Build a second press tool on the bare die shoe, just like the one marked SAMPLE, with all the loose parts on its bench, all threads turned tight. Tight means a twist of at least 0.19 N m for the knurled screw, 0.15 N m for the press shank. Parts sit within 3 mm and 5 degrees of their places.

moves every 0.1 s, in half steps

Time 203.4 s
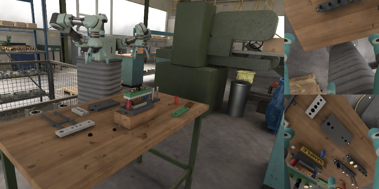C517 R424541558500600500541500591142t500418647i571541647m429541647e358481583 L495540655500600500459500409142t500582647i571459647m429459647e508492723

R498496503 L498498503
R498494503
R498490503
R498490503
hold
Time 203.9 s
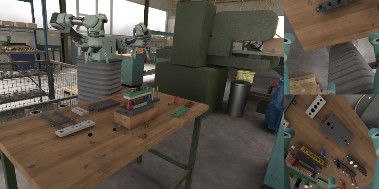C517 R424540558500600500541500591142t500418647i571541647m429541647e358481583 L495540655500600500459500409142t500582647i571459647m429459647e508492723

hold
hold
R498496503
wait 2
R496494507
hold
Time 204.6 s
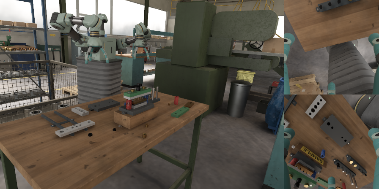C517 R424540558500600500541500591142t500418647i571541647m429541647e358481583 L495540655500600500459500409142t500582647i571459647m429459647e508492723

R496494507
hold
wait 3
R496496502
R492498502
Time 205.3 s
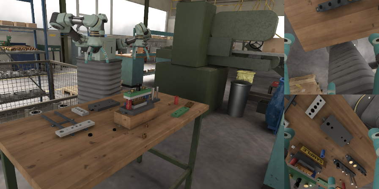C517 R424540558500600500541500591142t500418647i571541647m429541647e358481583 L495540655500600500459500409142t500582647i571459647m429459647e508492723

R485500503501502498500
R480502503
R474504501503502499500
R470506504503502499500
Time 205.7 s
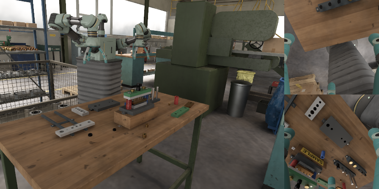C517 R421540558501600501542499591142t500418647i571541647m429541647e355482583 L495540655500600500459500409142t500582647i571459647m429459647e508492723

R468510505504502498500e474526497
R467512506504502498500e471534495
R464516507506500497500e471540495
R465520510506500497500e471542495
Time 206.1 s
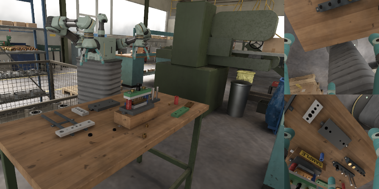C517 R416543558503600504542495590142t500418647i571541647m429541647e350487583 L495540655500600500459500409142t500582647i571459647m429459647e508492723

R465524513508498498500e471544495
R471526516508496498500e474548492
R476528518509496496500e477552492
R481532521509494496500e480558491
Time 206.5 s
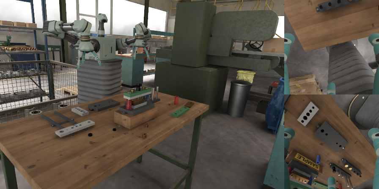C517 R411548561505600509541490591142t500418647i571541647m429541647e344494583 L495540655500600500459500409142t500582647i571459647m429459647e508492723

R488534525509492496500e486564488
R493534528509488496500e494564485
R503532531509486496500e500564484
R509530533509484496500e508564482
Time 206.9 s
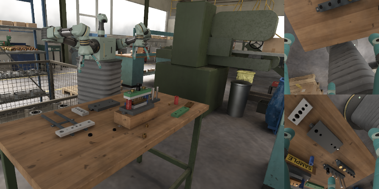C517 R411554565506599514535484592142t500418647i571541647m429541647e341504581 L495540655500600500459500409142t500582647i571459647m429459647e508492723

R517528535506482497500e516564479
R523524536506480497500e523558479
R529520537504478498500e529554477
R532514537504478498500e536546477
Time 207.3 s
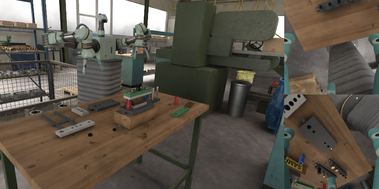C517 R414558570506598519524480595142t500418647i571541647m429541647e344513579 L495540655500600500459500409142t500582647i571459647m429459647e508492723

R537508537499476497500e542540475
R538502535499476497500e542532478
R539498536497474498500e547528478
R539494533494474499500e549522479
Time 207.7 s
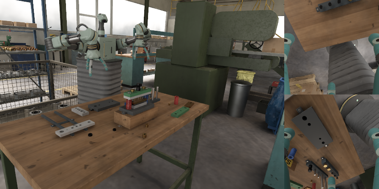C517 R421559575505598519510481598142t500418647i571541647m429541647e350519575 L495540655500600500459500409142t500582647i571459647m429459647e508492723

R538490531492476498500e550516480
R534484529491476500500e551510483
R531480527491478500500e547498485 Le498500495
R528478523488480500500e546492487
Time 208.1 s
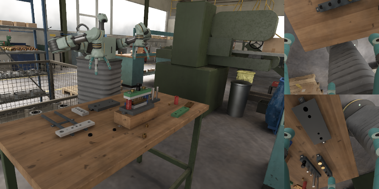C517 R426557579503599515498485599142t500418647i571541647m429541647e357520573 L495540655500600500459500409142t500582647i571459647m429459647e508491723

R527476522488480500500e544486488 Le498502495
R525472521486482501500e542482491
R521474516487484502500e536482493
R515474513487486502500e531480494
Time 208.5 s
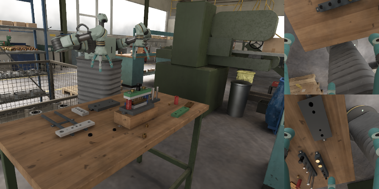C517 R430554582501600508488492599142t500418647i571541647m429541647e363518571 L495540655500600500459500409142t500582647i571459647m429459647e508492723

R512476511490488501500e525480496
R510478510490490501500
R508482509490492501500
R507484508493494501500
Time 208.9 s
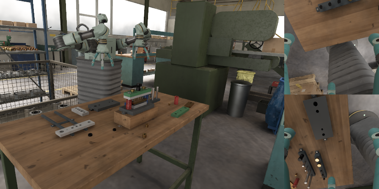C517 R432551582500600502482498598142t500418647i571541647m429541647e367515570 L495540655500600500459500409142t500582647i571459647m429459647e508492723

R503488506493496501500
R502490505
hold
hold
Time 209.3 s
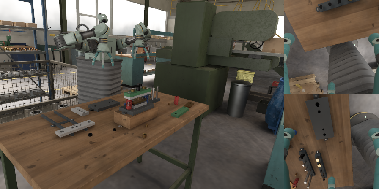C517 R433550583500600500481500598142t500418647i571541647m429541647e368514570 L495540655500600500459500409142t500582647i571459647m429459647e508492723

hold
R498512503 L503502523500498500500
R498532503 L507510545500496500500
R500558504 L513520579498494499500
R500578504 L519528605498492499500
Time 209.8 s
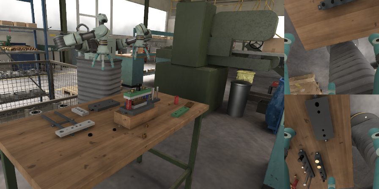C517 R433554583500600500481500598142t500418647i571541647m429541647e367516570 L496541660500600500461500408142t500582647i571459647m429459647e510493729

R500592504 L523534630500488500500
R498596503501500498500 L527540648500484500500
R498584503 L527542655502480501500e533548645
R498564503 L527544660502478501500e522548652
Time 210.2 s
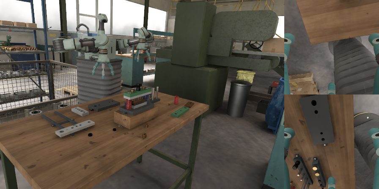C517 R433569583500600500481500598142t500418647i571541647m429541647e364520571 L500548682501600499468500405142t500582647i571459647m429459647e517499750

R498538503 L527544660502478501500e509548655
R498518503 L529544661500478500500
L529544661500476500500
L529544661500476500500
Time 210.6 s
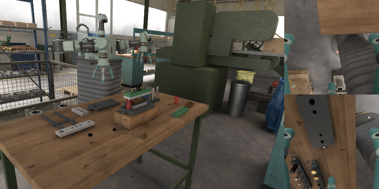C517 R433575583500600500481500598142t500418647i571541647m429541647e364521571 L506555707500600499480499402142t500582647i571459647m429459647e517506776

L527544660502474501500
L527544660502476501500
L526546662502476501500
L527546660500478500500
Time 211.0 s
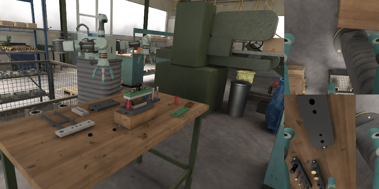C517 R433575583500600500481500598142t500418647i571541647m429541647e363521571 L510563733500600499494499400142t500582647i571459647m429459647e509512803

L527544660500478500500
L528544658500480500500
L526542650503482499500
L522538636503486499500
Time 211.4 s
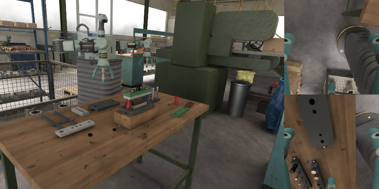C517 R433574583500600500481500598142t500418647i571541647m429541647e364521571 L515570758500600499506499400142t500582647i571459647m429459647e492518825

L518530611503490499500
L514522586
L509512553500496500500
hold
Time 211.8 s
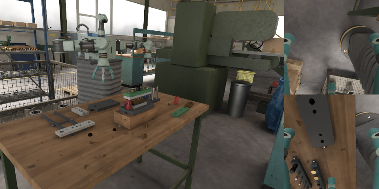C517 R433574583500600500481500598142t500418647i571541647m429541647e364521571 L518575774500600500510500401142t500582647i571459647m429459647e481521834

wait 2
L497498501
hold
R497498501
hold
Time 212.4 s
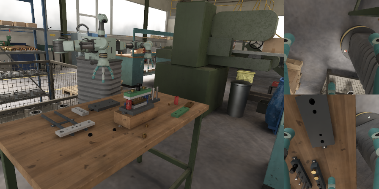C517 R433574583500600500481500598142t500418647i571541647m429541647e364521571 L518575775500600500511500401142t500582647i571459647m429459647e481521834

R497500498 L497496501
hold
hold
R498498499 L497496501
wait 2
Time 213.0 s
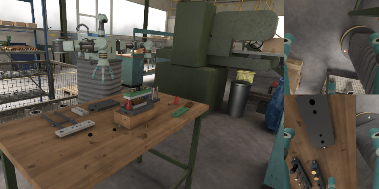C517 R433575583500600500481500598142t500418647i571541647m429541647e363521571 L518575775500600500511500401142t500582647i571459647m429459647e481521834

B500500498
B501499492
L497498501 B502498484
B503497475
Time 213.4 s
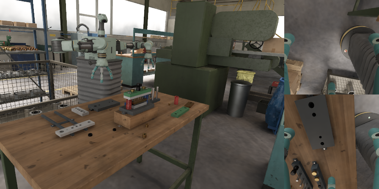C517 R430575582500600500483500599142t500418647i571541647m429541647e360521571 L520575772500600499509499400142t500582647i571459647m429459647e484521832

B503496467
B504495459
B505494451
B506493444
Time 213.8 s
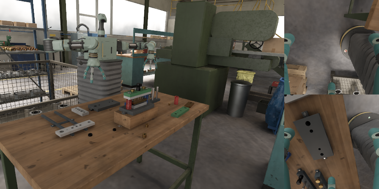C517 R415575576500600500495500600142t500418647i571541647m429541647e344521574 L527575754500600499497499400142t500582647i571459647m429459647e498521818

B506492439
B507492433
B507491428
R498498502 B507490424
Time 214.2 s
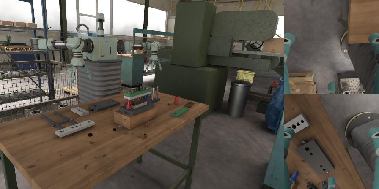C517 R388575571500600500515500599142t500418647i571541647m429541647e318521583 L533575723500600500477500403142t500582647i571459647m429459647e518521792

B508490422
B508490419
B508490418
B508490418
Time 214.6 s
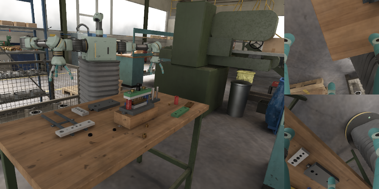C517 R355575572501600500539500592142t500418647i571541647m429541647e290521601 L533575684500600500454500411142t500582647i571459647m429459647e534521755

B508490418
B508490420
B508490423
B507491426
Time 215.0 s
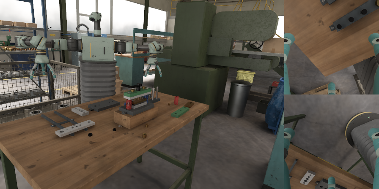C517 R323575581501600500560500580142t500418647i571541647m429541647e268521624 L523575647500600500434500425142t500582647i571459647m429459647e541521715

B507491430
B507492435
B506493441
B505494448
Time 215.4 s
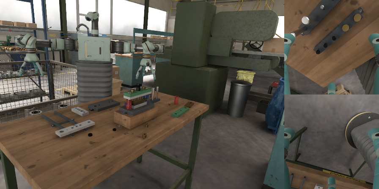C517 R299575594501600500574500567142t500418647i571541647m429541647e254521648 L508575619500600500420500440142t500582647i571459647m429459647e540521682

B505494455
B504495463
B503496471
B502498479
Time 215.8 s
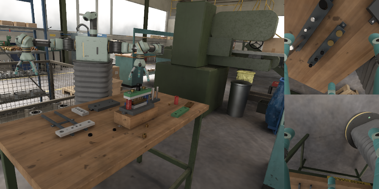C517 R287575604501600500582500558142t500418647i571541647m429541647e247521662 L497575605500600500414500449142t500582647i571459647m429459647e536521663

B501499487
hold
hold
hold
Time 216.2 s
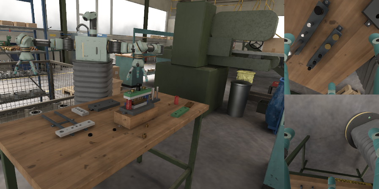C517 R284575606501600500583500556142t500418647i571541647m429541647e247521665 L495575602500600500413500451142t500582647i571459647m429459647e535521660

hold
hold
hold
E510500
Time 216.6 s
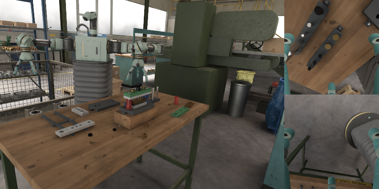C517 R285575606500600500583500556142t500418647i571541647m429541647e247521665 L495575602500600500413500451142t500582647i571459647m429459647e535521660

E533500
E564500
E597500
E624500
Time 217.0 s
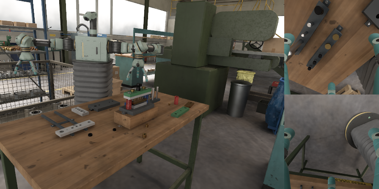C517 R285575606500600500583500556142t500418647i571541647m429541647e247521665 L495575602500600500413500451142t500582647i571459647m429459647e535521660

E642500
E649500
E645500
E629500
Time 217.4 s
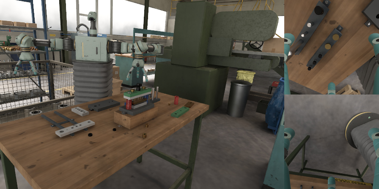C517 R285575606500600500583500556142t500418647i571541647m429541647e247521665 L495575602500600500413500451142t500582647i571459647m429459647e535521660

E603500
E569500
hold
hold
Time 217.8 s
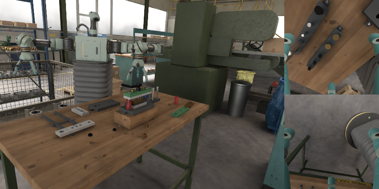C517 R285575606500600500583500556142t500418647i571541647m429541647e247521665 L495575602500600500413500451142t500582647i571459647m429459647e535521660

hold
hold
hold
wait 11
L513510494500502500500t500492500i493504500m507504500
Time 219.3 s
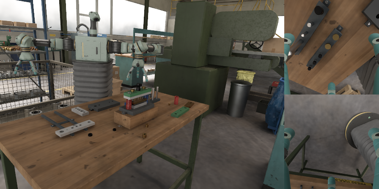C517 R285575606500600500583500556142t500418647i571541647m429541647e247521665 L495575602500600500413500451142t500582647i571459647m429459647e535521660

L529524485500506500500t500488500i489506500m511506500
L551544473500512500500t500489500i490506500m510506500
L567558462500518500500t500491500i491505500m509505500
L579568456498522499500t500494500i490506500m510506500
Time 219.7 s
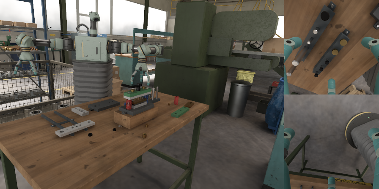C517 R285575606500600500583500556142t500418647i571541647m429541647e247521665 L501581598499600500410500456122t500569647i560466647m440466647e535522660

L580570454498524499500t500495500i490506500m510506500
L569564463498520499500t500495500i491505500m509505500
L551552473498514499500t500493500i490506500m510506500
L530532486t500492500i490506500m510506500
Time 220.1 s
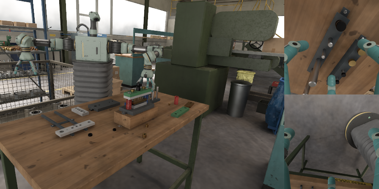C517 R285575606500600500583500556142t500418647i571541647m429541647e247521665 L513592591499600500406500467096t500561647i547473647m453473647e535524658

Lt500492500i490506500m510506500
Lt500492500i490506500m510506500
Lt500492500i490506500m510506500
Lt500492500i489506500m511506500
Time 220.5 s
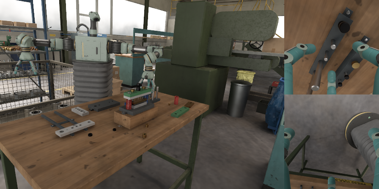C517 R285575606500600500583500556142t500418647i571541647m429541647e247521665 L515594590500600500405500468072t500551647i535480647m465480647e535524657

Lt500491500i489506500m511506500
Lt500489500i489506500m511506500
Lt500488500i490506500m510506500
Lt500487500i495503500m505503500
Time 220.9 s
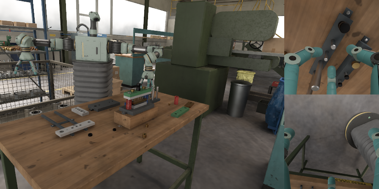C517 R285575606500600500583500556142t500418647i571541647m429541647e247521665 L515594590500600500405500468048t500540647i524486647m476486647e535524657

Lt500487500i496502500m504502500
Li498501499m502501499
Lt500492497i488507495m512507495
Lt500495500i499500500m501500500
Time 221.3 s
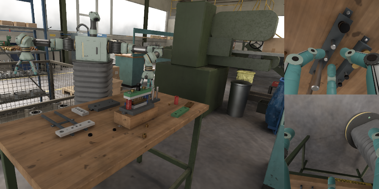C517 R285575606500600500583500556142t500418647i571541647m429541647e247521665 L515594590500600500405500468027t500526646i517490645m483490645e535524657

L499500502t500492497i491505496m509505496
Lt500501501i505497502m495497502
L499502502t500501500
hold
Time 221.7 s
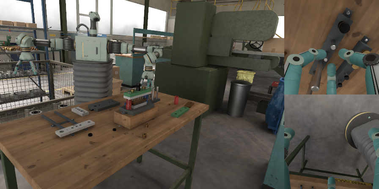C517 R285575606500600500583500556142t500418647i571541647m429541647e247521665 L514594590500600500405500468029t500524646i519489646m481489646e535524657

Lt500500501
hold
L501498503
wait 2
L499506502
L496518500
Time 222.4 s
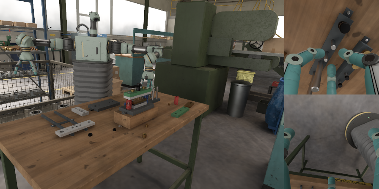C517 R285575606500600500583500556142t500418647i571541647m429541647e247521665 L515594590500600500405500468031t500524647i520488646m480488646e535524657

L493534500
L493546500
L494552501
L496554502
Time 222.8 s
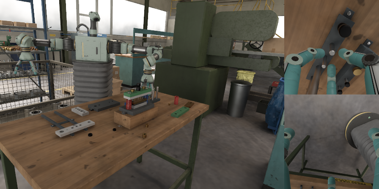C517 R285575606500600500583500556142t500418647i571541647m429541647e247521665 L513601590500600500405500468031t500524647i520488646m480488646e534526656

L499546502
L499538502
L499522502
hold
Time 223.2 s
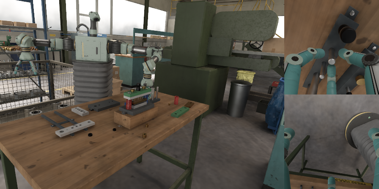C517 R285575606500600500583500556142t500418647i571541647m429541647e247521665 L513608590500600500405500468031t500524647i520488646m480488646e534528654

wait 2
L501498503
hold
Lt500495500i496503500m504503500
hold
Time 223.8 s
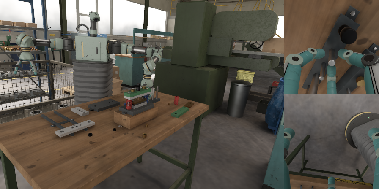C517 R285575606500600500583500556142t500418647i571541647m429541647e247521665 L513609590500600500405500468028t500522647i519489647m481489647e534528654

Lt500495500
Lt500495500i496502500m504502500
Lt500495500i496502500m504502500
Lt500495500i496502500m504502500
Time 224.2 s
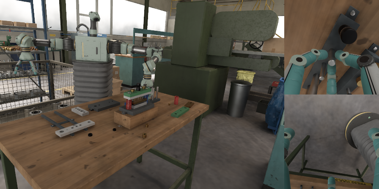C517 R285575606500600500583500556142t500418647i571541647m429541647e247521665 L513609590500600500405500468016t500515647i514492647m486492647e534528654

Lt500495500i496502500m504502500
Lt500495500i496502500m504502500
Lt500498500i498501500m503502500
Lt500495497i494504496m506504496
Lt500491494i488507492m512508492
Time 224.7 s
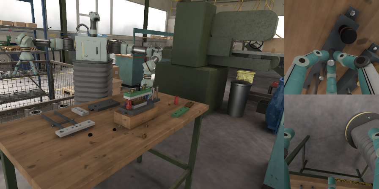C517 R285575606500600500583500556142t500418647i571541647m429541647e247521665 L513609590500600500405500468011t500512647i512493647m488493647e534528654

Lt500488493i485509490m516509490
Lt500487493i485508491m516509490
Lt500490495i488507493m513507492
Li489506494m512507493
Lt500491496
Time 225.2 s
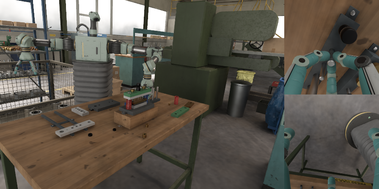C517 R285575606500600500583500556142t500418647i571541647m429541647e247521665 L513609590500600500405500468008t500511646i511494646m489494646e534528654

hold
Lt500491495
L499494502
L499480502
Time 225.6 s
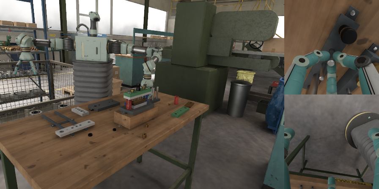C517 R285575606500600500583500556142t500418647i571541647m429541647e247521665 L513609590500600500405500468009t500511646i511494646m489494646e534528654

L499462502
L499434502
L493412500
L469400492t500489494i487507492m514508491
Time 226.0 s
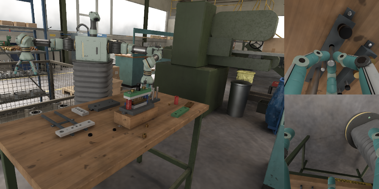C517 R285575606500600500583500556142t500418647i571541647m429541647e247521665 L513601590500600500405500468009t500511646i511494646m489494646e534526656

L443402482500498500500t500488494i485508491m516509490
L410426470t500487493i483509489m518510489e484482437
L387456461501496498500e473488413
L373486456e464494401
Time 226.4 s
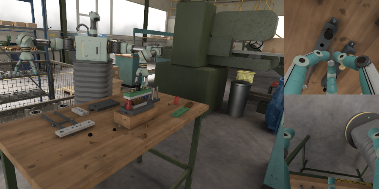C517 R285575606500600500583500556142t500418647i571541647m429541647e247521665 L501588585500600500406500467008t500511646i511494645m489494646e532523649

L369506456503496499500e457500394
L369516456502496501500e448508393
L369522456
L368524458499496502500
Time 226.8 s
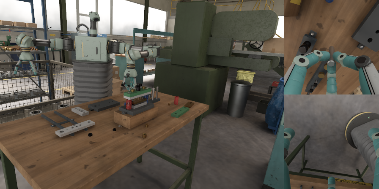C517 R285575606500600500583500556142t500418647i571541647m429541647e247521665 L480590578500600501406501465008t500511646i511494645m489494646e525524632

L368526458499494502500
L369526456
L369526456500494500500
L369526456
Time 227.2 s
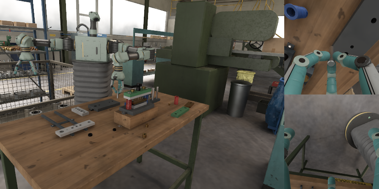C517 R285575606500600500583500556142t500418647i571541647m429541647e247521665 L459595570500600501407500462008t500511646i511494645m489494646e512528615

L371524457500496500500
L380522461
L394522465499498502500
L417520473
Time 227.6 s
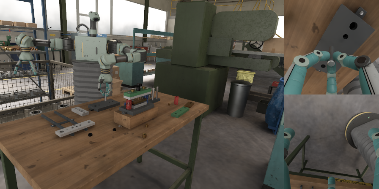C517 R284575606500600500583500556142t500418647i571541647m429541647e247521665 L439599563500600501408501461008t500511646i511494645m489494646e497531602

L441518481
L466510490
hold
hold
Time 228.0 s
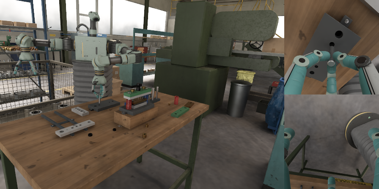C517 R284575606501600500583500556142t500418647i571541647m429541647e247521666 L431602561500600501408500460008t500511646i511494645m489494646e490533598

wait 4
L503498502
hold
hold
L503500502
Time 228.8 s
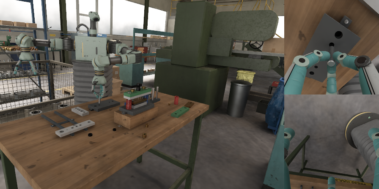C517 R284575606501600500583500556142t500418647i571541647m429541647e247521666 L431602561500600501408500460008t500511646i511494645m489494646e490533598

L503504499499500497500
L501508498498500496500
L499508497
L498506499
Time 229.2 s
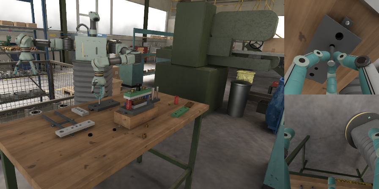C517 R284575606501600500583500556142t500418647i571541647m429541647e247521666 L431603560501600500408501460008t500511646i511494645m489494646e489534598

L500506500
L502508501
L503510502
L503512502
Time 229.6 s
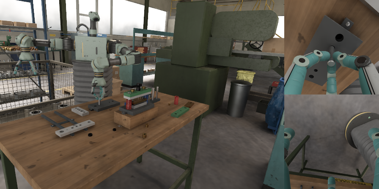C517 R284575606501600500583500556142t500418647i571541647m429541647e247521666 L431605560502600500408501460008t500511646i511494645m489494646e489535598

L502512504
L501512503
L501512503
L503512502
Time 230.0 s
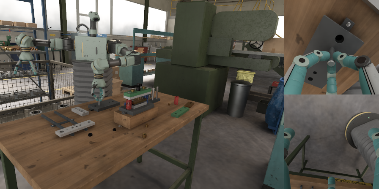C517 R284575606501600500583500556142t500418647i571541647m429541647e247521666 L431607560502600500408501460008t500511646i511494645m489494646e488536598

L503514502
L503514502
L503512502
hold
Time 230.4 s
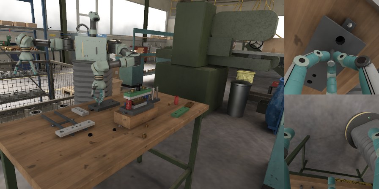C517 R284575606501600500583500556142t500418647i571541647m429541647e247521666 L431609560501600500408501460008t500511646i511494645m489494646e488538598

hold
Lt500490495i487507493m515508491
Lt500496498i495503497m506503497
Lt500501500i501500500m499500500
Lt500502500i502499500m498499500
Lt500503500i502498500m497498500
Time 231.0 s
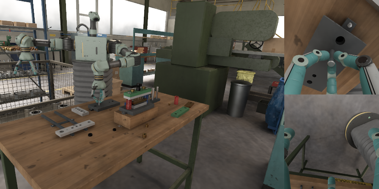C517 R284575606501600500583500556142t500418647i571541647m429541647e247521665 L431610560501600500408501460012t500513646i512493646m487493646e488538598

Lt500504500i503498500m497498500
Lt500508500i506496500m494496500
Lm495497500
Li504498501
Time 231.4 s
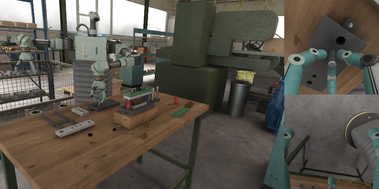C517 R284575606501600500583500556142t500418647i571541647m429541647e247521665 L431610560502600500408501460025t500521646i517490646m482490646e488538598

Li502499501
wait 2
L501478503500498500500i501499500
L505454503
L518426509500492500500
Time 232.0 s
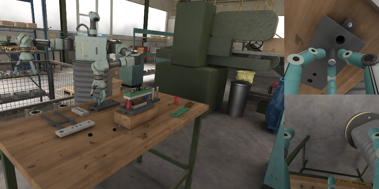C517 R284575606501600500583500556142t500418647i571541647m429541647e247521666 L431608560502600500408501460028t500522646i519489646m481489646e488537598

L539410518500486500500
L573414535500478500500
L606430549500472500500
L632456561500468500500
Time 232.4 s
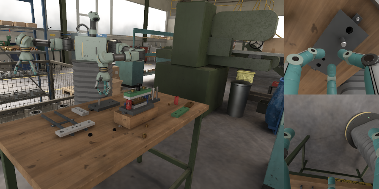C517 R284575606501600500583500556142t500418647i571541647m429541647e247521666 L440594564502600500413501450028t500522646i520489646m481489646e498529603

L644478564500464500500
L649494568500460500500
L649502568500458500500
L649506568500456500500
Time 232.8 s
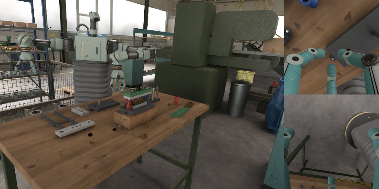C517 R285575606501600500583500556142t500418647i571541647m429541647e247521666 L464592574501600500426501433028t500522646i520488646m481489646e516527620

L649508568500456500500
L648508569500456500500
L648508569499458502500
L649508568499460502500
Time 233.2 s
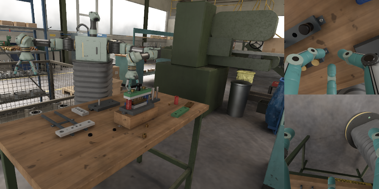C517 R285575606501600500583500556142t500418647i571541647m429541647e247521665 L488594585501600500444500417028t500522646i520488646m481489646e529527641

L649508568500464500500
L640508564500468500500
L627508558500474500500
L598508547500482500500
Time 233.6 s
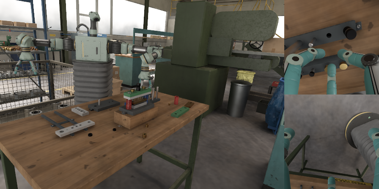C517 R285575606500600500583500556142t500418647i571541647m429541647e247521665 L511596595500600500461500408028t500522646i520488646m481489646e535525660

L573508535500488500500
L542506520
L521504511
hold
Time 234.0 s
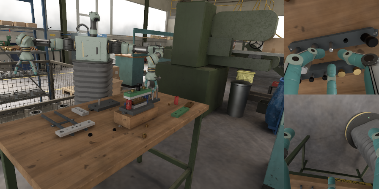C517 R285575606500600500583500556142t500418647i571541647m429541647e247521665 L520597599500600500465500406028t500522646i520488647m481489646e536525666

hold
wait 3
L497496501
hold
hold
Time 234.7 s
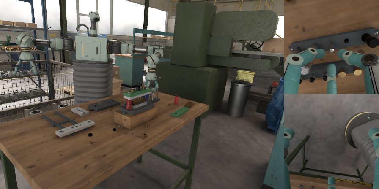C517 R285575606500600500583500556142t500418647i571541647m429541647e247521665 L520597599500600500466500406028t500522646i520488647m481489646e536525666

hold
L498498503
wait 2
L499504502
L501514503
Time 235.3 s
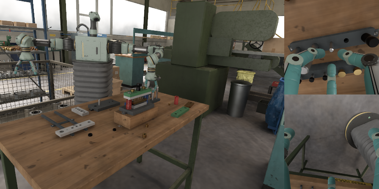C517 R285575606500600500583500556142t500418647i571541647m429541647e247521665 L520597599500600500466500406028t500522646i520488647m481489646e536525666

L502526501
L502536501
L502542501
L501542503
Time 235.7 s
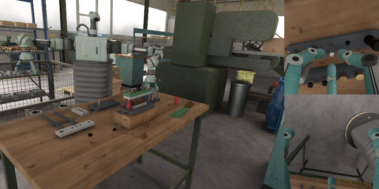C517 R285575606500600500583500556142t500418647i571541647m429541647e247521665 L520603599500600500465500406028t500522646i520488647m481489646e536526665

L501536503
L501528503
L499516502
hold
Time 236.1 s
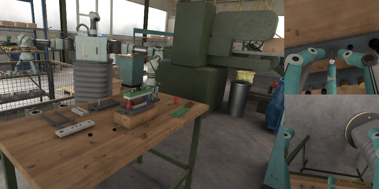C517 R285575606500600500583500556142t500418647i571541647m429541647e247521665 L521608599500600500466500406028t500522646i520488647m481489646e536527664

L499500502
hold
hold
Lt500496500i496503500m503502500
hold
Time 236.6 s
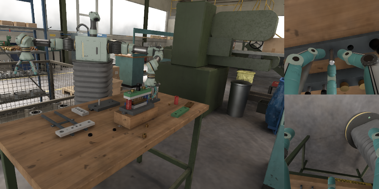C517 R285575606500600500583500556142t500418647i571541647m429541647e247521665 L521609599500600500466500406025t500520646i518489647m482490646e536527664

hold
Lt500496501i496502500m503502501
Lt500496501i496502500m503502501
Lt500496500i496502500m504502500
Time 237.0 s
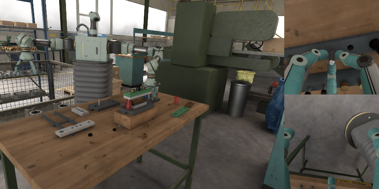C517 R285575606500600500583500556142t500418647i571541647m429541647e247521665 L521609599500600500466500406016t500515647i514492647m485492647e536527664

Lt500494500i495502500m505503500
Lt500494500i495502500m505503500
Li495503500m505502500
Lt500499499i499501499m502501499
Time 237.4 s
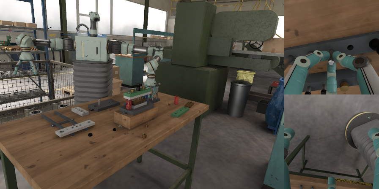C517 R285575606500600500583500556142t500418647i571541647m429541647e247521665 L521609599500600500466500406008t500511647i511493647m489493648e536527664

Lt500494496i492505495m509505495
Lt500488493i486509490m515509490
Lt500484491i481511487m519511487
Lt500485492
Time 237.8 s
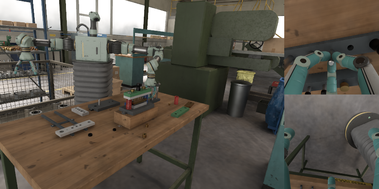C517 R285575606500600500583500556142t500418647i571541647m429541647e247521665 L521609599500600500466500406005t500510646i510495646m490494646e536527664

hold
hold
L499482502
L499462502
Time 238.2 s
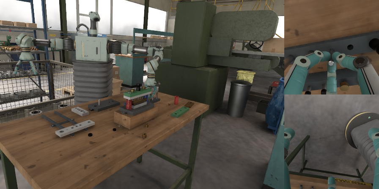C517 R285575606500600500583500556142t500418647i571541647m429541647e247521665 L520608599500600500466500406005t500509646i509494646m490494646e536527664

L493438500
L482422498
L451428487
L417446477
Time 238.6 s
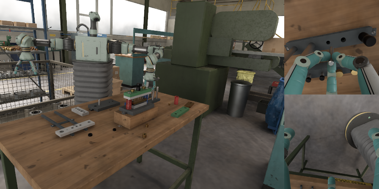C517 R285575606500600500583500556142t500418647i571541647m429541647e247521665 L516597598500600499466499406005t500509646i509494646m490494646e536525665

L388472471
L376492467
L371506467e475514406
L370512466502498501500
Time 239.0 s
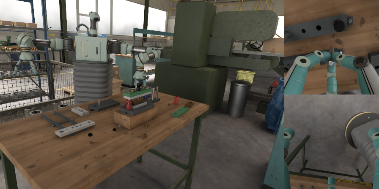C517 R285575606500600500583500556142t500418647i571541647m429541647e247521665 L497596592500600500466500406005t500509646i509494646m490494646e534527654

L370512466
L370512466
L370514466
L370514466
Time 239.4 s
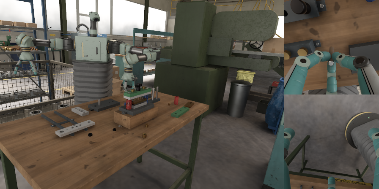C517 R285575606500600500583500556142t500418647i571541647m429541647e247521665 L478598587500600501466501406005t500509646i509494646m490494646e527530637

L370514466
L371514467
L381512471499498502500
L393512474
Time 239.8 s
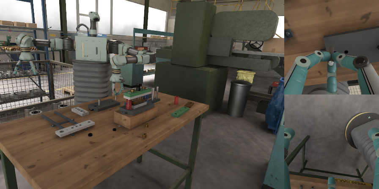C517 R284575606500600500583500556142t500418647i571541647m429541647e247521665 L455601580500600500467500406005t500509646i509494646m490494646e515535620

L418512480
L442512486
L468508494
hold
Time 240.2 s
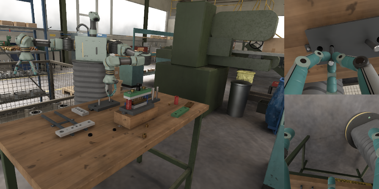C517 R284575606501600500583500556142t500418647i571541647m429541647e247521665 L445603578500600500467500406005t500509646i509494646m490494646e508538612

hold
hold
L501498503500500500500
hold
L502498501501500498500
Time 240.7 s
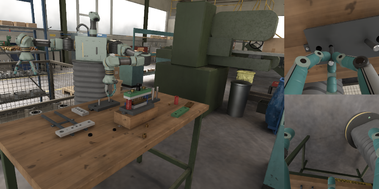C517 R284575606501600500583500556142t500418647i571541647m429541647e247521665 L445603578500600500467500406005t500509646i509494646m490494646e507538612

L502498501504500498500
hold
L502498501
L502502501i482509488m519511487
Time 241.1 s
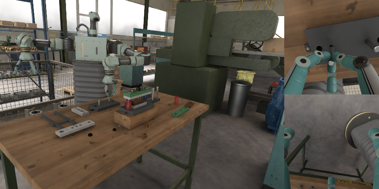C517 R284575606501600500583500556142t500418647i571541647m429541647e247521665 L445603578501600502467502406005t500509646i509494646m490494646e506538611

L503506502
L502510504
L502512504
L502512501
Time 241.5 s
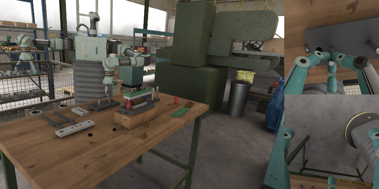C517 R284575606501600500583500556142t500418647i571541647m429541647e247521665 L445605578501600502467502406005t500509646i509494646m490495646e506538611

L502514501
L502514501
L501514503
L501512503
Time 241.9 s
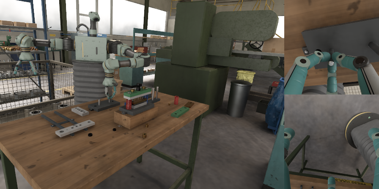C517 R284575606501600500583500556142t500418647i571541647m429541647e247521665 L445608578501600502467502406005t500509646i509494646m490495646e506540611

L501512503t500487493i483510489m520509487
L501510503
hold
hold
Lt500488493m519509488
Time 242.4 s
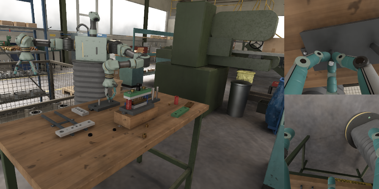C517 R284575606501600500583500556142t500418647i571541647m429541647e247521665 L445609578501600502467502406005t500509646i509494646m490495646e506541611

Lt500494497i492505496m509504495
Lt500501500i500500501m500500501
Lt500502500i501499500m499499500
Lt500503500i502499500m498499500
Lt500504500i503498499m497498499
Lt500509500i507496499m493496499
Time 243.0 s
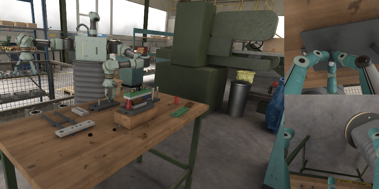C517 R284575606501600500583500556142t500418647i571541647m429541647e247521665 L445610578501600502467502406011t500513646i511493646m487493647e506541611

Li507497500m495496500
hold
Li502499501
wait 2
L502498501
hold
L503498502
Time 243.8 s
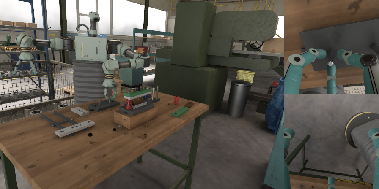C517 R284575606501600500583500556142t500418647i571541647m429541647e247521665 L445610578501600502467502406025t500520646i518489647m483490646e506541611

L504498500
hold
hold
hold
L501494503
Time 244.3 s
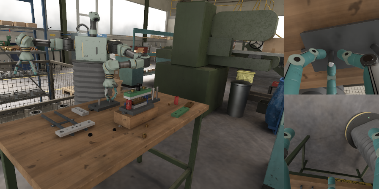C517 R284575606501600500583500556142t500418647i571541647m429541647e247521665 L446610578501600502467502406025t500520646i518489647m483490646e506541612

L502478504500498500500
L508456505500496500500
L528430508500490500500
L551412514500484500500
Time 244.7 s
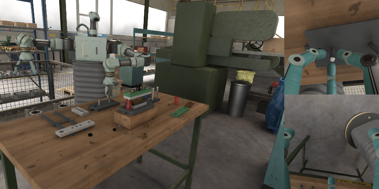C517 R284575606501600500583500556142t500418647i571541647m429541647e247521665 L447604578501600502469502405025t500520646i517489647m483490646e507538612

L583404523500476500500
L606402531500470500500
L622404536498466499500
L630406539498462499500
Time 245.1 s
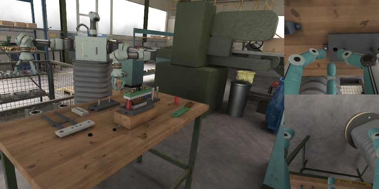C517 R284575606501600500583500556142t500418647i571541647m429541647e247521665 L462589582500600502484502401025t500520646i517489647m483490646e518529623

L633408538500458500500
L633408538500454500500
L633408538500452500500
L633408538501452498500
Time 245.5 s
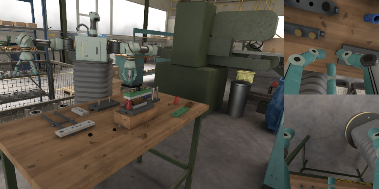C517 R285575606500600500583500556142t500418647i571541647m429541647e247521665 L483574587500600501508501400025t500520646i517489647m483490646e529522640

L633408538501452498500
L633408538500452500500
L630410539498454499500
L630410539498456499500
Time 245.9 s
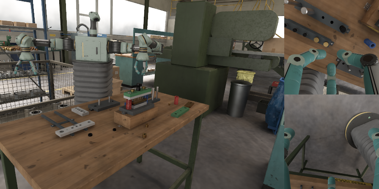C517 R285575606500600500583500556142t500418647i571541647m429541647e247521665 L505560593500600501535501406025t500520646i517489647m483490646e534518655

L630410539501458498500
L626412536500462500500
L602428530500470500500
L574448522500480500500
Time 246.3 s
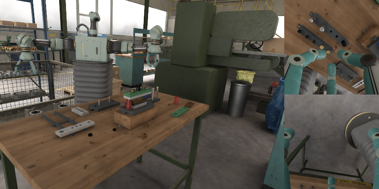C517 R285575606500600500583500556142t500418647i571541647m429541647e247521665 L525546599499600500554500416025t500520646i517489647m483490646e535517662

L551460516501488498500
L543466514501490498500
L542468513499492497500
L543466514499492497500
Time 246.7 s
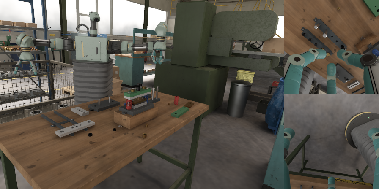C517 R285575606500600500583500556142t500418647i571541647m429541647e247521665 L534540601499600500560501420025t500520646i517489647m483490646e535514663

L545466515499492497500
L535472513
L520484510500496500500
hold
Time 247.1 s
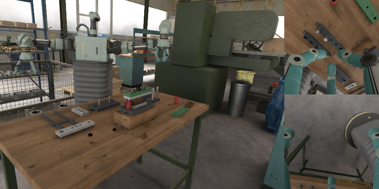C517 R285575606500600500583500556142t500418647i571541647m429541647e247521665 L540536602500600500562500422025t500520646i517489647m483490646e535511664

hold
hold
hold
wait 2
L497494505
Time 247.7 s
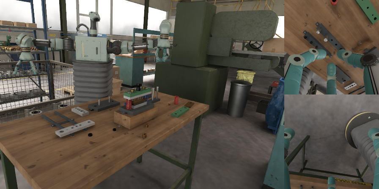C517 R285575606500600500583500556142t500418647i571541647m429541647e247521665 L540536602500600500563500422025t500520646i517489647m483490646e535510664

hold
hold
hold
hold
L482506498500502500500t500508500i507497500m493497500
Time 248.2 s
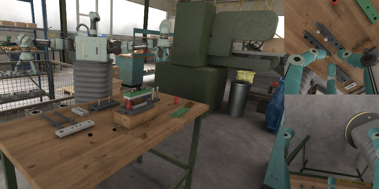C517 R285575606500600500583500556142t500418647i571541647m429541647e247521665 L539536602500600500563500422025t500520646i517489647m483489646e535510664

L464516489500506500500e499498494
L438532474500512500500i506497500m494497500
L417542463500516500500
L394554451500522500500
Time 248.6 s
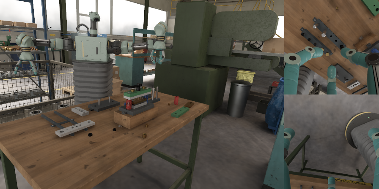C517 R285575606500600500583500556142t500418647i571541647m429541647e247521665 L530542598501600501557500418040t500528646i524486647m476486647e535510662

L381562445500528500500
L372568441499534502500
L367570440498538503500
L365572439498540503500
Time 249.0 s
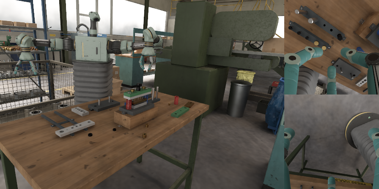C517 R285575606500600500583500556142t500418647i571541647m429541647e247521665 L510553588501600501541501409040t500528646i524486647m476486647e533509654

L365572439498542503500
L365572439499544502500
L365570439499546502500
L366570438499548502500
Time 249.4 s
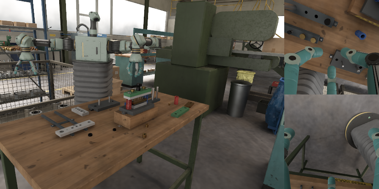C517 R285575606500600500583500556142t500418647i571541647m429541647e247521665 L488564578501600501518501402040t500528646i524486647m476486647e527509639

L368570439499550502500
L368572439499550502500
L368572439499550502500
L368572439499550502500
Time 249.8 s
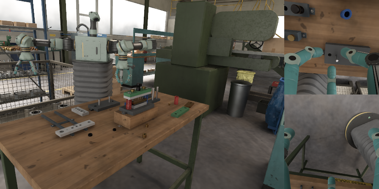C517 R285575606500600500583500556142t500418647i571541647m429541647e247521665 L467576567501600501490501401040t500528646i524486647m476486647e516511621

L368572439497548501500
L368570439497548501500
L370570440497546501500
L370570440499544502500
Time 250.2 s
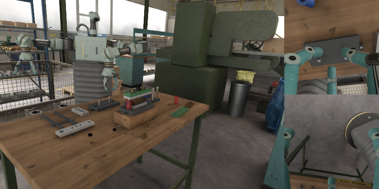C517 R284575606500600500583500556142t500418647i571541647m429541647e247521665 L445588557501600501464501407040t500528646i524486647m476486647e500516604

L370570440499540502500
L370572440499538502500
L373570439499534502500
L379566444499530502500
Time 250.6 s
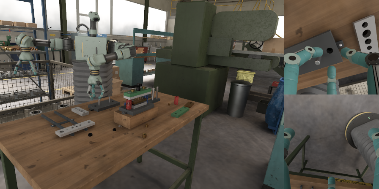C517 R284575606500600500583500556142t500418647i571541647m429541647e247521666 L424600547501600501445501416040t500528646i524486647m476486647e479524592

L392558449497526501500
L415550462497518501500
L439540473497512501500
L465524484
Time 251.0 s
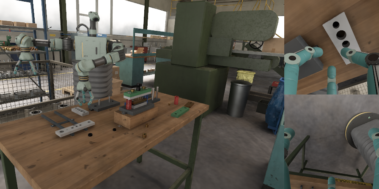C517 R284575606501600500583500556142t500418647i571541647m429541647e247521666 L410609540501600501437501422040t500528646i524486647m476486647e460530588

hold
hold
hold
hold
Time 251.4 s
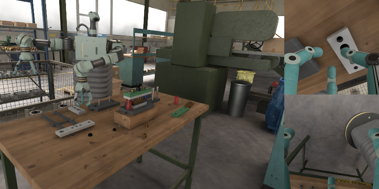C517 R284575606500600500583500556142t500418647i571541647m429541647e247521665 L409610539500600500437501423040t500528646i524486647m476486647e457532587

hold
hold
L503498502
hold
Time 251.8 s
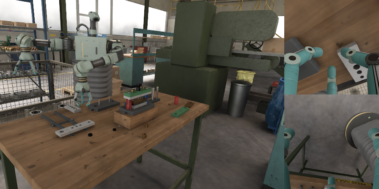C517 R284575606501600500583500556142t500418647i571541647m429541647e247521665 L409610539500600500437501423040t500528646i524486647m476486647e457532587

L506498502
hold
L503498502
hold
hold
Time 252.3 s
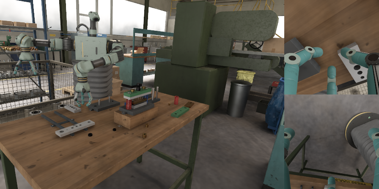C517 R284575606501600500583500556142t500418647i571541647m429541647e247521665 L409610539500600500437501423040t500528646i524486647m476486647e457532587

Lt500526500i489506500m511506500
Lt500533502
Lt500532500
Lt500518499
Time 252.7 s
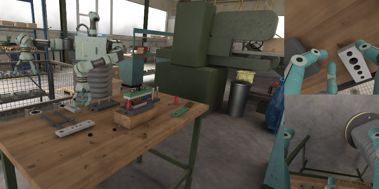C517 R284575606501600500583500556142t500418647i571541647m429541647e247521665 L409610539500600500437501423046t500561647i514492647m486492647e457532587

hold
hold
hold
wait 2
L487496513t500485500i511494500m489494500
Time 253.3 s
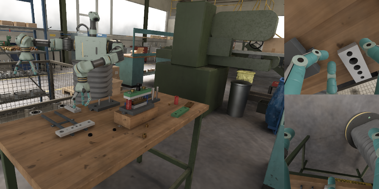C517 R284575606501600500583500556142t500418647i571541647m429541647e247521665 L409610539500600500437501423048t500565646i513492647m487492647e457532587

L467494526t500481500
L440492545t500483500
L423490557499500502500t500488500
L426494555t500488500
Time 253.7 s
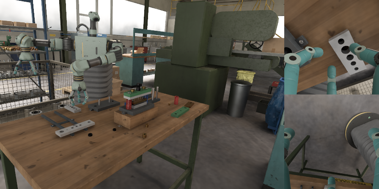C517 R284575606501600500583500556142t500418647i571541647m429541647e247521666 L399609546500600500437500423050t500545647i524486647m476486647e455532587

L441498543t500488500
L465500528t500488500
Lt500498500i499501500m501501500
Lt500493498i489506496m511506496
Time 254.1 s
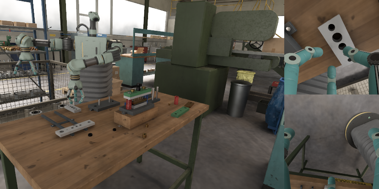C517 R284575606501600500583500556142t500418647i571541647m429541647e247521665 L393609550500600500437500423043t500534647i524487647m476487647e451532587

Lt500496500i500499500m500499500
Lt500493499i495503498m506503498
Lt500488497i489506495m511506495
Lt500527500i493504501m507504501
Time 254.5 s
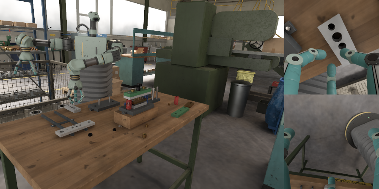C517 R284575606501600500583500556142t500418647i571541647m429541647e247521665 L393609550500600500437500423028t500526645i518490644m483490644e451532587

Lt500533502
hold
Lt500520499
Lt500510499
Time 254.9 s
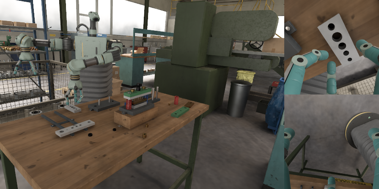C517 R284575606501600500583500556142t500418647i571541647m429541647e247521665 L393609550500600500437500423046t500562647i513492646m487492646e451532587

hold
hold
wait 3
L501508503
L501518503
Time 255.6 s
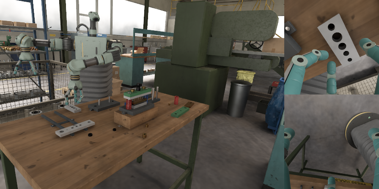C517 R284575606501600500583500556142t500418647i571541647m429541647e247521665 L393610550500600500437500423048t500565647i513492646m487492646e451532587

L501534503
L502544501
L502544501
L502538504
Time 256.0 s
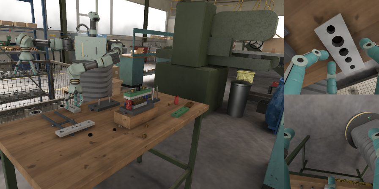C517 R284575606501600500583500556142t500418647i571541647m429541647e247521665 L393617550500600500437500423048t500565647i513492646m487492646e450536587

L502524504
hold
hold
hold
hold
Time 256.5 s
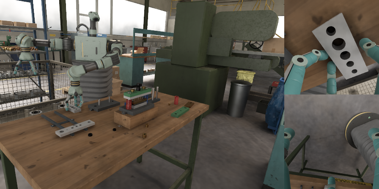C517 R284575606501600500583500556142t500418647i571541647m429541647e247521665 L393619550500600500437500423048t500565647i513492646m487492646e449539588

Lt500489500i497502500m503502500
Lt500488500i496502500m504502500
Li496503500m504503500
Lt500498500i496503500m504503500
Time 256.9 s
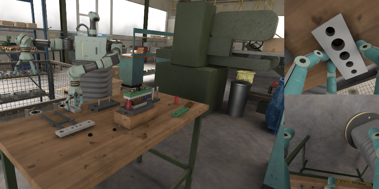C517 R284575606501600500583500556142t500418647i571541647m429541647e247521665 L393619550500600500437500423038t500557646i510494647m490494647e449539588

Li496503500m504503500
Li495503500m499500500
Li495503499m499500499
Lt500490500i492505495m509506495
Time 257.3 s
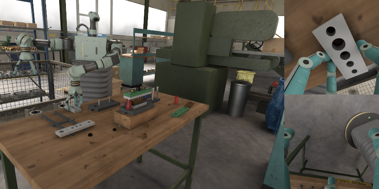C517 R284575606501600500583500556142t500418647i571541647m429541647e247521665 L393619550500600500437500423036t500558647i507495648m491494647e450538588

Lt500475497i477514481m525515482
Lt500461492i467520465m535521467
Lt500458490i465521462m536521463
Lt500458490i465521462m536521463
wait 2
L503492502i465522462
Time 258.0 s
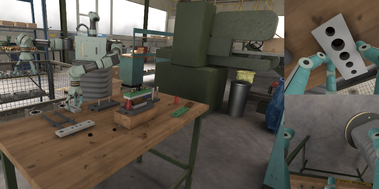C517 R284575606501600500583500556142t500418647i571541647m429541647e247521665 L393620550500600500437500423029t500555646i505496645m495496645e450539588

L503488502
L505480503
L509472504500504500500
L523466508500512500500
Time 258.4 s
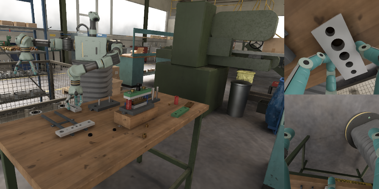C517 R284575606501600500583500556142t500418647i571541647m429541647e247521665 L394618550500600501436501423029t500555646i505495646m495495645e450538587

L536464514500520500500
L549460517499530502500
L556462520499538502500
L559462519499544502500
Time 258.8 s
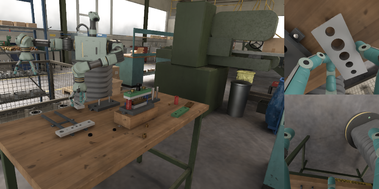C517 R284575606501600500583500556142t500418647i571541647m429541647e247521666 L401613552500600501424501435029t500555646i505495646m495495645e458533588

L556466520499548502500
L555466519499548502500
L552468519499550502500
L550470518500548500500
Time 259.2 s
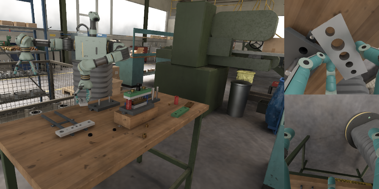C517 R284575606501600500583500556142t500418647i571541647m429541647e247521666 L410609555500600500409500458029t500555646i505495646m495495645e467528589

L549470517500550500500
L549472517500550500500
L549472517499550502500
L549472517499548502500
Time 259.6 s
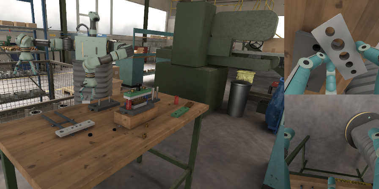C517 R284575606501600500583500556142t500418647i571541647m429541647e247521666 L418605557500600500401500485029t500555646i505495646m495495645e474524591

L547470516499548502500
L547470516500548500500
L549472517500550500500
L549470517500550500500
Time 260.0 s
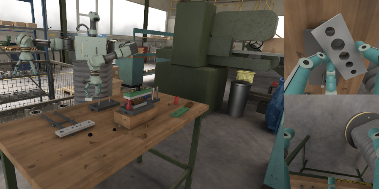C517 R284575606501600500583500556142t500418647i571541647m429541647e247521666 L425601560501600500401501513029t500555646i505495646m495495645e481519594

L550470518501550503500
L552470519501550503500
L555470519501548503500
L558470521500546500500
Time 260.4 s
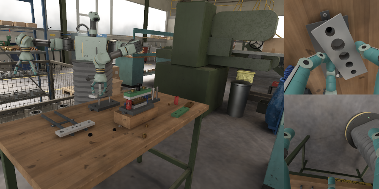C517 R284575606501600500583500556142t500418647i571541647m429541647e247521666 L433598562500600500408500540029t500555646i505495646m495495645e489515597

L560474522500544500500
L556486520500540500500
L550500518502534501500
L536514514502526501500
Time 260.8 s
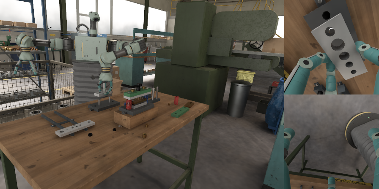C517 R284575606501600500583500556142t500418647i571541647m429541647e247521666 L442597565501600500419500559029t500555646i505495646m495495645e496513602

L521520509502516501500
L509516504
L503506502
hold
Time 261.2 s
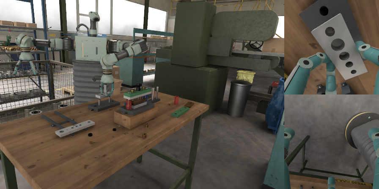C517 R284575606500600500583500556142t500418647i571541647m429541647e247521666 L444600565500600500422500563029t500555646i505495646m495495645e497514603

hold
hold
L500496504
L500500504501500503500
L500502504
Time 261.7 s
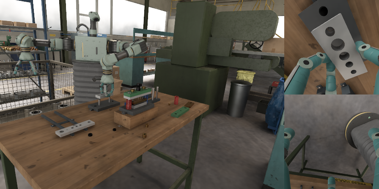C517 R284575606500600500583500556142t500418647i571541647m429541647e247521666 L443601565500600500422500563029t500555646i505495646m495495645e497515603

L501500503
L501500503
L501502503
L501506503
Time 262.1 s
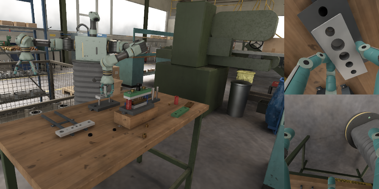C517 R284575606501600500583500556142t500418647i571541647m429541647e247521666 L443602565500600500422500563029t500555646i505495646m495495645e497516603

L501508503
L502508504
L502508504
L502508504
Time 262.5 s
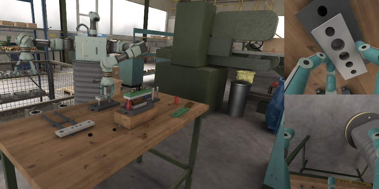C517 R284575606501600500583500556142t500418647i571541647m429541647e247521666 L443604565500600500422500563029t500555646i505495646m495495645e497517602

L501508503
L501510503
L501510503
L501510503
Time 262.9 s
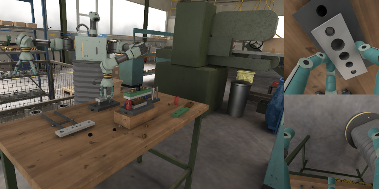C517 R284575606501600500583500556142t500418647i571541647m429541647e247521666 L443607566500600500422500563029t500555646i505495646m495495645e497519602

L502508501
L502508501
L501508503
L501508503
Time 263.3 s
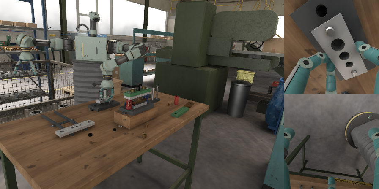C517 R284575606501600500583500556142t500418647i571541647m429541647e247521666 L443609565500600500422500563029t500555646i505495646m495495645e496520602

L502508504
L502508504
L502510504
L501510503
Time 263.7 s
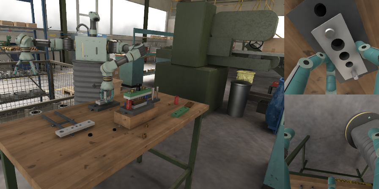C517 R284575606501600500583500556142t500418647i571541647m429541647e247521666 L444612565500600500422500563029t500555646i505495646m495495645e496522602

L501508503
L501508503
L501506503
hold
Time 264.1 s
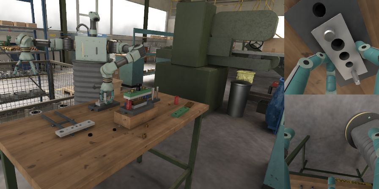C517 R284575606501600500583500556142t500418647i571541647m429541647e247521666 L443614565500600500422500563029t500555646i505495646m495495645e496523601

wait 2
L502502501t500479498i479513484m520513485
Lt500501500i499500500m501500500
Lt500501500i501499500m499499500
Lt500502500i502499500m498499500
L501500503t500503500i503499499m498499499
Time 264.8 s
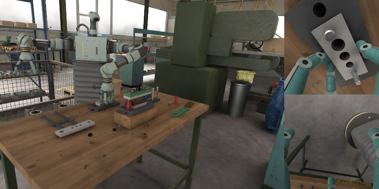C517 R284575606501600500583500556142t500418647i571541647m429541647e247521665 L443614565499600500422499563034t500558646i506494646m493494646e496524601

L501498503t500507500i511495500m490495500
L502494504t500516500i529485500m475487501
L502488504t500521500i548474497m460479501
L502480504t500517500i554471494m456476500
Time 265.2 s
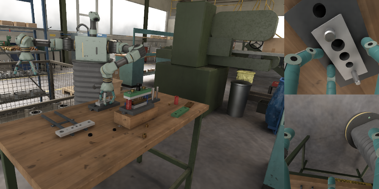C517 R284575606501600500583500556142t500418647i571541647m429541647e247521665 L443614565499600501422499563076t500573647i529482647m473484647e496523601

L502472504i533482498m468482499
L502464501t500503500i513493501
L502460501i499500503
L502468501m498499500
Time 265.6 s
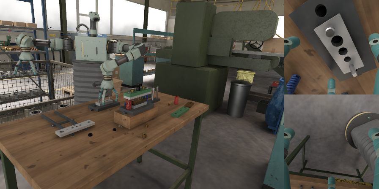C517 R284575606501600500583500556142t500418647i571541647m429541647e247521666 L443609565499600500422499563131t500582646i561465645m442466646e497520602

Lt500499500
Lt500496500
Lt500495500
Lt500494500
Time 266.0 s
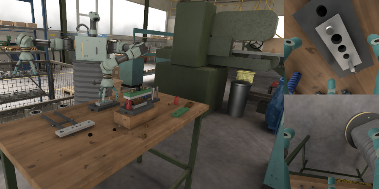C517 R284575606501600500583500556142t500418647i571541647m429541647e247521665 L443607565499600501422499563127t500579647i559466646m441466647e497519602

Lt500494500
Lt500493500
Lt500493500
Lt500496500i501500500m499500500
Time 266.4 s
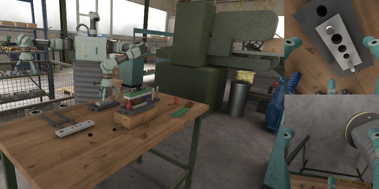C517 R284575606501600500583500556142t500418647i571541647m429541647e247521665 L443607565499600501422499563122t500570647i559466646m441466647e497519602

Lt500502501i504498501m496498501
Lt500509501i508496501m492496501
Lt500511500i510494500m490494500
Lt500509499i508495499m492495499
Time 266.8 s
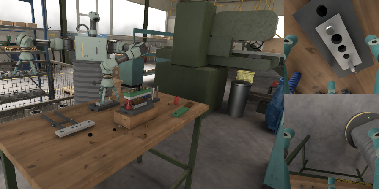C517 R284575606501600500583500556142t500418647i571541647m429541647e247521665 L443607565499600501422499563141t500578647i568461647m432461647e497519602

Lt500505499
Li502499500
hold
hold
L515484507500498500500t500489500i492505500m508505500
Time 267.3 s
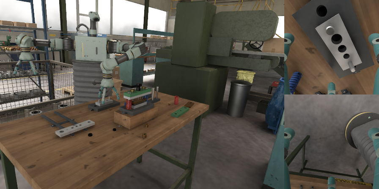C517 R284575606501600500583500556142t500418647i571541647m429541647e247521665 L443607565499600501422499563142t500582646i572459646m429459646e497519602

L531472511500494500500t500487500i489506500m511506500
L565464518500486500500t500488500i490506500m510506500
L598466525500478500500t500492500i491505500m510506500
L629466533500468500500t500494500i490506500m510506500
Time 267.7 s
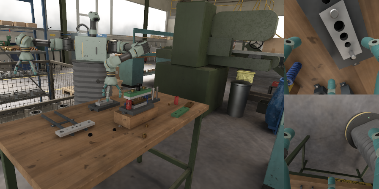C517 R284575606501600500583500556142t500418647i571541647m429541647e247521666 L451603567500600500418499558121t500568647i560465647m441466647e504516607

L647466538500458500500t500495500i490506500m510506500
L656466539500452500500t500495500i491506500m510506500
L661466542501446498500t500494500i490506500m510506500
L661466542501442498500t500493500i490506500m510506500
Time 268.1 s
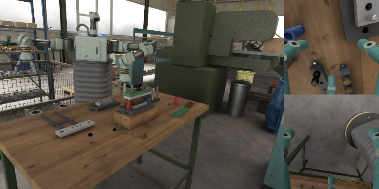C517 R285575606501600500583500556142t500418647i571541647m429541647e247521666 L476597573499600500407499536098t500561647i548472647m453473647e519515624

L661466542501438498500t500492500i490505500m510506498
L661466542501436498500t500491500i490506496m510506494
L661466542501436498500t500491500i490506491m510506490
L661466542500434500500t500492500i490506488m511506488
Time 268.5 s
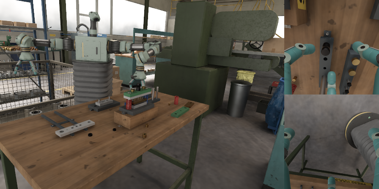C517 R285575606500600500583500556142t500418647i571541647m429541647e247521665 L502592579500600500400500501071t500551647i535480643m466480642e529516642

L661468542500434500500t500489495i490506489m510506491
L661472542501436498500t500488491i490505493m510505495
L661480542501436498500t500488488i490505497m509505498
L661494542499440497500t500488490i494503499m505503499
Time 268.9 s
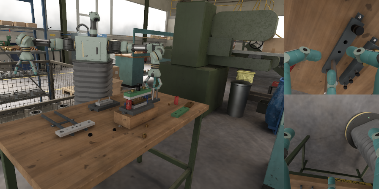C517 R285575606500600500583500556142t500418647i571541647m429541647e247521665 L528588585499600500406499465044t500537639i524486633m478487633e534519655

L658512543499442497500t500490494i496503500m504503500
L649544542501446498500t500492497i497502500
L634572536501450498500t500495499
L600598526499458497500t500495500
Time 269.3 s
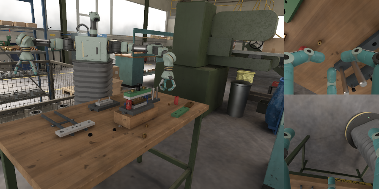C517 R285575606500600500583500556142t500418647i571541647m429541647e247521665 L553593591499600501421499438030t500526633i519489633m481489633e535521658

L565608518499468497500t500496500
L533602512499478497500t500496499i498501499m502501499
L515582507t500496498i495503497m505503497
L504550505t500500499i498501499m502501499
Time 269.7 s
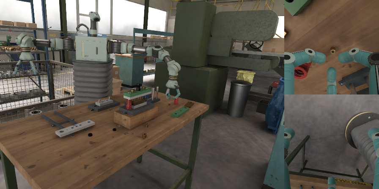C517 R285575606500600500583500556142t500418647i571541647m429541647e247521665 L562610593500600501432500427024t500521632i517490632m483491632e533525652

L501524503498498499500t500500501i501499501m499499501
hold
hold
hold
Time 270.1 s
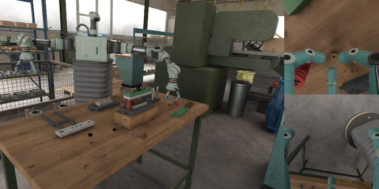C517 R285575606500600500583500556142t500418647i571541647m429541647e247521665 L562614594500600500432500426026t500521633i518489633m482490633e533526652

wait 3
L497496501
hold
hold
L492502505
L488510507
L487524509
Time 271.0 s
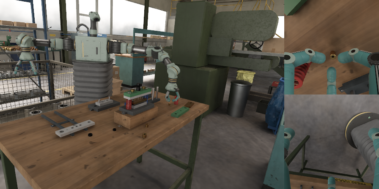C517 R285575606500600500583500556142t500418647i571541647m429541647e247521665 L561614594500600500432500426026t500521633i518489633m482490633e533527652

L490534508
L491536506
L495530504
L498518503
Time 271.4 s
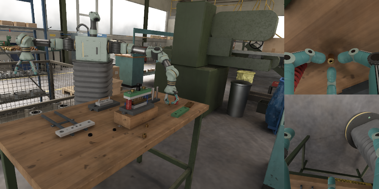C517 R285575606500600500583500556142t500418647i571541647m429541647e247521665 L560620594500600500432500426026t500521633i518489633m482490633e533528651

hold
hold
hold
hold
Lt500495500i496503500m504503500
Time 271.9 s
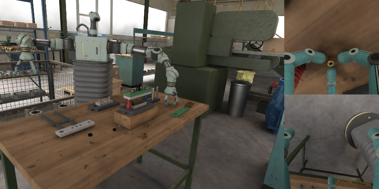C517 R285575606500600500583500556142t500418647i571541647m429541647e247521665 L560621595500600500432500426026t500521633i518489633m482490633e533529650

hold
Lt500495500i496503500m505503500
Lt500496500i495503500m505502500
Lt500496500i495502500m505502500
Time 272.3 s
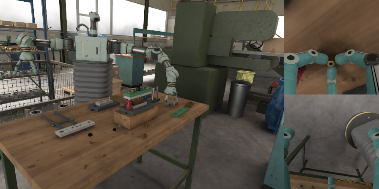C517 R285575606500600500583500556142t500418647i571541647m429541647e247521665 L560621595500600500432500426013t500515633i513493633m488493633e533529650

Lt500496500i495502500m504502500
Lt500496500i500500499m500500499
Lt500498498i495503496m505503496
Lt500495495i490506492m510506492
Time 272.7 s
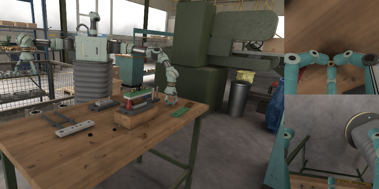C517 R285575606500600500583500556142t500418647i571541647m429541647e247521665 L560621594500600500432500426010t500512633i512493633m489493633e533529650

L499498502t500493493i486508489m514508489
Li487506491m513507491
Lt500493495m512506491
hold
hold
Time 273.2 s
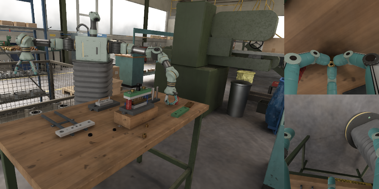C517 R285575606500600500583500556142t500418647i571541647m429541647e247521665 L560622594500600500432500426009t500512631i511494632m489495632e532529650

L499480502
L497460501
L492432502
L481412500
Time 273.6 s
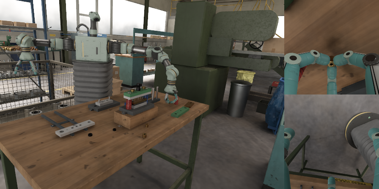C517 R285575606500600500583500556142t500418647i571541647m429541647e247521665 L560617594500600500432500426009t500512631i511494632m489495632e533527652

L453404496
L422406488
L394424484
L377442480
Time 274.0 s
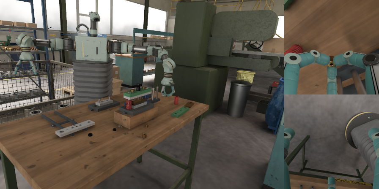C517 R285575606500600500583500556142t500418647i571541647m429541647e247521665 L549603593500600500432500426009t500512631i511494632m489495632e535524659

L367462478e498486492
Re499496497 L360476477e495484475
L358484477e489484462
L358490477e487488451
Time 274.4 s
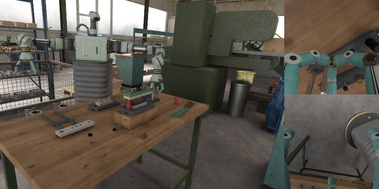C517 R285575606500600500583500556142t500418647i571541647m429541647e247521665 L528598589501600500432500426009t500512631i511494632m489495632e534521657

L357490479e483486441
L357490479
L357488479
L358490477
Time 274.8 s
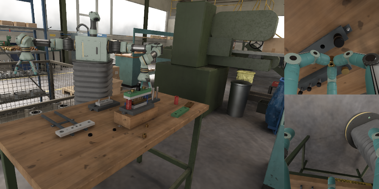C517 R285575606500600500583500556142t500418647i571541647m429541647e247521665 L504597585501600500432501426009t500512631i511494632m489495632e532519647

L358490477
L358492477m513505491
L358490477
L358492477e436492397
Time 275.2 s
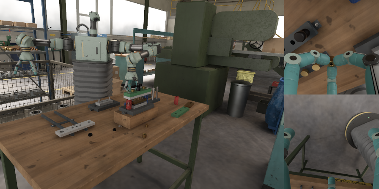C517 R285575606500600500583500556142t500418647i571541647m429541647e247521665 L481596580501600500432501426009t500512631i511494632m489494632e525518633

L358492477e429490397
L358496477
L359508478
L365524480
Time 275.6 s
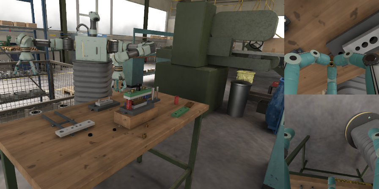C517 R284575606500600500583500556142t500418647i571541647m429541647e247521665 L458595576501600500432501426009t500512631i511494632m489494632e513517616

L389548483
L418564487
L451568495
L478560498
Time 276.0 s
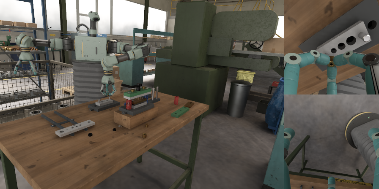C517 R284575606501600500583500556142t500418647i571541647m429541647e247521665 L443604574501600501432501426009t500512631i511494632m489494632e501523605

L493540503
hold
hold
hold
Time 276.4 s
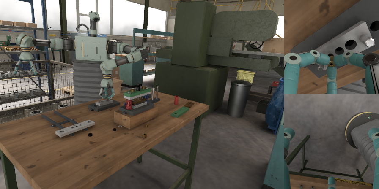C517 R284575606500600500583500556142t500418647i571541647m429541647e247521666 L442610574500600500432500426009t500512631i511494632m489494632e500526604

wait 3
L503498502
L506498502t500493496i487504491
hold
hold
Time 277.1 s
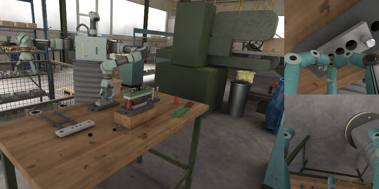C517 R284575606501600500583500556142t500418647i571541647m429541647e247521665 L442610574500600500432500426009t500512631i511494632m489494632e500526605

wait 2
L501500503
L501502506503498499500
L500504507506500499500
L501504506
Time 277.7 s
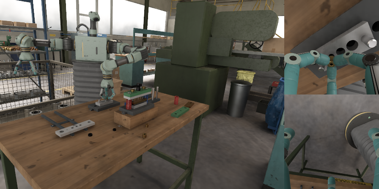C517 R284575606501600500583500556142t500418647i571541647m429541647e247521665 L442610574500600501433501426008t500512631i511494632m489494632e500527605

L502504504503500499500
L502508504
L501510503
L501512503
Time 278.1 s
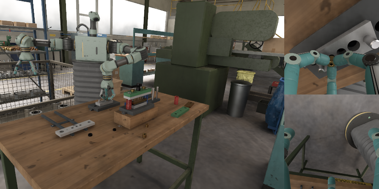C517 R284575606501600500583500556142t500418647i571541647m429541647e247521665 L442612574501600503433503426008t500512631i511494632m489494632e500527604

L502510501
hold
hold
hold
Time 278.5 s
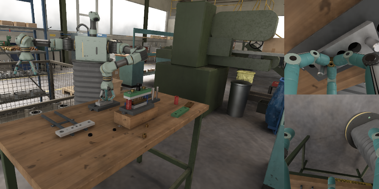C517 R284575606501600500583500556142t500418647i571541647m429541647e247521665 L442613574501600503433503426009t500512631i511494632m489494632e499528604

hold
Lt500496498i492503495m508503495
Lt500499499i498501499m502501499
Lt500501500i501499500m499499500
Lt500503500i502499500m498499500
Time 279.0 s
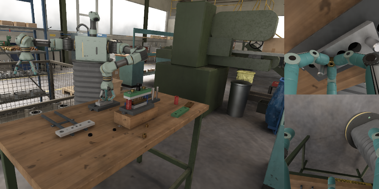C517 R284575606501600500583500556142t500418647i571541647m429541647e247521665 L442613574501600503433503426011t500513632i512493633m488493633e499528604

Lt500504500i503498500m497498500
Lt500504500i503498500m497498500
Li503498500m497498500
Lt500502500
Lm498499500
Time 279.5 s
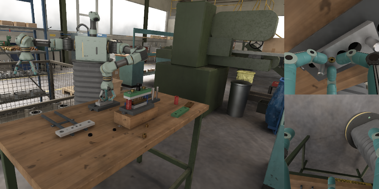C517 R284575606501600500583500556142t500418647i571541647m429541647e247521665 L442613574501600503433503426019t500517632i515491632m485491633e499528604

Lt500501501
Lt500501501
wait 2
L502478504
L507454504
L523424512
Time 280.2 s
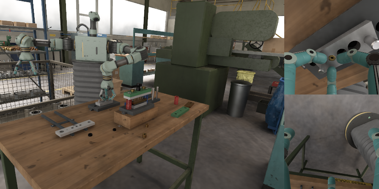C517 R284575606501600500583500556142t500418647i571541647m429541647e247521665 L442611574501600503433502426022t500519633i516491632m483491633e500527604

L543406525
L574400543497500501500
L603406557
L626418570
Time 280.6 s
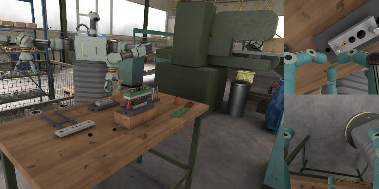C517 R284575606501600500583500556142t500418647i571541647m429541647e247521666 L452596579501600501433501426022t500519633i516491632m483491633e510518614

L636428576
L640434578500500500500
L640438578497500501500
L631444573
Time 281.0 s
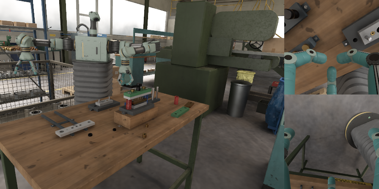C517 R285575606501600500583500556142t500418647i571541647m429541647e247521665 L474585591500600500433500426022t500519633i516491632m483491633e527514637

L620448568
L597458556
L574468543
L545480527
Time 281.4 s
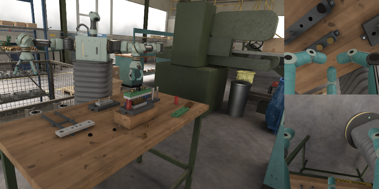C517 R285575606500600500583500556142t500418647i571541647m429541647e247521665 L492577601500600499433499426022t500519633i516491632m483491633e534517657

L523488512
hold
hold
hold
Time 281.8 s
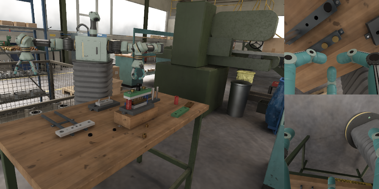C517 R285575606500600500583500556142t500418647i571541647m429541647e247521665 L495576602500600500433500426022t500519633i516491632m483491633e535518660

hold
B501499500
B503497500
B507493501
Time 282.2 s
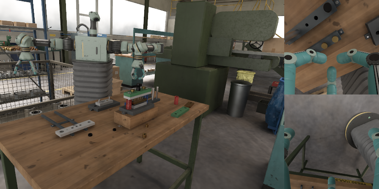C517 R284574605500600500583500556142t500418647i571541647m429541647e246521665 L494576601500600500433500426022t500519633i516491632m483491633e534518659

B511489501
B514485502
B518481502
B521478503
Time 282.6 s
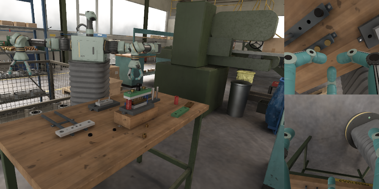C517 R277575598500600500583500556142t500418647i571541647m429541647e240521658 L487576595500600500433500426022t500519633i516491632m483491633e528518654

B524475503
B528471504
B531468504
B534465505
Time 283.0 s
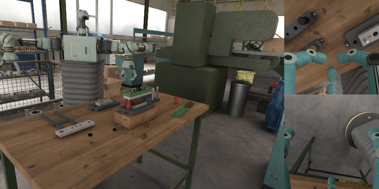C517 R265575584500600500582500557142t500418647i571541647m429541647e228521645 L475576584500600500434500425022t500519633i516491632m483491633e516518644

B536462505
B539459505
B541457505
B544455506
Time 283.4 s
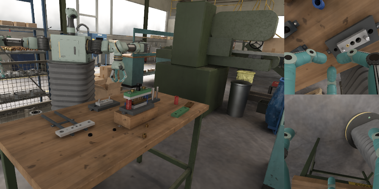C517 R248575565500600500581500559142t500418647i571541647m429541647e211521626 L458576568500600500435500424022t500519633i516491632m483491633e499518630

B546454507
B547452507
B548450506
B550448506
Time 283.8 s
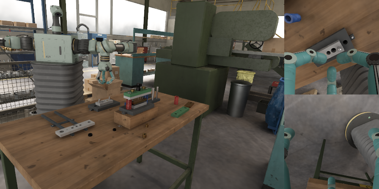C517 R232575545500600500580500560142t500418647i571541647m429541647e191521602 L442576552500600500437500423022t500519633i516491632m483491633e479518612

B551447507
B551447507
B551447507
B552447507
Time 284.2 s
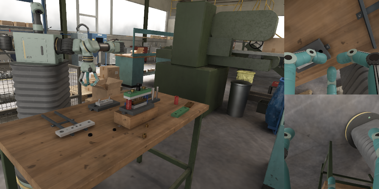C517 R209575516501600500579500562142t500418647i571541647m429541647e169521576 L418576528500600500438500421022t500519633i516491632m483491633e457518592

B552447507
B552447507
B551447507
B550448507
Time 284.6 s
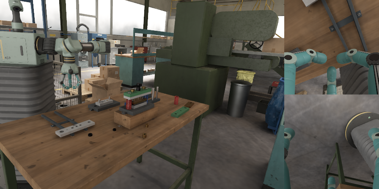C517 R189575490500600500577500564142t500418647i571541647m429541647e148521549 L398576507500600500440500420022t500519633i516491632m483491633e436518571

B548450507
B547451506
B546453506
B544455506
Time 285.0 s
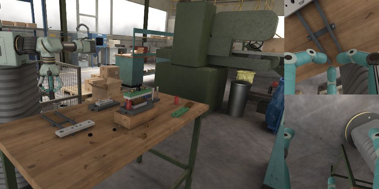C517 R171575467501600500576500565142t500418647i571541647m429541647e129521524 L380576487500600500442500419022t500519633i516491632m483491633e416518552

B541457506
B539459505
B537462505
B534465504
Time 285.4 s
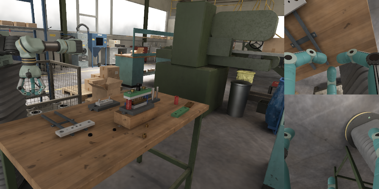C517 R157575447501600500575500566142t500418647i571541647m429541647e113521503 L366576470500600500443500418022t500519633i516491632m483491633e400518535

B531468504
B528471504
B525474504
B521478503
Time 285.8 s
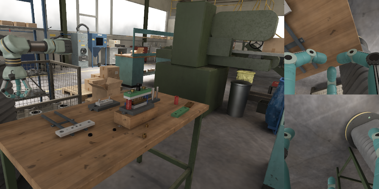C517 R147575432501600500574500567142t500418647i571541647m429541647e103521488 L356576459500600500444500417022t500519633i516491632m483491633e389518523

B518481502
B515485502
B511489502
B507492501
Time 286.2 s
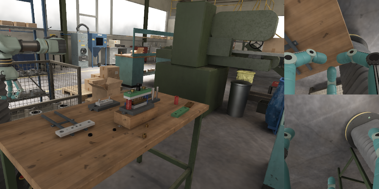C517 R143575425501600500574500568142t500418647i571541647m429541647e097521479 L351576453500600500444500417022t500519633i516491632m483491633e383518517

hold
B502499501
B503499502
B506497505
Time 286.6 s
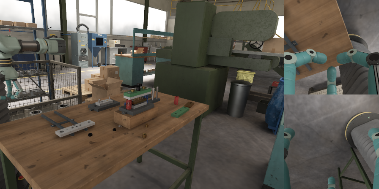C517 R143574424500600500573500568142t500418647i571541647m429541647e096521477 L351576453500600499445500417022t500519633i516491632m483491633e382518516

B509496508
B512495510
B515493513
B518492515
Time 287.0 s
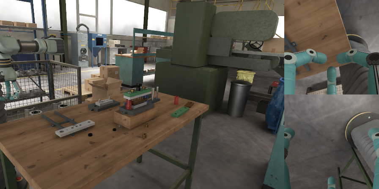C517 R144575416500600500571500570142t500418647i571541647m429541647e096521467 L351576450500600500447500415022t500519633i516491632m483491633e380518514

B520491518
B523490520
B526489523
B529488525
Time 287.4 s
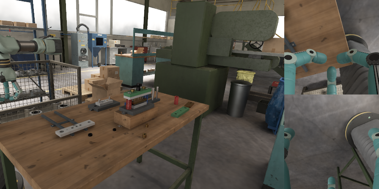C517 R148575398501600500566500575142t500418647i571541647m429541647e097521449 L353576447500600500453500412022t500519633i516491632m483491633e378518513

B531486527
B534485529
B537484532
B539483534
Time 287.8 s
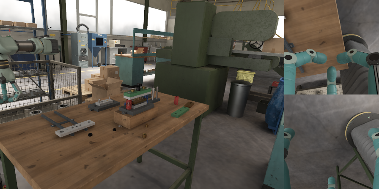C517 R156575375501600500559500581142t500418647i571541647m429541647e100521421 L355576442500600500462500408022t500519633i516491632m483491633e374518510

B541482535
B544482537
B546481540
B548480541
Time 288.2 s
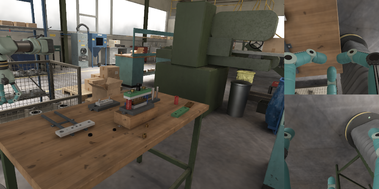C517 R168575346501600500550500587142t500418647i571541647m429541647e107521387 L358576436500600500473500404022t500519633i516491632m483491633e370518506

B550479543
B552479544
B553478546
B555477547
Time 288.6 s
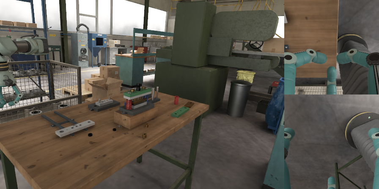C517 R187575314501600500537500593142t500418647i571541647m429541647e121521347 L363576429500600500486500401022t500519633i516491632m483491633e365518500

B557477549
B558477550
B559476551
B561475551
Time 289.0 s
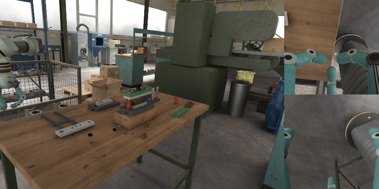C517 R213575283501600500523500597142t500418647i571541647m429541647e142521305 L370576423500600500501500400022t500519633i516491632m483491633e361518494

B562475552
B562475553
B563474554
B564474555
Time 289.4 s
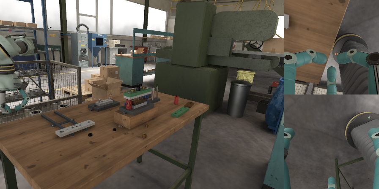C517 R246575253501600500507500600142t500418647i571541647m429541647e172521265 L378576417500600500517500401022t500519633i516491632m483491633e357518485

B564474555
B564474555
B565474555
B565475555
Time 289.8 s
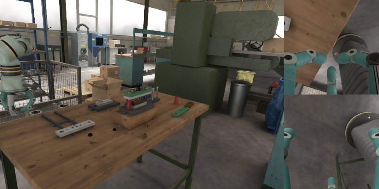C517 R284575229501600500490500599142t500418647i571541647m429541647e209521228 L387576412500600500533500406022t500519633i516491632m483491633e355518477

B564475555
B564474555
B564474555
B563475554
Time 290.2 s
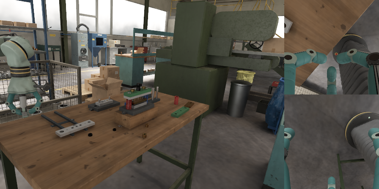C517 R326575212500600500473500596142t500418647i571541647m429541647e252521198 L396576410500600500549500413022t500519633i516491632m483491633e354518468

B562475553
B561475552
B561475552
B560476551
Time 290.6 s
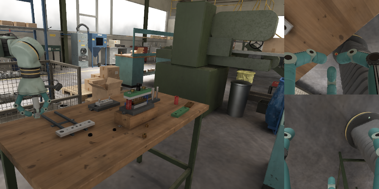C517 R368575202500600501459500591142t500418647i571541647m429541647e297521177 L406576409500600500562500421022t500519633i516491632m483491633e355518459

B558476550
B557477549
B555477547
B553478546
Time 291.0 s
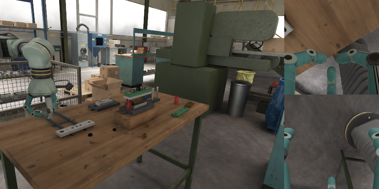C517 R407575199500600501446500584142t500418647i571541647m429541647e342521164 L415576409500600500573500431022t500519633i516491632m483491633e357518452

B552478545
B551479543
B548480541
B546481539
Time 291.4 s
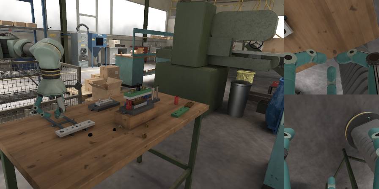C517 R442575201500600501435500576142t500418647i571541647m429541647e383521158 L423576410500600500581500441022t500519633i516491632m483491633e360518445

B544482538
B542483536
B539483534
B537484532
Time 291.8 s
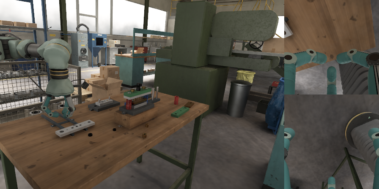C517 R471575207500600500427500569142t500418647i571541647m429541647e417521157 L429576413500600500587500450022t500519633i516491632m483491633e363518440

B534485530
B531486527
B529487525
B527489523
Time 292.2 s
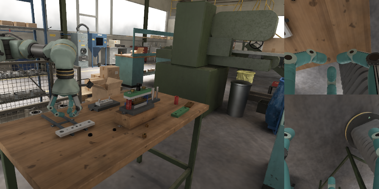C517 R492575212500600501422500563142t500418647i571541647m429541647e443521158 L433576414500600500591500458022t500519633i516491632m483491633e365518436

B524490520
B521491518
B518492516
B515493513
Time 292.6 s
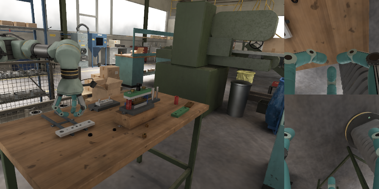C517 R505575218500600500419500558142t500418647i571541647m429541647e461521161 L436576416500600500593500462022t500519633i516491632m483491633e367518434

B512494510
B509496508
B506498505
B503499503
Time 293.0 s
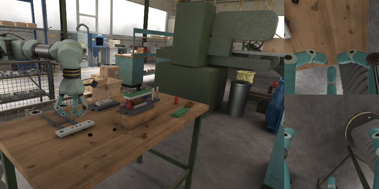C517 R510575219500600501418500557142t500418647i571541647m429541647e468521162 L437576416500600500593500464022t500519633i516491632m483491633e368518433

B501498502
B503496506
B506493512
B510490519
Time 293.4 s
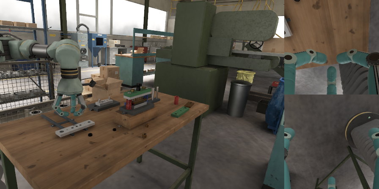C517 R514574222500600500416500555142t500418647i571541647m429541647e473521163 L435576416500600500594500467022t500519633i516491632m483491633e367518431

B514486525
B517482532
B520479538
B524476543
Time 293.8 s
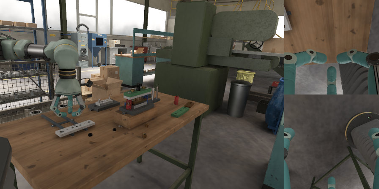C517 R531575230500600500411500546142t500418647i571541647m429541647e494521167 L433576415500600500597500477022t500519633i516491632m483491633e364518424

B527473549
B529470555
B532467559
B535465563
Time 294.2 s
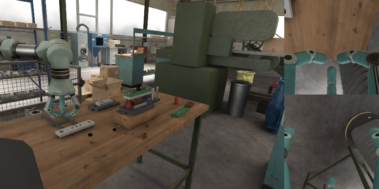C517 R556575246500600501405500530142t500418647i571541647m429541647e529521177 L429576413500600500600500493022t500519633i516491632m483491633e359518410

B538463568
B540461572
B542459575
B544458578
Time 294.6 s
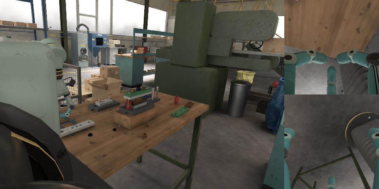C517 R585575274500600501400500508142t500418647i571541647m429541647e572521200 L424576408500600500599500516022t500519633i516491632m483491633e356518391

B545457581
B546456583
B547455584
B548455584
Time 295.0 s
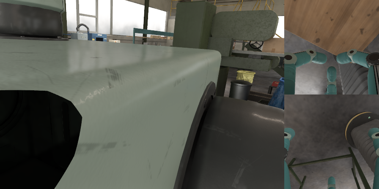C517 R609575312500600500401500483142t500418647i571541647m429541647e614521237 L419576402500600500592500540022t500519633i516491632m483491633e358518369

B548455585
B548455585
B547455584
B547455583
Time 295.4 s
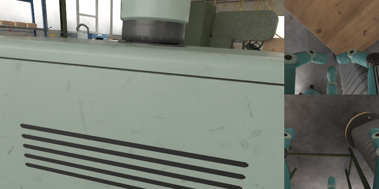C517 R623575356499600500409500459142t500418647i571541647m429541647e647521285 L416576395500600500579500562022t500519633i516491632m483491633e365518347

B546456582
B544458579
B543459576
B541460574
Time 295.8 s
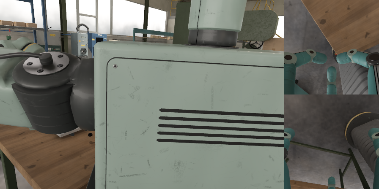C517 R625575399499600500421500438142t500418647i571541647m429541647e666521337 L415576388500600500562500579022t500519633i516491632m483491633e377518329

B539462571
B536465566
B534467561
B531469557
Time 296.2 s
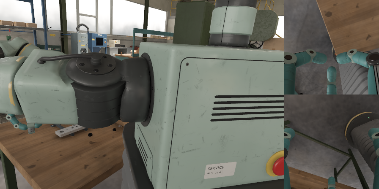C517 R619575434499600500435500424142t500418647i571541647m429541647e671521382 L416576382500600500545500589022t500519633i516491632m483491633e390518316

B528471552
B525474546
B522477540
B519481535
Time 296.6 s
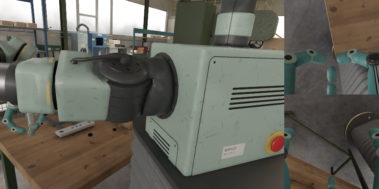C517 R611575457499600500446500416142t500418647i571541647m429541647e670521414 L417576378500600500533500594022t500519633i516491632m483491633e401518309

B516484529
B512487522
B508491516
B505495510
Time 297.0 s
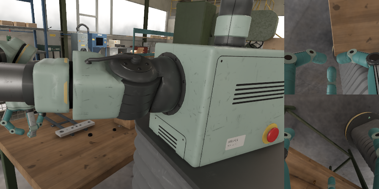C517 R606575467499600500451500413142t500418647i571541647m429541647e667521430 L417576376500600500527500596022t500519633i516491632m483491633e407518306

hold
hold
hold
hold
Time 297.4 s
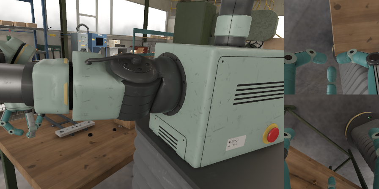C517 R606575467499600500451500413142t500418647i571541647m429541647e667521432 L417576375500600500526500596022t500519633i516491632m483491633e407518306

hold
hold
hold
hold
hold
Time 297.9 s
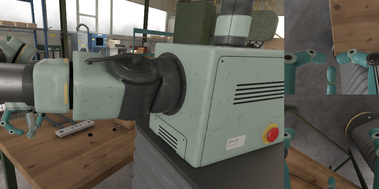C517 R606575467500600500451500413142t500418647i571541647m429541647e667521432 L417576376500600500526500596022t500519633i516491632m483491633e407518306

E496500
E477500
E446500
E412500
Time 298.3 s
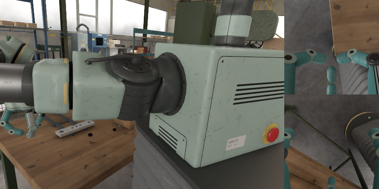C517 R606575467500600500451500413142t500418647i571541647m429541647e667521432 L417576376500600500526500596022t500519633i516491632m483491633e407518306

E387500
E378500
E387500
E414500
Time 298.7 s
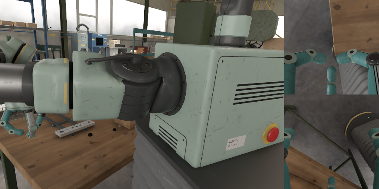C517 R606575467499600500451500413142t500418647i571541647m429541647e667521432 L417576376500600500526500596022t500519633i516491632m483491633e407518306

E449500
hold
hold
hold
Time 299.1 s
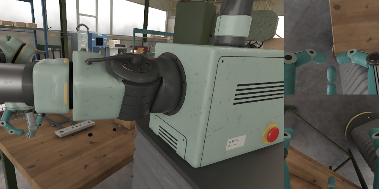C517 R606575467499600500451500413142t500418647i571541647m429541647e667521432 L417576376500600500526500596022t500519633i516491632m483491633e407518306

hold
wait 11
R482504503t500506500i495497500m505497500
R459512511500498500500t500512500i490494500m510494500
R427524520500494500500i490494500m510494500
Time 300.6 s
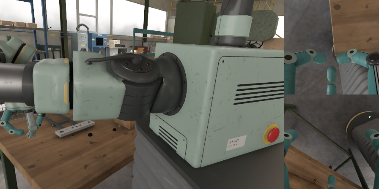C517 R602576468499600500452500412131t500427647i564537647m436537647e665521434 L417576376500600500526500596022t500519633i516491632m483491633e407518306

R402532527500492500500t500509499i491495499m509495499
R377542534500490500500t500506500i491495500m509495500
R361546538500488500500t500506500i490495500m510495500
R350550541502484501500t500506500i490494500m510494500
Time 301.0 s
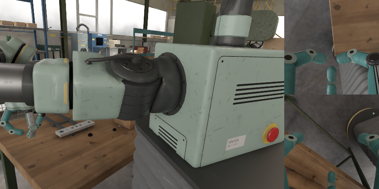C517 R583583475500600499457500410109t500435647i553531647m447531647e651524448 L417576376500600500526500596022t500519633i516491632m483491633e407518306

R348550542502484501500t500507500i490494500m510494500
R346550542502482501500t500507500i490494500m510494500
R346552542502482501500t500508500i490494500m510494500
R346552542502482501500t500508500i490494496m510494496
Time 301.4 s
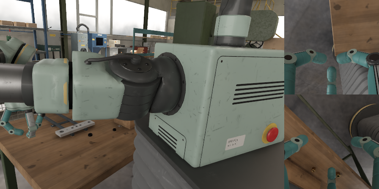C517 R558592482500600500466500406085t500444647i541524647m459524647e628528462 L417576376500600500526500596022t500519633i516491632m483491633e407518306

R348552542502482501500t500509500i490494492m510494492
R348550542502484501500t500509500i490494489m510494489
R350550541502484501500t500509498i489494489m510494489
R359548539501486502500t500512493i490494493m510494493
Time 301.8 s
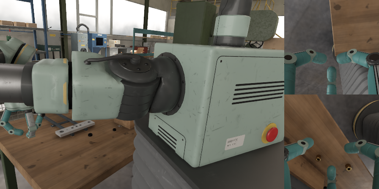C517 R533600489501600500475500403057t500455646i528516635m472516635e602533468 L417576376500600500526500596022t500519633i516491632m483491633e407518306

R372542537501488502500t500512489i491495496m509495496
R400538529t500513488m507496499
R429530521502496501500t500511492
R461520511502498501500t500508496i498499500
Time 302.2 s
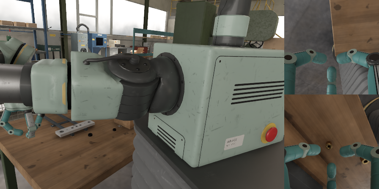C517 R516607494501600500479500402035t500471633i521512632m480512633e582537467 L417576376500600500526500596022t500519633i516491632m483491633e407518305

R484508506t500506499
Rt500505500
Rt500496502i496498498m504498498
Rt500502500i499500500m500501500
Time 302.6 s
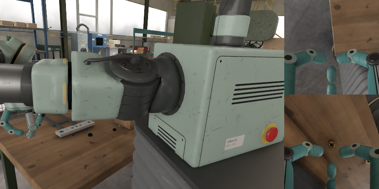C517 R515608495500600500480500402031t500473634i519511632m481511632e579538467 L417576376500600500526500596022t500519633i516491632m483491633e407518305

Rm499500500
R501502498m498501501
R498510499
R498524499i501500500
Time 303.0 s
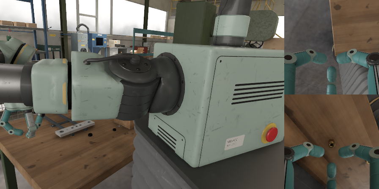C517 R514609495500600500480500402030t500476633i519511632m480511633e578539467 L417576376500600500526500596022t500519633i516491632m483491633e407518305

R498538499
R501548498
R502552499
R502550499
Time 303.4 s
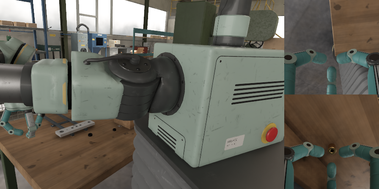C517 R514615495500600500480500402030t500477633i520511632m480511633e577543465 L417576376500600500526500596022t500519633i516491632m483491633e407518305

R502542499
R502528499
hold
R502504499
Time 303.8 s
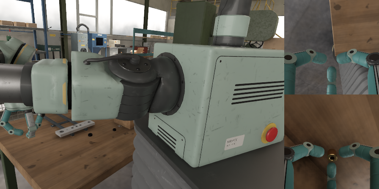C517 R514621495500600500480500402030t500477633i520511632m480511633e576546464 L417576376500600500526500596022t500519633i516491632m483491633e407518306

hold
hold
hold
Rt500504500i497498500m504498500
Rt500511500i491495500m510495500
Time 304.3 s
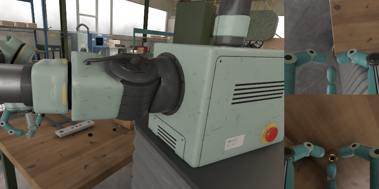C517 R514622495500600500480500402027t500478633i519511632m481511633e576547464 L417576376500600500526500596022t500519633i516491632m483491633e407518305

Rt500503499i497498499m504498498
Rt500501500i498499500m502499500
Rt500503500i496498500m503498500
Rt500503501i496498501
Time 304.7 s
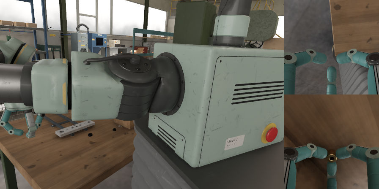C517 R514622495500600500480500402016t500484633i514508633m486508633e576547464 L417576376500600500526500596022t500519633i516491632m483491633e407518305

Rt500504500
Rt500501498i497498498m503498498
Rt500505496i493496494m507496494
Rt500508493i488493490m512493490
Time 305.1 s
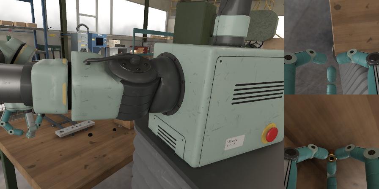C517 R514622495500600500480500402013t500485632i513507632m488507632e576547464 L417576376500600500526500596022t500519633i516491632m483491633e407518306

Rt500509494
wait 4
R504496499
hold
hold
R512488502 L517502511t500506500i505497500m495497500
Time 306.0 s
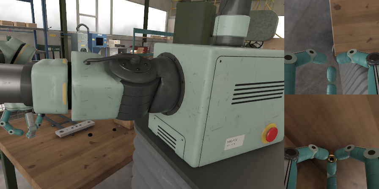C517 R514622495500600500480500402012t500485632i512507632m488507632e576547464 L417576376500600500526500596022t500519633i516491632m483491633e407518305

R521478506 L533508529
R547474516 L556518550i505497500
R571476527 L576524568
R597478537 L594532584
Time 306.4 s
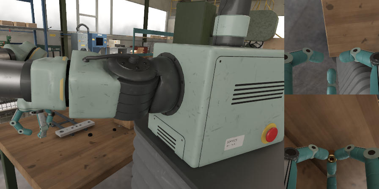C517 R519618497500600500480500402012t500485632i512507632m488507632e581545466 L423579382500600500526500596033t500525633i521488632m479488633e405516314

R612476544 L605536596
R622474547 L613540603500498500500
R626474548 L615540603e511500674
R628474548 L617540604e525508676
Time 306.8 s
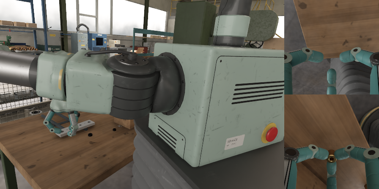C517 R538615505500600500480500402012t500485632i512507632m488507632e596541467 L440586399499600499526501597034t500525633i522488632m479488633e404514340

R628474548 L617540604502498499500e535516669
R628474548 L617542606
R626474548 L615542605
R617476543 L615540605
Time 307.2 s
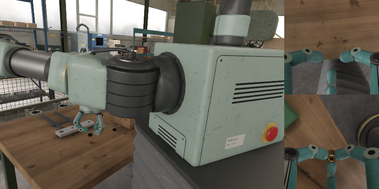C517 R558611513500600500480500402012t500485632i512507632m488507632e610538466 L459593416499600499525501597034t500525633i522488632m479488633e411517367

R603478539 L615542605
R583480531 L615540605502498499500
R564484523 L613542603
R538488511 L613542603
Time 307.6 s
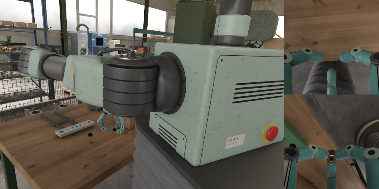C517 R572609519500600500480500402012t500485632i512507632m488507632e617535465 L475599431500600500524501597034t500525633i522488632m479488633e425524389

R520492504i489492491 L613542603
L613540603
L612540602500498500500
L605536596
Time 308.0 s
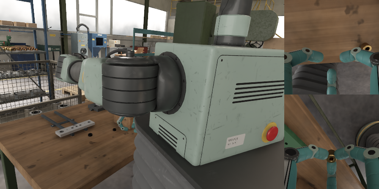C517 R576608520500600500480500402012t500485632i512507632m488507632e618535465 L496607451500600499524501597034t500525633i522488632m479488633e444530406

L595534587
L574530568
L553526547
L530516526
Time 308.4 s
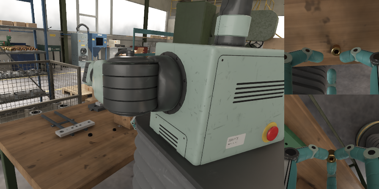C517 R576608520500600500480500402012t500485632i512507632m488507632e618535465 L509613463500600499523501597034t500525633i522488632m479488633e462535415

hold
hold
hold
hold
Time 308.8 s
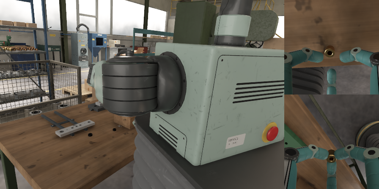C517 R576608520500600500480500402012t500485632i512507632m488507632e618535465 L511614465500600499523501597034t500525633i522488632m479488633e464536416

hold
hold
R497496495
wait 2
R497496495
hold
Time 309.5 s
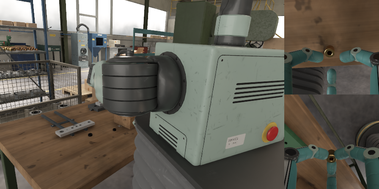C517 R575608520500600500480500402012t500485632i512507632m488507632e618535465 L511614465500600499523501597034t500525633i522488632m479488633e464536416

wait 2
L495504496
L492512498
L490526497502500499500
L490534497
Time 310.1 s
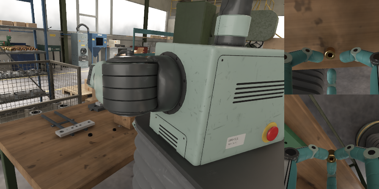C517 R575608520500600500480500402012t500485632i512507632m488507632e618535465 L511616465500600500523500597034t500525633i522488632m479488633e464537415

L493536496
L497530497
L499518498
hold
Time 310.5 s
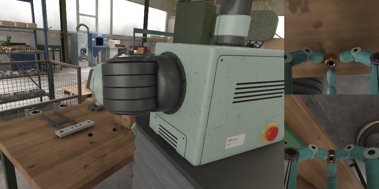C517 R575608520500600500480500402012t500485632i512507632m488507632e618535465 L510621465500600500523500597034t500525633i522488632m479488633e464541415

hold
hold
hold
Lt500494500i493504500m508504500
Li490505500m509505500
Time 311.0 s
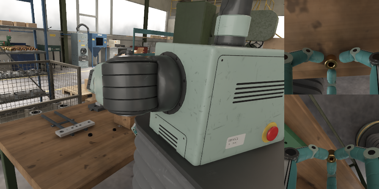C517 R575608520500600500480500402012t500485632i512507632m488507632e618535465 L510622465500600500523500597028t500522633i519489633m481489633e464541415

Li491505500m505503500
Lt500496500i495503500m505503500
Lt500502499i499500499m501501499
Lt500498498i495503496m506503496
Lt500495496i491506493m510506493
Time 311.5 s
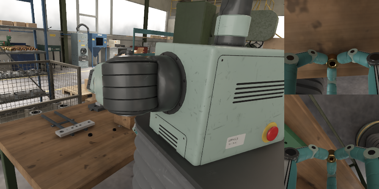C517 R575608520500600500480500402012t500485632i512507632m488507632e618535465 L510622465500600500523500597019t500520632i514492633m485492633e464541415

Li491505494m509505494
Li492504495m508504495
hold
hold
R484496489 L491486495
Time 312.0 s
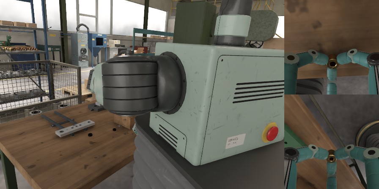C517 R575608520500600500480500402012t500485632i512507632m488507632e618535465 L510622465500600500523500597017t500519632i513493632m487493632e464541415

R468494480 L481474494
R443490468 L457464491
R423488458 L433458488
R399486447 L406452487
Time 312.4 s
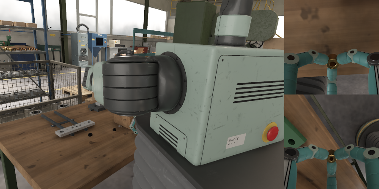C517 R568608516500600500480500402012t500485632i512507632m488507632e616535465 L504617464500600501523499597017t500519632i513493632m487493632e459538413

R385484439 L390448484
R377484436 L380444483
R374484433 L378444482
R374484433 L378442482
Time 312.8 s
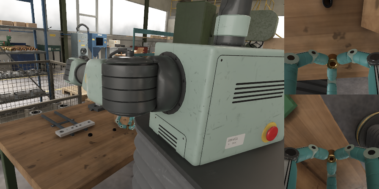C517 R549606507500600500480500402012t500485632i512507632m488507632e607535467 L486609463500600501523499597017t500519632i513493632m487493632e445531407

R376484434 L378442483
R385484439 L378442483
R396486444 L378444483
R416488454t500507496i489491491m510494493 L386448483
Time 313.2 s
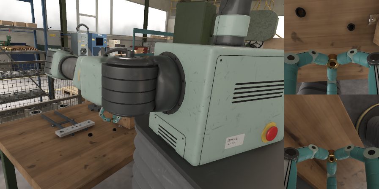C517 R530604497500600500480500402012t500485632i512507632m488507632e594535468 L466601460500600501523499597017t500519632i513493632m487493632e434524399

R436490464 L398452484
R463492477499500502500 L419460486
R483494487 L440468491
R495496494 L464480494
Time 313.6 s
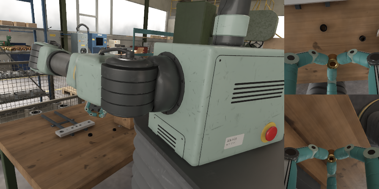C517 R521603493500600500480500402012t500485632i513506632m488507632e587535468 L451594458501600501523499597017t500519632i513493632m487493632e428519393

hold
L495494496
hold
hold
hold
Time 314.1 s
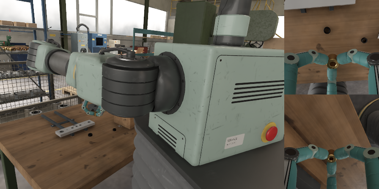C517 R521603493499600500480500402012t500485632i513506632m489507632e587535468 L449593458500600500523500597017t500519632i513493632m487493632e427519392

hold
hold
R502498499 L503498497
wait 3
R503496497 L502496499i493505495 B500501500
Rt500508495i488493490 B496506501
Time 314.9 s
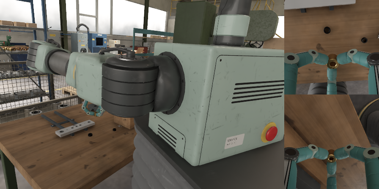C517 R521603493499600500480500402012t500485632i513506632m488507632e587535468 L449593458500600500523500597017t500519632i514493632m487493632e427519392

B490516503
B483527505
B477537507
L492496485 B471545509
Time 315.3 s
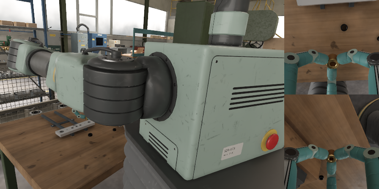C517 R511603480499600500481500402012t500485632i513506632m488507632e579535458 L439593444500600500521500598017t500519632i514493632m487493632e419519379

B468550510
B467552510
B468552510
R505502504500500500500 B470548510
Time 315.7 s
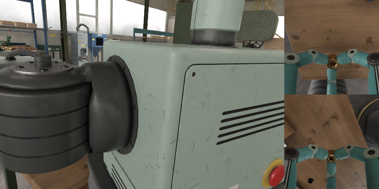C517 R492602455500600500485500401012t500485632i513506632m488507632e562535437 L422593417500600501519499598017t500519632i514493632m487493632e405519353

B473542509
B478534507
B485524504
B493512502
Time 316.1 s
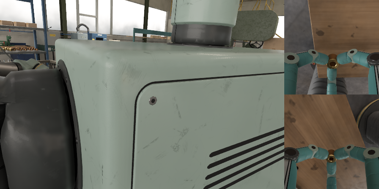C517 R482602440500600501486501401012t500485632i513506632m488507632e550535421 L412593401501600501517499599017t500519632i514493632m487493632e396519335

B498504500
B501503497
B502508494
B502513491
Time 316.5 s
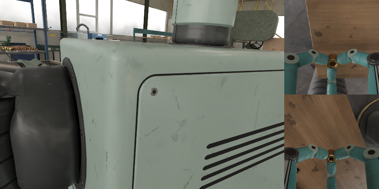C517 R483604442499600500485499401012t500485632i513506632m488507632e549535420 L413593403500600500518500598017t500519632i514493632m487493632e394519335

Lm507505496 B502517488
B503522485
B504526482
B505529479
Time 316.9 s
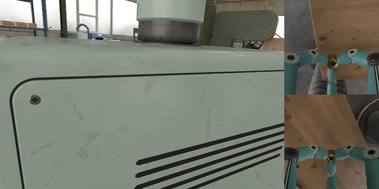C517 R479603438500600500481500402012t500485632i513506632m488507632e546535415 L408593403500600501523499597017t500519632i514493632m487493632e387519336

B506533477
B506537474
B507541471
B507544469
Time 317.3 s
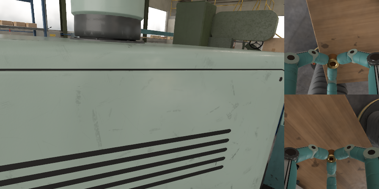C517 R476603436499600500472500404012t500485632i513506632m488507632e540535407 L401593407500600500531500595017t500519632i514493632m487493632e376519342

B508547467
B509551465
B509554463
B510556461
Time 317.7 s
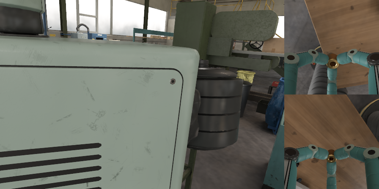C517 R470603433500600500462500407012t500485632i513506632m488507632e531535397 L392593412500600500541500591017t500519632i514493632m487493632e360519349

B511558459
B511561457
B511563455
B512565454
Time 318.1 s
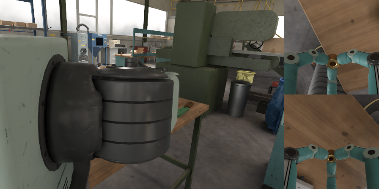C517 R462603430500600500450500413012t500485632i513506632m488507632e519535387 L383593419500600500552500585017t500519632i514493632m487493632e343519361

B512566454
B512568453
B513569451
B513569451
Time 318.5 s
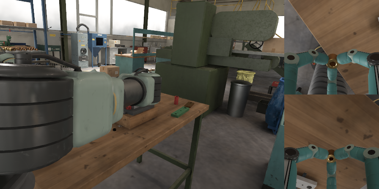C517 R453603427500600500438500421012t500485632i513506632m488507632e503535377 L373593428500600500564499577017t500519632i514493632m487493632e326519377

B513570451
B513571450
B513571450
B513570451
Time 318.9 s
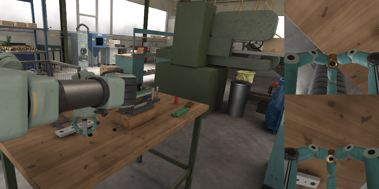C517 R444603426500600500427500432012t500485632i513506632m488507632e486535369 L365593440500600500575500566017t500519632i514493632m487493632e311519396

B513569451
B513569451
B513568452
B512567453
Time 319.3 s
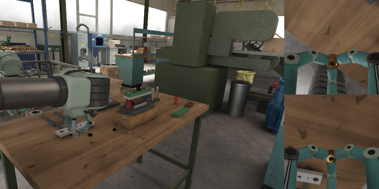C517 R435603427500600500418500443012t500485632i513506632m488507632e468535364 L359593452501600500584499554017t500519632i514493632m487493632e299519416

B512565454
B512564456
B511562457
B510559458
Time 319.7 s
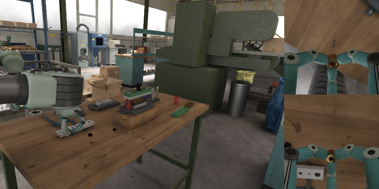C517 R427603429500600500411500455012t500485632i513506632m488507632e451535362 L355593463501600500590499543017t500519632i514493632m487493632e290519437

B510556460
Rm509493493 B510554462
B509552464
B508549466
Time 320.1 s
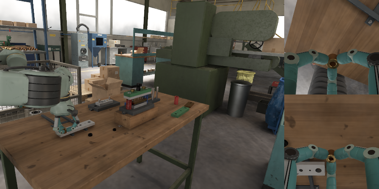C517 R420603431500600500406500465012t500485632i512507632m488506632e436535362 L353593474501600500595500532017t500519632i514493632m487493632e285519455

B508545468
B507541471
B506538473
B506535476
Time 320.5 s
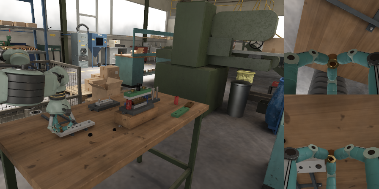C517 R416603433500600500404500473012t500485632i512507632m488506632e425535363 L352593481501600500597499524017t500519632i514493632m487493632e283519469

B505531479
B504526481
B503522484
B503518487
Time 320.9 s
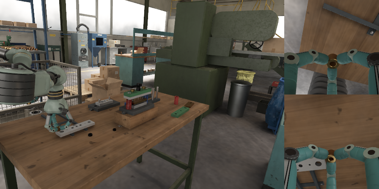C517 R413603435500600500402500478012t500485632i512507632m488506632e418535364 L351593486501600500598499518017t500519632i514493632m487493632e282519478

B502514490
B502510493
B501506496
hold
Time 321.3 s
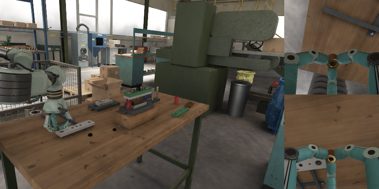C517 R412603435500600500402500480012t500485632i512507632m488506632e415535364 L351593488501600500599499517017t500519632i514493632m487493632e282519482

hold
hold
B500501499
B499504496
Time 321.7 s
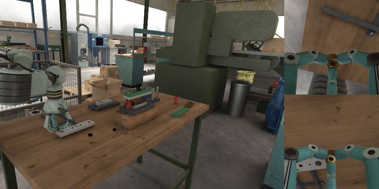C517 R412603435500600500402500481012t500485632i512507632m488506632e415535364 L352593488500600500599500516017t500519632i514493632m487493632e282519482

B498509491
B498514486
B497520481
Ri489493491m510495494 B496525476
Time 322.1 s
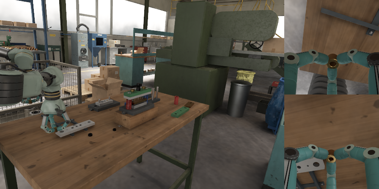C517 R410603432500600500401500485012t500485632i512507632m488506632e410535362 L352593488500600500599500512017t500519632i514493632m487493632e282519486

B496530471
B495535467
B494540462
B494544458
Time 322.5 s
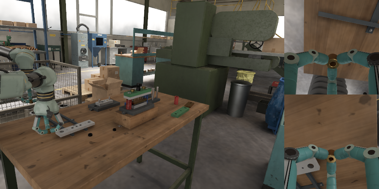C517 R404603428500600500400500496012t500485632i513507632m488506632e398535359 L353593489500600500600500501017t500519632i514493632m487493632e283519494

B494548454
B494552450
B493556446
B493559443
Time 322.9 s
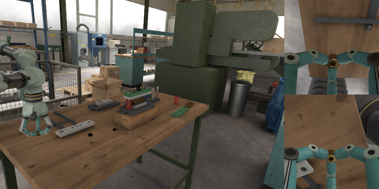C517 R396603422500600500401500511012t500485632i513507632m488506632e379535355 L355593491500600500599500485017t500519632i514493632m487493632e286519506

B493562441
B493564439
B492566436
B492568434
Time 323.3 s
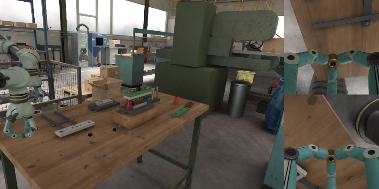C517 R384603417500600500405500530012t500485632i513507632m488506632e356535354 L357593493500600500594500467017t500519632i514493632m487493632e292519520

B492570433
B492571432
B492571432
B493571432
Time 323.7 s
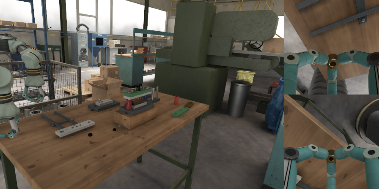C517 R371603415500600500413500549012t500485632i513507632m488506632e330535359 L359593494500600500586500448017t500519632i514493632m487493632e302519534

B493571432
B492570433
B492569434
B492568435
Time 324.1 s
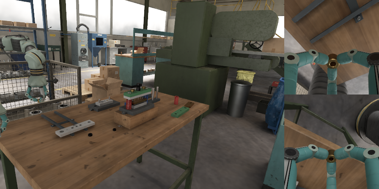C517 R357603415500600500424500565012t500485632i513507632m488506632e306535368 L362593495500600500573500432017t500519632i514493632m487493632e314519545

B493566437
B493563439
B493560442
B493557445
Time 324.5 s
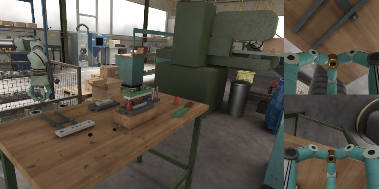C517 R346603418500600500438500578012t500485632i513507632m488506632e286535381 L365593496500600499560499420017t500519632i514493632m487493632e327519554

B493554448
B494550452
B494546456
Lt500495497i493504496m507504495 B494542460
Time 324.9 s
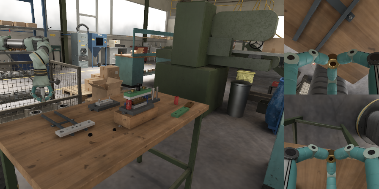C517 R337603421500600500449500586012t500485632i513507632m488506632e273535394 L367593495500600499548499412017t500519632i514493632m487493632e338519558

B495537464
B496532468
B496528473
B496523478
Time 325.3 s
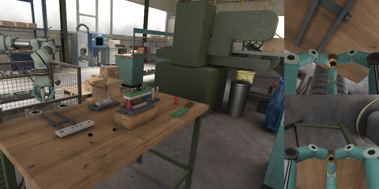C517 R332603424500600500457500590012t500485632i513507632m488506632e264535403 L369593495500600499540500408017t500519632i514493632m487493632e346519561

B497517484
B498512489
B499507494
B500503498
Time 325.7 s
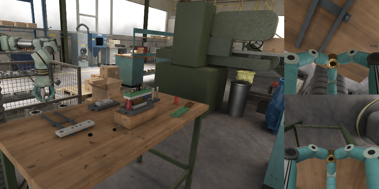C517 R330603425500600500460500592012t500485632i513507632m488506632e262535407 L369593495500600499537499407017t500519632i514493632m487493632e349519562

B503506501
B507514503
B510523504
B513531506
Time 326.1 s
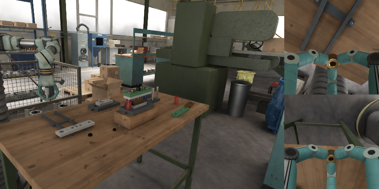C517 R337603430501600501459500591012t500485632i513507632m488506632e268535411 L375593500500600500538500407017t500519632i514493632m487493632e353519566

B516539508
B519545509
B522551509
B524555510
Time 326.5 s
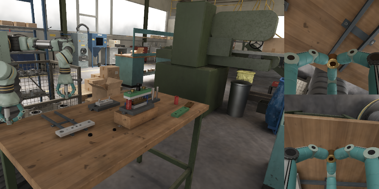C517 R357603447500600500457500590012t500485632i513507632m488506632e287535425 L394593519500600500540500409017t500519632i514493632m487493632e369519583

B525559511
B526562512
B526564512
B527564512
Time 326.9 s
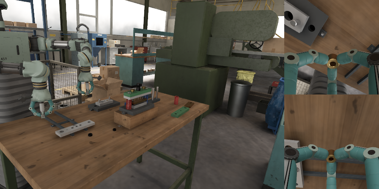C517 R383603470500600500454500589012t500485632i513507632m488506632e313535445 L417593543500600500544500410017t500519632i514493632m487493632e389519605

B527564512
B526562512
B525560512
B523556511
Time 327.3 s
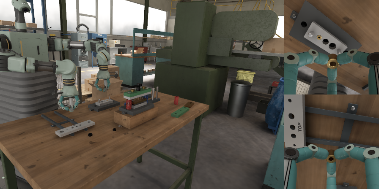C517 R408603495500600500450500587012t500485632i513507632m488506632e339535467 L439593568500600499547499412017t500519632i514493632m487493632e410519630

B521551509
B519545508
B517539508
B514532506
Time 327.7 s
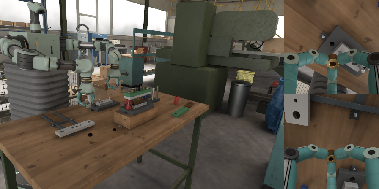C517 R425603512500600500448500586012t500485632i513507632m488506632e358535483 L454593587500600499549499413017t500519632i514493632m487493632e424519648

B510524504
B507516503
B503508502
hold
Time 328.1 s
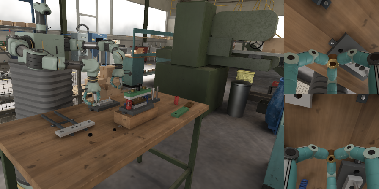C517 R430603518500600500448500585012t500485632i513507632m488506632e364535490 L459593592500600499550499413017t500519632i514493632m487493632e429519655

hold
hold
hold
hold
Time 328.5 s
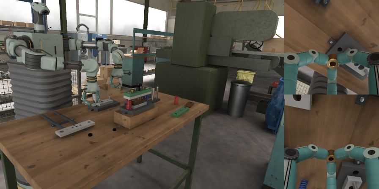C517 R430603517500600500448500585012t500485632i513507632m488506632e365535490 L458593592500600500550500413017t500519632i514493632m487493632e429519655

hold
hold
hold
Ri489493492m510494493
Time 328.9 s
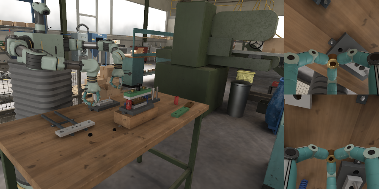C517 R430603517500600500448500585012t500485632i513507632m488506632e365535490 L459593592500600499550500413017t500519632i514493632m487493632e429519655

hold
hold
hold
R501496518500498500500 L503502517
R503494537500496500500 L510506536
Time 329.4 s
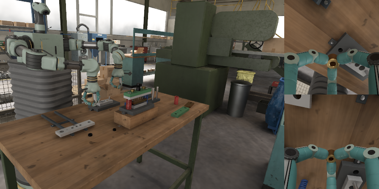C517 R430603518500600500447500585012t500485632i513507632m488506632e365535490 L459593593500600500550500413017t500519632i514493632m487493632e429519656

R507492563500492500500 L518514563
R511490586500488500500 L526518584
R515488609500482500500 L537526606
R518486626500478500500 L541530622
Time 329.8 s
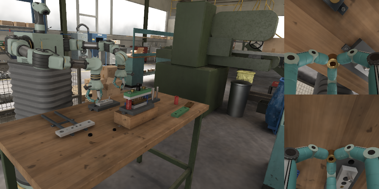C517 R432602532500600500441500581012t500485632i513507632m488506632e370535496 L464597606500600499550499413017t500519632i514493632m487493632e429520664

R520484637500476500500 L544532632
R519486639500474500500 L545532633
R519490639500474500500 L545532633i493505495
R519498635500474500500 L544532632
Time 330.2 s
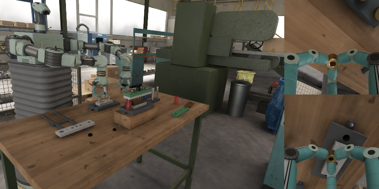C517 R436600554500600500430500572012t500485632i513507632m488506632e379534510 L472603628500600499550499413017t500519632i514493632m487493632e426523677

R517516620499478498500 L542530624
R513534597499482498500 L537528611
R507548563500488500500 L528520588
R501548534502492499500 L521514567
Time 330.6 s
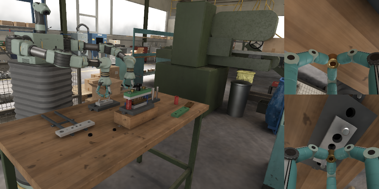C517 R439606570500600499424500565012t500485632i513507632m488506632e385536524 L478608645500600499550499413017t500519632i514493632m487493632e424526685

R497534511 L510506541
hold
hold
hold
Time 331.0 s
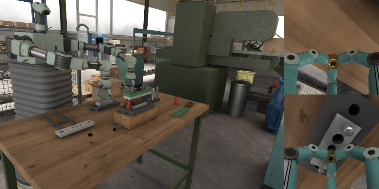C517 R439609571500600500423500564012t500485632i513507632m488506632e385539526 L480608649500600499550499413017t500519632i514493632m487493632e423527687

R497498499
hold
hold
hold
L497496495
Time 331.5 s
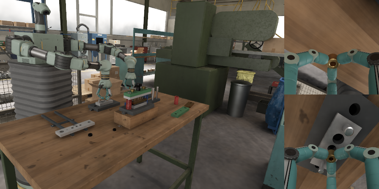C517 R439610571500600500423500564012t500485632i513507632m488506632e385539526 L480609649500600499550499413017t500519632i514493632m487493632e423527687

R496496498
hold
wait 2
R496500498
R494504494
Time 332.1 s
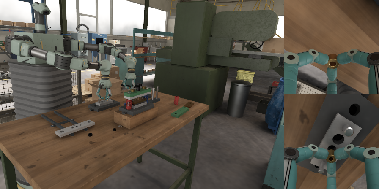C517 R439610571500600500423500564012t500485632i513507632m488506632e385539526 L480609649500600499550499413017t500519632i514493632m487493632e423527687

R494506494498500501500
R494504494
R496504498
R495506499
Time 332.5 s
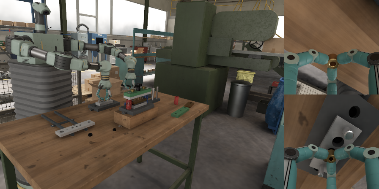C517 R439611570500600499423500564012t500485632i513507632m488506632e385540526 L480609649500600499550499413017t500519632i514493632m487493632e423527687

R496510500
R495512499
R497510499
R497506499
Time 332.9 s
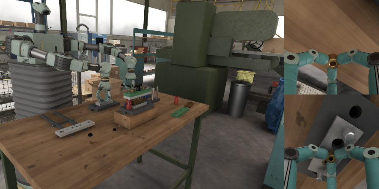C517 R439613570499600499423500564012t500485632i513507632m488506632e384541526 L480609649500600499550499413017t500519632i514493632m487493632e423527687

hold
hold
Rm510495493
Rt500504498i495497497m505498497
Rt500499500i499500500m500500501
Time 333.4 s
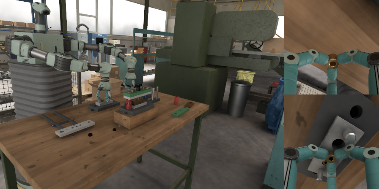C517 R439614570500600499423500564013t500485632i513507632m488507632e384542526 L480609649500600499550499413017t500519632i514493632m487493632e423527687

Rt500498500i501501500m499501500 Li492504495m506505496
Rt500497500i502501500m497501500
Rt500496500i503502500m496502500
Ri503502500m496502500
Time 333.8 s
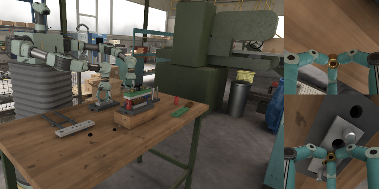C517 R439614570500600499423500564019t500481632i515508632m486508632e384542526 L480609649500600499550499413017t500519632i513493632m486494632e423527687

Rt500496500i504502500
Rm497502500
Ri501500500
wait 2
R496494498t500501500 L495494496
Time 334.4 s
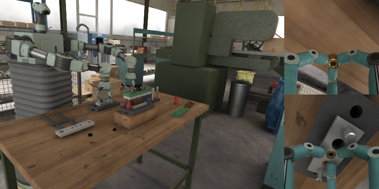C517 R439614570500600499423500564025t500478632i517509632m482510632e384542526 L480609649500600499550499413017t500519632i513493632m486494632e423527687

R496478498m500500501 L489494485
R494456494 L480492470
R480428482i500501500 L467490447
R461414460i501501500 L458488427
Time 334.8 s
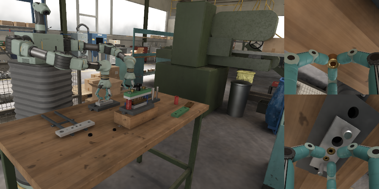C517 R438610569500600499423500564025t500479632i517509632m482510632e384538524 L478608646500600499550499413017t500519632i513493632m486494632e423527686

R434414434t500500501m500501500 L445486407
R411426411e450464383 L439484392500498500500i493505495m507503496
R395442395 L434482383
R387456386i500500501 L433482382500498500500
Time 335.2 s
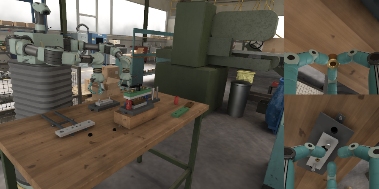C517 R426596557500600499423501564026t500479633i518510632m482511633e377531506 L469606629500600500550500413017t500519632i514493632m487494632e425526681

R385464382 L433482382500498500500
R383468383 L433484382
R383468383 L433484382500498500500
R383470383 L433484382
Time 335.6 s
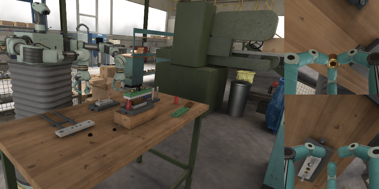C517 R408591538501600499423501564026t500479633i518510633m482511633e361527486 L459604610500600500551500414017t500519632i514493632m487493632e428525671

R382470381501500502500 L433482382500496500500
R383470383 L433482382
R383470383 L433484382
R384470385500500500500 L433484382501498497500
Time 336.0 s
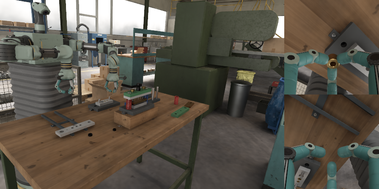C517 R389586519501600500423500564026t500479633i518510633m482511633e338524470 L448602590500600500552500415017t500519632i514493632m487493632e429524656

R384470385 L431490383
R385468387 L433498386
R385468387 L441516400500498500500
R386468388 L454536421
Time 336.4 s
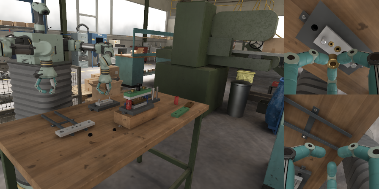C517 R371582499501600500423501564026t500479633i518510633m482511633e311521462 L438602571501600501553500415017t500519632i514493632m487493632e428525639

R393470396 L471546450
R403472406 L483548475
R421478424 L493532492
R439482443
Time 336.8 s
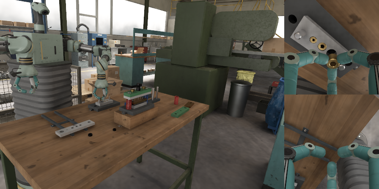C517 R355577483501600500423501564026t500479633i518510633m482511633e287520462 L434609565501600501554500416017t500519632i514493632m487493632e426531632

R461488465 L499504503
L499500503
hold
hold
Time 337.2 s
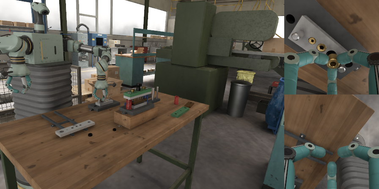C517 R350576478501600500423500564026t500479633i518510633m482511633e281521463 L434610565501600501554500416017t500519632i514493632m487493632e426531632

R499496503500500500500
hold
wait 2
R500496504 L500498507
R501496506
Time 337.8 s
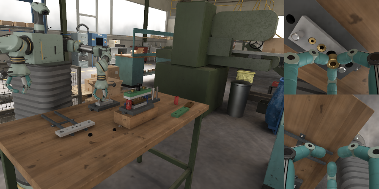C517 R350576478501600500423500564026t500479633i518510633m482511633e281521463 L434610565501600501554500416017t500519632i514493632m487493632e426531632

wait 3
L499496503
hold
hold
L499500505498500501500
L499502505
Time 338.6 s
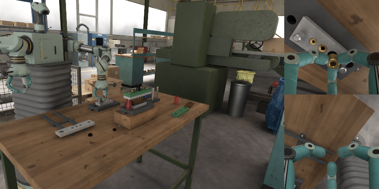C517 R350576479500600500423500564026t500479633i518510633m482511633e281521463 L434610565501600500554500416017t500519632i514493632m487493632e427531633

L499502505498500504500
L498502504
L499504503
L498508501500500500500m506504495
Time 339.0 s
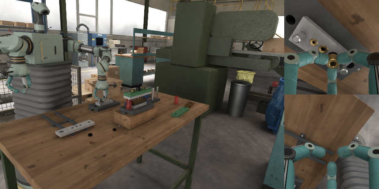C517 R350576479500600500423500564026t500479633i518510633m482511633e281521463 L434611565499600500553500415017t500519632i514493632m487493632e427532633

L498512501
L498512504
L498508504
hold
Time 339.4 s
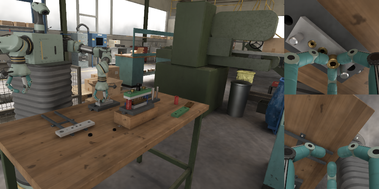C517 R350576479500600500423500564026t500479633i518510633m482511633e281521463 L434613565500600500553500415017t500519631i514493632m487494632e426534633

hold
hold
hold
Lt500497498i496503497m503502498
Lt500499500i499500500m501500500
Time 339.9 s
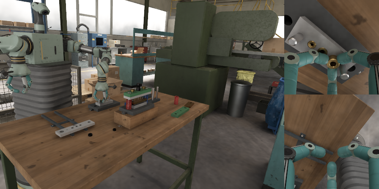C517 R350576479500600500423500564026t500479633i518510633m482511633e281521463 L434613565500600500553500415017t500519632i514493632m486494632e426534633

Lt500501500i501499500m499499500
Lt500503500i502499500m498499500
Lt500504500i503498500m497498500
Li503498500m497498500
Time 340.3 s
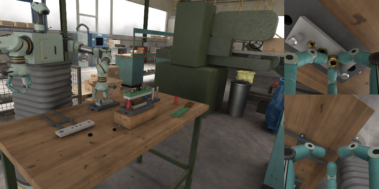C517 R350576479500600500423500564026t500479633i518510633m482511633e281521463 L434613565500600500553500415022t500522632i516492632m484492632e426534633

Li504497500m496497500
Lt500499500
Lm498498500
Li501499500
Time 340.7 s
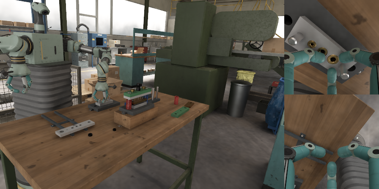C517 R350576479500600500423500564026t500479633i518510633m482511633e281521463 L434613565500600500553500415029t500523632i519489632m481489632e426534633

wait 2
L498480508
L498462517
L497446546
L493444578
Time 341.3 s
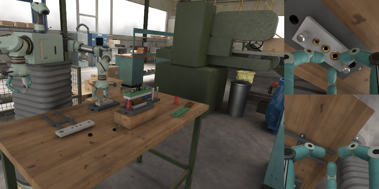C517 R350576479500600500423500564026t500479633i518510633m482511633e281521463 L434609568500600500553500415029t500523632i520489632m481489632e427531636

L489446613
L485450634
L485452645
L484454651
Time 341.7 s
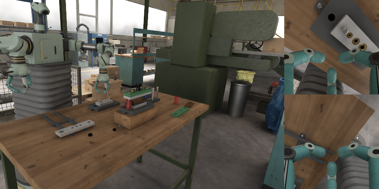C517 R350576479501600500423500564026t500479633i518510633m482511633e281521463 L433601587500600499553499415029t500523632i520489632m481489632e429524656

L485456652
L485456652
L485456652
L484456651
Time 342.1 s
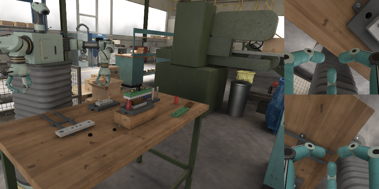C517 R350576479501600500423500564026t500479633i518510633m482511633e281521463 L431594611500600499553499415029t500523632i520489632m481489632e425519680

L485456652
L485456652
L485456652
L484456651
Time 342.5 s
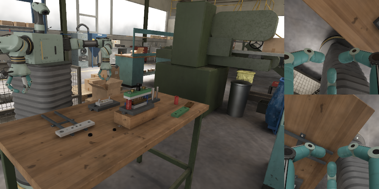C517 R350576479501600500423500564026t500479633i518510633m482511633e281521463 L429587636500600499553499416029t500523632i520489632m481489632e414515704

L484456651502500499500
L483456649
L484458639
L486462626
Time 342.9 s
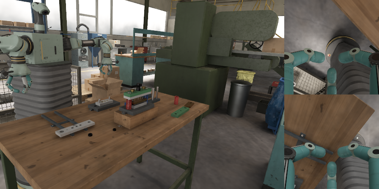C517 R350576479501600500423500564026t500479633i518510633m482511633e282521463 L427580660501600499554499416029t500523632i520489632m481489632e396515724

L489470604
L491476579
L493484548
hold
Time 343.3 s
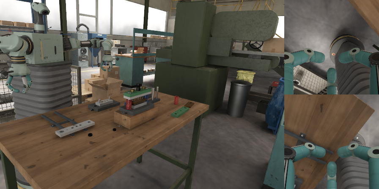C517 R350576479500600500423500564026t500479633i518510633m482511633e282521463 L425576674501600499553499415029t500523632i520489632m481489632e385519732

L498496508
hold
hold
hold
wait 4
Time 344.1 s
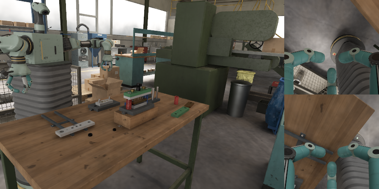C517 R350576479500600500423500564026t500479633i518510633m482511633e282521463 L425576675500600500553500416029t500523632i520489632m481489632e384519733

B501500503
L497498499 B503501513
R498498501 B506501526
B509502540
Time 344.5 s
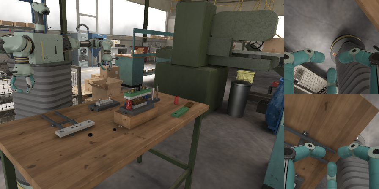C517 R356576480501600500420501560026t500479633i518510633m482511633e289521461 L423576679501600500557500418029t500523632i520489632m481489632e381519735

B512503551
B514504561
B515504568
B516504573
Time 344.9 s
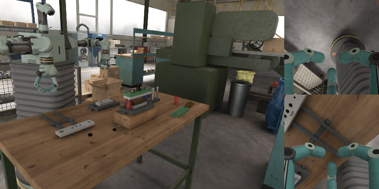C517 R384576490500600500411500545026t500479633i518510633m482511633e321521460 L415576698500600500570500429029t500523632i520489632m481489632e363519745

B516505575
B516505574
B516504569
B514503563
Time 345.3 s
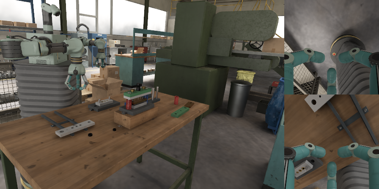C517 R415576509500600500403500525026t500479633i518510633m482511633e360521465 L400576719500600500584500446029t500523632i520489632m481489632e338519753

B512503554
B510503543
B507502530
B503501516
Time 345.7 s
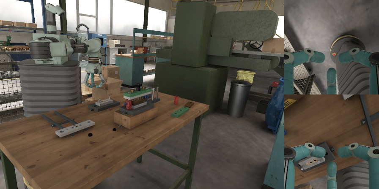C517 R431576523500600500401500512026t500479633i518510633m482511633e383521473 L389576729500600500590500457029t500523632i520489632m481489632e322519755

hold
hold
L498496498
hold
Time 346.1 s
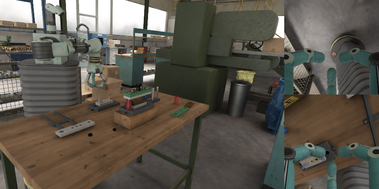C517 R432576525501600500401500511026t500479633i518510633m482511633e384521474 L387576730501600500591500459029t500523632i520489632m481489632e321519756

hold
hold
hold
hold
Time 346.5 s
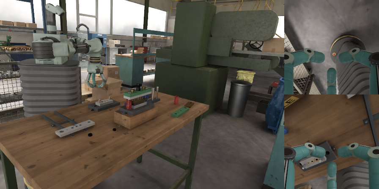C517 R432576525500600500401500511026t500479633i518510633m482511633e384521474 L388576730500600500591500459029t500523632i520489632m481489632e322519756

hold
hold
hold
E498500
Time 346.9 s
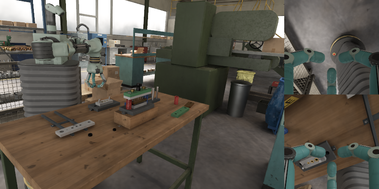C517 R432576525500600500401500511026t500479633i518510633m482511633e384521474 L387576730500600500591500459029t500523632i520489632m481489632e322519756

E481500
E452500
E420500
E399500
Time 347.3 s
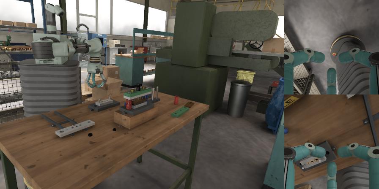C517 R432576525500600500401500511026t500479633i518510633m482511633e384521474 L387576730500600500591500459029t500523632i520489632m481489632e322519756

E397500
E415500
E447500
hold
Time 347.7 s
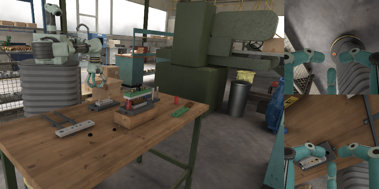C517 R432576525500600500401500511026t500479633i518510633m482511633e384521474 L387576730500600500591500459029t500523632i520489632m481489632e322519756

hold
hold
hold
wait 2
R508508486t500496500i503502500m496502500
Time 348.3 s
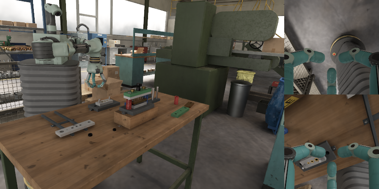C517 R432576525500600500401500511026t500479633i518510633m482511633e384521474 L387576730500600500591500459029t500523632i520489632m481489632e322519756

R521522469
R538540446
R553556428
R566570411
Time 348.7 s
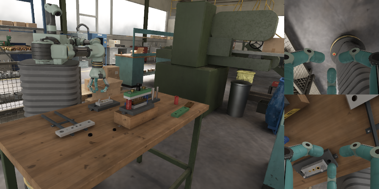C517 R439583516500600501401500511033t500475633i521512633m479513633e383522473 L387576730500600500591500459029t500523632i520489632m481489632e322519756

R575580398500498500500
R580584391
R582586387
R584588386
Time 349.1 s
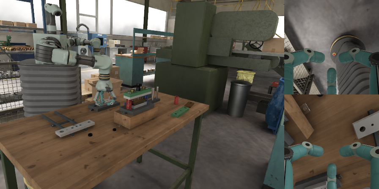C517 R452597499499600501400499510034t500475633i521512633m478513633e387524475 L387576730500600500591500459029t500523632i520489632m481489632e322519756

R585586388498498497500
R579582394
R570574406
R556560426
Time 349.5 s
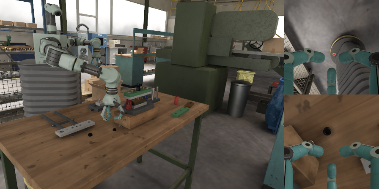C517 R465610482499600501400499509034t500475633i521512633m478513633e397529480 L388576730500600500591500459029t500523632i520489632m481489632e321519756

R540546446
R523528468
hold
hold
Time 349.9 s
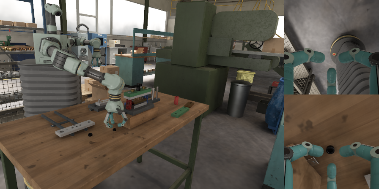C517 R469616477500600501400500509034t500475633i521512633m478513633e403533485 L388576730500600500591500459029t500523632i520489632m481489632e321519756

hold
hold
R499504505
R500512507
R499524510
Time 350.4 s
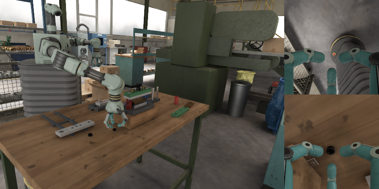C517 R469617477500600500400500509034t500475633i521512633m478513633e403534485 L387576730500600500591500459029t500523632i520489632m481489632e321519756

R498532508
R497532506498500501500
R498526504
R498516501
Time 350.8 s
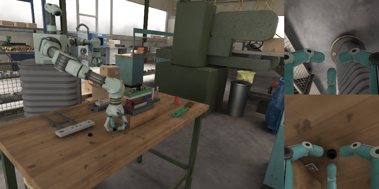C517 R469622478500600500400500509034t500475633i521512633m478513633e404536487 L387576730500600500591500459029t500523632i520489632m481489632e321519756

hold
hold
hold
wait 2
Rt500505500i496498500m504498500
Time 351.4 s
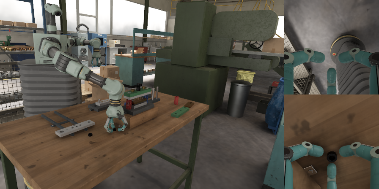C517 R469623478500600500400500509033t500475633i521512633m478513633e405537487 L387576730500600500591500459029t500523632i520489632m481489632e321519756

Rt500511500i495497500m509494500
Rt500506500
Rt500504500i495497500m504497500
Rt500503500i495497500m503498500
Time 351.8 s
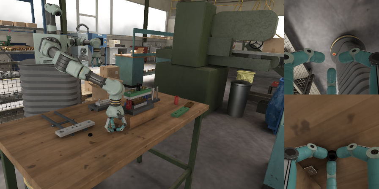C517 R469623478500600500400500509018t500483633i516509633m486508633e405537487 L387576730500600500591500459029t500523632i520489632m481489632e321519756

hold
R498498501t500501498i496498497m504498497
Rt500506494i489494491m512494491
Rt500509492i485491487m516491487
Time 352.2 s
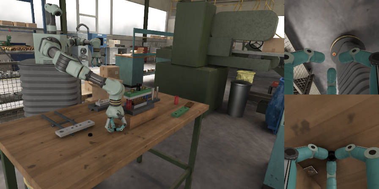C517 R469623478500600500400500509014t500484631i513508632m488507631e405537487 L387576730500600500591500459029t500523632i520489632m481489632e321519756

Rt500506496i490494493m510494493
R497498502t500505497m509495494
R497500502i491495494
hold
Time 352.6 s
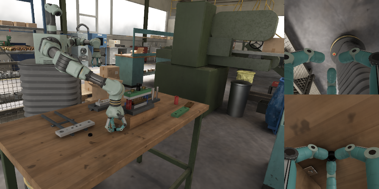C517 R469623478500600500400500509014t500484631i513507632m488506631e405537487 L387576730500600500591500459029t500523632i520489632m481489632e321519756

Rm509496495
R498500501t500505497i492495495
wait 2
R497498499i491495494m509495494
Rt500507496i489494493m511495493
Ri488493492m512494492
Rt500506496i490494493m510495493
Rt500505497i492495494m508496494
Rt500504497i493495495m508496495
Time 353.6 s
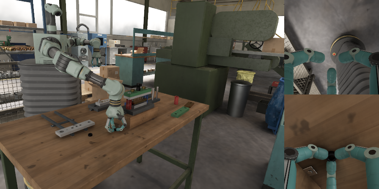C517 R469624478500600500400500509014t500484631i513507632m488506631e405537487 L387576730500600500591500459029t500523632i520489632m481489632e321519756

hold
Ri492495495
R498488501
R498472501
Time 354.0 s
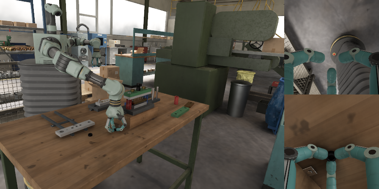C517 R469623478500600500400500509014t500484631i514507632m488506631e405537487 L387576730500600500591500459029t500523632i520489632m481489632e321519756

R498448501
R498422501
R498398504
R497376506
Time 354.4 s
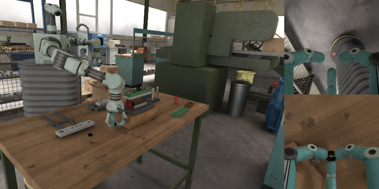C517 R469613478500600500400500509014t500484631i514507632m488506631e402532484 L387576730500600500591500459029t500523632i520489632m481489632e321519756

R494364513
R493358523t500506497i491495494m509495494
R488364539t500507496i489494492m511494492
R483370558500498500500t500508495i488493491m512493491
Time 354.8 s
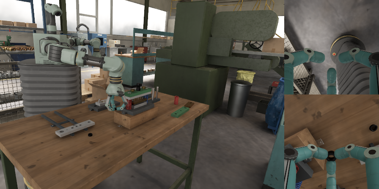C517 R469591482500600500400500509014t500484631i514507632m488506631e398524481 L387576730500600500591500459029t500523632i520489632m481489632e321519756

R476386579t500509495i487493491
R472406599
R468430616
R466454629
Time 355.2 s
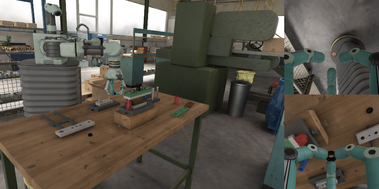C517 R465575496501600499400501508014t500484631i513507632m488506631e396519480 L387576730500600500591500459029t500523632i520489632m481489632e321519756

R465476634
R462494638501498502500t500508495i488493491
R462508638
R461520636e543502530
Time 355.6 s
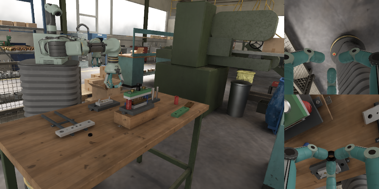C517 R460573518500600499400500507014t500484631i513507631m488506631e399519482 L387576730500600500591500459029t500523632i520489632m481489632e321519756

R464528637t500506497i491494494m510495494
R463532635t500505497i492495495m508495494
R463534635503498501500t500505498m508496495
R463534635i493496495
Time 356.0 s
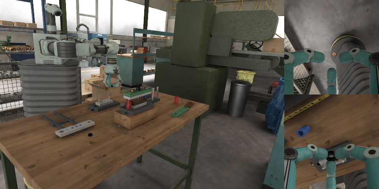C517 R454579540500600499400500507014t500484631i514507632m488506631e408520488 L387576730500600500591500459029t500523632i520489632m481489632e321519756

R465536634
R464538632
R466548629t500505497m507496495
R468560623
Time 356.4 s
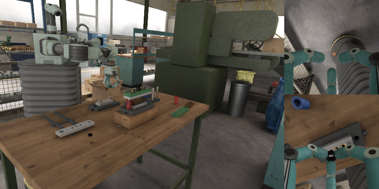C517 R449585562500600499400500506014t500483632i514507632m488506631e419524499 L387576730500600500591500459029t500523632i520489632m481489632e321519756

R469572606i493496496
R476582581
R482582552
R490574527
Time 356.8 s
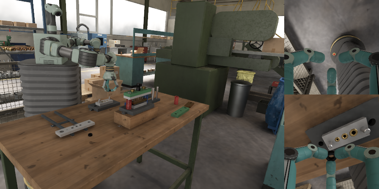C517 R445598577500600500400500506014t500484632i514507632m488505631e426533510 L387576730500600500591500459029t500523632i520489632m481489632e321519756

R494554510
hold
hold
hold
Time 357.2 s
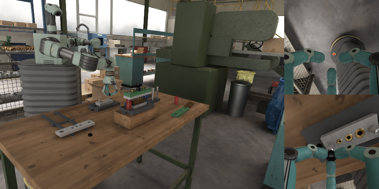C517 R445605578500600500400500506014t500484632i514507632m488505631e426537511 L387576730500600500591500459029t500523632i520489632m481489632e321519756

hold
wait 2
R498498497
R499500494
hold
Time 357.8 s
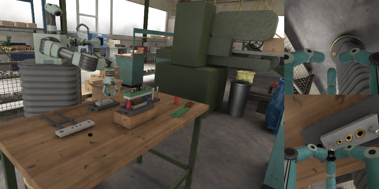C517 R445605578500600500400500506014t500484632i514507632m488505631e426537511 L387576730500600500591500459029t500523632i520489632m481489632e321519756

hold
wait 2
R500498500499498498500
R501502502
R501504502
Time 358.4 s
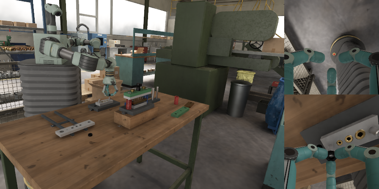C517 R445605578500600500400500506014t500484632i514507632m488505631e426537511 L387576730500600500591500459029t500523632i520489632m481489632e321519756

R501504502499500498500
R500504500
R497506499
R496510498
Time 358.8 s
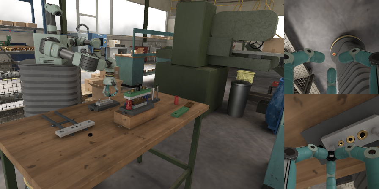C517 R446606579501600499400501506014t500484632i514507632m488505631e426538512 L387576730500600500591500459029t500523632i520489632m481489632e321519756

R496512498
R499514498
R499514498
R499514498
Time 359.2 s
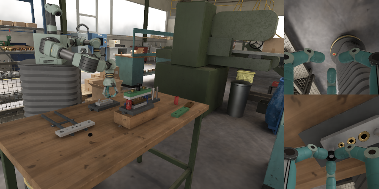C517 R445609579501600499400501506014t500484632i514507632m488505631e426539512 L387576730500600500591500459029t500523632i520489632m481489632e321519756

R499514498
R499514498i494495496
R499512498
R497512499
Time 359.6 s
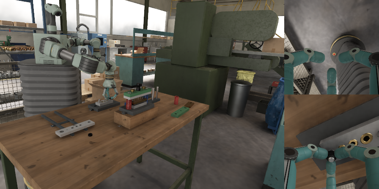C517 R446611578501600499400501506014t500483632i514506632m488505631e426541512 L387576730500600500591500459029t500523632i520489632m481489632e321519756

R497512499
R497512499
R498508497
R498504497
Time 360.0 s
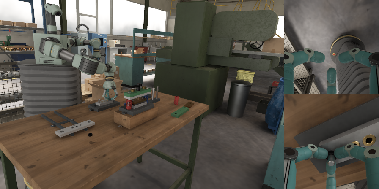C517 R445613579501600499400501506014t500483632i514506632m488506631e426542513 L387576730500600500591500459029t500523632i520489632m481489632e321519756

hold
Rt500506496i491495494m508495495
Rt500507495i490495493m509495493
Rt500508495i489494493m510494493
Rt500504498i495497497m505497497
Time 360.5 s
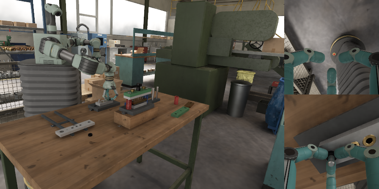C517 R445614579501600499400501506014t500484631i514506632m488506631e426542512 L387576730500600500591500459029t500523632i520489632m481489632e321519756

Rt500500501i500500501m500500501
Rt500498500i502501500m499501500
Rt500497500i503501500m497502500
Rt500496500i504502500m497502500
Rm497502500
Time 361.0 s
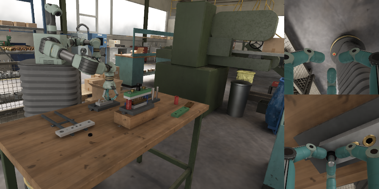C517 R445614578501600499400501506019t500481631i516507631m486507631e426542512 L387576730500600500591500459029t500523632i520489632m481489632e321519756

Rt500497500
Rt500497500m497501500
Ri502501501
hold
Rt500499501m499501501
Ri503502502
Rt500500501
hold
R499496498t500494501i507505502m493505502
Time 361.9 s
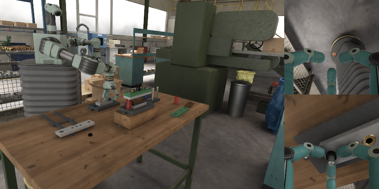C517 R445614578501600499400501506025t500478632i519508632m483508631e426542512 L387576730500600500591500459029t500523632i520489632m481489632e321519756

R498478497t500493501i508506502m492506502
R498456489t500493501i508507502m491506502
R498434464500502500500t500499500i503503500m497503500
R496428430500504500500t500502500i498500500m500500499
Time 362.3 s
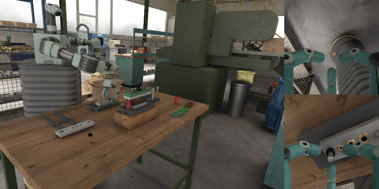C517 R445608577501600499400501506043t500471633i526515633m475514633e425539511 L388576730500600500591500459029t500523632i520489632m481489632e321519756

R494446390500506500500i497499499m502499499
R493470358500506500500
R491494338500508500500
R492508331500508500500
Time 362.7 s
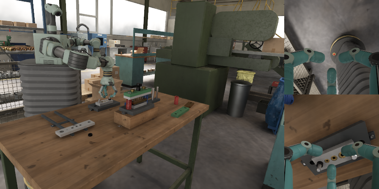C517 R445602557501600499400501509038t500473633i524514633m477513632e414533495 L387576730500600500591500459029t500523632i520489632m481489632e321519756

R491516329500510500500
R492520331500510500500
R493520330500510500500
R492520331500510500500
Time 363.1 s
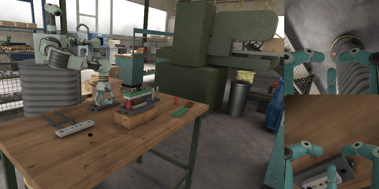C517 R444605530501600499401501515038t500473633i524514633m477513632e396531480 L387576730500600500591500459029t500523632i520489632m481489632e321519756

R491520329500510500500
R491520329500510500500
R491520329500510500500
R491520329500510500500
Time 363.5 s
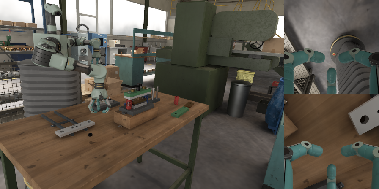C517 R443609502500600500402500520038t500473633i524514633m477513632e383528473 L387576730500600500591500459029t500523632i520489632m481489632e321519756

R492518331500510500500
R493518333499508498500
R492516343499508498500
R492516359
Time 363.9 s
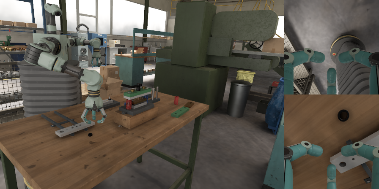C517 R442613475500600501403500525038t500473633i524514633m477513632e377526471 L387576730500600500591500459029t500523632i520489632m481489632e322519756

R493516388
R496514421497502499500
R497510455
hold
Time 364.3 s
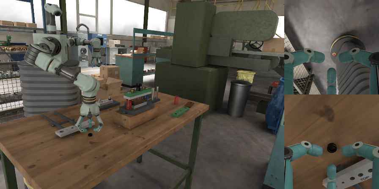C517 R441616460500600500404500527038t500473633i524514633m477513632e378527471 L387576730500600500591500459029t500523632i520489632m481489632e322519756

hold
R497496499
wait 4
R498496504
hold
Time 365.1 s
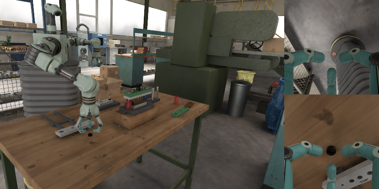C517 R441616459500600499404500527038t500473633i524514633m477513632e378527471 L387576730500600500591500459029t500523632i520489632m481489632e322519756

hold
hold
R499504505
R498512508
R496524509
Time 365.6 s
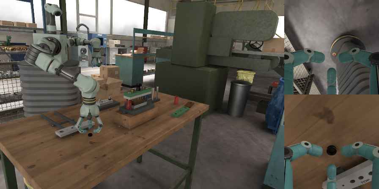C517 R441617460500600499404500527038t500473633i524514633m477513632e378528472 L387576730500600500591500459029t500523632i520489632m481489632e322519756

R496532509
R497532506502502499500
R498526504
R498516501
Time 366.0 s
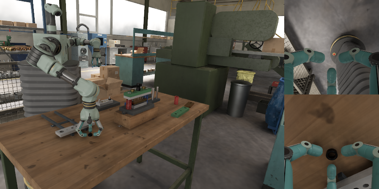C517 R441622461500600500404500528038t500473633i524514633m477513632e380529472 L387576730500600500591500459029t500523632i520489632m481489632e322519756

R498506501500500500500
R498500501
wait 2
Rt500508500i493496500m507496500
Rt500502499i497498499m503499499
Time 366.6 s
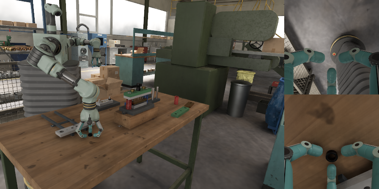C517 R441623461500600500404500527036t500475633i523513633m478513632e380530472 L387576730500600500591500459029t500523632i520489632m481489632e322519756

Rt500508496i489493494m511494494
Rt500502500i496497500m504498500
Ri497498501m502498502
Rt500501502i499500503m500499503
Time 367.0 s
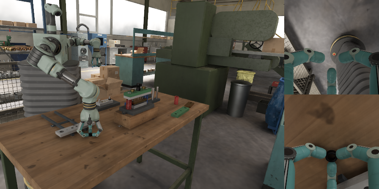C517 R441623461500600500404500527021t500480632i516509631m485509631e380530472 L387576730500600500591500459029t500523632i520489632m481489632e322519756

Rt500503501i502502502m497501502
Rt500504500i502501500
Rt500504497i494496496m506497496
Rt500509494i485491490m516491490
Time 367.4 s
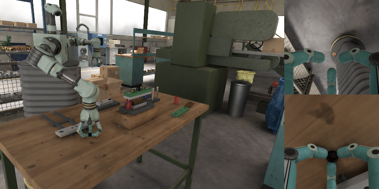C517 R441623461500600500404500527020t500484632i516509632m483509632e380530472 L387576730500600500591500459029t500523632i520489632m481489632e322519756

Rt500512491i479488485m521488484
R498498501t500511493i482491487m518490487
R498500501t500510493i483492488m517491488
Rt500509494i484492489m516492489
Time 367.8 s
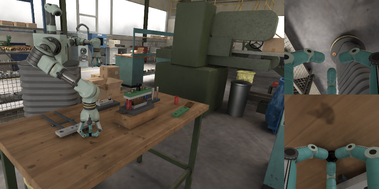C517 R441623461500600500404500527016t500484631i514507632m485507632e380530472 L387576730500600500591500459029t500523632i520489632m481489632e322519756

Rt500508494i486493490m514493490
Rt500507495i487494491m513494491
Rt500506496i488495492m512494492
Ri489495493m511495493
hold
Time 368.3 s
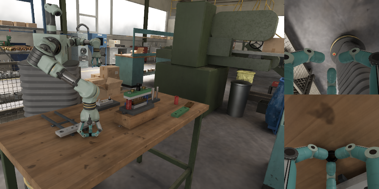C517 R441623461500600500404500527016t500484631i514507632m485507632e380530472 L387576730500600500591500459029t500523632i520489632m481489632e322519756

hold
R498482501t500505497
R497466506500498500500
R496450528
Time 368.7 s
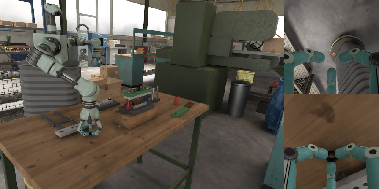C517 R441620462500600500404500527016t500484631i514507632m485507632e379529472 L388576730500600500591500459029t500523632i520489632m481489632e322519756

R491446556500496500500
R486452591500494500500
R485460617500492500500
R484470635500490500500i490496494m510495494
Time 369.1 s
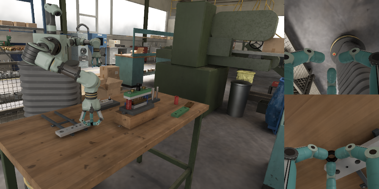C517 R439613476500600500403500524016t500484631i514507632m485507632e375526471 L387576730500600500591500459029t500523632i520489632m481489632e322519756

R482474640500490500500
R483476642500488500500
R483478642501488502500
R483478642503488501500
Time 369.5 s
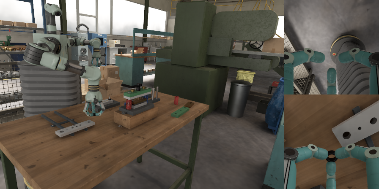C517 R437610499500600500402500517016t500484631i514507632m485507632e377526471 L387576730500600500591500459029t500523632i520489632m481489632e322519756

R483478642502488499500
R481478643502486499500
R481478643500486500500
R481478643500486500500e578526538
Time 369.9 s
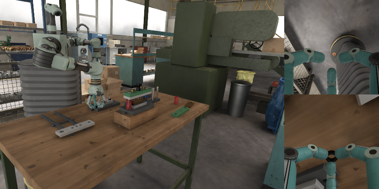C517 R434607522500600500401500510016t500484631i514507632m485507632e384529474 L387576730500600500591500459029t500523632i520489632m481489632e322519756

R483476642500488500500e588524548
R482476640500488500500
R481478638501490502500
R482482628501492502500
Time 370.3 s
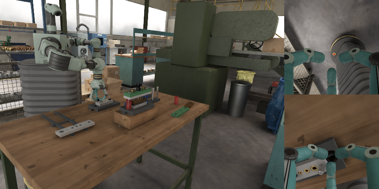C517 R432604545500600500400500504016t500484631i514507632m485507632e398533482 L387576730500600500591500459029t500523632i520489632m481489632e322519756

R484488616500494500500
R488502586500494500500
R491516556
R494518529
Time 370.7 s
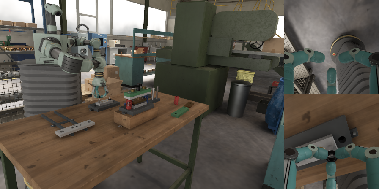C517 R431604559500600499400500501016t500484631i514507632m485507632e410538492 L387576730500600500591500459029t500523632i520489632m481489632e321519756

hold
hold
hold
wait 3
R498498497
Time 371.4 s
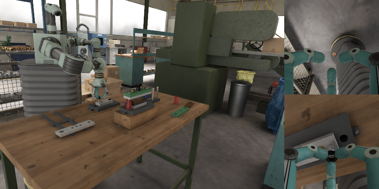C517 R431605560500600500400500501016t500484631i514507632m485507632e411539493 L387576730500600500591500459029t500523632i520489632m481489632e321519756

hold
hold
Rt500504498i490495493
hold
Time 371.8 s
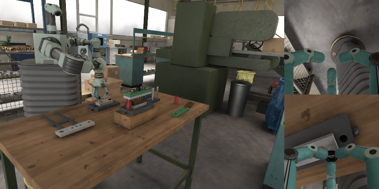C517 R430605560500600500400500501016t500484631i514507632m485507632e411539493 L387576730500600500591500459029t500523632i520489632m481489632e321519756

R499498498
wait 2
R500498500
R500498500498500501500
hold
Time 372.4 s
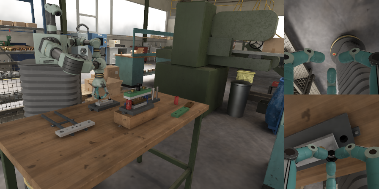C517 R431606560500600500400500501016t500484632i514507632m485507632e411539493 L387576730500600500591500459029t500523632i520489632m481489632e321519756

R500500500
R500504500
R497508499
R497512499
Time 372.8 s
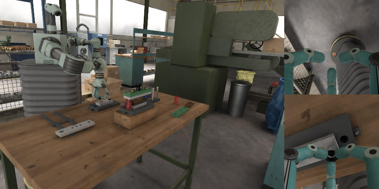C517 R431606560499600499400499501016t500484632i514507632m485507632e411539493 L387576730500600500591500459029t500523632i520489632m481489632e321519756

R497514499
R499514498
R499514498
R497514499
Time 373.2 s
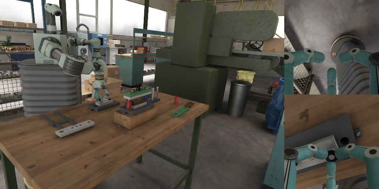C517 R431609560499600499400499501016t500484632i514507632m485507632e411541494 L387576730500600500591500459029t500523632i520489632m481489632e321519756

R497514499
R497512499
R499512498
R499512498
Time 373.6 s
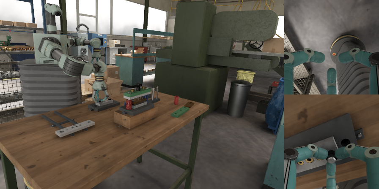C517 R431611560499600499400499501016t500484632i514507632m485507632e411542494 L387576730500600500591500459029t500523632i520489632m481489632e321519756

R497514499
R497510499m509495494
hold
R499502498
hold
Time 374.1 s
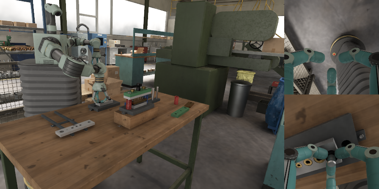C517 R431613560499600499400499501016t500484631i514507631m485507632e411543494 L387576730500600500591500459029t500523632i520489632m481489632e321519756

hold
R499498498
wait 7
Ri491495494m508495494
Rt500502499i496498498m504498498
Rt500499500i501500500m499500500
Rt500498500i502501500m498501500
Rt500497500i503502500m497502500
Rt500496500i503502500m497502500
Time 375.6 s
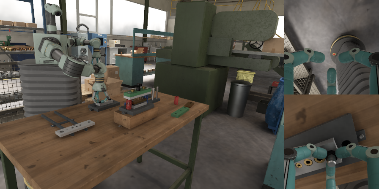C517 R431613560499600499400499501021t500481632i516508632m483507632e411543494 L387576730500600500591500459029t500523632i520489632m481489632e321519756

Ri503502500
Rt500497500i502502500m498502500
Ri502502500m499502500
Rt500499501i501502501
Rm500502501
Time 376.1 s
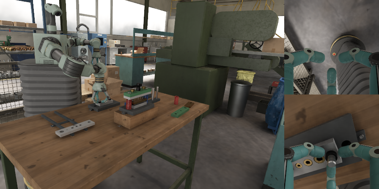C517 R431613560499600499400499501029t500477633i520511633m480511633e411543494 L387576730500600500591500459029t500523632i520489632m481489632e321519756

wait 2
R499480498
R499462494
R500434477
R501416458
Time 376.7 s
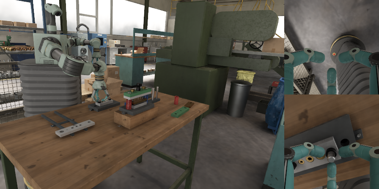C517 R431608559499600499400499501029t500477633i520511633m480512633e410540493 L387576730500600500591500459029t500523632i520489632m481489632e321519756

R502404432502500499500
R502400408
R502402392
R504404384
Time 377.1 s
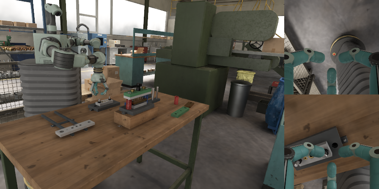C517 R432593546500600500400500501029t500477633i520511633m480512633e401530483 L387576730500600500591500459029t500523632i520489632m481489632e321519756

R504412389
R504420400
R503434417500500500500
R500448437
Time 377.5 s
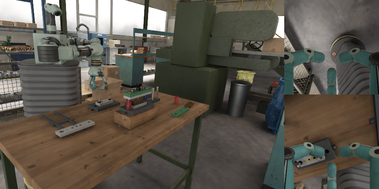C517 R433580529500600500400500501029t500477633i520511633m480512633e388524475 L387576730500600500591500459029t500523632i520489632m481489632e321519756

R500468461
hold
hold
hold
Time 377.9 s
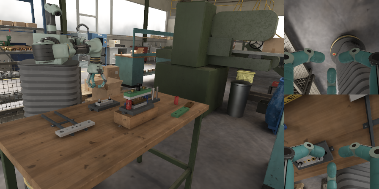C517 R433576524500600500400500501029t500477633i520511633m480512633e384523474 L387576730500600500591500459029t500523632i520489632m481489632e322519756

hold
hold
B501502498
B503508491
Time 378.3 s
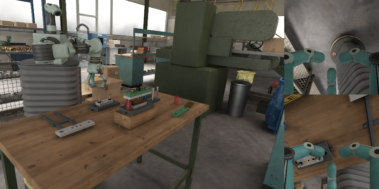C517 R432576524500600500400500501029t500477633i520511633m480512633e384523474 L388576730500600500591500458029t500523632i520489632m481489632e322519756

B507516480
B511524470
B514532461
B517540452
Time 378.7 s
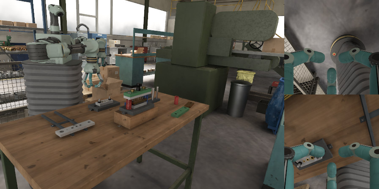C517 R426576526500600500401500511029t500477633i520511633m480512633e376523480 L403576736500600500586500449029t500523632i520489632m481489632e337519766

B521546444
B524551437
B527555431
B528559427
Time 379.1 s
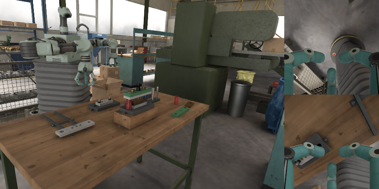C517 R415576533500600500405500530029t500477633i520511633m480512633e357523497 L432576743501600500575500434029t500523632i520489632m481489632e372519785

B530561424
B530562422
B530562422
B530562424
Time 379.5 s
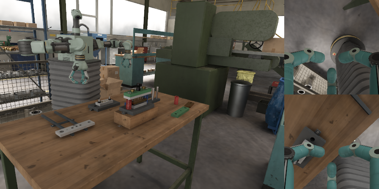C517 R403576544500600500414500552029t500477633i520511633m480512633e338523522 L469576744500600500557500418029t500523632i520489632m481489632e420519798

B529559427
B527556431
B524551436
B521546442
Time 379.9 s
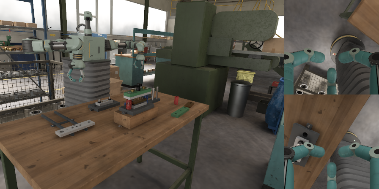C517 R396576556500600500427500568029t500477633i520511633m480512633e327523548 L502577738500600500539500408029t500523632i520489632m481489632e465519801

B518540450
B515533460
B511525469
B508517479
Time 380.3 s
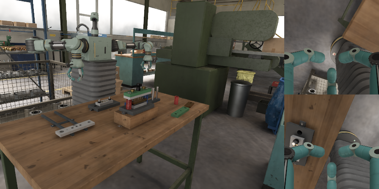C517 R393576562500600500435500576029t500477633i520511633m480512633e322523564 L518576731500600500528500404029t500523632i520489632m481489632e492519798

B504509489
B500504496
B497503495
B495505490
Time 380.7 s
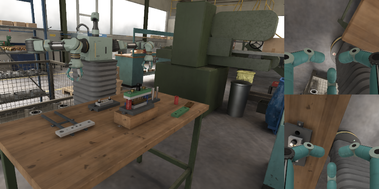C517 R390576563500600500437500577029t500477633i520511633m480512633e321523568 L519576730501600500526500404029t500523632i520489632m481489632e497519797

B493509484
B490513479
B488517474
B486519468
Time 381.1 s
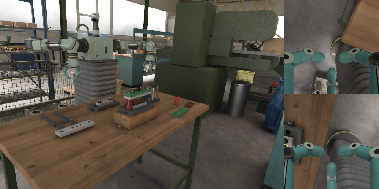C517 R382576571500600500442500581029t500477633i520511633m480512633e314523579 L522576728500600500520500402029t500523632i520489632m481489632e503519797

B484522463
B482525458
B480528454
B478531449
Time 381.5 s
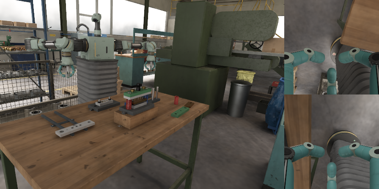C517 R365576587500600500453500588029t500477633i520511633m480512633e300523602 L525576724501600500507500400029t500523632i520489632m481489632e515519795

B476534445
B475536441
B473539437
B472541434
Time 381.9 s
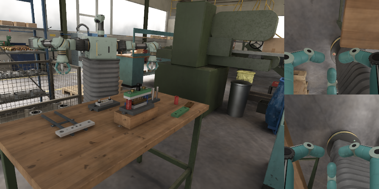C517 R347576613500600500470500595029t500477633i520511633m480512633e286523638 L529576719500600500488500401029t500523632i520489632m481489632e532519790

B471543430
B470545427
B468547424
B467548422
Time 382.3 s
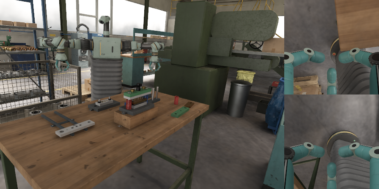C517 R334576643500600500489500599029t500477633i520511633m480512633e278523686 L533576711500600500469500405029t500523632i520489632m481489632e551519780

B467550420
B466551418
B465552417
B465553415
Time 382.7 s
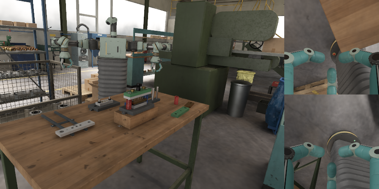C517 R325576690500600500517500599029t500477633i520511633m480512633e282523739 L535576701500600500444500417029t500523632i520489632m481489632e569519764

B465554414
B465554414
B465554414
B465554414
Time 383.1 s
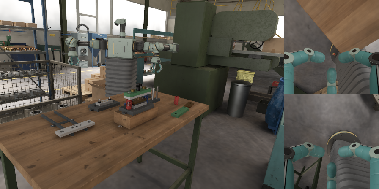C517 R329576735500600500542500591029t500477633i520511633m480512633e300523793 L534576690500600500425500434029t500523632i520489632m481489632e584519742

B465553414
B465552415
B465552417
B466551418
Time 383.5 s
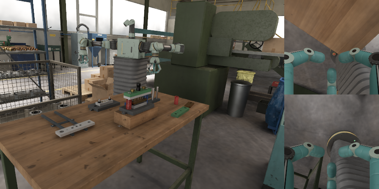C517 R343576776500600500564500577029t500477633i520511633m480512633e331523840 L531576681500600500410500456029t500523632i520489632m481489632e592519718

B467550420
B468549422
B469547424
B470545427
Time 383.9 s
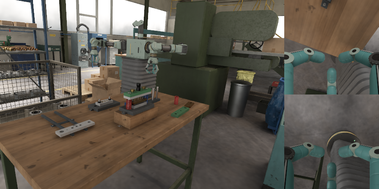C517 R366576809500600500580500560029t500477633i520511633m480512633e369523875 L526576673500600500402500478029t500523632i520489632m481489632e594519695

B470543430
B472541434
B473539437
B475536441
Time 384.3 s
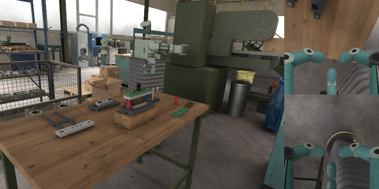C517 R391576833500600500590500543029t500477633i520511633m480512633e407523897 L521576667500600500400500498029t500523632i520489632m481489632e591519675

B477534445
B478531449
B480528454
B482525459
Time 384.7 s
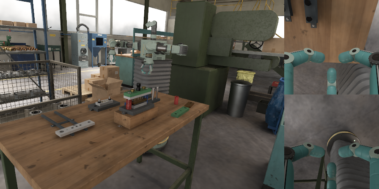C517 R412576847500600500596500529029t500477633i520511633m480512633e440523908 L516576664500600500401500513029t500523632i520489632m481489632e586519660

B484522463
B486519468
B488516473
B490513479
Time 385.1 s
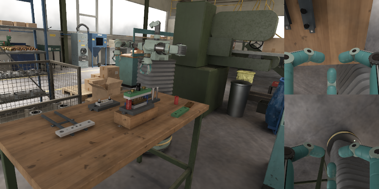C517 R426576854500600500598500520029t500477633i520511633m480512633e461523913 L513576662500600500402500522029t500523632i520489632m481489632e582519651

B493510484
B495507489
B498503494
hold
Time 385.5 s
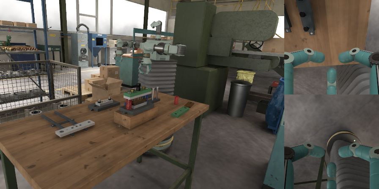C517 R430576856500600500599500517029t500477633i520511633m480512633e469523914 L512576661500600500403500524029t500523632i520489632m481489632e580519648

hold
hold
hold
hold
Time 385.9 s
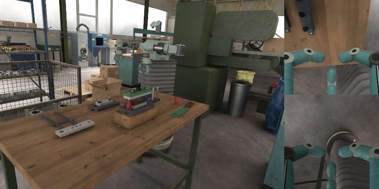C517 R430576856500600500599500517029t500477633i520511633m480512633e469523914 L511576662500600500403500524029t500523632i520489632m481489632e581519648

hold
hold
hold
hold
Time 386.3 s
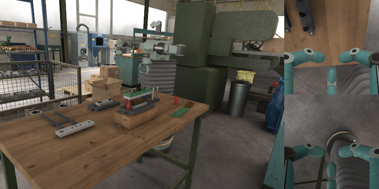C517 R430576856500600500599500517029t500477633i520511633m480512633e469523914 L511576662500600500403500524029t500523632i520489632m481489632e581519648

E507500
E525500
E552500
E583500
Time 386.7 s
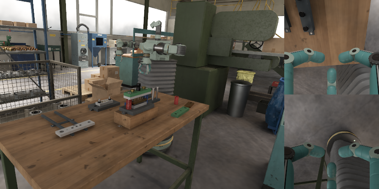C517 R430576856500600500599500517029t500477633i520511633m480512633e469523914 L511576662500600500403500524029t500523632i520489632m481489632e581519648

E611500
E635500
E652500
E661500
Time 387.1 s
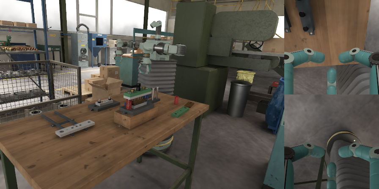C517 R430576856500600500599500517029t500477633i520511633m480512633e469523914 L511576662500600500403500524029t500523632i520489632m481489632e581519648

E663500
E657500
E643500
E623500
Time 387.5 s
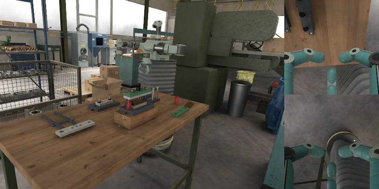C517 R430576856500600500599500517029t500477633i520511633m480512633e469523914 L511576662500600500403500524029t500523632i520489632m481489632e581519648

E596500
E564500
hold
hold
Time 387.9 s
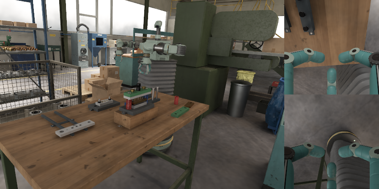C517 R430576856500600500599500517029t500477633i520511633m480512633e469523914 L511576662500600500403500524029t500523632i520489632m481489632e581519648

hold
hold
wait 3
L518502489500496500500t500508500i507496500m493496500
L534508479498492500500t500512504i514492508m486492508
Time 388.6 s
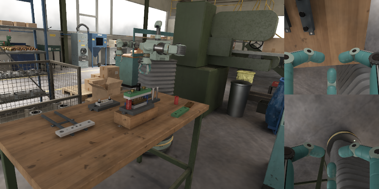C517 R430576856500600500599500517029t500477633i520511633m480512633e469523914 L511576662500600500403500524029t500523632i520489632m481489632e581519648

L560518460499484502500t500515509
L579526447497478503500t500509508i509494507m491494507
L598532432497468503500
L610536422495460503500t500501501
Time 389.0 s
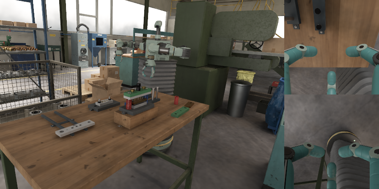C517 R430576856500600500599500517029t500477633i520511633m480512633e469523914 L522580653498600498401499513060t500538640i533481640m467481640e594525652

L619540418495452503500t500502501e605550556
L621540416493448506500t500501499
L623542415493444506500
L623540415494442508500t500500499e580544564
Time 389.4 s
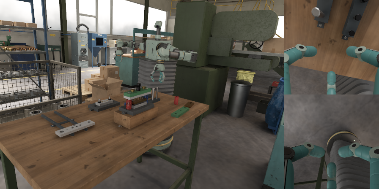C517 R430576856500600500599500517029t500477633i520511633m480512633e468523914 L541587639496600495401496485061t500539640i533480641m467480641e611532662

L623542415494440508500t500500501e569542561
L623542417494438508500e558542557
L623542417494438508500e546538550
L623540415494438510500e536538544
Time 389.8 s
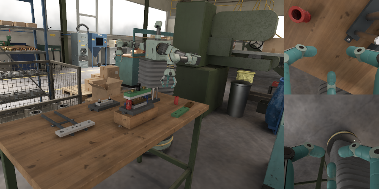C517 R430576856500600500599500517029t500477633i520511633m480512633e468523914 L561594625494599491412490453061t500539641i533480641m467480641e621539671

L621542416494440510500e526538539
L623542415495444512500e516538529
L623542415497448511500e507534519
L621540418496452509500e498530509
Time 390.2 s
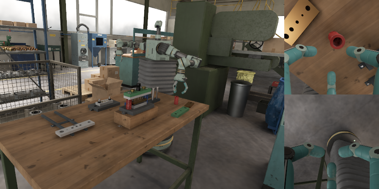C517 R430576856500600500599500517029t500477633i520511633m480512633e468523914 L580601611491599486433484428061t500539641i533480641m467480641e625545677

L613540424496458507500e489526497
L600538431498466507500
L574542450497476505500
L549540467497484503500
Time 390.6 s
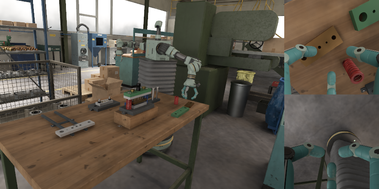C517 R430576856500600500599500517029t500477633i520511633m480512633e468523914 L597608599490598484450481415061t500539641i533480641m467480641e622548676

L525528483
L511514493
hold
hold
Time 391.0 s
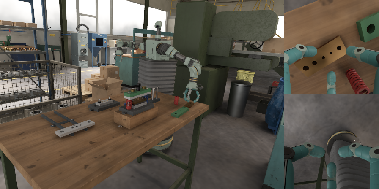C517 R430576856500600500599500517029t500477633i520511633m480512633e468523914 L600612597490598483453480414061t500539641i533480641m467480641e621550675

L500498502500500500500
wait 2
L501504504
L500512506
L500526508
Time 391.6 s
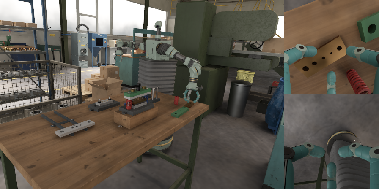C517 R430576856500600500599500517029t500477633i520511633m480512633e468523914 L600613597491598483453480414061t500539641i533480641m467480641e621551675

L498534509
L500536506e491526504
L501530504
L500518502
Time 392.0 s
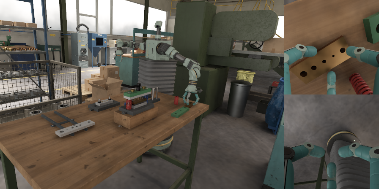C517 R430576856500600500599500517029t500477633i520511633m480512633e468523914 L599619598490598483453480414061t500539641i533480641m467480641e620554676

hold
hold
hold
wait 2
L502500501t500496496i496503494m504503494
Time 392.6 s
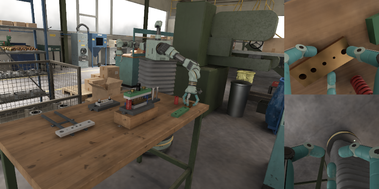C517 R430576856500600500599500517029t500477633i520511633m480512633e468523914 L599620598491598483453480414061t500538641i533480641m467480641e620555676

L502504501t500495493
L502506501t500496494i496503494
L500506502i501499502m499499502
hold
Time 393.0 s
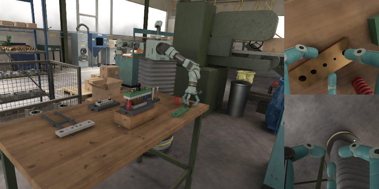C517 R430576856500600500599500517029t500477633i520511633m480512633e468523914 L599621598490598483453480414055t500534635i532482636m468482637e619555676

Lt500499499
Lt500498498
Lt500497498
Lt500497499
hold
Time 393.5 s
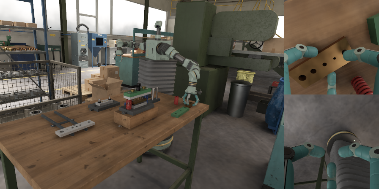C517 R430576856500600500599500517029t500477633i520511633m480512633e468523914 L599621598491598483453480414053t500530633i533482638m469482638e619555676

hold
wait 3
Lt500498501i490505497m509505497
Lt500490497i478512490m521511490
Lt500482491i468517480m531517480
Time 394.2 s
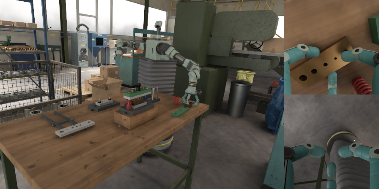C517 R430576856500600500599500517029t500477633i520511633m480512633e468523914 L599621598491598483453480414044t500525632i530487637m470487637e619555676

Lt500482490i467516479m532516479
Lt500489494
Lt500498501i468508481m532508481
Lt500502504
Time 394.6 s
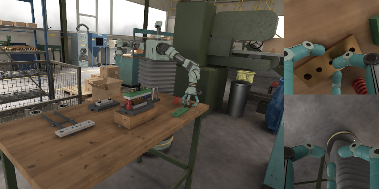C517 R430576855500600500599500517029t500477633i520511633m480512633e468523914 L599622597491598483453480414032t500511625i530496635m470495635e619556676

hold
Lt500501501
hold
Lt500499499
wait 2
L500490502
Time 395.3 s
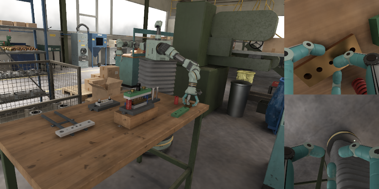C517 R430576856500600500599500517029t500477633i520511633m480512633e468523914 L599622597490598483453480414032t500512627i530496635m470496635e619556676

L500486502
L500478502
L501466504
L501450504
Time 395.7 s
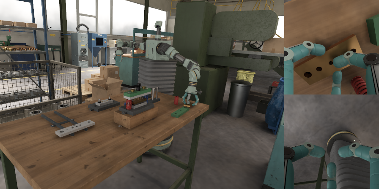C517 R430576855500600500599500517029t500477633i520511633m480512633e468523914 L599620597490598483453480414032t500512627i530497635m470496635e620554676

L498434507
L487420516e519468503
L472412528e523468509
L454416545e524476514
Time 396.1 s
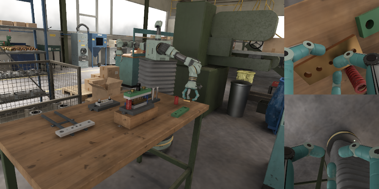C517 R430576855500600500599500517029t500477633i520511633m480512633e468523914 L597609599490598482453480414032t500512627i530497635m470496635e623550677

L437428559
L423446571i468504482
L416462577
L413474580e509504512
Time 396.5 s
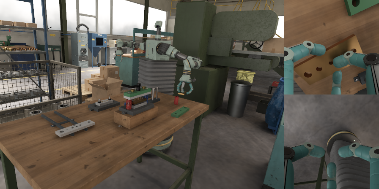C517 R430576856500600500599500517029t500477633i520511633m480512633e468523914 L586600609491598482453480414032t500512627i530497635m470496635e627547680

L411484580e501510506
L410488583e496514501
L409490581
L410492583e493492487
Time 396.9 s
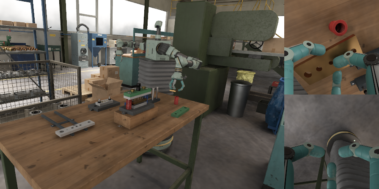C517 R430576856500600500599500517029t500477633i520511633m480512633e468523914 L572599622491598482453480414032t500512627i530497635m470496635e627549681

L409492581
L410492583
L410492583
L410490583e468474456
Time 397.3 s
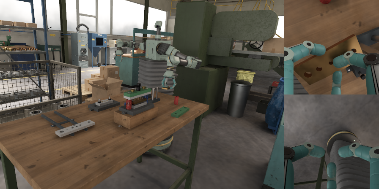C517 R430576856500600500599500517029t500477633i520511633m480512633e468523914 L556598635491598482453480414032t500512627i530497635m470496635e624547677

L411492580e461454446
L411492580e451440436
L412492582e437434429
L410492583e421434425
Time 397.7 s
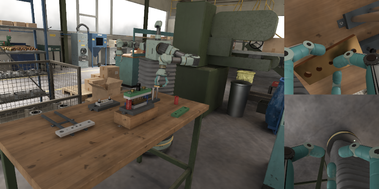C517 R430576856500600500599500517029t500477633i520511633m480512633e468523914 L542598647491598482453480414032t500512627i530497635m470496635e617539667

L410492583e404436423
L410492583e388436423
L410494583e375442429
L410494585
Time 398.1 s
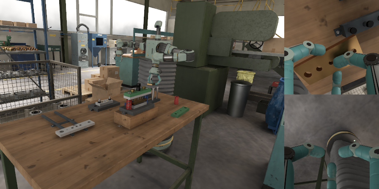C517 R430576856500600500599500517029t500477633i520511633m480512633e468523914 L527597660491598482453480414032t500512627i530497635m470496635e600528655

L410492583
L412492582
L412492582
L415492579
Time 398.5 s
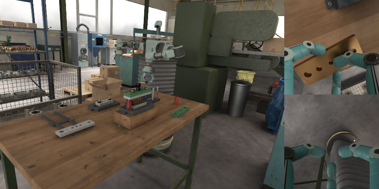C517 R430576856500600500599500517029t500477633i520511633m480512633e468523914 L512597673491598482453480414032t500512627i530497635m470496635e574521647

L418492576
L428494568
L439494559
L452494545
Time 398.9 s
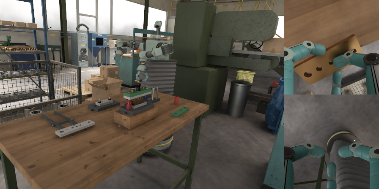C517 R430576856500600500599500517029t500477633i520511633m480512633e469523914 L499597684491598482453480414032t500512627i530497635m470496635e551518646

L465494534
L481494521
hold
L499494504
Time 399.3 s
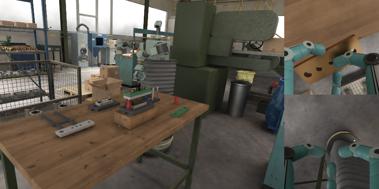C517 R430576856500600500599500517029t500477633i520511633m480512633e469523914 L494597689491598482453480414032t500512627i530497635m470496635e543518647

hold
hold
hold
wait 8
B501499501
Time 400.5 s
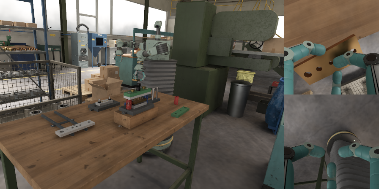C517 R430576856500600500599500517029t500477633i520511633m480512633e469523914 L494596689490598483453480414032t500512627i530497635m470496635e543518647

B503497506
B507494514
B511490522
B515486530
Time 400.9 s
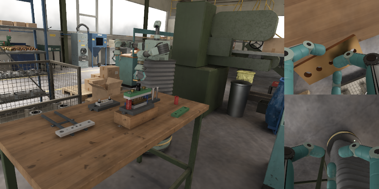C517 R423576851500600500598500522029t500477633i520511633m480512633e460523912 L495596688491598482457480412032t500512627i530497635m470496635e545518649

B519483538
B524480545
B527477552
B530474558
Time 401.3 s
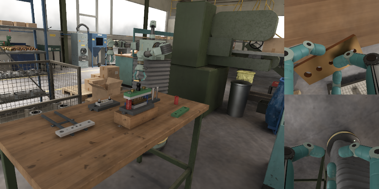C517 R401576837500600500593500536029t500477633i520511633m480512633e432523903 L497596685494598481471480407032t500512627i530497635m470496635e551518653

B533472564
B536470569
B539468573
B541467577
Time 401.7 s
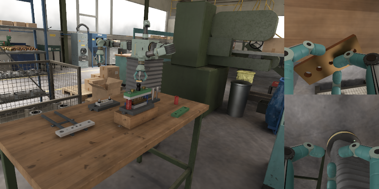C517 R378576814500600500585500552029t500477633i520511633m480512633e393523882 L500596683497598480488480403032t500512627i530497635m470496635e560518662

L500496500 B542466580
B543465582
B544464582
B544464583
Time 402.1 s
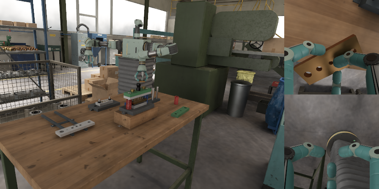C517 R352576773500600500568500574029t500477633i520511633m480512633e352523847 L505596680503598480515480403032t500512627i530497635m470496635e568518675

B543465582
B542466581
B542466578
B540467576
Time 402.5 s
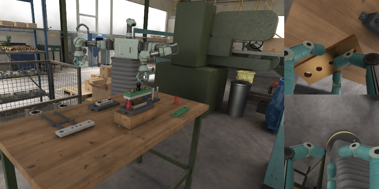C517 R339576731500600500548500588029t500477633i520511633m480512633e321523804 L510596678508598482538480410032t500512627i530497635m470496635e573518689

B538469572
B535471567
B532473561
B529475556
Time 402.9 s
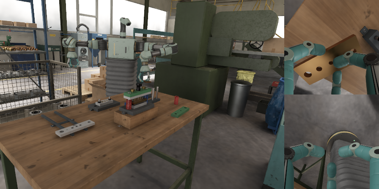C517 R336576696500600500530500596029t500477633i520511633m480512633e304523762 L514596678511598484555480419032t500512627i530497635m470496635e574518701

B526478550
B522481543
B517485535
B513488527
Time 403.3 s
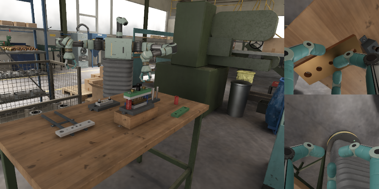C517 R338577674500600500518500598029t500477633i520511633m480512633e297523734 L517596678513598485565480426032t500512627i530497635m470496635e573518709

B510491519
B506495511
B503497503
B507495498
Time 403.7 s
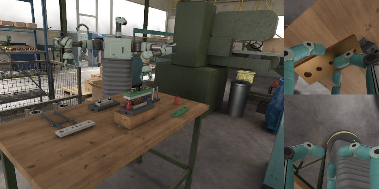C517 R339576670500600500515500599029t500477633i520511633m480512633e296523725 L518596678513598485567480428032t500512627i530497635m470496635e573518711

B516489496
B527482494
B536476492
B542471490
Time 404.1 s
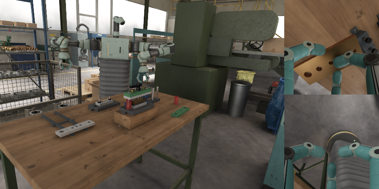C517 R330576659500600500517500599029t500477633i520511633m480512633e289523716 L509596663513598485565480427032t500512627i530497635m470496635e565518697

B547467489
B550465488
B551465488
B549466489
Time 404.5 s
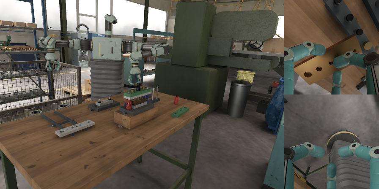C517 R312576639500600500520500598029t500477633i520511633m480512633e274523699 L491596638513598485563480425032t500512627i530497635m470496635e550518671

B546469490
B541472490
B535477492
B527482494
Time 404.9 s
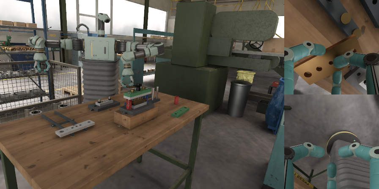C517 R298577625500600500523500597029t500477633i520511633m480512633e261523686 L477596618513598485561480423032t500512627i530497635m470496635e536518649

B517489496
B507495498
hold
hold
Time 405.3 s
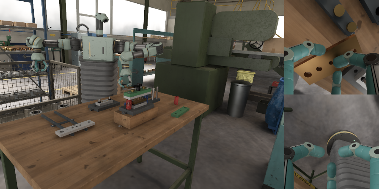C517 R296576624500600500524500597029t500477633i520511633m480512633e258523683 L475596616512598484560480423032t500512627i530497635m470496635e533518644

hold
hold
hold
hold
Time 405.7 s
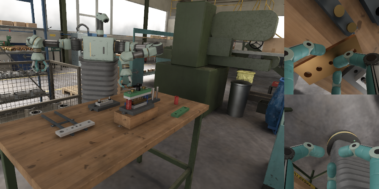C517 R296576623500600500523500597029t500477633i520511633m480512633e258523682 L475597616512598484560480423032t500512627i530497635m470496635e532518644

hold
hold
hold
hold
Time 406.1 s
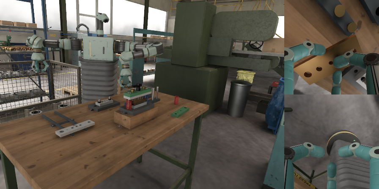C517 R296576623500600500524500597029t500477633i520511633m480512633e258523682 L475596616512598484560480423032t500512627i530497635m470496635e532518644

hold
hold
hold
L500498503
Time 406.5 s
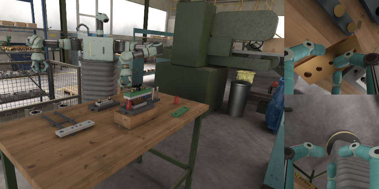C517 R296576623500600500523500597029t500477633i520511633m480512633e258523682 L475597616512598484560480423032t500512627i530497635m470496635e532518644

hold
hold
E498500
E482500
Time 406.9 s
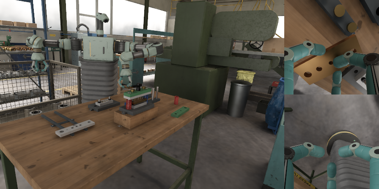C517 R296576623500600500524500597029t500477633i520511633m480512633e258523682 L475597616512598484560480423032t500512627i530497635m470496635e532518644

E452500
E418500
E393500
E386500
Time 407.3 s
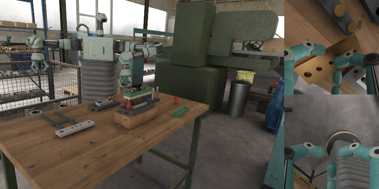C517 R296576623500600500524500597029t500477633i520511633m480512633e258523682 L475597616512598484560480423032t500512627i530497635m470496635e532518644

L500494503 E398500
E428500
hold
hold
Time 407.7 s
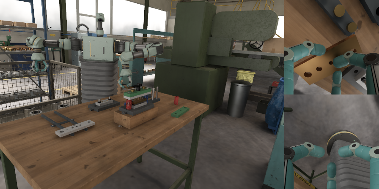C517 R296576623500600500523500597029t500477633i520511633m480512633e258523682 L475597616512598484560480423032t500512627i530497635m470496635e532518644

hold
hold
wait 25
L495496495500496500500
L489496487500490502500
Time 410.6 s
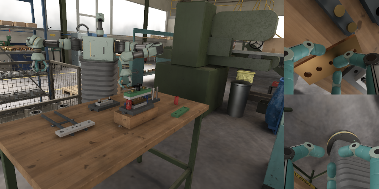C517 R296576623500600500523500597029t500477633i520511633m480512633e258523682 L475597615512598484560480423032t500512627i530497635m470496635e532518643

L481496479499482504500
L476498471501476504500
L469498466500470506500
L469498461500464506500
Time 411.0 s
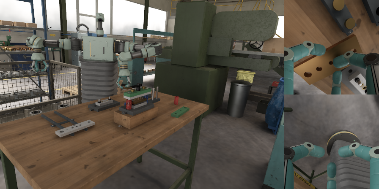C517 R296576623500600500524500597029t500477633i520511633m480512633e258523682 L471597611512598486570482431032t500512627i530497635m470496635e529519639

L467498461500458508500
L467498461500454508500
L469498461500454508500
L470498464500454506500
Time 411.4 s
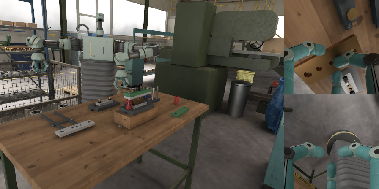C517 R296576623500600500523500597029t500477633i520511633m480512633e258523682 L466598604511599489585485449032t500512627i530497635m470496635e524522633

L472498464500452506500
L471498466500452506500
L471498466500452506500
L473498467500452506500e468508471
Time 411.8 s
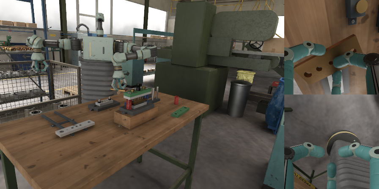C517 R296576623500600500523500597029t500477633i520511633m480512633e258523682 L461598598510599493596488474032t500512627i530497635m470496635e519524628

L473498467501452504500
L475498467501452504500
L473498468501452504500
L475498469501452504500
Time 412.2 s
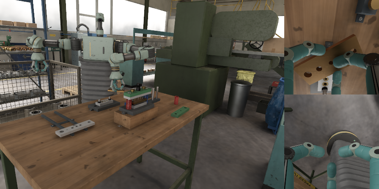C517 R296576623500600500524500597029t500477633i520511633m480512633e258523682 L457599592509599496600491501032t500512627i530497635m470496635e514526624

L473498468501452502500
L475496467501452502500
L473498467501452502500
L473498467501452502500
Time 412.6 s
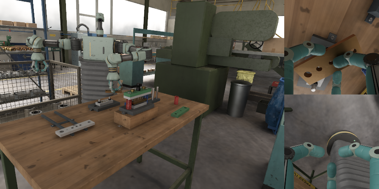C517 R296576623500600500523500597029t500477633i520511633m480512633e258523682 L452599587508600500596492527032t500512627i530497635m470496635e509529620

L471498466501452502500
L472498464501454502500
L470498464502452500500
L470498462502452500500
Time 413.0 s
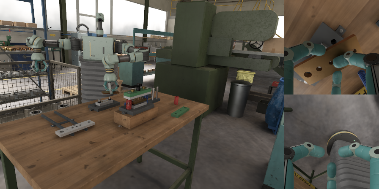C517 R296576623500600500524500597029t500477633i520511633m480512633e258523682 L447600581507600503585492552032t500512627i530497635m470496635e503531616

L467498459502454500500
L467498459502456500500
L469498459502462500500
L470498464500466498500
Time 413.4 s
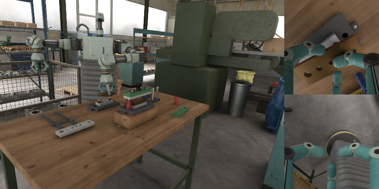C517 R296576623500600500524500597029t500477633i520511633m480512633e258523682 L442601574506600507570491571032t500512627i530497635m470496635e495533612

L476500471500476498500
L483502479500484500500
L492502490
hold
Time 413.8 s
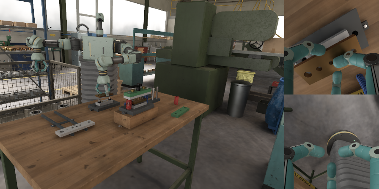C517 R296576623500600500524500597029t500477633i520511633m480512633e258523682 L438602570506600508561490578032t500512627i530497635m470496635e489534610

L502496500500498500500
hold
hold
hold
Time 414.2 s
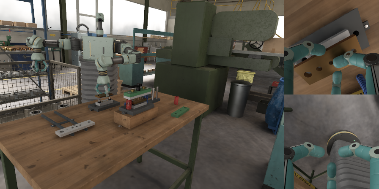C517 R296576623500600500524500597029t500477633i520511633m480512633e258523682 L438602569506599508560490579032t500512627i530497635m470496635e489534610

hold
hold
L501494502
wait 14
L503498503
L505502505498500500500
L507506506
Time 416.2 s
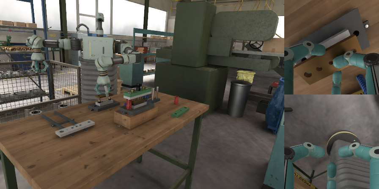C517 R296576623500600500523500597029t500477633i520511633m480512633e258523682 L438603569506600508560490579032t500512627i530497635m470496635e489535610

L507506506
L505504505
L503502505
L501502502
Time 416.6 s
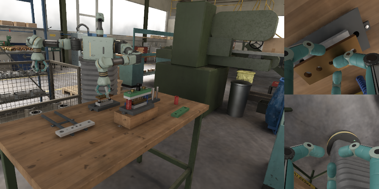C517 R296576623500600500523500597029t500477633i520511633m480512633e258523682 L439604570506600508560490579032t500512627i530497635m470496635e489536611

L501506502
L501508502
L501510502
L501508502
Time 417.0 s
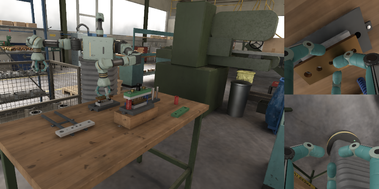C517 R296576623500600500524500597029t500477633i520511633m480512633e258523682 L439606570506600508560490579032t500512627i530497635m470496635e489537611

L501508502
L501510502
L501510502
L501510502
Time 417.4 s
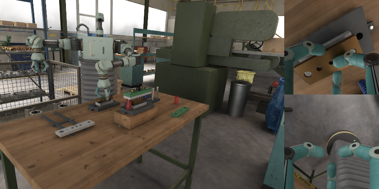C517 R296576623500600500524500597029t500477633i520511633m480512633e258523682 L439608570506600508560490579032t500512627i530497635m470496635e489539611

L503508503
L503506503
hold
hold
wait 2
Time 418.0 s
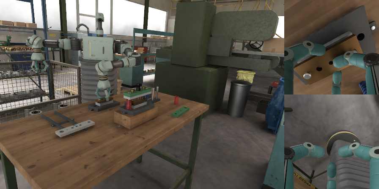C517 R296576623500600500524500597029t500477633i520511633m480512633e258523682 L439610570506600507560490579032t500512627i530497635m470496635e489540611

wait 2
L501498502t500501501i471507483m529508483
Lt500512510i480502495m519503495
Lt500527518i501491508m498491508
Lt500537519i514482511m486483511
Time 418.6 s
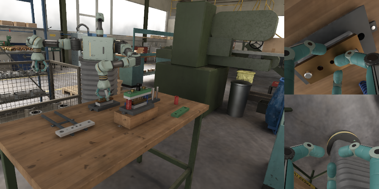C517 R296576623500600500524500597029t500477633i520511633m480512633e258523682 L439610570506600507560490579036t500516631i531498637m470497637e488539611

L503500505t500539516i518479510m482480510
L505510505t500538509i516478505m485480505
L508514508t500533505i505489502m495490502
L508512508t500526501i499496500m501496500
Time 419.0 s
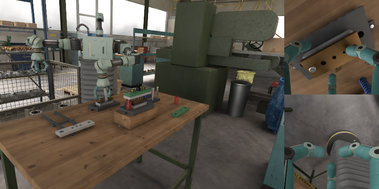C517 R296577623500600500524500597029t500477633i520511633m480512633e258523682 L438607569507600507561490579082t500540643i547473647m454474647e487538610

L512504511500500502500
L513492514t500523500
L513476514t500524501i499501500
L513468514t500524501
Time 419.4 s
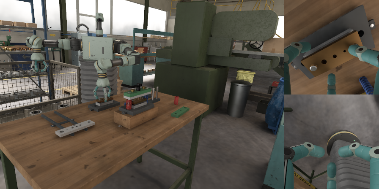C517 R296577623500600500524500597029t500477633i520511633m480512633e258523682 L438605569506600507561490579083t500545643i545474647m456474647e488537610

L509474513t500520502
Lt500493502
Lt500487503
Lt500487502
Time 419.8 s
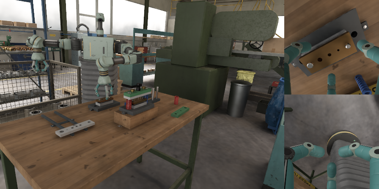C517 R296576623500600500523500597029t500477633i520511633m480512633e258523682 L439603570506600507560491579091t500557646i544474647m456474647e490535611

hold
hold
Lt500501500i501500500m499500500
Lt500509502i507496502m493496502
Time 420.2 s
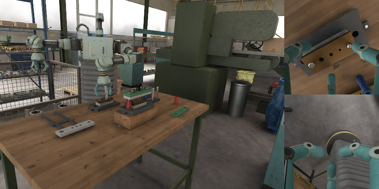C517 R296576623500600500523500597029t500477633i520511633m480512633e258523682 L439603570506600507561491579086t500551647i544474647m456474647e490535611

Lt500516503i517490502m483490502
Lt500525500i523486500m477486500
Lt500522498i520488498m480488498
hold
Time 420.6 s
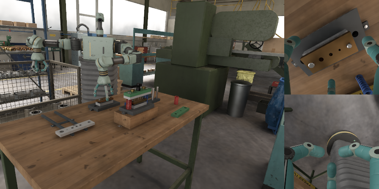C517 R296576623500600500524500597029t500477633i520511633m480512633e258523682 L439603570506600507561491579135t500575648i566462648m434462648e490535611

Lt500507498
hold
Lt500501500
hold
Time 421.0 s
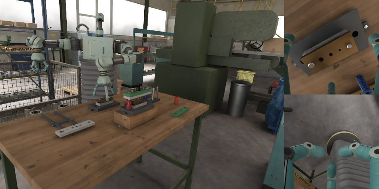C517 R296576623500600500524500597029t500477633i520511633m480512633e258523682 L439603570506600507561491579142t500582646i570459647m429459647e490535611

L513496505500504500500t500487501i493504500m507504500
L530492514500508500500t500487500i490506500m510506500
L557486527500518502500i491506500
L585480540499528504500t500494499i491505499m509505499
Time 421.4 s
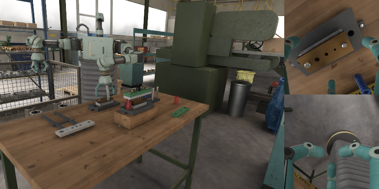C517 R296576623500600500524500597029t500477633i520511633m480512633e258523682 L442602571506600507564491576125t500570647i561464647m438464647e493534612

L613474551500542506500t500494500i491505500m509505500
L634468558500556506500i491505500m509506500
L645466563500568506500t500494500i490506500m510506500
L650464567500578506500t500494500i491506500m510506500
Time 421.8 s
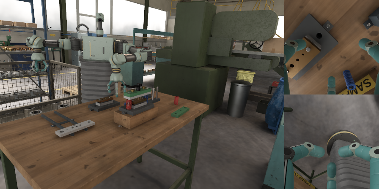C517 R296576623500600500523500597029t500477633i520511633m480512633e258523682 L462598580505600505583493556105t500563647i551470647m448470647e512530623

L652464569500584506500t500493500i491506500m510506500
L652464569500588506500t500492500i490506500m510506500
L652464569499590506500t500492500i490506500m510506500
L652464569499588506500t500492500i490506500m510506500
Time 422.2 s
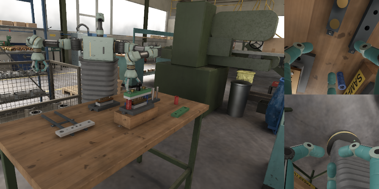C517 R296576623500600500524500597029t500477633i520511633m480512633e258523682 L487592590503600503599497511082t500554647i540477647m460477647e531523641

L652464569499586506500t500492500i489506500m511506500
L652464569499582504500t500490500i489506500m511506500
L646466568497574503500t500488500i489506500m511506500
L635468563498562501500t500488500i495503500m505503500
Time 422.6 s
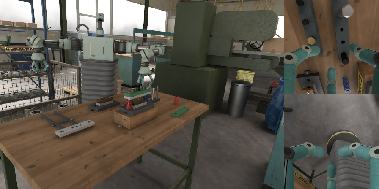C517 R296576623500600500524500597029t500477633i520511633m480512633e258523682 L511586601501600501594500466056t500543647i528484647m472484647e542520663

L614476553498548501500t500488500i495503500m504503500
L587486540500534500500t500491500i498501500m501501500
L557494527500520500500t500492497i487507495m513507495
L531496516t500497500i499500500m501500500
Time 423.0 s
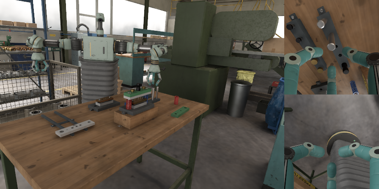C517 R296576623500600500524500597029t500477633i520511633m480512633e258523682 L527584608500600500584500446039t500530646i523487646m477487646e546521676

Lt500494498i493504497m507504497
Lt500487496i487507494m513507494
Lt500500501i502499500m498499500
Lt500503502i507496503m493496503
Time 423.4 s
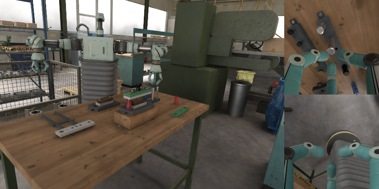C517 R296576623500600500523500597029t500477633i520511633m480512633e258523682 L529584608500600500583500445016t500521643i512493642m488493642e546521677

L500500502
L500508502t500502501
L498520501
L497536503
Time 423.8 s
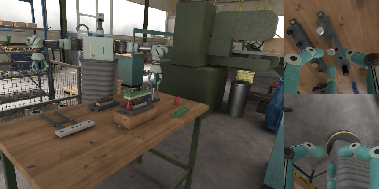C517 R296576623500600500523500597029t500477633i520511633m480512633e258523682 L529585608500600500583500445037t500527647i523487647m477487647e546521677

L495550503
L497560503
L497562503
L499554504
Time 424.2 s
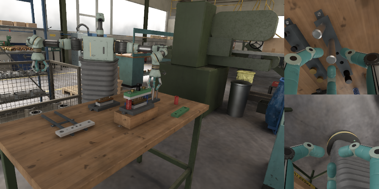C517 R296576623500600500524500597029t500477633i520511633m480512633e258523682 L528594608500600500583500445037t500527647i523487647m477487647e546523676

L499542504
L500524502
hold
hold
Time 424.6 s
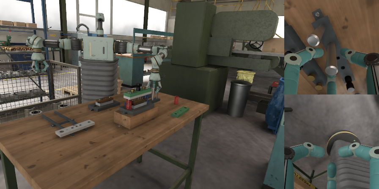C517 R296576623500600500523500597029t500477633i520511633m480512633e258523682 L528600609500600500583500445037t500527647i523487647m477487647e546524675

hold
L500498502
hold
Lt500491500i492505500m508505500
Lt500488500i489506500m511506500
Lt500488500i489506500m511506500
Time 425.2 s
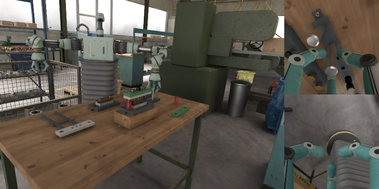C517 R296576623500600500524500597029t500477633i520511633m480512633e258523682 L528600609500600500583500445021t500518647i516491647m484490647e546524675

Lt500497499i495503498m505503498
Lt500493496i490506494m510506494
Lt500488494i484509490m516509490
Lt500486493i483509490m517510490
hold
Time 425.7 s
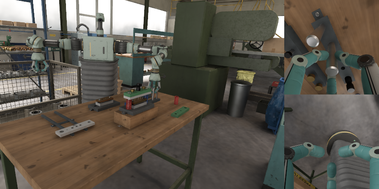C517 R296576623500600500524500597029t500477633i520511633m480512633e258523682 L529600609500600500583500445014t500515646i513493646m487492646e546524675

Li483510490m517510490
hold
Lt500487493m518510489
Lt500486493i483510489m518511489
Li482510489
hold
L498494501
L498492501
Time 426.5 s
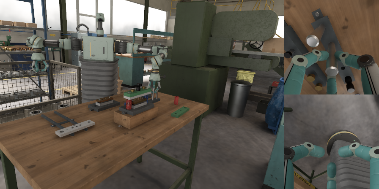C517 R296576623500600500523500597029t500477633i520511633m480512633e258523682 L529600609500600500583500445014t500515646i513493646m487492646e546524675

hold
hold
hold
L500480502
L498460501
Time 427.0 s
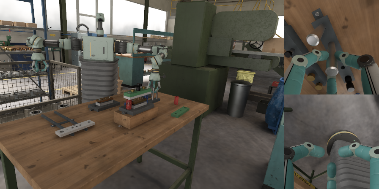C517 R296576623500600500524500597029t500477633i520511633m480512633e258523682 L528600608500600500583500445014t500515646i513493646m487492646e546524675

L494434500500502500500
L483416494500504500500
Re501502496 L454414478500508500500e492474467
L421426460500512500500e483470438
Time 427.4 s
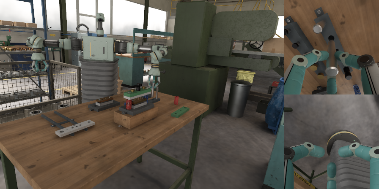C517 R296576623500600500524500597029t500477633i520511633m480512633e258523682 L526589607500600500582500443014t500515646i513493646m487492646e546522675

L396446447500516500500
L383464440500516500500
L377474438500518500500
L373480437500520500500
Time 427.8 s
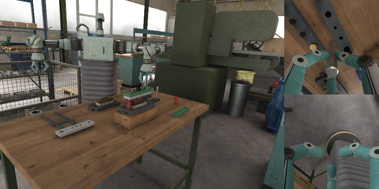C517 R296576623500600500523500597029t500477633i520511633m480512633e258523682 L509582598500600500577500436014t500515646i513493646m487492646e541518660

L373482437500522500500
L373482437500524500500
L376482436500524500500
L376482436500524500500
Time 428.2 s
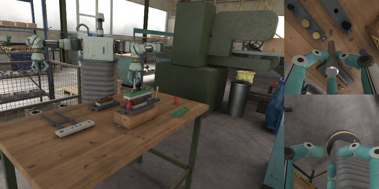C517 R296576623500600500523500597029t500477633i520511633m480512633e258523682 L488579587500600500568500427014t500515646i513493646m487492646e531515643

L376482436500524502500
L373482437500526502500e406482404
L373482437500526502500
L375482438498526500500
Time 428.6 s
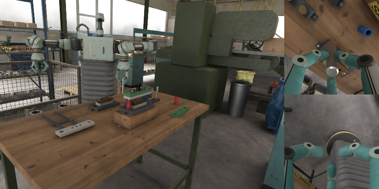C517 R296576623500600500523500597029t500477633i520511633m480512633e258523682 L468577576500600501557501418014t500515646i513493646m487492646e517513627

L376484436498524500500
L376486436498522500500
L376492436500522502500
L377500438500520502500
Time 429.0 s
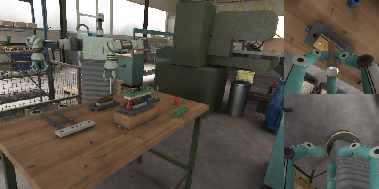C517 R296576623500600500523500597029t500477633i520511633m480512633e258523682 L447576565500600501546500411014t500515646i513493646m487492646e498511614

L383520440500520502500
L392540446498518500500
L416564458498516500500
L443578473498512500500
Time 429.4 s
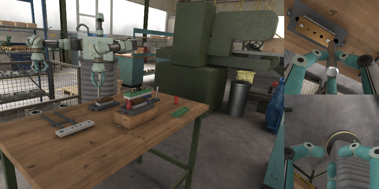C517 R296576623500600500524500597029t500477633i520511633m480512633e258523682 L429581556500600501536501407014t500515646i513493646m487492646e478515606

L470576486
L489562495498504501500
L498538500
hold
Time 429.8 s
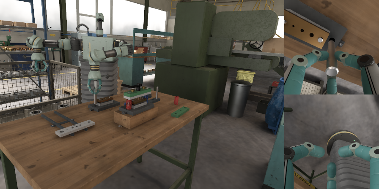C517 R296576623500600500524500597029t500477633i520511633m480512633e258523682 L425593554500600500533500406014t500515646i513493646m487492646e473523605

hold
hold
hold
hold
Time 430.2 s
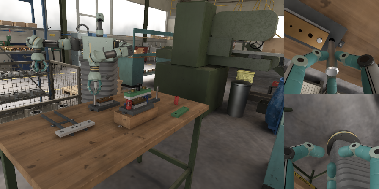C517 R296576623500600500524500597029t500477633i520511633m480512633e258523682 L425594554500600500533500406014t500515646i513493646m487492646e473523605

hold
hold
L507498506
hold
hold
L503496503
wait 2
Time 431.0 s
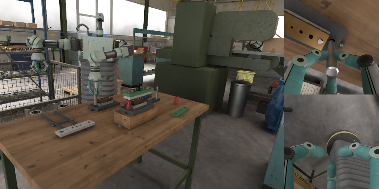C517 R296576623500600500523500597029t500477633i520511633m480512633e258523682 L426594554500600500533500406014t500515646i513493646m487492646e474523605

hold
Lt500485492i483511489
L501498502
L501500502498500500500
hold
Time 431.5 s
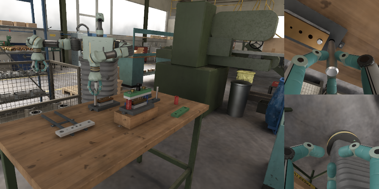C517 R296576623500600500523500597029t500477633i520511633m480512633e258523682 L425595554500600500533500406014t500515646i513493646m487492646e473524605

L501500502
L501504502
L501508502
L501510504
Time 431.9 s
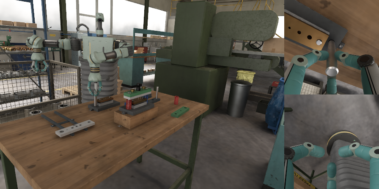C517 R296576623500600500524500597029t500477633i520511633m480512633e258523682 L425596554500600499533499406014t500515646i513493646m487492646e473524605

L503510505
L503510505
L503512503
L501512502
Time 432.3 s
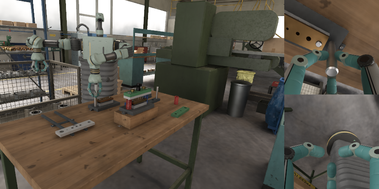C517 R296576623500600500523500597029t500477633i520511633m480512633e258523682 L426598554500600499533499406014t500515646i513493646m487492646e473526605

L501512502
L501510502
L503508503
hold
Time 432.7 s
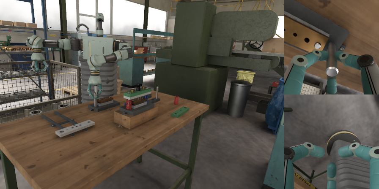C517 R296576623500600500523500597029t500477633i520511633m480512633e258523682 L425601554500600499533499406014t500515646i513493646m487492646e473527605

hold
L501500504t500488494i486508492m515509491
Lt500495498i495503497m506504497
Lt500501500i501500500m499500500
Lt500502500i502499500m498499500
Lt500503500i502499500m497498500
L503500503t500504500i503498500m497498500
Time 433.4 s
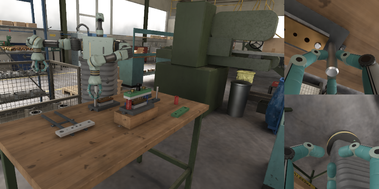C517 R296576623500600500523500597029t500477633i520511633m480512633e258523682 L425601554500600499533499406019t500518646i515492646m485491646e473528605

Lt500507500i506496500m494496500
L503498503
hold
hold
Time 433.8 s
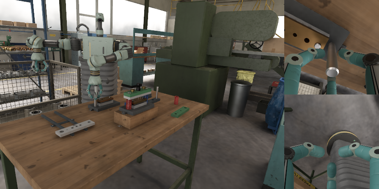C517 R296576623500600500523500597029t500477633i520511633m480512633e258523682 L425601554500600499533499406032t500524646i520488646m479488646e473528605

Li501499501
Lt500500501
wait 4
L501478502
L503454503
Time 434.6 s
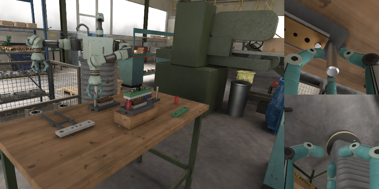C517 R296576623500600500524500597029t500477633i520511633m480512633e258523682 L425600554500600499533499406033t500525647i521487647m479488646e473527605

L511424507
L523402516
L549396533
L580400549
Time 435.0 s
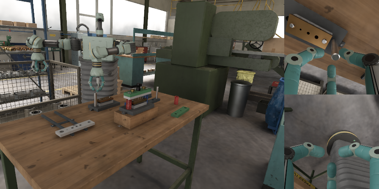C517 R296576623500600500523500597029t500477633i520511633m480512633e258523682 L430585556500600499533499406033t500525647i521487647m479488646e478519606

L608424564
L624448574
L632472581
L636488584
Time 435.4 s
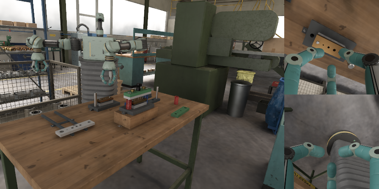C517 R296576623500600500523500597029t500477633i520511633m480512633e258523682 L449577568500600499533499406033t500525647i521487647m479487646e499511614

L638498584
L638504584
L638506584
L636506584
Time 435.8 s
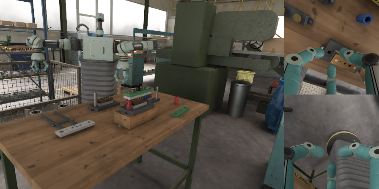C517 R296576623500600500524500597029t500477633i520511633m480512633e258523682 L472578581500600499533499406033t500525647i521487647m479488646e519512629

L636506584
L636508584502498500500
L636508584
L636508584
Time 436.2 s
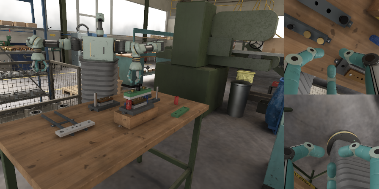C517 R296576623500600500524500597029t500477633i520511633m480512633e258523682 L494579594500600499534499406033t500525647i521487647m479487646e535514648

L636508584502500499500
L636508584
L636508584
L634506581
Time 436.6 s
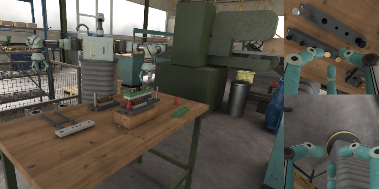C517 R296576623500600500524500597029t500477633i520511633m480512633e258523682 L516581607500600500534500406033t500525647i521487647m479487646e544518669

L627506577
L614506572
L591508558
L565510543
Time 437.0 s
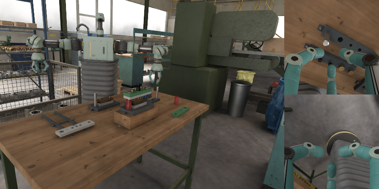C517 R296576623500600500524500597029t500477633i520511633m480512633e258523682 L534582617500600500534500406033t500525647i521487647m479487646e548522685

L537508524
L517502513
hold
hold
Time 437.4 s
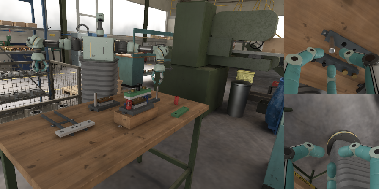C517 R296576623500600500523500597029t500477633i520511633m480512633e258523682 L537583619500600500534500406033t500525647i521487647m479487646e548523689

L500498502
hold
L500502502
L500510502
L500520502
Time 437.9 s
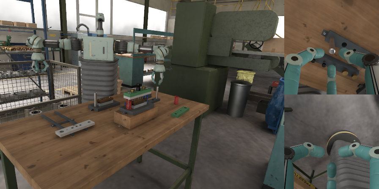C517 R296576623500600500523500597029t500477633i520511633m480512633e258523682 L537585619500600500534500406033t500525647i521487647m479487646e548523689

L498532501
L498540501
L500546502
L500548502
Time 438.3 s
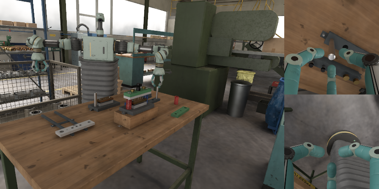C517 R296576623500600500524500597029t500477633i520511633m480512633e258523682 L537591619500600501534500406033t500525647i521487647m479487646e548524688

L500548502
L499544504
L499536504
L500524502
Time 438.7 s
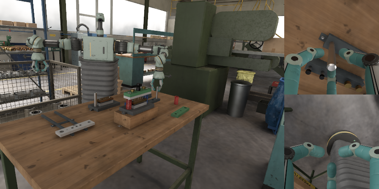C517 R296576623500600500523500597029t500477633i520511633m480512633e258523682 L537599619500600500534500406033t500525647i521487647m479487646e548524687

L500514502
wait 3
L500496502
hold
hold
L498496501
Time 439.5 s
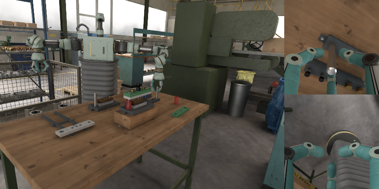C517 R296576623500600500524500597029t500477633i520511633m480512633e258523682 L537600619500600500534500406033t500525647i521487647m479487646e548524687

L496496501
hold
hold
hold
Lt500495500i496503500m502502501
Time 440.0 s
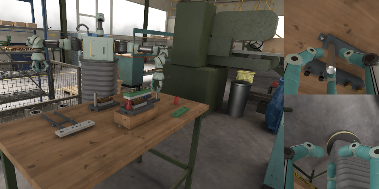C517 R296576623500600500524500597029t500477633i520511633m480512633e258523682 L537600619500600500534500406033t500525647i521487647m479487646e548524687

Lt500487500i489507500m509506501
Lt500487500
Lt500494499i494503499m510506499
Lt500498499i498501499m506503499
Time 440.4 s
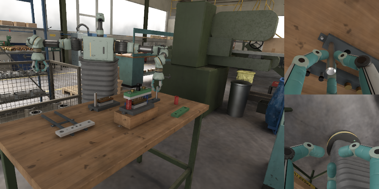C517 R296576623500600500523500597029t500477633i520511633m480512633e258523682 L537600619500600500534500406013t500513647i513493648m486492647e548524687

Lt500495497i493504496m506503496
Lt500490495i487507493m509505494
Lt500487494i483509491m513507492
hold
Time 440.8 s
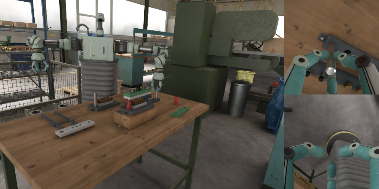C517 R296576623500600500523500597029t500477633i520511633m480512633e258523682 L537600619500600500534500406011t500512646i512493647m487493646e548524687

Lt500489495i485509491m514507492
Lt500490495
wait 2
L500480502
L500462502
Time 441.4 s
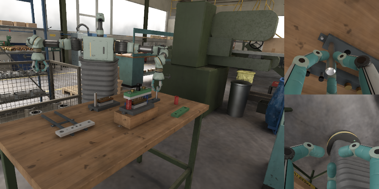C517 R296576623500600500523500597029t500477633i520511633m480512633e258523682 L537600619500600500534500406010t500511646i512493647m487493646e548524687

L494436499
L484422496
L456420485t500489494i484510490m515508491
L425432471t500487494i483511489m517509490
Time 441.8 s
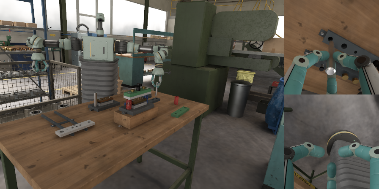C517 R296576623500600500524500597029t500477633i520511633m480512633e258523682 L535589618500600500534500406010t500511646i512493647m487493646e548523687

L397454460500502500500t500486492i481512487m519510488
Re499500496 L384472454t500485492i480513486e485472414
L378486453e479470404
L376490452500502502500e472466398
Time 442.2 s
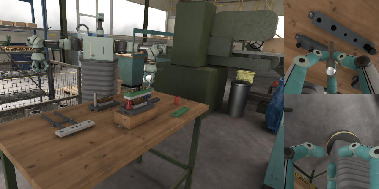C517 R296576623500600500524500597029t500477633i520511633m480512633e258523682 L517584611501600500533500406010t500511646i512493646m488493646e546520675

Re500496498 L376494452e465474394
L376494452500504502500
L376494452
L376494452
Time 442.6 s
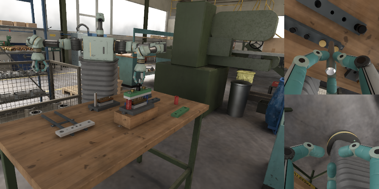C517 R296576623500600500524500597029t500477633i520511633m480512633e258523682 L497583603500600500531500405010t500511646i512493646m488493646e540516658

L376496450500502500500
L376496450
L376494450500502500500
L376496452500504502500e415492396
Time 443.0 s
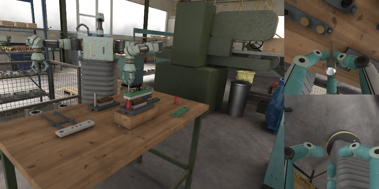C517 R296576623500600500524500597029t500477633i520511633m480512633e258523682 L477583594501600501530500405010t500511646i512493646m488493646e529514640

L376500452
L382510454
L396526462
L417542469
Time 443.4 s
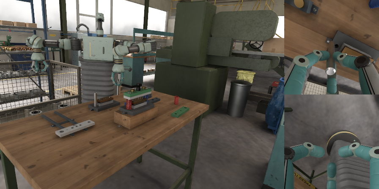C517 R296576623500600500523500597029t500477633i520511633m480512633e258523682 L458585586500600501529501404010t500511646i512493646m488493646e515514625

L447550481
L473548491
L492532498
L500516502498502500500
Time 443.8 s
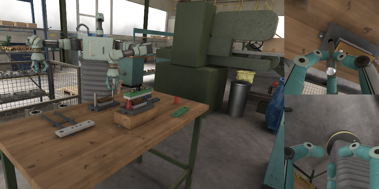C517 R296576623500600500523500597029t500477633i520511633m480512633e258523682 L451593583500600501529501404010t500511646i512493646m488493646e510519620

hold
hold
hold
hold
hold
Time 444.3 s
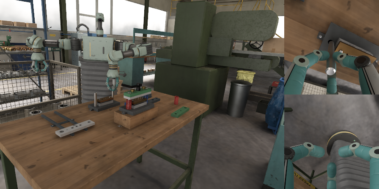C517 R296576623500600500524500597029t500477633i520511633m480512633e258523682 L451594584500600500528500404010t500511646i512493646m488493646e509520620

hold
L503498503
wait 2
L503498503
L503500505502500500500
L502502507
hold
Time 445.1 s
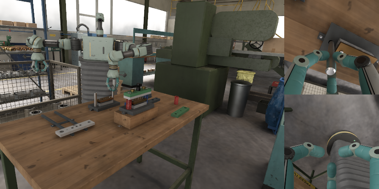C517 R296576623500600500524500597029t500477633i520511633m480512633e258523682 L451594584500600501528501404010t500511646i512493646m488493646e510520620

L501504504
L501506502
L501510502
L501512502
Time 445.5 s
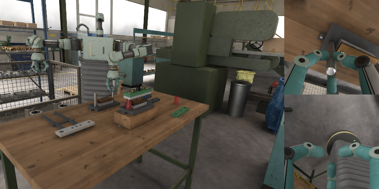C517 R296576623500600500523500597029t500477633i520511633m480512633e258523682 L451596584500600501528501404010t500511646i512493646m488493646e509521620

L501512502
L501512502
L501512502
L501512502
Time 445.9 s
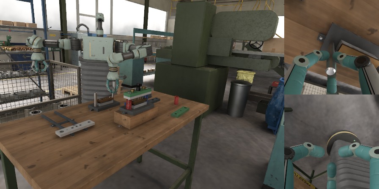C517 R296576623500600500523500597029t500477633i520511633m480512633e258523682 L451598584500600501528501404010t500511646i512493646m488493646e509523620

L501512502
L501512502
L501508502
L501504502
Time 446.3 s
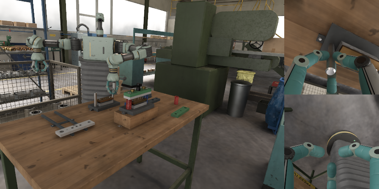C517 R296576623500600500523500597029t500477633i520511633m480512633e258523682 L451600584500600501528501404010t500511646i512493646m488493646e509524620

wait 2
L503502503t501490495i485510491m514507492
Lt500497499i495503498m504502498
Lt500501500i501500500m499500500
Lt500502500i502499500m498499500
Lt500503500i503498500m497498500
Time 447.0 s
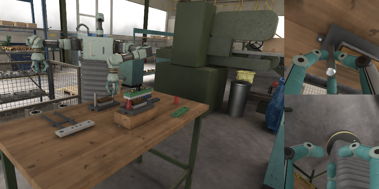C517 R296576623500600500524500597029t500477633i520511633m480512633e258523682 L451601584500600501528501404014t500513646i514492647m486492646e509524620

Lt500505500i504498500m497498500
Lt500509500i507496500m493496500
Li505497500m495497500
Lm497498500
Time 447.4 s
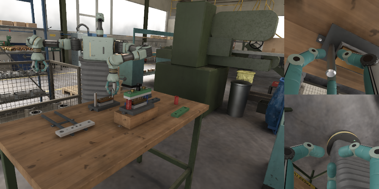C517 R296576623500600500523500597029t500477633i520511633m480512633e258523682 L451601584500600501528501404028t500522646i519489647m480489646e509524620

hold
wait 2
L502478500t500506500i504497500m496497500
L504454501t500512500i510494500m491494500
L512422503
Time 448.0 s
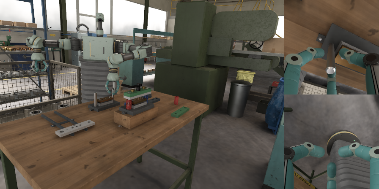C517 R296576623500600500524500597029t500477633i520511633m480512633e258523682 L451598584500600501528501404038t500527646i523487647m477487646e509523620

L527402507
L561396513t500502500
L596406520
L628430524m499500500
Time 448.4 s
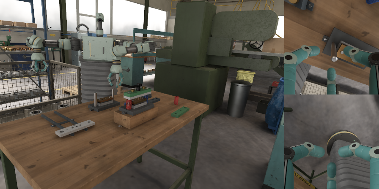C517 R296576623500600500523500597029t500477633i520511633m480512633e258523682 L459583585500600501528500404052t500534646i530483647m471483646e516514626

L648456527
L658480529
L660498530
L660508530
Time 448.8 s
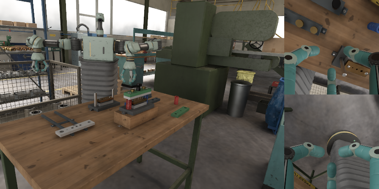C517 R296576623500600500524500597029t500477633i520511633m480512633e258523682 L483578589500600501528501404052t500534646i530483647m471483646e530512641

L660512530
L660514530e550508589
L660514530
L660514530
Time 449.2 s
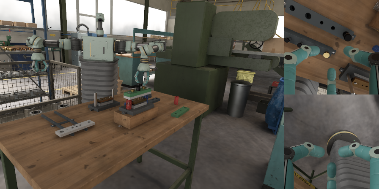C517 R296576623500600500524500597029t500477633i520511633m480512633e258523682 L509581593500600501528501404052t500534646i530483647m471483646e539514657

L660514530
L660514530
L659514532
L659514532
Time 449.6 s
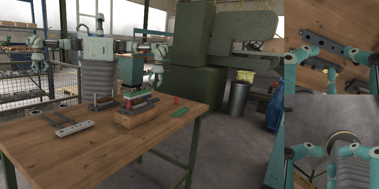C517 R296576623500600500523500597029t500477633i520511633m480512633e258523682 L535583598499600501528501404052t500534646i530483647m471483646e544517667

L659514532
L660516530
L656522529
L640536527499502498500
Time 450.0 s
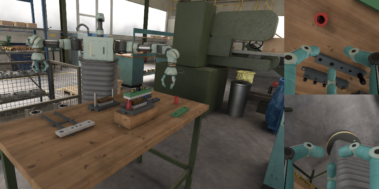C517 R296576623500600500524500597029t500477633i520511633m480512633e258523682 L561586602499600501528501404052t500534646i530483647m471483646e545519670

L616552523
L578560518
L543558511499500498500
L517540506
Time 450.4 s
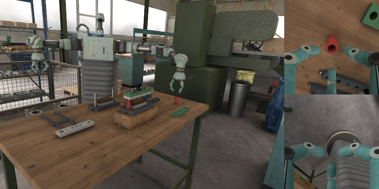C517 R296576623500600500524500597029t500477633i520511633m480512633e258523682 L576596605500600501528501404052t500534646i530483647m471483646e543522665

hold
hold
hold
hold
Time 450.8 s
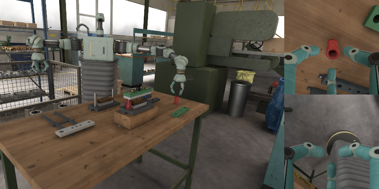C517 R296576623500600500523500597029t500477633i520511633m480512633e258523682 L577599605500600500528500404052t500534646i530483647m471483646e543523665

hold
hold
L496496501
hold
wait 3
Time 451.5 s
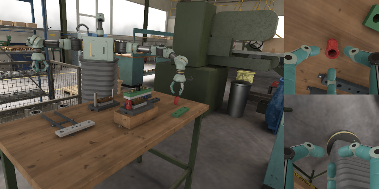C517 R296576623500600500524500597029t500477633i520511633m480512633e258523682 L577598605500600500528500404052t500534646i530483647m471483646e543523665

L495504503
L493514502
L491528504
L489538503
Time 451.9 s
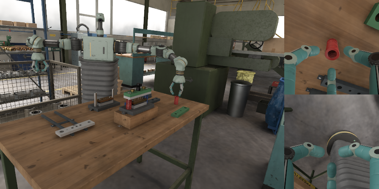C517 R296576623500600500523500597029t500477633i520511633m480512633e258523682 L576602605500600501528500404052t500534646i530483647m471483646e543524665

L491544502
L494546500
L498540501
L500530502
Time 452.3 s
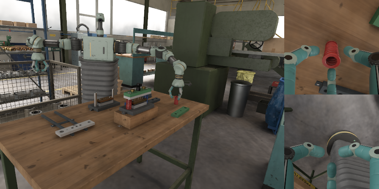C517 R296576623500600500524500597029t500477633i520511633m480512633e258523682 L575609605500600501528501404052t500534646i530483647m471483646e542527663

L499518504
hold
hold
hold
L500496502
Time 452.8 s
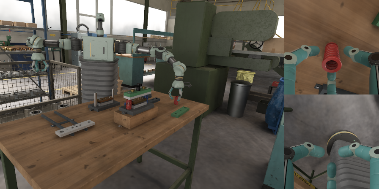C517 R296576623500600500524500597029t500477633i520511633m480512633e258523682 L575611605500600500528500404052t500534646i530483647m471483646e542528663

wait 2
Lt500492500i492505500m507504500
Lt500488500i489506500m510506500
Lt500488500i489506500m510506500
Lt500498500i497502499m502501500
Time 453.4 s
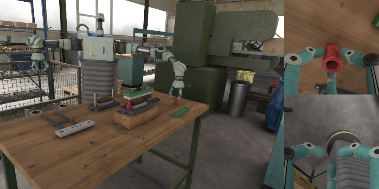C517 R296576623500600500524500597029t500477633i520511633m480512633e258523682 L575611605500600500528500404033t500524647i521488647m478487647e542528662

Lt500494498i491505496m509505497
Lt500488494i484509491m515509492
Lt500486494i483510491m517510491
hold
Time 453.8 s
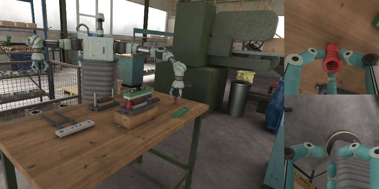C517 R296576623500600500524500597029t500477633i520511633m480512633e258523682 L575611605500600500528500404028t500522646i519489645m481489646e542528662

Lt500488495m515508492
Lm515508493
hold
hold
L497478503e500484498
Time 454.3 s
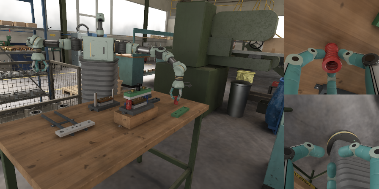C517 R296576623500600500523500597029t500477633i520511633m480512633e258523682 L575611605500600501528500404028t500522646i519489645m481489646e542528662

L492462500e503480505
L471446493498502500500e509470515
L444440484500504500500
L412444474500508500500t500486494i483511491m517509491
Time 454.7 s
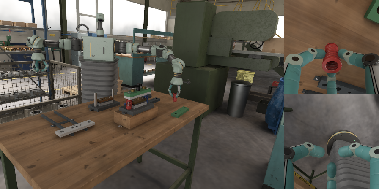C517 R296576623500600500523500597029t500477633i520511633m480512633e258523682 L572605604500600500527500404028t500522646i519489645m481489646e543524665

L387454464500510500500i482511491m518510491
L371464457500512500500
L365468456500512500500i482511490
L363470455500512502500
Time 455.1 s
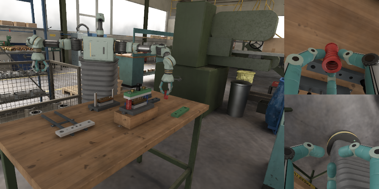C517 R296576623500600500524500597029t500477633i520511633m480512633e258523682 L550598596501600500520500402028t500522646i519489646m481489645e543521665

L362470457500514502500
L363470455500514502500
L362470457500516500500
L362472457500516500500
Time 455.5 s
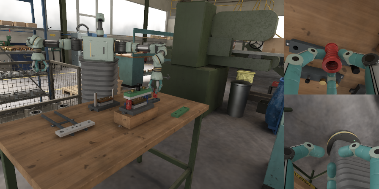C517 R296576623500600500523500597029t500477633i520511633m480512633e258523682 L528594589500600500512500401028t500522646i519489646m481489645e540519658

L363472455500518500500
L363472455500518502500
L365472456500518502500e449480417
L364470458500518502500e443480416
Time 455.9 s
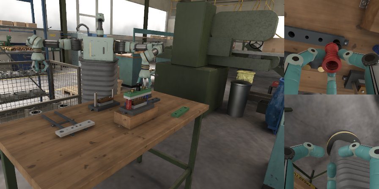C517 R296576623500600500524500597029t500477633i520511633m480512633e258523682 L506590581500600500502500400028t500522646i519489646m481489645e534516646

L365470456500518500500e437480416
L362472457500516500500e430482417
L362472457500516500500e421480414
L363470455500516502500e416482417
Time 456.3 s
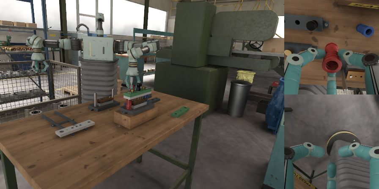C517 R296576623500600500524500597029t500477633i520511633m480512633e258523682 L484586573500600500493500400028t500522646i519489646m481489645e523513633

L365470456500518502500
L365472456498516501500
L364472458498516500500
L364472458500514500500
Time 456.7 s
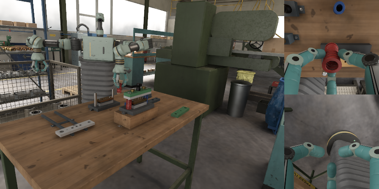C517 R296576623500600500523500597029t500477633i520511633m480512633e258523682 L461581566500600500484500401028t500522646i519489646m481489645e509510621

L365470456500514500500
L367472456500514500500
L369472457498512500500
L376476461498510501500
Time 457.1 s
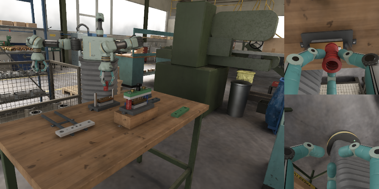C517 R296576623500600500523500597029t500477633i520511633m480512633e258523682 L440577558501600500476500403028t500522646i519489646m481489645e490508611

L389482466498508501500
L419498476
L448512485500504500500
L475514492
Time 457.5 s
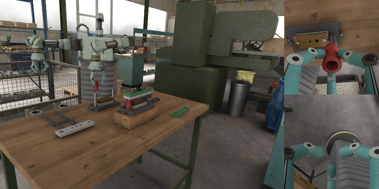C517 R296576623500600500524500597029t500477633i520511633m480512633e258523682 L426578554500600500474500404028t500522646i519489646m481489645e475509606

L490510498
hold
hold
hold
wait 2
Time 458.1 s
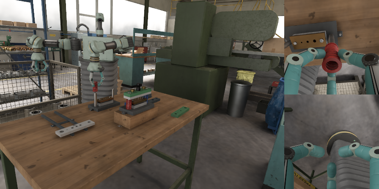C517 R296576623500600500523500597029t500477633i520511633m480512633e258523682 L425579553500600500473500404028t500522646i519489646m481489645e473510606

L503496503
L507496504
hold
hold
hold
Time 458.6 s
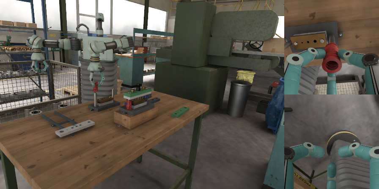C517 R296576623500600500524500597029t500477633i520511633m480512633e258523682 L426579554500600500473500404028t500522646i519489646m481489645e473510606

hold
L501502504498500500500t500485493i482512490m516510491
L499506504496500501500
L501516504
L501524504
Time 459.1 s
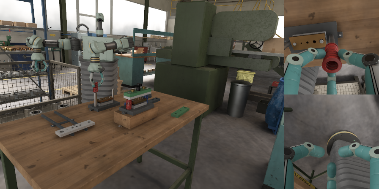C517 R296576623500600500524500597029t500477633i520511633m480512633e258523682 L426580554500600498473499404028t500522646i519489646m481489645e474511606

L501540502
L501554502
L501568502
L501574502
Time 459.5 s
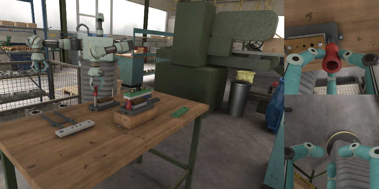C517 R296576623500600500524500597029t500477633i520511633m480512633e258523682 L425588554500600498473498404028t500522646i519489646m481489645e474516605

L501574502
L503570505
L503558503
L503544503
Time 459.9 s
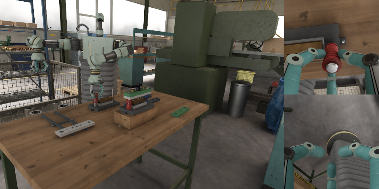C517 R296576623500600500523500597029t500477633i520511633m480512633e258523682 L425600554500600498473498404028t500522646i519489646m481489645e473524605

L501524502
hold
hold
hold
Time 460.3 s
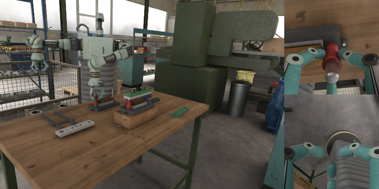C517 R296576623500600500523500597029t500477633i520511633m480512633e258523682 L425604554500600498473498404028t500522646i519489646m481489645e472526605

hold
L503498503
hold
L503502503
L501506502
L501510502
L501510504
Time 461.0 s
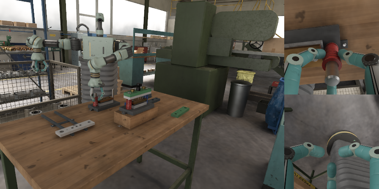C517 R296576623500600500524500597029t500477633i520511633m480512633e258523682 L425605554500600498473498404028t500522646i519489646m481489645e472527605

hold
hold
hold
L503504503t500492497i491506496m509505496
Lt500499500i499500500m500500501
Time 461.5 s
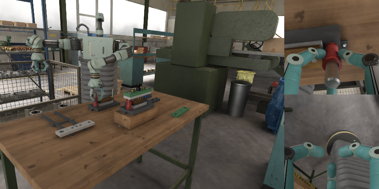C517 R296576623500600500523500597029t500477633i520511633m480512633e258523682 L425606554500600498473498404028t500523646i519490645m481489645e472527605

Lt500501500i501499500m499499500
Lt500502500i503498500m498499500
Lt500503499i504498500m497498499
L503502505t500506500i507495501m494496500
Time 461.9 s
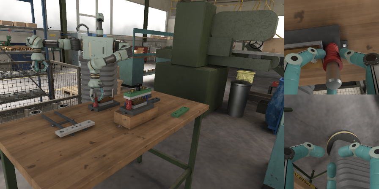C517 R296576623500600500524500597029t500477633i520511633m480512633e258523682 L425606553500600498473498404032t500526646i519489644m479488646e472527605

Lt500507500i510494502m494496500
Lt500505501i511493503m495497501
Li512492504
Li512491504
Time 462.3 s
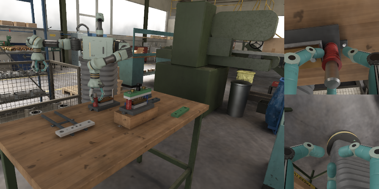C517 R296576623500600500524500597029t500477633i520511633m480512633e258523682 L425606553500600498473498404043t500532647i523488644m473485646e472527605

Li513490504
Li513490504
Li514489504
Li514488504
Li515488504
Li515487504
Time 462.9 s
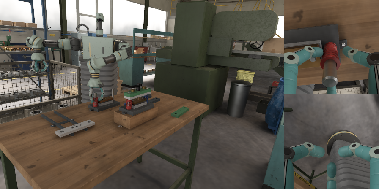C517 R296576623500600500524500597029t500477633i520511633m480512633e258523682 L425605553500600498473498404045t500532647i525487645m473484646e472527605

L509502506i516487504
L509484506i516486504
L509462506i516486504
L512428509
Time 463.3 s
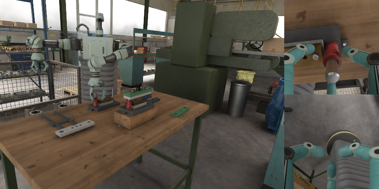C517 R296576623500600500523500597029t500477633i520511633m480512633e258523682 L426603554500600498473498404057t500532647i539475649m473484646e472526605

L516398512i496503499
L534380529i489509498
L558378550i488510498
L587396571502500500500i492506498
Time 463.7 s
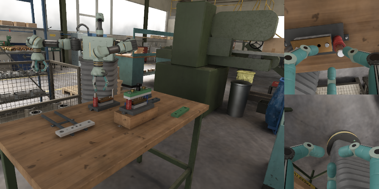C517 R296576623500600500523500597029t500477633i520511633m480512633e258523682 L431584558500600498473498404050t500532647i530482648m473484646e480514607

L608418587
L620446598
L625464601
L628482606502500499500
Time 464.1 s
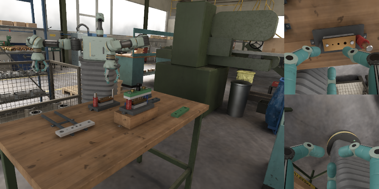C517 R296576623500600500523500597029t500477633i520511633m480512633e258523682 L450575573500600498473498404048t500532647i528484647m473484646e502506617

L628492606
L627498608504500499500
L628500606
L628502606
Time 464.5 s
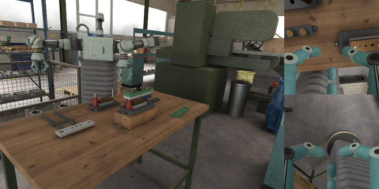C517 R296576623500600500524500597029t500477633i520511633m480512633e258523682 L471575590500600499473499404048t500532647i528484647m473484646e522506633

L628502606
L628504606
L626504606
L619504600
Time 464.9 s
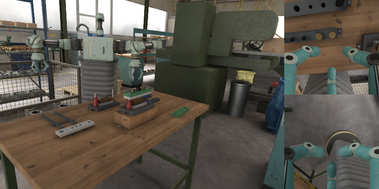C517 R296576623500600500524500597029t500477633i520511633m480512633e258523682 L492576607500600499473499404048t500532647i528484647m473484646e538510656

L607502591
L586502575
L566502558
L541500535502500499500
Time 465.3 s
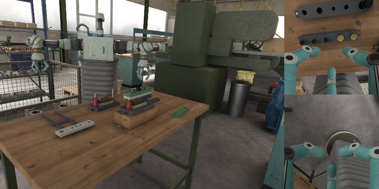C517 R296576623500600500524500597029t500477633i520511633m480512633e258523682 L506577618500600499473499404048t500532647i528484647m473484646e546516675

hold
hold
L501498504
hold
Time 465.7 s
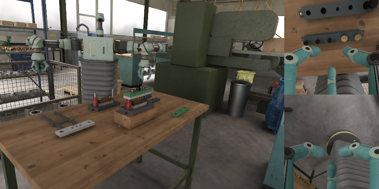C517 R296576623500600500523500597029t500477633i520511633m480512633e258523682 L507577619500600500473500404048t500532647i528484647m473484646e546518678

hold
B501499503
B505494511
B510488522
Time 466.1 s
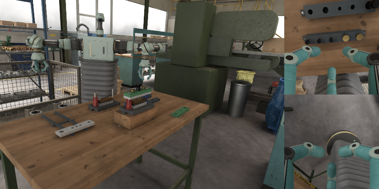C517 R297576620500600500521500598029t500477633i520511633m480512633e257523679 L508577621500600500475500403048t500532647i528484647m473484646e546518679

B516482534
B522476545
B526471554
B530468562
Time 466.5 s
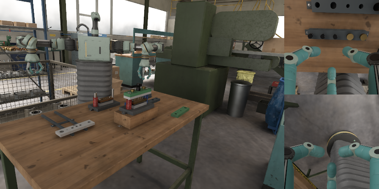C517 R299576595500600500507500600029t500477633i520511633m480512633e252523652 L508577627500600501489501401048t500532647i528484647m473484646e538517688

B534465569
B536463575
B537461577
B538461578
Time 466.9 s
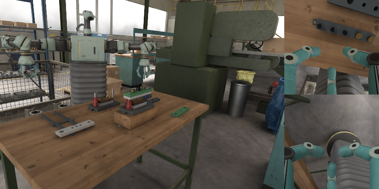C517 R311576559500600500484500599029t500477633i520511633m480512633e252523604 L507577636500600501512500401048t500532647i528484647m473484646e523518703

B538461577
B536463574
B534465569
B530468563
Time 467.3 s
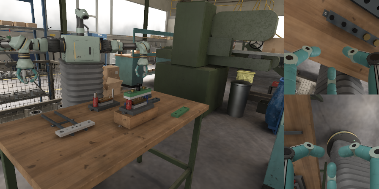C517 R329577526500600500463500593029t500477633i520511633m480512633e263523557 L504576644500600501533501406048t500532647i528484647m473484646e505518714

B526472555
B521476545
B516482535
B511488523
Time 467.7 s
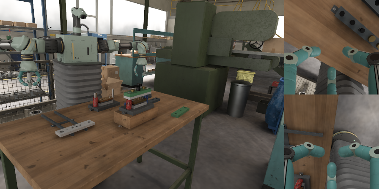C517 R342577511500600500453500588029t500477633i520511633m480512633e275523530 L502577649500600501544501410048t500532647i528484647m473484646e492518719

B506494511
hold
hold
hold
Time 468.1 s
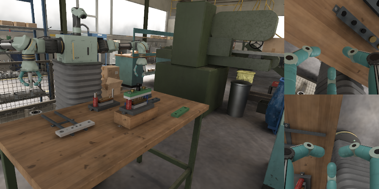C517 R345576509500600500451500587029t500477633i520511633m480512633e277523526 L502577650500600500546500411048t500532647i528484647m473484646e491518720

hold
hold
hold
hold
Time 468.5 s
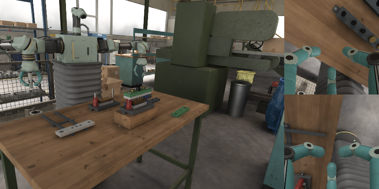C517 R345576508500600500451500587029t500477633i520511633m480512633e277523526 L502577650500600501546501411048t500532647i528484647m473484646e491518719

hold
L495502484
L489506462
L483512430500502500500
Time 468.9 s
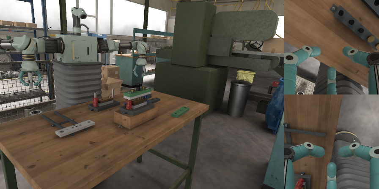C517 R345576509500600500451500587029t500477633i520511633m480512633e277523526 L501577646500600501546501411048t500532647i528484647m473484646e492517717

L479516404500504500500
L472522380500506500500
L469526363
L466528355498506501500
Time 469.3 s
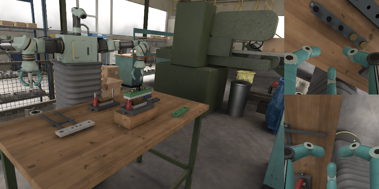C517 R345576508500600500451500587029t500477633i520511633m480512633e277523526 L497581627500600501544501410048t500532647i528484647m473484646e500512699

L464528352497506499500
L464528352497508499500e523500340
L464528352497508499500e511502336
L465528351497508499500
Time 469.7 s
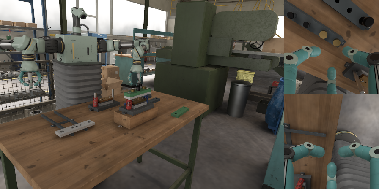C517 R345576509500600500451500587029t500477633i520511633m480512633e277523526 L492586603500600501540501408048t500532647i528484647m473484646e504512673

L465528351498508501500
L465528351497508499500
L464530352497508499500
L464528352497508499500
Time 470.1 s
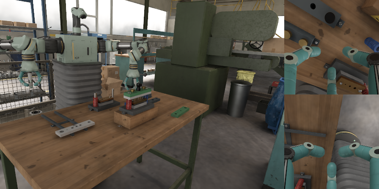C517 R345576508500600500451500587029t500477633i520511633m480512633e277523526 L486591578500600501536501407048t500532647i528484647m473484646e502514648

L465528354
L467526361497506499500
L470524376
L477522403497504499500
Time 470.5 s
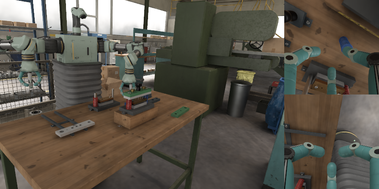C517 R345576508500600500451500587029t500477633i520511633m480512633e277523526 L481596555500600500533500406048t500532647i528484647m473484646e493519625

L484520432
L491512460
hold
hold
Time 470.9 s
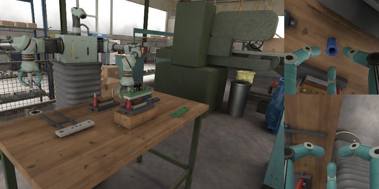C517 R345576508500600500451500587029t500477633i520511633m480512633e277523526 L479598548500600500532500405048t500532647i528484647m473484646e488521617

hold
hold
hold
L499506503
L499516503
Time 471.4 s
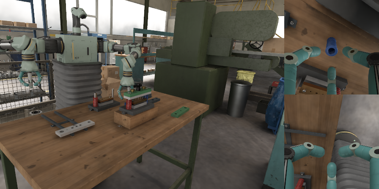C517 R345576508500600500451500587029t500477633i520511633m480512633e277523526 L479598548500600500532500405048t500532647i528484647m473484646e487522617

L500528504
L502538503
L502544503
L499546503
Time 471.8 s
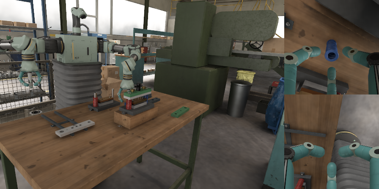C517 R345576508500600500451500587029t500477633i520511633m480512633e277523526 L480604548500600500532500405048t500532647i528484647m473484646e487526616

L499540503500500500500
L499532503
L500518504
L500508504
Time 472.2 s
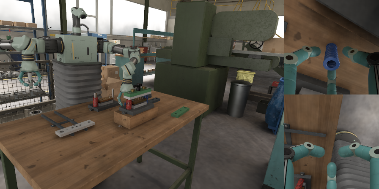C517 R345576508500600500451500587029t500477633i520511633m480512633e277523526 L480610548500600500532500405048t500532647i528484647m473484646e486529615

hold
hold
L499498503
hold
Lt500491500i493504500m507504500
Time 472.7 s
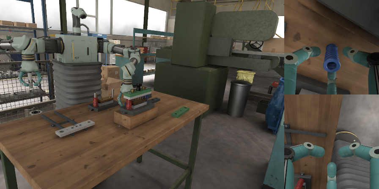C517 R345576508500600500451500587029t500477633i520511633m480512633e277523526 L480611548500600500532500405048t500532647i528484647m473484646e486530616

Lt500488500i490506500m510506500
Lt500487500i490506500m510506500
Lt500497499i497502499m503501499
Lt500493497i491505496m509505496
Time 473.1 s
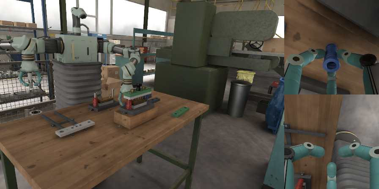C517 R345576508500600500451500587029t500477633i520511633m480512633e277523526 L480611548500600500532500405028t500521647i519488646m480489647e486530615

Lt500488494i486508492m515508492
Lt500486494i483510492m517510491
Lt500490496i488508494m513508494
hold
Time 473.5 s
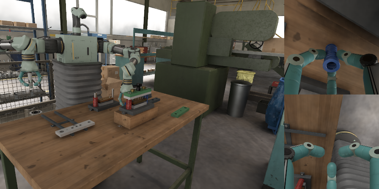C517 R345576508500600500451500587029t500477633i520511633m480512633e277523526 L480611548500600500532500405024t500520646i518490646m482490646e486530615

Li488507494
hold
hold
L499480503
L499464506
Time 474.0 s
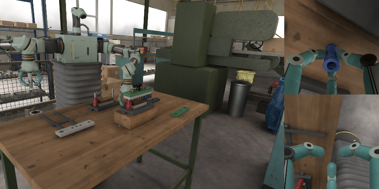C517 R345576508500600500451500587029t500477633i520511633m480512633e277523526 L480610548500600500532500405024t500520646i518489646m482490646e486530616

L495438508
L489420516
L476408532t500488495i486508493m515508492
L460406552t500487494i484509492m517510491
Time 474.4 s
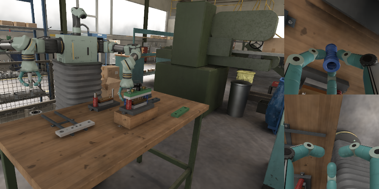C517 R345576508500600500451500587029t500477633i520511633m480512633e277523526 L478600550500600500532500405024t500520646i518489646m482490646e488522618

L447412573t500485493i482511491m519511490
L437422583i482511490
L433432591
L428440594
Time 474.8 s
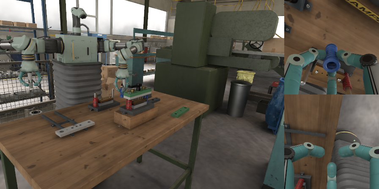C517 R345576508500600500451500587029t500477633i520511633m480512633e277523526 L469587562501600499532499405024t500519646i517490646m482490646e493513627

L426444596
L426448596501498502500
L431454592
L439462582
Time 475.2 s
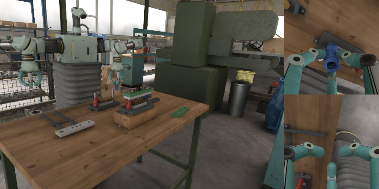C517 R345576508500600500451500587029t500477633i520511633m480512633e277523526 L459579575500600499533499405024t500519646i517490646m482490646e496507634

L455484563
L469504541
L484510523
hold
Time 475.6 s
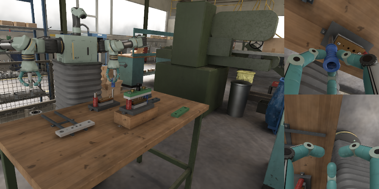C517 R345576509500600500451500587029t500477633i520511633m480512633e277523526 L451577584500600499533499406024t500519646i517490646m482490646e497507637

L497502507
hold
hold
hold
L499504503499500498500
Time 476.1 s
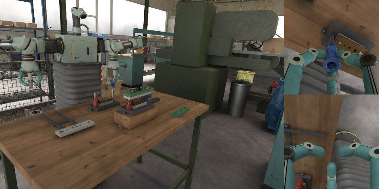C517 R345576508500600500451500587029t500477633i520511633m480512633e277523526 L451578585500600500533500406024t500519646i517490646m482490646e497507637

L500510500
L500520500500500496500
L501528502
L499540503499500498500
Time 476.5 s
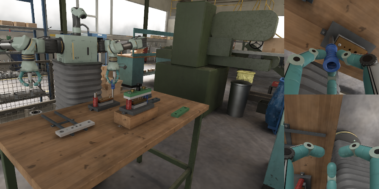C517 R345576508500600500451500587029t500477633i520511633m480512633e277523526 L451581584501600500533499406024t500519646i517490646m482490646e497509636

L500554504
L500566504
L499576503
L499576503
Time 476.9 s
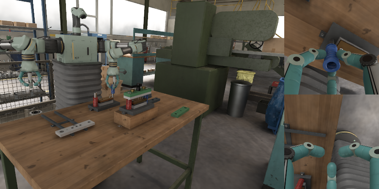C517 R345576508500600500451500587029t500477633i520511633m480512633e277523526 L451591585501600499533499406024t500519646i517490646m482490646e497516635

L499570503
L499558503
L499544503
L499526503
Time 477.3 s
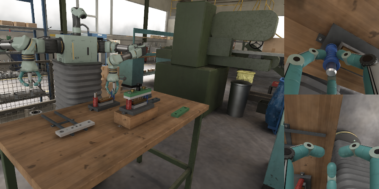C517 R345576508500600500451500587029t500477633i520511633m480512633e277523526 L451602584501600499533499406024t500519646i517490646m482490646e497523633

hold
L500502504
hold
hold
hold
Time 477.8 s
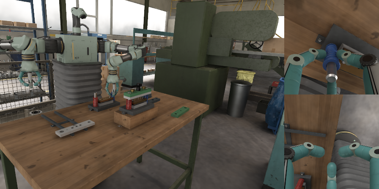C517 R345576508500600500451500587029t500477633i520511633m480512633e277523526 L451604585501600499533499406024t500519646i517490646m482490646e497524633

L499498503
hold
L499502503
L499506503
L499510503
L499510503
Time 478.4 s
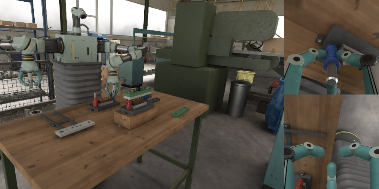C517 R345576508500600500451500587029t500477633i520511633m480512633e277523526 L451605585501600499533499406024t500519646i517490646m482490646e497525633

L499508503
hold
hold
L499498503
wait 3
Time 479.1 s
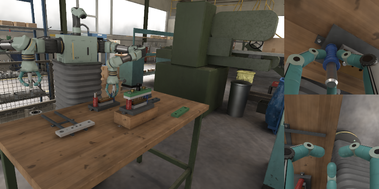C517 R345576508500600500451500587029t500477633i520511633m480512633e277523526 L451605584502600499533499406025t500520646i518489646m482490646e497526633

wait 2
Lt500490496i488507494m512507494
Lt500498499i497502499m503502499
Lt500501500i501500500m499500500
Lt500502500i502499500m498499500
Lt500503500i503498500m497498500
Lt500506500i504497500m495497500
Lt500509500i506496500m494496500
Lt500510500i505497500
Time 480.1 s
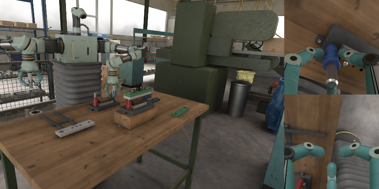C517 R345576508500600500451500587029t500477633i520511633m480512633e277523526 L451606585502600499533499406035t500525646i523487646m477487646e497526633

Lt500509501
Lt500508501
Lt500507502
hold
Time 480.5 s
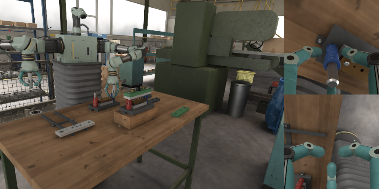C517 R345576509500600500451500587029t500477633i520511633m480512633e277523526 L451606585502600499533499406044t500530645i526485646m474485646e497526633

L500498500
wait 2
Rt500499501i501501501m499500501 L500498500t500504502
Rt500490508i509505508m491505508
Rt500471515i526515515m474515515
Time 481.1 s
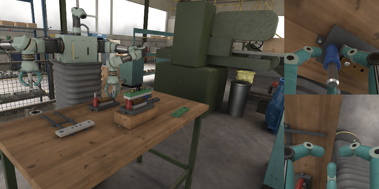C517 R345576508500600500451500587033t500475635i521512634m479512635e277523526 L451606585502600499533499406044t500531647i526485646m474485646e497526633

Rt500457514i542524514m458524514
Rt500454506i541524506m459524506
Rt500468500i529517500m471517499 Lt500503501
Rt500482497
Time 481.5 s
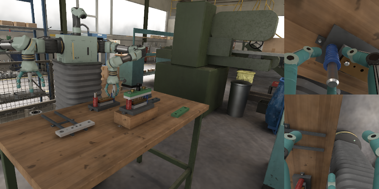C517 R345576508500600500451500587134t500426648i565538648m435538648e277523526 L451605585502600499533499406044t500531647i526485646m474485646e497526633

Rt500492499i506503499
hold
Rt500499500
R506500501t500509500i495497500m505497500 L498492501
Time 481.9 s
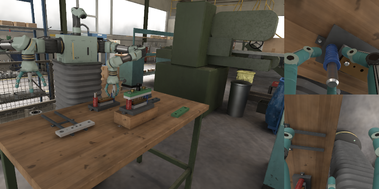C517 R345576508500600500451500587142t500418647i571541647m430541647e277523526 L451605585502600499533499406044t500530647i526485646m474485646e497526633

R520506494500498500500t500512500i489494500m510494500 L498474501
R541516483500496500500t500511500m510494500 L502450503t500503501
R569528470500492500500t500509499i491495499m509495499 L509418511t500500501
R593538459500488500500i491495499m509495499 L520398527t500497499
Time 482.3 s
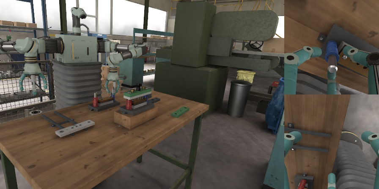C517 R352580505500600500449500586119t500432647i559534647m442534647e282524522 L451597585502600499533499406046t500533648i526485646m474485646e497521634

R614546452500484500500t500505500i491495500m510494500 L540390555
R627552446498480501500t500505500i490494500m510494500 L562398581501500502500
R635556444497478499500t500507500i489494500m511493500 L579418604
R638558441497476499500t500508500i490494500m510494500 L591440618
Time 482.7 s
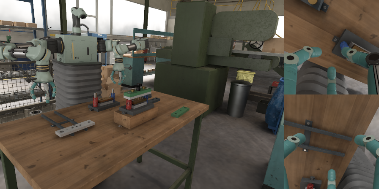C517 R372588495499600501439499580096t500439647i547527647m454527646e301529512 L462582597501600499533499406044t500530647i526485646m474485646e502510650

R638558441499474498500t500508500i490494500m511494500 L596462626
R637560440499474498500t500508500i496498500m505498500 L598476629
R636560438497476499500t500508500i496498500m504498500 L599484631501500502500
R634558439497478499500t500509500i496498500m502499500 L600488633
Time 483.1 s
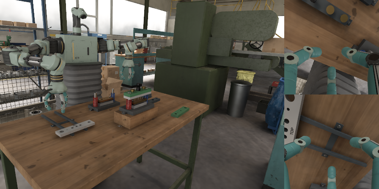C517 R395599485499600501429499570079t500449647i540523647m461523647e325534508 L478578618500600499533499406044t500530647i526485646m474485646e503509680

R627554442497480499500t500509500 L599490634
R611546450497484499500t500506500i491495499m509494499 L596492631
R585540462496488498500t500501500i499500500m501499500 L590494620
R559530474t500502500 L578494606
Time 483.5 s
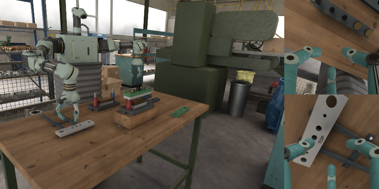C517 R413607477499600501423499564067t500455647i535520646m466520646e349538509 L494577638500600499533499406044t500530647i526485646m474485646e497513707

R531520485t500501500i503502500 L563494586
R512508492499498498500 L546494563
L525494539
hold
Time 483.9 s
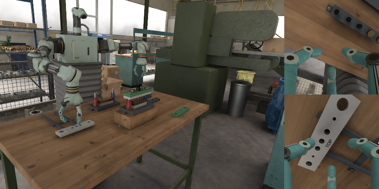C517 R415609476500600500422500563070t500457647i537522646m463521647e355539511 L502576648500600499533499406044t500530647i526485646m474485646e491518718

hold
L498498501
L498498501
Rt500495500i497498500m503499500
Rt500478500i489494502m511494502
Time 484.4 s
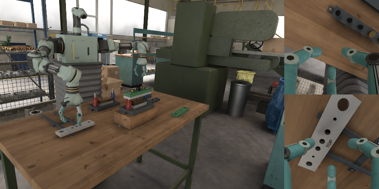C517 R416609476500600500422500563070t500454647i536521646m464521647e355539511 L502576649500600500533500406044t500530647i526485646m474485646e491518719

Ri490494503m510494503
Ri490494502m511494502
Ri487492499m513492499
Ri486491498m514492498
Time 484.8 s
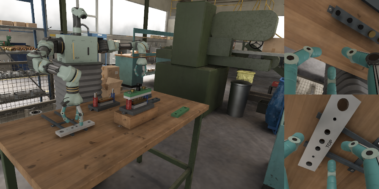C517 R415609476500600500422500563062t500435647i523513648m478513649e355539511 L502576649500600500533500406044t500530647i526485646m474485646e491518719

Ri488493498
hold
Rm503498499
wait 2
R496506500
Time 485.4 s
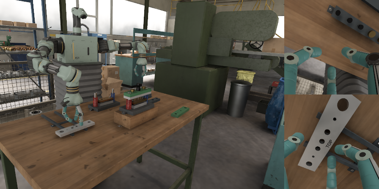C517 R415609476500600500422500563048t500435647i513508647m486508647e355539511 L502576649500600500533500406044t500530647i526485646m474485646e491518719

R494516499
R493530500
R493540500
R494540502
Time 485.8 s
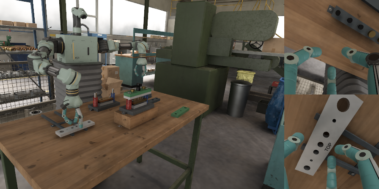C517 R415613475500600500422500563048t500435647i513508647m487508647e355542512 L502576649500600500533500406044t500530647i526485646m474485646e491518719

R496534500
R497520502
hold
hold
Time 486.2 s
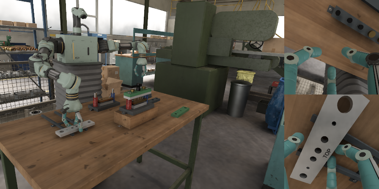C517 R415617475500600500422500563048t500435647i513508647m487508647e356544512 L502576649500600500533500406044t500530647i526485646m474485646e491518719

hold
hold
Rt500511500i495497500m505497500
hold
Rt500510500
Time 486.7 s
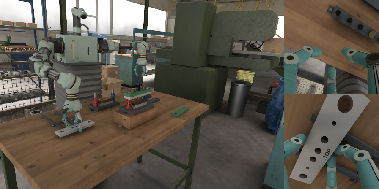C517 R415617475500600500422500563039t500442647i511506647m489506647e356544512 L502576649500600500533500406044t500530647i526485646m474485646e491518719

Rt500502500i495497500m505497500
Ri495497500m501499500
Ri494496499
Rt500517499i485490489m515490489
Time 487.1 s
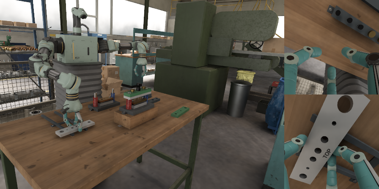C517 R415617476500600500422500563035t500442647i507505648m491505648e356544512 L502576649500600500533500406044t500530647i526485646m474485646e491518719

Rt500532495i473483475m529482475
Rt500543489i464478459m538478460
Rt500542490i466479462m536479463
Rt500542490i465479462m536479463
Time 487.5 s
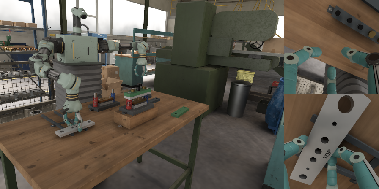C517 R415618475500600500422500563029t500445646i504504646m495504645e356544512 L502576649500600500533500406044t500530647i526485646m474485646e491518719

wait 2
R497492502
hold
R497488502
R497486502
R497484502
R498480501
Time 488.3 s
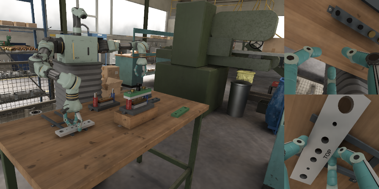C517 R415617476499600500422499563029t500445646i504505646m495505645e356544512 L502576648500600500533500406044t500530647i526485646m474485646e491518719

R498470501
R499460503
R500448512
R502440525
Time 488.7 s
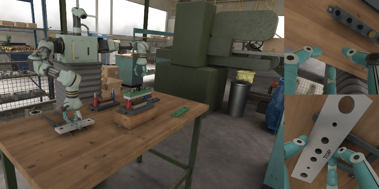C517 R415613476499600500422499563029t500445646i504505646m495505645e355542512 L502576648500600500533500406044t500530647i526485646m474485646e491518719

R505434549
R510438574
R516444595
R517454608
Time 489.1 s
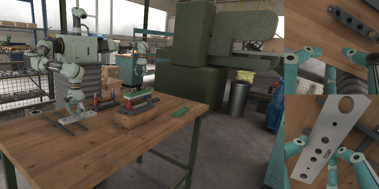C517 R416606483499600500422500563029t500445646i504505646m495505645e351538510 L502576648500600500533500406044t500530647i526485646m474485646e491518719

R521456613
R519458614
R520460616
R518460617
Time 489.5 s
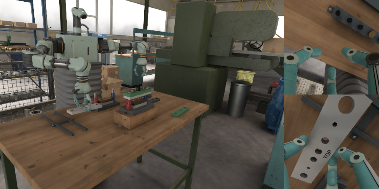C517 R420599504499600500422500563029t500445646i504505646m495505645e350536509 L502576649500600500533500406044t500530647i526485646m474485646e491518719

R518460617
R517460615
R519460614
R519460614
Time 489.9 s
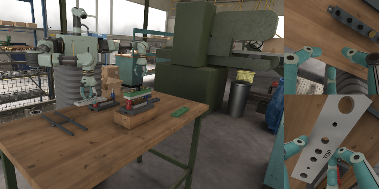C517 R424594522499600500422500563029t500445646i504505646m495505645e355535510 L502576649500600500533500406044t500530647i526485646m474485646e491518719

R519460614
R517462615
R517462615e562504522
R517462615e568508528
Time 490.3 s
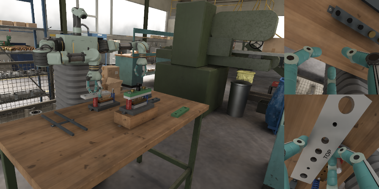C517 R428589541499600500422500563029t500445646i504505646m495505645e363534513 L502577649500600500533500406044t500530647i526485646m474485646e491518719

R519460614e573504531
R519462614e574494533
R518464612e577492538
R516470606e574496540
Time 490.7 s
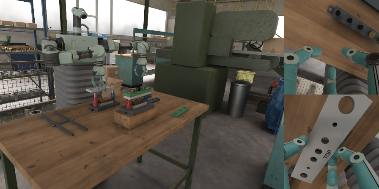C517 R431584559500600500422500563029t500445646i504505646m495505645e375534518 L502576649500600500533500406044t500530647i526485646m474485646e491518719

R514484591e563504538
R510502574e551512534
R504516547e529520522
R500522526e513524513
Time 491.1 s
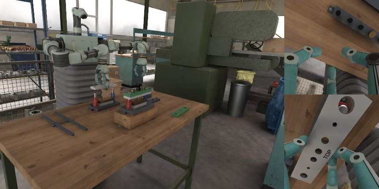C517 R434585572499600500422499563029t500445646i504505646m495505645e384536524 L502577649500600500533500406044t500530647i526485646m474485646e491518719

R499514510e503516505
Re501506502
R497498502
hold
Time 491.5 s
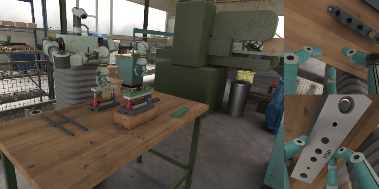C517 R434588573499600500422499563029t500445646i504505646m495505646e385539525 L502576648500600500533500406044t500530647i526485646m474485646e491518719

R497492502498500497500
hold
hold
hold
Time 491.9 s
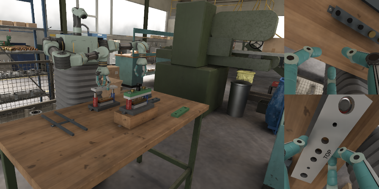C517 R434588573500600500422500563029t500445646i504505646m495505646e385539525 L502577649500600500533500406044t500530647i526485646m474485646e491518719

hold
hold
R494490499
hold
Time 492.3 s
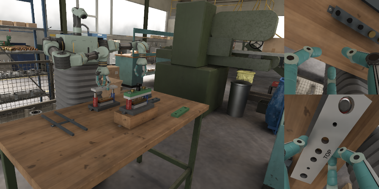C517 R434588573500600500422500563029t500445646i504505646m495505646e385539524 L502577649500600500533500406044t500530647i526485646m474485646e491518719

hold
hold
hold
R496496500501500494500
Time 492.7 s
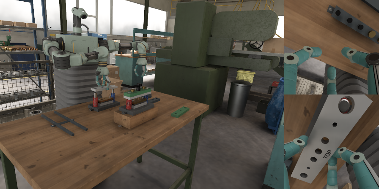C517 R434588573500600500422500563029t500445646i504505646m495505646e384539524 L502576649500600500533500406044t500530647i526485646m474485646e491518719

R494498499502500492500
R494498499502500492500
hold
hold
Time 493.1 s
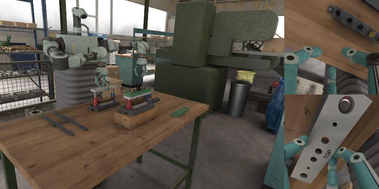C517 R434589573503600501422502563029t500445646i504505646m495505645e382540523 L502576649500600500533500406044t500530647i526485646m474485646e491518719

hold
hold
hold
R496492500
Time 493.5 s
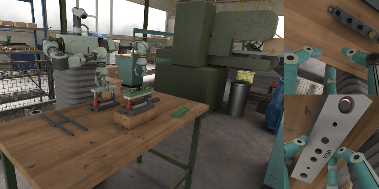C517 R434589573503600501422502563029t500445646i504505646m495505646e382540523 L502577649500600500533500406044t500530647i526485646m474485646e491518719

R494494502497498499500
hold
R497494502
R497496502
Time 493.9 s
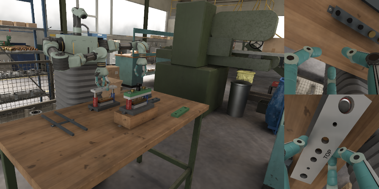C517 R433589573503600501422502562029t500445646i504505646m495505645e383540524 L502576649500600500533500406044t500530647i526485646m474485646e491518719

R497500502
R496504500
R496506500
R497506499
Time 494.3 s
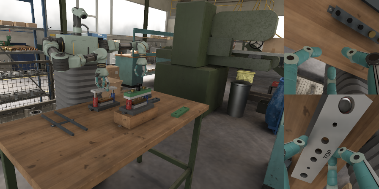C517 R433591573503600501422502562029t500445646i504505646m495505646e382541524 L502577649500600500533500406044t500530647i526485646m474485646e491518719

R498506501
R498506501
R498506501
R496506500
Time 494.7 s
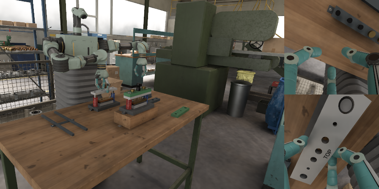C517 R433593573503600501422502562029t500445646i504505646m495505645e382543524 L502576649500600500533500406044t500530647i526485646m474485646e491518719

R496508500
R496508500
R497508499
R497506499
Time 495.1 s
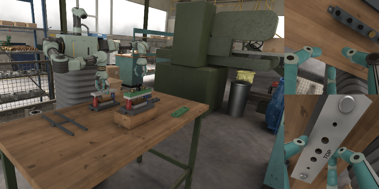C517 R433596573503600501422502562029t500445646i504505646m495505645e382545524 L502576649500600500533500406044t500530647i526485646m474485646e491518719

R497506499
R497506499
R497506499
R497506499
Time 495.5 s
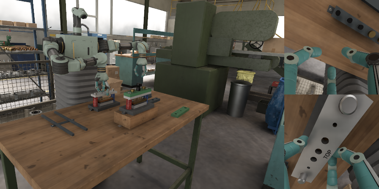C517 R433598573503600501422502562029t500446646i504505646m495505646e381546524 L502576649500600500533500406044t500530647i526485646m474485646e491518719

R498506501m536478462
R498504501
hold
hold
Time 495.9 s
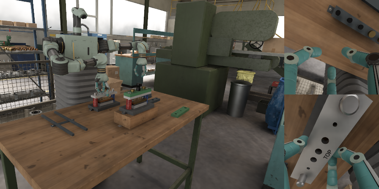C517 R433599573503600500422502562029t500446646i504505646m495505645e381547524 L502576649500600500533500406044t500530647i526485646m474485646e491518719

hold
R497506499498500501500t500521497i480487484m521487484
Rt500499500i499500500m501500500
Rt500499500i501501500m499501500
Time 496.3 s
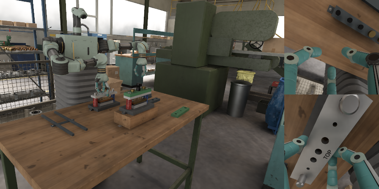C517 R433600573503600500422502562032t500444646i505506647m494506646e381547525 L502576649500600500533500406044t500530647i526485646m474485646e491518719

R497504499500500500500t500498500i502501500m498501500
Rt500497500i502501499m497501499
R497496499t500493500i510504499m490504499
R496492500t500485500i528514499m472514500
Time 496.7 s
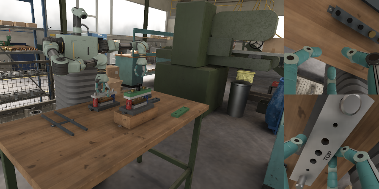C517 R434600573503600500422502562043t500439646i510509646m488509645e381547525 L502577649500600500533500406044t500530647i526485646m474485646e491518719

R496486500t500479500i548524496m454524498
R496480500t500483500i544524499m457523500
R497472502i531517500m470517500
R497464502t500496500i514508501m486508500
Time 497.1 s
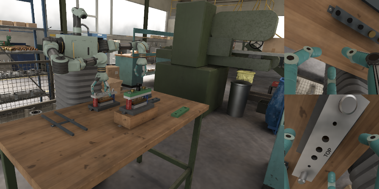C517 R433597573503600500422502562125t500419646i557533646m443533646e382546524 L502576649500600500533500406044t500530647i526485646m474485646e491518719

R498460501
R497468499
Rt500501500
Rt500503500
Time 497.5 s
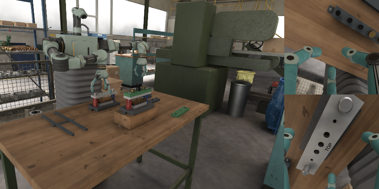C517 R433593573503600500422502562129t500418646i559534646m441534646e382542524 L502576649500600500533500406044t500530647i526485646m474485646e491518719

Rt500505500
Rt500506500
Rt500507500
Rt500507500
Rt500507500
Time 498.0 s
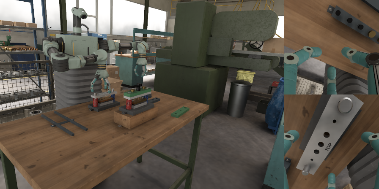C517 R433593573503600500422502562123t500427647i559534646m441534646e382542524 L502576649500600500533500406044t500530647i526485646m474485646e491518719

Lt500502501i502499501m498499501
Lt500515504i513493504m487492504
Lt500531504i529483504m471483504
Lt500541501i538478501m461478501
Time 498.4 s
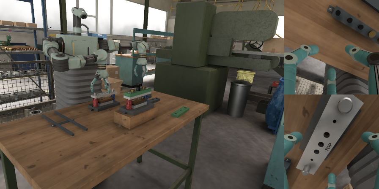C517 R433593573503600500422502562120t500432647i559534646m441534646e382542524 L502576649500600500533500406070t500544650i537479650m463479650e491518719

Lt500536497i534480497m466480497
Lt500523496
Lt500513497
Lt500506498
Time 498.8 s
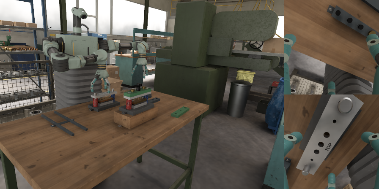C517 R433593573503600500422502562120t500432647i559534646m441534646e382542524 L502576649500600500533500406142t500579648i569460648m431460648e491518719

hold
Lt500499499
R491492497 L501502497t500490500i493504500m507504500
R481480489 L510514493t500487500i490506499m510506499
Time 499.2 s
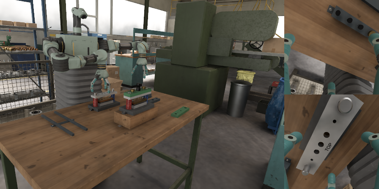C517 R433593573503600500422502562120t500432647i559534646m441534646e382542524 L502577649500600500533500406142t500580647i569460647m431460647e491518719

R460470471 L523532488t500488500
R434470453 L537550483t500492500i492505499m508505499
R407474434 L550566477501502502500t500494500i490506500m510506500e522494460
R386478419501500502500 L559578474t500495500i489506500m511506500
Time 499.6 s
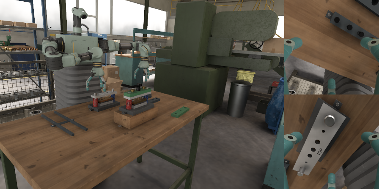C517 R425589566503600500422502562120t500432647i559534646m441534646e373539518 L508584646499600500533500406116t500567647i557467647m443467647e493518715

R372478409 L563580471t500495500i489506500m511506500
R367478405 L561580473t500494500i490506500m510506500
R365476406 L552570478t500493500i490506500m510506500
R365476406499500503500 L540556484t500492500i490506499m510506499
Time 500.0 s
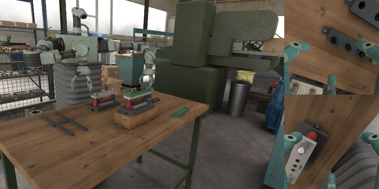C517 R404585551503600500422502562120t500432647i559534646m441534646e348535509 L518597642498600501532501405092t500560647i545474647m455474647e498518706

R365476406 L524538489t500491500i490506495m510506495
R364478404 L511520495t500491500i490506491m510506491
R364478404499500503500 Lt500491500i488507487m512507487
R364478404 Lt500489496i490506490m510506490
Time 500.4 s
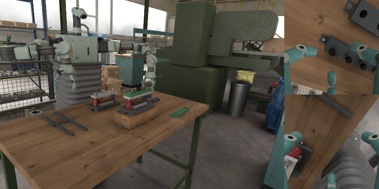C517 R383582536502600500422501562120t500432647i559534646m441534646e318530508 L521603640499600500532501405065t500549647i531482638m469482638e499520703

R364478404 Lt500488492i490506494m510506494
R364478404 Lt500488488i491505498m508505498
R371478407 Lt500488489i495503500m505503500
R378478415499500503500 Lt500490493i496502500m504502500
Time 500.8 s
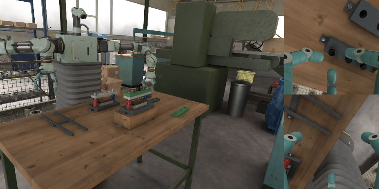C517 R361579520501600500422501562120t500432647i559534646m441534646e291525517 L521602640499600500532500405038t500534636i521488633m479488633e499520703

R396482427 Lt500492497
R415486443 Lt500494499
R442490462 Lt500495500
R467492478 Lt500503502i499501500
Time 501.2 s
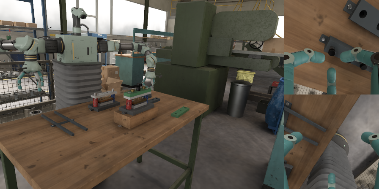C517 R347576510500600500422500562120t500432647i559534646m441534646e278523525 L521602640499600500532500405030t500525633i519489632m481489633e499520703

Lt500497500i500501500
Li501500500
R498498501 L498498501i501500500
hold
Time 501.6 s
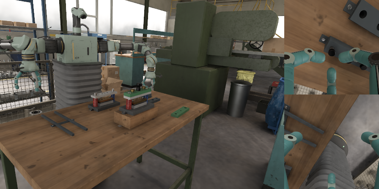C517 R345576508500600500422500562120t500432647i559534646m441534646e277523526 L521603640499600500532500405028t500522633i519489633m481489633e499520703

hold
hold
R499500503
R500500504 L497498499
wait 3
L498504501
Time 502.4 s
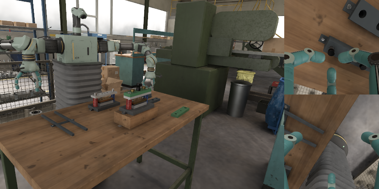C517 R345576509500600500422500562120t500432647i559534646m441534646e277523526 L521603640499600500532500405028t500522633i519489633m481489633e499520703

L501514502
L501528502501500497500
L503538501
L501538502
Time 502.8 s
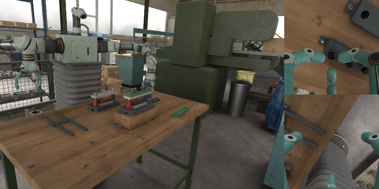C517 R345576509500600500422500562120t500432647i559534646m441534646e277523526 L521606640500600500532500405028t500522633i519489633m481489633e500521701

L499532503
L499520503
hold
hold
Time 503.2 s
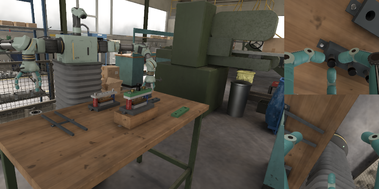C517 R345576509500600500422500562120t500432647i559534646m441534646e277523526 L522611640500600501532500405028t500522633i519489633m481489633e500523700

hold
hold
Lt500496500i495502500m504503500
hold
Lt500496500m504503500
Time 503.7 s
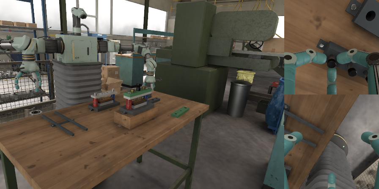C517 R345576509500600500422500562120t500432647i559534646m441534646e277523526 L522611640500600500532500405021t500519633i516491633m484491633e500523700

Lt500496500i496503500m504502500
Lt500496500i496503500m504502500
Lt500496500i496503500m505502500
Lt500496500i495502500m505502500
Lt500499499i497501498m503501498
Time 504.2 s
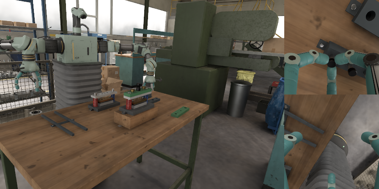C517 R345576509500600500422500562120t500432647i559534646m441534646e277523526 L522611640500600500532500405013t500515633i513493633m488493633e500523700

L498498501t500496496i492504494m507504494
Lt500493494i488507490m511507490
Lt500492494i488507490m512507490
hold
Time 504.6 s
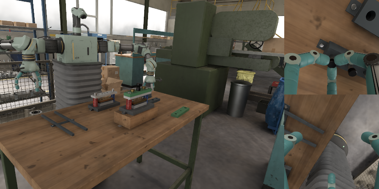C517 R345576509500600500422500562120t500432647i559534646m441534646e277523526 L522611640500600500532500405010t500514631i511494632m488494631e500523700

Li489506492m511506493
hold
hold
L498486501
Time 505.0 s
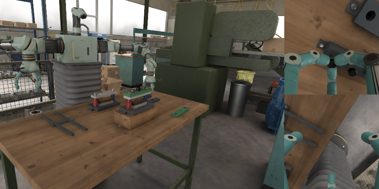C517 R345576509500600500422500562120t500432647i559534646m441534646e277523526 L522611640500600500532500405010t500514631i511494632m488494632e500523700

L498474501
L498454501
L498442501
L498442501
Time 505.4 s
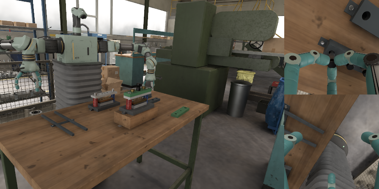C517 R345576509500600500422500562120t500432647i559534646m441534646e277523526 L522606640500600500532500405010t500514631i511494632m488494632e499521702

L498452501
L498468501
hold
hold
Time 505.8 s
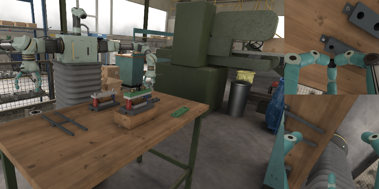C517 R345576509500600500422500562120t500432647i559534646m441534646e277523526 L522600640500600500532500405010t500514631i511494632m488494632e499519703

hold
hold
L496482500
L488466493e501484494
L469454477e502476489
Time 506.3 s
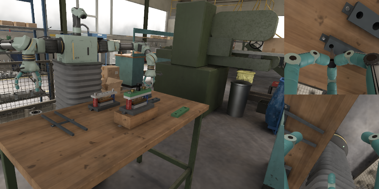C517 R345576509500600500422500562120t500432647i559534646m441534646e277523526 L521598639500600500532500405010t500514631i511494632m488494632e499518703

L447452458t500493496m512505492
L422458438
L407464422
L397468414
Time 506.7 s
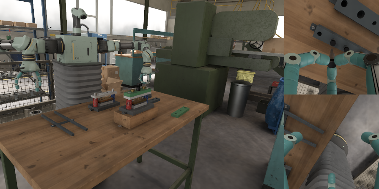C517 R345576509500600500422500562120t500432647i559534646m441534646e277523526 L511591631501600500532500405010t500514631i511494632m489494632e500515698

L392472410
L390474411
L389474410
L389474413
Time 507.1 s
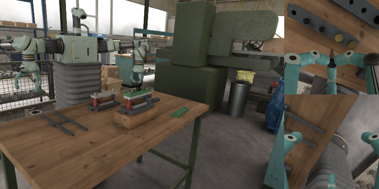C517 R345576509500600500422500562120t500432647i559534646m441534646e277523526 L494587616501600501532500405010t500514631i511494632m489494632e503512683

L389472413
L390472411500502500500e499478374
L389474410e491480365
L389474410e484480365
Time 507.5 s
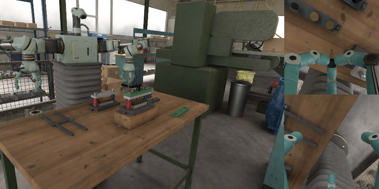C517 R345576509500600500422500562120t500432647i559534646m441534646e277523526 L476583601501600501532500405010t500514631i511494632m489494632e504508663

L390474411
L390472411
L390474411
L390478411
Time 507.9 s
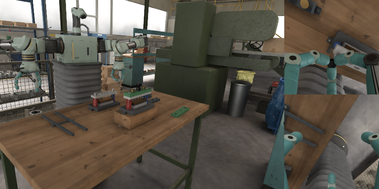C517 R345577508500600500422500562120t500432647i559534646m441534646e277523526 L458579586501600501532501405010t500514631i511494632m489494632e498506641

L392484415
L403504424
L419526438
L447542458
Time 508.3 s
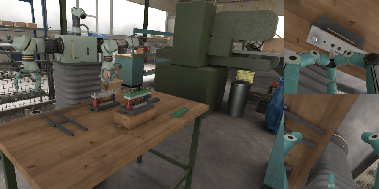C517 R345577508500600500422500562120t500432647i559534646m441534646e277523526 L442579573501600501531501405010t500514631i511494632m489494632e489507622

L473546480m511506492
L490534495
hold
hold
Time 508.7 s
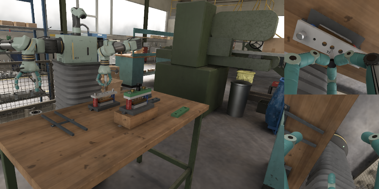C517 R345576509500600500422500562120t500432647i559534646m441534646e277523526 L439585570501600501531501405010t500514631i511494632m489494632e487511618

hold
hold
hold
hold
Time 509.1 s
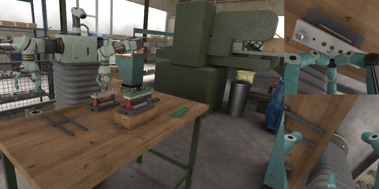C517 R345577508500600500422500562120t500432647i559534646m441534646e277523526 L438586570501600501531501405010t500514631i511494632m489494632e487512617

L502498503
L503498505
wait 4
L501498502
L501500502497500499500
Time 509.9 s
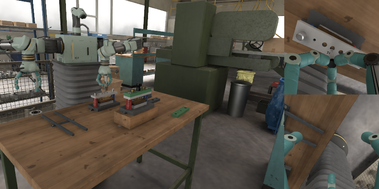C517 R345577508500600500422500562120t500432647i559534646m441534646e277523526 L439586570501600501531501405010t500514631i511494632m489494632e487512618

hold
L499502503
L499504503
L499508503
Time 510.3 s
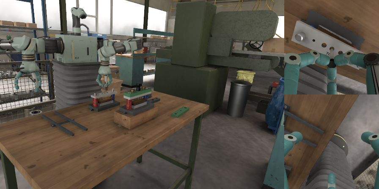C517 R345577509500600500422500562120t500432647i559534646m441534646e277523526 L439586570501600500531500405010t500514631i511494632m489494632e488512618

L499512503
L499512503
L499514503
L499512503
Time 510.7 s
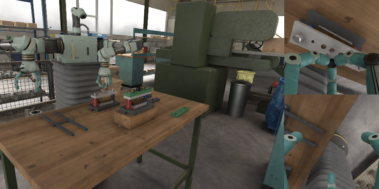C517 R345577508500600500422500562120t500432647i559534646m441534646e277523526 L439588570501600500531500405010t500514631i511494632m489494632e488514618

L499512503
L499512503
L499514503
L500514504
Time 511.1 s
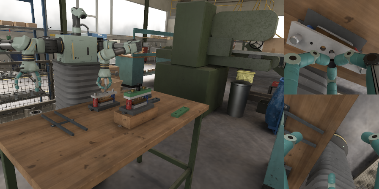C517 R345577509500600500422500562120t500432647i559534646m441534646e277523526 L439591570501600500531500405010t500514631i511494632m489494632e487516617

L502514503
L502512503
L499512503
L499512503
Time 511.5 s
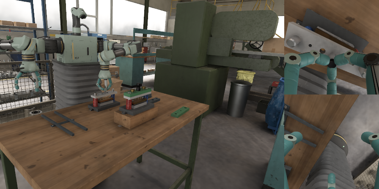C517 R345577508500600500422500562120t500432647i559534646m441534646e277523526 L439594570501600500531500405010t500514631i511494632m489494632e488517617

L499514503
L500514504499500503500
L500514504
L502512503
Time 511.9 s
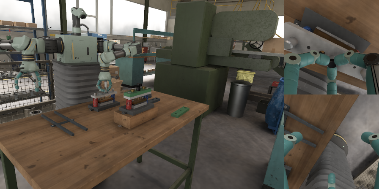C517 R345577508500600500422500562120t500432647i559534646m441534646e277523526 L439596570500600500531500405010t500514631i511494632m489494632e488519617

L501512502
L499510503
hold
L499502503
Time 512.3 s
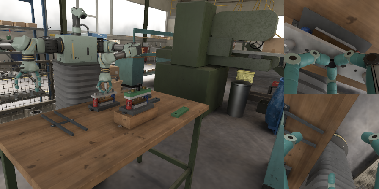C517 R345577509500600500422500562120t500432647i559534646m441534646e277523526 L439598570500600500532500405010t500514631i511494632m489494632e488521617

hold
hold
Lt500494496i490505493m510506492
Lt500497498i495502497m505503496
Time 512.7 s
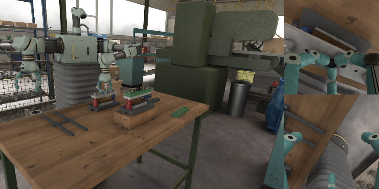C517 R345577509500600500422500562120t500432647i559534646m441534646e277523526 L439599570500600500531500405010t500514631i511494632m488494632e488521617

Lt500501500i500500501m500500501
Lt500502500i501499500m499499500
Lt500503500i503499500m498498500
Lt500504499i503498499m497498499
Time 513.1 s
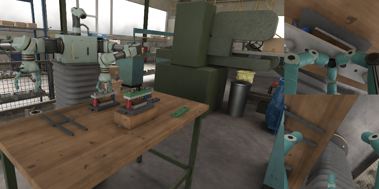C517 R345577509500600500422500562120t500432647i559534646m441534646e277523526 L439599570500600500531500405015t500517632i513493632m487493632e488521617

Lt500503500i503498500m497498500
hold
Li502498501m498499501
hold
Lm498499500
Lm498499500
Li501500500
hold
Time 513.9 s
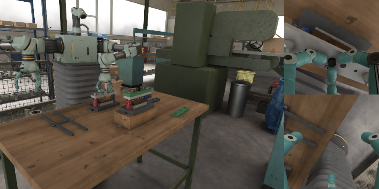C517 R345577508500600500422500562120t500432647i559534646m441534646e277523526 L439599570500600500531500405023t500519632i516491632m482490632e488521617

Li502500500m501500500
L500494504t500502500i503498500m499499500
L500476504
L508454509t500502501m498499501
L525434524
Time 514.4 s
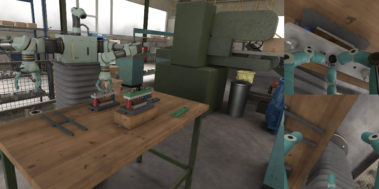C517 R345577508500600500422500562120t500432647i559534646m441534646e277523526 L439595570500600500531500405027t500521632i519489632m482490632e488519618

L550432544i500500501
L581452569500502500500
L604478587
L616502599500502500500
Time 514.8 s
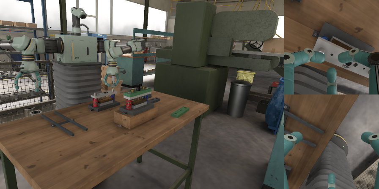C517 R345576509500600500422500562120t500432647i559534646m441534646e277523526 L452588580500600499531499405027t500522633i519489633m481489633e495513631

L618516602500502500500
L620522601
L620526601
L620526601500502500500e521506639
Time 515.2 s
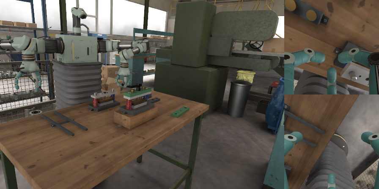C517 R345576509500600500422500562120t500432647i559534646m441534646e277523526 L472592596500600499530499405027t500522633i519489633m481489633e503514654

L620528604
L620528604502502499500
L620528604502502499500
L621528603
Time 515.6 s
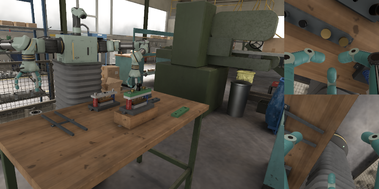C517 R345576509500600500422500562120t500432647i559534646m441534646e277523526 L492596612499600500529500404027t500522633i519489633m481489633e504515676

L619526599
L610524593499502498500
L597522583
L574522566
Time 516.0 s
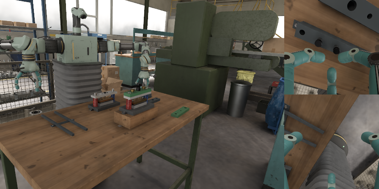C517 R345576509500600500422500562120t500432647i559534646m441534646e277523526 L509601627500600499528499404027t500522633i519489633m481489633e502518692

L552518547
L529510526
L513504513
L503500505
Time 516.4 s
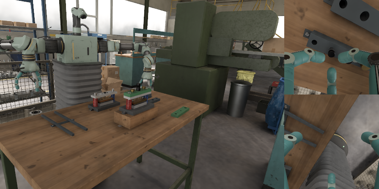C517 R345576509500600500422500562120t500432647i559534646m441534646e277523526 L515603631500600499528499404027t500522633i519489633m481489633e501520697

hold
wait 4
L497498499
hold
hold
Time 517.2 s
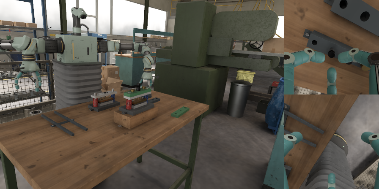C517 R345576509500600500422500562120t500432647i559534646m441534646e277523526 L515603631500600499528499404027t500522633i519489633m481489633e501520697

hold
L498504501
L498514501e503496486
L498528501e505502482
L498536501e505508482
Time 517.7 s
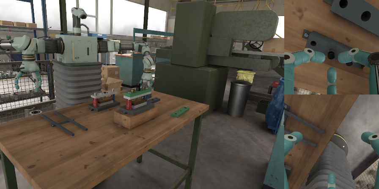C517 R345577509500600500422500562120t500432647i559534646m441534646e277523526 L515605631500600499528499404027t500522633i519489633m481489633e501519695

L498534501e506518487
L498530504e501514487
L498518501500500500500e503510491
hold
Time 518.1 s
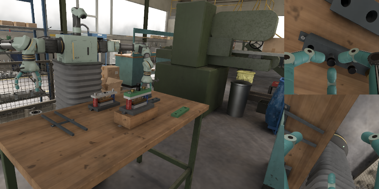C517 R345576509500600500422500562120t500432647i559534646m441534646e277522526 L515611631500600500528500404027t500522633i519489633m481489633e502521694

L498502501
hold
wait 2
Lt500495500i495503500m505502500
hold
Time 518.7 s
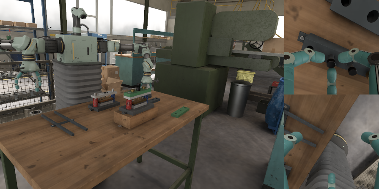C517 R345576509500600500422500562120t500432647i559534646m441534646e277523526 L514611631500600500528500404026t500521633i518490633m482490633e502522694

Lt500495500m505502500
Lt500496500i495503500m505503500
Lt500496500i495503500m504503500
Lt500496500i495503500m504503500
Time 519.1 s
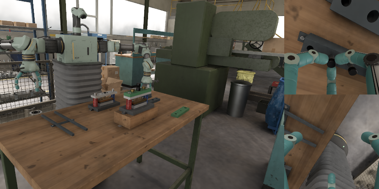C517 R345576509500600500422500562120t500432647i559534646m441534646e277523526 L514611631500600500528500404014t500515633i513493633m487493633e502522694

Lt500500499i498501499m501501499
Lt500497497i494503495m506503495
Lt500494494i490505491m511506491
Lt500491494i487507490m513507490
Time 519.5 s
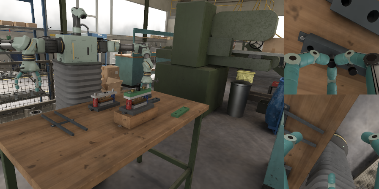C517 R345576509500600500422500562120t500432647i559534646m441534646e277523526 L514611631500600500528500404011t500514632i512494632m488493632e502522694

hold
Li488506492m512506492
hold
hold
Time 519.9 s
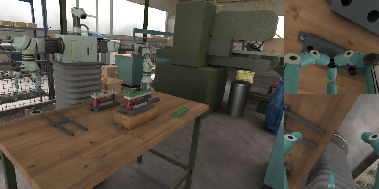C517 R345576509500600500422500562120t500432647i559534646m441534646e277523526 L514611631500600500528500404010t500513631i511494632m488494632e502522694

L498486501
L498472501
L498454501
L498442501
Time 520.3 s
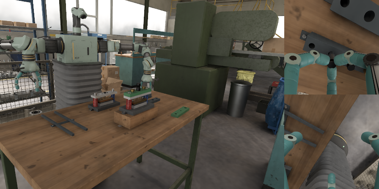C517 R345576509500600500422500562120t500432647i559534646m441534646e277523526 L515607631500600500528500404010t500513631i511494632m488494632e502521695

L499442503
L499450503
hold
L498482501
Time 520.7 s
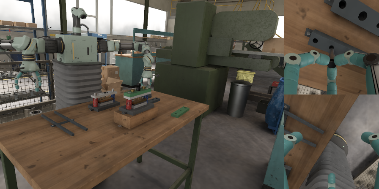C517 R345576509500600500422500562120t500432647i559534646m441534646e277523526 L515600631500600500528500404010t500513631i511494632m488494632e501518697

hold
hold
hold
hold
L494482499
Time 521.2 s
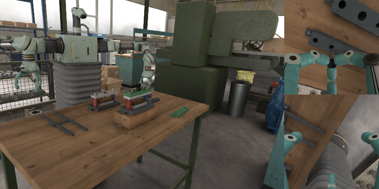C517 R345576509500600500422500562120t500432647i559534646m441534646e277523526 L515599631500600500528500404010t500513631i511494632m488494632e501518697

L488466493500502500500
L471456478500506500500
L451454461500510500500
L426458441500514500500
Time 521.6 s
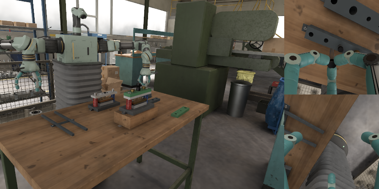C517 R345576509500600500422500562120t500432647i559534646m441534646e277523526 L510593627500600500525500403010t500513631i511494632m488494632e501516695

L410464427500518500500e514474426
L400470419500522500500
L397472414500524500500
L395472415500526500500
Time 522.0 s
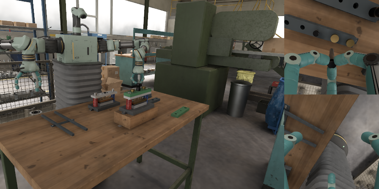C517 R345576509500600500422500562120t500432647i559534646m441534646e277522526 L494589613500600500513500401010t500513631i511494632m488494632e503511683

L395472415500528500500
L393474416500528500500
L392474415500530500500
L392474415501530502500e485478374
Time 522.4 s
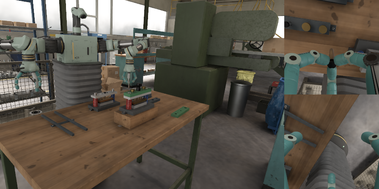C517 R345576509500600500422500562120t500432647i559534646m441534646e277522526 L477585599501600500497500400010t500513631i511494632m488494632e504508665

L395472415498530501500e475474373
L395472415498530501500e468478373
L395472415498528501500
L395474415500528500500
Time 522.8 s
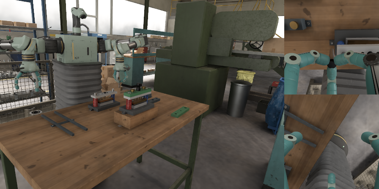C517 R345576508500600500422500562120t500432647i559534646m441534646e277523526 L460580585501600500480500402010t500513631i511494632m488494632e499504644

L395476415500526500500
L395480415498526501500
L397486419498522501500
L408506428498520501500
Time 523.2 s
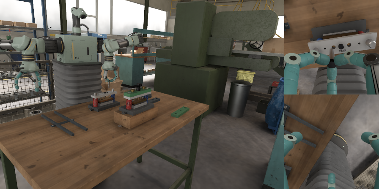C517 R345577508500600500422500562120t500432647i559534646m441534646e277523526 L445578573501600500468500405010t500513631i511494632m488494632e490502624

L424526442498516501500
L450540463
L474544481498506501500
L490532495
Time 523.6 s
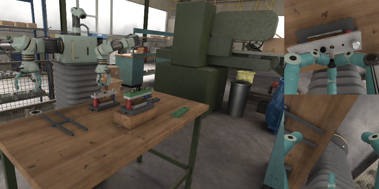C517 R345577508500600500422500562120t500432647i559534646m441534646e277523526 L435584564500600500461500408010t500513631i511494632m488494632e483506613

hold
hold
hold
L499498503
hold
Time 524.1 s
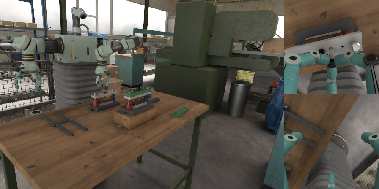C517 R345576509500600500422500562120t500432647i559534646m441534646e277523526 L435586564500600500461500408010t500513631i511494632m488494632e483508613

hold
hold
L503498505
hold
hold
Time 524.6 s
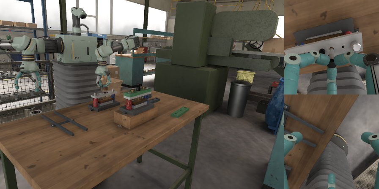C517 R345577509500600500422500562120t500432647i559534646m441534646e277523526 L435586564500600500461500408010t500513631i511494632m488494632e483508613

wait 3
L499498506
hold
L499500506
L500502504
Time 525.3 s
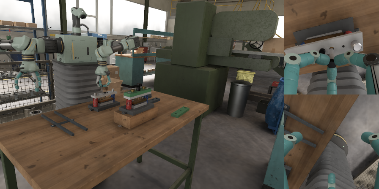C517 R345577509500600500422500562120t500432647i559534646m441534646e277523526 L435586565500600500461500408010t500513631i511494632m488494632e483508613

L499506503
L499510503
L499512503
L500514504
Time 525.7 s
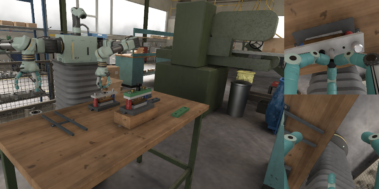C517 R345577508500600500422500562120t500432647i559534646m441534646e277523526 L435588565500600500461500408010t500513631i511494632m488494632e483509613

L500514504
L500514504
L499512503
L499512503
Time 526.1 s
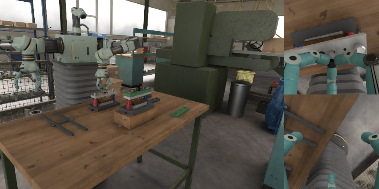C517 R345577509500600500422500562120t500432647i559534646m441534646e277523526 L435591565500600500461500408010t500513631i511494632m488494632e483511613

L499512503
L499514503
L499514503
L499512503
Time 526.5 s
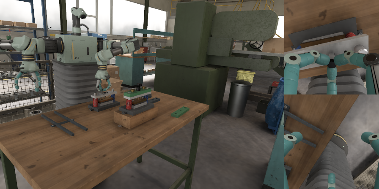C517 R345577508500600500422500562120t500432647i559534646m441534646e277523526 L435593565500600500461500408010t500513631i511494632m488494632e483513612

L500512504
L500512504498500501500
L502512503499500503500
L502512503
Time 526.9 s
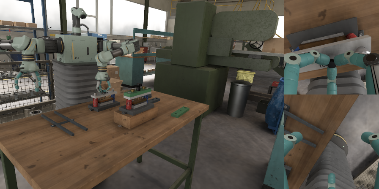C517 R345577508500600500422500562120t500432647i559534646m441534646e277523526 L435596565499600499461499408010t500513631i511494632m488494632e483515612

L501514502499500503500
L499514503
L499514503
L500510504
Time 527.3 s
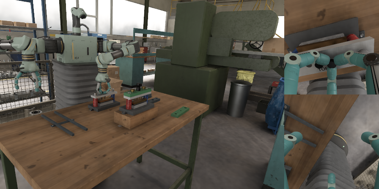C517 R345577509500600500422500562120t500432647i559534646m441534646e277523526 L435598565498600499461499408010t500513631i511494632m488494632e484517612

Lt500493496m513505492
hold
hold
Lt500496498i494503496m507503496
Lt500500499i499500500m500501500
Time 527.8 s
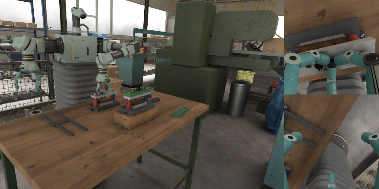C517 R345577508500600500422500562120t500432647i559534646m441534646e277523526 L435599565498600499461499408010t500514632i511494632m488493632e484517612

Lt500502500i501499500m499500500
Lt500503500i502499500m498499500
Lt500503500i503498500m497498500
Lt500503500i504498500m497498500
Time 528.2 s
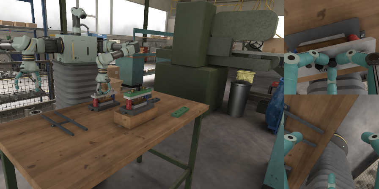C517 R345577509500600500422500562120t500432647i559534646m441534646e277523526 L435599565498600499461499408016t500517632i513493632m486492632e484517612

Lt500503500m497498500
Li504498501m497498500
Lt500501500i503498501m497498500
hold
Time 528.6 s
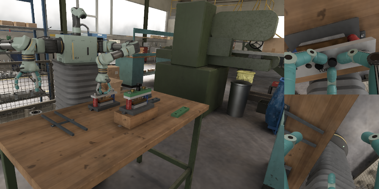C517 R345577509500600500422500562120t500432647i559534646m441534646e277523526 L435599565498600499461499408022t500519632i516492631m483490632e484518612

Li502498501m500499500
Lt500499500m501500500
hold
Lm501501500
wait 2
L501480502t500503500i504497502m498499501
L503460505500498500500i505497502
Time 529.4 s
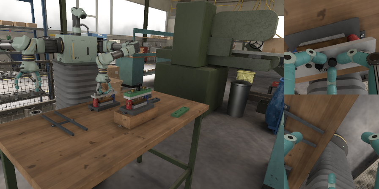C517 R345577508500600500422500562120t500432647i559534646m441534646e277523526 L435598565498600499461499408022t500519632i517490632m484491632e484517612

L521438517500494500500t500503501i503498502
L541432538500488500500i501500500
L571446559500482500500i499501499m499499500
L594470579500478500500
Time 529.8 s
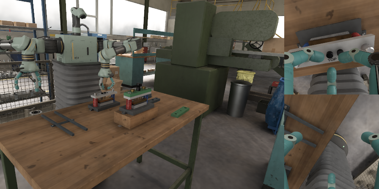C517 R345577508500600500422500562120t500432647i559534646m441534646e277523526 L439590568499600499465499406028t500522633i520488633m482490632e488511619

L611494590500474500500
L614512595502470499500
L614522595502468499500
L615526597502466499500
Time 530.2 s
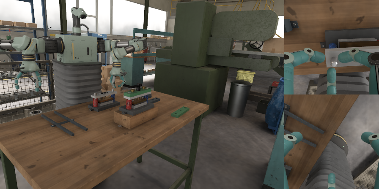C517 R345576509500600500422500562120t500432647i559534646m441534646e277523526 L457589581499600499479499402028t500522633i520489632m481489632e499511639

L615526597502466499500
L615526597502464499500
L615526597502466499500
L615528597502466499500e511514619
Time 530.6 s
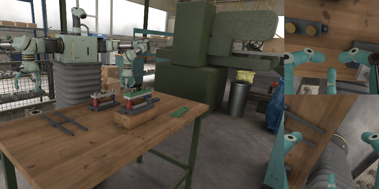C517 R345576509500600500422500562120t500432647i559534646m441534646e277523526 L478594598499600500501500400028t500522633i520489632m481489632e504514661

L615528597502468499500e505514614
L614528595502472499500e499514608
L608524590501476497500e494514594
L598524582499480498500e492512579
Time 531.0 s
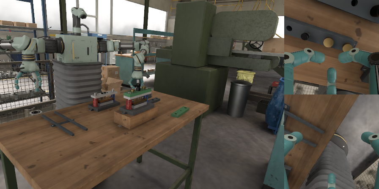C517 R345577509500600500422500562120t500432647i559534646m441534646e277523526 L496599613499600500517500401028t500522633i520489632m481489632e504516679

L577520564499484498500e493512555
L557518547
L531512530
L514506515
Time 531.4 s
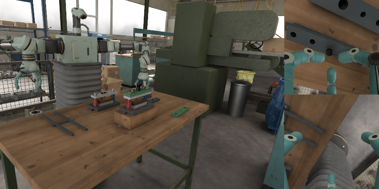C517 R345576509500600500422500562120t500432647i559534646m441534646e277523526 L507602622500600500524500403028t500522633i520489632m481489632e503518688

hold
hold
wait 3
L497496499
hold
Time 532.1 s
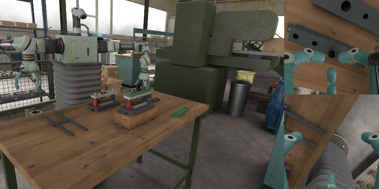C517 R345576509500600500422500562120t500432647i559534646m441534646e277523526 L508603622500600500524500403028t500522633i520489632m481489632e503518688

hold
hold
L497498502
hold
hold
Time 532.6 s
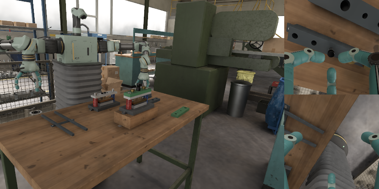C517 R345576509500600500422500562120t500432647i559534646m441534646e277523526 L507603622500600500524500403028t500522633i520489632m481489632e503518688

L499506503500498500500
L498516504
L498530504
L498538504
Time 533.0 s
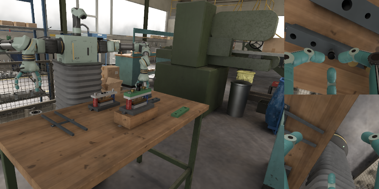C517 R345576509500600500422500562120t500432647i559534646m441534646e277523526 L507605622500600500525500403028t500522633i520489632m481489632e503519688

L499540503
L498532501
L498520501
hold
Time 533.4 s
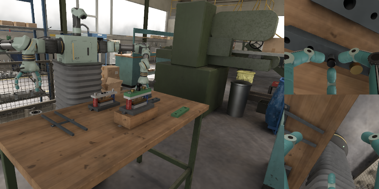C517 R345576509500600500422500562120t500432647i559534646m441534646e277523526 L507611622500600500525500403028t500522633i520489632m481489632e504522686

hold
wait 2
L499498503t500495500i496502500m504503500
hold
Lt500495500i496502500
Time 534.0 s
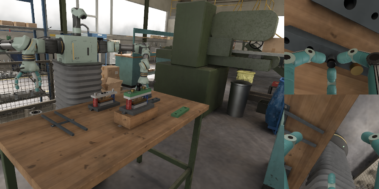C517 R345576509500600500422500562120t500432647i559534646m441534646e277523526 L507611622500600500525500403022t500519633i517490633m483491633e504522686

Lt500496500i496502500m504502500
Lt500496500i496502500m504502500
Lt500496500i496502500m504502500
Lt500496500i496502500m504502500
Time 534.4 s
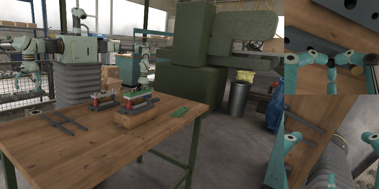C517 R345576509500600500422500562120t500432647i559534646m441534646e277523526 L507611622500600500525500403014t500514633i513492633m487493633e504522686

Lt500499498i498501498m503501498
Lt500496496i493504494m507504494
Lt500493494i489507491m511507491
Lt500492494i488507491m512507491
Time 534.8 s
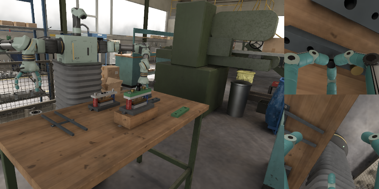C517 R345576509500600500422500562120t500432647i559534646m441534646e277523526 L507611622500600500525500403011t500513632i512493631m488494632e504522686

Lm511506492
Li489505493
Lt500493496
hold
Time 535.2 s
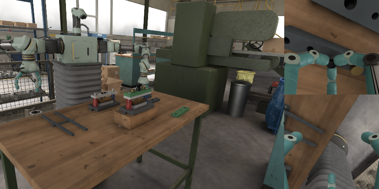C517 R345576509500600500422500562120t500432647i559534646m441534646e277523526 L507611622500600500525500403010t500513631i512494631m489494631e504522686

hold
L498486501
L498472501
L498454501
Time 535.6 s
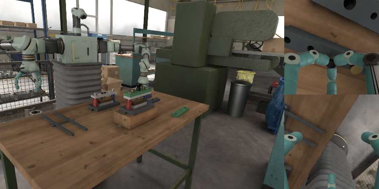C517 R345576509500600500422500562120t500432647i559534646m441534646e277523526 L507610622500600500525500403010t500513631i512494631m489494631e503522687

L499444503
L498442501
L497452502
L498468501
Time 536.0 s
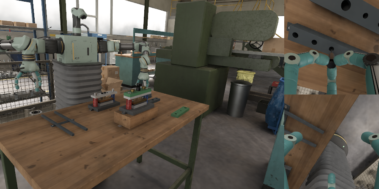C517 R345576509500600500422500562120t500432647i559534646m441534646e277523526 L507602622500600500525500403010t500513631i512494631m489494631e503518689

hold
hold
L499496503
hold
hold
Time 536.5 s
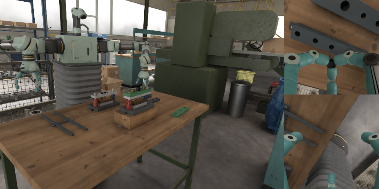C517 R345576509500600500422500562120t500432647i559534646m441534646e277523526 L507600622500600500525500403010t500513631i512494631m489494631e503517689

hold
L491486497
L482474490
L461466473500502500500
L442464459502504499500
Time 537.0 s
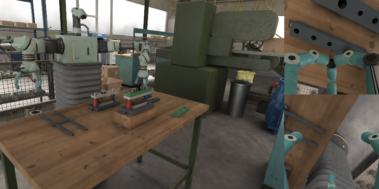C517 R345576509500600500422500562120t500432647i559534646m441534646e277523526 L505597621500600500525500403010t500513631i512494631m489494631e503516688

L421464441502506499500
L406464432502508499500
L397462426500508500500e506474406
L393462424500510500500
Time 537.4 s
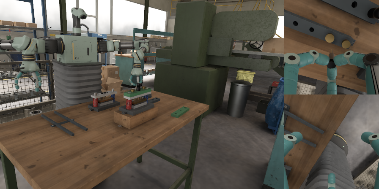C517 R345576509500600500422500562120t500432647i559534646m441534646e277523526 L491592610501600501521500402010t500513631i512494631m489494631e504513677

L393462424500510500500
L393464424500510500500
L392464425500510500500
L392462425501510502500
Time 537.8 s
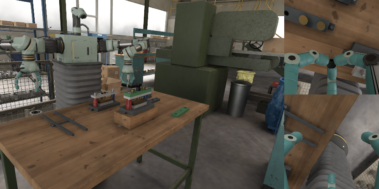C517 R345577509500600500422500562120t500432647i559534646m441534646e277522526 L474586597501600501515501401010t500513631i512494631m489494631e503509658

L392462425501510502500
L393464424500510500500
L393468424500510500500
L394474425500510500500
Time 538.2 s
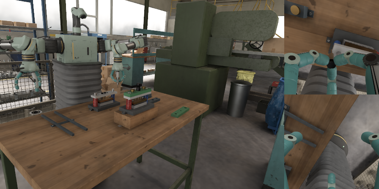C517 R345577508500600500422500562120t500432647i559534646m441534646e277522526 L457580585501600501510501400010t500513631i512494631m489494631e498506639

L405496435
L422518446500506500500
L448536464
L472542482
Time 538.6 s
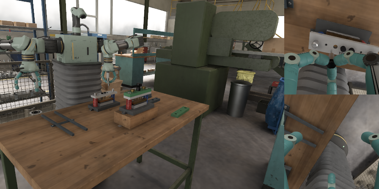C517 R345577508500600500422500562120t500432647i559534646m441534646e277522526 L443582575502600502506502400010t500513631i512494631m489494631e490507623

L488532496
hold
L499504503
hold
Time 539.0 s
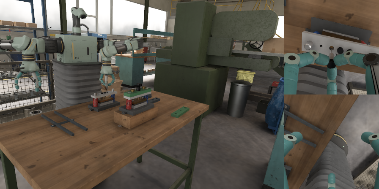C517 R345576509500600500422500562120t500432647i559534646m441534646e277522526 L442586574501600502506502400010t500513631i512494631m489494631e489510621

hold
hold
hold
L502498503
L503498505
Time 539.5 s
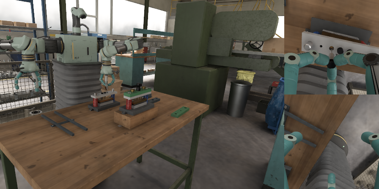C517 R345577508500600500422500562120t500432647i559534646m441534646e277522526 L442586574501600502506502400010t500513631i512494631m489494631e489510621

hold
hold
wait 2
L499498503498500501500
L499500503497500502500
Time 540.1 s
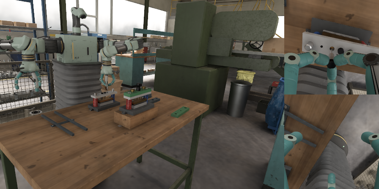C517 R345577508500600500422500562120t500432647i559534646m441534646e277522526 L442586574501600502506501400010t500513631i512494631m489494631e490510622

hold
L499500503
L499504503
L499508503
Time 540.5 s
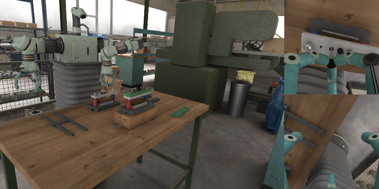C517 R345576509500600500422500562120t500432647i559534646m441534646e277522526 L442587574500600500506500400010t500513631i512494631m489494631e490511622

L499512503
L499512503
L500514504e497502495
L500514504e497504495
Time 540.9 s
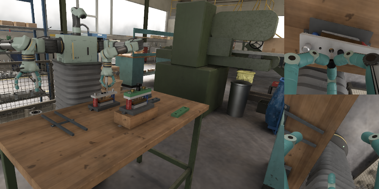C517 R345577508500600500422500562120t500432647i559534646m441534646e277522526 L442589574500600500506500400010t500513631i512494631m489494631e490512622

L499512503
L499512503
L499512503
L499514503
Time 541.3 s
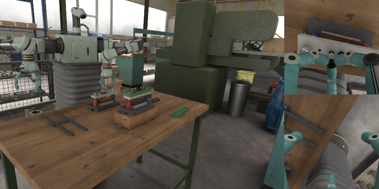C517 R345577509500600500422500562120t500432647i559534646m441534646e277523526 L442592574500600500506500400010t500513631i512494631m489494631e490513621

L499514503
L501514502
L502512503
L500512504
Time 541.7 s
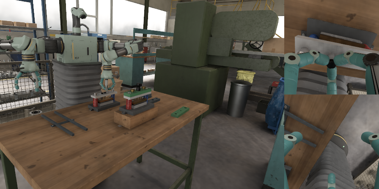C517 R345576508500600500422500562120t500432647i559534646m441534646e277523526 L442594574500600500506500400010t500513631i512494631m489494631e490515621

L500512504497500499500
L499512506496500498500
L499512506
L498512504496500498500
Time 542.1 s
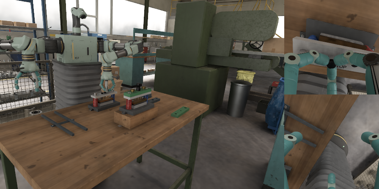C517 R345577509500600500422500562120t500432647i559534646m441534646e277523526 L442597574501600499506499400010t500513631i512494631m489494631e490517621

L499514503
L499512503
L500508504
hold
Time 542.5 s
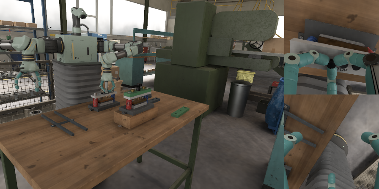C517 R345576509500600500422500562120t500432647i559534646m441534646e277523526 L442599574502600498506498400010t500513631i512494631m489494631e490518621

hold
L499500503
Lt500497499i495503497m505503497
Lt500501500i499500500m500500501
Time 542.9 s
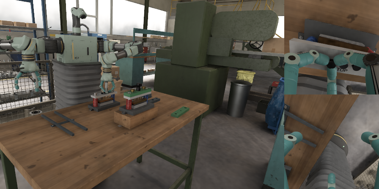C517 R345577509500600500422500562120t500432647i559534646m441534646e277523526 L442599574502600498506498400011t500513632i512494631m489494631e490518621

Lt500502500i501499500m499499500
Lt500503500i502498500m498499500
Lt500504500i503498500m497498500
Li503498500m497498500
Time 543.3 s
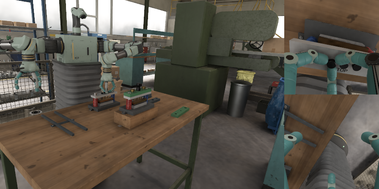C517 R345577508500600500422500562120t500432647i559534646m441534646e277523526 L442599574502600498506498400016t500516631i514492631m487493631e490518621

Lt500503500i503498500m496498500
Lt500503500i503498500
Lm497498501
Li502499501
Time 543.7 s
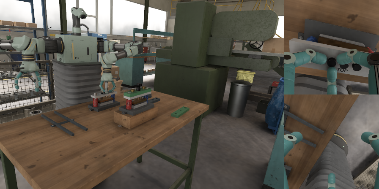C517 R345576509500600500422500562120t500432647i559534646m441534646e277523526 L442599574502600498506498400021t500519631i517491631m484492630e490518621

hold
Lm498499502
hold
Lt500500501
hold
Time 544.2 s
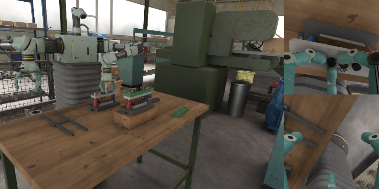C517 R345576509500600500422500562120t500432647i559534646m441534646e277523526 L442599574502600498506498400022t500519631i517491631m484491631e490518621

Li500500501
Lm499499502
L499496503
L500480504t500499500
L503458508
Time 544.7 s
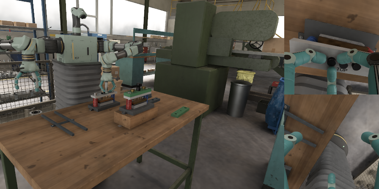C517 R345577508500600500422500562120t500432647i559534646m441534646e277523526 L442598574502600498506498400023t500519632i517490632m483491632e490518621

L517432522i499501500
L533420543t500501500i499500500m500500499
L557424573501500502500
L575438597t500501501i500499501m500500499
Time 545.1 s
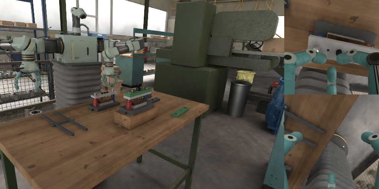C517 R345577508500600500422500562120t500432647i559534646m441534646e277523526 L446587579502600498506498400022t500519632i517491632m483491632e494510629

L587458613m500500501
L593472621
L594480623
L593484625503500501500
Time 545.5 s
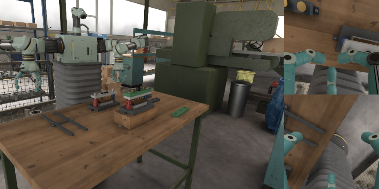C517 R345576509500600500422500562120t500432647i559534646m441534646e277523526 L461582597501600498506498400023t500519633i517490633m483490633e502506653

L593484625t500501500
L593486625
L595486624
L595486624503500501500e476510661
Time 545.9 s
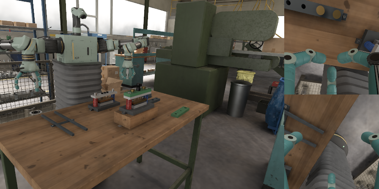C517 R345576509500600500422500562120t500432647i559534646m441534646e277523526 L477580617501600499506499400024t500520633i517490633m483490633e503507682

L594486623
L593486621
L586488614
L577488605
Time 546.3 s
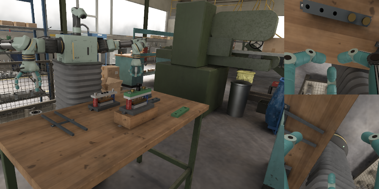C517 R345576509500600500422500562120t500432647i559534646m441534646e277522526 L492578637500600499506499400024t500520633i517490633m483490633e497511707

L562490584
L549492564
L528494539503500501500
hold
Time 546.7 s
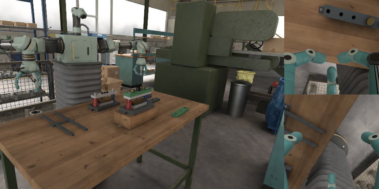C517 R345576509500600500422500562120t500432647i559534646m441534646e277523526 L501576648500600500506500400024t500520633i517490633m483490633e491516718

hold
hold
hold
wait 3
L497498499
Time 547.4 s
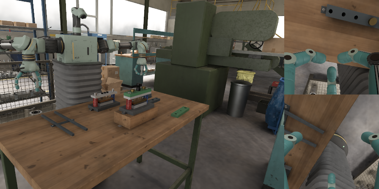C517 R345576509500600500422500562120t500432647i559534646m441534646e277522526 L502576649500600500506500400024t500520633i517490633m483490633e491516718

hold
hold
hold
hold
B499501499
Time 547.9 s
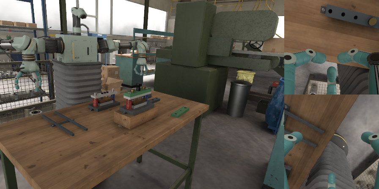C517 R345576509500600500422500562120t500432647i559534646m441534646e277522526 L501576649500600500506501400024t500520633i517490633m483490633e491516718

B497504496
B493508492
B490513488
B487517485
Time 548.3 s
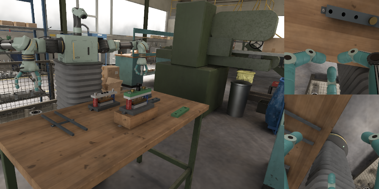C517 R342577514500600500424500564120t500432647i559534646m441534646e275522532 L502576649500600501503501400024t500520633i517490633m483490633e494516720

B483522481
B480526477
B478529474
B475532471
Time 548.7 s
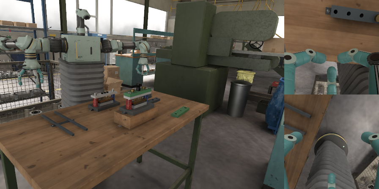C517 R336576531500600500428500570120t500432647i559534646m441534646e271522551 L505576655500600501496501400024t500520633i517490633m483490633e501516724

L501498502 B472537467
B470540464
B468543461
B466546459
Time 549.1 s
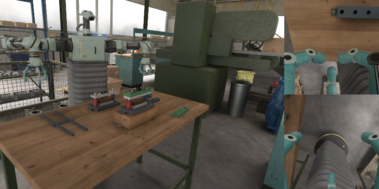C517 R328577557500600500437500577120t500432647i559534646m441534646e266522583 L511576660500600501485501401024t500520633i517490633m483490633e514516730

B464549456
B462552454
B460554452
B459556451
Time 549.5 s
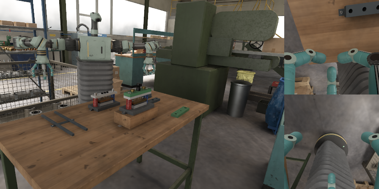C517 R323577591500600500448500586120t500432647i559534646m441534646e265522624 L519576667500600501471501404024t500520633i517490633m483490633e531516736

B459557449
B458558448
B457559447
B456560447
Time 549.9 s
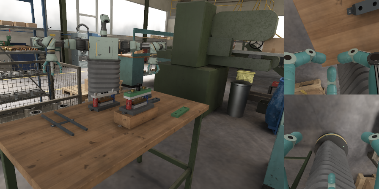C517 R323577629500600500462500593120t500432647i559534646m441534646e271523671 L528576674500600501456501410024t500520633i517490633m483490633e551516739

B456561446
B456561447
B457560447
B457559447
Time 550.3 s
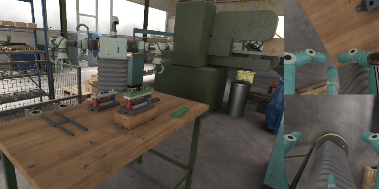C517 R330576668500600500478500598120t500432647i559534646m441534646e285523717 L539576679500600500442500418024t500520633i517490633m483490633e572516739

B458558448
B459556450
B460555451
B461553453
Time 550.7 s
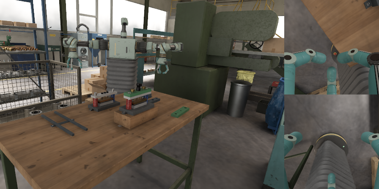C517 R341576702500600500493500600120t500432647i559534646m441534646e305523759 L550576681500600501430501428024t500520633i517490633m483490633e592516736

B462551455
B464548457
B466546459
B469542462
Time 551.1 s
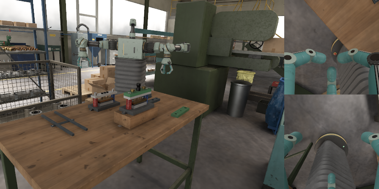C517 R355576730500600500506500600120t500432647i559534646m441534646e327523791 L560576683500600500422500438024t500520633i517490633m483490633e609516731

B471539465
B473536468
B476532471
B479528475
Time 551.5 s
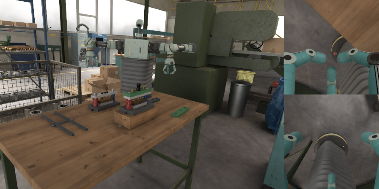C517 R368576749500600500515500599120t500432647i559534646m441534646e346523814 L567576682500600501416500445024t500520633i517490633m483490633e620516726

B481524478
B484520482
B488515486
B491511490
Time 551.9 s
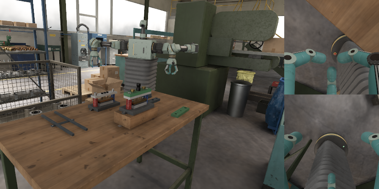C517 R375576759500600500520500598120t500432647i559534646m441534646e358523826 L571576682500600500414500450024t500520633i517490633m483490633e627516723

B494507493
B498504496
B499505495
B496510487
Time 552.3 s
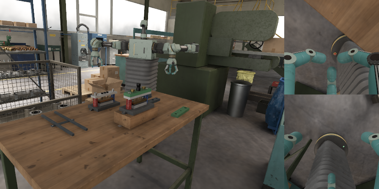C517 R376577761500600500522500598120t500432647i559534646m441534646e362523829 L570576681501600501413501451024t500520633i517490633m483490633e629516721

B493519476
B491527465
B489535456
B486542448
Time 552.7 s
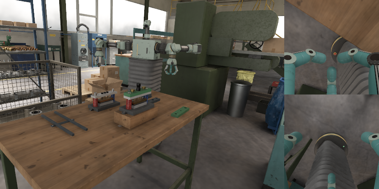C517 R386576776500600500533500594120t500432647i559534646m441534646e377522843 L570576674500600500408500462024t500520633i517490633m483490633e632516709

B485549440
B484554433
B483558427
B482561423
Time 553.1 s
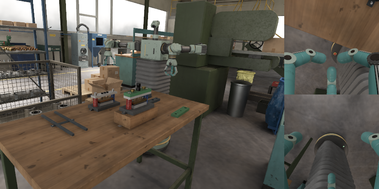C517 R409577797500600500552500586120t500432647i559534646m441534646e411523864 L567576660501600500402501482024t500520633i517490633m483490633e635516682

B482563421
B482564420
B482563421
B482562423
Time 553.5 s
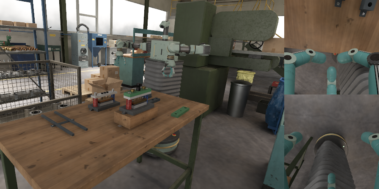C517 R439576816500600500571500571120t500432647i559534646m441534646e457523880 L561576645500600500400500506024t500520633i517490633m483490633e631516650

B483560426
B484556430
B485550436
B486544444
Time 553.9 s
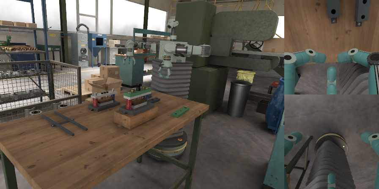C517 R468576825500600500584500555120t500432647i559534646m441534646e500523885 L552577633500600500403500526024t500520633i517490633m483490633e622516624

B488538452
B490531461
B492523471
B495514482
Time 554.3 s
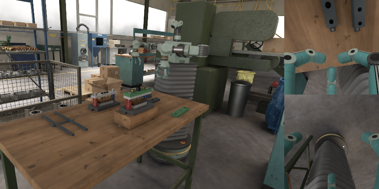C517 R484576828500600500589500545120t500432647i559534646m441534646e526523884 L547577628501600500407500536024t500520633i517490633m483490633e614516609

B498506492
hold
hold
hold
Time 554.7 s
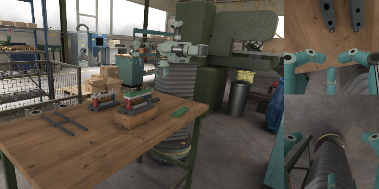C517 R484577829500600500589500545120t500432647i559534646m441534646e529523883 L545576628501600500407501537024t500520633i517490633m483490633e613516608

hold
hold
hold
hold
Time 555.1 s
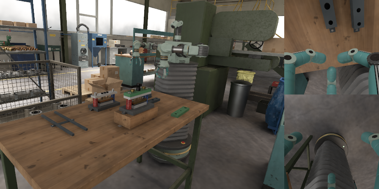C517 R485576828500600500589500545120t500432647i559534646m441534646e528522883 L546576628500600500407500537024t500520633i517490633m483490633e613516608

hold
E502500
E517500
E544500
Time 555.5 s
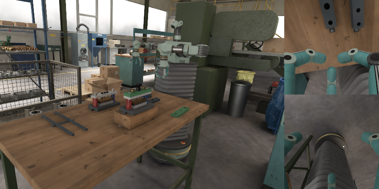C517 R484576829500600500589500545120t500432647i559534646m441534646e528522883 L546576628501600500407501537024t500520633i517490633m483490633e613516608

E574500
E592500
E588500
E564500
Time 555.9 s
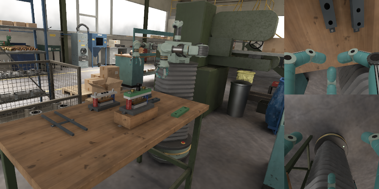C517 R485576829500600500589500545120t500432647i559534646m441534646e528522883 L546576628501600500407500537024t500520633i517490633m483490633e613516608

hold
hold
hold
hold
hold
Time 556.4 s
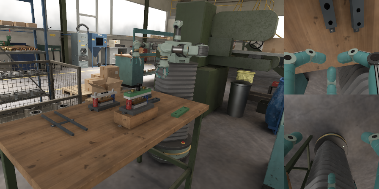C517 R485576829500600500589500545120t500432647i559534646m441534646e528522883 L546576628501600500407500537024t500520633i517490633m483490633e613516608

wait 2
Lt500504503i504498503m496498503
Lt500518512i517490512m483490512
Lt500540516i537479516m463478516
Lt500550511i546474511m454473511
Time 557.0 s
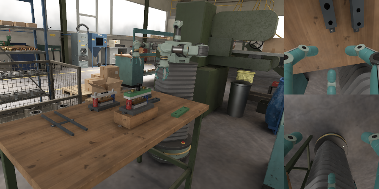C517 R485576829500600500589500545120t500432647i559534646m441534646e528522883 L546576628501600500407501537076t500546647i540477648m460477648e613516608

Lt500540503i539478502m461477502
Lt500526497i523487497m477487497
Lt500512498
hold
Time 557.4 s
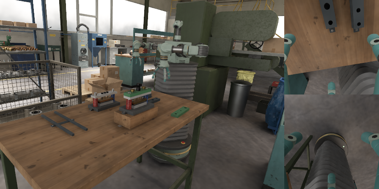C517 R485576829500600500589500545120t500432647i559534646m441534646e528522883 L546576628501600500407501537142t500581647i570459647m430459647e613516608

hold
L510504485t500498500i498501500m502501500
L519512466500502500500t500487500i491505500m509505500
L532524440500504500500i489506500m511506500
L540532418500506500500t500489500i490506500m510506500
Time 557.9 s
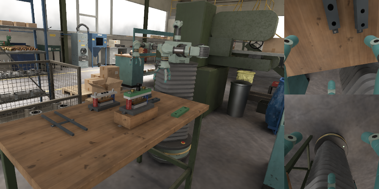C517 R484576829500600500589500545120t500432647i559534646m441534646e528522883 L548578623501600500407501538128t500572647i563464647m437464647e617518608

L550542399500508500500t500494500i491506500m509505500
L558548385498510501500t500495500i490506500m510506500
L562550376498512501500t500495500i490506500m510506500
L562552373498514501500t500494500i490505500m510506500
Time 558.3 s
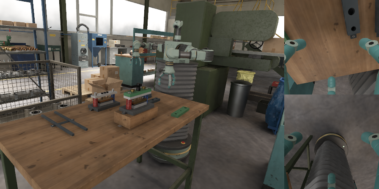C517 R485576829500600500589500545120t500432647i559534646m441534646e528522883 L556586606500600500409500542106t500564647i552471647m448470647e626525610

L562552373500514500500t500493500i490506500m510506500
L562552373498514501500t500492500i490506500m510506500
L564552372498514501500t500492500i491505500m509505500
L564552372497514499500t500491500i496502500m504502500
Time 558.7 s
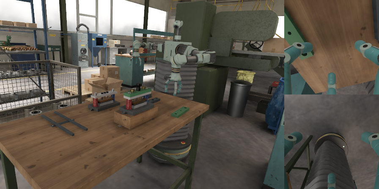C517 R485576828500600500589500545120t500432647i559534646m441534646e528523883 L565595585500600501413499549083t500555647i540477647m459477647e630527611

L565550374497514499500t500491500i497502500m503502500
L563550375497514499500t500492500
L559546382498512501500t500498499i494504499m506504499
L553542393t500488497i482510495m518510495
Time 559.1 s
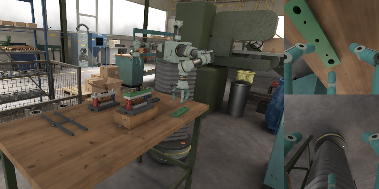C517 R485576828500600500589500545120t500432647i559534646m441534646e528523883 L575604565500600501417500556072t500546647i537479647m463479647e625525610

L542534413497506502500t500497499i496502499m504502499
L531528438i504497501m496497501
L518516464t500503501
hold
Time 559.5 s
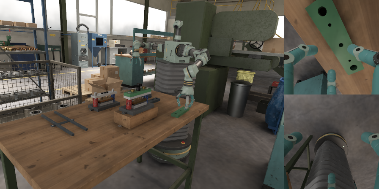C517 R485576828500600500589500545120t500432647i559534646m441534646e528523883 L581609553500600501419499558065t500542646i534480646m466480646e616525608

hold
hold
hold
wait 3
L500498504
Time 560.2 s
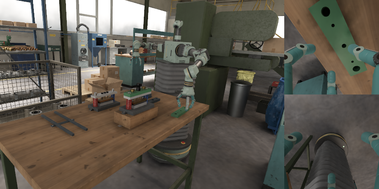C517 R485576828500600500589500545120t500432647i559534646m441534646e528522883 L581610552500600500419500558069t500543646i537479647m463479647e616525608

hold
hold
L502496503
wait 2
Lt500514501i491505500m509505500
Lt500522500i490506502m510506502
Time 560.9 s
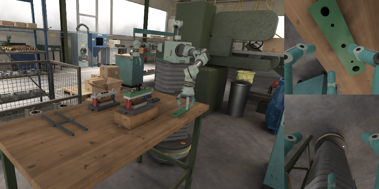C517 R485576828500600500589500545120t500432647i559534646m441534646e528522883 L581610552500600500419500558069t500545646i536479647m464479647e616525608

Lt500520500i490506502m510506502
Li489507501m511507501
Li487508499m513508499
Li487508498m513508498
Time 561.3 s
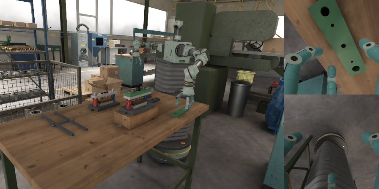C517 R485576828500600500589500545120t500432647i559534646m441534646e528522883 L581610552500600500419500558062t500565647i522487648m478487648e616525608

Li491505498m509505498
hold
hold
L500506504
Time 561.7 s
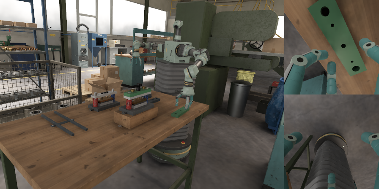C517 R485576828500600500589500545120t500432647i559534646m441534646e528522883 L581610552500600500419500558049t500565647i514492647m486492647e616525608

L499516505
L499532505
L499542505
L500542504500502500500
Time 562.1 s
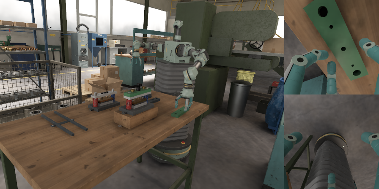C517 R485576828500600500589500545120t500432647i559534646m441534646e528522883 L581614553500600500419500558048t500565647i514492647m486492647e614526608

L500536504
L501522502
hold
hold
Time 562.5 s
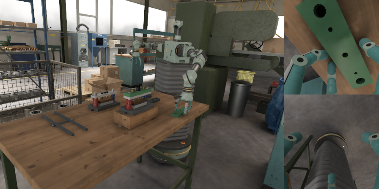C517 R485576828500600500589500545120t500432647i559534646m441534646e528522883 L580619553500600500419500559048t500565647i514492647m486492647e611527608

hold
hold
Lt500489500i496502500m504502500
hold
Lt500490500i496502500m504502500
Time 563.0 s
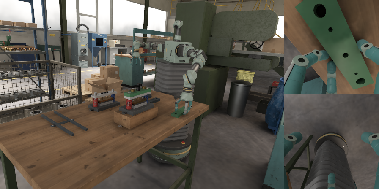C517 R485576828500600500589500545120t500432647i559534646m441534646e528522883 L580619553500600500419500559041t500559647i512493647m488493647e611528608

L502496503t500498500i495503500m505503500
hold
Li495503500m503502500
Lt500497500
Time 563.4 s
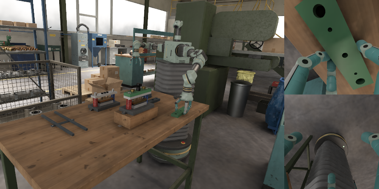C517 R485576828500600500589500545120t500432647i559534646m441534646e528522883 L580619553500600500419500559036t500559646i508495647m492495647e611527608

Lt500482499i484510489m516510489
Lt500467495i472517474m529517474
Lt500456489i464522460m537522460
Lt500458490i465521461m535521462
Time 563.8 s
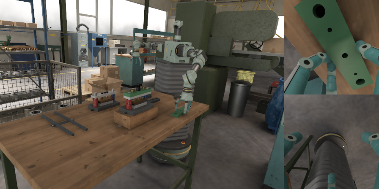C517 R485576828500600500589500545120t500432647i559534646m441534646e528522883 L580620553500600500419500559030t500556646i505496646m494496646e611528608

Lt500458490i465521462m536521463
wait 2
L503492501m535522462
L503490501
L503488501
L503486501
L502482503
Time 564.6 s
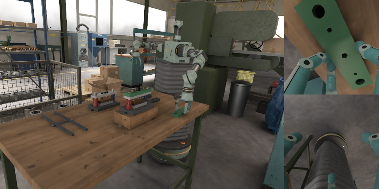C517 R485576828500600500589500545120t500432647i559534646m441534646e528522883 L581619553500600500419500559029t500555646i504496646m495496645e611527608

L500480504
L497472506
L493466511
L479464524
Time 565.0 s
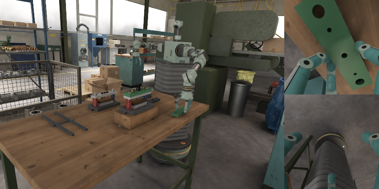C517 R485576828500600500589500545120t500432647i559534646m441534646e529522883 L580617553501600500419501559029t500555646i504496646m495496645e613527608

L468460540
L450462557
L440464568
L430466578
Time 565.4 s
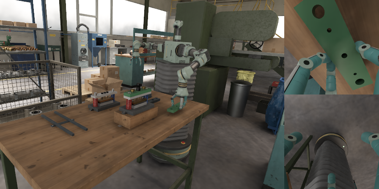C517 R485576828500600500589500545120t500432647i559534646m441534646e529522883 L572613561501600500419501559029t500555646i504495646m495495646e617525608

L425466581
L422464585501500502500
L421464586
L422464588
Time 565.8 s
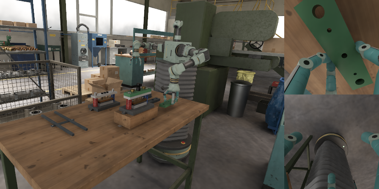C517 R485576828500600500589500545120t500432647i559534646m441534646e529522883 L559610574501600499419501559029t500555646i504496646m495496646e616524608

L422466588
L422466588
L422466588
L423464587
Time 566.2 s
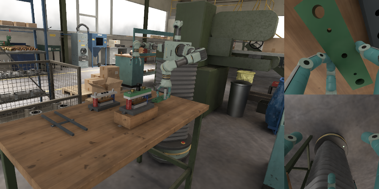C517 R485576828500600500589500545120t500432647i559534646m441534646e529522883 L546606588501600499419501559029t500555646i504496646m495496646e611523607

L422464585
L423466587
L420466586
L423466587
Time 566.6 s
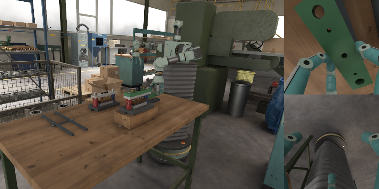C517 R485576828500600500589500545120t500432647i559534646m441534646e529522883 L534602601501600499419501559029t500555646i504496646m495496646e602521607

L423466587502500503500
L423466587
L423466587
L422466588
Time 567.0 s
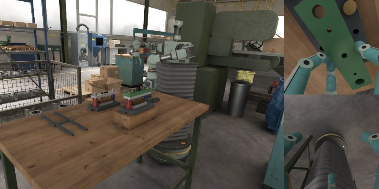C517 R485576828500600500589500545120t500432647i559534646m441534646e529522883 L521599615501600500419501559029t500555646i504496646m495496646e590519608

L422466588502500503500
L423466587e407480524
L422464585e403482529
L426466583e405484532
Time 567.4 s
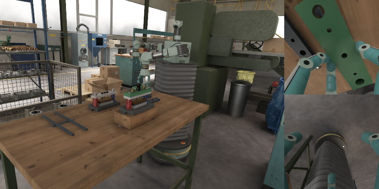C517 R484576828500600500589500545120t500432647i559534646m441534646e529522883 L508595628501600500419501559029t500555646i504496646m495495646e576516611

L430466578
L439472570
L448474561
L458476548
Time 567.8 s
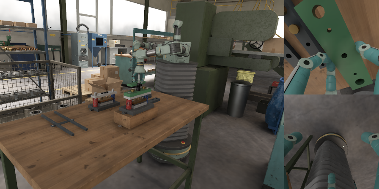C517 R484577829500600500589500545120t500432647i559534646m441534646e529522883 L497592640500600500419500559029t500555646i504496646m495496646e563515616

L470478536
hold
L494486510
hold
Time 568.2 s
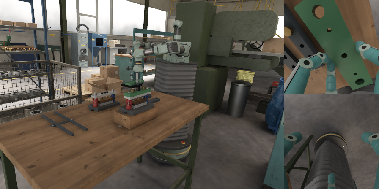C517 R484576829500600500589500545120t500432647i559534646m441534646e529522884 L494591643500600500419500559029t500555646i504496646m495496646e559514619

L501488502
hold
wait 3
L504488500
hold
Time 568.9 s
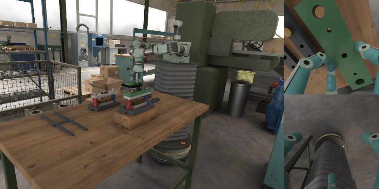C517 R484576829500600500589500545120t500432647i559534646m441534646e529522883 L494591643500600500419500559029t500555646i504496646m495496646e559514619

hold
hold
hold
hold
B501498503
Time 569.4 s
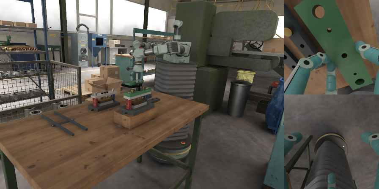C517 R484576828500600500589500545120t500432647i559534646m441534646e529522883 L494591643500600500419500559029t500555646i504496646m495496646e559514619

B502494509
B504488517
B507484523
B509479530
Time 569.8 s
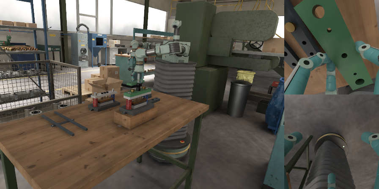C517 R477576826500600500587500550120t500432647i559534646m441534646e520522884 L497591641500600500416500554029t500555646i504496646m495496646e562514621

B510475536
B512471542
B514467548
B516464553
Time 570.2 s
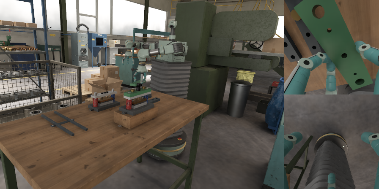C517 R459576820500600500579500561120t500432647i559534646m441534646e495522883 L504591640500600500409500542029t500555646i504496646m495495646e570514628

B517460558
B519457563
B521454568
B522452572
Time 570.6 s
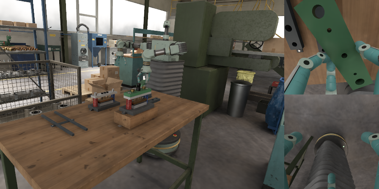C517 R434576808500600500566500575120t500432647i559534646m441534646e459522877 L513591639500600500403500524029t500555646i504496646m495496646e580514640

B523449575
B524447578
B525446581
B526445582
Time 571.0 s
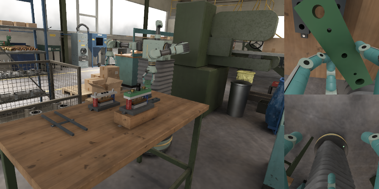C517 R407576786500600500546500589120t500432647i559534646m441534646e416522859 L525591641500600500400500500029t500555646i504495646m495495646e590514657

B527443583
B527443584
B527443585
B526443585
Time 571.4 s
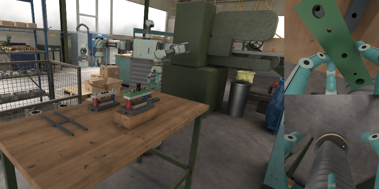C517 R386577756500600500522500598120t500432647i559534646m441534646e376522829 L536591646500600500403500474029t500555646i504496646m495496646e595514677

B526444584
B526445582
B525446580
B524448577
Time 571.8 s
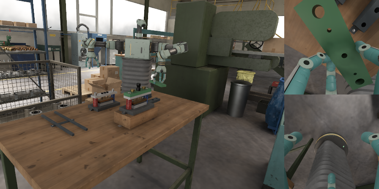C517 R373577723500600500497500600120t500432647i559534646m441534646e345522791 L546591653500600500413500451029t500555646i504495646m495495646e595514698

B523450574
B522452571
B520454567
B519457562
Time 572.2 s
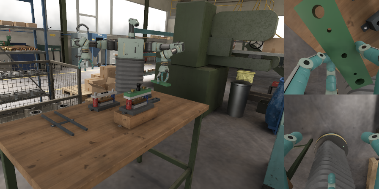C517 R369577693500600500476500597120t500432647i559534646m441534646e327522753 L552591660500600500425500434029t500555646i504496646m495495646e591514716

B517461558
B516465553
B514468547
B512472541
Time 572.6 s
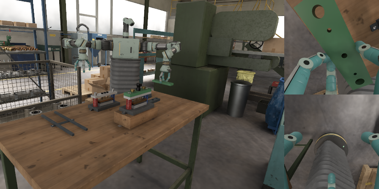C517 R370577670500600500462500592120t500432647i559534646m441534646e319522722 L556591667500600500436500423029t500555646i504496646m495495646e586514728

B510476535
B508480528
B506485521
B504490515
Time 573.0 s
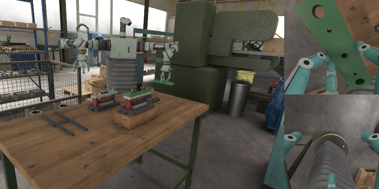C517 R372577659500600500455500589120t500432647i559534646m441534646e317522704 L557591670500600500442500419029t500555646i504496646m495496646e582514735

B502494508
B502497503
B505494500
B511486499
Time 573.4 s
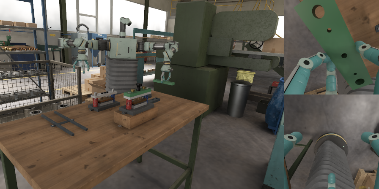C517 R372576657499600500454500589120t500432647i559534646m441534646e316522700 L557591670500600500443500418029t500555646i504495646m495495646e580514735

B519477499
B525469499
B530462499
B535456499
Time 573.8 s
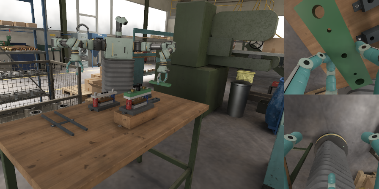C517 R361577640500600500454500589120t500432647i559534646m441534646e307522687 L546591653500600500442500418029t500555646i504495646m495495646e571514720

B538452499
B540450499
B541449499
B542448499
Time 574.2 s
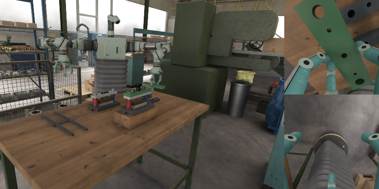C517 R345576618500600500454500589120t500432647i559534646m441534646e291522664 L531591630500600500442500418029t500555646i504495646m495495646e556514697

B541449499
B539451499
B536455499
B532460499
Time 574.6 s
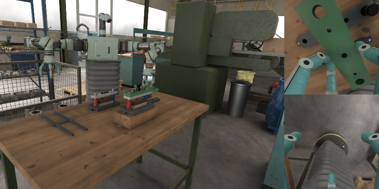C517 R329577595500600500454500589120t500432647i559534646m441534646e276522642 L515591606500600500442500419029t500555646i504495646m495495646e541514674

B527466499
B521473499
B515482500
B508490500
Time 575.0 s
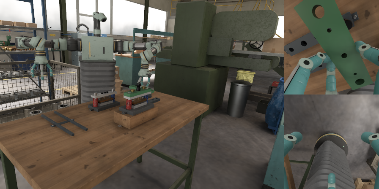C517 R322577584500600500455500589120t500432647i559534646m441534646e267522630 L507591595500600500442500419029t500555646i504495646m495495646e532514662

hold
hold
hold
hold
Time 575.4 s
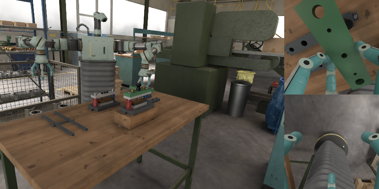C517 R322576585500600500455500589120t500432647i559534646m441534646e267522629 L508591596500600500442500419029t500555646i504495646m495495646e532514661

hold
L497490499 E498500
E484500
R499496505 E455500
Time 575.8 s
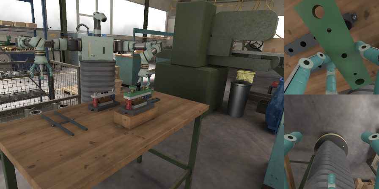C517 R322577584500600500455500589120t500432647i559534646m441534646e267522629 L508591595500600500442500419029t500555646i504495646m495495646e531514660

E421500
E394500
E381500
E385500
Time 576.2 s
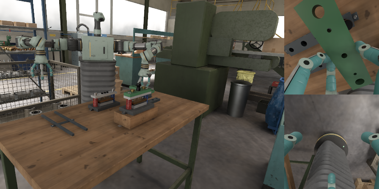C517 R322576585500600500455500589120t500432647i559534646m441534646e267522629 L508591596500600500442500419029t500555646i504495646m495495646e532514661

Li467522462m534522462 E408500
Lm533522462 E443500
Li468522462
Li469522462m532522462
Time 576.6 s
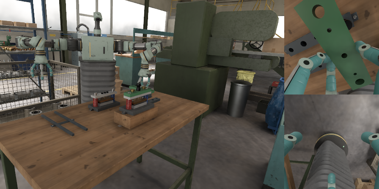C517 R322576585500600500455500589120t500432647i559534646m441534646e267522629 L508591596500600500442500419029t500555646i505496646m495495645e531514660

Lm531522462
Li470522462
Lm529522463
Li471522463
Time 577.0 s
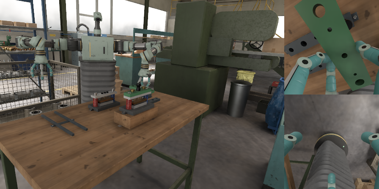C517 R322576585500600500455500589120t500432647i559534646m441534646e267522629 L508591596500600500442500419030t500555646i505496644m495495644e531514661

L497486503i470522464
L497478503i469522464m531522465
L495466503497496501500i468522464
L488452498497490501500m532522465
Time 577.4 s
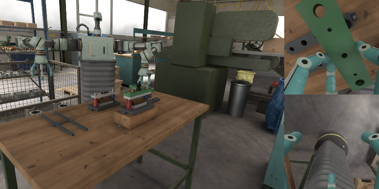C517 R322576585500600500455500589120t500432647i559534646m441534646e267522629 L507589596500600500443500418030t500555646i505495644m495495644e531513661

L473442493497482501500i467522464
L450444486497474501500m533522465
L428452481498466499500
L414466479498458499500i466522464
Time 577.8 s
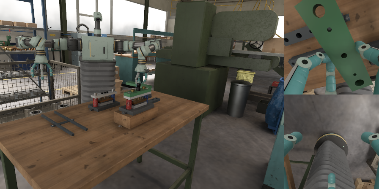C517 R322576585500600500455500589120t500432647i559534646m441534646e267522629 L500582593500600500456500410030t500554646i505495645m496495644e529510658

L411476476498454499500m534523465
L413484476497452501500
L417490478497452501500m534523464
L421490479497450501500i464523463m534523463
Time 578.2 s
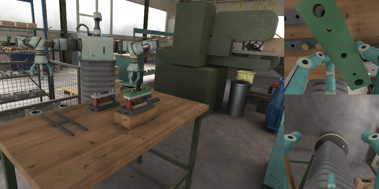C517 R322577585500600500455500589120t500432647i559534646m441534646e267522629 L486581589501600500481500402030t500554646i505495645m496495645e524510649

L425490480496450501500
L426490481496450499500
L426490482496452499500
L426490481496452499500
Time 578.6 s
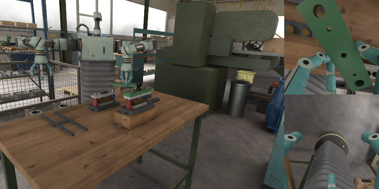C517 R322576585500600500455500589120t500432647i559534646m441534646e267522629 L474581585501600500509500400029t500554646i505495646m496495645e517512641

L426490481496450501500i465523462
L426490481496450501500
L426490481496450499500
L426490481496452499500
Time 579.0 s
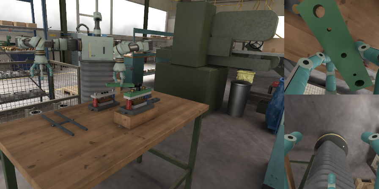C517 R322577585500600500455500589120t500432647i559534646m441534646e267522629 L462581581502600500536499407029t500554646i505495646m496495645e510513634

L425490480496452499500
L421490479496450499500
L416490479496450499500
L413490476496452499500
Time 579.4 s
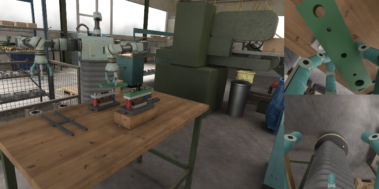C517 R322577585500600500455500589120t500432647i559534646m441534646e267522629 L448582577502600499560498420029t500554646i505495646m496495645e500515627

L411492478496456499500
L417496478496462499500
L426502481496470499500
L449510488496478499500
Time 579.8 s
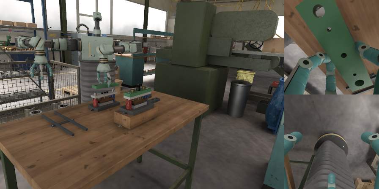C517 R321577585500600500455500589120t500432647i559534646m441534646e267522629 L435583573503600499575498434029t500554646i505495646m496495645e489517620

L472514495
L489508501
hold
L499494504498498499500
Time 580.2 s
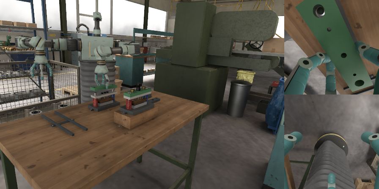C517 R322576585500600500455500589120t500432647i559534646m441534646e267522629 L433586573503600499578497437029t500554646i505495646m496495645e485520619

hold
L499490504499500497500
hold
hold
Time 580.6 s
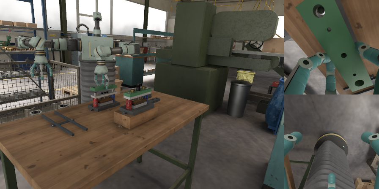C517 R322577585500600500455500589120t500432647i559534646m441534646e267522629 L432586573503600499578497438029t500554646i505495646m496495645e485520619

L505494504503500497500
L509498505506500496500
L507498504506500496500
hold
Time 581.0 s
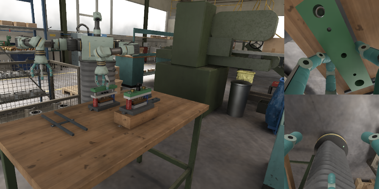C517 R322577585500600500455500589120t500432647i559534646m441534646e267522629 L433587573504600502578498438029t500554646i505495646m496495645e484520618

hold
hold
hold
hold
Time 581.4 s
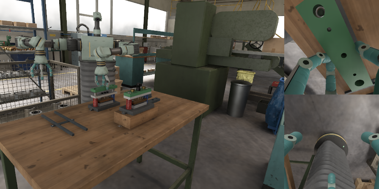C517 R322577585500600500455500589120t500432647i559534646m441534646e267522629 L433587573504600503578498437029t500554646i505495646m496495645e484520618

hold
L504490506
hold
hold
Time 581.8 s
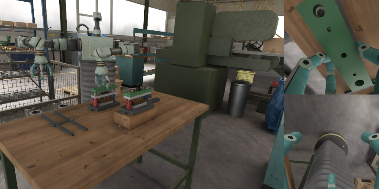C517 R322577585500600500455500589120t500432647i559534646m441534646e267522629 L434587573504600503578498438029t500554646i505495646m496495645e484520618

hold
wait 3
L499490502500498500500
hold
L499492504
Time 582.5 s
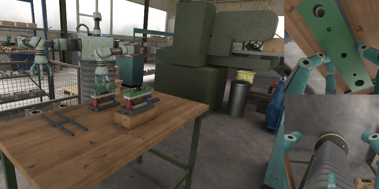C517 R322577585500600500455500589120t500432647i559534646m441534646e267522629 L434587573504600503578499438029t500554646i505495646m496495645e484521618

L499496504
L499500504
L501502504
L501504504
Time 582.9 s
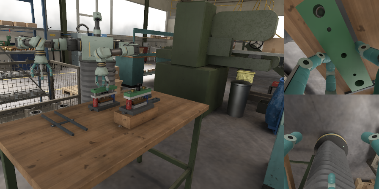C517 R322577585500600500455500589120t500432647i559534646m441534646e267522629 L433589573503600504579499438029t500554646i505495646m496495645e484522618

L501504503
L501506503
L501504503
L501504504
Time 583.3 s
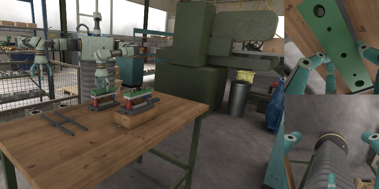C517 R322577585500600500455500589120t500432647i559534646m441534646e267522629 L433591573503600504579500438029t500554646i505495646m496495645e484523618

L501504504
L501504504
L501506503
L501506503
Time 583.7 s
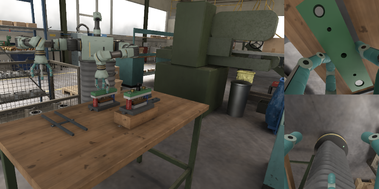C517 R322577585500600500455500589120t500432647i559534646m441534646e267522629 L433594573503600503579499438029t500554646i505495646m496495645e484525618

L501504504
L501498504
L501498504499500497500
hold
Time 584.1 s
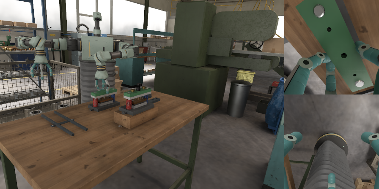C517 R322576585500600500455500589120t500432647i559534646m441534646e267522629 L433595573504600503579499438029t500554646i505495646m496495645e483525618

hold
L503506503502500501500t500477497i477514482m522514482
Lt500498500i497502499m502502499
Lt500501500i501500500m499500500
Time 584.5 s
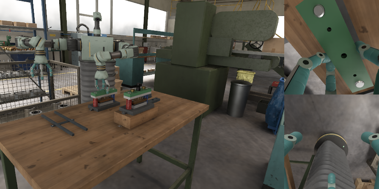C517 R322576585500600500455500589120t500432647i559534646m441534646e267522629 L433595573504600503579499438031t500555646i505495646m495494646e483525618

L503504505500500500500t500502500i502499500m498499500
L503502503t500503500i503499499m498499499
L503498503t500506500i508496499m492496499
L501492503t500515500i526487500m473487500
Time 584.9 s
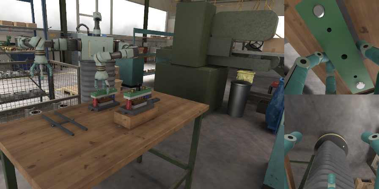C517 R322577585500600500455500589120t500432647i559534646m441534646e267522628 L433595573504600504579499438039t500559646i509492646m492492645e483526618

L501488504t500522500i546476497m453476498
L501478504t500519500i544476499m455476500
L501472504t500512500i532482500m468483500
L501464503t500503500i515492500m485492500
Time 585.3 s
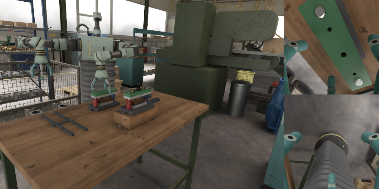C517 R322576585500600500455500589120t500432647i559534646m441534646e267522629 L433593573504600503579499438122t500582646i554469646m446469646e483524618

L501462503
L501468503i501500500m499499500
Lt500499500
Lt500497500
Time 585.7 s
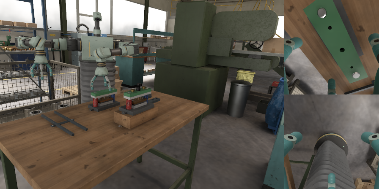C517 R322576585500600500455500589120t500432647i559534646m441534646e267522629 L433588573504600503579499438129t500582647i559466646m441466646e483521618

Lt500495500
Lt500494500
Lt500493500
Lt500493500
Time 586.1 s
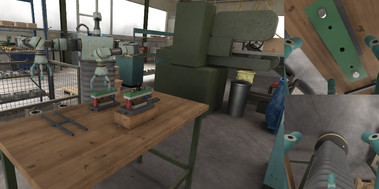C517 R322576585500600500455500589120t500432647i559534646m441534646e267522629 L433588573504600504579499438124t500574647i559466646m441466646e483521618

Lt500496500i501499500m499500500
Lt500501500i504498501m496498501
Lt500507500i508495501m492496501
Lt500510500i510494500m490494500
Lt500509500i508495500m492495500
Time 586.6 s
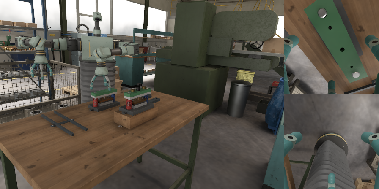C517 R322576585500600500455500589120t500432647i559534646m441534646e267522629 L433588573504600503579499438138t500577647i567462647m434462647e483521618

Lt500505500
hold
hold
hold
L517496512t500491500i493504500m507504500
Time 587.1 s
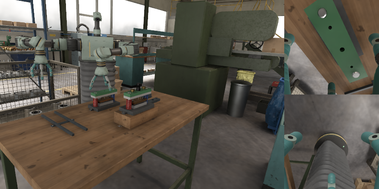C517 R322576585500600500455500589120t500432647i559534646m441534646e267522629 L433588573504600503579499438142t500582647i571459647m429459647e483521618

L536494520t500488500i489506500m511506500
L565492533497498501500t500489499
L586490546497496501500t500492499i492505499m508505499
L606490557497494501500t500494499i491505499m509505499
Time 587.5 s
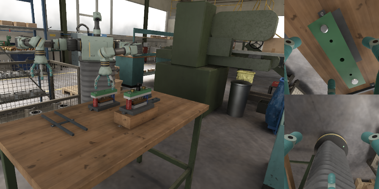C517 R321577585500600500455500589120t500432647i559534646m441534646e267522629 L441587577504600503579499439122t500569646i560465647m440465647e492520622

L620488566499492502500t500495500i491506499m509506499
L627488568499492504500t500494500i490506500m510506500
L630490571499492504500t500493500i489507500m511506500
L630496571499492504500t500492500i489506500m511506500
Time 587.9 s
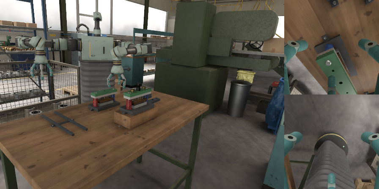C517 R322576585500600500455500589120t500432647i559534646m441534646e267522629 L461586587502600502582499442100t500562646i548472646m452472646e511519635

L629504571499492502500t500492500i489506499m511506499
L625522568499492502500t500492500i489506495m510506495
L618542563497492501500t500492500i489506491m510506491
L597566552497492501500t500491500i488507487m512507487
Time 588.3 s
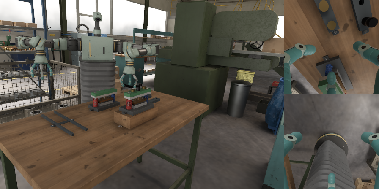C517 R322576585500600500455500589120t500432647i559534646m441534646e267522629 L482589597500600501584500446072t500552646i534480642m465480642e526521651

L569582539t500489497i490506491m511506491
L539582523t500488493i492505495m509505495
L519568512500498500500t500488490i497502498m503502498
L506544506t500488489i497502499m503502499
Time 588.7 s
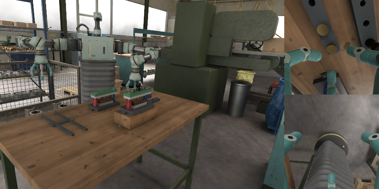C517 R322576585500600500455500589120t500432647i559534646m441534646e267522629 L490600602500600500585500448048t500540642i525486633m476486633e530528658

Lt500489492
Lt500493498i497502499m503502499
Lt500495501i488507493m512507493
Lt500504502i500499500m499500500
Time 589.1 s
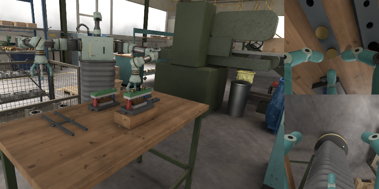C517 R322576585500600500455500589120t500432647i559534646m441534646e267522629 L491605602500600500586500449033t500527634i520488631m480488631e530530659

Lt500501498i503498501m497499501
Lt500499498
Lm497498502
L500498500
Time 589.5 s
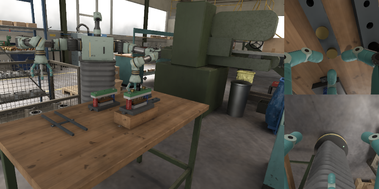C517 R322576585500600500455500589120t500432647i559534646m441534646e267522629 L491605602500600500586500449037t500527633i523487632m477487632e530530659

L498498499
hold
hold
hold
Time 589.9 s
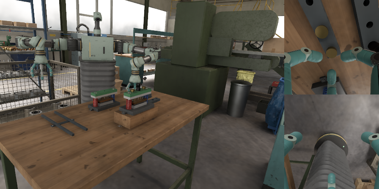C517 R322576585500600500455500589120t500432647i559534646m441534646e267522629 L490605602500600500586500449037t500526633i523487632m477487633e530530658

L501498503
hold
L501502503
L503510503
L503524505
L503538505
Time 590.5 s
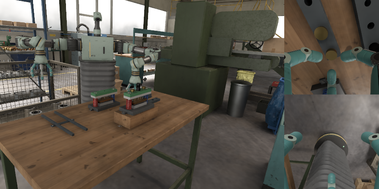C517 R322576585500600500455500589120t500432647i559534646m441534646e267522629 L491606602500600500586500449037t500526633i523487632m477487633e530531658

L501542504
L501538503
L501526503
L501514503
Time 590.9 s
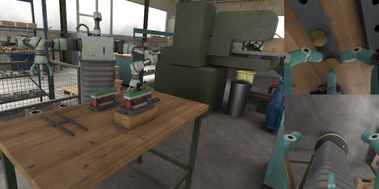C517 R322576585500600500455500589120t500432647i559534646m441534646e267522629 L491613602500600500586500449037t500526633i523487632m477487633e529535658

hold
hold
hold
Lt500495500i497502501m504502500
Lt500489500i490506501m510505500
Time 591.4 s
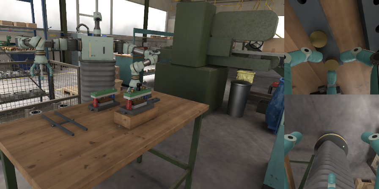C517 R322576585500600500455500589120t500432647i559534646m441534646e267522629 L491614602500600500586500449034t500524633i522487633m478488633e529535658

Lt500497499i497502499m503502498
Lt500499500i498501500m502501500
Li499501499m501501499
Lt500497498i493504497m507504497
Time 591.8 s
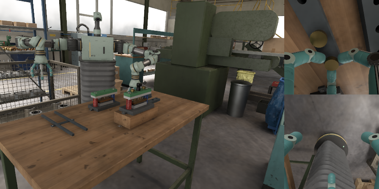C517 R322576585500600500455500589120t500432647i559534646m441534646e267522629 L491614602500600500586500449025t500521633i518490632m483490632e529535658

Lt500493496i488507494m511507494
Lt500495500i499501500m501500500
Lt500498499i498501499m502501499
Lt500495497i493503496m507503496
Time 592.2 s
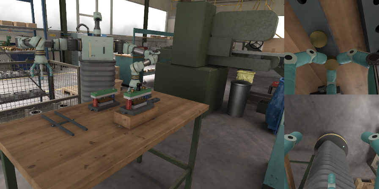C517 R322576585500600500455500589120t500432647i559534646m441534646e267522629 L491614602500600500586500449021t500519632i516491632m484491632e529535658

Lt500492494i488507491m512507491
Lt500492495m511507492
Lt500493496i489506492
Li489506493
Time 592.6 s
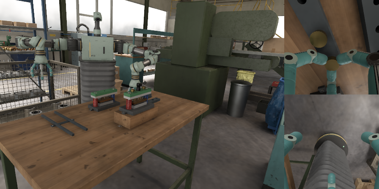C517 R322576585500600500455500589120t500432647i559534646m441534646e267522629 L491614602500600500586500449019t500518631i515492631m485492631e529535658

hold
hold
L501480503
L501460503
L499432502500498500500
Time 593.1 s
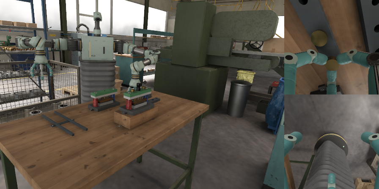C517 R322576585500600500455500589120t500432647i559534646m441534646e267522629 L491612602500600500586500449019t500518631i515492631m485492631e530534658

L496408499500494500500
L483390488500484500500
L462384475500470500500
L434398456500458500500
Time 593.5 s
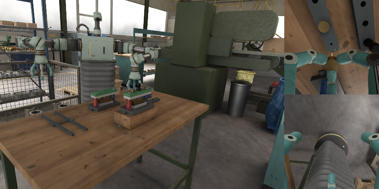C517 R322576585500600500455500589120t500432647i559534646m441534646e267522629 L489596600500600500589500455019t500518631i515492631m485492631e530526657

L412418440500450500500
L395442427499442502500
L387460422499438502500
L383474420500434500500
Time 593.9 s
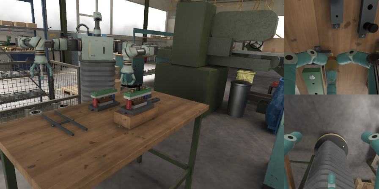C517 R322576585500600500455500589120t500432647i559534646m441534646e267522629 L473585589500600500599500484019t500518631i515492631m485492631e520523643

L381480420500432500500
L381484420500432500500
L381486420499434502500
L383488420499438502500
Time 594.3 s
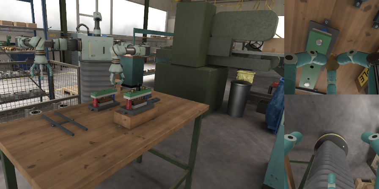C517 R322576585500600500455500589120t500432647i559534646m441534646e267522629 L454583576500600500598500522019t500518631i515492631m485492631e502523628

L385488419499442502500
L392490425500450500500
L403496435498460499500
L429508454498472499500
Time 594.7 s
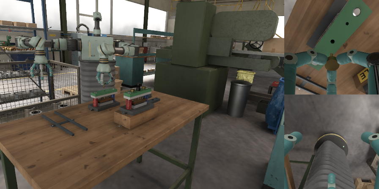C517 R321577585500600500455500589120t500432647i559534646m441534646e267522629 L436581563499600501587500550019t500518631i515492631m485492631e481524617

L455518471497484501500
L477518486497492501500
hold
hold
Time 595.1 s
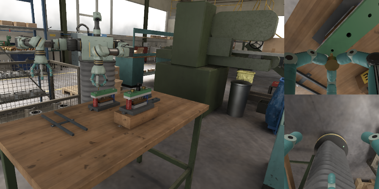C517 R322576585500600500455500589120t500432647i559534646m441534646e267522628 L430584559499600500583501556019t500518631i515492631m485492631e473526615

hold
L501498503
hold
L503500503503500499500
L503504505505500497500
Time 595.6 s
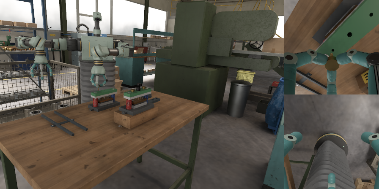C517 R322576585500600500455500589120t500432647i559534646m441534646e267522629 L429585558499600500583501556019t500518631i515492631m485492631e473526615

L504508506508500496500
L503508505508500496500
hold
L501504504
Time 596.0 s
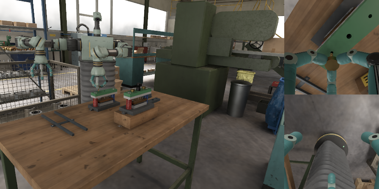C517 R322576585500600500455500589120t500432647i559534646m441534646e267522629 L430586559501600504583497556019t500518631i515492631m485492631e470526614

L503506505
L503510505
L503512505
L501514504
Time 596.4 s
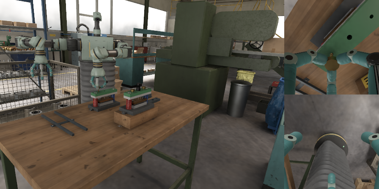C517 R322576585500600500455500589120t500432647i559534646m441534646e267522629 L430588559502600504583496556019t500518631i515492631m485492631e470527614

L501514504
L501512504
L501512504
L501512504
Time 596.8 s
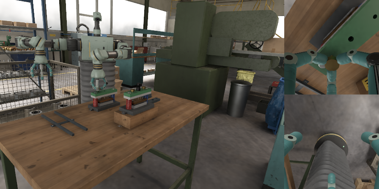C517 R322576585500600500455500589120t500432647i559534646m441534646e267522629 L430591559502600504583496556019t500518631i515492631m485492631e470529614

L501512503
L501508503
Li489505494m511505494
hold
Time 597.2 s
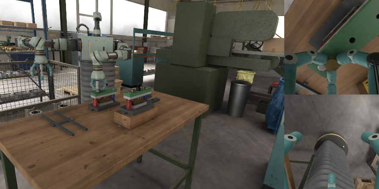C517 R322576585500600500455500589120t500432647i559534646m441534646e267522629 L430592559502600504583496556019t500518631i515492631m486492631e470530614

hold
Lt500496498i494503497m506503497
Lt500499500i499501500m501501500
Lt500501500i501500500m499500500
Lt500503500i502499500m498499500
L501500504t500504499i503498499m497498499
Lt500506501i506496500m494497500
Lt500505501m494496501
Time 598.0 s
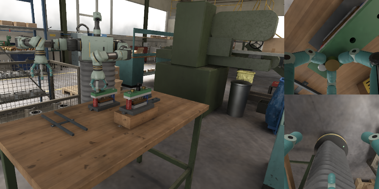C517 R322577585500600500455500589120t500432647i559534646m441534646e267522629 L430593559501600504583496556027t500523631i518490631m482490631e470530614

Li504497501
hold
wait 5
L503496505
hold
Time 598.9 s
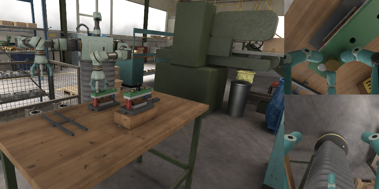C517 R322576585500600500455500589120t500432647i559534646m441534646e267522629 L430593559501600504583496556036t500527633i522487632m478487632e470530615

hold
hold
L503496505495500503500
L503494503491500503500
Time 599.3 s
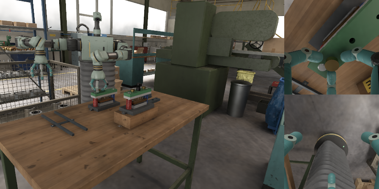C517 R322576585500600500455500589120t500432647i559534646m441534646e267522629 L430592559501600503583497556036t500527633i522487632m478487632e470530615

hold
hold
hold
hold
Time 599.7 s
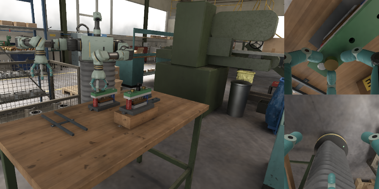C517 R322576585500600500455500589120t500432647i559534646m441534646e267522629 L430592559500600500583500556036t500527633i522487632m478487632e473531615

L501496504500470500500
L503496505500442500500
L503498505500418500500
L503498503498416499500
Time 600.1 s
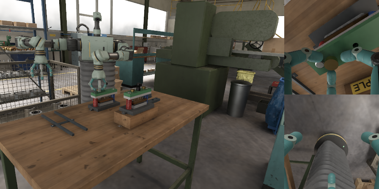C517 R322576585500600500455500589120t500432647i559534646m441534646e267522629 L430592559500600500562500578036t500527633i522487632m478487632e473532615

L501498504498436499500
hold
hold
hold
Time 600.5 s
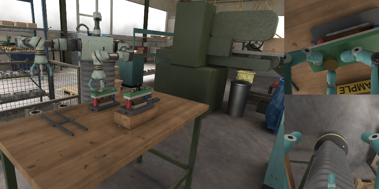C517 R322576585500600500455500589120t500432647i559534646m441534646e267522629 L430592559500600500544500590036t500527633i522487632m478487632e473533616

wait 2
L503498503500502500500t500494500i493504501m506504501
L501498503500504500500i491505501m509506501
L501496503500506500500t500494500i494504500
L501496503500508500500t500496500i495503500m505503500
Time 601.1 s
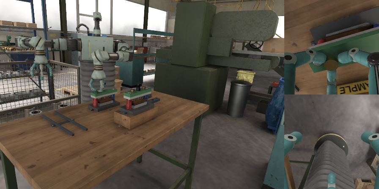C517 R322576585500600500455500589120t500432647i559534646m441534646e267522629 L430592559500600500545500589023t500521633i516490634m484491634e473533616

L501496503500508500500i500500499m500500499
L503498505499514502500t500497500
L503498505499548502500t500500499i496502497m505502497
L503498505500588500500t500497497i491505495m510505495
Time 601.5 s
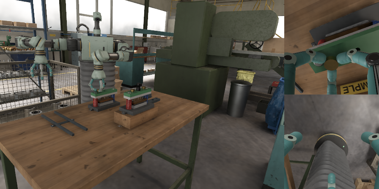C517 R322576585500600500455500589120t500432647i559534646m441534646e267522629 L430592559500600500554500584022t500518633i517490633m483491633e473532616

L501496503500618500500t500495496i487508492m514507492
L501496504500632500500t500494496
L501496504500638500500i488508492
L503496505500640500500
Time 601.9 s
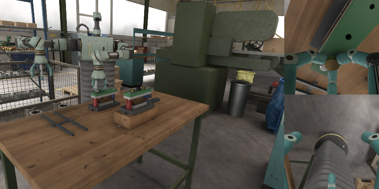C517 R321577585500600500455500589120t500432647i559534646m441534646e267522629 L430592559500600500595500531019t500518632i515491633m485493633e473529615

L503496505500640500500
L503496505500640500500
L503496505500640500500
L503496505500640500500
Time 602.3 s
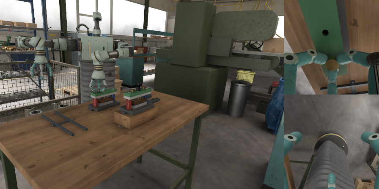C517 R321576585500600500455500589120t500432647i559534646m441534646e267522629 L430592559500600500589500455019t500518632i515491633m485493633e473525615

L503496503500640500500
L503496503499640502500
L503496503499640502500
L503496503500640500500
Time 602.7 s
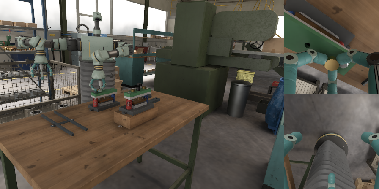C517 R322576585500600500455500589120t500432647i559534646m441534646e267522629 L430592559500600500531500405019t500518632i515491633m485493633e473522615

L503496503498640499500
L503496503498642499500
L503496503500642500500i489507493m513504493
L501496503500640500500
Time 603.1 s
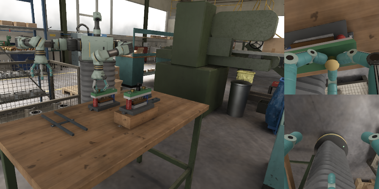C517 R322576585500600500455500589120t500432647i559534646m441534646e267522629 L430592559500600500455500411019t500519632i515492633m485493633e472520615

L501496503500640500500
L501496503499640502500e492500498
L501496503499640502500
L501496503500640500500
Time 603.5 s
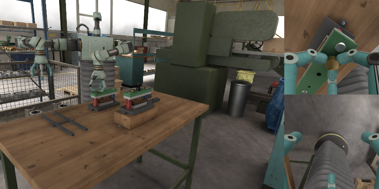C517 R322576585500600500455500589120t500432647i559534646m441534646e267522628 L430592559500600500405500468019t500519632i515492633m485493633e472519615

L501496503500640500500
L501496503500642500500
L501496503500642500500
L501496504500642500500
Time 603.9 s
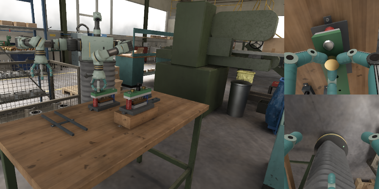C517 R322576585500600500455500589120t500432647i559534646m441534646e267522629 L430592559500600500410500545019t500519632i515492633m485493633e471517615

L501496504500640500500
L501496504500632500500
L501496504500596500500
L501496504500556500500
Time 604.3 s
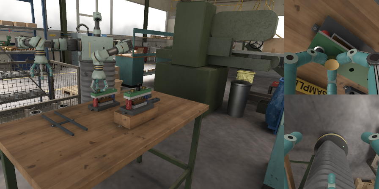C517 R322576585500600500455500589120t500432647i559534646m441534646e267522629 L430593559500600500462500593019t500519632i516492633m485493633e471515615

hold
hold
hold
hold
L501496504500496500500t500497498i494503496m507502496
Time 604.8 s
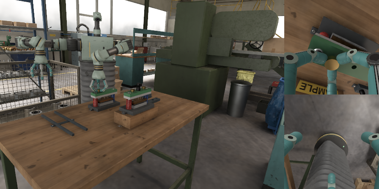C517 R322576585500600500455500589120t500432647i559534646m441534646e267522629 L430593559500600500472500596019t500519632i516492633m485493633e471515615

Lt500501500i499500500m501500500
L501496504499494502500t500502500i501499500m499499500
L501498504499486502500t500503500i502499500m498499500
L501498504500450500500t500504500i503498500m497498500
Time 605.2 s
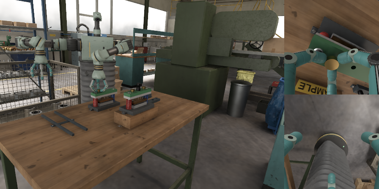C517 R322576585500600500455500589120t500432647i559534646m441534646e267522629 L430592559500600500468500595023t500521632i517491634m483491634e471515615

L501498504500410500500t500507500i507496499m492496499
L501498504500378500500t500504500i506496499m493495499
L503498503500364500500i504497499m495497499
L503498503500360500500t500500501i501499500m499498500
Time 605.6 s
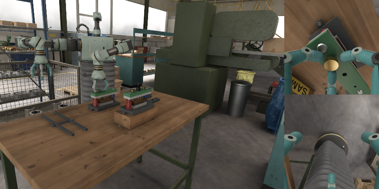C517 R322576585500600500455500589120t500432647i559534646m441534646e267522629 L430593559500600500422500563037t500526632i523487633m477487632e471516615

L503496503500358500500e500518500
L501496503500358500500
L501496504500358500500
L501498504500358500500
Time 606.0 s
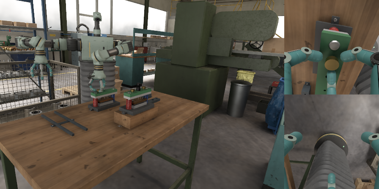C517 R322576585500600500455500589120t500432647i559534646m441534646e267522629 L430592559500600500401500489037t500526633i523487633m477486633e472518615

L501498504500356500500
L501498503500356500500
L501498503500356500500
L503498503500358500500
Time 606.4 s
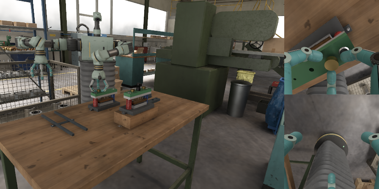C517 R322576585500600500455500589120t500432647i559534646m441534646e267522629 L430592559500600500439500421037t500526633i523487633m477486633e472520615

L503498505500358500500
L501496504500358500500
L501496504501358498500
L501496504501356498500e494524500
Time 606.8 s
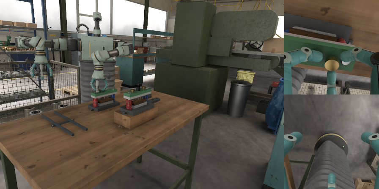C517 R322576585500600500455500589120t500432647i559534646m441534646e267522629 L430592559500600500514500401037t500526633i523487633m477486633e473522615

L501498503500356500500
L501498503500356500500
L503498503500358500500
L503496503500358500500
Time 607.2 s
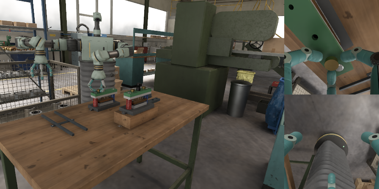C517 R322576585500600500455500589120t500432647i559534646m441534646e267523629 L430592559500600500581500441037t500526633i523487633m477486633e473525615

L503498505500358500500
L501498504500358500500
L501498504500356500500
L501498504500356500500
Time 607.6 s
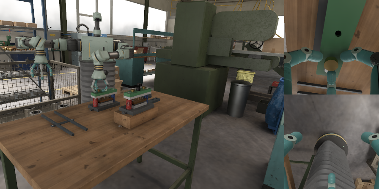C517 R322576585500600500455500589120t500432647i559534646m441534646e267523629 L430592559500600500599500516037t500526633i523487633m477486633e474528615

L501498504500356500500
L501496503500358500500
L501498503500366500500
L501498503500402500500
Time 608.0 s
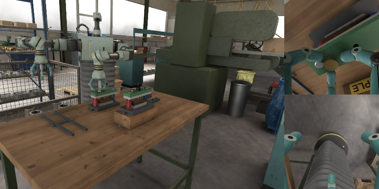C517 R322576585500600500455500589120t500432647i559534646m441534646e267523629 L430593559500600500558500582037t500526633i523487633m477486633e473531615

L501496504500444500500
hold
hold
L501498503
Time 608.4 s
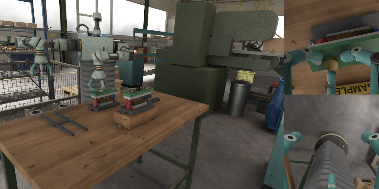C517 R322576585500600500455500589120t500432647i559534646m441534646e267523629 L430592559500600500536500593037t500526633i523487633m477486633e473532616

hold
L501498503
Lt500491500i493504500m507505500
L501498504500504500500t500498499i498501499m501501499
L501496504500506500500t500496498i495503497m505503497
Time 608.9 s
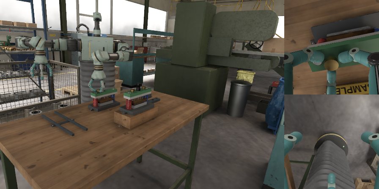C517 R322576585500600500455500589120t500432647i559534646m441534646e267523628 L430593559500600500537500593028t500521633i520489633m481489633e473532615

L501496503500506500500t500497500i495502500m505503500
L501496503500508500500t500497501i497502501m503502501
Li497501502m503501502
L503498505500530500500t500501500i499500500m501500500
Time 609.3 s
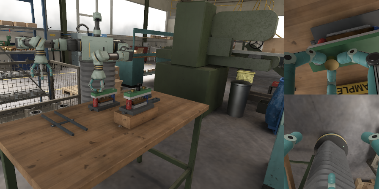C517 R322576585500600500455500589120t500432647i559534646m441534646e267523628 L430592559500600500540500592023t500519633i517490633m483490633e473532615

L503500505500568500500t500498498i495503497m505503497
L503500503500606500500t500494496i492505494m509505494
L501498503500628500500t500493496i490507493m511506493
L501496504499636502500
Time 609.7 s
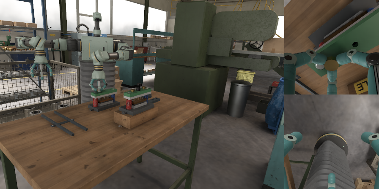C517 R322577585500600500455500589120t500432647i559534646m441534646e267523628 L430593559500600501578499563019t500518631i515490632m484492632e473530615

L503496505499638502500i491506494m509504494
L503496505499640502500
L503496505498640499500
L503496505498640499500
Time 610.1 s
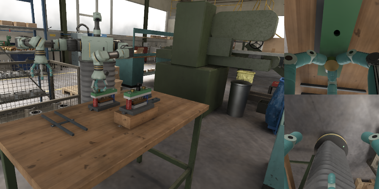C517 R322576585500600500455500589120t500432647i559534646m441534646e267523629 L430593559500600500600500490019t500518631i515490631m484493631e473526615

L503496505498640499500
L503496505500640500500
L501496503500640500500
L501496503500640500500
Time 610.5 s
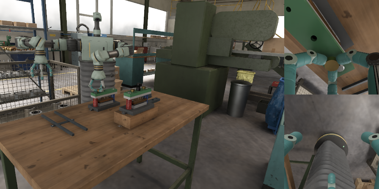C517 R322576585500600500455500589120t500432647i559534646m441534646e267523629 L430593559500600500564500423019t500518631i514490631m484493631e473523615

L503496503500642500500e492494498
L503496503500642500500
L503496503500640500500i493506495m510502495
L501496503499640502500
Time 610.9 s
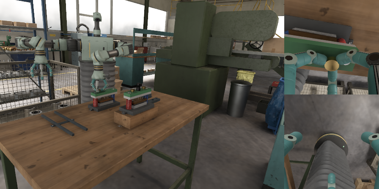C517 R322577585500600500455500589120t500432647i559534646m441534646e267523628 L430593559500600500491500400019t500518631i514490631m484493631e472522615

L503496505499640502500
L503496505500640500500
L503496505500640500500
L501496503500640500500
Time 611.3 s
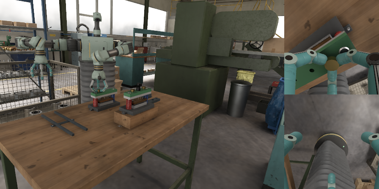C517 R322576585500600500455500589120t500432647i559534646m441534646e267523628 L430593559500600500423500436019t500518631i515491632m485492631e472519615

L501496503500640500500
L501496503500642500500
L501496504500642500500
L501496503499640502500
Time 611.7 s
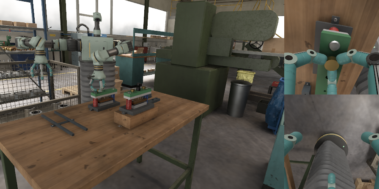C517 R322576585500600500455500589120t500432647i559534646m441534646e267523628 L430593559500600500400500509019t500518631i515491632m485492632e471518615

L501496504499640502500
L501496504500640500500
L501496504500640500500
L501496504500618500500
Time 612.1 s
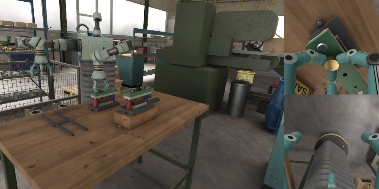C517 R322576585500600500455500589120t500432647i559534646m441534646e267523628 L430593559500600500435500576019t500518631i515491632m485492632e471516615

L501496504500576500500
hold
hold
hold
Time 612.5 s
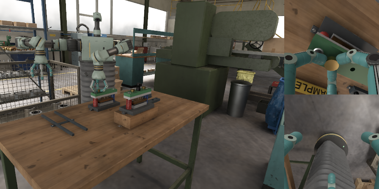C517 R322576585500600500455500589120t500432647i559534646m441534646e267523629 L430593559500600500464500593019t500518631i515491632m485492632e471516615

hold
L501496504500498500500t500496498i493504496m507502496
L501496504500496500500t500499499i498502499m503501499
L501496504500494500500t500501500i501500500m499500500
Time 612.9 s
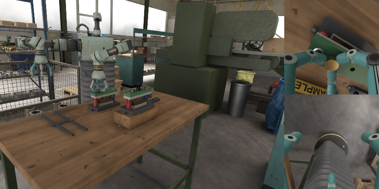C517 R322576585500600500455500589120t500432647i559534646m441534646e267523629 L430593559500600500463500593020t500518632i515490632m484492632e471516615

L501496504500486500500t500502500i502499500m498499500
L501498503500448500500t500503500i503499500m497498500
L503498503500406500500t500504500i503498500m497498500
L503498503500374500500t500506500i505497500m494496500
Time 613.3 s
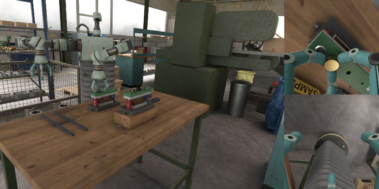C517 R322576585500600500455500589120t500432647i559534646m441534646e267523629 L430593559500600500436500576027t500522632i519489632m481490632e470516615

L503498505500358500500t500505501m496497500
L503498505498354499500e501518498
L501498504498352499500
L501496503498352499500i501500500
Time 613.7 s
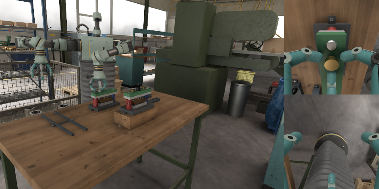C517 R322576585500600500455500589120t500432647i559534646m441534646e267523628 L430593559500600500400500506036t500526633i522487632m478487632e471518615

L501496503500350500500
L501498503500350500500
L501496504500350500500
L501496504500352500500
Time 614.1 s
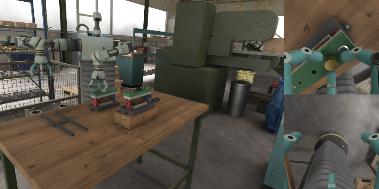C517 R322577585500600500455500589120t500432647i559534646m441534646e267522629 L430593559500600500429500430036t500526633i522487632m478487632e472519615

L501496504498352499500
L501498504500352500500
L503498503500350500500
Re501498496 L503498503500350500500e498524499
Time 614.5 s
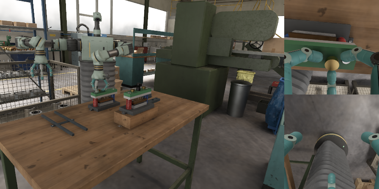C517 R322576585500600500455500589120t500432647i559534646m441534646e267522629 L430593559500600500503500400036t500526633i522487632m478487632e472521615

L501496503500350500500
L501496504500350500500
L501498504500352500500
L503498503500352500500
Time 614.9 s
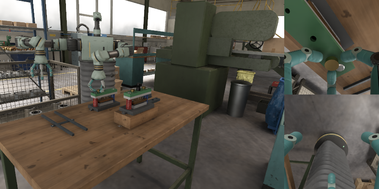C517 R322576585500600500455500589120t500432647i559534646m441534646e267522629 L430593559500600500576500435036t500526633i522487632m478487632e473524615

L501496503500352500500
L501498503500350500500
L501496504500350500500
L501496504500350500500
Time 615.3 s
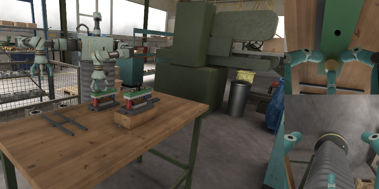C517 R322576585500600500455500589120t500432647i559534646m441534646e267522629 L430593559500600500600500503036t500526633i522487632m478487632e473527615

L503496505500352500500
L501498504500352500500
L501498503500358500500e491528501
L501498503500396500500
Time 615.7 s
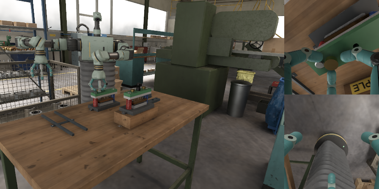C517 R322576585500600500455500589120t500432647i559534646m441534646e267522629 L430592559500600500559500581036t500526633i522487632m478487632e473530615

hold
hold
hold
L501496504500498500500
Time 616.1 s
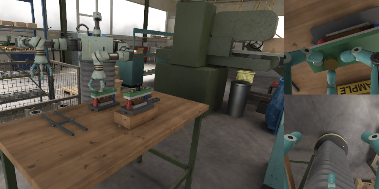C517 R322576585500600500455500589120t500432647i559534646m441534646e267522629 L430593559500600500545500589036t500526633i522487632m478487632e473532616

hold
hold
L501498504500502500500t500491500i493504500m507504500
L501498504500504500500t500498500i499501500m501501500
L501498503500506500500t500496498i495503498m505503498
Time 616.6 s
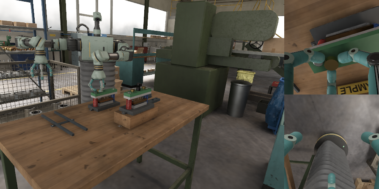C517 R322576585500600500455500589120t500432647i559534646m441534646e267522629 L430593559500600500546500589028t500522633i519489632m481489632e473532615

L503498503500508500500t500497500i496502500m504502500
L503496503500508500500t500497500
L503496503500514500500t500497501i497502501
L501498503500548500500t500497500i501500500m499499500
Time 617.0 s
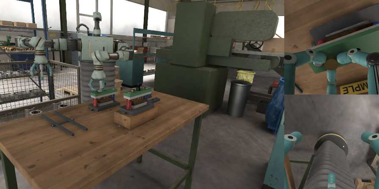C517 R322576585500600500455500589120t500432647i559534646m441534646e267522629 L430592559500600500552500586022t500519633i517490633m483490633e473532615

L501498504500588500500t500499499i497502498m504502498
L501498504497618501500t500496497i493505495m508504495
L501496503497632501500i491505495m509505495
L501496503500638500500t500496497i493504495
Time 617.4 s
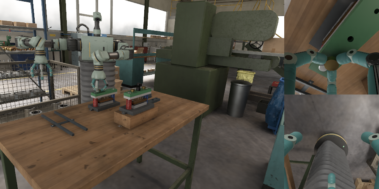C517 R322577585500600500455500589120t500432647i559534646m441534646e267522629 L430593559500600500592500539020t500518632i515491632m484491632e474529615

L503496505500640500500t500496497i492504495m508504495
L503496505500640500500t500495496i491505494m509504494
L503496503500640500500m510505493
L501496503500640500500t500495497
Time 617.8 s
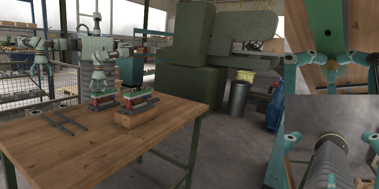C517 R322577585500600500455500589120t500432647i559534646m441534646e267522629 L430593559500600500593500463019t500518631i515491631m484492631e473526615

L501496503500640500500
L503496503500640500500m510504494
L503496503499640502500
L503496503499642502500
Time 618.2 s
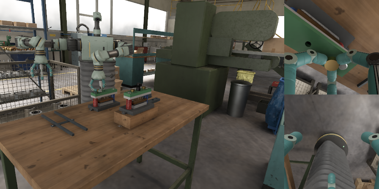C517 R322576585500600500455500589120t500432647i559534646m441534646e267522629 L430593559500600500539500408019t500518631i515491631m485492631e473523615

L503496505499642502500
L501496504498640499500
L501496504498640499500
L501496504500640500500
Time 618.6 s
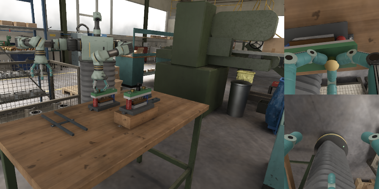C517 R322576585500600500455500589120t500432647i559534646m441534646e267522629 L430593559500600500463500407019t500518631i515491631m485492631e472520615

L501496504500640500500e489498496
L501496503500640500500
L501496504499640502500
L501496504500642500500
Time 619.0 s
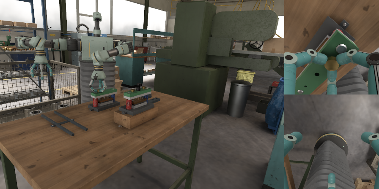C517 R322577585500600500455500589120t500432647i559534646m441534646e267522629 L430593559500600500408500460019t500518631i515491631m485492631e472519615

L503496505500642500500
L501496504500640500500
L501496504500640500500
L501496504500640500500
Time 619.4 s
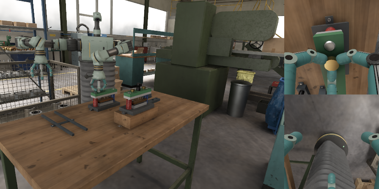C517 R322576585500600500455500589120t500432647i559534646m441534646e267522629 L430593559500600500407500537019t500518631i515491631m485492631e471517615

L503496505500640500500
L503496505499640502500
L503496505499634502500
L503496505500598500500
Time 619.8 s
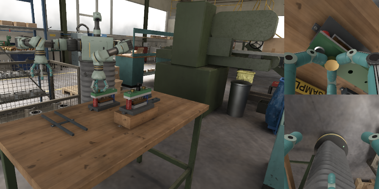C517 R322577585500600500455500589120t500432647i559534646m441534646e267522629 L430593559500600500458500591019t500518631i515491631m485492631e471516615

L503496505500556500500
hold
hold
hold
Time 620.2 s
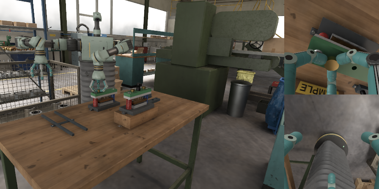C517 R322577585500600500455500589120t500432647i559534646m441534646e267522629 L430593559500600500473500596019t500518631i515491631m485492631e471515615

hold
L501496504500496500500t500497498i495503497m505502497
L501496504500494500500t500500499i499500500m501500500
L503496505500492500500t500502500i501499500m499499500
L503496503500486500500t500503500i502499500m498499500
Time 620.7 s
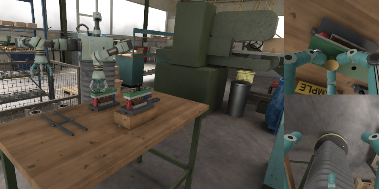C517 R322576585500600500455500589120t500432647i559534646m441534646e267522629 L430593559500600500471500596021t500519631i516491632m484491632e471515615

L503496503500448500500t500504500i503498500m497499500
L501498503500406500500t500506501i505497500m494497500
L501498503498374499500i505497500
L501498504498360499500
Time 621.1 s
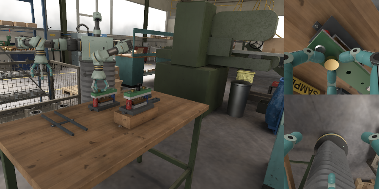C517 R322576585500600500455500589120t500432647i559534646m441534646e267522629 L430593559500600500435500576032t500525632i521488632m479488632e471516615

L501498504500354500500e500518500
L501496504500352500500t500501500
L501498503500350500500
L501496503500350500500
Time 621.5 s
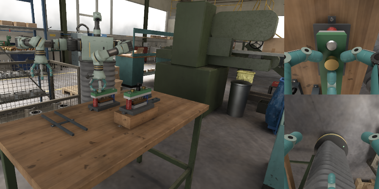C517 R322576585500600500455500589120t500432647i559534646m441534646e267522629 L430593559500600500400500505036t500526632i523487632m477487632e471518615

L501498504500350500500i500500501
L501498504500352500500
L501498504500352500500
L503496503500352500500
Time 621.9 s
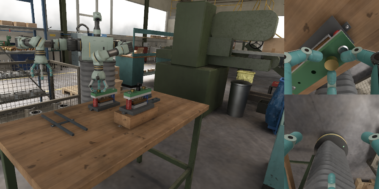C517 R322576585500600500455500589120t500432647i559534646m441534646e267522629 L430593559500600500429500430036t500526632i523487633m477487632e472519615

L503496503498350499500
L501496504500350500500
Re503500497 L501498504500350500500e496522499
L501498504500350500500
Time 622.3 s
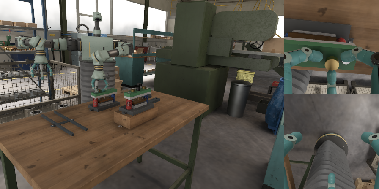C517 R322576585500600500455500589120t500432647i559534646m441534646e267522629 L430593559500600500505500400036t500526632i523487633m477487632e473521615

L503498503500350500500
L501498503500352500500
L501498504500352500500
L501496503500352500500
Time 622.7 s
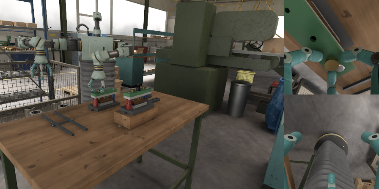C517 R322576585500600500455500589120t500432647i559534646m441534646e267522629 L430593559500600500577500436036t500526632i523487633m477487632e473524615

L501496504500350500500
L503498505500350500500
L501498504500350500500
L501498503500352500500e490530499
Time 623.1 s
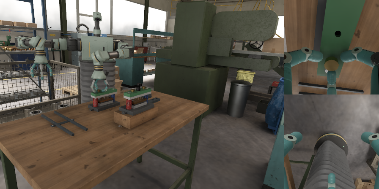C517 R322576585500600500455500589120t500432647i559534646m441534646e267522629 L430593559500600500599500514036t500526632i523487633m477487632e474527615

L501498503500352500500
L501498503500358500500
L501496503500396500500
L501496504
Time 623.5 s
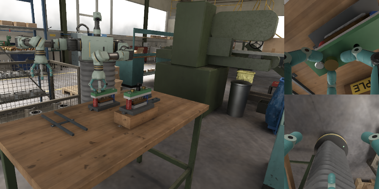C517 R322576585500600500455500589120t500432647i559534646m441534646e267522629 L430593559500600500561500579036t500526632i523487633m477487632e473531615

hold
hold
L503498503
hold
hold
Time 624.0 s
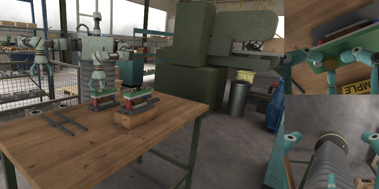C517 R322576585500600500455500589120t500432647i559534646m441534646e267522629 L430593559500600500553500585036t500526632i523487633m477487632e473532615

L501498503500502500500t500496501i496502500m503502501
L501498504500504500500t500489501i490505500m509505501
L501498504500506500500t500498499i496502498m503501499
L501496504500506500500t500499500i498501500m502501500
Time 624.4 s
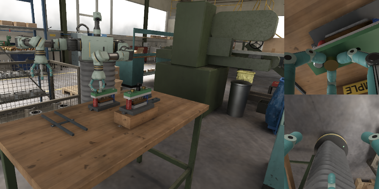C517 R322576585500600500455500589120t500432647i559534646m441534646e267522629 L430593559500600500555500583024t500520632i517490633m482490633e473532615

L501496503500506500500t500498500i499501500m504502500
L501496503500514500500t500497500i500500501m500500501
L501496503500550500500t500496500
L501498504499592502500t500500499i498501498m502501498
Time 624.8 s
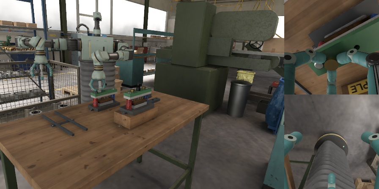C517 R322576585500600500455500589120t500432647i559534646m441534646e267522629 L430593559500600501567500574023t500519633i517490633m483490633e473531615

L501498504499624502500t500497498i493504496m507504496
L501498503499640502500t500494495i490506493m511506493
L501496503500644500500t500492495i489507493m512506493
L503496503498646499500t500493496
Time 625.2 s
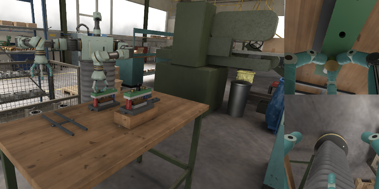C517 R322577585500600500455500589120t500432647i559534646m441534646e267522629 L430593559500600501600500507019t500518631i515491632m485492632e473528615

L503496505498646499500
L503496505500646500500m510505494
L503496505500646500500i491505494
L503496503500646500500
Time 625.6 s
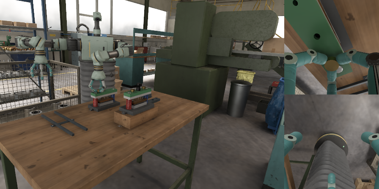C517 R322576585500600500455500589120t500432647i559534646m441534646e267522629 L430593559500600500574500432019t500518632i515491632m485492632e473524615

L503496503500646500500
L501496503500646500500
L501496504500646500500
L501496504499646502500
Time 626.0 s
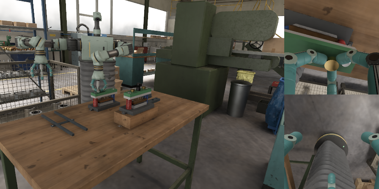C517 R322576585500600500455500589120t500432647i559534646m441534646e267522629 L430593559500600500511500401019t500518632i515491632m485492632e472521615

L503496505499648502500
L503496505500648500500
L503496505500646500500
L501496504500646500500
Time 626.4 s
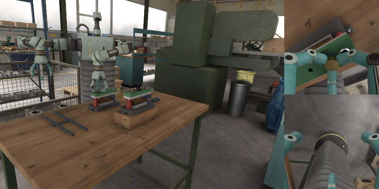C517 R322577585500600500455500589120t500432647i559534646m441534646e267522629 L430593559500600500428500431019t500518632i515491632m485492632e472519615

L501496504500646500500
L501496503499646502500
L503496503499646502500
L503496505500646500500
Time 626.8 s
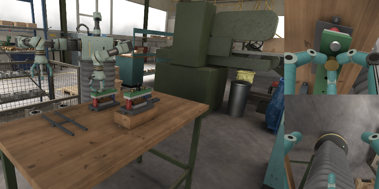C517 R322576585500600500455500589120t500432647i559534646m441534646e267522629 L430593559500600500400500505019t500518632i515492632m485492632e471517615

L501496504498648499500
L501496504500648500500e492500499
L503496505500646500500
L503496505500638500500
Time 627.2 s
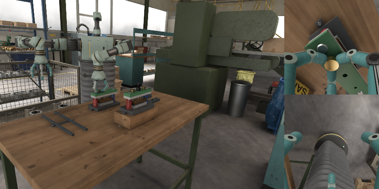C517 R322576585500600500455500589120t500432647i559534646m441534646e267522629 L430593559500600500435500576019t500518632i516491632m485491632e471516615

L503496505500602500500
hold
hold
Li491506494m510507493
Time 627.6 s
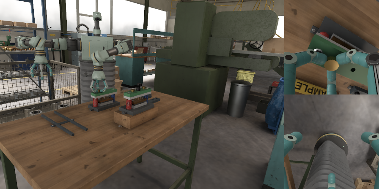C517 R322577585500600500455500589120t500432647i559534646m441534646e267522629 L430593559500600500465500594019t500518632i516491632m485491632e471516615

hold
hold
L501496504499498502500t500497498i495503497m505503497
L501496504499496502500t500499500i499500500m501500500
L501496504500494500500t500501500i501499500m499499500
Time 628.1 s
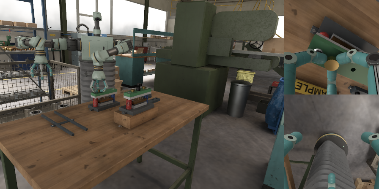C517 R322576585500600500455500589120t500432647i559534646m441534646e267522629 L430593559500600500465500594020t500518632i516491632m485491632e471516615

L501496504500486500500t500503500i502499500m498499500
L501498503500450500500t500504499i503498499m497498499
L501498503500410500500t500507500i505497500m494497500
L503498503500378500500i505497500m494497500
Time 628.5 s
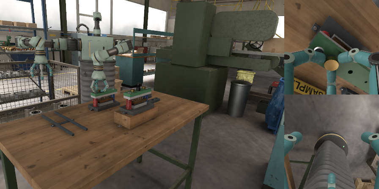C517 R322576585500600500455500589120t500432647i559534646m441534646e267522629 L430593559500600500445500583028t500522632i519489632m482489632e471516615

L503496503500364500500
L503496503500360500500m498499500
L501498504500358500500
L501498504500358500500
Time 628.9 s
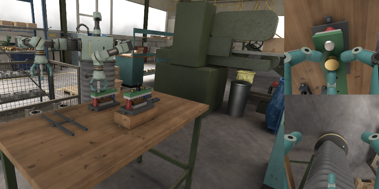C517 R322576585500600500455500589120t500432647i559534646m441534646e267522629 L430593559500600500402500522036t500526632i523487632m477487632e471517615

L501498504498358499500e499520497
L501498504498358499500
L501498504500356500500
L501496503500356500500
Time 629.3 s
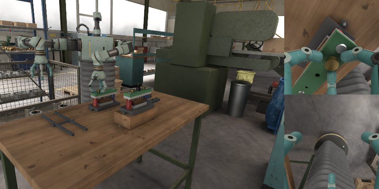C517 R322577585500600500455500589120t500432647i559534646m441534646e267522629 L430593559500600500416500445036t500526632i523487632m477487632e472519615

L501496503500356500500
L501498503500358500500
L501498504500358500500
L503498505500358500500
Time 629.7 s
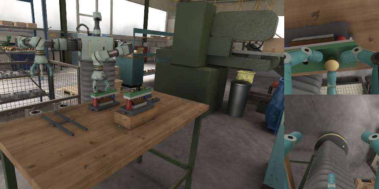C517 R322576585500600500455500589120t500432647i559534646m441534646e267522629 L430593559500600500481500402036t500526632i523487632m477487632e472521615

L501496504500358500500
L503498505500356500500
L501498504500356500500
L501498503500356500500
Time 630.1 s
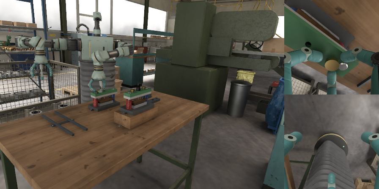C517 R322576585500600500455500589120t500432647i559534646m441534646e267522629 L430593559500600500557500418036t500526632i523487632m477487632e473523615

L501496503500358500500
L501496503500358500500
L501498503500358500500
L503498505500356500500e496528501
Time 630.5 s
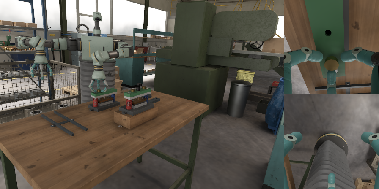C517 R322576585500600500455500589120t500432647i559534646m441534646e267522629 L430593559500600500599500483036t500526632i523487632m477487632e473526615

L503498503500356500500
L503496505500358500500
L501498504500358500500
L501496504500358500500
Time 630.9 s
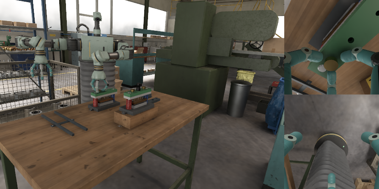C517 R322576585500600500455500589120t500432647i559534646m441534646e267522629 L430593559500600500581500559036t500526632i523487632m477487632e473530615

L501498504500364500500
L501498503500402500500
L501498503500444500500
hold
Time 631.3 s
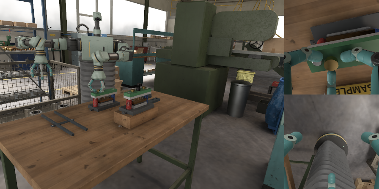C517 R322576585500600500455500589120t500432647i559534646m441534646e267522629 L430593559500600500536500593036t500526632i523487632m477487632e473532616

hold
hold
hold
L501496504500502500500t500491500i493503500m507504500
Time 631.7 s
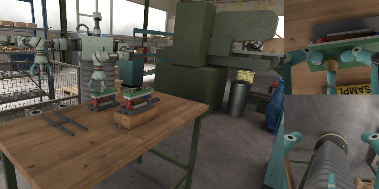C517 R322576585500600500455500589120t500432647i559534646m441534646e267522629 L430593559500600500530500595036t500526632i523487632m477487632e473532616

L501496504500504500500t500487500i490505500m510506500
L501496504500506500500i490505500m510506500
L501498503500508500500t500501499i499501499m502501498
L501498503500508500500t500498496i494504495m506503494
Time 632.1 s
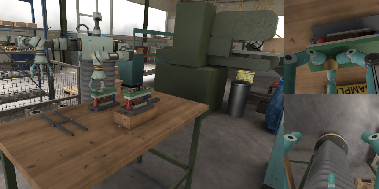C517 R322576585500600500455500589120t500432647i559534646m441534646e267522629 L430593559500600500533500594022t500519633i517490633m483491633e473532615

L501500503500514500500t500493493i488507490m512507489
L501498503500548500500t500490493i486508489m514508489
L501494504497588501500t500489494i485509490m515508490
L503494505497618501500
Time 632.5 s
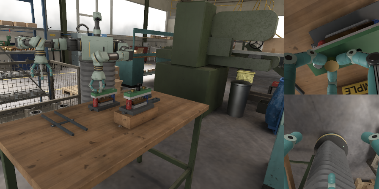C517 R322577585500600500455500589120t500432647i559534646m441534646e267522629 L430594559500600500553500585019t500517630i515491631m484492631e473531615

L503494505499632502500i487509491
L503494503500638500500
L501496503500640500500m516507490
L501494503500640500500
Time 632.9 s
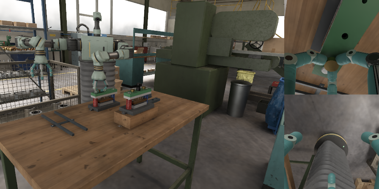C517 R322576585500600500455500589120t500432647i559534646m441534646e267522629 L430594559500600500599500517018t500517631i515491631m484492631e473528615

L501494503500640500500
L501496504500640500500
L501496504498640499500
L501496504499640502500
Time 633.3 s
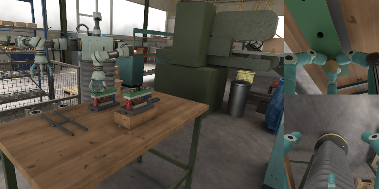C517 R322576585500600500455500589120t500432647i559534646m441534646e267522629 L430594559500600500582500442018t500517631i515491631m484492631e473524615

L503496505499640502500
L503496505500640500500
L503496505500642500500
L501496504500642500500
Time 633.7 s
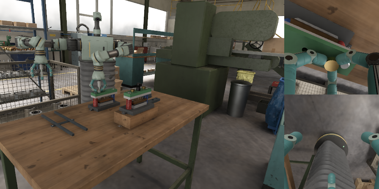C517 R322577585500600500455500589120t500432647i559534646m441534646e267522629 L430594559500600500517500401018t500517631i515491631m484492631e473522615

L501496504500638500500i487510489
L503496505500618500500
L503496505500596500500
L503496505499580502500
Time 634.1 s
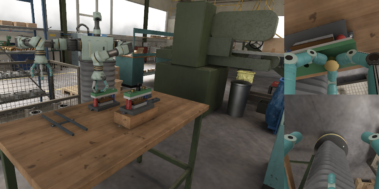C517 R322577585500600500455500589120t500432647i559534646m441534646e267522629 L430594559500600500454501411018t500517631i515491631m484492631e472520615

L503496505499574502500
L503496505499570502500
L503496505500570500500
L503496503498570499500
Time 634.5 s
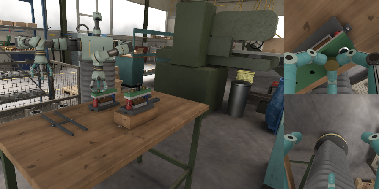C517 R322577585500600500455500589120t500432647i559534646m441534646e267522629 L430594559500600500423500436018t500517631i515491631m485492631e472519615

L501496503498570499500
L503496503500568500500
L503496505500568500500i487510490e492506498
L503496505500568500500
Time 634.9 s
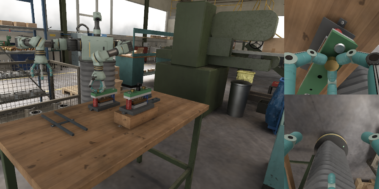C517 R322577585500600500455500589120t500432647i559534646m441534646e267522629 L430594559500600500405500470018t500517631i515491631m485492631e471518615

L503496505500570500500
L501494503500570500500
L501496503500570500500
L501496503500570500500
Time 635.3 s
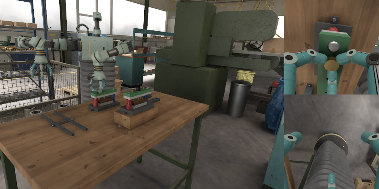C517 R322576585500600500455500589120t500432647i559534646m441534646e267522629 L430594559500600500400500508018t500517631i515491631m485492631e471518615

L501496504500568500500
L501496504500568500500
L501496503499568502500
L503494503499570502500i487511489
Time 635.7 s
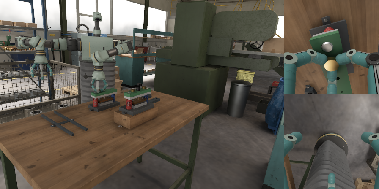C517 R322576585500600500455500589120t500432647i559534646m441534646e267522629 L430594559500600500411500545018t500517631i515491631m485492631e471517615

L503494503499570502500
L503496505498570499500
L501496504498570499500
L501494504498570499500
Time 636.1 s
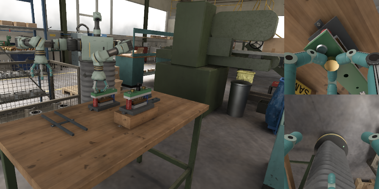C517 R322577585500600500455500589120t500432647i559534646m441534646e267522629 L430594559500600500435500576018t500517631i515491631m484493631e471516615

L501494504500568500500
L501494504500556500500
L503496505500542500500
L503496505500484500500i489512489m516505489
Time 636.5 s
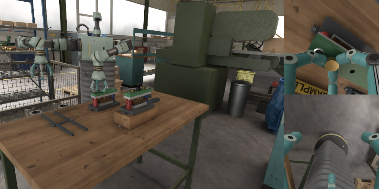C517 R322577585500600500455500589120t500432647i559534646m441534646e267522629 L430594559500600500459500591018t500517631i514490631m484494631e471516615

hold
hold
L501496504
hold
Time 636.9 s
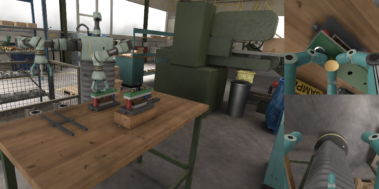C517 R322576585500600500455500589120t500432647i559534646m441534646e267522629 L430594559500600500447500585018t500517631i515492631m485492631e471516615

L501496504498498499500t500495497i493506495m508503495
L501496504498496499500t500499500i499500500m500501500
Lt500502500i501499500m499500500
L501498504500494500500t500503500i502499500m498499500
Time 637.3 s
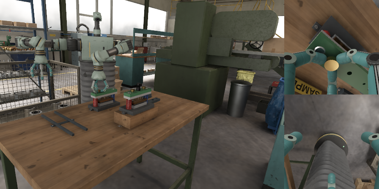C517 R322576585500600500455500589120t500432647i559534646m441534646e267522629 L430593559500600500445501584022t500519632i517490632m483492632e471516615

L501498504499470502500t500504499i503499499m498498499
L501498504499430502500t500507500i505497500m495496500
L501498503500392500500i506497500m494496500
L503498503500370500500t500504501i504498501m496497501
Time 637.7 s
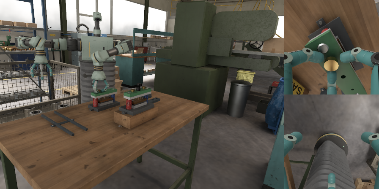C517 R322576585500600500455500589120t500432647i559534646m441534646e267522629 L430594559500600500417500556034t500526631i522488632m478488632e471516615

L501496503500362500500i502499501
L501496503500358500500
L501496504500380500500
L503498505500422500500
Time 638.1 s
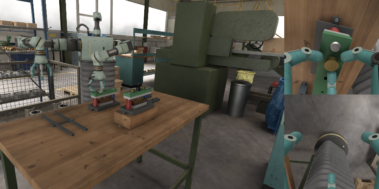C517 R322576585500600500455500589120t500432647i559534646m441534646e267522629 L430593559500600500401500487036t500526632i523487633m477487632e471517615

hold
hold
hold
hold
Lt500495500i496502500m504502500
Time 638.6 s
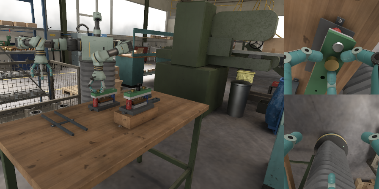C517 R322576585500600500455500589120t500432647i559534646m441534646e267522629 L430594559500600500403500477036t500526632i523487633m477487632e471518615

Lt500494500
Li496502500m504502500
Lt500497500i496502500m504502500
Lt500498500i496502500m504502500
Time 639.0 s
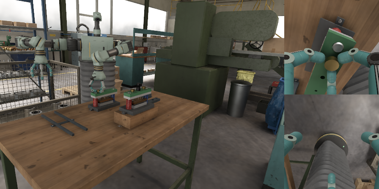C517 R322576585500600500455500589120t500432647i559534646m441534646e267522629 L430594559500600500403500477027t500521632i519489633m481489632e471518615

Lt500498500i496503500m504502500
Lt500502500i496503500m504502500
Lt500501500i499501499m501500500
Lt500493496i489506492m510506493
Lt500484490i480511482m520511483
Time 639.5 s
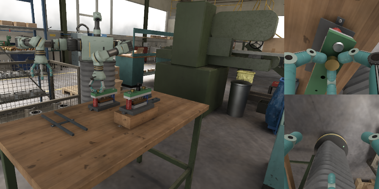C517 R322576585500600500455500589120t500432647i559534646m441534646e267522629 L430594559500600500403500477022t500520632i516491633m485491633e471518615

Lt500479486i474515475m525515475
Lt500483488i477514479m523513479
Lt500487492i482511485m518511485
Lt500488493i483511487m517510487
hold
Lt500488492
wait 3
L499494504
hold
hold
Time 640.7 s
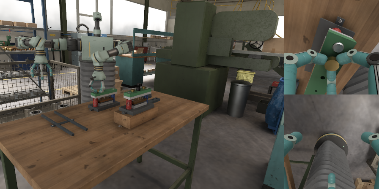C517 R322576585500600500455500589120t500432647i559534646m441534646e267522629 L430594559500600500403500477018t500518631i514491632m486492631e471518615

L499494502500506500500t500486490i480513483m520511483
L499494502500512500500t500484488i478514480m522513480
L499494504498516499500t500482487i476515477m524514478
L499494504498518499500
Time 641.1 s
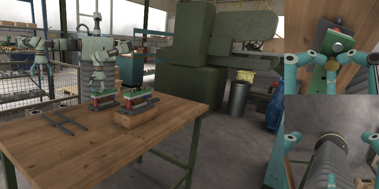C517 R322576585500600500455500589120t500432647i559534646m441534646e267522629 L430594559500600500402500483018t500518631i514490631m486491631e471518615

L501494504500518500500
L499494502500518500500i477516478
L499494502500518500500
L499492504500518500500
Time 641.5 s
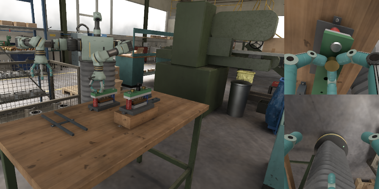C517 R322576585500600500455500589120t500432647i559534646m441534646e267522629 L430594559500600500400500492018t500518631i512489631m485493631e471517615

L499492504500518500500
L499494504500518500500i479518478m525512478
L501494504498520499500
L501494504498520499500
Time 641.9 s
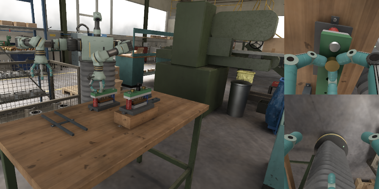C517 R322576585500600500455500589120t500432647i559534646m441534646e267522629 L430594559500600500400500502017t500518631i512489631m485494631e471517615

L501494504500520500500
L501494504500518500500i481519479m526510478
L501494504500516500500
hold
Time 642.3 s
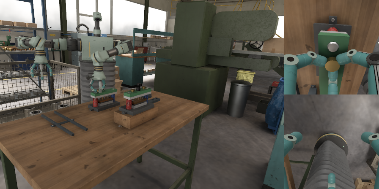C517 R322576585500600500455500589120t500432647i559534646m441534646e267522629 L430594559500600500401500511017t500518631i511489631m484494631e471517615

L501494504500510500500t500482487i481520479m527508478
L501494504500508500500
L501494504500508500500
Li482521479
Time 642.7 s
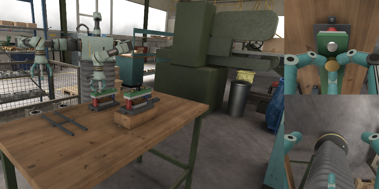C517 R322576585500600500455500589120t500432647i559534646m441534646e267522629 L430594559500600500401500515017t500518631i512489631m485494631e471517615

L501494504500508500500
hold
L501494504498508499500
L501494504498508499500t500482486i481521478m528507478
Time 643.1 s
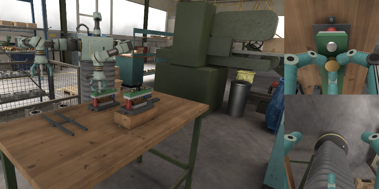C517 R322576585500600500455500589120t500432647i559534646m441534646e267522629 L430594559500600500402500518017t500518631i512490631m485494631e471517615

L501494504498508499500
L501494504500508500500
L501494504500508500500
L501494504500508500500
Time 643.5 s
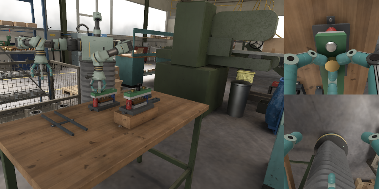C517 R322576585500600500455500589120t500432647i559534646m441534646e267522629 L430594559500600500402500522017t500518631i513490631m485493631e471517615

hold
L501494504500508500500
Li481521478m528506477
L501494504500508500500
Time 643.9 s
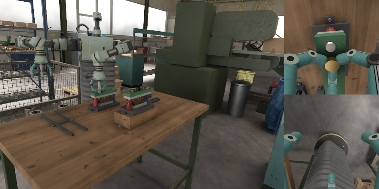C517 R322576585500600500455500589120t500432647i559534646m441534646e267522629 L430594559500600500403500524017t500517631i513490631m485493631e471517615

L501494504500508500500
L501492504500508500500
L501492504500508500500
L501494504498508499500
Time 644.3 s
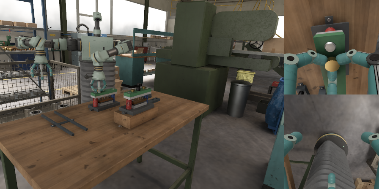C517 R322577585500600500455500589120t500432647i559534646m441534646e267522629 L430594559500600500404500528017t500517631i513491631m485493631e471517614

L501494504498508499500
L501494504500508500500i482522478m528506478
L501494504500508500500
L501494504499508502500
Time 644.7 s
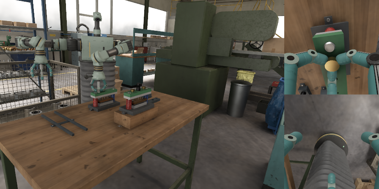C517 R322576585500600500455500589120t500432647i559534646m441534646e267522629 L430594559500600500405500531017t500517631i514492631m485492631e471517614

L501494504499508502500
L501496504500500500500
hold
hold
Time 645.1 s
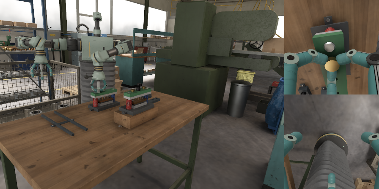C517 R322576585500600500455500589120t500432647i559534646m441534646e267522629 L430594559500600500405500531017t500517631i514492631m486492631e471517614

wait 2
Lt500486490i482513485m522508484
Lt500495497i494506496m509502496
Lt500501500i500500501m500500501
Lt500502500i501500500m499499500
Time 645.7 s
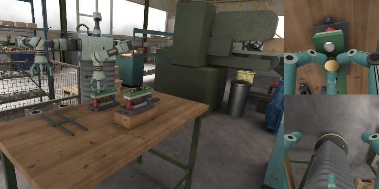C517 R322576585500600500455500589120t500432647i559534646m441534646e267522629 L430594559500600500405500531020t500519632i515491633m484492633e471517614

Lt500503499i502500499m498498499
Lt500504499i503500499m498498499
Lt500505500i506498499m496497499
Lt500503501i506497500m496497500
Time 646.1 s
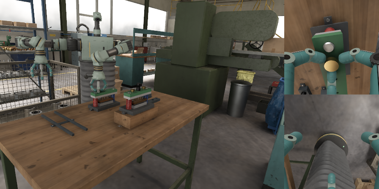C517 R322577585500600500455500589120t500432647i559534646m441534646e267522629 L430594559500600500405500531029t500524631i519490632m481489632e471517614

L503498503i504498501m497498501
Lt500500501i501499501
Lt500500501
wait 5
L503498505
hold
hold
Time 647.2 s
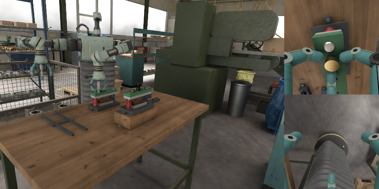C517 R322576585500600500455500589120t500432647i559534646m441534646e267522629 L430594559500600500405500531033t500524633i521488633m479488633e471517615

L501498503
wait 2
L503478505500496500500t500502500i502499500m498499500
L506456508500490500500i502498500
L528438524500472500500i502499500
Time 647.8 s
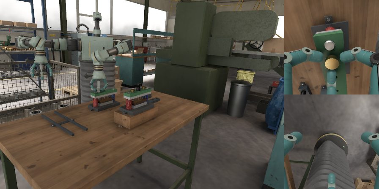C517 R322577585500600500455500589120t500432647i559534646m441534646e267522629 L430592559500600500404500529035t500526633i522487633m478487633e471515615

L553436544500454500500
L584458567500432500500
L603486584500414500500
L610512588500402500500
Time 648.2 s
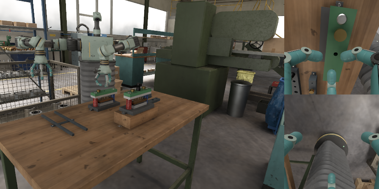C517 R321576585500600500455500589120t500432647i559534646m441534646e267522629 L441584567501600500400501497037t500526633i523487633m477487633e486509620

L607524587499398502500
L600530580500396500500
L596532579500396500500
L593532576502396501500
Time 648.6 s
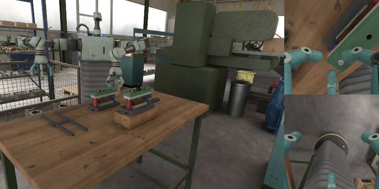C517 R322576585500600500455500589120t500432647i559534646m441534646e267522629 L458589580500600499418500443037t500526633i523487633m477487633e505511630

L595532577502396501500
L597532577500396500500
L598534580500396500500
L603534584500396500500
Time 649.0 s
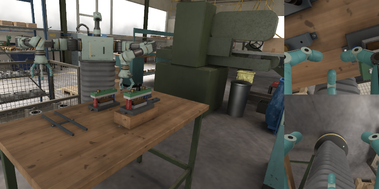C517 R322576585500600500455500589120t500432647i559534646m441534646e267522629 L474595592500600500462500407037t500526633i523487633m477487633e519516643

L608536587500398500500
L608536587500406500500
L601536583500420500500
L583532569502440501500
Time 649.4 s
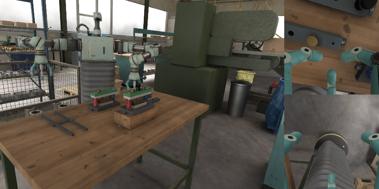C517 R322576585500600500455500589120t500432647i559534646m441534646e267522629 L491601606500600499515499401037t500526633i523487633m477487633e532522660

L561528551502460501500
L536518531500478500500
hold
hold
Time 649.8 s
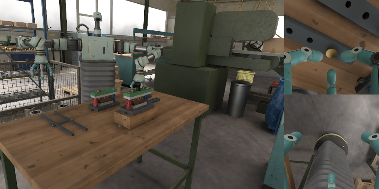C517 R322576585500600500455500589120t500432647i559534646m441534646e267522629 L499605612499600500532500405037t500526633i523487633m477487633e536524669

hold
hold
hold
L501506503
L499516502
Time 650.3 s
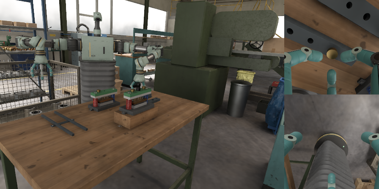C517 R322576585500600500455500589120t500432647i559534646m441534646e267522629 L499605612500600500532500405037t500526633i523487633m477487633e536524669

L500530500
L500540500501500498500
L499540502
L499532502
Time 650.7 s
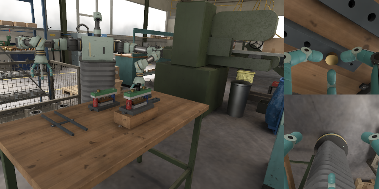C517 R322576585500600500455500589120t500432647i559534646m441534646e267522629 L499611612500600500532500405037t500526633i523487633m477487633e535528667

L501520503500500500500
hold
hold
hold
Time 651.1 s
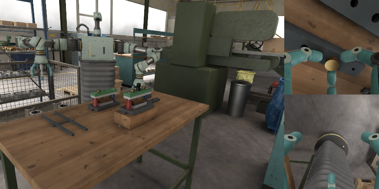C517 R322576585500600500455500589120t500432647i559534646m441534646e267522629 L499614612500600500532500405037t500526633i523487633m477487633e535529667

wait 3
L499498502
hold
hold
Lt500491500i493504500m507504500
L499498502t500498499i498501499m502501499
Lt500495498i494503497m506503497
Lt500497500i495502500m504503500
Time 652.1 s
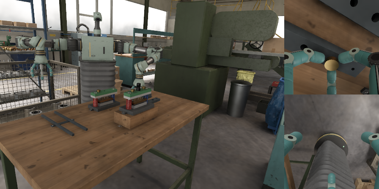C517 R322576585500600500455500589120t500432647i559534646m441534646e267522629 L499614612500600500532500405027t500522631i519489631m481489631e535529667

Lt500498501i497502501m503502501
Lt500498501i497502501m503502501
Lt500501499i499501499m501501499
Lt500497497i494503496m506503496
Lt500493496i490506493m510506493
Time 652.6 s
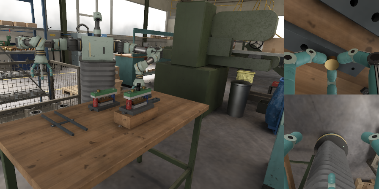C517 R322576585500600500455500589120t500432647i559534646m441534646e267522629 L499614612500600500532500405022t500520632i516491632m484491632e535529667

Lt500492495i489506492m511506492
Lt500492496i489506493m511506493
hold
hold
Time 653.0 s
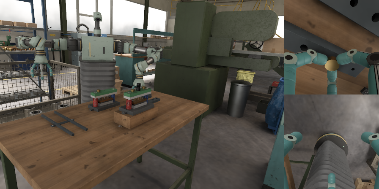C517 R322576585500600500455500589120t500432647i559534646m441534646e267522629 L499614612500600500532500405019t500518631i515491631m484492631e535529667

L499480502
L499460502
L499432502500496500500
L494410498500490500500
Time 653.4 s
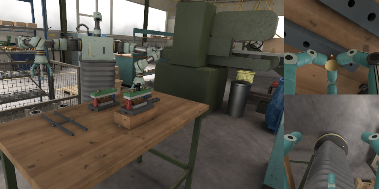C517 R322576585500600500455500589120t500432647i559534646m441534646e267522629 L499609612500600500533500406019t500518631i515491631m484492631e535527668

L475398486500474500500
L448396471500456500500
L422412454500440500500
L403432442502428501500
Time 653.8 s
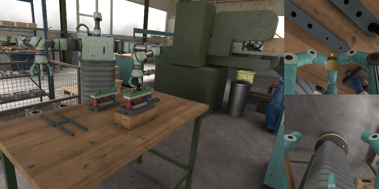C517 R322576585500600500455500589120t500432647i559534646m441534646e267522629 L492593608500600500551500414019t500518631i515491631m484492631e533520663

L395452435502422501500
L391466434500418500500
L390474435500416500500
L389478435499416502500
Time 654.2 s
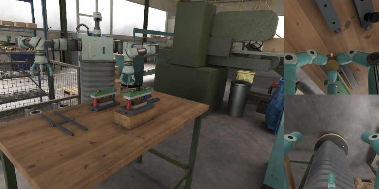C517 R322577585500600500455500589120t500432647i559534646m441534646e267522629 L475587597500600501583500445019t500518631i515491631m484492631e523520647

L387478432499418502500
L385478432499420502500
L391480435500430500500
L401488443500444500500
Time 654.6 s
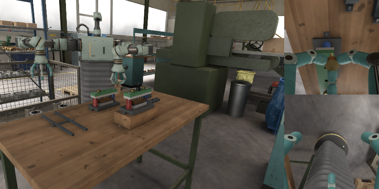C517 R322576585500600500455500589120t500432647i559534646m441534646e267522629 L457584585500600501599501486019t500518631i515491631m484492631e509521633

L427502458498460499500t500492496i491507494
L452516474498476499500
L476516488
L491510495499494502500
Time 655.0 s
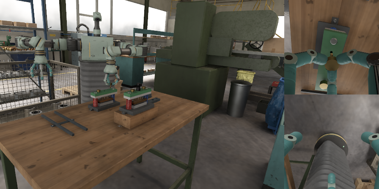C517 R321577585500600500455500589120t500432647i559534646m441534646e267522629 L446585579500600501600500504019t500518631i515492631m485492631e499524626

hold
L501498503
hold
hold
hold
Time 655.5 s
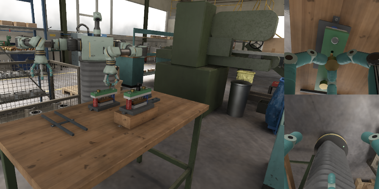C517 R322576585500600500455500589120t500432647i559534646m441534646e267522629 L446586579499600501600501505019t500518631i515492631m485492631e499524626

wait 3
L503498503499500496500
L503498503499500491500
L503500505499500489500
hold
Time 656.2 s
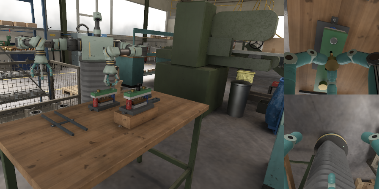C517 R322576585500600500455500589120t500432647i559534646m441534646e267522629 L447586579503600500600497505019t500518631i515492631m485492631e498523625

L501502504
L501506503
L501510503
L501512503
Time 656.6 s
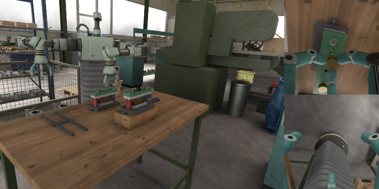C517 R322576585500600500455500589120t500432647i559534646m441534646e267522629 L447587579504600500600496505019t500518631i515492631m485492631e498524625

L501512503
L501514503
L501514503
L501514503
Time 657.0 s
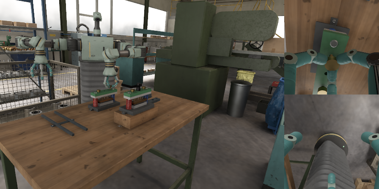C517 R322576585500600500455500589120t500432647i559534646m441534646e267522629 L447590579504600501600496505019t500518631i515492631m485492631e498526625

L501512503
L501512504
L501510504
hold
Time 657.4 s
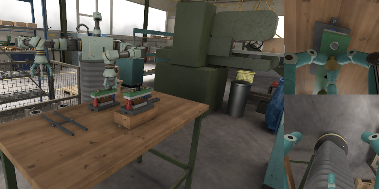C517 R322576585500600500455500589120t500432647i559534646m441534646e267522629 L446592579504600500600496505019t500518631i515492631m485492631e497527625

hold
Li491507494m511505494
Lt500496498i495503498m505502498
Lt500501500i499500500m501500500
Lt500502500i501499500m499499500
L503500503t500503500i503499500m498499500
Lt500504500i504499500m497498500
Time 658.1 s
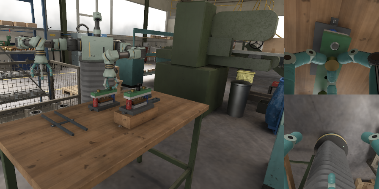C517 R322576585500600500455500589120t500432647i559534646m441534646e267522629 L446593579504600500600496505024t500521632i517490631m483490631e497527625

Lt500506500i506497500m495497500
Li505497501m494496501
Lt500503501m496498501
hold
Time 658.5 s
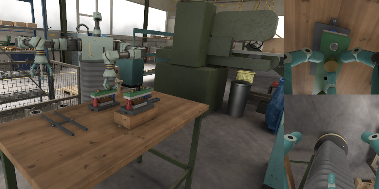C517 R322576585500600500455500589120t500432647i559534646m441534646e267522629 L447593579504600500600496505036t500526633i522487632m477487632e498527625

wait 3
L501494503499500504500
L501492503499500508500
L503492503499500508500m500499500
hold
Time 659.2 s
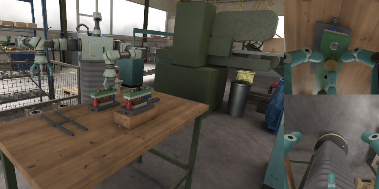C517 R322576585500600500455500589120t500432647i559534646m441534646e267522629 L447592579501600500600498505036t500526633i522487632m477487632e499528626

L501496503
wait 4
L501498503
hold
hold
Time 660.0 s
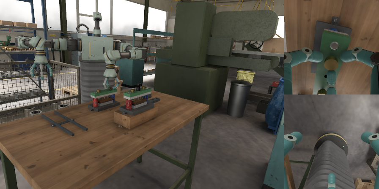C517 R322576585500600500455500589120t500432647i559534646m441534646e267522629 L447592579501600500600499505036t500526633i522487632m477487632e499528626

L501498503499462502500
L501498503499422502500
L501498504500392500500
L501498504500380500500
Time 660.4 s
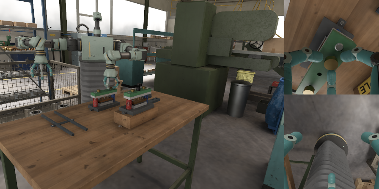C517 R322576585500600500455500589120t500432647i559534646m441534646e267522629 L447592579500600500590500545036t500526633i522487632m477487632e499530626

L501498504500378500500
L501498503500382500500
L501498503500414500500
hold
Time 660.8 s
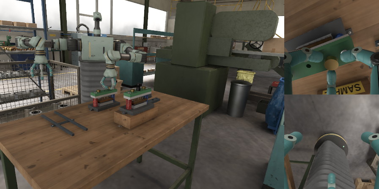C517 R322576585500600500455500589120t500432647i559534646m441534646e267522629 L446592579500600500550500587036t500526633i522487632m477486632e499535627

hold
hold
hold
hold
L501498503498502499500t500491500i493504500m507504500
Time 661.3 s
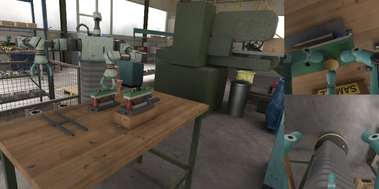C517 R322576585500600500455500589120t500432647i559534646m441534646e267522629 L446592579500600500546500589036t500526633i522487632m477487632e499536627

L501498503498504499500t500499500i499500500m501501500
L501498503500506500500t500497498i495502498m505503498
L501496503500506500500t500497500i496502500m504503500
L501496503500508500500t500497500m504502500
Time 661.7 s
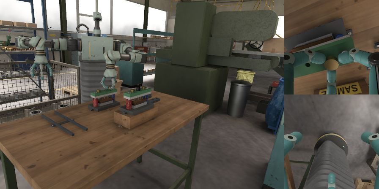C517 R322576585500600500455500589120t500432647i559534646m441534646e267522629 L446592579500600500548500588025t500521632i517490632m482490632e499536627

L501496503500514500500t500497501m503502501
L501498503500550500500t500496500i501499500m504502500
L501498503500590500500m500500501
L501498503500622500500t500499499i497502498m502501498
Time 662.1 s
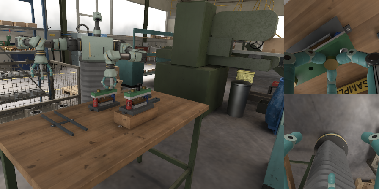C517 R322576585500600500455500589120t500432647i559534646m441534646e267522629 L446592579500600500573500569022t500518633i517489632m484491633e499534626

L501498503500638500500t500498498i493505497m506503496
L501498503500642500500t500496496i490506495m510505494
L501498503500644500500t500494496i491506495m510505494
L501498503500644500500t500494496i490506494m511505493
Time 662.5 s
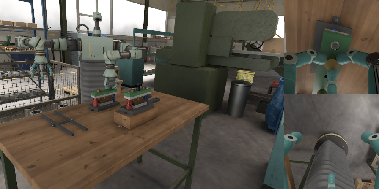C517 R321577585500600500455500589120t500432647i559534646m441534646e267522629 L446592579500600500600500497019t500518632i515491632m485492632e499528626

L503498503500646500500
L501498503500646500500
L501496503500644500500
L501496503500644500500
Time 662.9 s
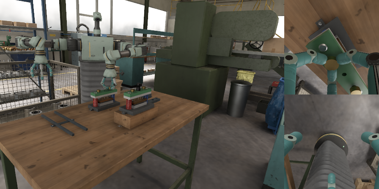C517 R322576585500600500455500589120t500432647i559534646m441534646e267522629 L446592579501600500567500425019t500518632i515491632m485492632e499523625

L501496503500644500500
L501498503500646500500
L501498503500646500500
L501498503500644500500
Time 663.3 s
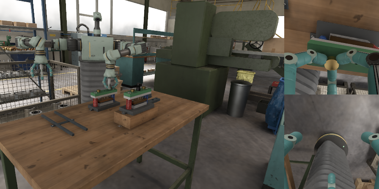C517 R322576585500600500455500589120t500432647i559534646m441534646e267522629 L446592579501600500492500400019t500518632i515491632m485492632e498518625

L501496503500644500500
L501498503500644500500
L501498503500646500500
L501498503502646501500
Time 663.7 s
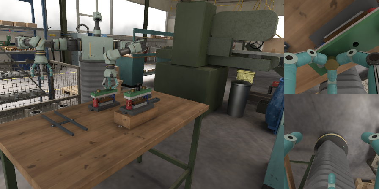C517 R322576585500600500455500589120t500432647i559534646m441534646e267522629 L446592579501600500422500437019t500518632i515491632m485492632e497514625

L501498503500646500500
L501498503500644500500
L501498503500644500500
L501496503500644500500
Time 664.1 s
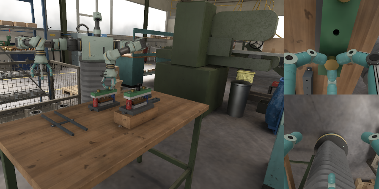C517 R322576585500600500455500589120t500432647i559534646m441534646e267522629 L446592579501600500401501512019t500518632i515491632m485492632e496511625

L501498503502646501500
L501498503502646501500
L501498503500646500500
L501498503500644500500
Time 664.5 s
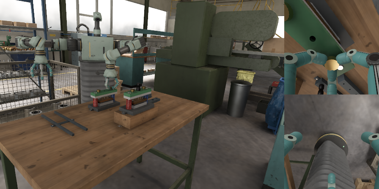C517 R322576585500600500455500589120t500432647i559534646m441534646e267522629 L446592579500600500441500581019t500518632i515491632m485492632e495508624

L501498503500638500500
L501498503500600500500
hold
Lt500496498i492505495m509503495
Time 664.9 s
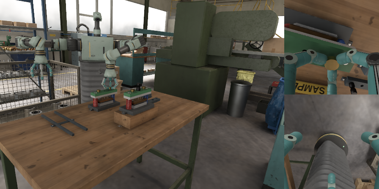C517 R322576585500600500455500589120t500432647i559534646m441534646e267522629 L446592579500600500489500599019t500518632i515491632m485492632e494507624

L501498504500508500500t500497498i493504496m507502496
hold
hold
hold
L501498503500498500500t500498499i496502498m504501498
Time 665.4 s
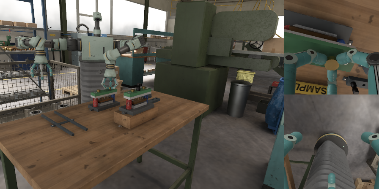C517 R322576585500600500455500589120t500432647i559534646m441534646e267522629 L446592579500600500491500600019t500518632i515491632m484492632e494506624

L501498503500494500500t500500501i500501500m501500500
L501498503500492500500t500502500i501499500m499499500
L501498503500486500500t500503500i502499500m498499500
L501498503500450500500t500504500i503498500m497498500
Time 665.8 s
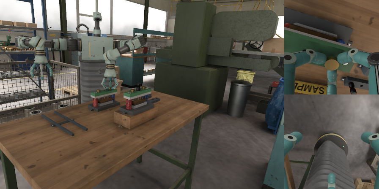C517 R322576585500600500455500589120t500432647i559534646m441534646e267522629 L446592579500600500485500599024t500521632i517490632m483491632e494507624

L501498503500408500500t500506500i506496500m494496500
L501498504500376500500
L501498504500360500500
L501498503498354499500
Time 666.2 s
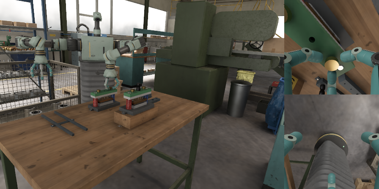C517 R322576585500600500455500589120t500432647i559534646m441534646e267522629 L446593579500600500427500569036t500526632i522487632m477488632e494508624

L503498503498352499500
L503496503498352499500
L501496503499354502500
L501498504499354502500
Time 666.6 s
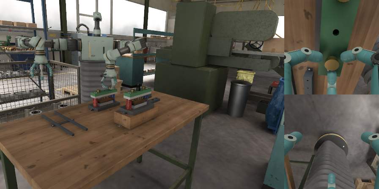C517 R322576585500600500455500589120t500432647i559534646m441534646e267522629 L446592579500600500400500494036t500526632i522487632m477487632e496510625

L501498503500354500500
L501498503500352500500
L501496503500352500500
L501498504500352500500
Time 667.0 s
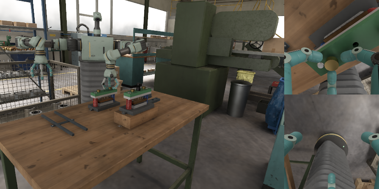C517 R322576585500600500455500589120t500432647i559534646m441534646e267522629 L446592579500600500437500422036t500526632i522487632m477487632e497513625

L501498504500352500500
L501498503500352500500e503534499
L501498503500352500500
L501498503500352500500
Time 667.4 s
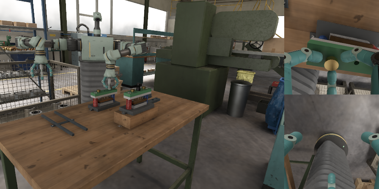C517 R322577585500600500455500589120t500432647i559534646m441534646e267522629 L446592579500600500514500401036t500526632i522487632m477487632e498518625

L501498503500354500500
L501498503500354500500
L501498503500354500500
L501498503501352498500
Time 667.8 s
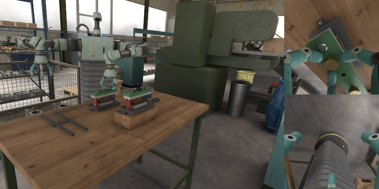C517 R322576585500600500455500589120t500432647i559534646m441534646e267522629 L446592579500600500582500443036t500526632i522487632m477487632e499522626

L501498504501352498500
L501496504500352500500
L501496504500352500500
L501498503500352500500
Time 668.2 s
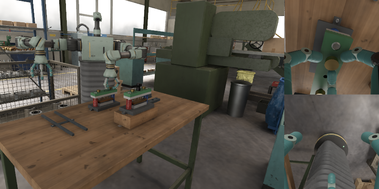C517 R322576585500600500455500589120t500432647i559534646m441534646e267522629 L446592579500600500598500521036t500526632i522487632m477487632e499527626

L501498503500352500500
L501498503498354499500
L501498503498360499500e494550504
L503498503500398500500
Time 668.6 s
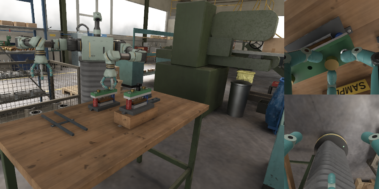C517 R322576585500600500455500589120t500432647i559534646m441534646e267522629 L446592579500600500553500585036t500526632i522487632m477487632e499533626

L503498503500442500500
L503498503
hold
hold
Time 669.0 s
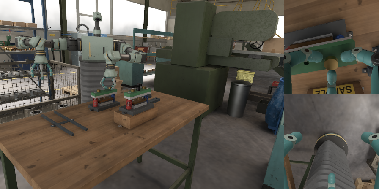C517 R322576585500600500455500589120t500432647i559534646m441534646e267522629 L447592579500600500538500593036t500526632i522487632m477487632e499536627

hold
L499498502500502500500t500491500i493504500m507504500
L499498502500506500500t500498500i499501500m501500500
Lt500496499i496503498m505502498
L501496503500508500500t500497500i496503500m504502500
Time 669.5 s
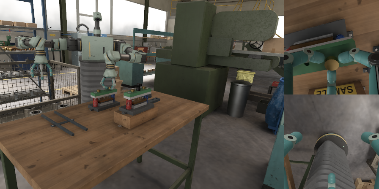C517 R322576585500600500455500589120t500432647i559534646m441534646e267522629 L446592579500600500540500592028t500522632i519489631m481489632e498536627

L501496504500508500500t500497501i497502501
L501498504500514500500t500497501i497502501
L501498503499552502500t500502500i496502500m504502500
L501498503499594502500t500499499i497502498m503502498
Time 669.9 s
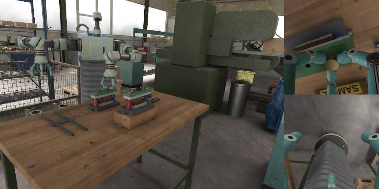C517 R322576585500600500455500589120t500432647i559534646m441534646e267522629 L446592579500600500555500584022t500520633i516490633m484491633e498536627

L501498503500626500500t500496497i494504495m507503495
L503498505500640500500t500493496i492505493m509504493
L503498503500646500500i491506493m510504493
L503496503500648500500t500494497m509504494
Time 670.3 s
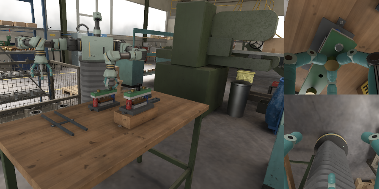C517 R322577585500600500455500589120t500432647i559534646m441534646e267522629 L446593579500600500598500522019t500518631i515491631m485492631e499530626

L503496503500650500500
L501496503500650500500
L501496503499650502500
L501496503499648502500
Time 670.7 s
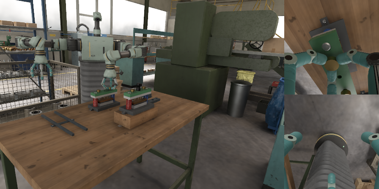C517 R322576585500600500455500589120t500432647i559534646m441534646e267522629 L446593579500600500582500442019t500518631i515491631m485492631e499524626

L501496503499648502500
L501496503500650500500
L501496503500650500500
L501496503500650500500
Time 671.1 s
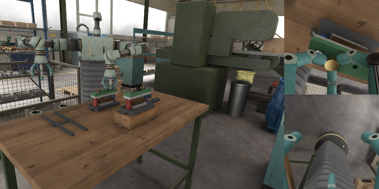C517 R322576585500600500455500589120t500432647i559534646m441534646e267522629 L446593579500600500512500401019t500518631i515491631m485492631e498519625

L501496503500648500500
L501496503500650500500
L501496503500650500500
L501496503500650500500i491505495m509504495
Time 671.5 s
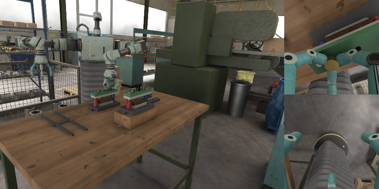C517 R322576585500600500455500589120t500432647i559534646m441534646e267522629 L446593579500600500435500424019t500518631i515491631m485492631e497515625

L501496503499648502500
L501496503500648500500
L501496503500650500500
L501496503500650500500
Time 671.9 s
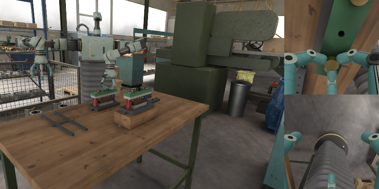C517 R322576585500600500455500589120t500432647i559534646m441534646e267522629 L446593579500600500400500497019t500518631i515491632m485492631e496512625

L501496503500650500500
L501496503500650500500
L501496503500650500500
L501496503500650500500
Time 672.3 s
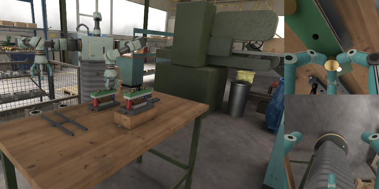C517 R322576585500600500455500589120t500432647i559534646m441534646e267522629 L446593579500600500431500572019t500518631i515491632m485492631e495509624

L501496503500648500500
L501498503500642500500
L501498503500602500500
L501496503500558500500
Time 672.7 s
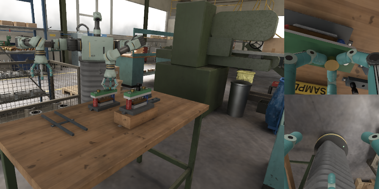C517 R322576585500600500455500589120t500432647i559534646m441534646e267522629 L446593579500600500490500599019t500518631i515491632m485492631e494507624

L501496503500524500500t500496497i492504495m508503496
Lt500497498i494503497m506502497
hold
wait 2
L501498504500498500500t500498499i497501498m503501498
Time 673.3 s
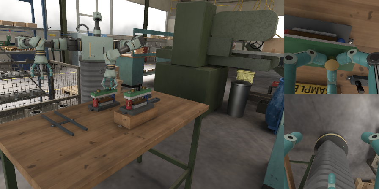C517 R322576585500600500455500589120t500432647i559534646m441534646e267522629 L446593579500600500500500600020t500519631i515491632m484492632e494507624

L501498504500496500500t500500499i499500500m501500500
L501498504500494500500t500502500i501499500m499499500
L501498503500486500500t500503500i502499500m498499500
L501498503500450500500t500504500i503498500m497498500
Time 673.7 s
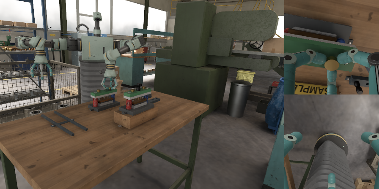C517 R322576585500600500455500589120t500432647i559534646m441534646e267522629 L446593579500600500497500600023t500521632i516490632m483491632e494507624

L501498503500408500500t500505500i506497500m494497500
L501496503500374500500m495497500
L501496504500360500500t500503501
L503498505500354500500e508526501
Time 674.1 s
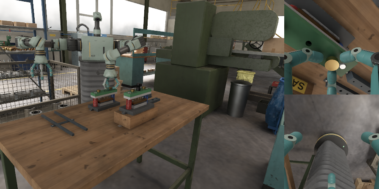C517 R322576585500600500455500589120t500432647i559534646m441534646e267522629 L446593579500600500442500581034t500525632i522487632m478488632e494508624

L503498505500354500500
L503498503500352500500i501500500
L501498503498352499500
L499498502498352499500
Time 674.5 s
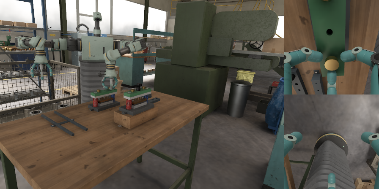C517 R322576585500600500455500589120t500432647i559534646m441534646e267522629 L447593579500600500401500513036t500526633i523487632m477488632e496512625

L501496504498354499500
L501496503500354500500
L501498503500352500500
L501498503500352500500
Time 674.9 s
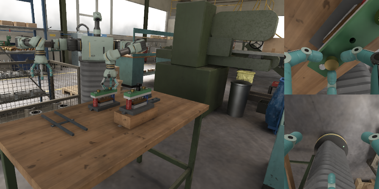C517 R322576585500600500455500589120t500432647i559534646m441534646e267522629 L446593579500600500423500436036t500526633i523487632m477487632e497515625

L501498503500352500500
L501498503498352499500
L501496503498352499500
L501496504500354500500
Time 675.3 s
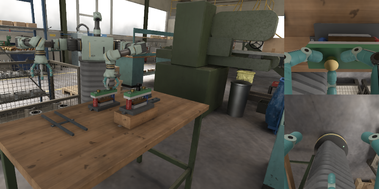C517 R322576585500600500455500589120t500432647i559534646m441534646e267522629 L446593579500600500495500400036t500526633i523487632m477487632e498518625

L501496504500354500500
L501498503500352500500
L501498503500352500500
L501498503500352500500
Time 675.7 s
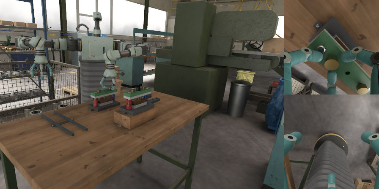C517 R322576585500600500455500589120t500432647i559534646m441534646e267522629 L446592579500600500569500428036t500526633i523487632m477487632e499523625

L501498503500352500500
L501498503500352500500
L501498503500354500500
L501496503500354500500
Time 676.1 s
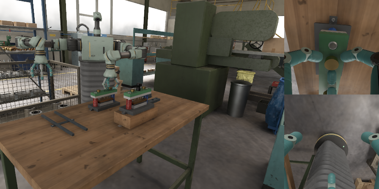C517 R322576585500600500455500589120t500432647i559534646m441534646e267522629 L446592579500600500600500502036t500526633i523487632m477487632e499528626

L501498504500354500500
L501498504498352499500
L501498504500360500500
L501496503500398500500
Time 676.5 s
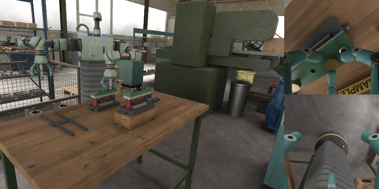C517 R322576585500600500455500589120t500432647i559534646m441534646e267522629 L446592579500600500567500574036t500526633i523487632m477487632e499533627

L501496503500442500500
L501498503
hold
hold
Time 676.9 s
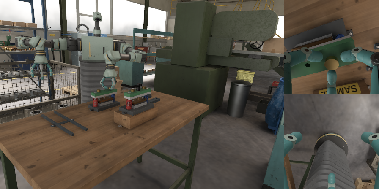C517 R322576585500600500455500589120t500432647i559534646m441534646e267522629 L446592579500600500547500589036t500526633i523487632m477487632e499535627

hold
L501498503500502500500t500491500i493504500m507503500
L501498503500506500500t500499500i499501500m501500500
Lt500497498i495503498m505502498
L501496503500508500500t500497500i496502500m504502500
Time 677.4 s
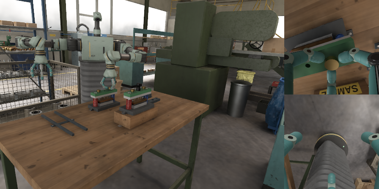C517 R322576585500600500455500589120t500432647i559534646m441534646e267522629 L446593579500600500548500588030t500523632i520489632m480489632e499535627

L501496503500508500500t500497500m503502500
L501496503500514500500t500497501i497502501m503502501
L501498503500550500500t500501500i496502500m503502500
L501498503500590500500t500499499i497502498m502501499
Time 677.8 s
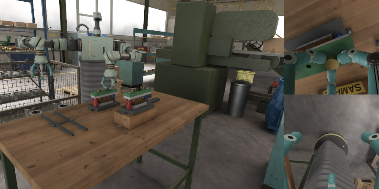C517 R322576585500600500455500589120t500432647i559534646m441534646e267522629 L446592579500600500557500582022t500520633i516490633m484491632e499534626

L501498504500622500500t500496497i494504495m506503496
L503498505500638500500t500492495i491507492m510505493
L503498505499642502500i491507493
L503496503499644502500t500494497m509504495
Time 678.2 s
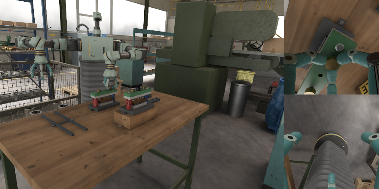C517 R322577585500600500455500589120t500432647i559534646m441534646e267522629 L446593579500600500597499525019t500519631i514490631m485492631e499529626

L503496503499644502500
L503496503500644500500
L503496503500644500500i493508495
L503496503500644500500
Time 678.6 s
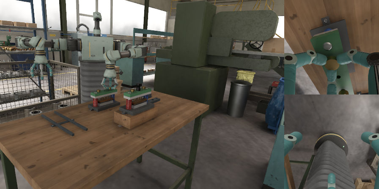C517 R322576585500600500455500589120t500432647i559534646m441534646e267522629 L446593579500600500590500456019t500519631i514490631m485492631e499524626

L504496501500646500500
L502496501500646500500
L502496501499646502500
L501496503499644502500
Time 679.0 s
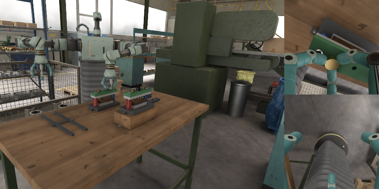C517 R322576585500600500455500589120t500432647i559534646m441534646e267522629 L446593579500600500521500402019t500519631i515491632m485492631e498519625

L502496501499644502500
L502496501500644500500
L502496501500646500500
L502496501498646499500
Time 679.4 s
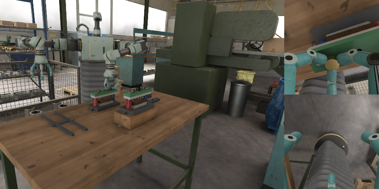C517 R322576585500600500455500589120t500432647i559534646m441534646e267522629 L447593579500600501444501417019t500519631i515491632m485492631e497515625

L501498503499646502500
L499496502499644502500
L499498502500644500500
L499498502500644500500
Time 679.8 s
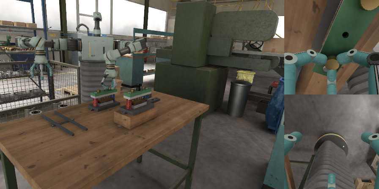C517 R322576585500600500455500589120t500432647i559534646m441534646e267522629 L447593579500600500401500483019t500519631i515491632m485492631e496512625

L499496502500646500500
L499496502500646500500i493509494m509504494
L499498502500646500500
L499498504500646500500
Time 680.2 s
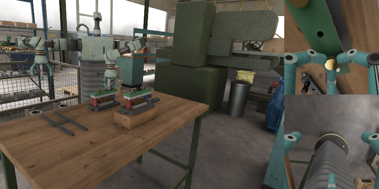C517 R322576585500600500455500589120t500432647i559534646m441534646e267522629 L447593579500600500420500560019t500519631i515491632m485492631e495509624

L499496504500644500500
L501498504500638500500
L501498504500600500500
hold
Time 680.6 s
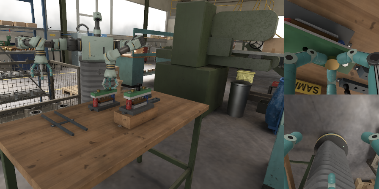C517 R322577585500600500455500589120t500432647i559534646m441534646e267522629 L447593579500600500482500598019t500519631i515491632m485492631e494507624

L501496504500524500500
hold
L501496504500502500500
hold
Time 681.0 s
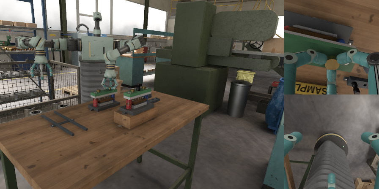C517 R322576585500600500455500589120t500432647i559534646m441534646e267522629 L446593579500600500493500600019t500519631i515491632m485492631e494507624

L501496504500498500500t500497498i496504497m504502497
L501498504500496500500t500501500i499500500m501500500
L501498504500494500500t500502500i501499500m499499500
L501498504500492500500t500503500i502499500m498499500
L501498504500470500500t500504500i504499500m497498500
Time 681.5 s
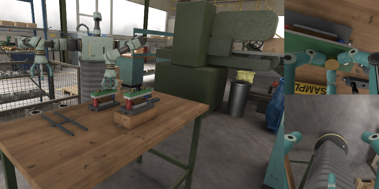C517 R322576585500600500455500589120t500432647i559534646m441534646e267522629 L446593579500600500490500599023t500521632i516490632m484490632e494507624

L501498504500428500500t500505500i506497500m494497500
L501498503500390500500i506497500m493497500
L501498503500366500500t500502501m495498501
L503498503500356500500t500501501m498499501
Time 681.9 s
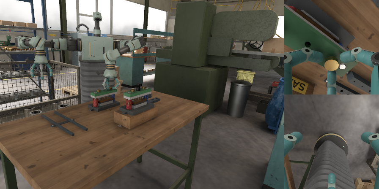C517 R322576585500600500455500589120t500432647i559534646m441534646e267522629 L446593579500600500444500583035t500526632i522487632m478487632e494508624

L503498503498354499500e506522500
L503496503498352499500
L501496503498352499500
L501498503500352500500
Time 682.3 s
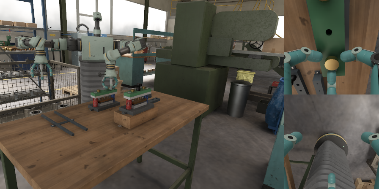C517 R322576585500600500455500589120t500432647i559534646m441534646e267522629 L447593579500600500401500515037t500526633i523487632m477487633e496511625

L499498502500352500500
L501498503500352500500
L501498503500354500500
L501498504500354500500
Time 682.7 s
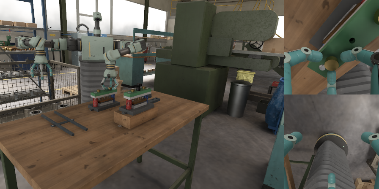C517 R322576585500600500455500589120t500432647i559534646m441534646e267522629 L446593579500600500422500438037t500526633i523487632m477487633e497514625

L501496503498354499500
L501498504500352500500
L501498503500352500500
L501498503500352500500
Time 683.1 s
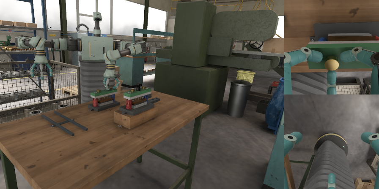C517 R322576585500600500455500589120t500432647i559534646m441534646e267522629 L446593579500600500492500400037t500526633i523487632m477487633e498517625

L501498503500352500500
L501498503498352499500
L501498504500352500500
L501498504500354500500
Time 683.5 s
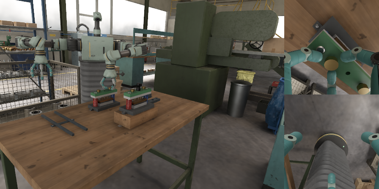C517 R322576585500600500455500589120t500432647i559534646m441534646e267522629 L446593579500600500568500427037t500526633i523487632m477487633e499522625

L501496503500354500500e501538503
L501498503500354500500
L501498503500352500500
L501498503500352500500
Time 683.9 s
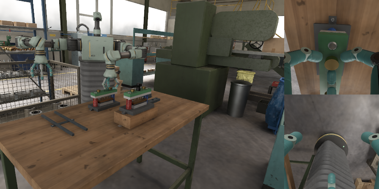C517 R322576585500600500455500589120t500432647i559534646m441534646e267522629 L446593579500600500600500499037t500526633i523487632m477487633e499528626

L503498503500352500500
L501498503500352500500
L501498504500352500500
L501498504500378500500
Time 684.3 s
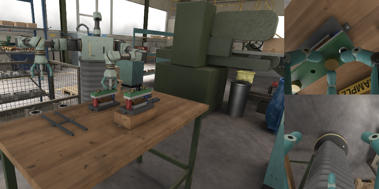C517 R322576585500600500455500589120t500432647i559534646m441534646e267522629 L446593579500600500568500573037t500526633i523487632m477487633e499533627

L501498503500422500500
L501498503500462500500
hold
hold
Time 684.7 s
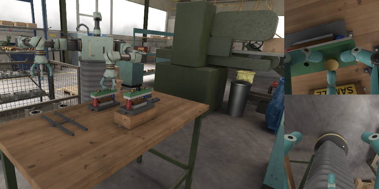C517 R322576585500600500455500589120t500432647i559534646m441534646e267522629 L446593579500600500540500592037t500526633i523487632m477487633e499536627

hold
L501496503500502500500t500495500i497502500m504502500
L501496503500506500500t500494500i490506500m509505500
Lm509505500
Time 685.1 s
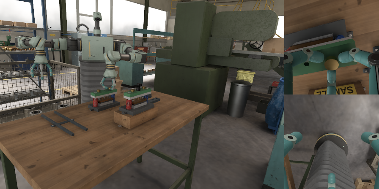C517 R322576585500600500455500589120t500432647i559534646m441534646e267522629 L446593579500600500541500591026t500522633i519489632m482490633e498536627

L501498503498508499500t500497500i496502500m504503500
L501498504498508499500t500497500m501500500
L501498504500516500500
L501498504500552500500t500501499i496502498m504502498
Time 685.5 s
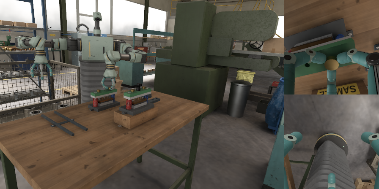C517 R322576585500600500455500589120t500432647i559534646m441534646e267522629 L446593579500600500547500588022t500519633i517490633m483491633e499535627

L501498503500592500500t500498497i492505495m509505494
L501498503500626500500i491506495m510505494
L501498503500640500500i494504497m507503496
L503496505500646500500i493504497m508503496
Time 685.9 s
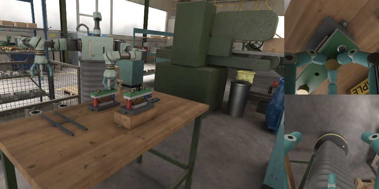C517 R322577585500600500455500589120t500432647i559534646m441534646e267522629 L446593579500600500592500540020t500519631i515491632m485493632e499531626

L503496505500648500500t500497498i492504495m509503495
L503496503500650500500t500496498i491505495
L503498503500650500500t500495497i490506493m511504493
L503498503500650500500m512504493
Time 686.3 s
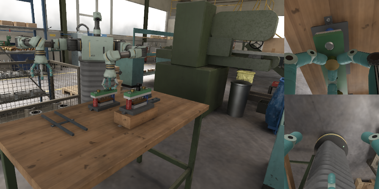C517 R322576585500600500455500589120t500432647i559534646m441534646e267522629 L446593579500600500591500459019t500519631i514491632m485493632e499525626

L503496503500648500500
L503496503500648500500
L504496501500648500500
L502496501500650500500
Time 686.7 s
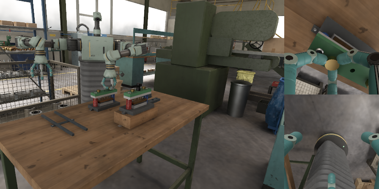C517 R322576585500600500455500589120t500432647i559534646m441534646e267522629 L446593579500600500532500405019t500519631i514491632m485493632e498520625

L502496501500650500500
L502496501500650500500
L502496501499650502500
L502496501499650502500
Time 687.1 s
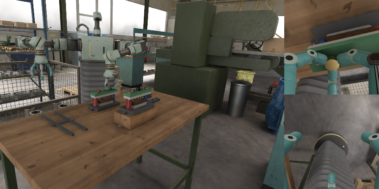C517 R322576585500600500455500589120t500432647i559534646m441534646e267522629 L446593579500600500451500413019t500519631i514491632m485493632e497516625

L502496501500650500500
L501496503500650500500
L499496502500648500500
L499496502499648502500
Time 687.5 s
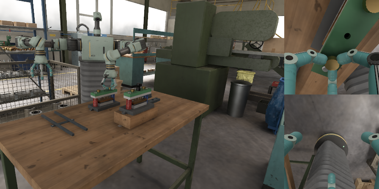C517 R322576585500600500455500589120t500432647i559534646m441534646e267522629 L447593579500600500403501477019t500519631i514491632m485493632e496512625

L499496502499650502500
L499496502500650500500
L499496502500650500500
L499498502500650500500
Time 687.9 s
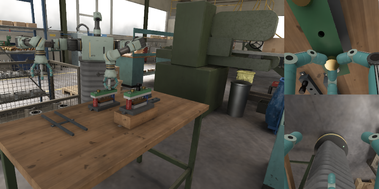C517 R322576585500600500455500589120t500432647i559534646m441534646e267522629 L447593579500600500418500557019t500519631i514491632m485493632e495509624

L499496504500650500500
L501496504500650500500
L501498504500642500500
L501498504500602500500
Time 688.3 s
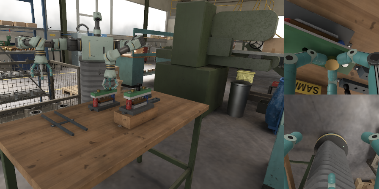C517 R322577585500600500455500589120t500432647i559534646m441534646e267522629 L446593579500600500485500599019t500519631i514491632m485493632e494507624

L501496504500558500500
hold
hold
hold
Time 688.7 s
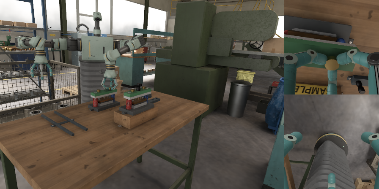C517 R322576585500600500455500589120t500432647i559534646m441534646e267522629 L446593579500600500501500600019t500519631i514491632m485493632e494506624

hold
L501496504500498500500t500498499i495504497m506502497
L501496504500496500500t500500499i499500500m501500500
L501498504500494500500t500502500i501499500m499499500
L501498504500486500500t500503500i502499500m498499500
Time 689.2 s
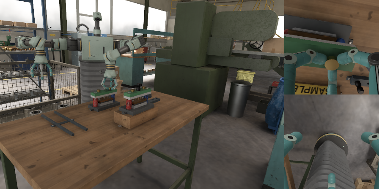C517 R322576585500600500455500589120t500432647i559534646m441534646e267522629 L446593579500600500499500600022t500520631i516490632m483492633e494506624

L501498504500450500500t500504500i503498499m497498499
L501498503500410500500t500505501i506497500m493496500
L501498503500380500500i506497500m493495499
L501498503500366500500m495496500
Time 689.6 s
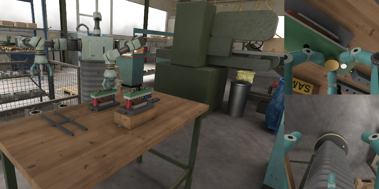C517 R322576585500600500455500589120t500432647i559534646m441534646e267522629 L446593579500600500453500588034t500525632i521487632m477488632e494507624

L503498503498360499500t500501501m499498500
L503496503498358499500t500501501e508526501
L501496503498358499500
L501496503500358500500
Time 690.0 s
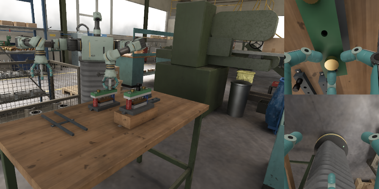C517 R322577585500600500455500589120t500432647i559534646m441534646e267522629 L446593579500600500404500529037t500526633i523487632m477487632e495510624

L501498503500358500500
L501498503500358500500
L501498503498358499500
L501498504498358499500
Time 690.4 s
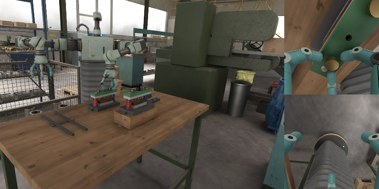C517 R322576585500600500455500589120t500432647i559534646m441534646e267522629 L446593579500600500412500452037t500526633i523487632m477487632e496514625

L501498504498358499500
L501496504500358500500
L501498503500358500500
L501496503500358500500
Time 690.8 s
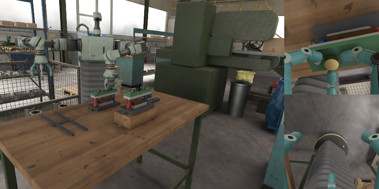C517 R322576585500600500455500589120t500432647i559534646m441534646e267522629 L446593579500600500473500404037t500526633i523487632m477487632e497517625

L501498503500358500500
L501498503500358500500
L501498503498358499500
L501498503498358499500
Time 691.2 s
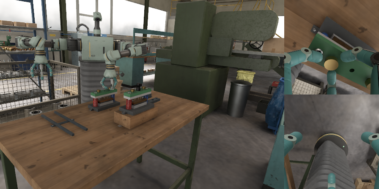C517 R322576585500600500455500589120t500432647i559534646m441534646e267522629 L446593579500600500549500413037t500526633i523487632m477487632e498521625

L501498504500358500500
L501496503500358500500
L501498503500358500500
L501496503500358500500
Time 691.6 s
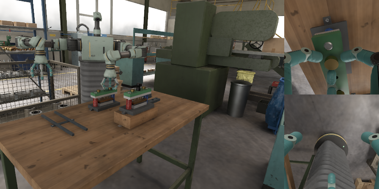C517 R322576585500600500455500589120t500432647i559534646m441534646e267522629 L446593579500600500597500474037t500526633i523487632m477487632e499525626

L501498503500358500500
L501496503500358500500
L503498503500358500500
L503498503500364500500
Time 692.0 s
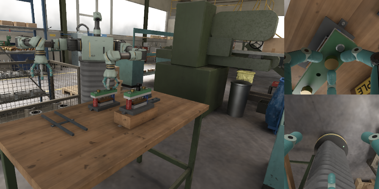C517 R322576585500600500455500589120t500432647i559534646m441534646e267522629 L446593579500600500586500551037t500526633i523487632m477487632e499530626

L501498504500402500500
L501498504498444499500
hold
hold
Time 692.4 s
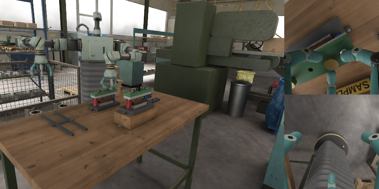C517 R322576585500600500455500589120t500432647i559534646m441534646e267522629 L446593579500600500565500576037t500526633i523487632m477487632e499534627

L501498503500498500500
hold
hold
L501496503500502500500t500491500i493504501m507504501
L501496503500506500500t500488500i490506501m510506501
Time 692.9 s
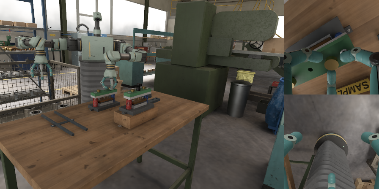C517 R322576585500600500455500589120t500432647i559534646m441534646e267522629 L446593579500600500565500576030t500522633i520488633m479488633e499534627

Lt500488500i490506500m510506500
L501498503500508500500t500500499i498502498m503501498
L501498503500508500500t500497495i494504493m507504493
L501498503500514500500t500492492i488508488m513507488
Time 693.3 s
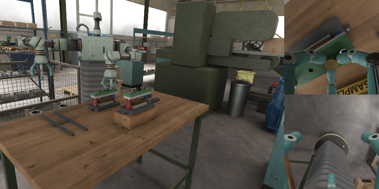C517 R322576585500600500455500589120t500432647i559534646m441534646e267522629 L446593579500600500568499573021t500518632i516490632m484491632e499533626

L501496503500546500500t500490492i486509488m515508488
L501494503499586502500t500491494i487508490m513507490
L501494503499616502500i487508491
L501494503499630502500
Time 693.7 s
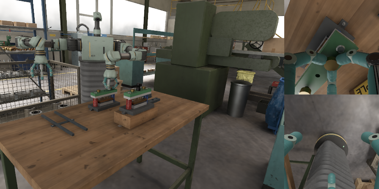C517 R322576585500600500455500589120t500432647i559534646m441534646e267522629 L446593579500600500593500536019t500517631i515491631m485492631e499531626

L501494503500634500500
L501494503500636500500
L501494503500636500500
L501494503500636500500
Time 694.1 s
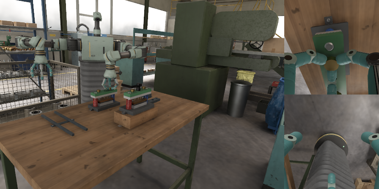C517 R322576585500600500455500589120t500432647i559534646m441534646e267522629 L446593579500600500592500462019t500517631i515491631m485492631e499526626

L501494503499636502500
L501494504499634502500
L501494504499616502500
L501494503500598500500
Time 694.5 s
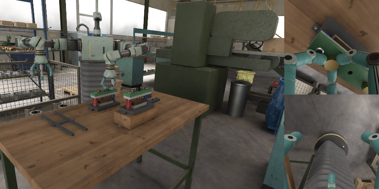C517 R322576585500600500455500589120t500432647i559534646m441534646e267522629 L446593579500600500545500411019t500517631i515491631m484492631e498521625

L501494503500582500500
L501494503500574500500
L501494503498572499500
L501494503500570500500
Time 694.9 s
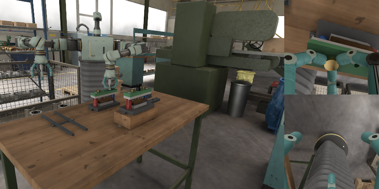C517 R322576585500600500455500589120t500432647i559534646m441534646e267522629 L446593579500600500504500400019t500517631i515491631m484492631e498519625

L501494503500570500500i488509491m513506491
L501494503500570500500
L501494503499570502500
L501494503499572502500
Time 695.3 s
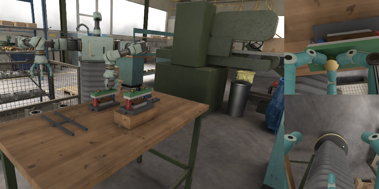C517 R322576585500600500455500589120t500432647i559534646m441534646e267522629 L446593579500600500466500406019t500517631i516491631m485492631e497517625

L503494503500572500500
L501494503500572500500
L501494503500570500500
L501494503500570500500
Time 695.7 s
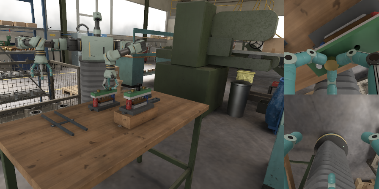C517 R322576585500600500455500589120t500432647i559534646m441534646e267522629 L446593579500600500432500427019t500517631i515491631m485492631e497515625

L501494503500570500500
L501494503500570500500
L501494503500570500500
L501494503500572500500
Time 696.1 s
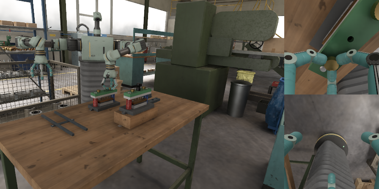C517 R322576585500600500455500589120t500432647i559534646m441534646e267522629 L446593579501600500409501459019t500517631i515491631m484492631e496513625

L501494503500572500500
L501494503499572502500
L501494503499570502500
L501494503500570500500
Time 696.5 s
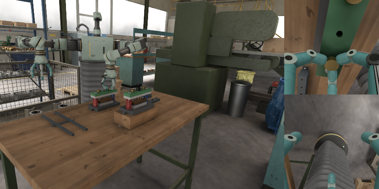C517 R322576585500600500455500589120t500432647i559534646m441534646e267522629 L446593579500600500400500497019t500517631i514491631m484493631e496512625

L501494503500570500500
L501494504500572500500i490510491m514505491
L501494504500572500500
L501494504500570500500
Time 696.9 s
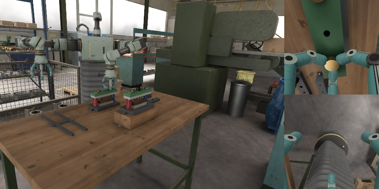C517 R322577585500600500455500589120t500432647i559534646m441534646e267522629 L446593579500600500405500532019t500517631i514490631m483493631e495510624

L501494504500556500500
L501498504500480500500i491512491m515503491
hold
hold
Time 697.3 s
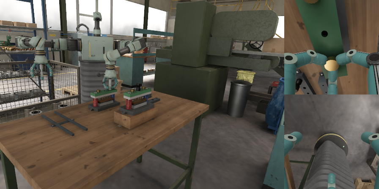C517 R322576585500600500455500589120t500432647i559534646m441534646e267522629 L446593579500600500406500535019t500517631i515491631m484493631e495510624

L501496503
hold
L501496503500502500500t500486491i483514484m521508484
L501496503500508500500t500484489i480515481m523509481
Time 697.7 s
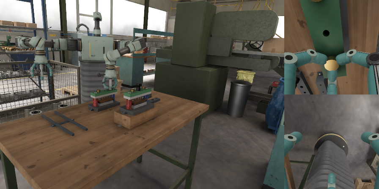C517 R322576585500600500455500589120t500432647i559534646m441534646e267522629 L446594579500600500406500533018t500517631i515492631m485493631e495510624

L501496503500514500500t500484488i480516480m523510480
L501496503500518500500
L501496503500518500500m523509481
L501496503498518499500t500484489
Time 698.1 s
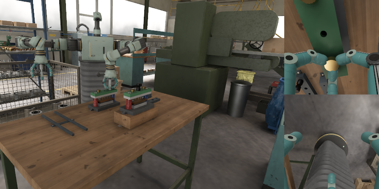C517 R322576585500600500455500589120t500432647i559534646m441534646e267522629 L446594579500600500409500541017t500517630i514491630m485493631e495510624

L501496503498518499500
L501496503500518500500
L501496503500516500500
L501496503500514500500
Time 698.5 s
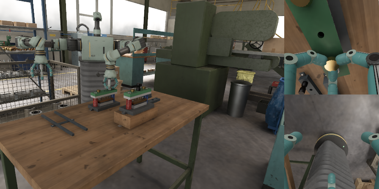C517 R322576585500600500455500589120t500432647i559534646m441534646e267522629 L446594579500600500413500549017t500517630i513491630m484494631e495510624

L501496503500512500500
hold
L501496503500508500500
L501496504500508500500i483518481m525507481
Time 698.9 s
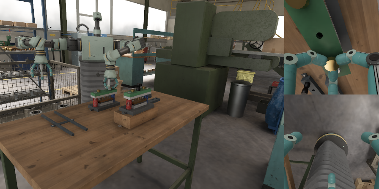C517 R322576585500600500455500589120t500432647i559534646m441534646e267522629 L446594579500600500415500553017t500517630i513490630m484494631e495510624

hold
L501496503500508500500
L501496503500508500500
L501496503500508500500
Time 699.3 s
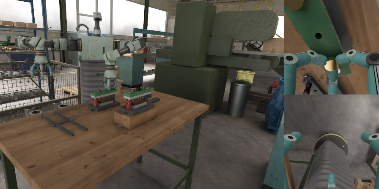C517 R322576585500600500455500589120t500432647i559534646m441534646e267522629 L446594579500600500417500556017t500517630i513491630m484494631e495510624

L501496503498508499500i483519481m525506481
L501496503498508499500
hold
L501496503499508502500
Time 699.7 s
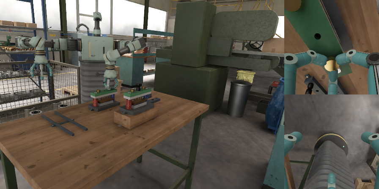C517 R322576585500600500455500589120t500432647i559534646m441534646e267522629 L446594579501600500419500558017t500517630i513491630m484494631e495509624

hold
L501496503500508500500
L501496503500508500500
L501496504500508500500i483520480m526505481
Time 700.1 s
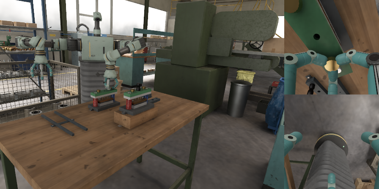C517 R322576585500600500455500589120t500432647i559534646m441534646e267522629 L446594579500600500421500561017t500517630i513491630m484494631e495509624

L501496504500508500500
L501496503500508500500
L501498503500498500500
hold
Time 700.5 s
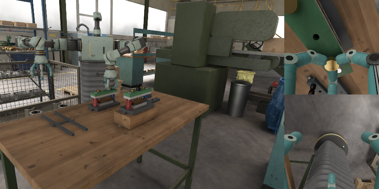C517 R322576585500600500455500589120t500432647i559534646m441534646e267522629 L446594579500600500421500561017t500517630i514491630m484494631e495509624

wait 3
Lt500489493i486513488m517506488
Lt500497499i496504498m505501498
Lt500501500i501500500m500499500
Lt500502500i502500500m499498500
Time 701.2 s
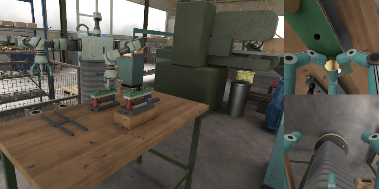C517 R322576585500600500455500589120t500432647i559534646m441534646e267522629 L446593579500600500420500561020t500518631i514490631m483494631e495509624

Lt500503499i503499499m499498499
Lt500504500i503499500m498498500
Lt500503500i503499500m498498500
hold
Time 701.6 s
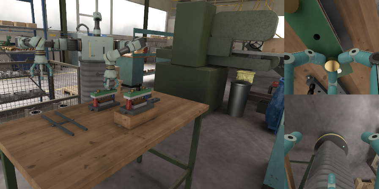C517 R322576585500600500455500589120t500432647i559534646m441534646e267522629 L446594579500600500421500561027t500522631i518489631m481491631e495509624

Lt500501501i502499501m499498501
Lt500501501i502499501m499498501
Lt500501501m499498501
Lt500501501i502500501m499498501
hold
Li501500501
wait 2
L503476503500494500500t500503500i503498500m497498500
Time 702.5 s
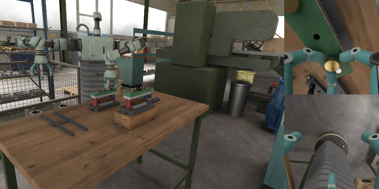C517 R322576585500600500455500589120t500432647i559534646m441534646e267522629 L446594579500600500421500561032t500524632i521488633m479488633e495509624

L507456504500484500500
L522440503500462500500
L543440503500440500500
L564458504500420500500
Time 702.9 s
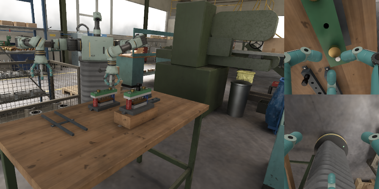C517 R321576585500600500455500589120t500432647i559534646m441534646e267522629 L450585579500600500409500542038t500527632i524486632m476486633e497505626

L578478504500406500500
L583500504500398500500
L581510503500394500500
L577518504500394500500
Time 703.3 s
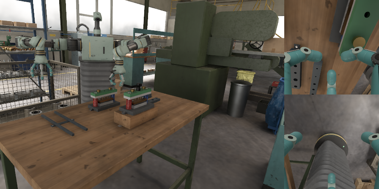C517 R322576585500600500455500589120t500432647i559534646m441534646e267522629 L463585579500600500401500487038t500527632i524486632m476486633e505505631

L573522502500394500500
L570522504498394499500
L568522503498394499500
L570522504500394500500
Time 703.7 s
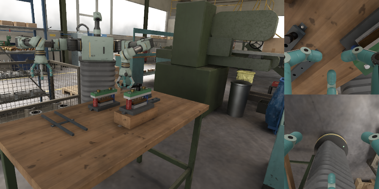C517 R322576585500600500455500589120t500432647i559534646m441534646e267522629 L474589579500600500426500433038t500527632i524486632m476486633e511509636

L570524504500394500500
L570524504500394500500
L572526504500392500500
L577524504500394500500
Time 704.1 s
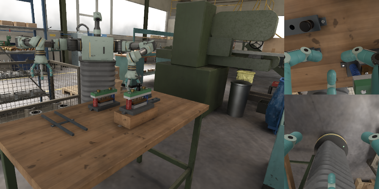C517 R322576585500600500455500589120t500432647i559534646m441534646e267522629 L486593579500600500476500403038t500527632i524486632m476486633e516514640

L581526503500394500500
L583528504500400500500
L583528504500410500500
L573528502501428498500
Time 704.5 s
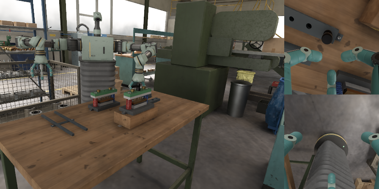C517 R322576585500600500455500589120t500432647i559534646m441534646e267522629 L499598579499600500530500405038t500527632i524486632m476486633e520519644

L560526503501448498500
L537518503500468500500
hold
hold
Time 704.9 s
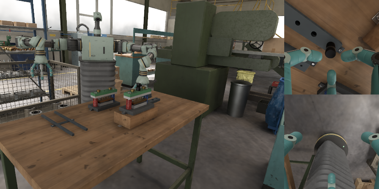C517 R322576585500600500455500589120t500432647i559534646m441534646e267522629 L505601579500600500547500412038t500527632i524486632m476486633e521522645

hold
L501498503
hold
L501502503
L499510504
L498520506
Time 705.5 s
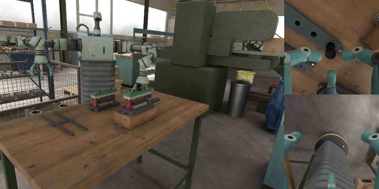C517 R322576585500600500455500589120t500432647i559534646m441534646e267522629 L505602579500600500548500412038t500527632i524486632m476486633e521522645

L498532506
L498540506
L499544504
L501542504
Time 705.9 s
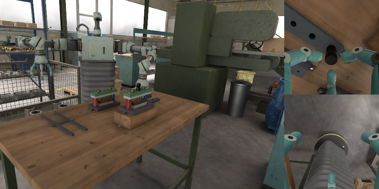C517 R322576585500600500455500589120t500432647i559534646m441534646e267522629 L505608579500600500547500412038t500527632i524486632m476486633e521526645

L501534503
L501524503
hold
hold
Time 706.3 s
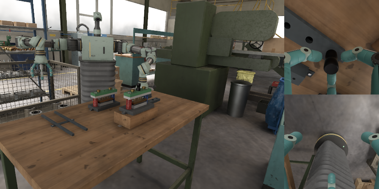C517 R322576585500600500455500589120t500432647i559534646m441534646e267522629 L505613579499600500547500412038t500527632i524486632m476486633e520529644

hold
hold
Lt500490500i493504500m507504500
Lt500498500i498501500m502501500
Lt500495498i495503497m505503497
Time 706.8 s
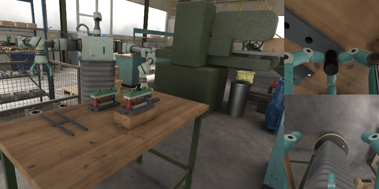C517 R322576585500600500455500589120t500432647i559534646m441534646e267522629 L505613579500600500547500412030t500522632i520488633m480488633e520529644

Lt500497500i496502500m504503500
Lt500497500m504502500
Lt500498501
Lt500497501i496502501m499500501
Lt500497500i501500500
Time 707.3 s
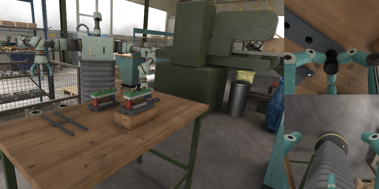C517 R322576585500600500455500589120t500432647i559534646m441534646e267522629 L505613579500600500547500412023t500519633i517490633m482490633e520529644

Lt500501500i499501500m501501500
Lt500498497i494503496m507504496
Lt500494496i489506493m512506493
Lt500494496i491505494m509505494
Lt500495497m508504495
hold
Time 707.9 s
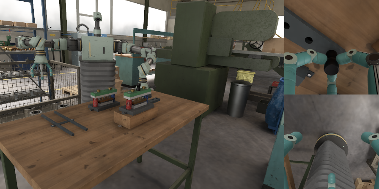C517 R322576585500600500455500589120t500432647i559534646m441534646e267522629 L505613579500600500547500412020t500518632i515491632m484491632e520529644

hold
L501480504
L497464503
L477446499499490497500
L449440496501478498500
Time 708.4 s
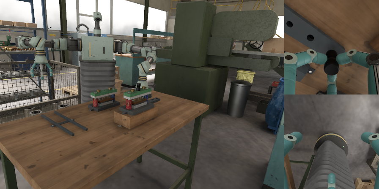C517 R322576585500600500455500589120t500432647i559534646m441534646e267522629 L504609579500600500548500413020t500518632i515491632m484491632e521527644

L417436490500464500500t500495497i491505494m509505495
L393440487500452500500t500494496i490506493m510505493
L381440485500440500500t500493496i489507493m511506493
L375442483500432500500
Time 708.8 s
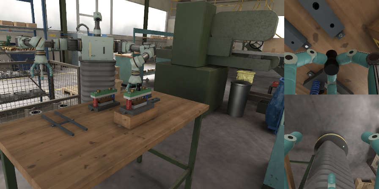C517 R322576585500600500455500589120t500432647i559534646m441534646e267522629 L489600577500600500568500427020t500518631i515491632m484491632e517522640

L375442483500426500500
L375444485500424500500
L375444485500422500500
L373442484500422500500
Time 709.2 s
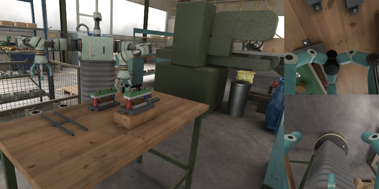C517 R322576585500600500455500589120t500432647i559534646m441534646e267522629 L468591574501600500592499460019t500518632i515492632m484491632e507519632

L373442484500426500500
L375444485499432502500
L383458485499442502500
L397476488499454502500
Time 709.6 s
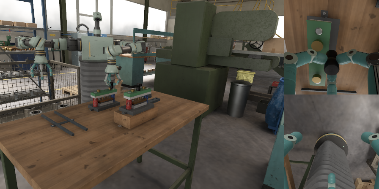C517 R321577585500600500455500589120t500432647i559534646m441534646e267522629 L448583571501600500600499498019t500518632i515492632m484491632e495516623

L427502493500468500500
L456520499500480500500
L481522500
hold
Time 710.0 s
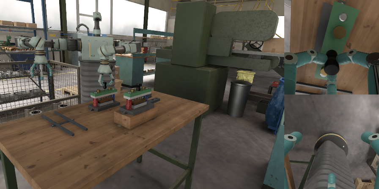C517 R321577585500600500455500589120t500432647i559534646m441534646e267522629 L438585570501600501599499513019t500518632i515492632m484491632e487518620

hold
hold
L501498504
hold
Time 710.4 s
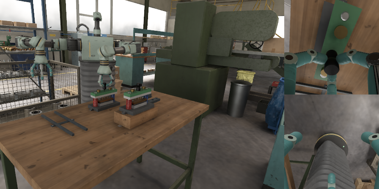C517 R322576585500600500455500589120t500432647i559534646m441534646e267522629 L438585569501600500599499514019t500518632i515492632m484491632e487519620

hold
L505496504499500502500
hold
L505498504
L501502503
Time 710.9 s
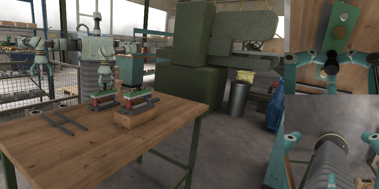C517 R322576585500600500455500589120t500432647i559534646m441534646e267522629 L438586569500600500599500514019t500518632i515492632m484491632e488519620

L501506503
L501508503
L501506504
hold
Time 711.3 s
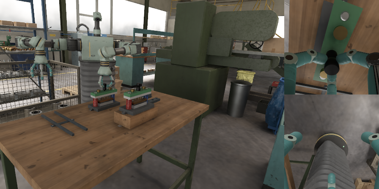C517 R322576585500600500455500589120t500432647i559534646m441534646e267522629 L438587569500600500599500513019t500518632i515492632m484491632e488520620

L503500505
hold
hold
L503498505500542500500
L503498505500584500500
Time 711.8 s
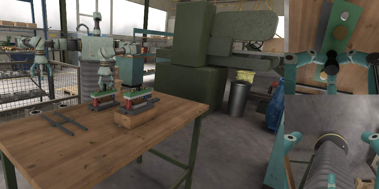C517 R322576585500600500455500589120t500432647i559534646m441534646e267522629 L438587569500600500599500513019t500518632i515492632m484491632e488520620

L503498505500618500500
L503498505500632500500t500494496i490506493m510506493
L503498505500638500500
L503498505500640500500
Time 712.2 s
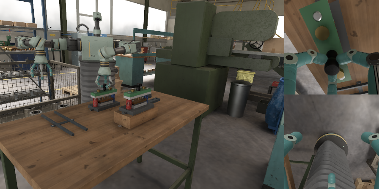C517 R322576585500600500455500589120t500432647i559534646m441534646e267522629 L438587569500600500583500444019t500518632i515491632m483492632e487517620

L503498505500640500500
L503498505499638502500i492506494m510504494
L501498504499638502500
L501498504499638502500
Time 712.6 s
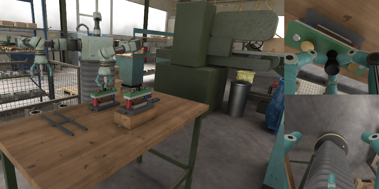C517 R322576585500600500455500589120t500432647i559534646m441534646e267522629 L438587569500600500521500402020t500519631i515492632m483493632e486514620

L501498504500638500500
L501498504500638500500
L501498504500638500500
L501498504499638502500
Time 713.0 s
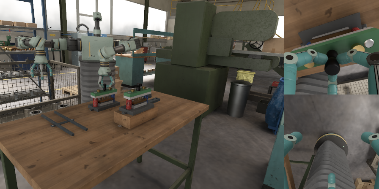C517 R322576585500600500455500589120t500432647i559534646m441534646e267522629 L438587569500600501447500415020t500519631i515492632m484493632e485511620

L501498504499638502500
L500498506499638502500
L500498506498638499500
L500498506500638500500
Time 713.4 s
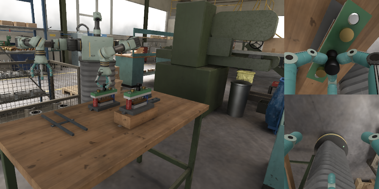C517 R322576585500600500455500589120t500432647i559534646m441534646e267522629 L438587569500600500403500476020t500519631i515492632m484492631e485509620

L502498507500638500500
L502498507499638502500
L502498507499638502500
L502498507499638502500
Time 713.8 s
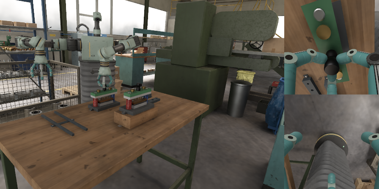C517 R322577585500600500455500589120t500432647i559534646m441534646e267522629 L438588569500600500414500550020t500518631i516492632m485492631e484508620

L502498507500638500500
L502498507500630500500
L503498505500596500500
hold
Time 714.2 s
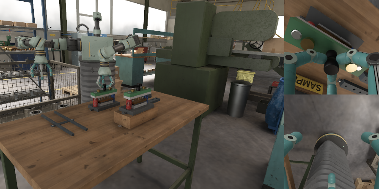C517 R322577585500600500455500589120t500432647i559534646m441534646e267522629 L438588569500600500467500594020t500518631i516491632m485492631e484506620

hold
hold
hold
hold
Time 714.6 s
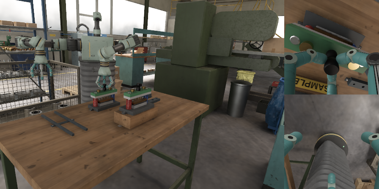C517 R322576585500600500455500589120t500432647i559534646m441534646e267522629 L438588569500600500477500597020t500518631i516491632m484492631e484506620

L501496504
hold
hold
hold
L501496504500500500500
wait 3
L503498505500498500500t500496498i493505495m506503496
L503500505500494500500t500499499i498502499m502501499
L502500507500492500500t500501500i501500500m499500500
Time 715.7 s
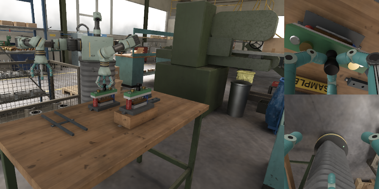C517 R322576585500600500455500589120t500432647i559534646m441534646e267522629 L438588569500600500476500597020t500518631i516491632m484491632e483506619

L503500505500486500500t500502500i502499500m498499500
L503500505500450500500t500504500i503498500m497499500
L503500505500410500500t500505500i504498500m496498500
L501498503500378500500t500506500i506496500m495497500
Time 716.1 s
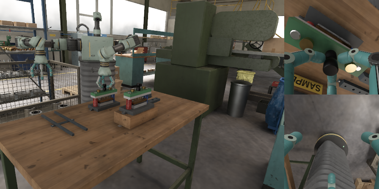C517 R322576585500600500455500589120t500432647i559534646m441534646e267522629 L438588569500600501454499589027t500522631i519489632m481490632e484507619

L501496503500366500500t500504501
L501496503500360500500i502498501m497498501
L503498503500358500500t500501501
L501498503500358500500
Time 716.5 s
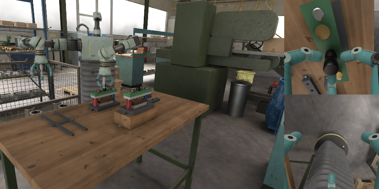C517 R322576585500600500455500589120t500432647i559534646m441534646e267522629 L438588569499600501406499533036t500526632i523486633m477487632e484508620

L501496503501358498500
L501496503501356498500
L501498504501356498500
L501498504500356500500
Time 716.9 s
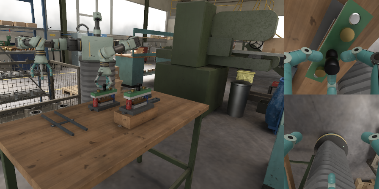C517 R322576585500600500455500589120t500432647i559534646m441534646e267522629 L438588569500600501411500455037t500526633i523487633m477487633e485509619

L501498504498358499500
L501498503500358500500
L501498503501358498500
L501496503500356500500
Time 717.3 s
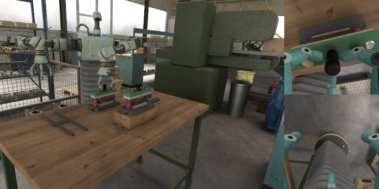C517 R322576585500600500455500589120t500432647i559534646m441534646e267522629 L438588569500600500469500405037t500526633i523487633m477487633e485511620

L501496504500356500500
L501498504500358500500
L501498504500358500500
L501498503501358498500
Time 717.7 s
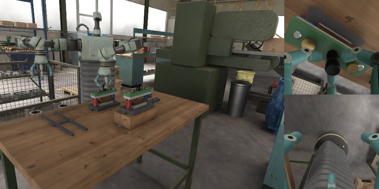C517 R322576585500600500455500589120t500432647i559534646m441534646e267522629 L438588569500600500547500412037t500526633i523487633m477487633e486513620

L503498503501356498500
L501498503500356500500e501528498
L501498503500356500500
L501496503500358500500
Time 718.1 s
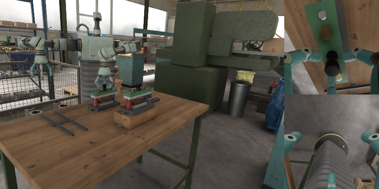C517 R322576585500600500455500589120t500432647i559534646m441534646e267522629 L438588569500600500596500472037t500526633i523487633m477487633e487517620

L503496503500358500500
L503498505500358500500
L501498504500358500500
L501498504500356500500
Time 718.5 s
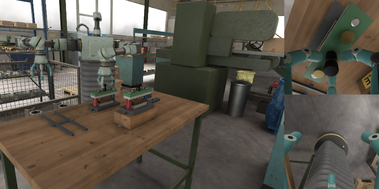C517 R322576585500600500455500589120t500432647i559534646m441534646e267522629 L438588569500600500587500549037t500526633i523487633m477487633e488521620

L501498503500364500500e496536499
L501498503500400500500
hold
hold
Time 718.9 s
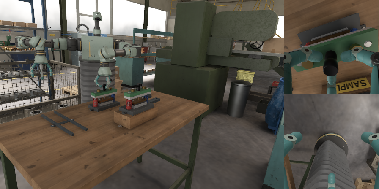C517 R322576585500600500455500589120t500432647i559534646m441534646e267522629 L438588569500600500544500590037t500526633i523487633m477487633e488525620

hold
hold
hold
L501496503500502500500t500491500i492505500m508504500
L501496503500504500500t500498499i498502498m502501499
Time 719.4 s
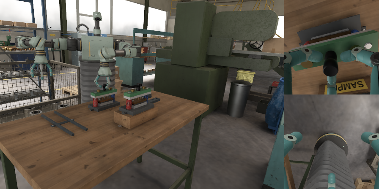C517 R322576585500600500455500589120t500432647i559534646m441534646e267522629 L438588569500600500541500591034t500525633i522487633m478488633e488525620

L501496503500506500500t500496498i494504497m506503497
L501498503500508500500t500497500i495503500m505502500
L501498503500508500500t500497501i497502501m504502501
L501498504500514500500i501499501m498499501
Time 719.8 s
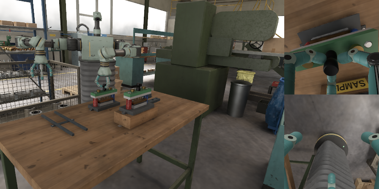C517 R322576585500600500455500589120t500432647i559534646m441534646e267522629 L438588569500600500545500589023t500519632i517491633m483490633e488525620

L503498505500550500500t500497500
L503500505500590500500t500500499i497501498m503501498
L501498503499622502500t500497497i492505496m508504496
L501498503499636502500t500495496i488507494m512507494
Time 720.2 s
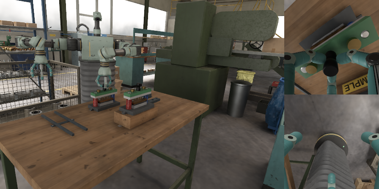C517 R322576585500600500455500589120t500432647i559534646m441534646e267522629 L438588569500600501576500565022t500518632i516490632m483491632e488523620

L501496504499642502500t500494496i489507493m512506493
L501496504497644501500
L501496504498646499500
L501496504500646500500m512504494
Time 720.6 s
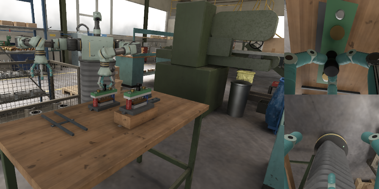C517 R322577585500600500455500589120t500432647i559534646m441534646e267522629 L438588569500600500600500492020t500517631i515491632m483492632e487519620

L501496504500646500500
L501496504500644500500
L503496505499644502500
L502496507499644502500
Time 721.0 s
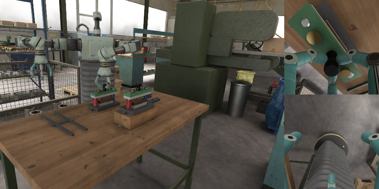C517 R322576585500600500455500589120t500432647i559534646m441534646e267522629 L438588569500600500563500422020t500518631i515492632m483493632e486515620

L502496507499646502500
L502496507500646500500
L502496507500646500500
L503496505498644499500
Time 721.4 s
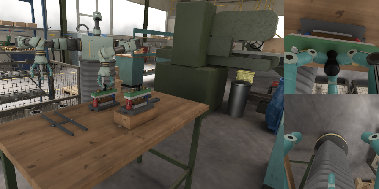C517 R322577585500600500455500589120t500432647i559534646m441534646e267522629 L438588569500600501487501401020t500518631i516492632m484493632e486512619

L503496505499644502500
L503496505499644502500
L503496505500644500500
L503496505500644500500
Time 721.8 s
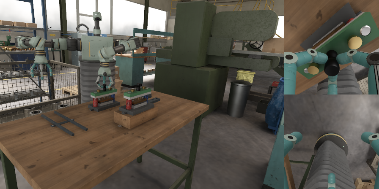C517 R322576585500600500455500589120t500432647i559534646m441534646e267522629 L438588569500600501419500441020t500518631i516492632m484493632e485510619

L502496507497646501500
L502496507499646502500t500494497i489503494
L503496505499646502500
L503496505500644500500
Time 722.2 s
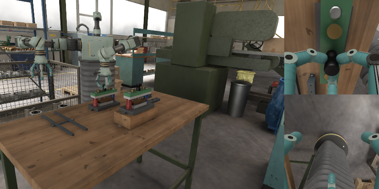C517 R322577585500600500455500589120t500432647i559534646m441534646e267522629 L438588569500600500402500518020t500518631i516492632m484493632e484508619

L503496505500644500500
L503496505500644500500
L503498505499644502500
L503498505499638502500
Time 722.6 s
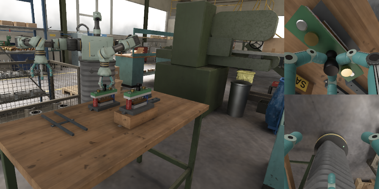C517 R321577585500600500455500589120t500432647i559534646m441534646e267522629 L438588569500600500445500583019t500518631i516491632m484492632e483507619

L503496505499600502500
L503496505500558500500
hold
hold
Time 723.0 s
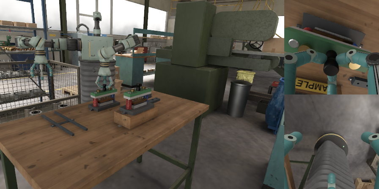C517 R322576585500600500455500589120t500432647i559534646m441534646e267522629 L438588569500600500486500599019t500517631i516491632m484492632e483506619

hold
hold
L503496505500496500500t500497499i494503497m506502497
L503498505500494500500t500501500i499500500m501500500
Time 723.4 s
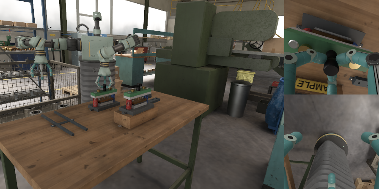C517 R322576585500600500455500589120t500432647i559534646m441534646e267522629 L438588569500600500486500599020t500517632i516491632m484492632e483506619

L503498505500492500500t500502500i501499500m499499500
L503498505500484500500t500503500i502499500m498499500
L501498504500448500500t500504500i503498500m497498500
L501498503500408500500t500506500i505497499m494496499
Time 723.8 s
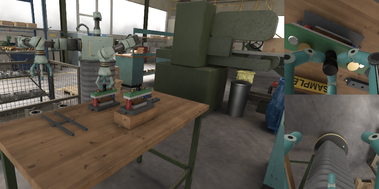C517 R322576585500600500455500589120t500432647i559534646m441534646e267522629 L438588570500600500470500595027t500521632i519490633m482490633e483506619

L501498503500376500500t500506501i505496500m495497500
L501496503500360500500i504497500m496497500
L501496503500354500500i502499500
L501496503500354500500
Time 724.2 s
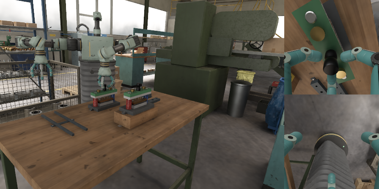C517 R322576585500600500455500589120t500432647i559534646m441534646e267522629 L438588569500600501412499548037t500526633i523487633m477487632e484507619

L501498503500352500500e503520499
L501498503500352500500
L501498503501352498500i499500500
L501496504501354498500
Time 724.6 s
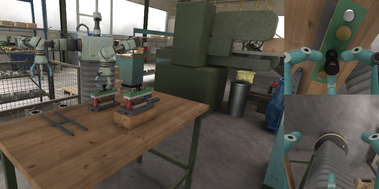C517 R322577585500600500455500589120t500432647i559534646m441534646e267522629 L438588569500600501405500468037t500527633i523487632m477487632e485510619

L501496504501354498500
L501496504498352499500
L503498503500352500500
L503498503500352500500
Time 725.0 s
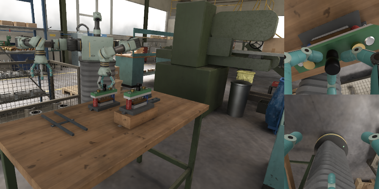C517 R322576585500600500455500589120t500432647i559534646m441534646e267522629 L438588569500600500459500409037t500526633i523487632m477487632e486511620

L501498503500352500500
L501498503501352498500
L501496504501352498500
L501496504500354500500
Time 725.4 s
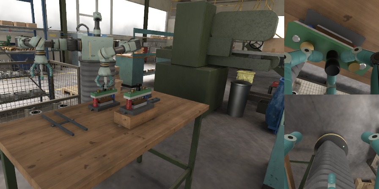C517 R322576585500600500455500589120t500432647i559534646m441534646e267522629 L438588569500600500539500408037t500526633i523487632m477487632e486514620

L501496504500354500500
L501498503500354500500
L501498503500352500500
L501498503500352500500e501532498
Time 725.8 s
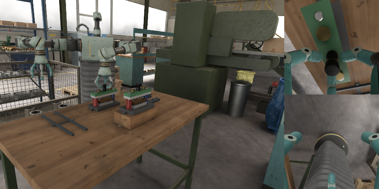C517 R322576585500600500455500589120t500432647i559534646m441534646e267522629 L438588569500600500594500465037t500526633i523487632m477487632e487516620

L501496503500352500500
L501498504500352500500
L501496503500352500500
L501498504500356500500
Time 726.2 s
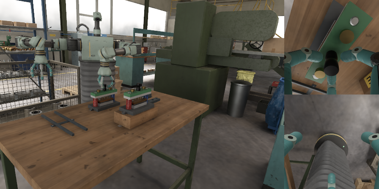C517 R322576585500600500455500589120t500432647i559534646m441534646e267522629 L438588569500600500589500545037t500526633i523487632m477487632e488521620

L501496503500378500500
L501498504500402500500
L501498503500420500500
L501498504500430500500e490546497
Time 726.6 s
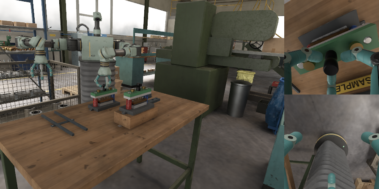C517 R322576585500600500455500589120t500432647i559534646m441534646e267522629 L438588569500600500551500586037t500526633i523487632m477487632e488524620

L501498503500446500500e493560502
L501498504500466500500
hold
hold
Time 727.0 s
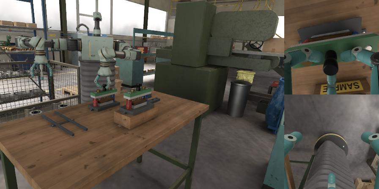C517 R322577585500600500455500589120t500432647i559534646m441534646e267522629 L438588569500600500533500594037t500526633i523487632m477487632e488531620

hold
hold
L501498503500504500500t500495500i496502500m504502500
Lt500492500i493504500m508504500
L501498503500506500500t500498499i497502499m503502499
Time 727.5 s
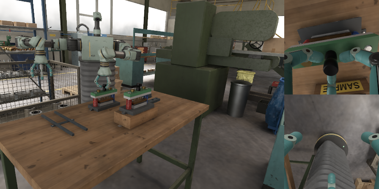C517 R322576585500600500455500589120t500432647i559534646m441534646e267522629 L438588569500600500534500594030t500523633i520488633m480488633e488531620

L501496503500508500500t500499500i498501500m502501500
L501496503500508500500t500498500i496502500m504503500
L503496503500514500500i496502501m504502501
L503498503500550500500t500496500m504502500
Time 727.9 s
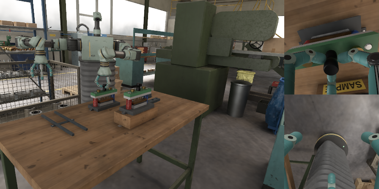C517 R322576585500600500455500589120t500432647i559534646m441534646e267522629 L438588569500600500538500593024t500521633i517490633m483490633e487531620

L503498505500590500500t500496500i501500500m499499500
L503498505499622502500t500499499i496503497m505502497
L501498504499638502500t500496497i492506494m509504494
L501498503499642502500t500495495i488508491m513507491
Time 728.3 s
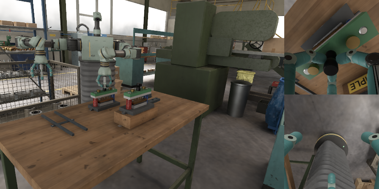C517 R322576585500600500455500589120t500432647i559534646m441534646e267522629 L438588569500600500583500556021t500517632i516490633m483491633e488527620

L501498503500644500500i489507493m513506492
L501496504500644500500t500495497
L501496504500644500500i490505494
L501496504499644502500
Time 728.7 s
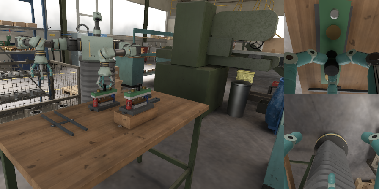C517 R322577585500600500455500589120t500432647i559534646m441534646e267522629 L438588569500600501598500480019t500517631i515492632m483492632e488522620

L501496504499646502500m513504493
L501496504499646502500
L501496504498646499500
L500496506498644499500
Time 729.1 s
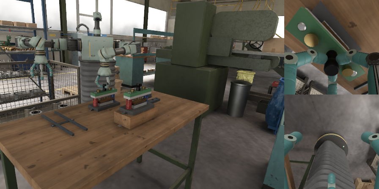C517 R322576585500600500455500589120t500432647i559534646m441534646e267522629 L438588569500600501553501415019t500517631i515492632m483492632e487518620

L502496507499644502500
L502496507499644502500i489503494
L502496507500646500500
L502496507500646500500e492494498
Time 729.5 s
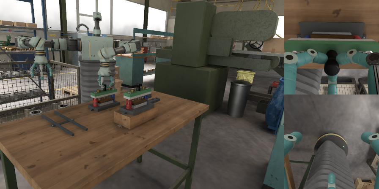C517 R322577585500600500455500589120t500432647i559534646m441534646e267522629 L438588569500600500475500403019t500518631i515492632m483493632e487515620

L502496507500646500500
L502496507499644502500
L502496507499644502500
L502496507499644502500
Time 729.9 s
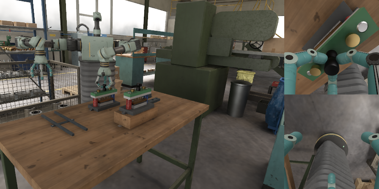C517 R321577585500600500455500589120t500432647i559534646m441534646e267522629 L438588569500600500413500451019t500518632i516492632m484493632e486513620

L502496507500644500500
L502496507500646500500
L503496505500646500500
L503496505499646502500
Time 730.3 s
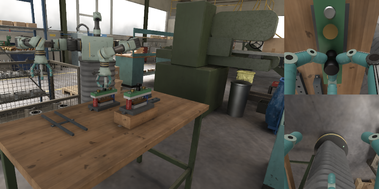C517 R322577585500600500455500589120t500432647i559534646m441534646e267522629 L438588569500600500405500530019t500518631i516492632m484492632e485511619

L503496505499644502500
L503498505499644502500
L503498505500638500500
L503496505500600500500
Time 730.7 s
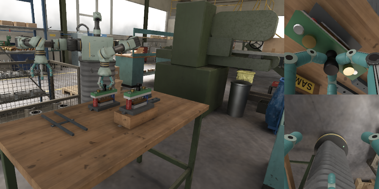C517 R322576585500600500455500589120t500432647i559534646m441534646e267522629 L438588569500600500455500589019t500517631i516491632m484492632e484509619

L503496505500556500500
hold
hold
hold
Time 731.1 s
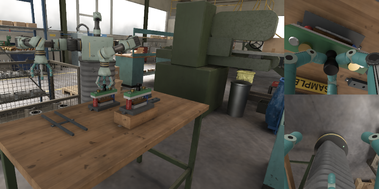C517 R322577585500600500455500589120t500432647i559534646m441534646e267522629 L438588569500600500478500598019t500517631i516491632m484492632e484508619

hold
L503496505500498500500t500497499i494502497m507502497
L503496505500496500500t500501500i499500500m501500500
L503496505500494500500t500502500i501499500m499499500
L503498503500486500500t500503500i502499500m498499500
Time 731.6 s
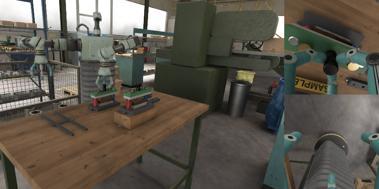C517 R322576585500600500455500589120t500432647i559534646m441534646e267522629 L438588569500600501477500597022t500518632i517490633m483491633e484508619

L503498503500450500500t500504499i503498499m497498499
L501498503500410500500t500507500i506497499m494497499
L501498503500378500500i506496500m495497500
L501498503500364500500t500504501i504497500
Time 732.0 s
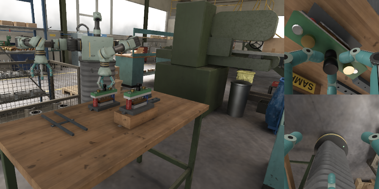C517 R322576585500600500455500589120t500432647i559534646m441534646e267522629 L438588569500600501441499581033t500524631i522488632m478488632e484509619

L501498503500358500500t500502501i501499500
L501498503500358500500m499499500
L501498504498358499500m500499500
L501498504500358500500
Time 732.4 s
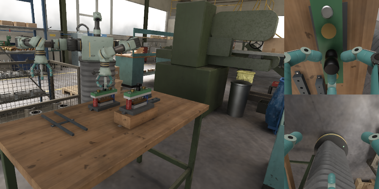C517 R322576585500600500455500589120t500432647i559534646m441534646e267522629 L438588569500600501401499515037t500527632i523486633m477487633e485511620

L501496504500358500500
L501496503500356500500e503522499
L501498503501356498500
L501498503501356498500
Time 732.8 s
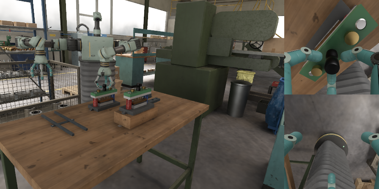C517 R322576585500600500455500589120t500432647i559534646m441534646e267522629 L438588569500600500420500440037t500527632i523486633m477487633e486513620

L501498503501358498500
L501498504500358500500
L501498504500358500500
L503498505500356500500
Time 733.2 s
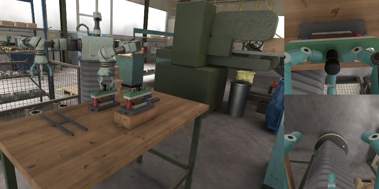C517 R322576585500600500455500589120t500432647i559534646m441534646e267522629 L438588569500600500477500403037t500527632i523486633m477487633e487516620

L501496503500356500500
L501498503500358500500
L501498503500358500500
L501498503501358498500
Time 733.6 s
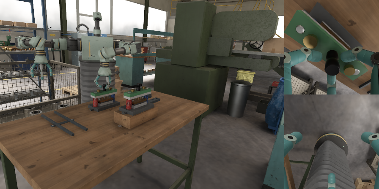C517 R322576585500600500455500589120t500432647i559534646m441534646e267522629 L438588569499600500562500422037t500527632i523486633m477487633e488519620

L501498504501356498500
L501498504500356500500e498532499
L501496503500358500500
L501498503500358500500
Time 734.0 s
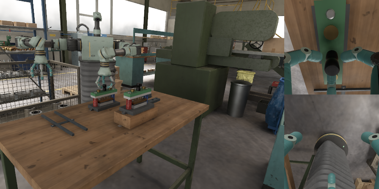C517 R322577585500600500455500589120t500432647i559534646m441534646e267522629 L438588569500600500599500490037t500527632i523486633m477487633e488523620

L501496503500358500500
L501498503500356500500
L501498504500356500500
L501498503500364500500
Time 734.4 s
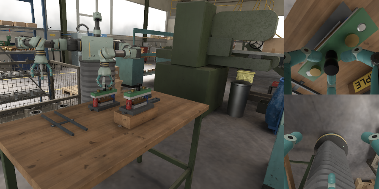C517 R322576585500600500455500589120t500432647i559534646m441534646e267522629 L438588569500600500583500556037t500527632i523486633m477487633e488528620

L501498503500402500500
hold
L501498504500478500500
hold
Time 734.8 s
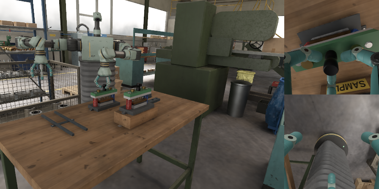C517 R322576585500600500455500589120t500432647i559534646m441534646e267522629 L438588569500600500543500590037t500527632i523486633m477487633e488530620

hold
hold
hold
L503496503500502500500t500492500i493504500m507504500
L501496503500504500500t500499499i499501499m502501499
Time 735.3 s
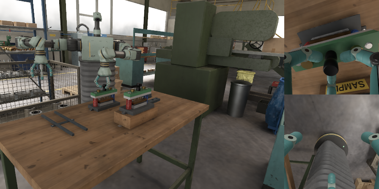C517 R322576585500600500455500589120t500432647i559534646m441534646e267522629 L438588569500600500543500590031t500523633i521488633m480488633e488530620

L501496503500506500500t500497498i495503497m505503497
L501498503500508500500t500497500i496503500m504503500
L501498503500508500500t500494501i497502501m503502501
L501498503500514500500t500497502i498501502m503502502
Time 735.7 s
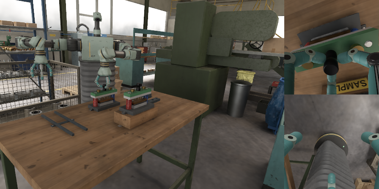C517 R322576585500600500455500589120t500432647i559534646m441534646e267522629 L438588569500600500547500589023t500519632i518490632m483490633e488530620

L501498504500550500500t500497500i501499500m498499500
L501498504500590500500t500501500i499500500m501500500
L501498504500622500500t500498498i495503497m506503497
L501498503499638502500t500495497i491505495m511505494
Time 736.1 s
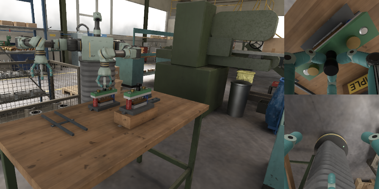C517 R322576585500600500455500589120t500432647i559534646m441534646e267522629 L438588569500600500582500557022t500518632i516490632m483492633e488527620

L501498503499642502500t500493495i489506493m512506492
L501496504499644502500
L501496504497644501500t500495497
L501496504498646499500
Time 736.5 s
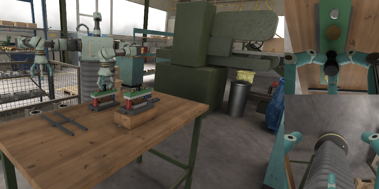C517 R322577585500600500455500589120t500432647i559534646m441534646e267522629 L438588569500600500598500480020t500517631i515491631m483493632e488523620

L501496504500646500500m512504493
L501496504500646500500
L501496504500644500500
L502496507499644502500
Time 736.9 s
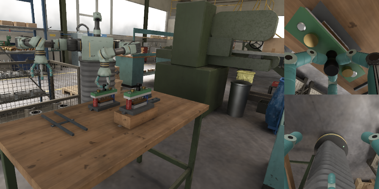C517 R322576585500600500455500589120t500432647i559534646m441534646e267522629 L438589569500600500553500415019t500517631i515491631m483493632e487519620

L502496507499644502500
L502496507499644502500
L502496507500644500500
L502496507500646500500
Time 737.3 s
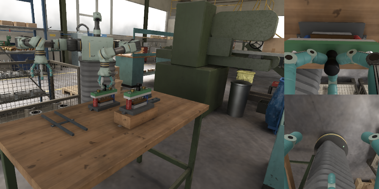C517 R322577585500600500455500589120t500432647i559534646m441534646e267522629 L438589569500600501476500403020t500518631i516492631m483493632e486515620

L502496507500646500500
L503496505499646502500
L503496505499644502500
L503496505499644502500
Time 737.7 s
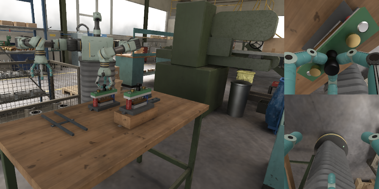C517 R322577585500600500455500589120t500432647i559534646m441534646e267522629 L438589569500600501413500451019t500518631i516492631m484493632e486512619

L503496505499644502500
L503496505500644500500
L503496505498644499500
L503496505497646501500
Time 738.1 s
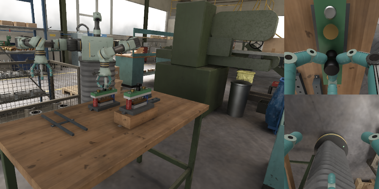C517 R322577585500600500455500589120t500432647i559534646m441534646e267522629 L438589569500600500404500529020t500518631i516492631m484493632e485510619

L503496505499646502500
L503496505500646500500
L503496505500644500500
L503496505500636500500
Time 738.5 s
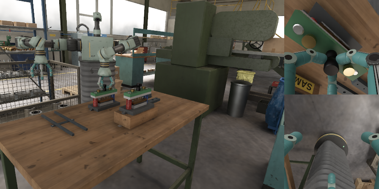C517 R322576585500600500455500589120t500432647i559534646m441534646e267522629 L438589569500600500455500589020t500517631i516491632m484492632e484508619

L503496505500600500500
hold
L503496505500524500500
hold
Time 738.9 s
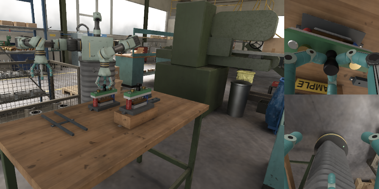C517 R322577585500600500455500589120t500432647i559534646m441534646e267522629 L438589569500600500487500599020t500517631i516491632m484492632e484508619

hold
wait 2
L503496505500496500500t500497498i495502497m506502497
L503496505500494500500t500500499i499500500m501500500
L503496505500492500500t500502500i501499500m499499500
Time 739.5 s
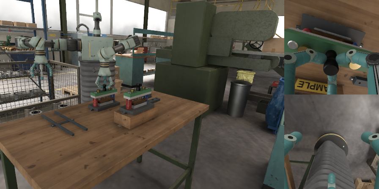C517 R322576585500600500455500589120t500432647i559534646m441534646e267522629 L438589569500600500488500599020t500517631i516491632m484492632e484508619

L501496503500486500500t500503500i502499500m498499500
L501498503500452500500t500504500i503498499m497499499
L501498503500412500500t500506501i505497500m494497500
L501498503500382500500t500506501i505497500m495496500e503516499
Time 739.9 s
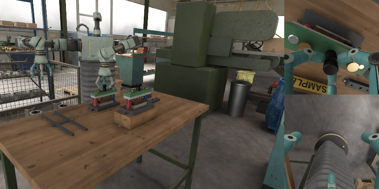C517 R322576585500600500455500589120t500432647i559534646m441534646e267522629 L438589569500600501466499594028t500522631i520489632m481490632e484508619

L501498503500368500500i503498501
L501498503500362500500
L501498503498362499500
L503498505500360500500
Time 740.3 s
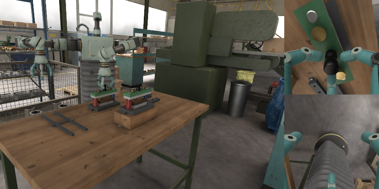C517 R322576585500600500455500589120t500432647i559534646m441534646e267522629 L438589569500600501416499554036t500526632i523487632m477487633e485510619

L501496504500360500500
L501496504500360500500
L501496503501362498500
L501498503501362498500
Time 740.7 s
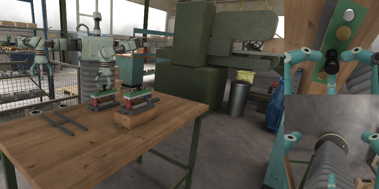C517 R322576585500600500455500589120t500432647i559534646m441534646e267522629 L438588569500600500405500470037t500526632i523487633m477487633e485512620

L501498503500362500500e503524499
L501498504500360500500
L501498504500360500500
L501498504500360500500
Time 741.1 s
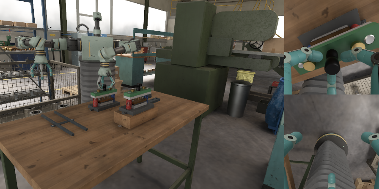C517 R322576585500600500455500589120t500432647i559534646m441534646e267522629 L438588569499600500453500412037t500526632i523487633m477487633e486515620

L501498503501362498500
L501496503501362498500
L501496503501362498500
L501498503500360500500
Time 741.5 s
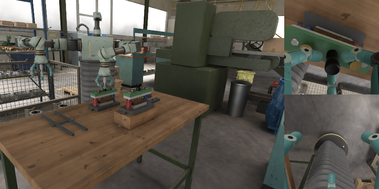C517 R322576585500600500455500589120t500432647i559534646m441534646e267522629 L438588569500600501528501404037t500526632i523487633m477487633e487517620

L503498503500360500500
L503498503500360500500
L501498504500362500500
L501498504500362500500
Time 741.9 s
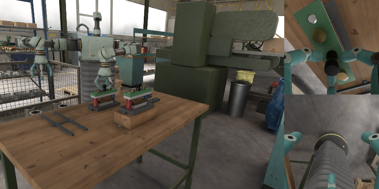C517 R322576585500600500455500589120t500432647i559534646m441534646e267522629 L438589569500600501587501452037t500526632i523487633m477487633e488521620

L501496503501362498500
L501498504501360498500e494534498
L501498503500360500500
L501498503500360500500
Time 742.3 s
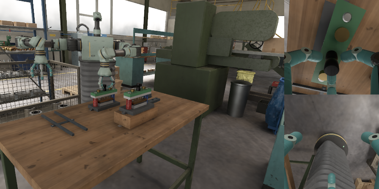C517 R322577585500600500455500589120t500432647i559534646m441534646e267522629 L438589569500600500596500527037t500526632i523487633m477487633e488525620

L501496503500368500500
L501496503500404500500
L501498504500446500500
hold
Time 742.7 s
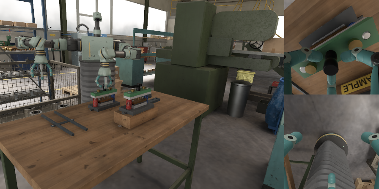C517 R322576585500600500455500589120t500432647i559534646m441534646e267522629 L438588569500600501565500576037t500526632i523487633m477487633e488529620

hold
hold
hold
L501498503500502500500t500491500i493504500m507504500
L501498503500504500500t500487500i490506500m510506500
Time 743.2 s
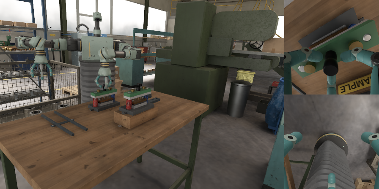C517 R322576585500600500455500589120t500432647i559534646m441534646e267522629 L438589569500600501563500578035t500525632i522487633m478487633e488529620

L501496503500506500500i489506500m510506500
L501496503500508500500t500499499i496502498m504502498
L501498504500508500500t500498496i493504493m508504493
L501498503500514500500t500495494i490506490m511506490
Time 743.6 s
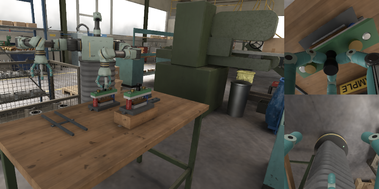C517 R322576585500600500455500589120t500432647i559534646m441534646e267522629 L438589569500600501566500575021t500518632i516491633m483491633e488529620

L501496504500544500500
L501494504497580501500i491505494
L501494504497608501500i490505494
L501494504499622502500t500494496i490506493m512505492
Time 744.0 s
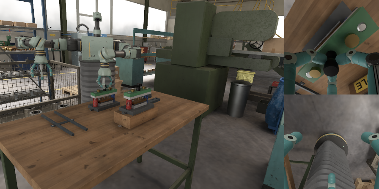C517 R322577585500600500455500589120t500432647i559534646m441534646e267522629 L438589569500600500588500548020t500517631i516491631m483492632e488527620

L501494504500626500500i489506492
L501494504500628500500t500493495i488507491m514506490
L501494504500628500500t500492495i487508490m515507489
L500494506499628502500
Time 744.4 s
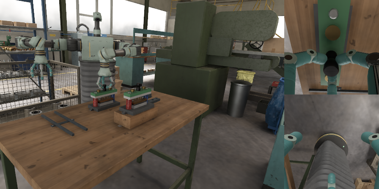C517 R322577585500600500455500589120t500432647i559534646m441534646e267522629 L438589569500600500598500479019t500517631i516491631m483492632e488523620

L500494506499628502500
L500494506499626502500
L500494506500610500500
L500494506500592500500
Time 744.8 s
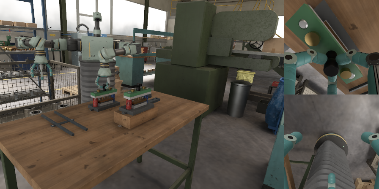C517 R322577585500600500455500589120t500432647i559534646m441534646e267522629 L438589569500600500562500422019t500517631i516492631m483492632e487519620

L502494507500578500500
L502494507499572502500
L502494507499570502500
L502494507500570500500
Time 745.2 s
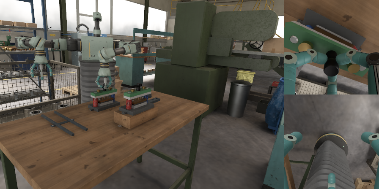C517 R322577585500600500455500589120t500432647i559534646m441534646e267522629 L438589569500600500524500403019t500517631i516492631m484492632e487517620

L502494507500570500500
L502494507500570500500
L502494507500570500500
L502494507500570500500
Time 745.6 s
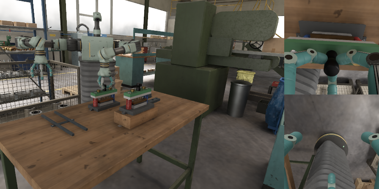C517 R322577585500600500455500589120t500432647i559534646m441534646e267522629 L438589569500600500485500401019t500518631i516492631m484492632e486516620

L502494507500570500500
L502494507500570500500
L502494507500570500500
L502494507500568500500
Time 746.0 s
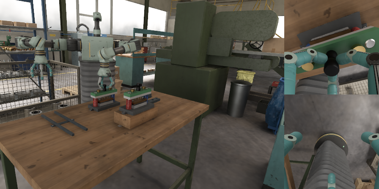C517 R322577585500600500455500589120t500432647i559534646m441534646e267522629 L438589569500600500448500415019t500518631i516492631m484492632e486514619

L502494507500568500500
L502494507500570500500
L502494507500570500500
L503494505500570500500
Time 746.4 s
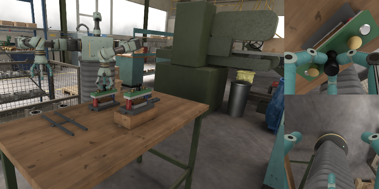C517 R322577585500600500455500589120t500432647i559534646m441534646e267522629 L438589569500600500419500441019t500518631i516492631m484492632e486513620

L503494505502570501500
L503494505502570501500
L503494505500570500500
L503494505499568502500
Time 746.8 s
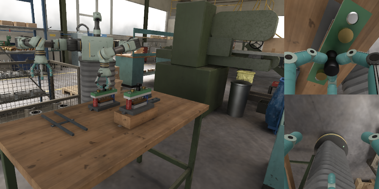C517 R322577585500600500455500589120t500432647i559534646m441534646e267522629 L438589569500600500403500476019t500518631i516492631m484492632e485512619

L503494505499568502500
L503494505500568500500
L503494505500570500500
L503492505500570500500
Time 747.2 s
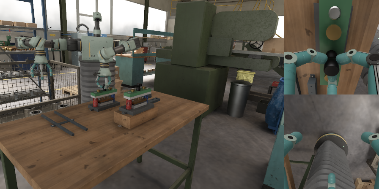C517 R322577585500600500455500589120t500432647i559534646m441534646e267522629 L438589569500600500401500514019t500517631i516492631m484492632e485511619

L503492505500570500500
L503492505500570500500
L503492505500570500500
L501496504500486500500m516503489
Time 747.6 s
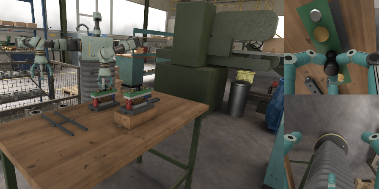C517 R322577585500600500455500589120t500432647i559534646m441534646e267522629 L438589569500600501414500551020t500517631i515489631m483495631e484510619

hold
Li489511490m517502489
hold
hold
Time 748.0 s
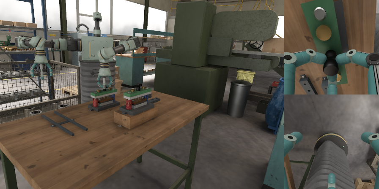C517 R322576585500600500455500589120t500432647i559534646m441534646e267522629 L438589569500600501407500538019t500517631i516491631m484493631e484510619

L501496503500506500500t500489494i484512487m517506487
L501496503500512500500t500484489i478515480m523509480
L501496503500516500500i477515479m524510479
L501496503500518500500t500484488m525509478
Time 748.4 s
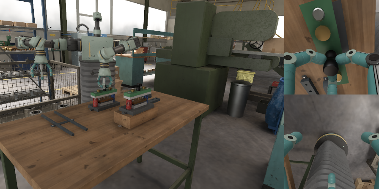C517 R322576585500600500455500589120t500432647i559534646m441534646e267522629 L438589569500600501409500541019t500517631i516490631m484493631e484510619

L501496503500518500500i478516478
L503496503500518500500i478517479
L501496503500514500500
L501496503500512500500
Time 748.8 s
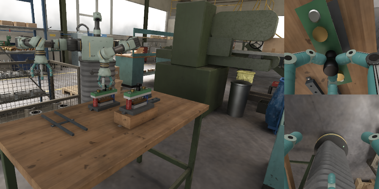C517 R322576585500600500455500589120t500432647i559534646m441534646e267522629 L438589569500600501413500549019t500517631i516490631m483493631e484510619

hold
L501496503500508500500
L501496503500508500500
L501496503500508500500i479518478
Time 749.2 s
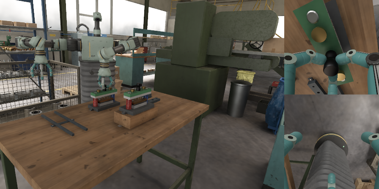C517 R322576585500600500455500589120t500432647i559534646m441534646e267522629 L438589569500600501415500553019t500517631i515490631m483493631e484510619

L501496503500508500500
Lm527507477
L501496503500508500500
L501496503500508500500
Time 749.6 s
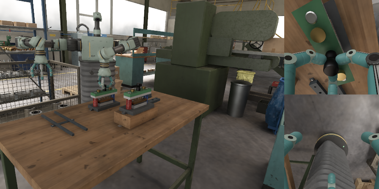C517 R322576585500600500455500589120t500432647i559534646m441534646e267522629 L438589569500600501417499555019t500517631i515490631m483493631e484510619

L501496503500508500500
L501496503500508500500i480519478
L501496503500508500500
L501496503498508499500
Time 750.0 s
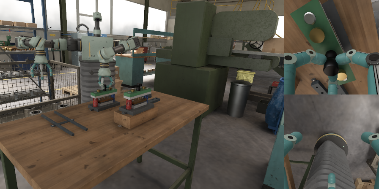C517 R322576585500600500455500589120t500432647i559534646m441534646e267522629 L438589569500600501419499558019t500517631i515490631m483493631e484510619

hold
L501498503500498500500
Li480520478m527506477
hold
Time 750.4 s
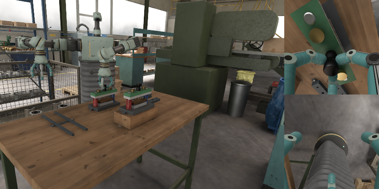C517 R322576585500600500455500589120t500432647i559534646m441534646e267522629 L438589569500600501419500558019t500517631i516490631m484493631e484510619

hold
L501498503500502500500
Lt500489493i484512487m519506486
Lt500497499i496504498m505501498
Lt500501500i501500500m499500500
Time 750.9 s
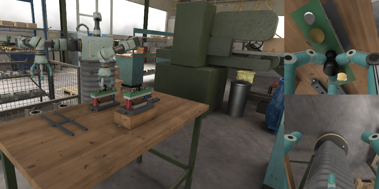C517 R322576585500600500455500589120t500432647i559534646m441534646e267522629 L438589569500600501419500558020t500517631i516490632m483493632e484510619

Lt500503500i502499500m498499500
Lt500504500i503498500m497498500
Lt500504500i504498500m497497500
Li503499500
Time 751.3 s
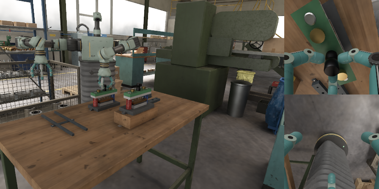C517 R322577585500600500455500589120t500432647i559534646m441534646e267522629 L438589569500600501419500559028t500522631i519488632m480491632e484510619

Lt500502500m498498500
Lt500502500m499498500
Lt500502501m500498500
Li501500500
Li501500501
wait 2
L501476504
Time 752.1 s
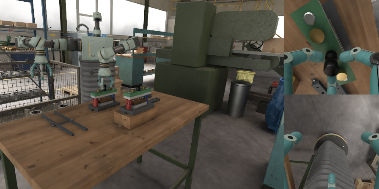C517 R322576585500600500455500589120t500432647i559534646m441534646e267522629 L438589569500600501419500559032t500524632i521488633m479489632e484510619

L503452505500498500500
L511418512500490500500m500499500
L524398524500480500500
L552394548500468500500
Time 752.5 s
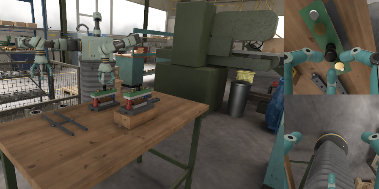C517 R322577585500600500455500589120t500432647i559534646m441534646e267522629 L439579570500600501416500555033t500524632i521488633m479488632e486503621

L579406576500460500500
L604434596500450500500
L618462609500444500500
L625488616500438500500
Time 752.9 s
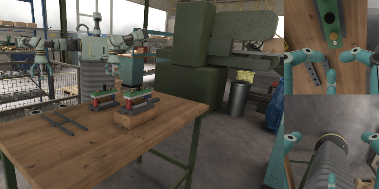C517 R322576585500600500455500589120t500432647i559534646m441534646e267522629 L454567583500600500405500532033t500524632i521488633m479488632e502494633

L624504618502434501500
L623512619502432501500
L621516619502430501500
L623516619501430498500
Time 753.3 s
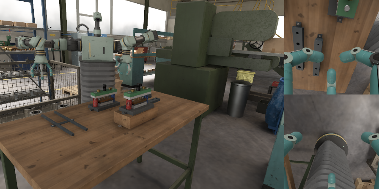C517 R322576585500600500455500589120t500432647i559534646m441534646e267522629 L474569602499600500400499495033t500524632i521488633m479488632e522495652

L624518618501430498500
L624518618500432500500
L624518618500434500500
L624518618502438501500
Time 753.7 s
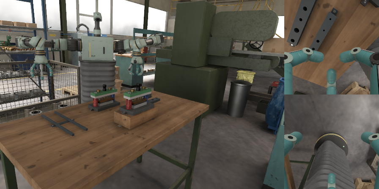C517 R322576585500600500455500589120t500432647i559534646m441534646e267522629 L494572620499600499410499457033t500524632i521488633m479488632e536501677

L622518617503444499500
L614518610503452499500
L602516600501460498500
L583514581500470500500
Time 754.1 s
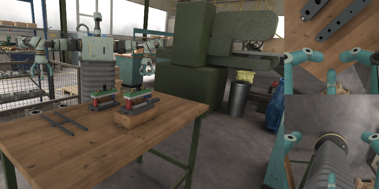C517 R322576585500600500455500589120t500432647i559534646m441534646e267522629 L513575638499600500426499433033t500524632i521488633m479488632e542510703

L564510563500480500500
L540504540
L520500521501494498500
hold
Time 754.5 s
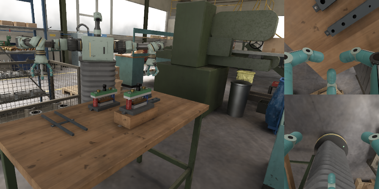C517 R322576585500600500455500589120t500432647i559534646m441534646e267522628 L522576646499600499432499427033t500524632i521488633m479488632e542515714

L501498503
hold
hold
hold
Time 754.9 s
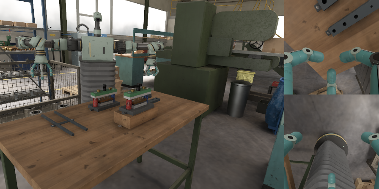C517 R322576585500600500455500589120t500432647i559534646m441534646e267522628 L522576646500600500433500426033t500524632i521488633m479488632e542516714

hold
hold
hold
hold
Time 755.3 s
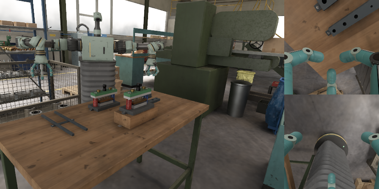C517 R322576585500600500455500589120t500432647i559534646m441534646e267522628 L522576646500600500432500426033t500524632i521488633m479488632e542516714

hold
hold
hold
hold
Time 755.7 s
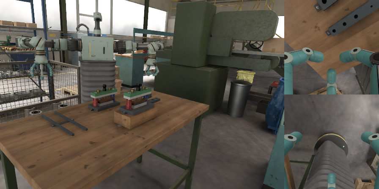C517 R322576585500600500455500589120t500432647i559534646m441534646e267522628 L522576646500600500432500426033t500524632i521488633m479488632e542516714

done
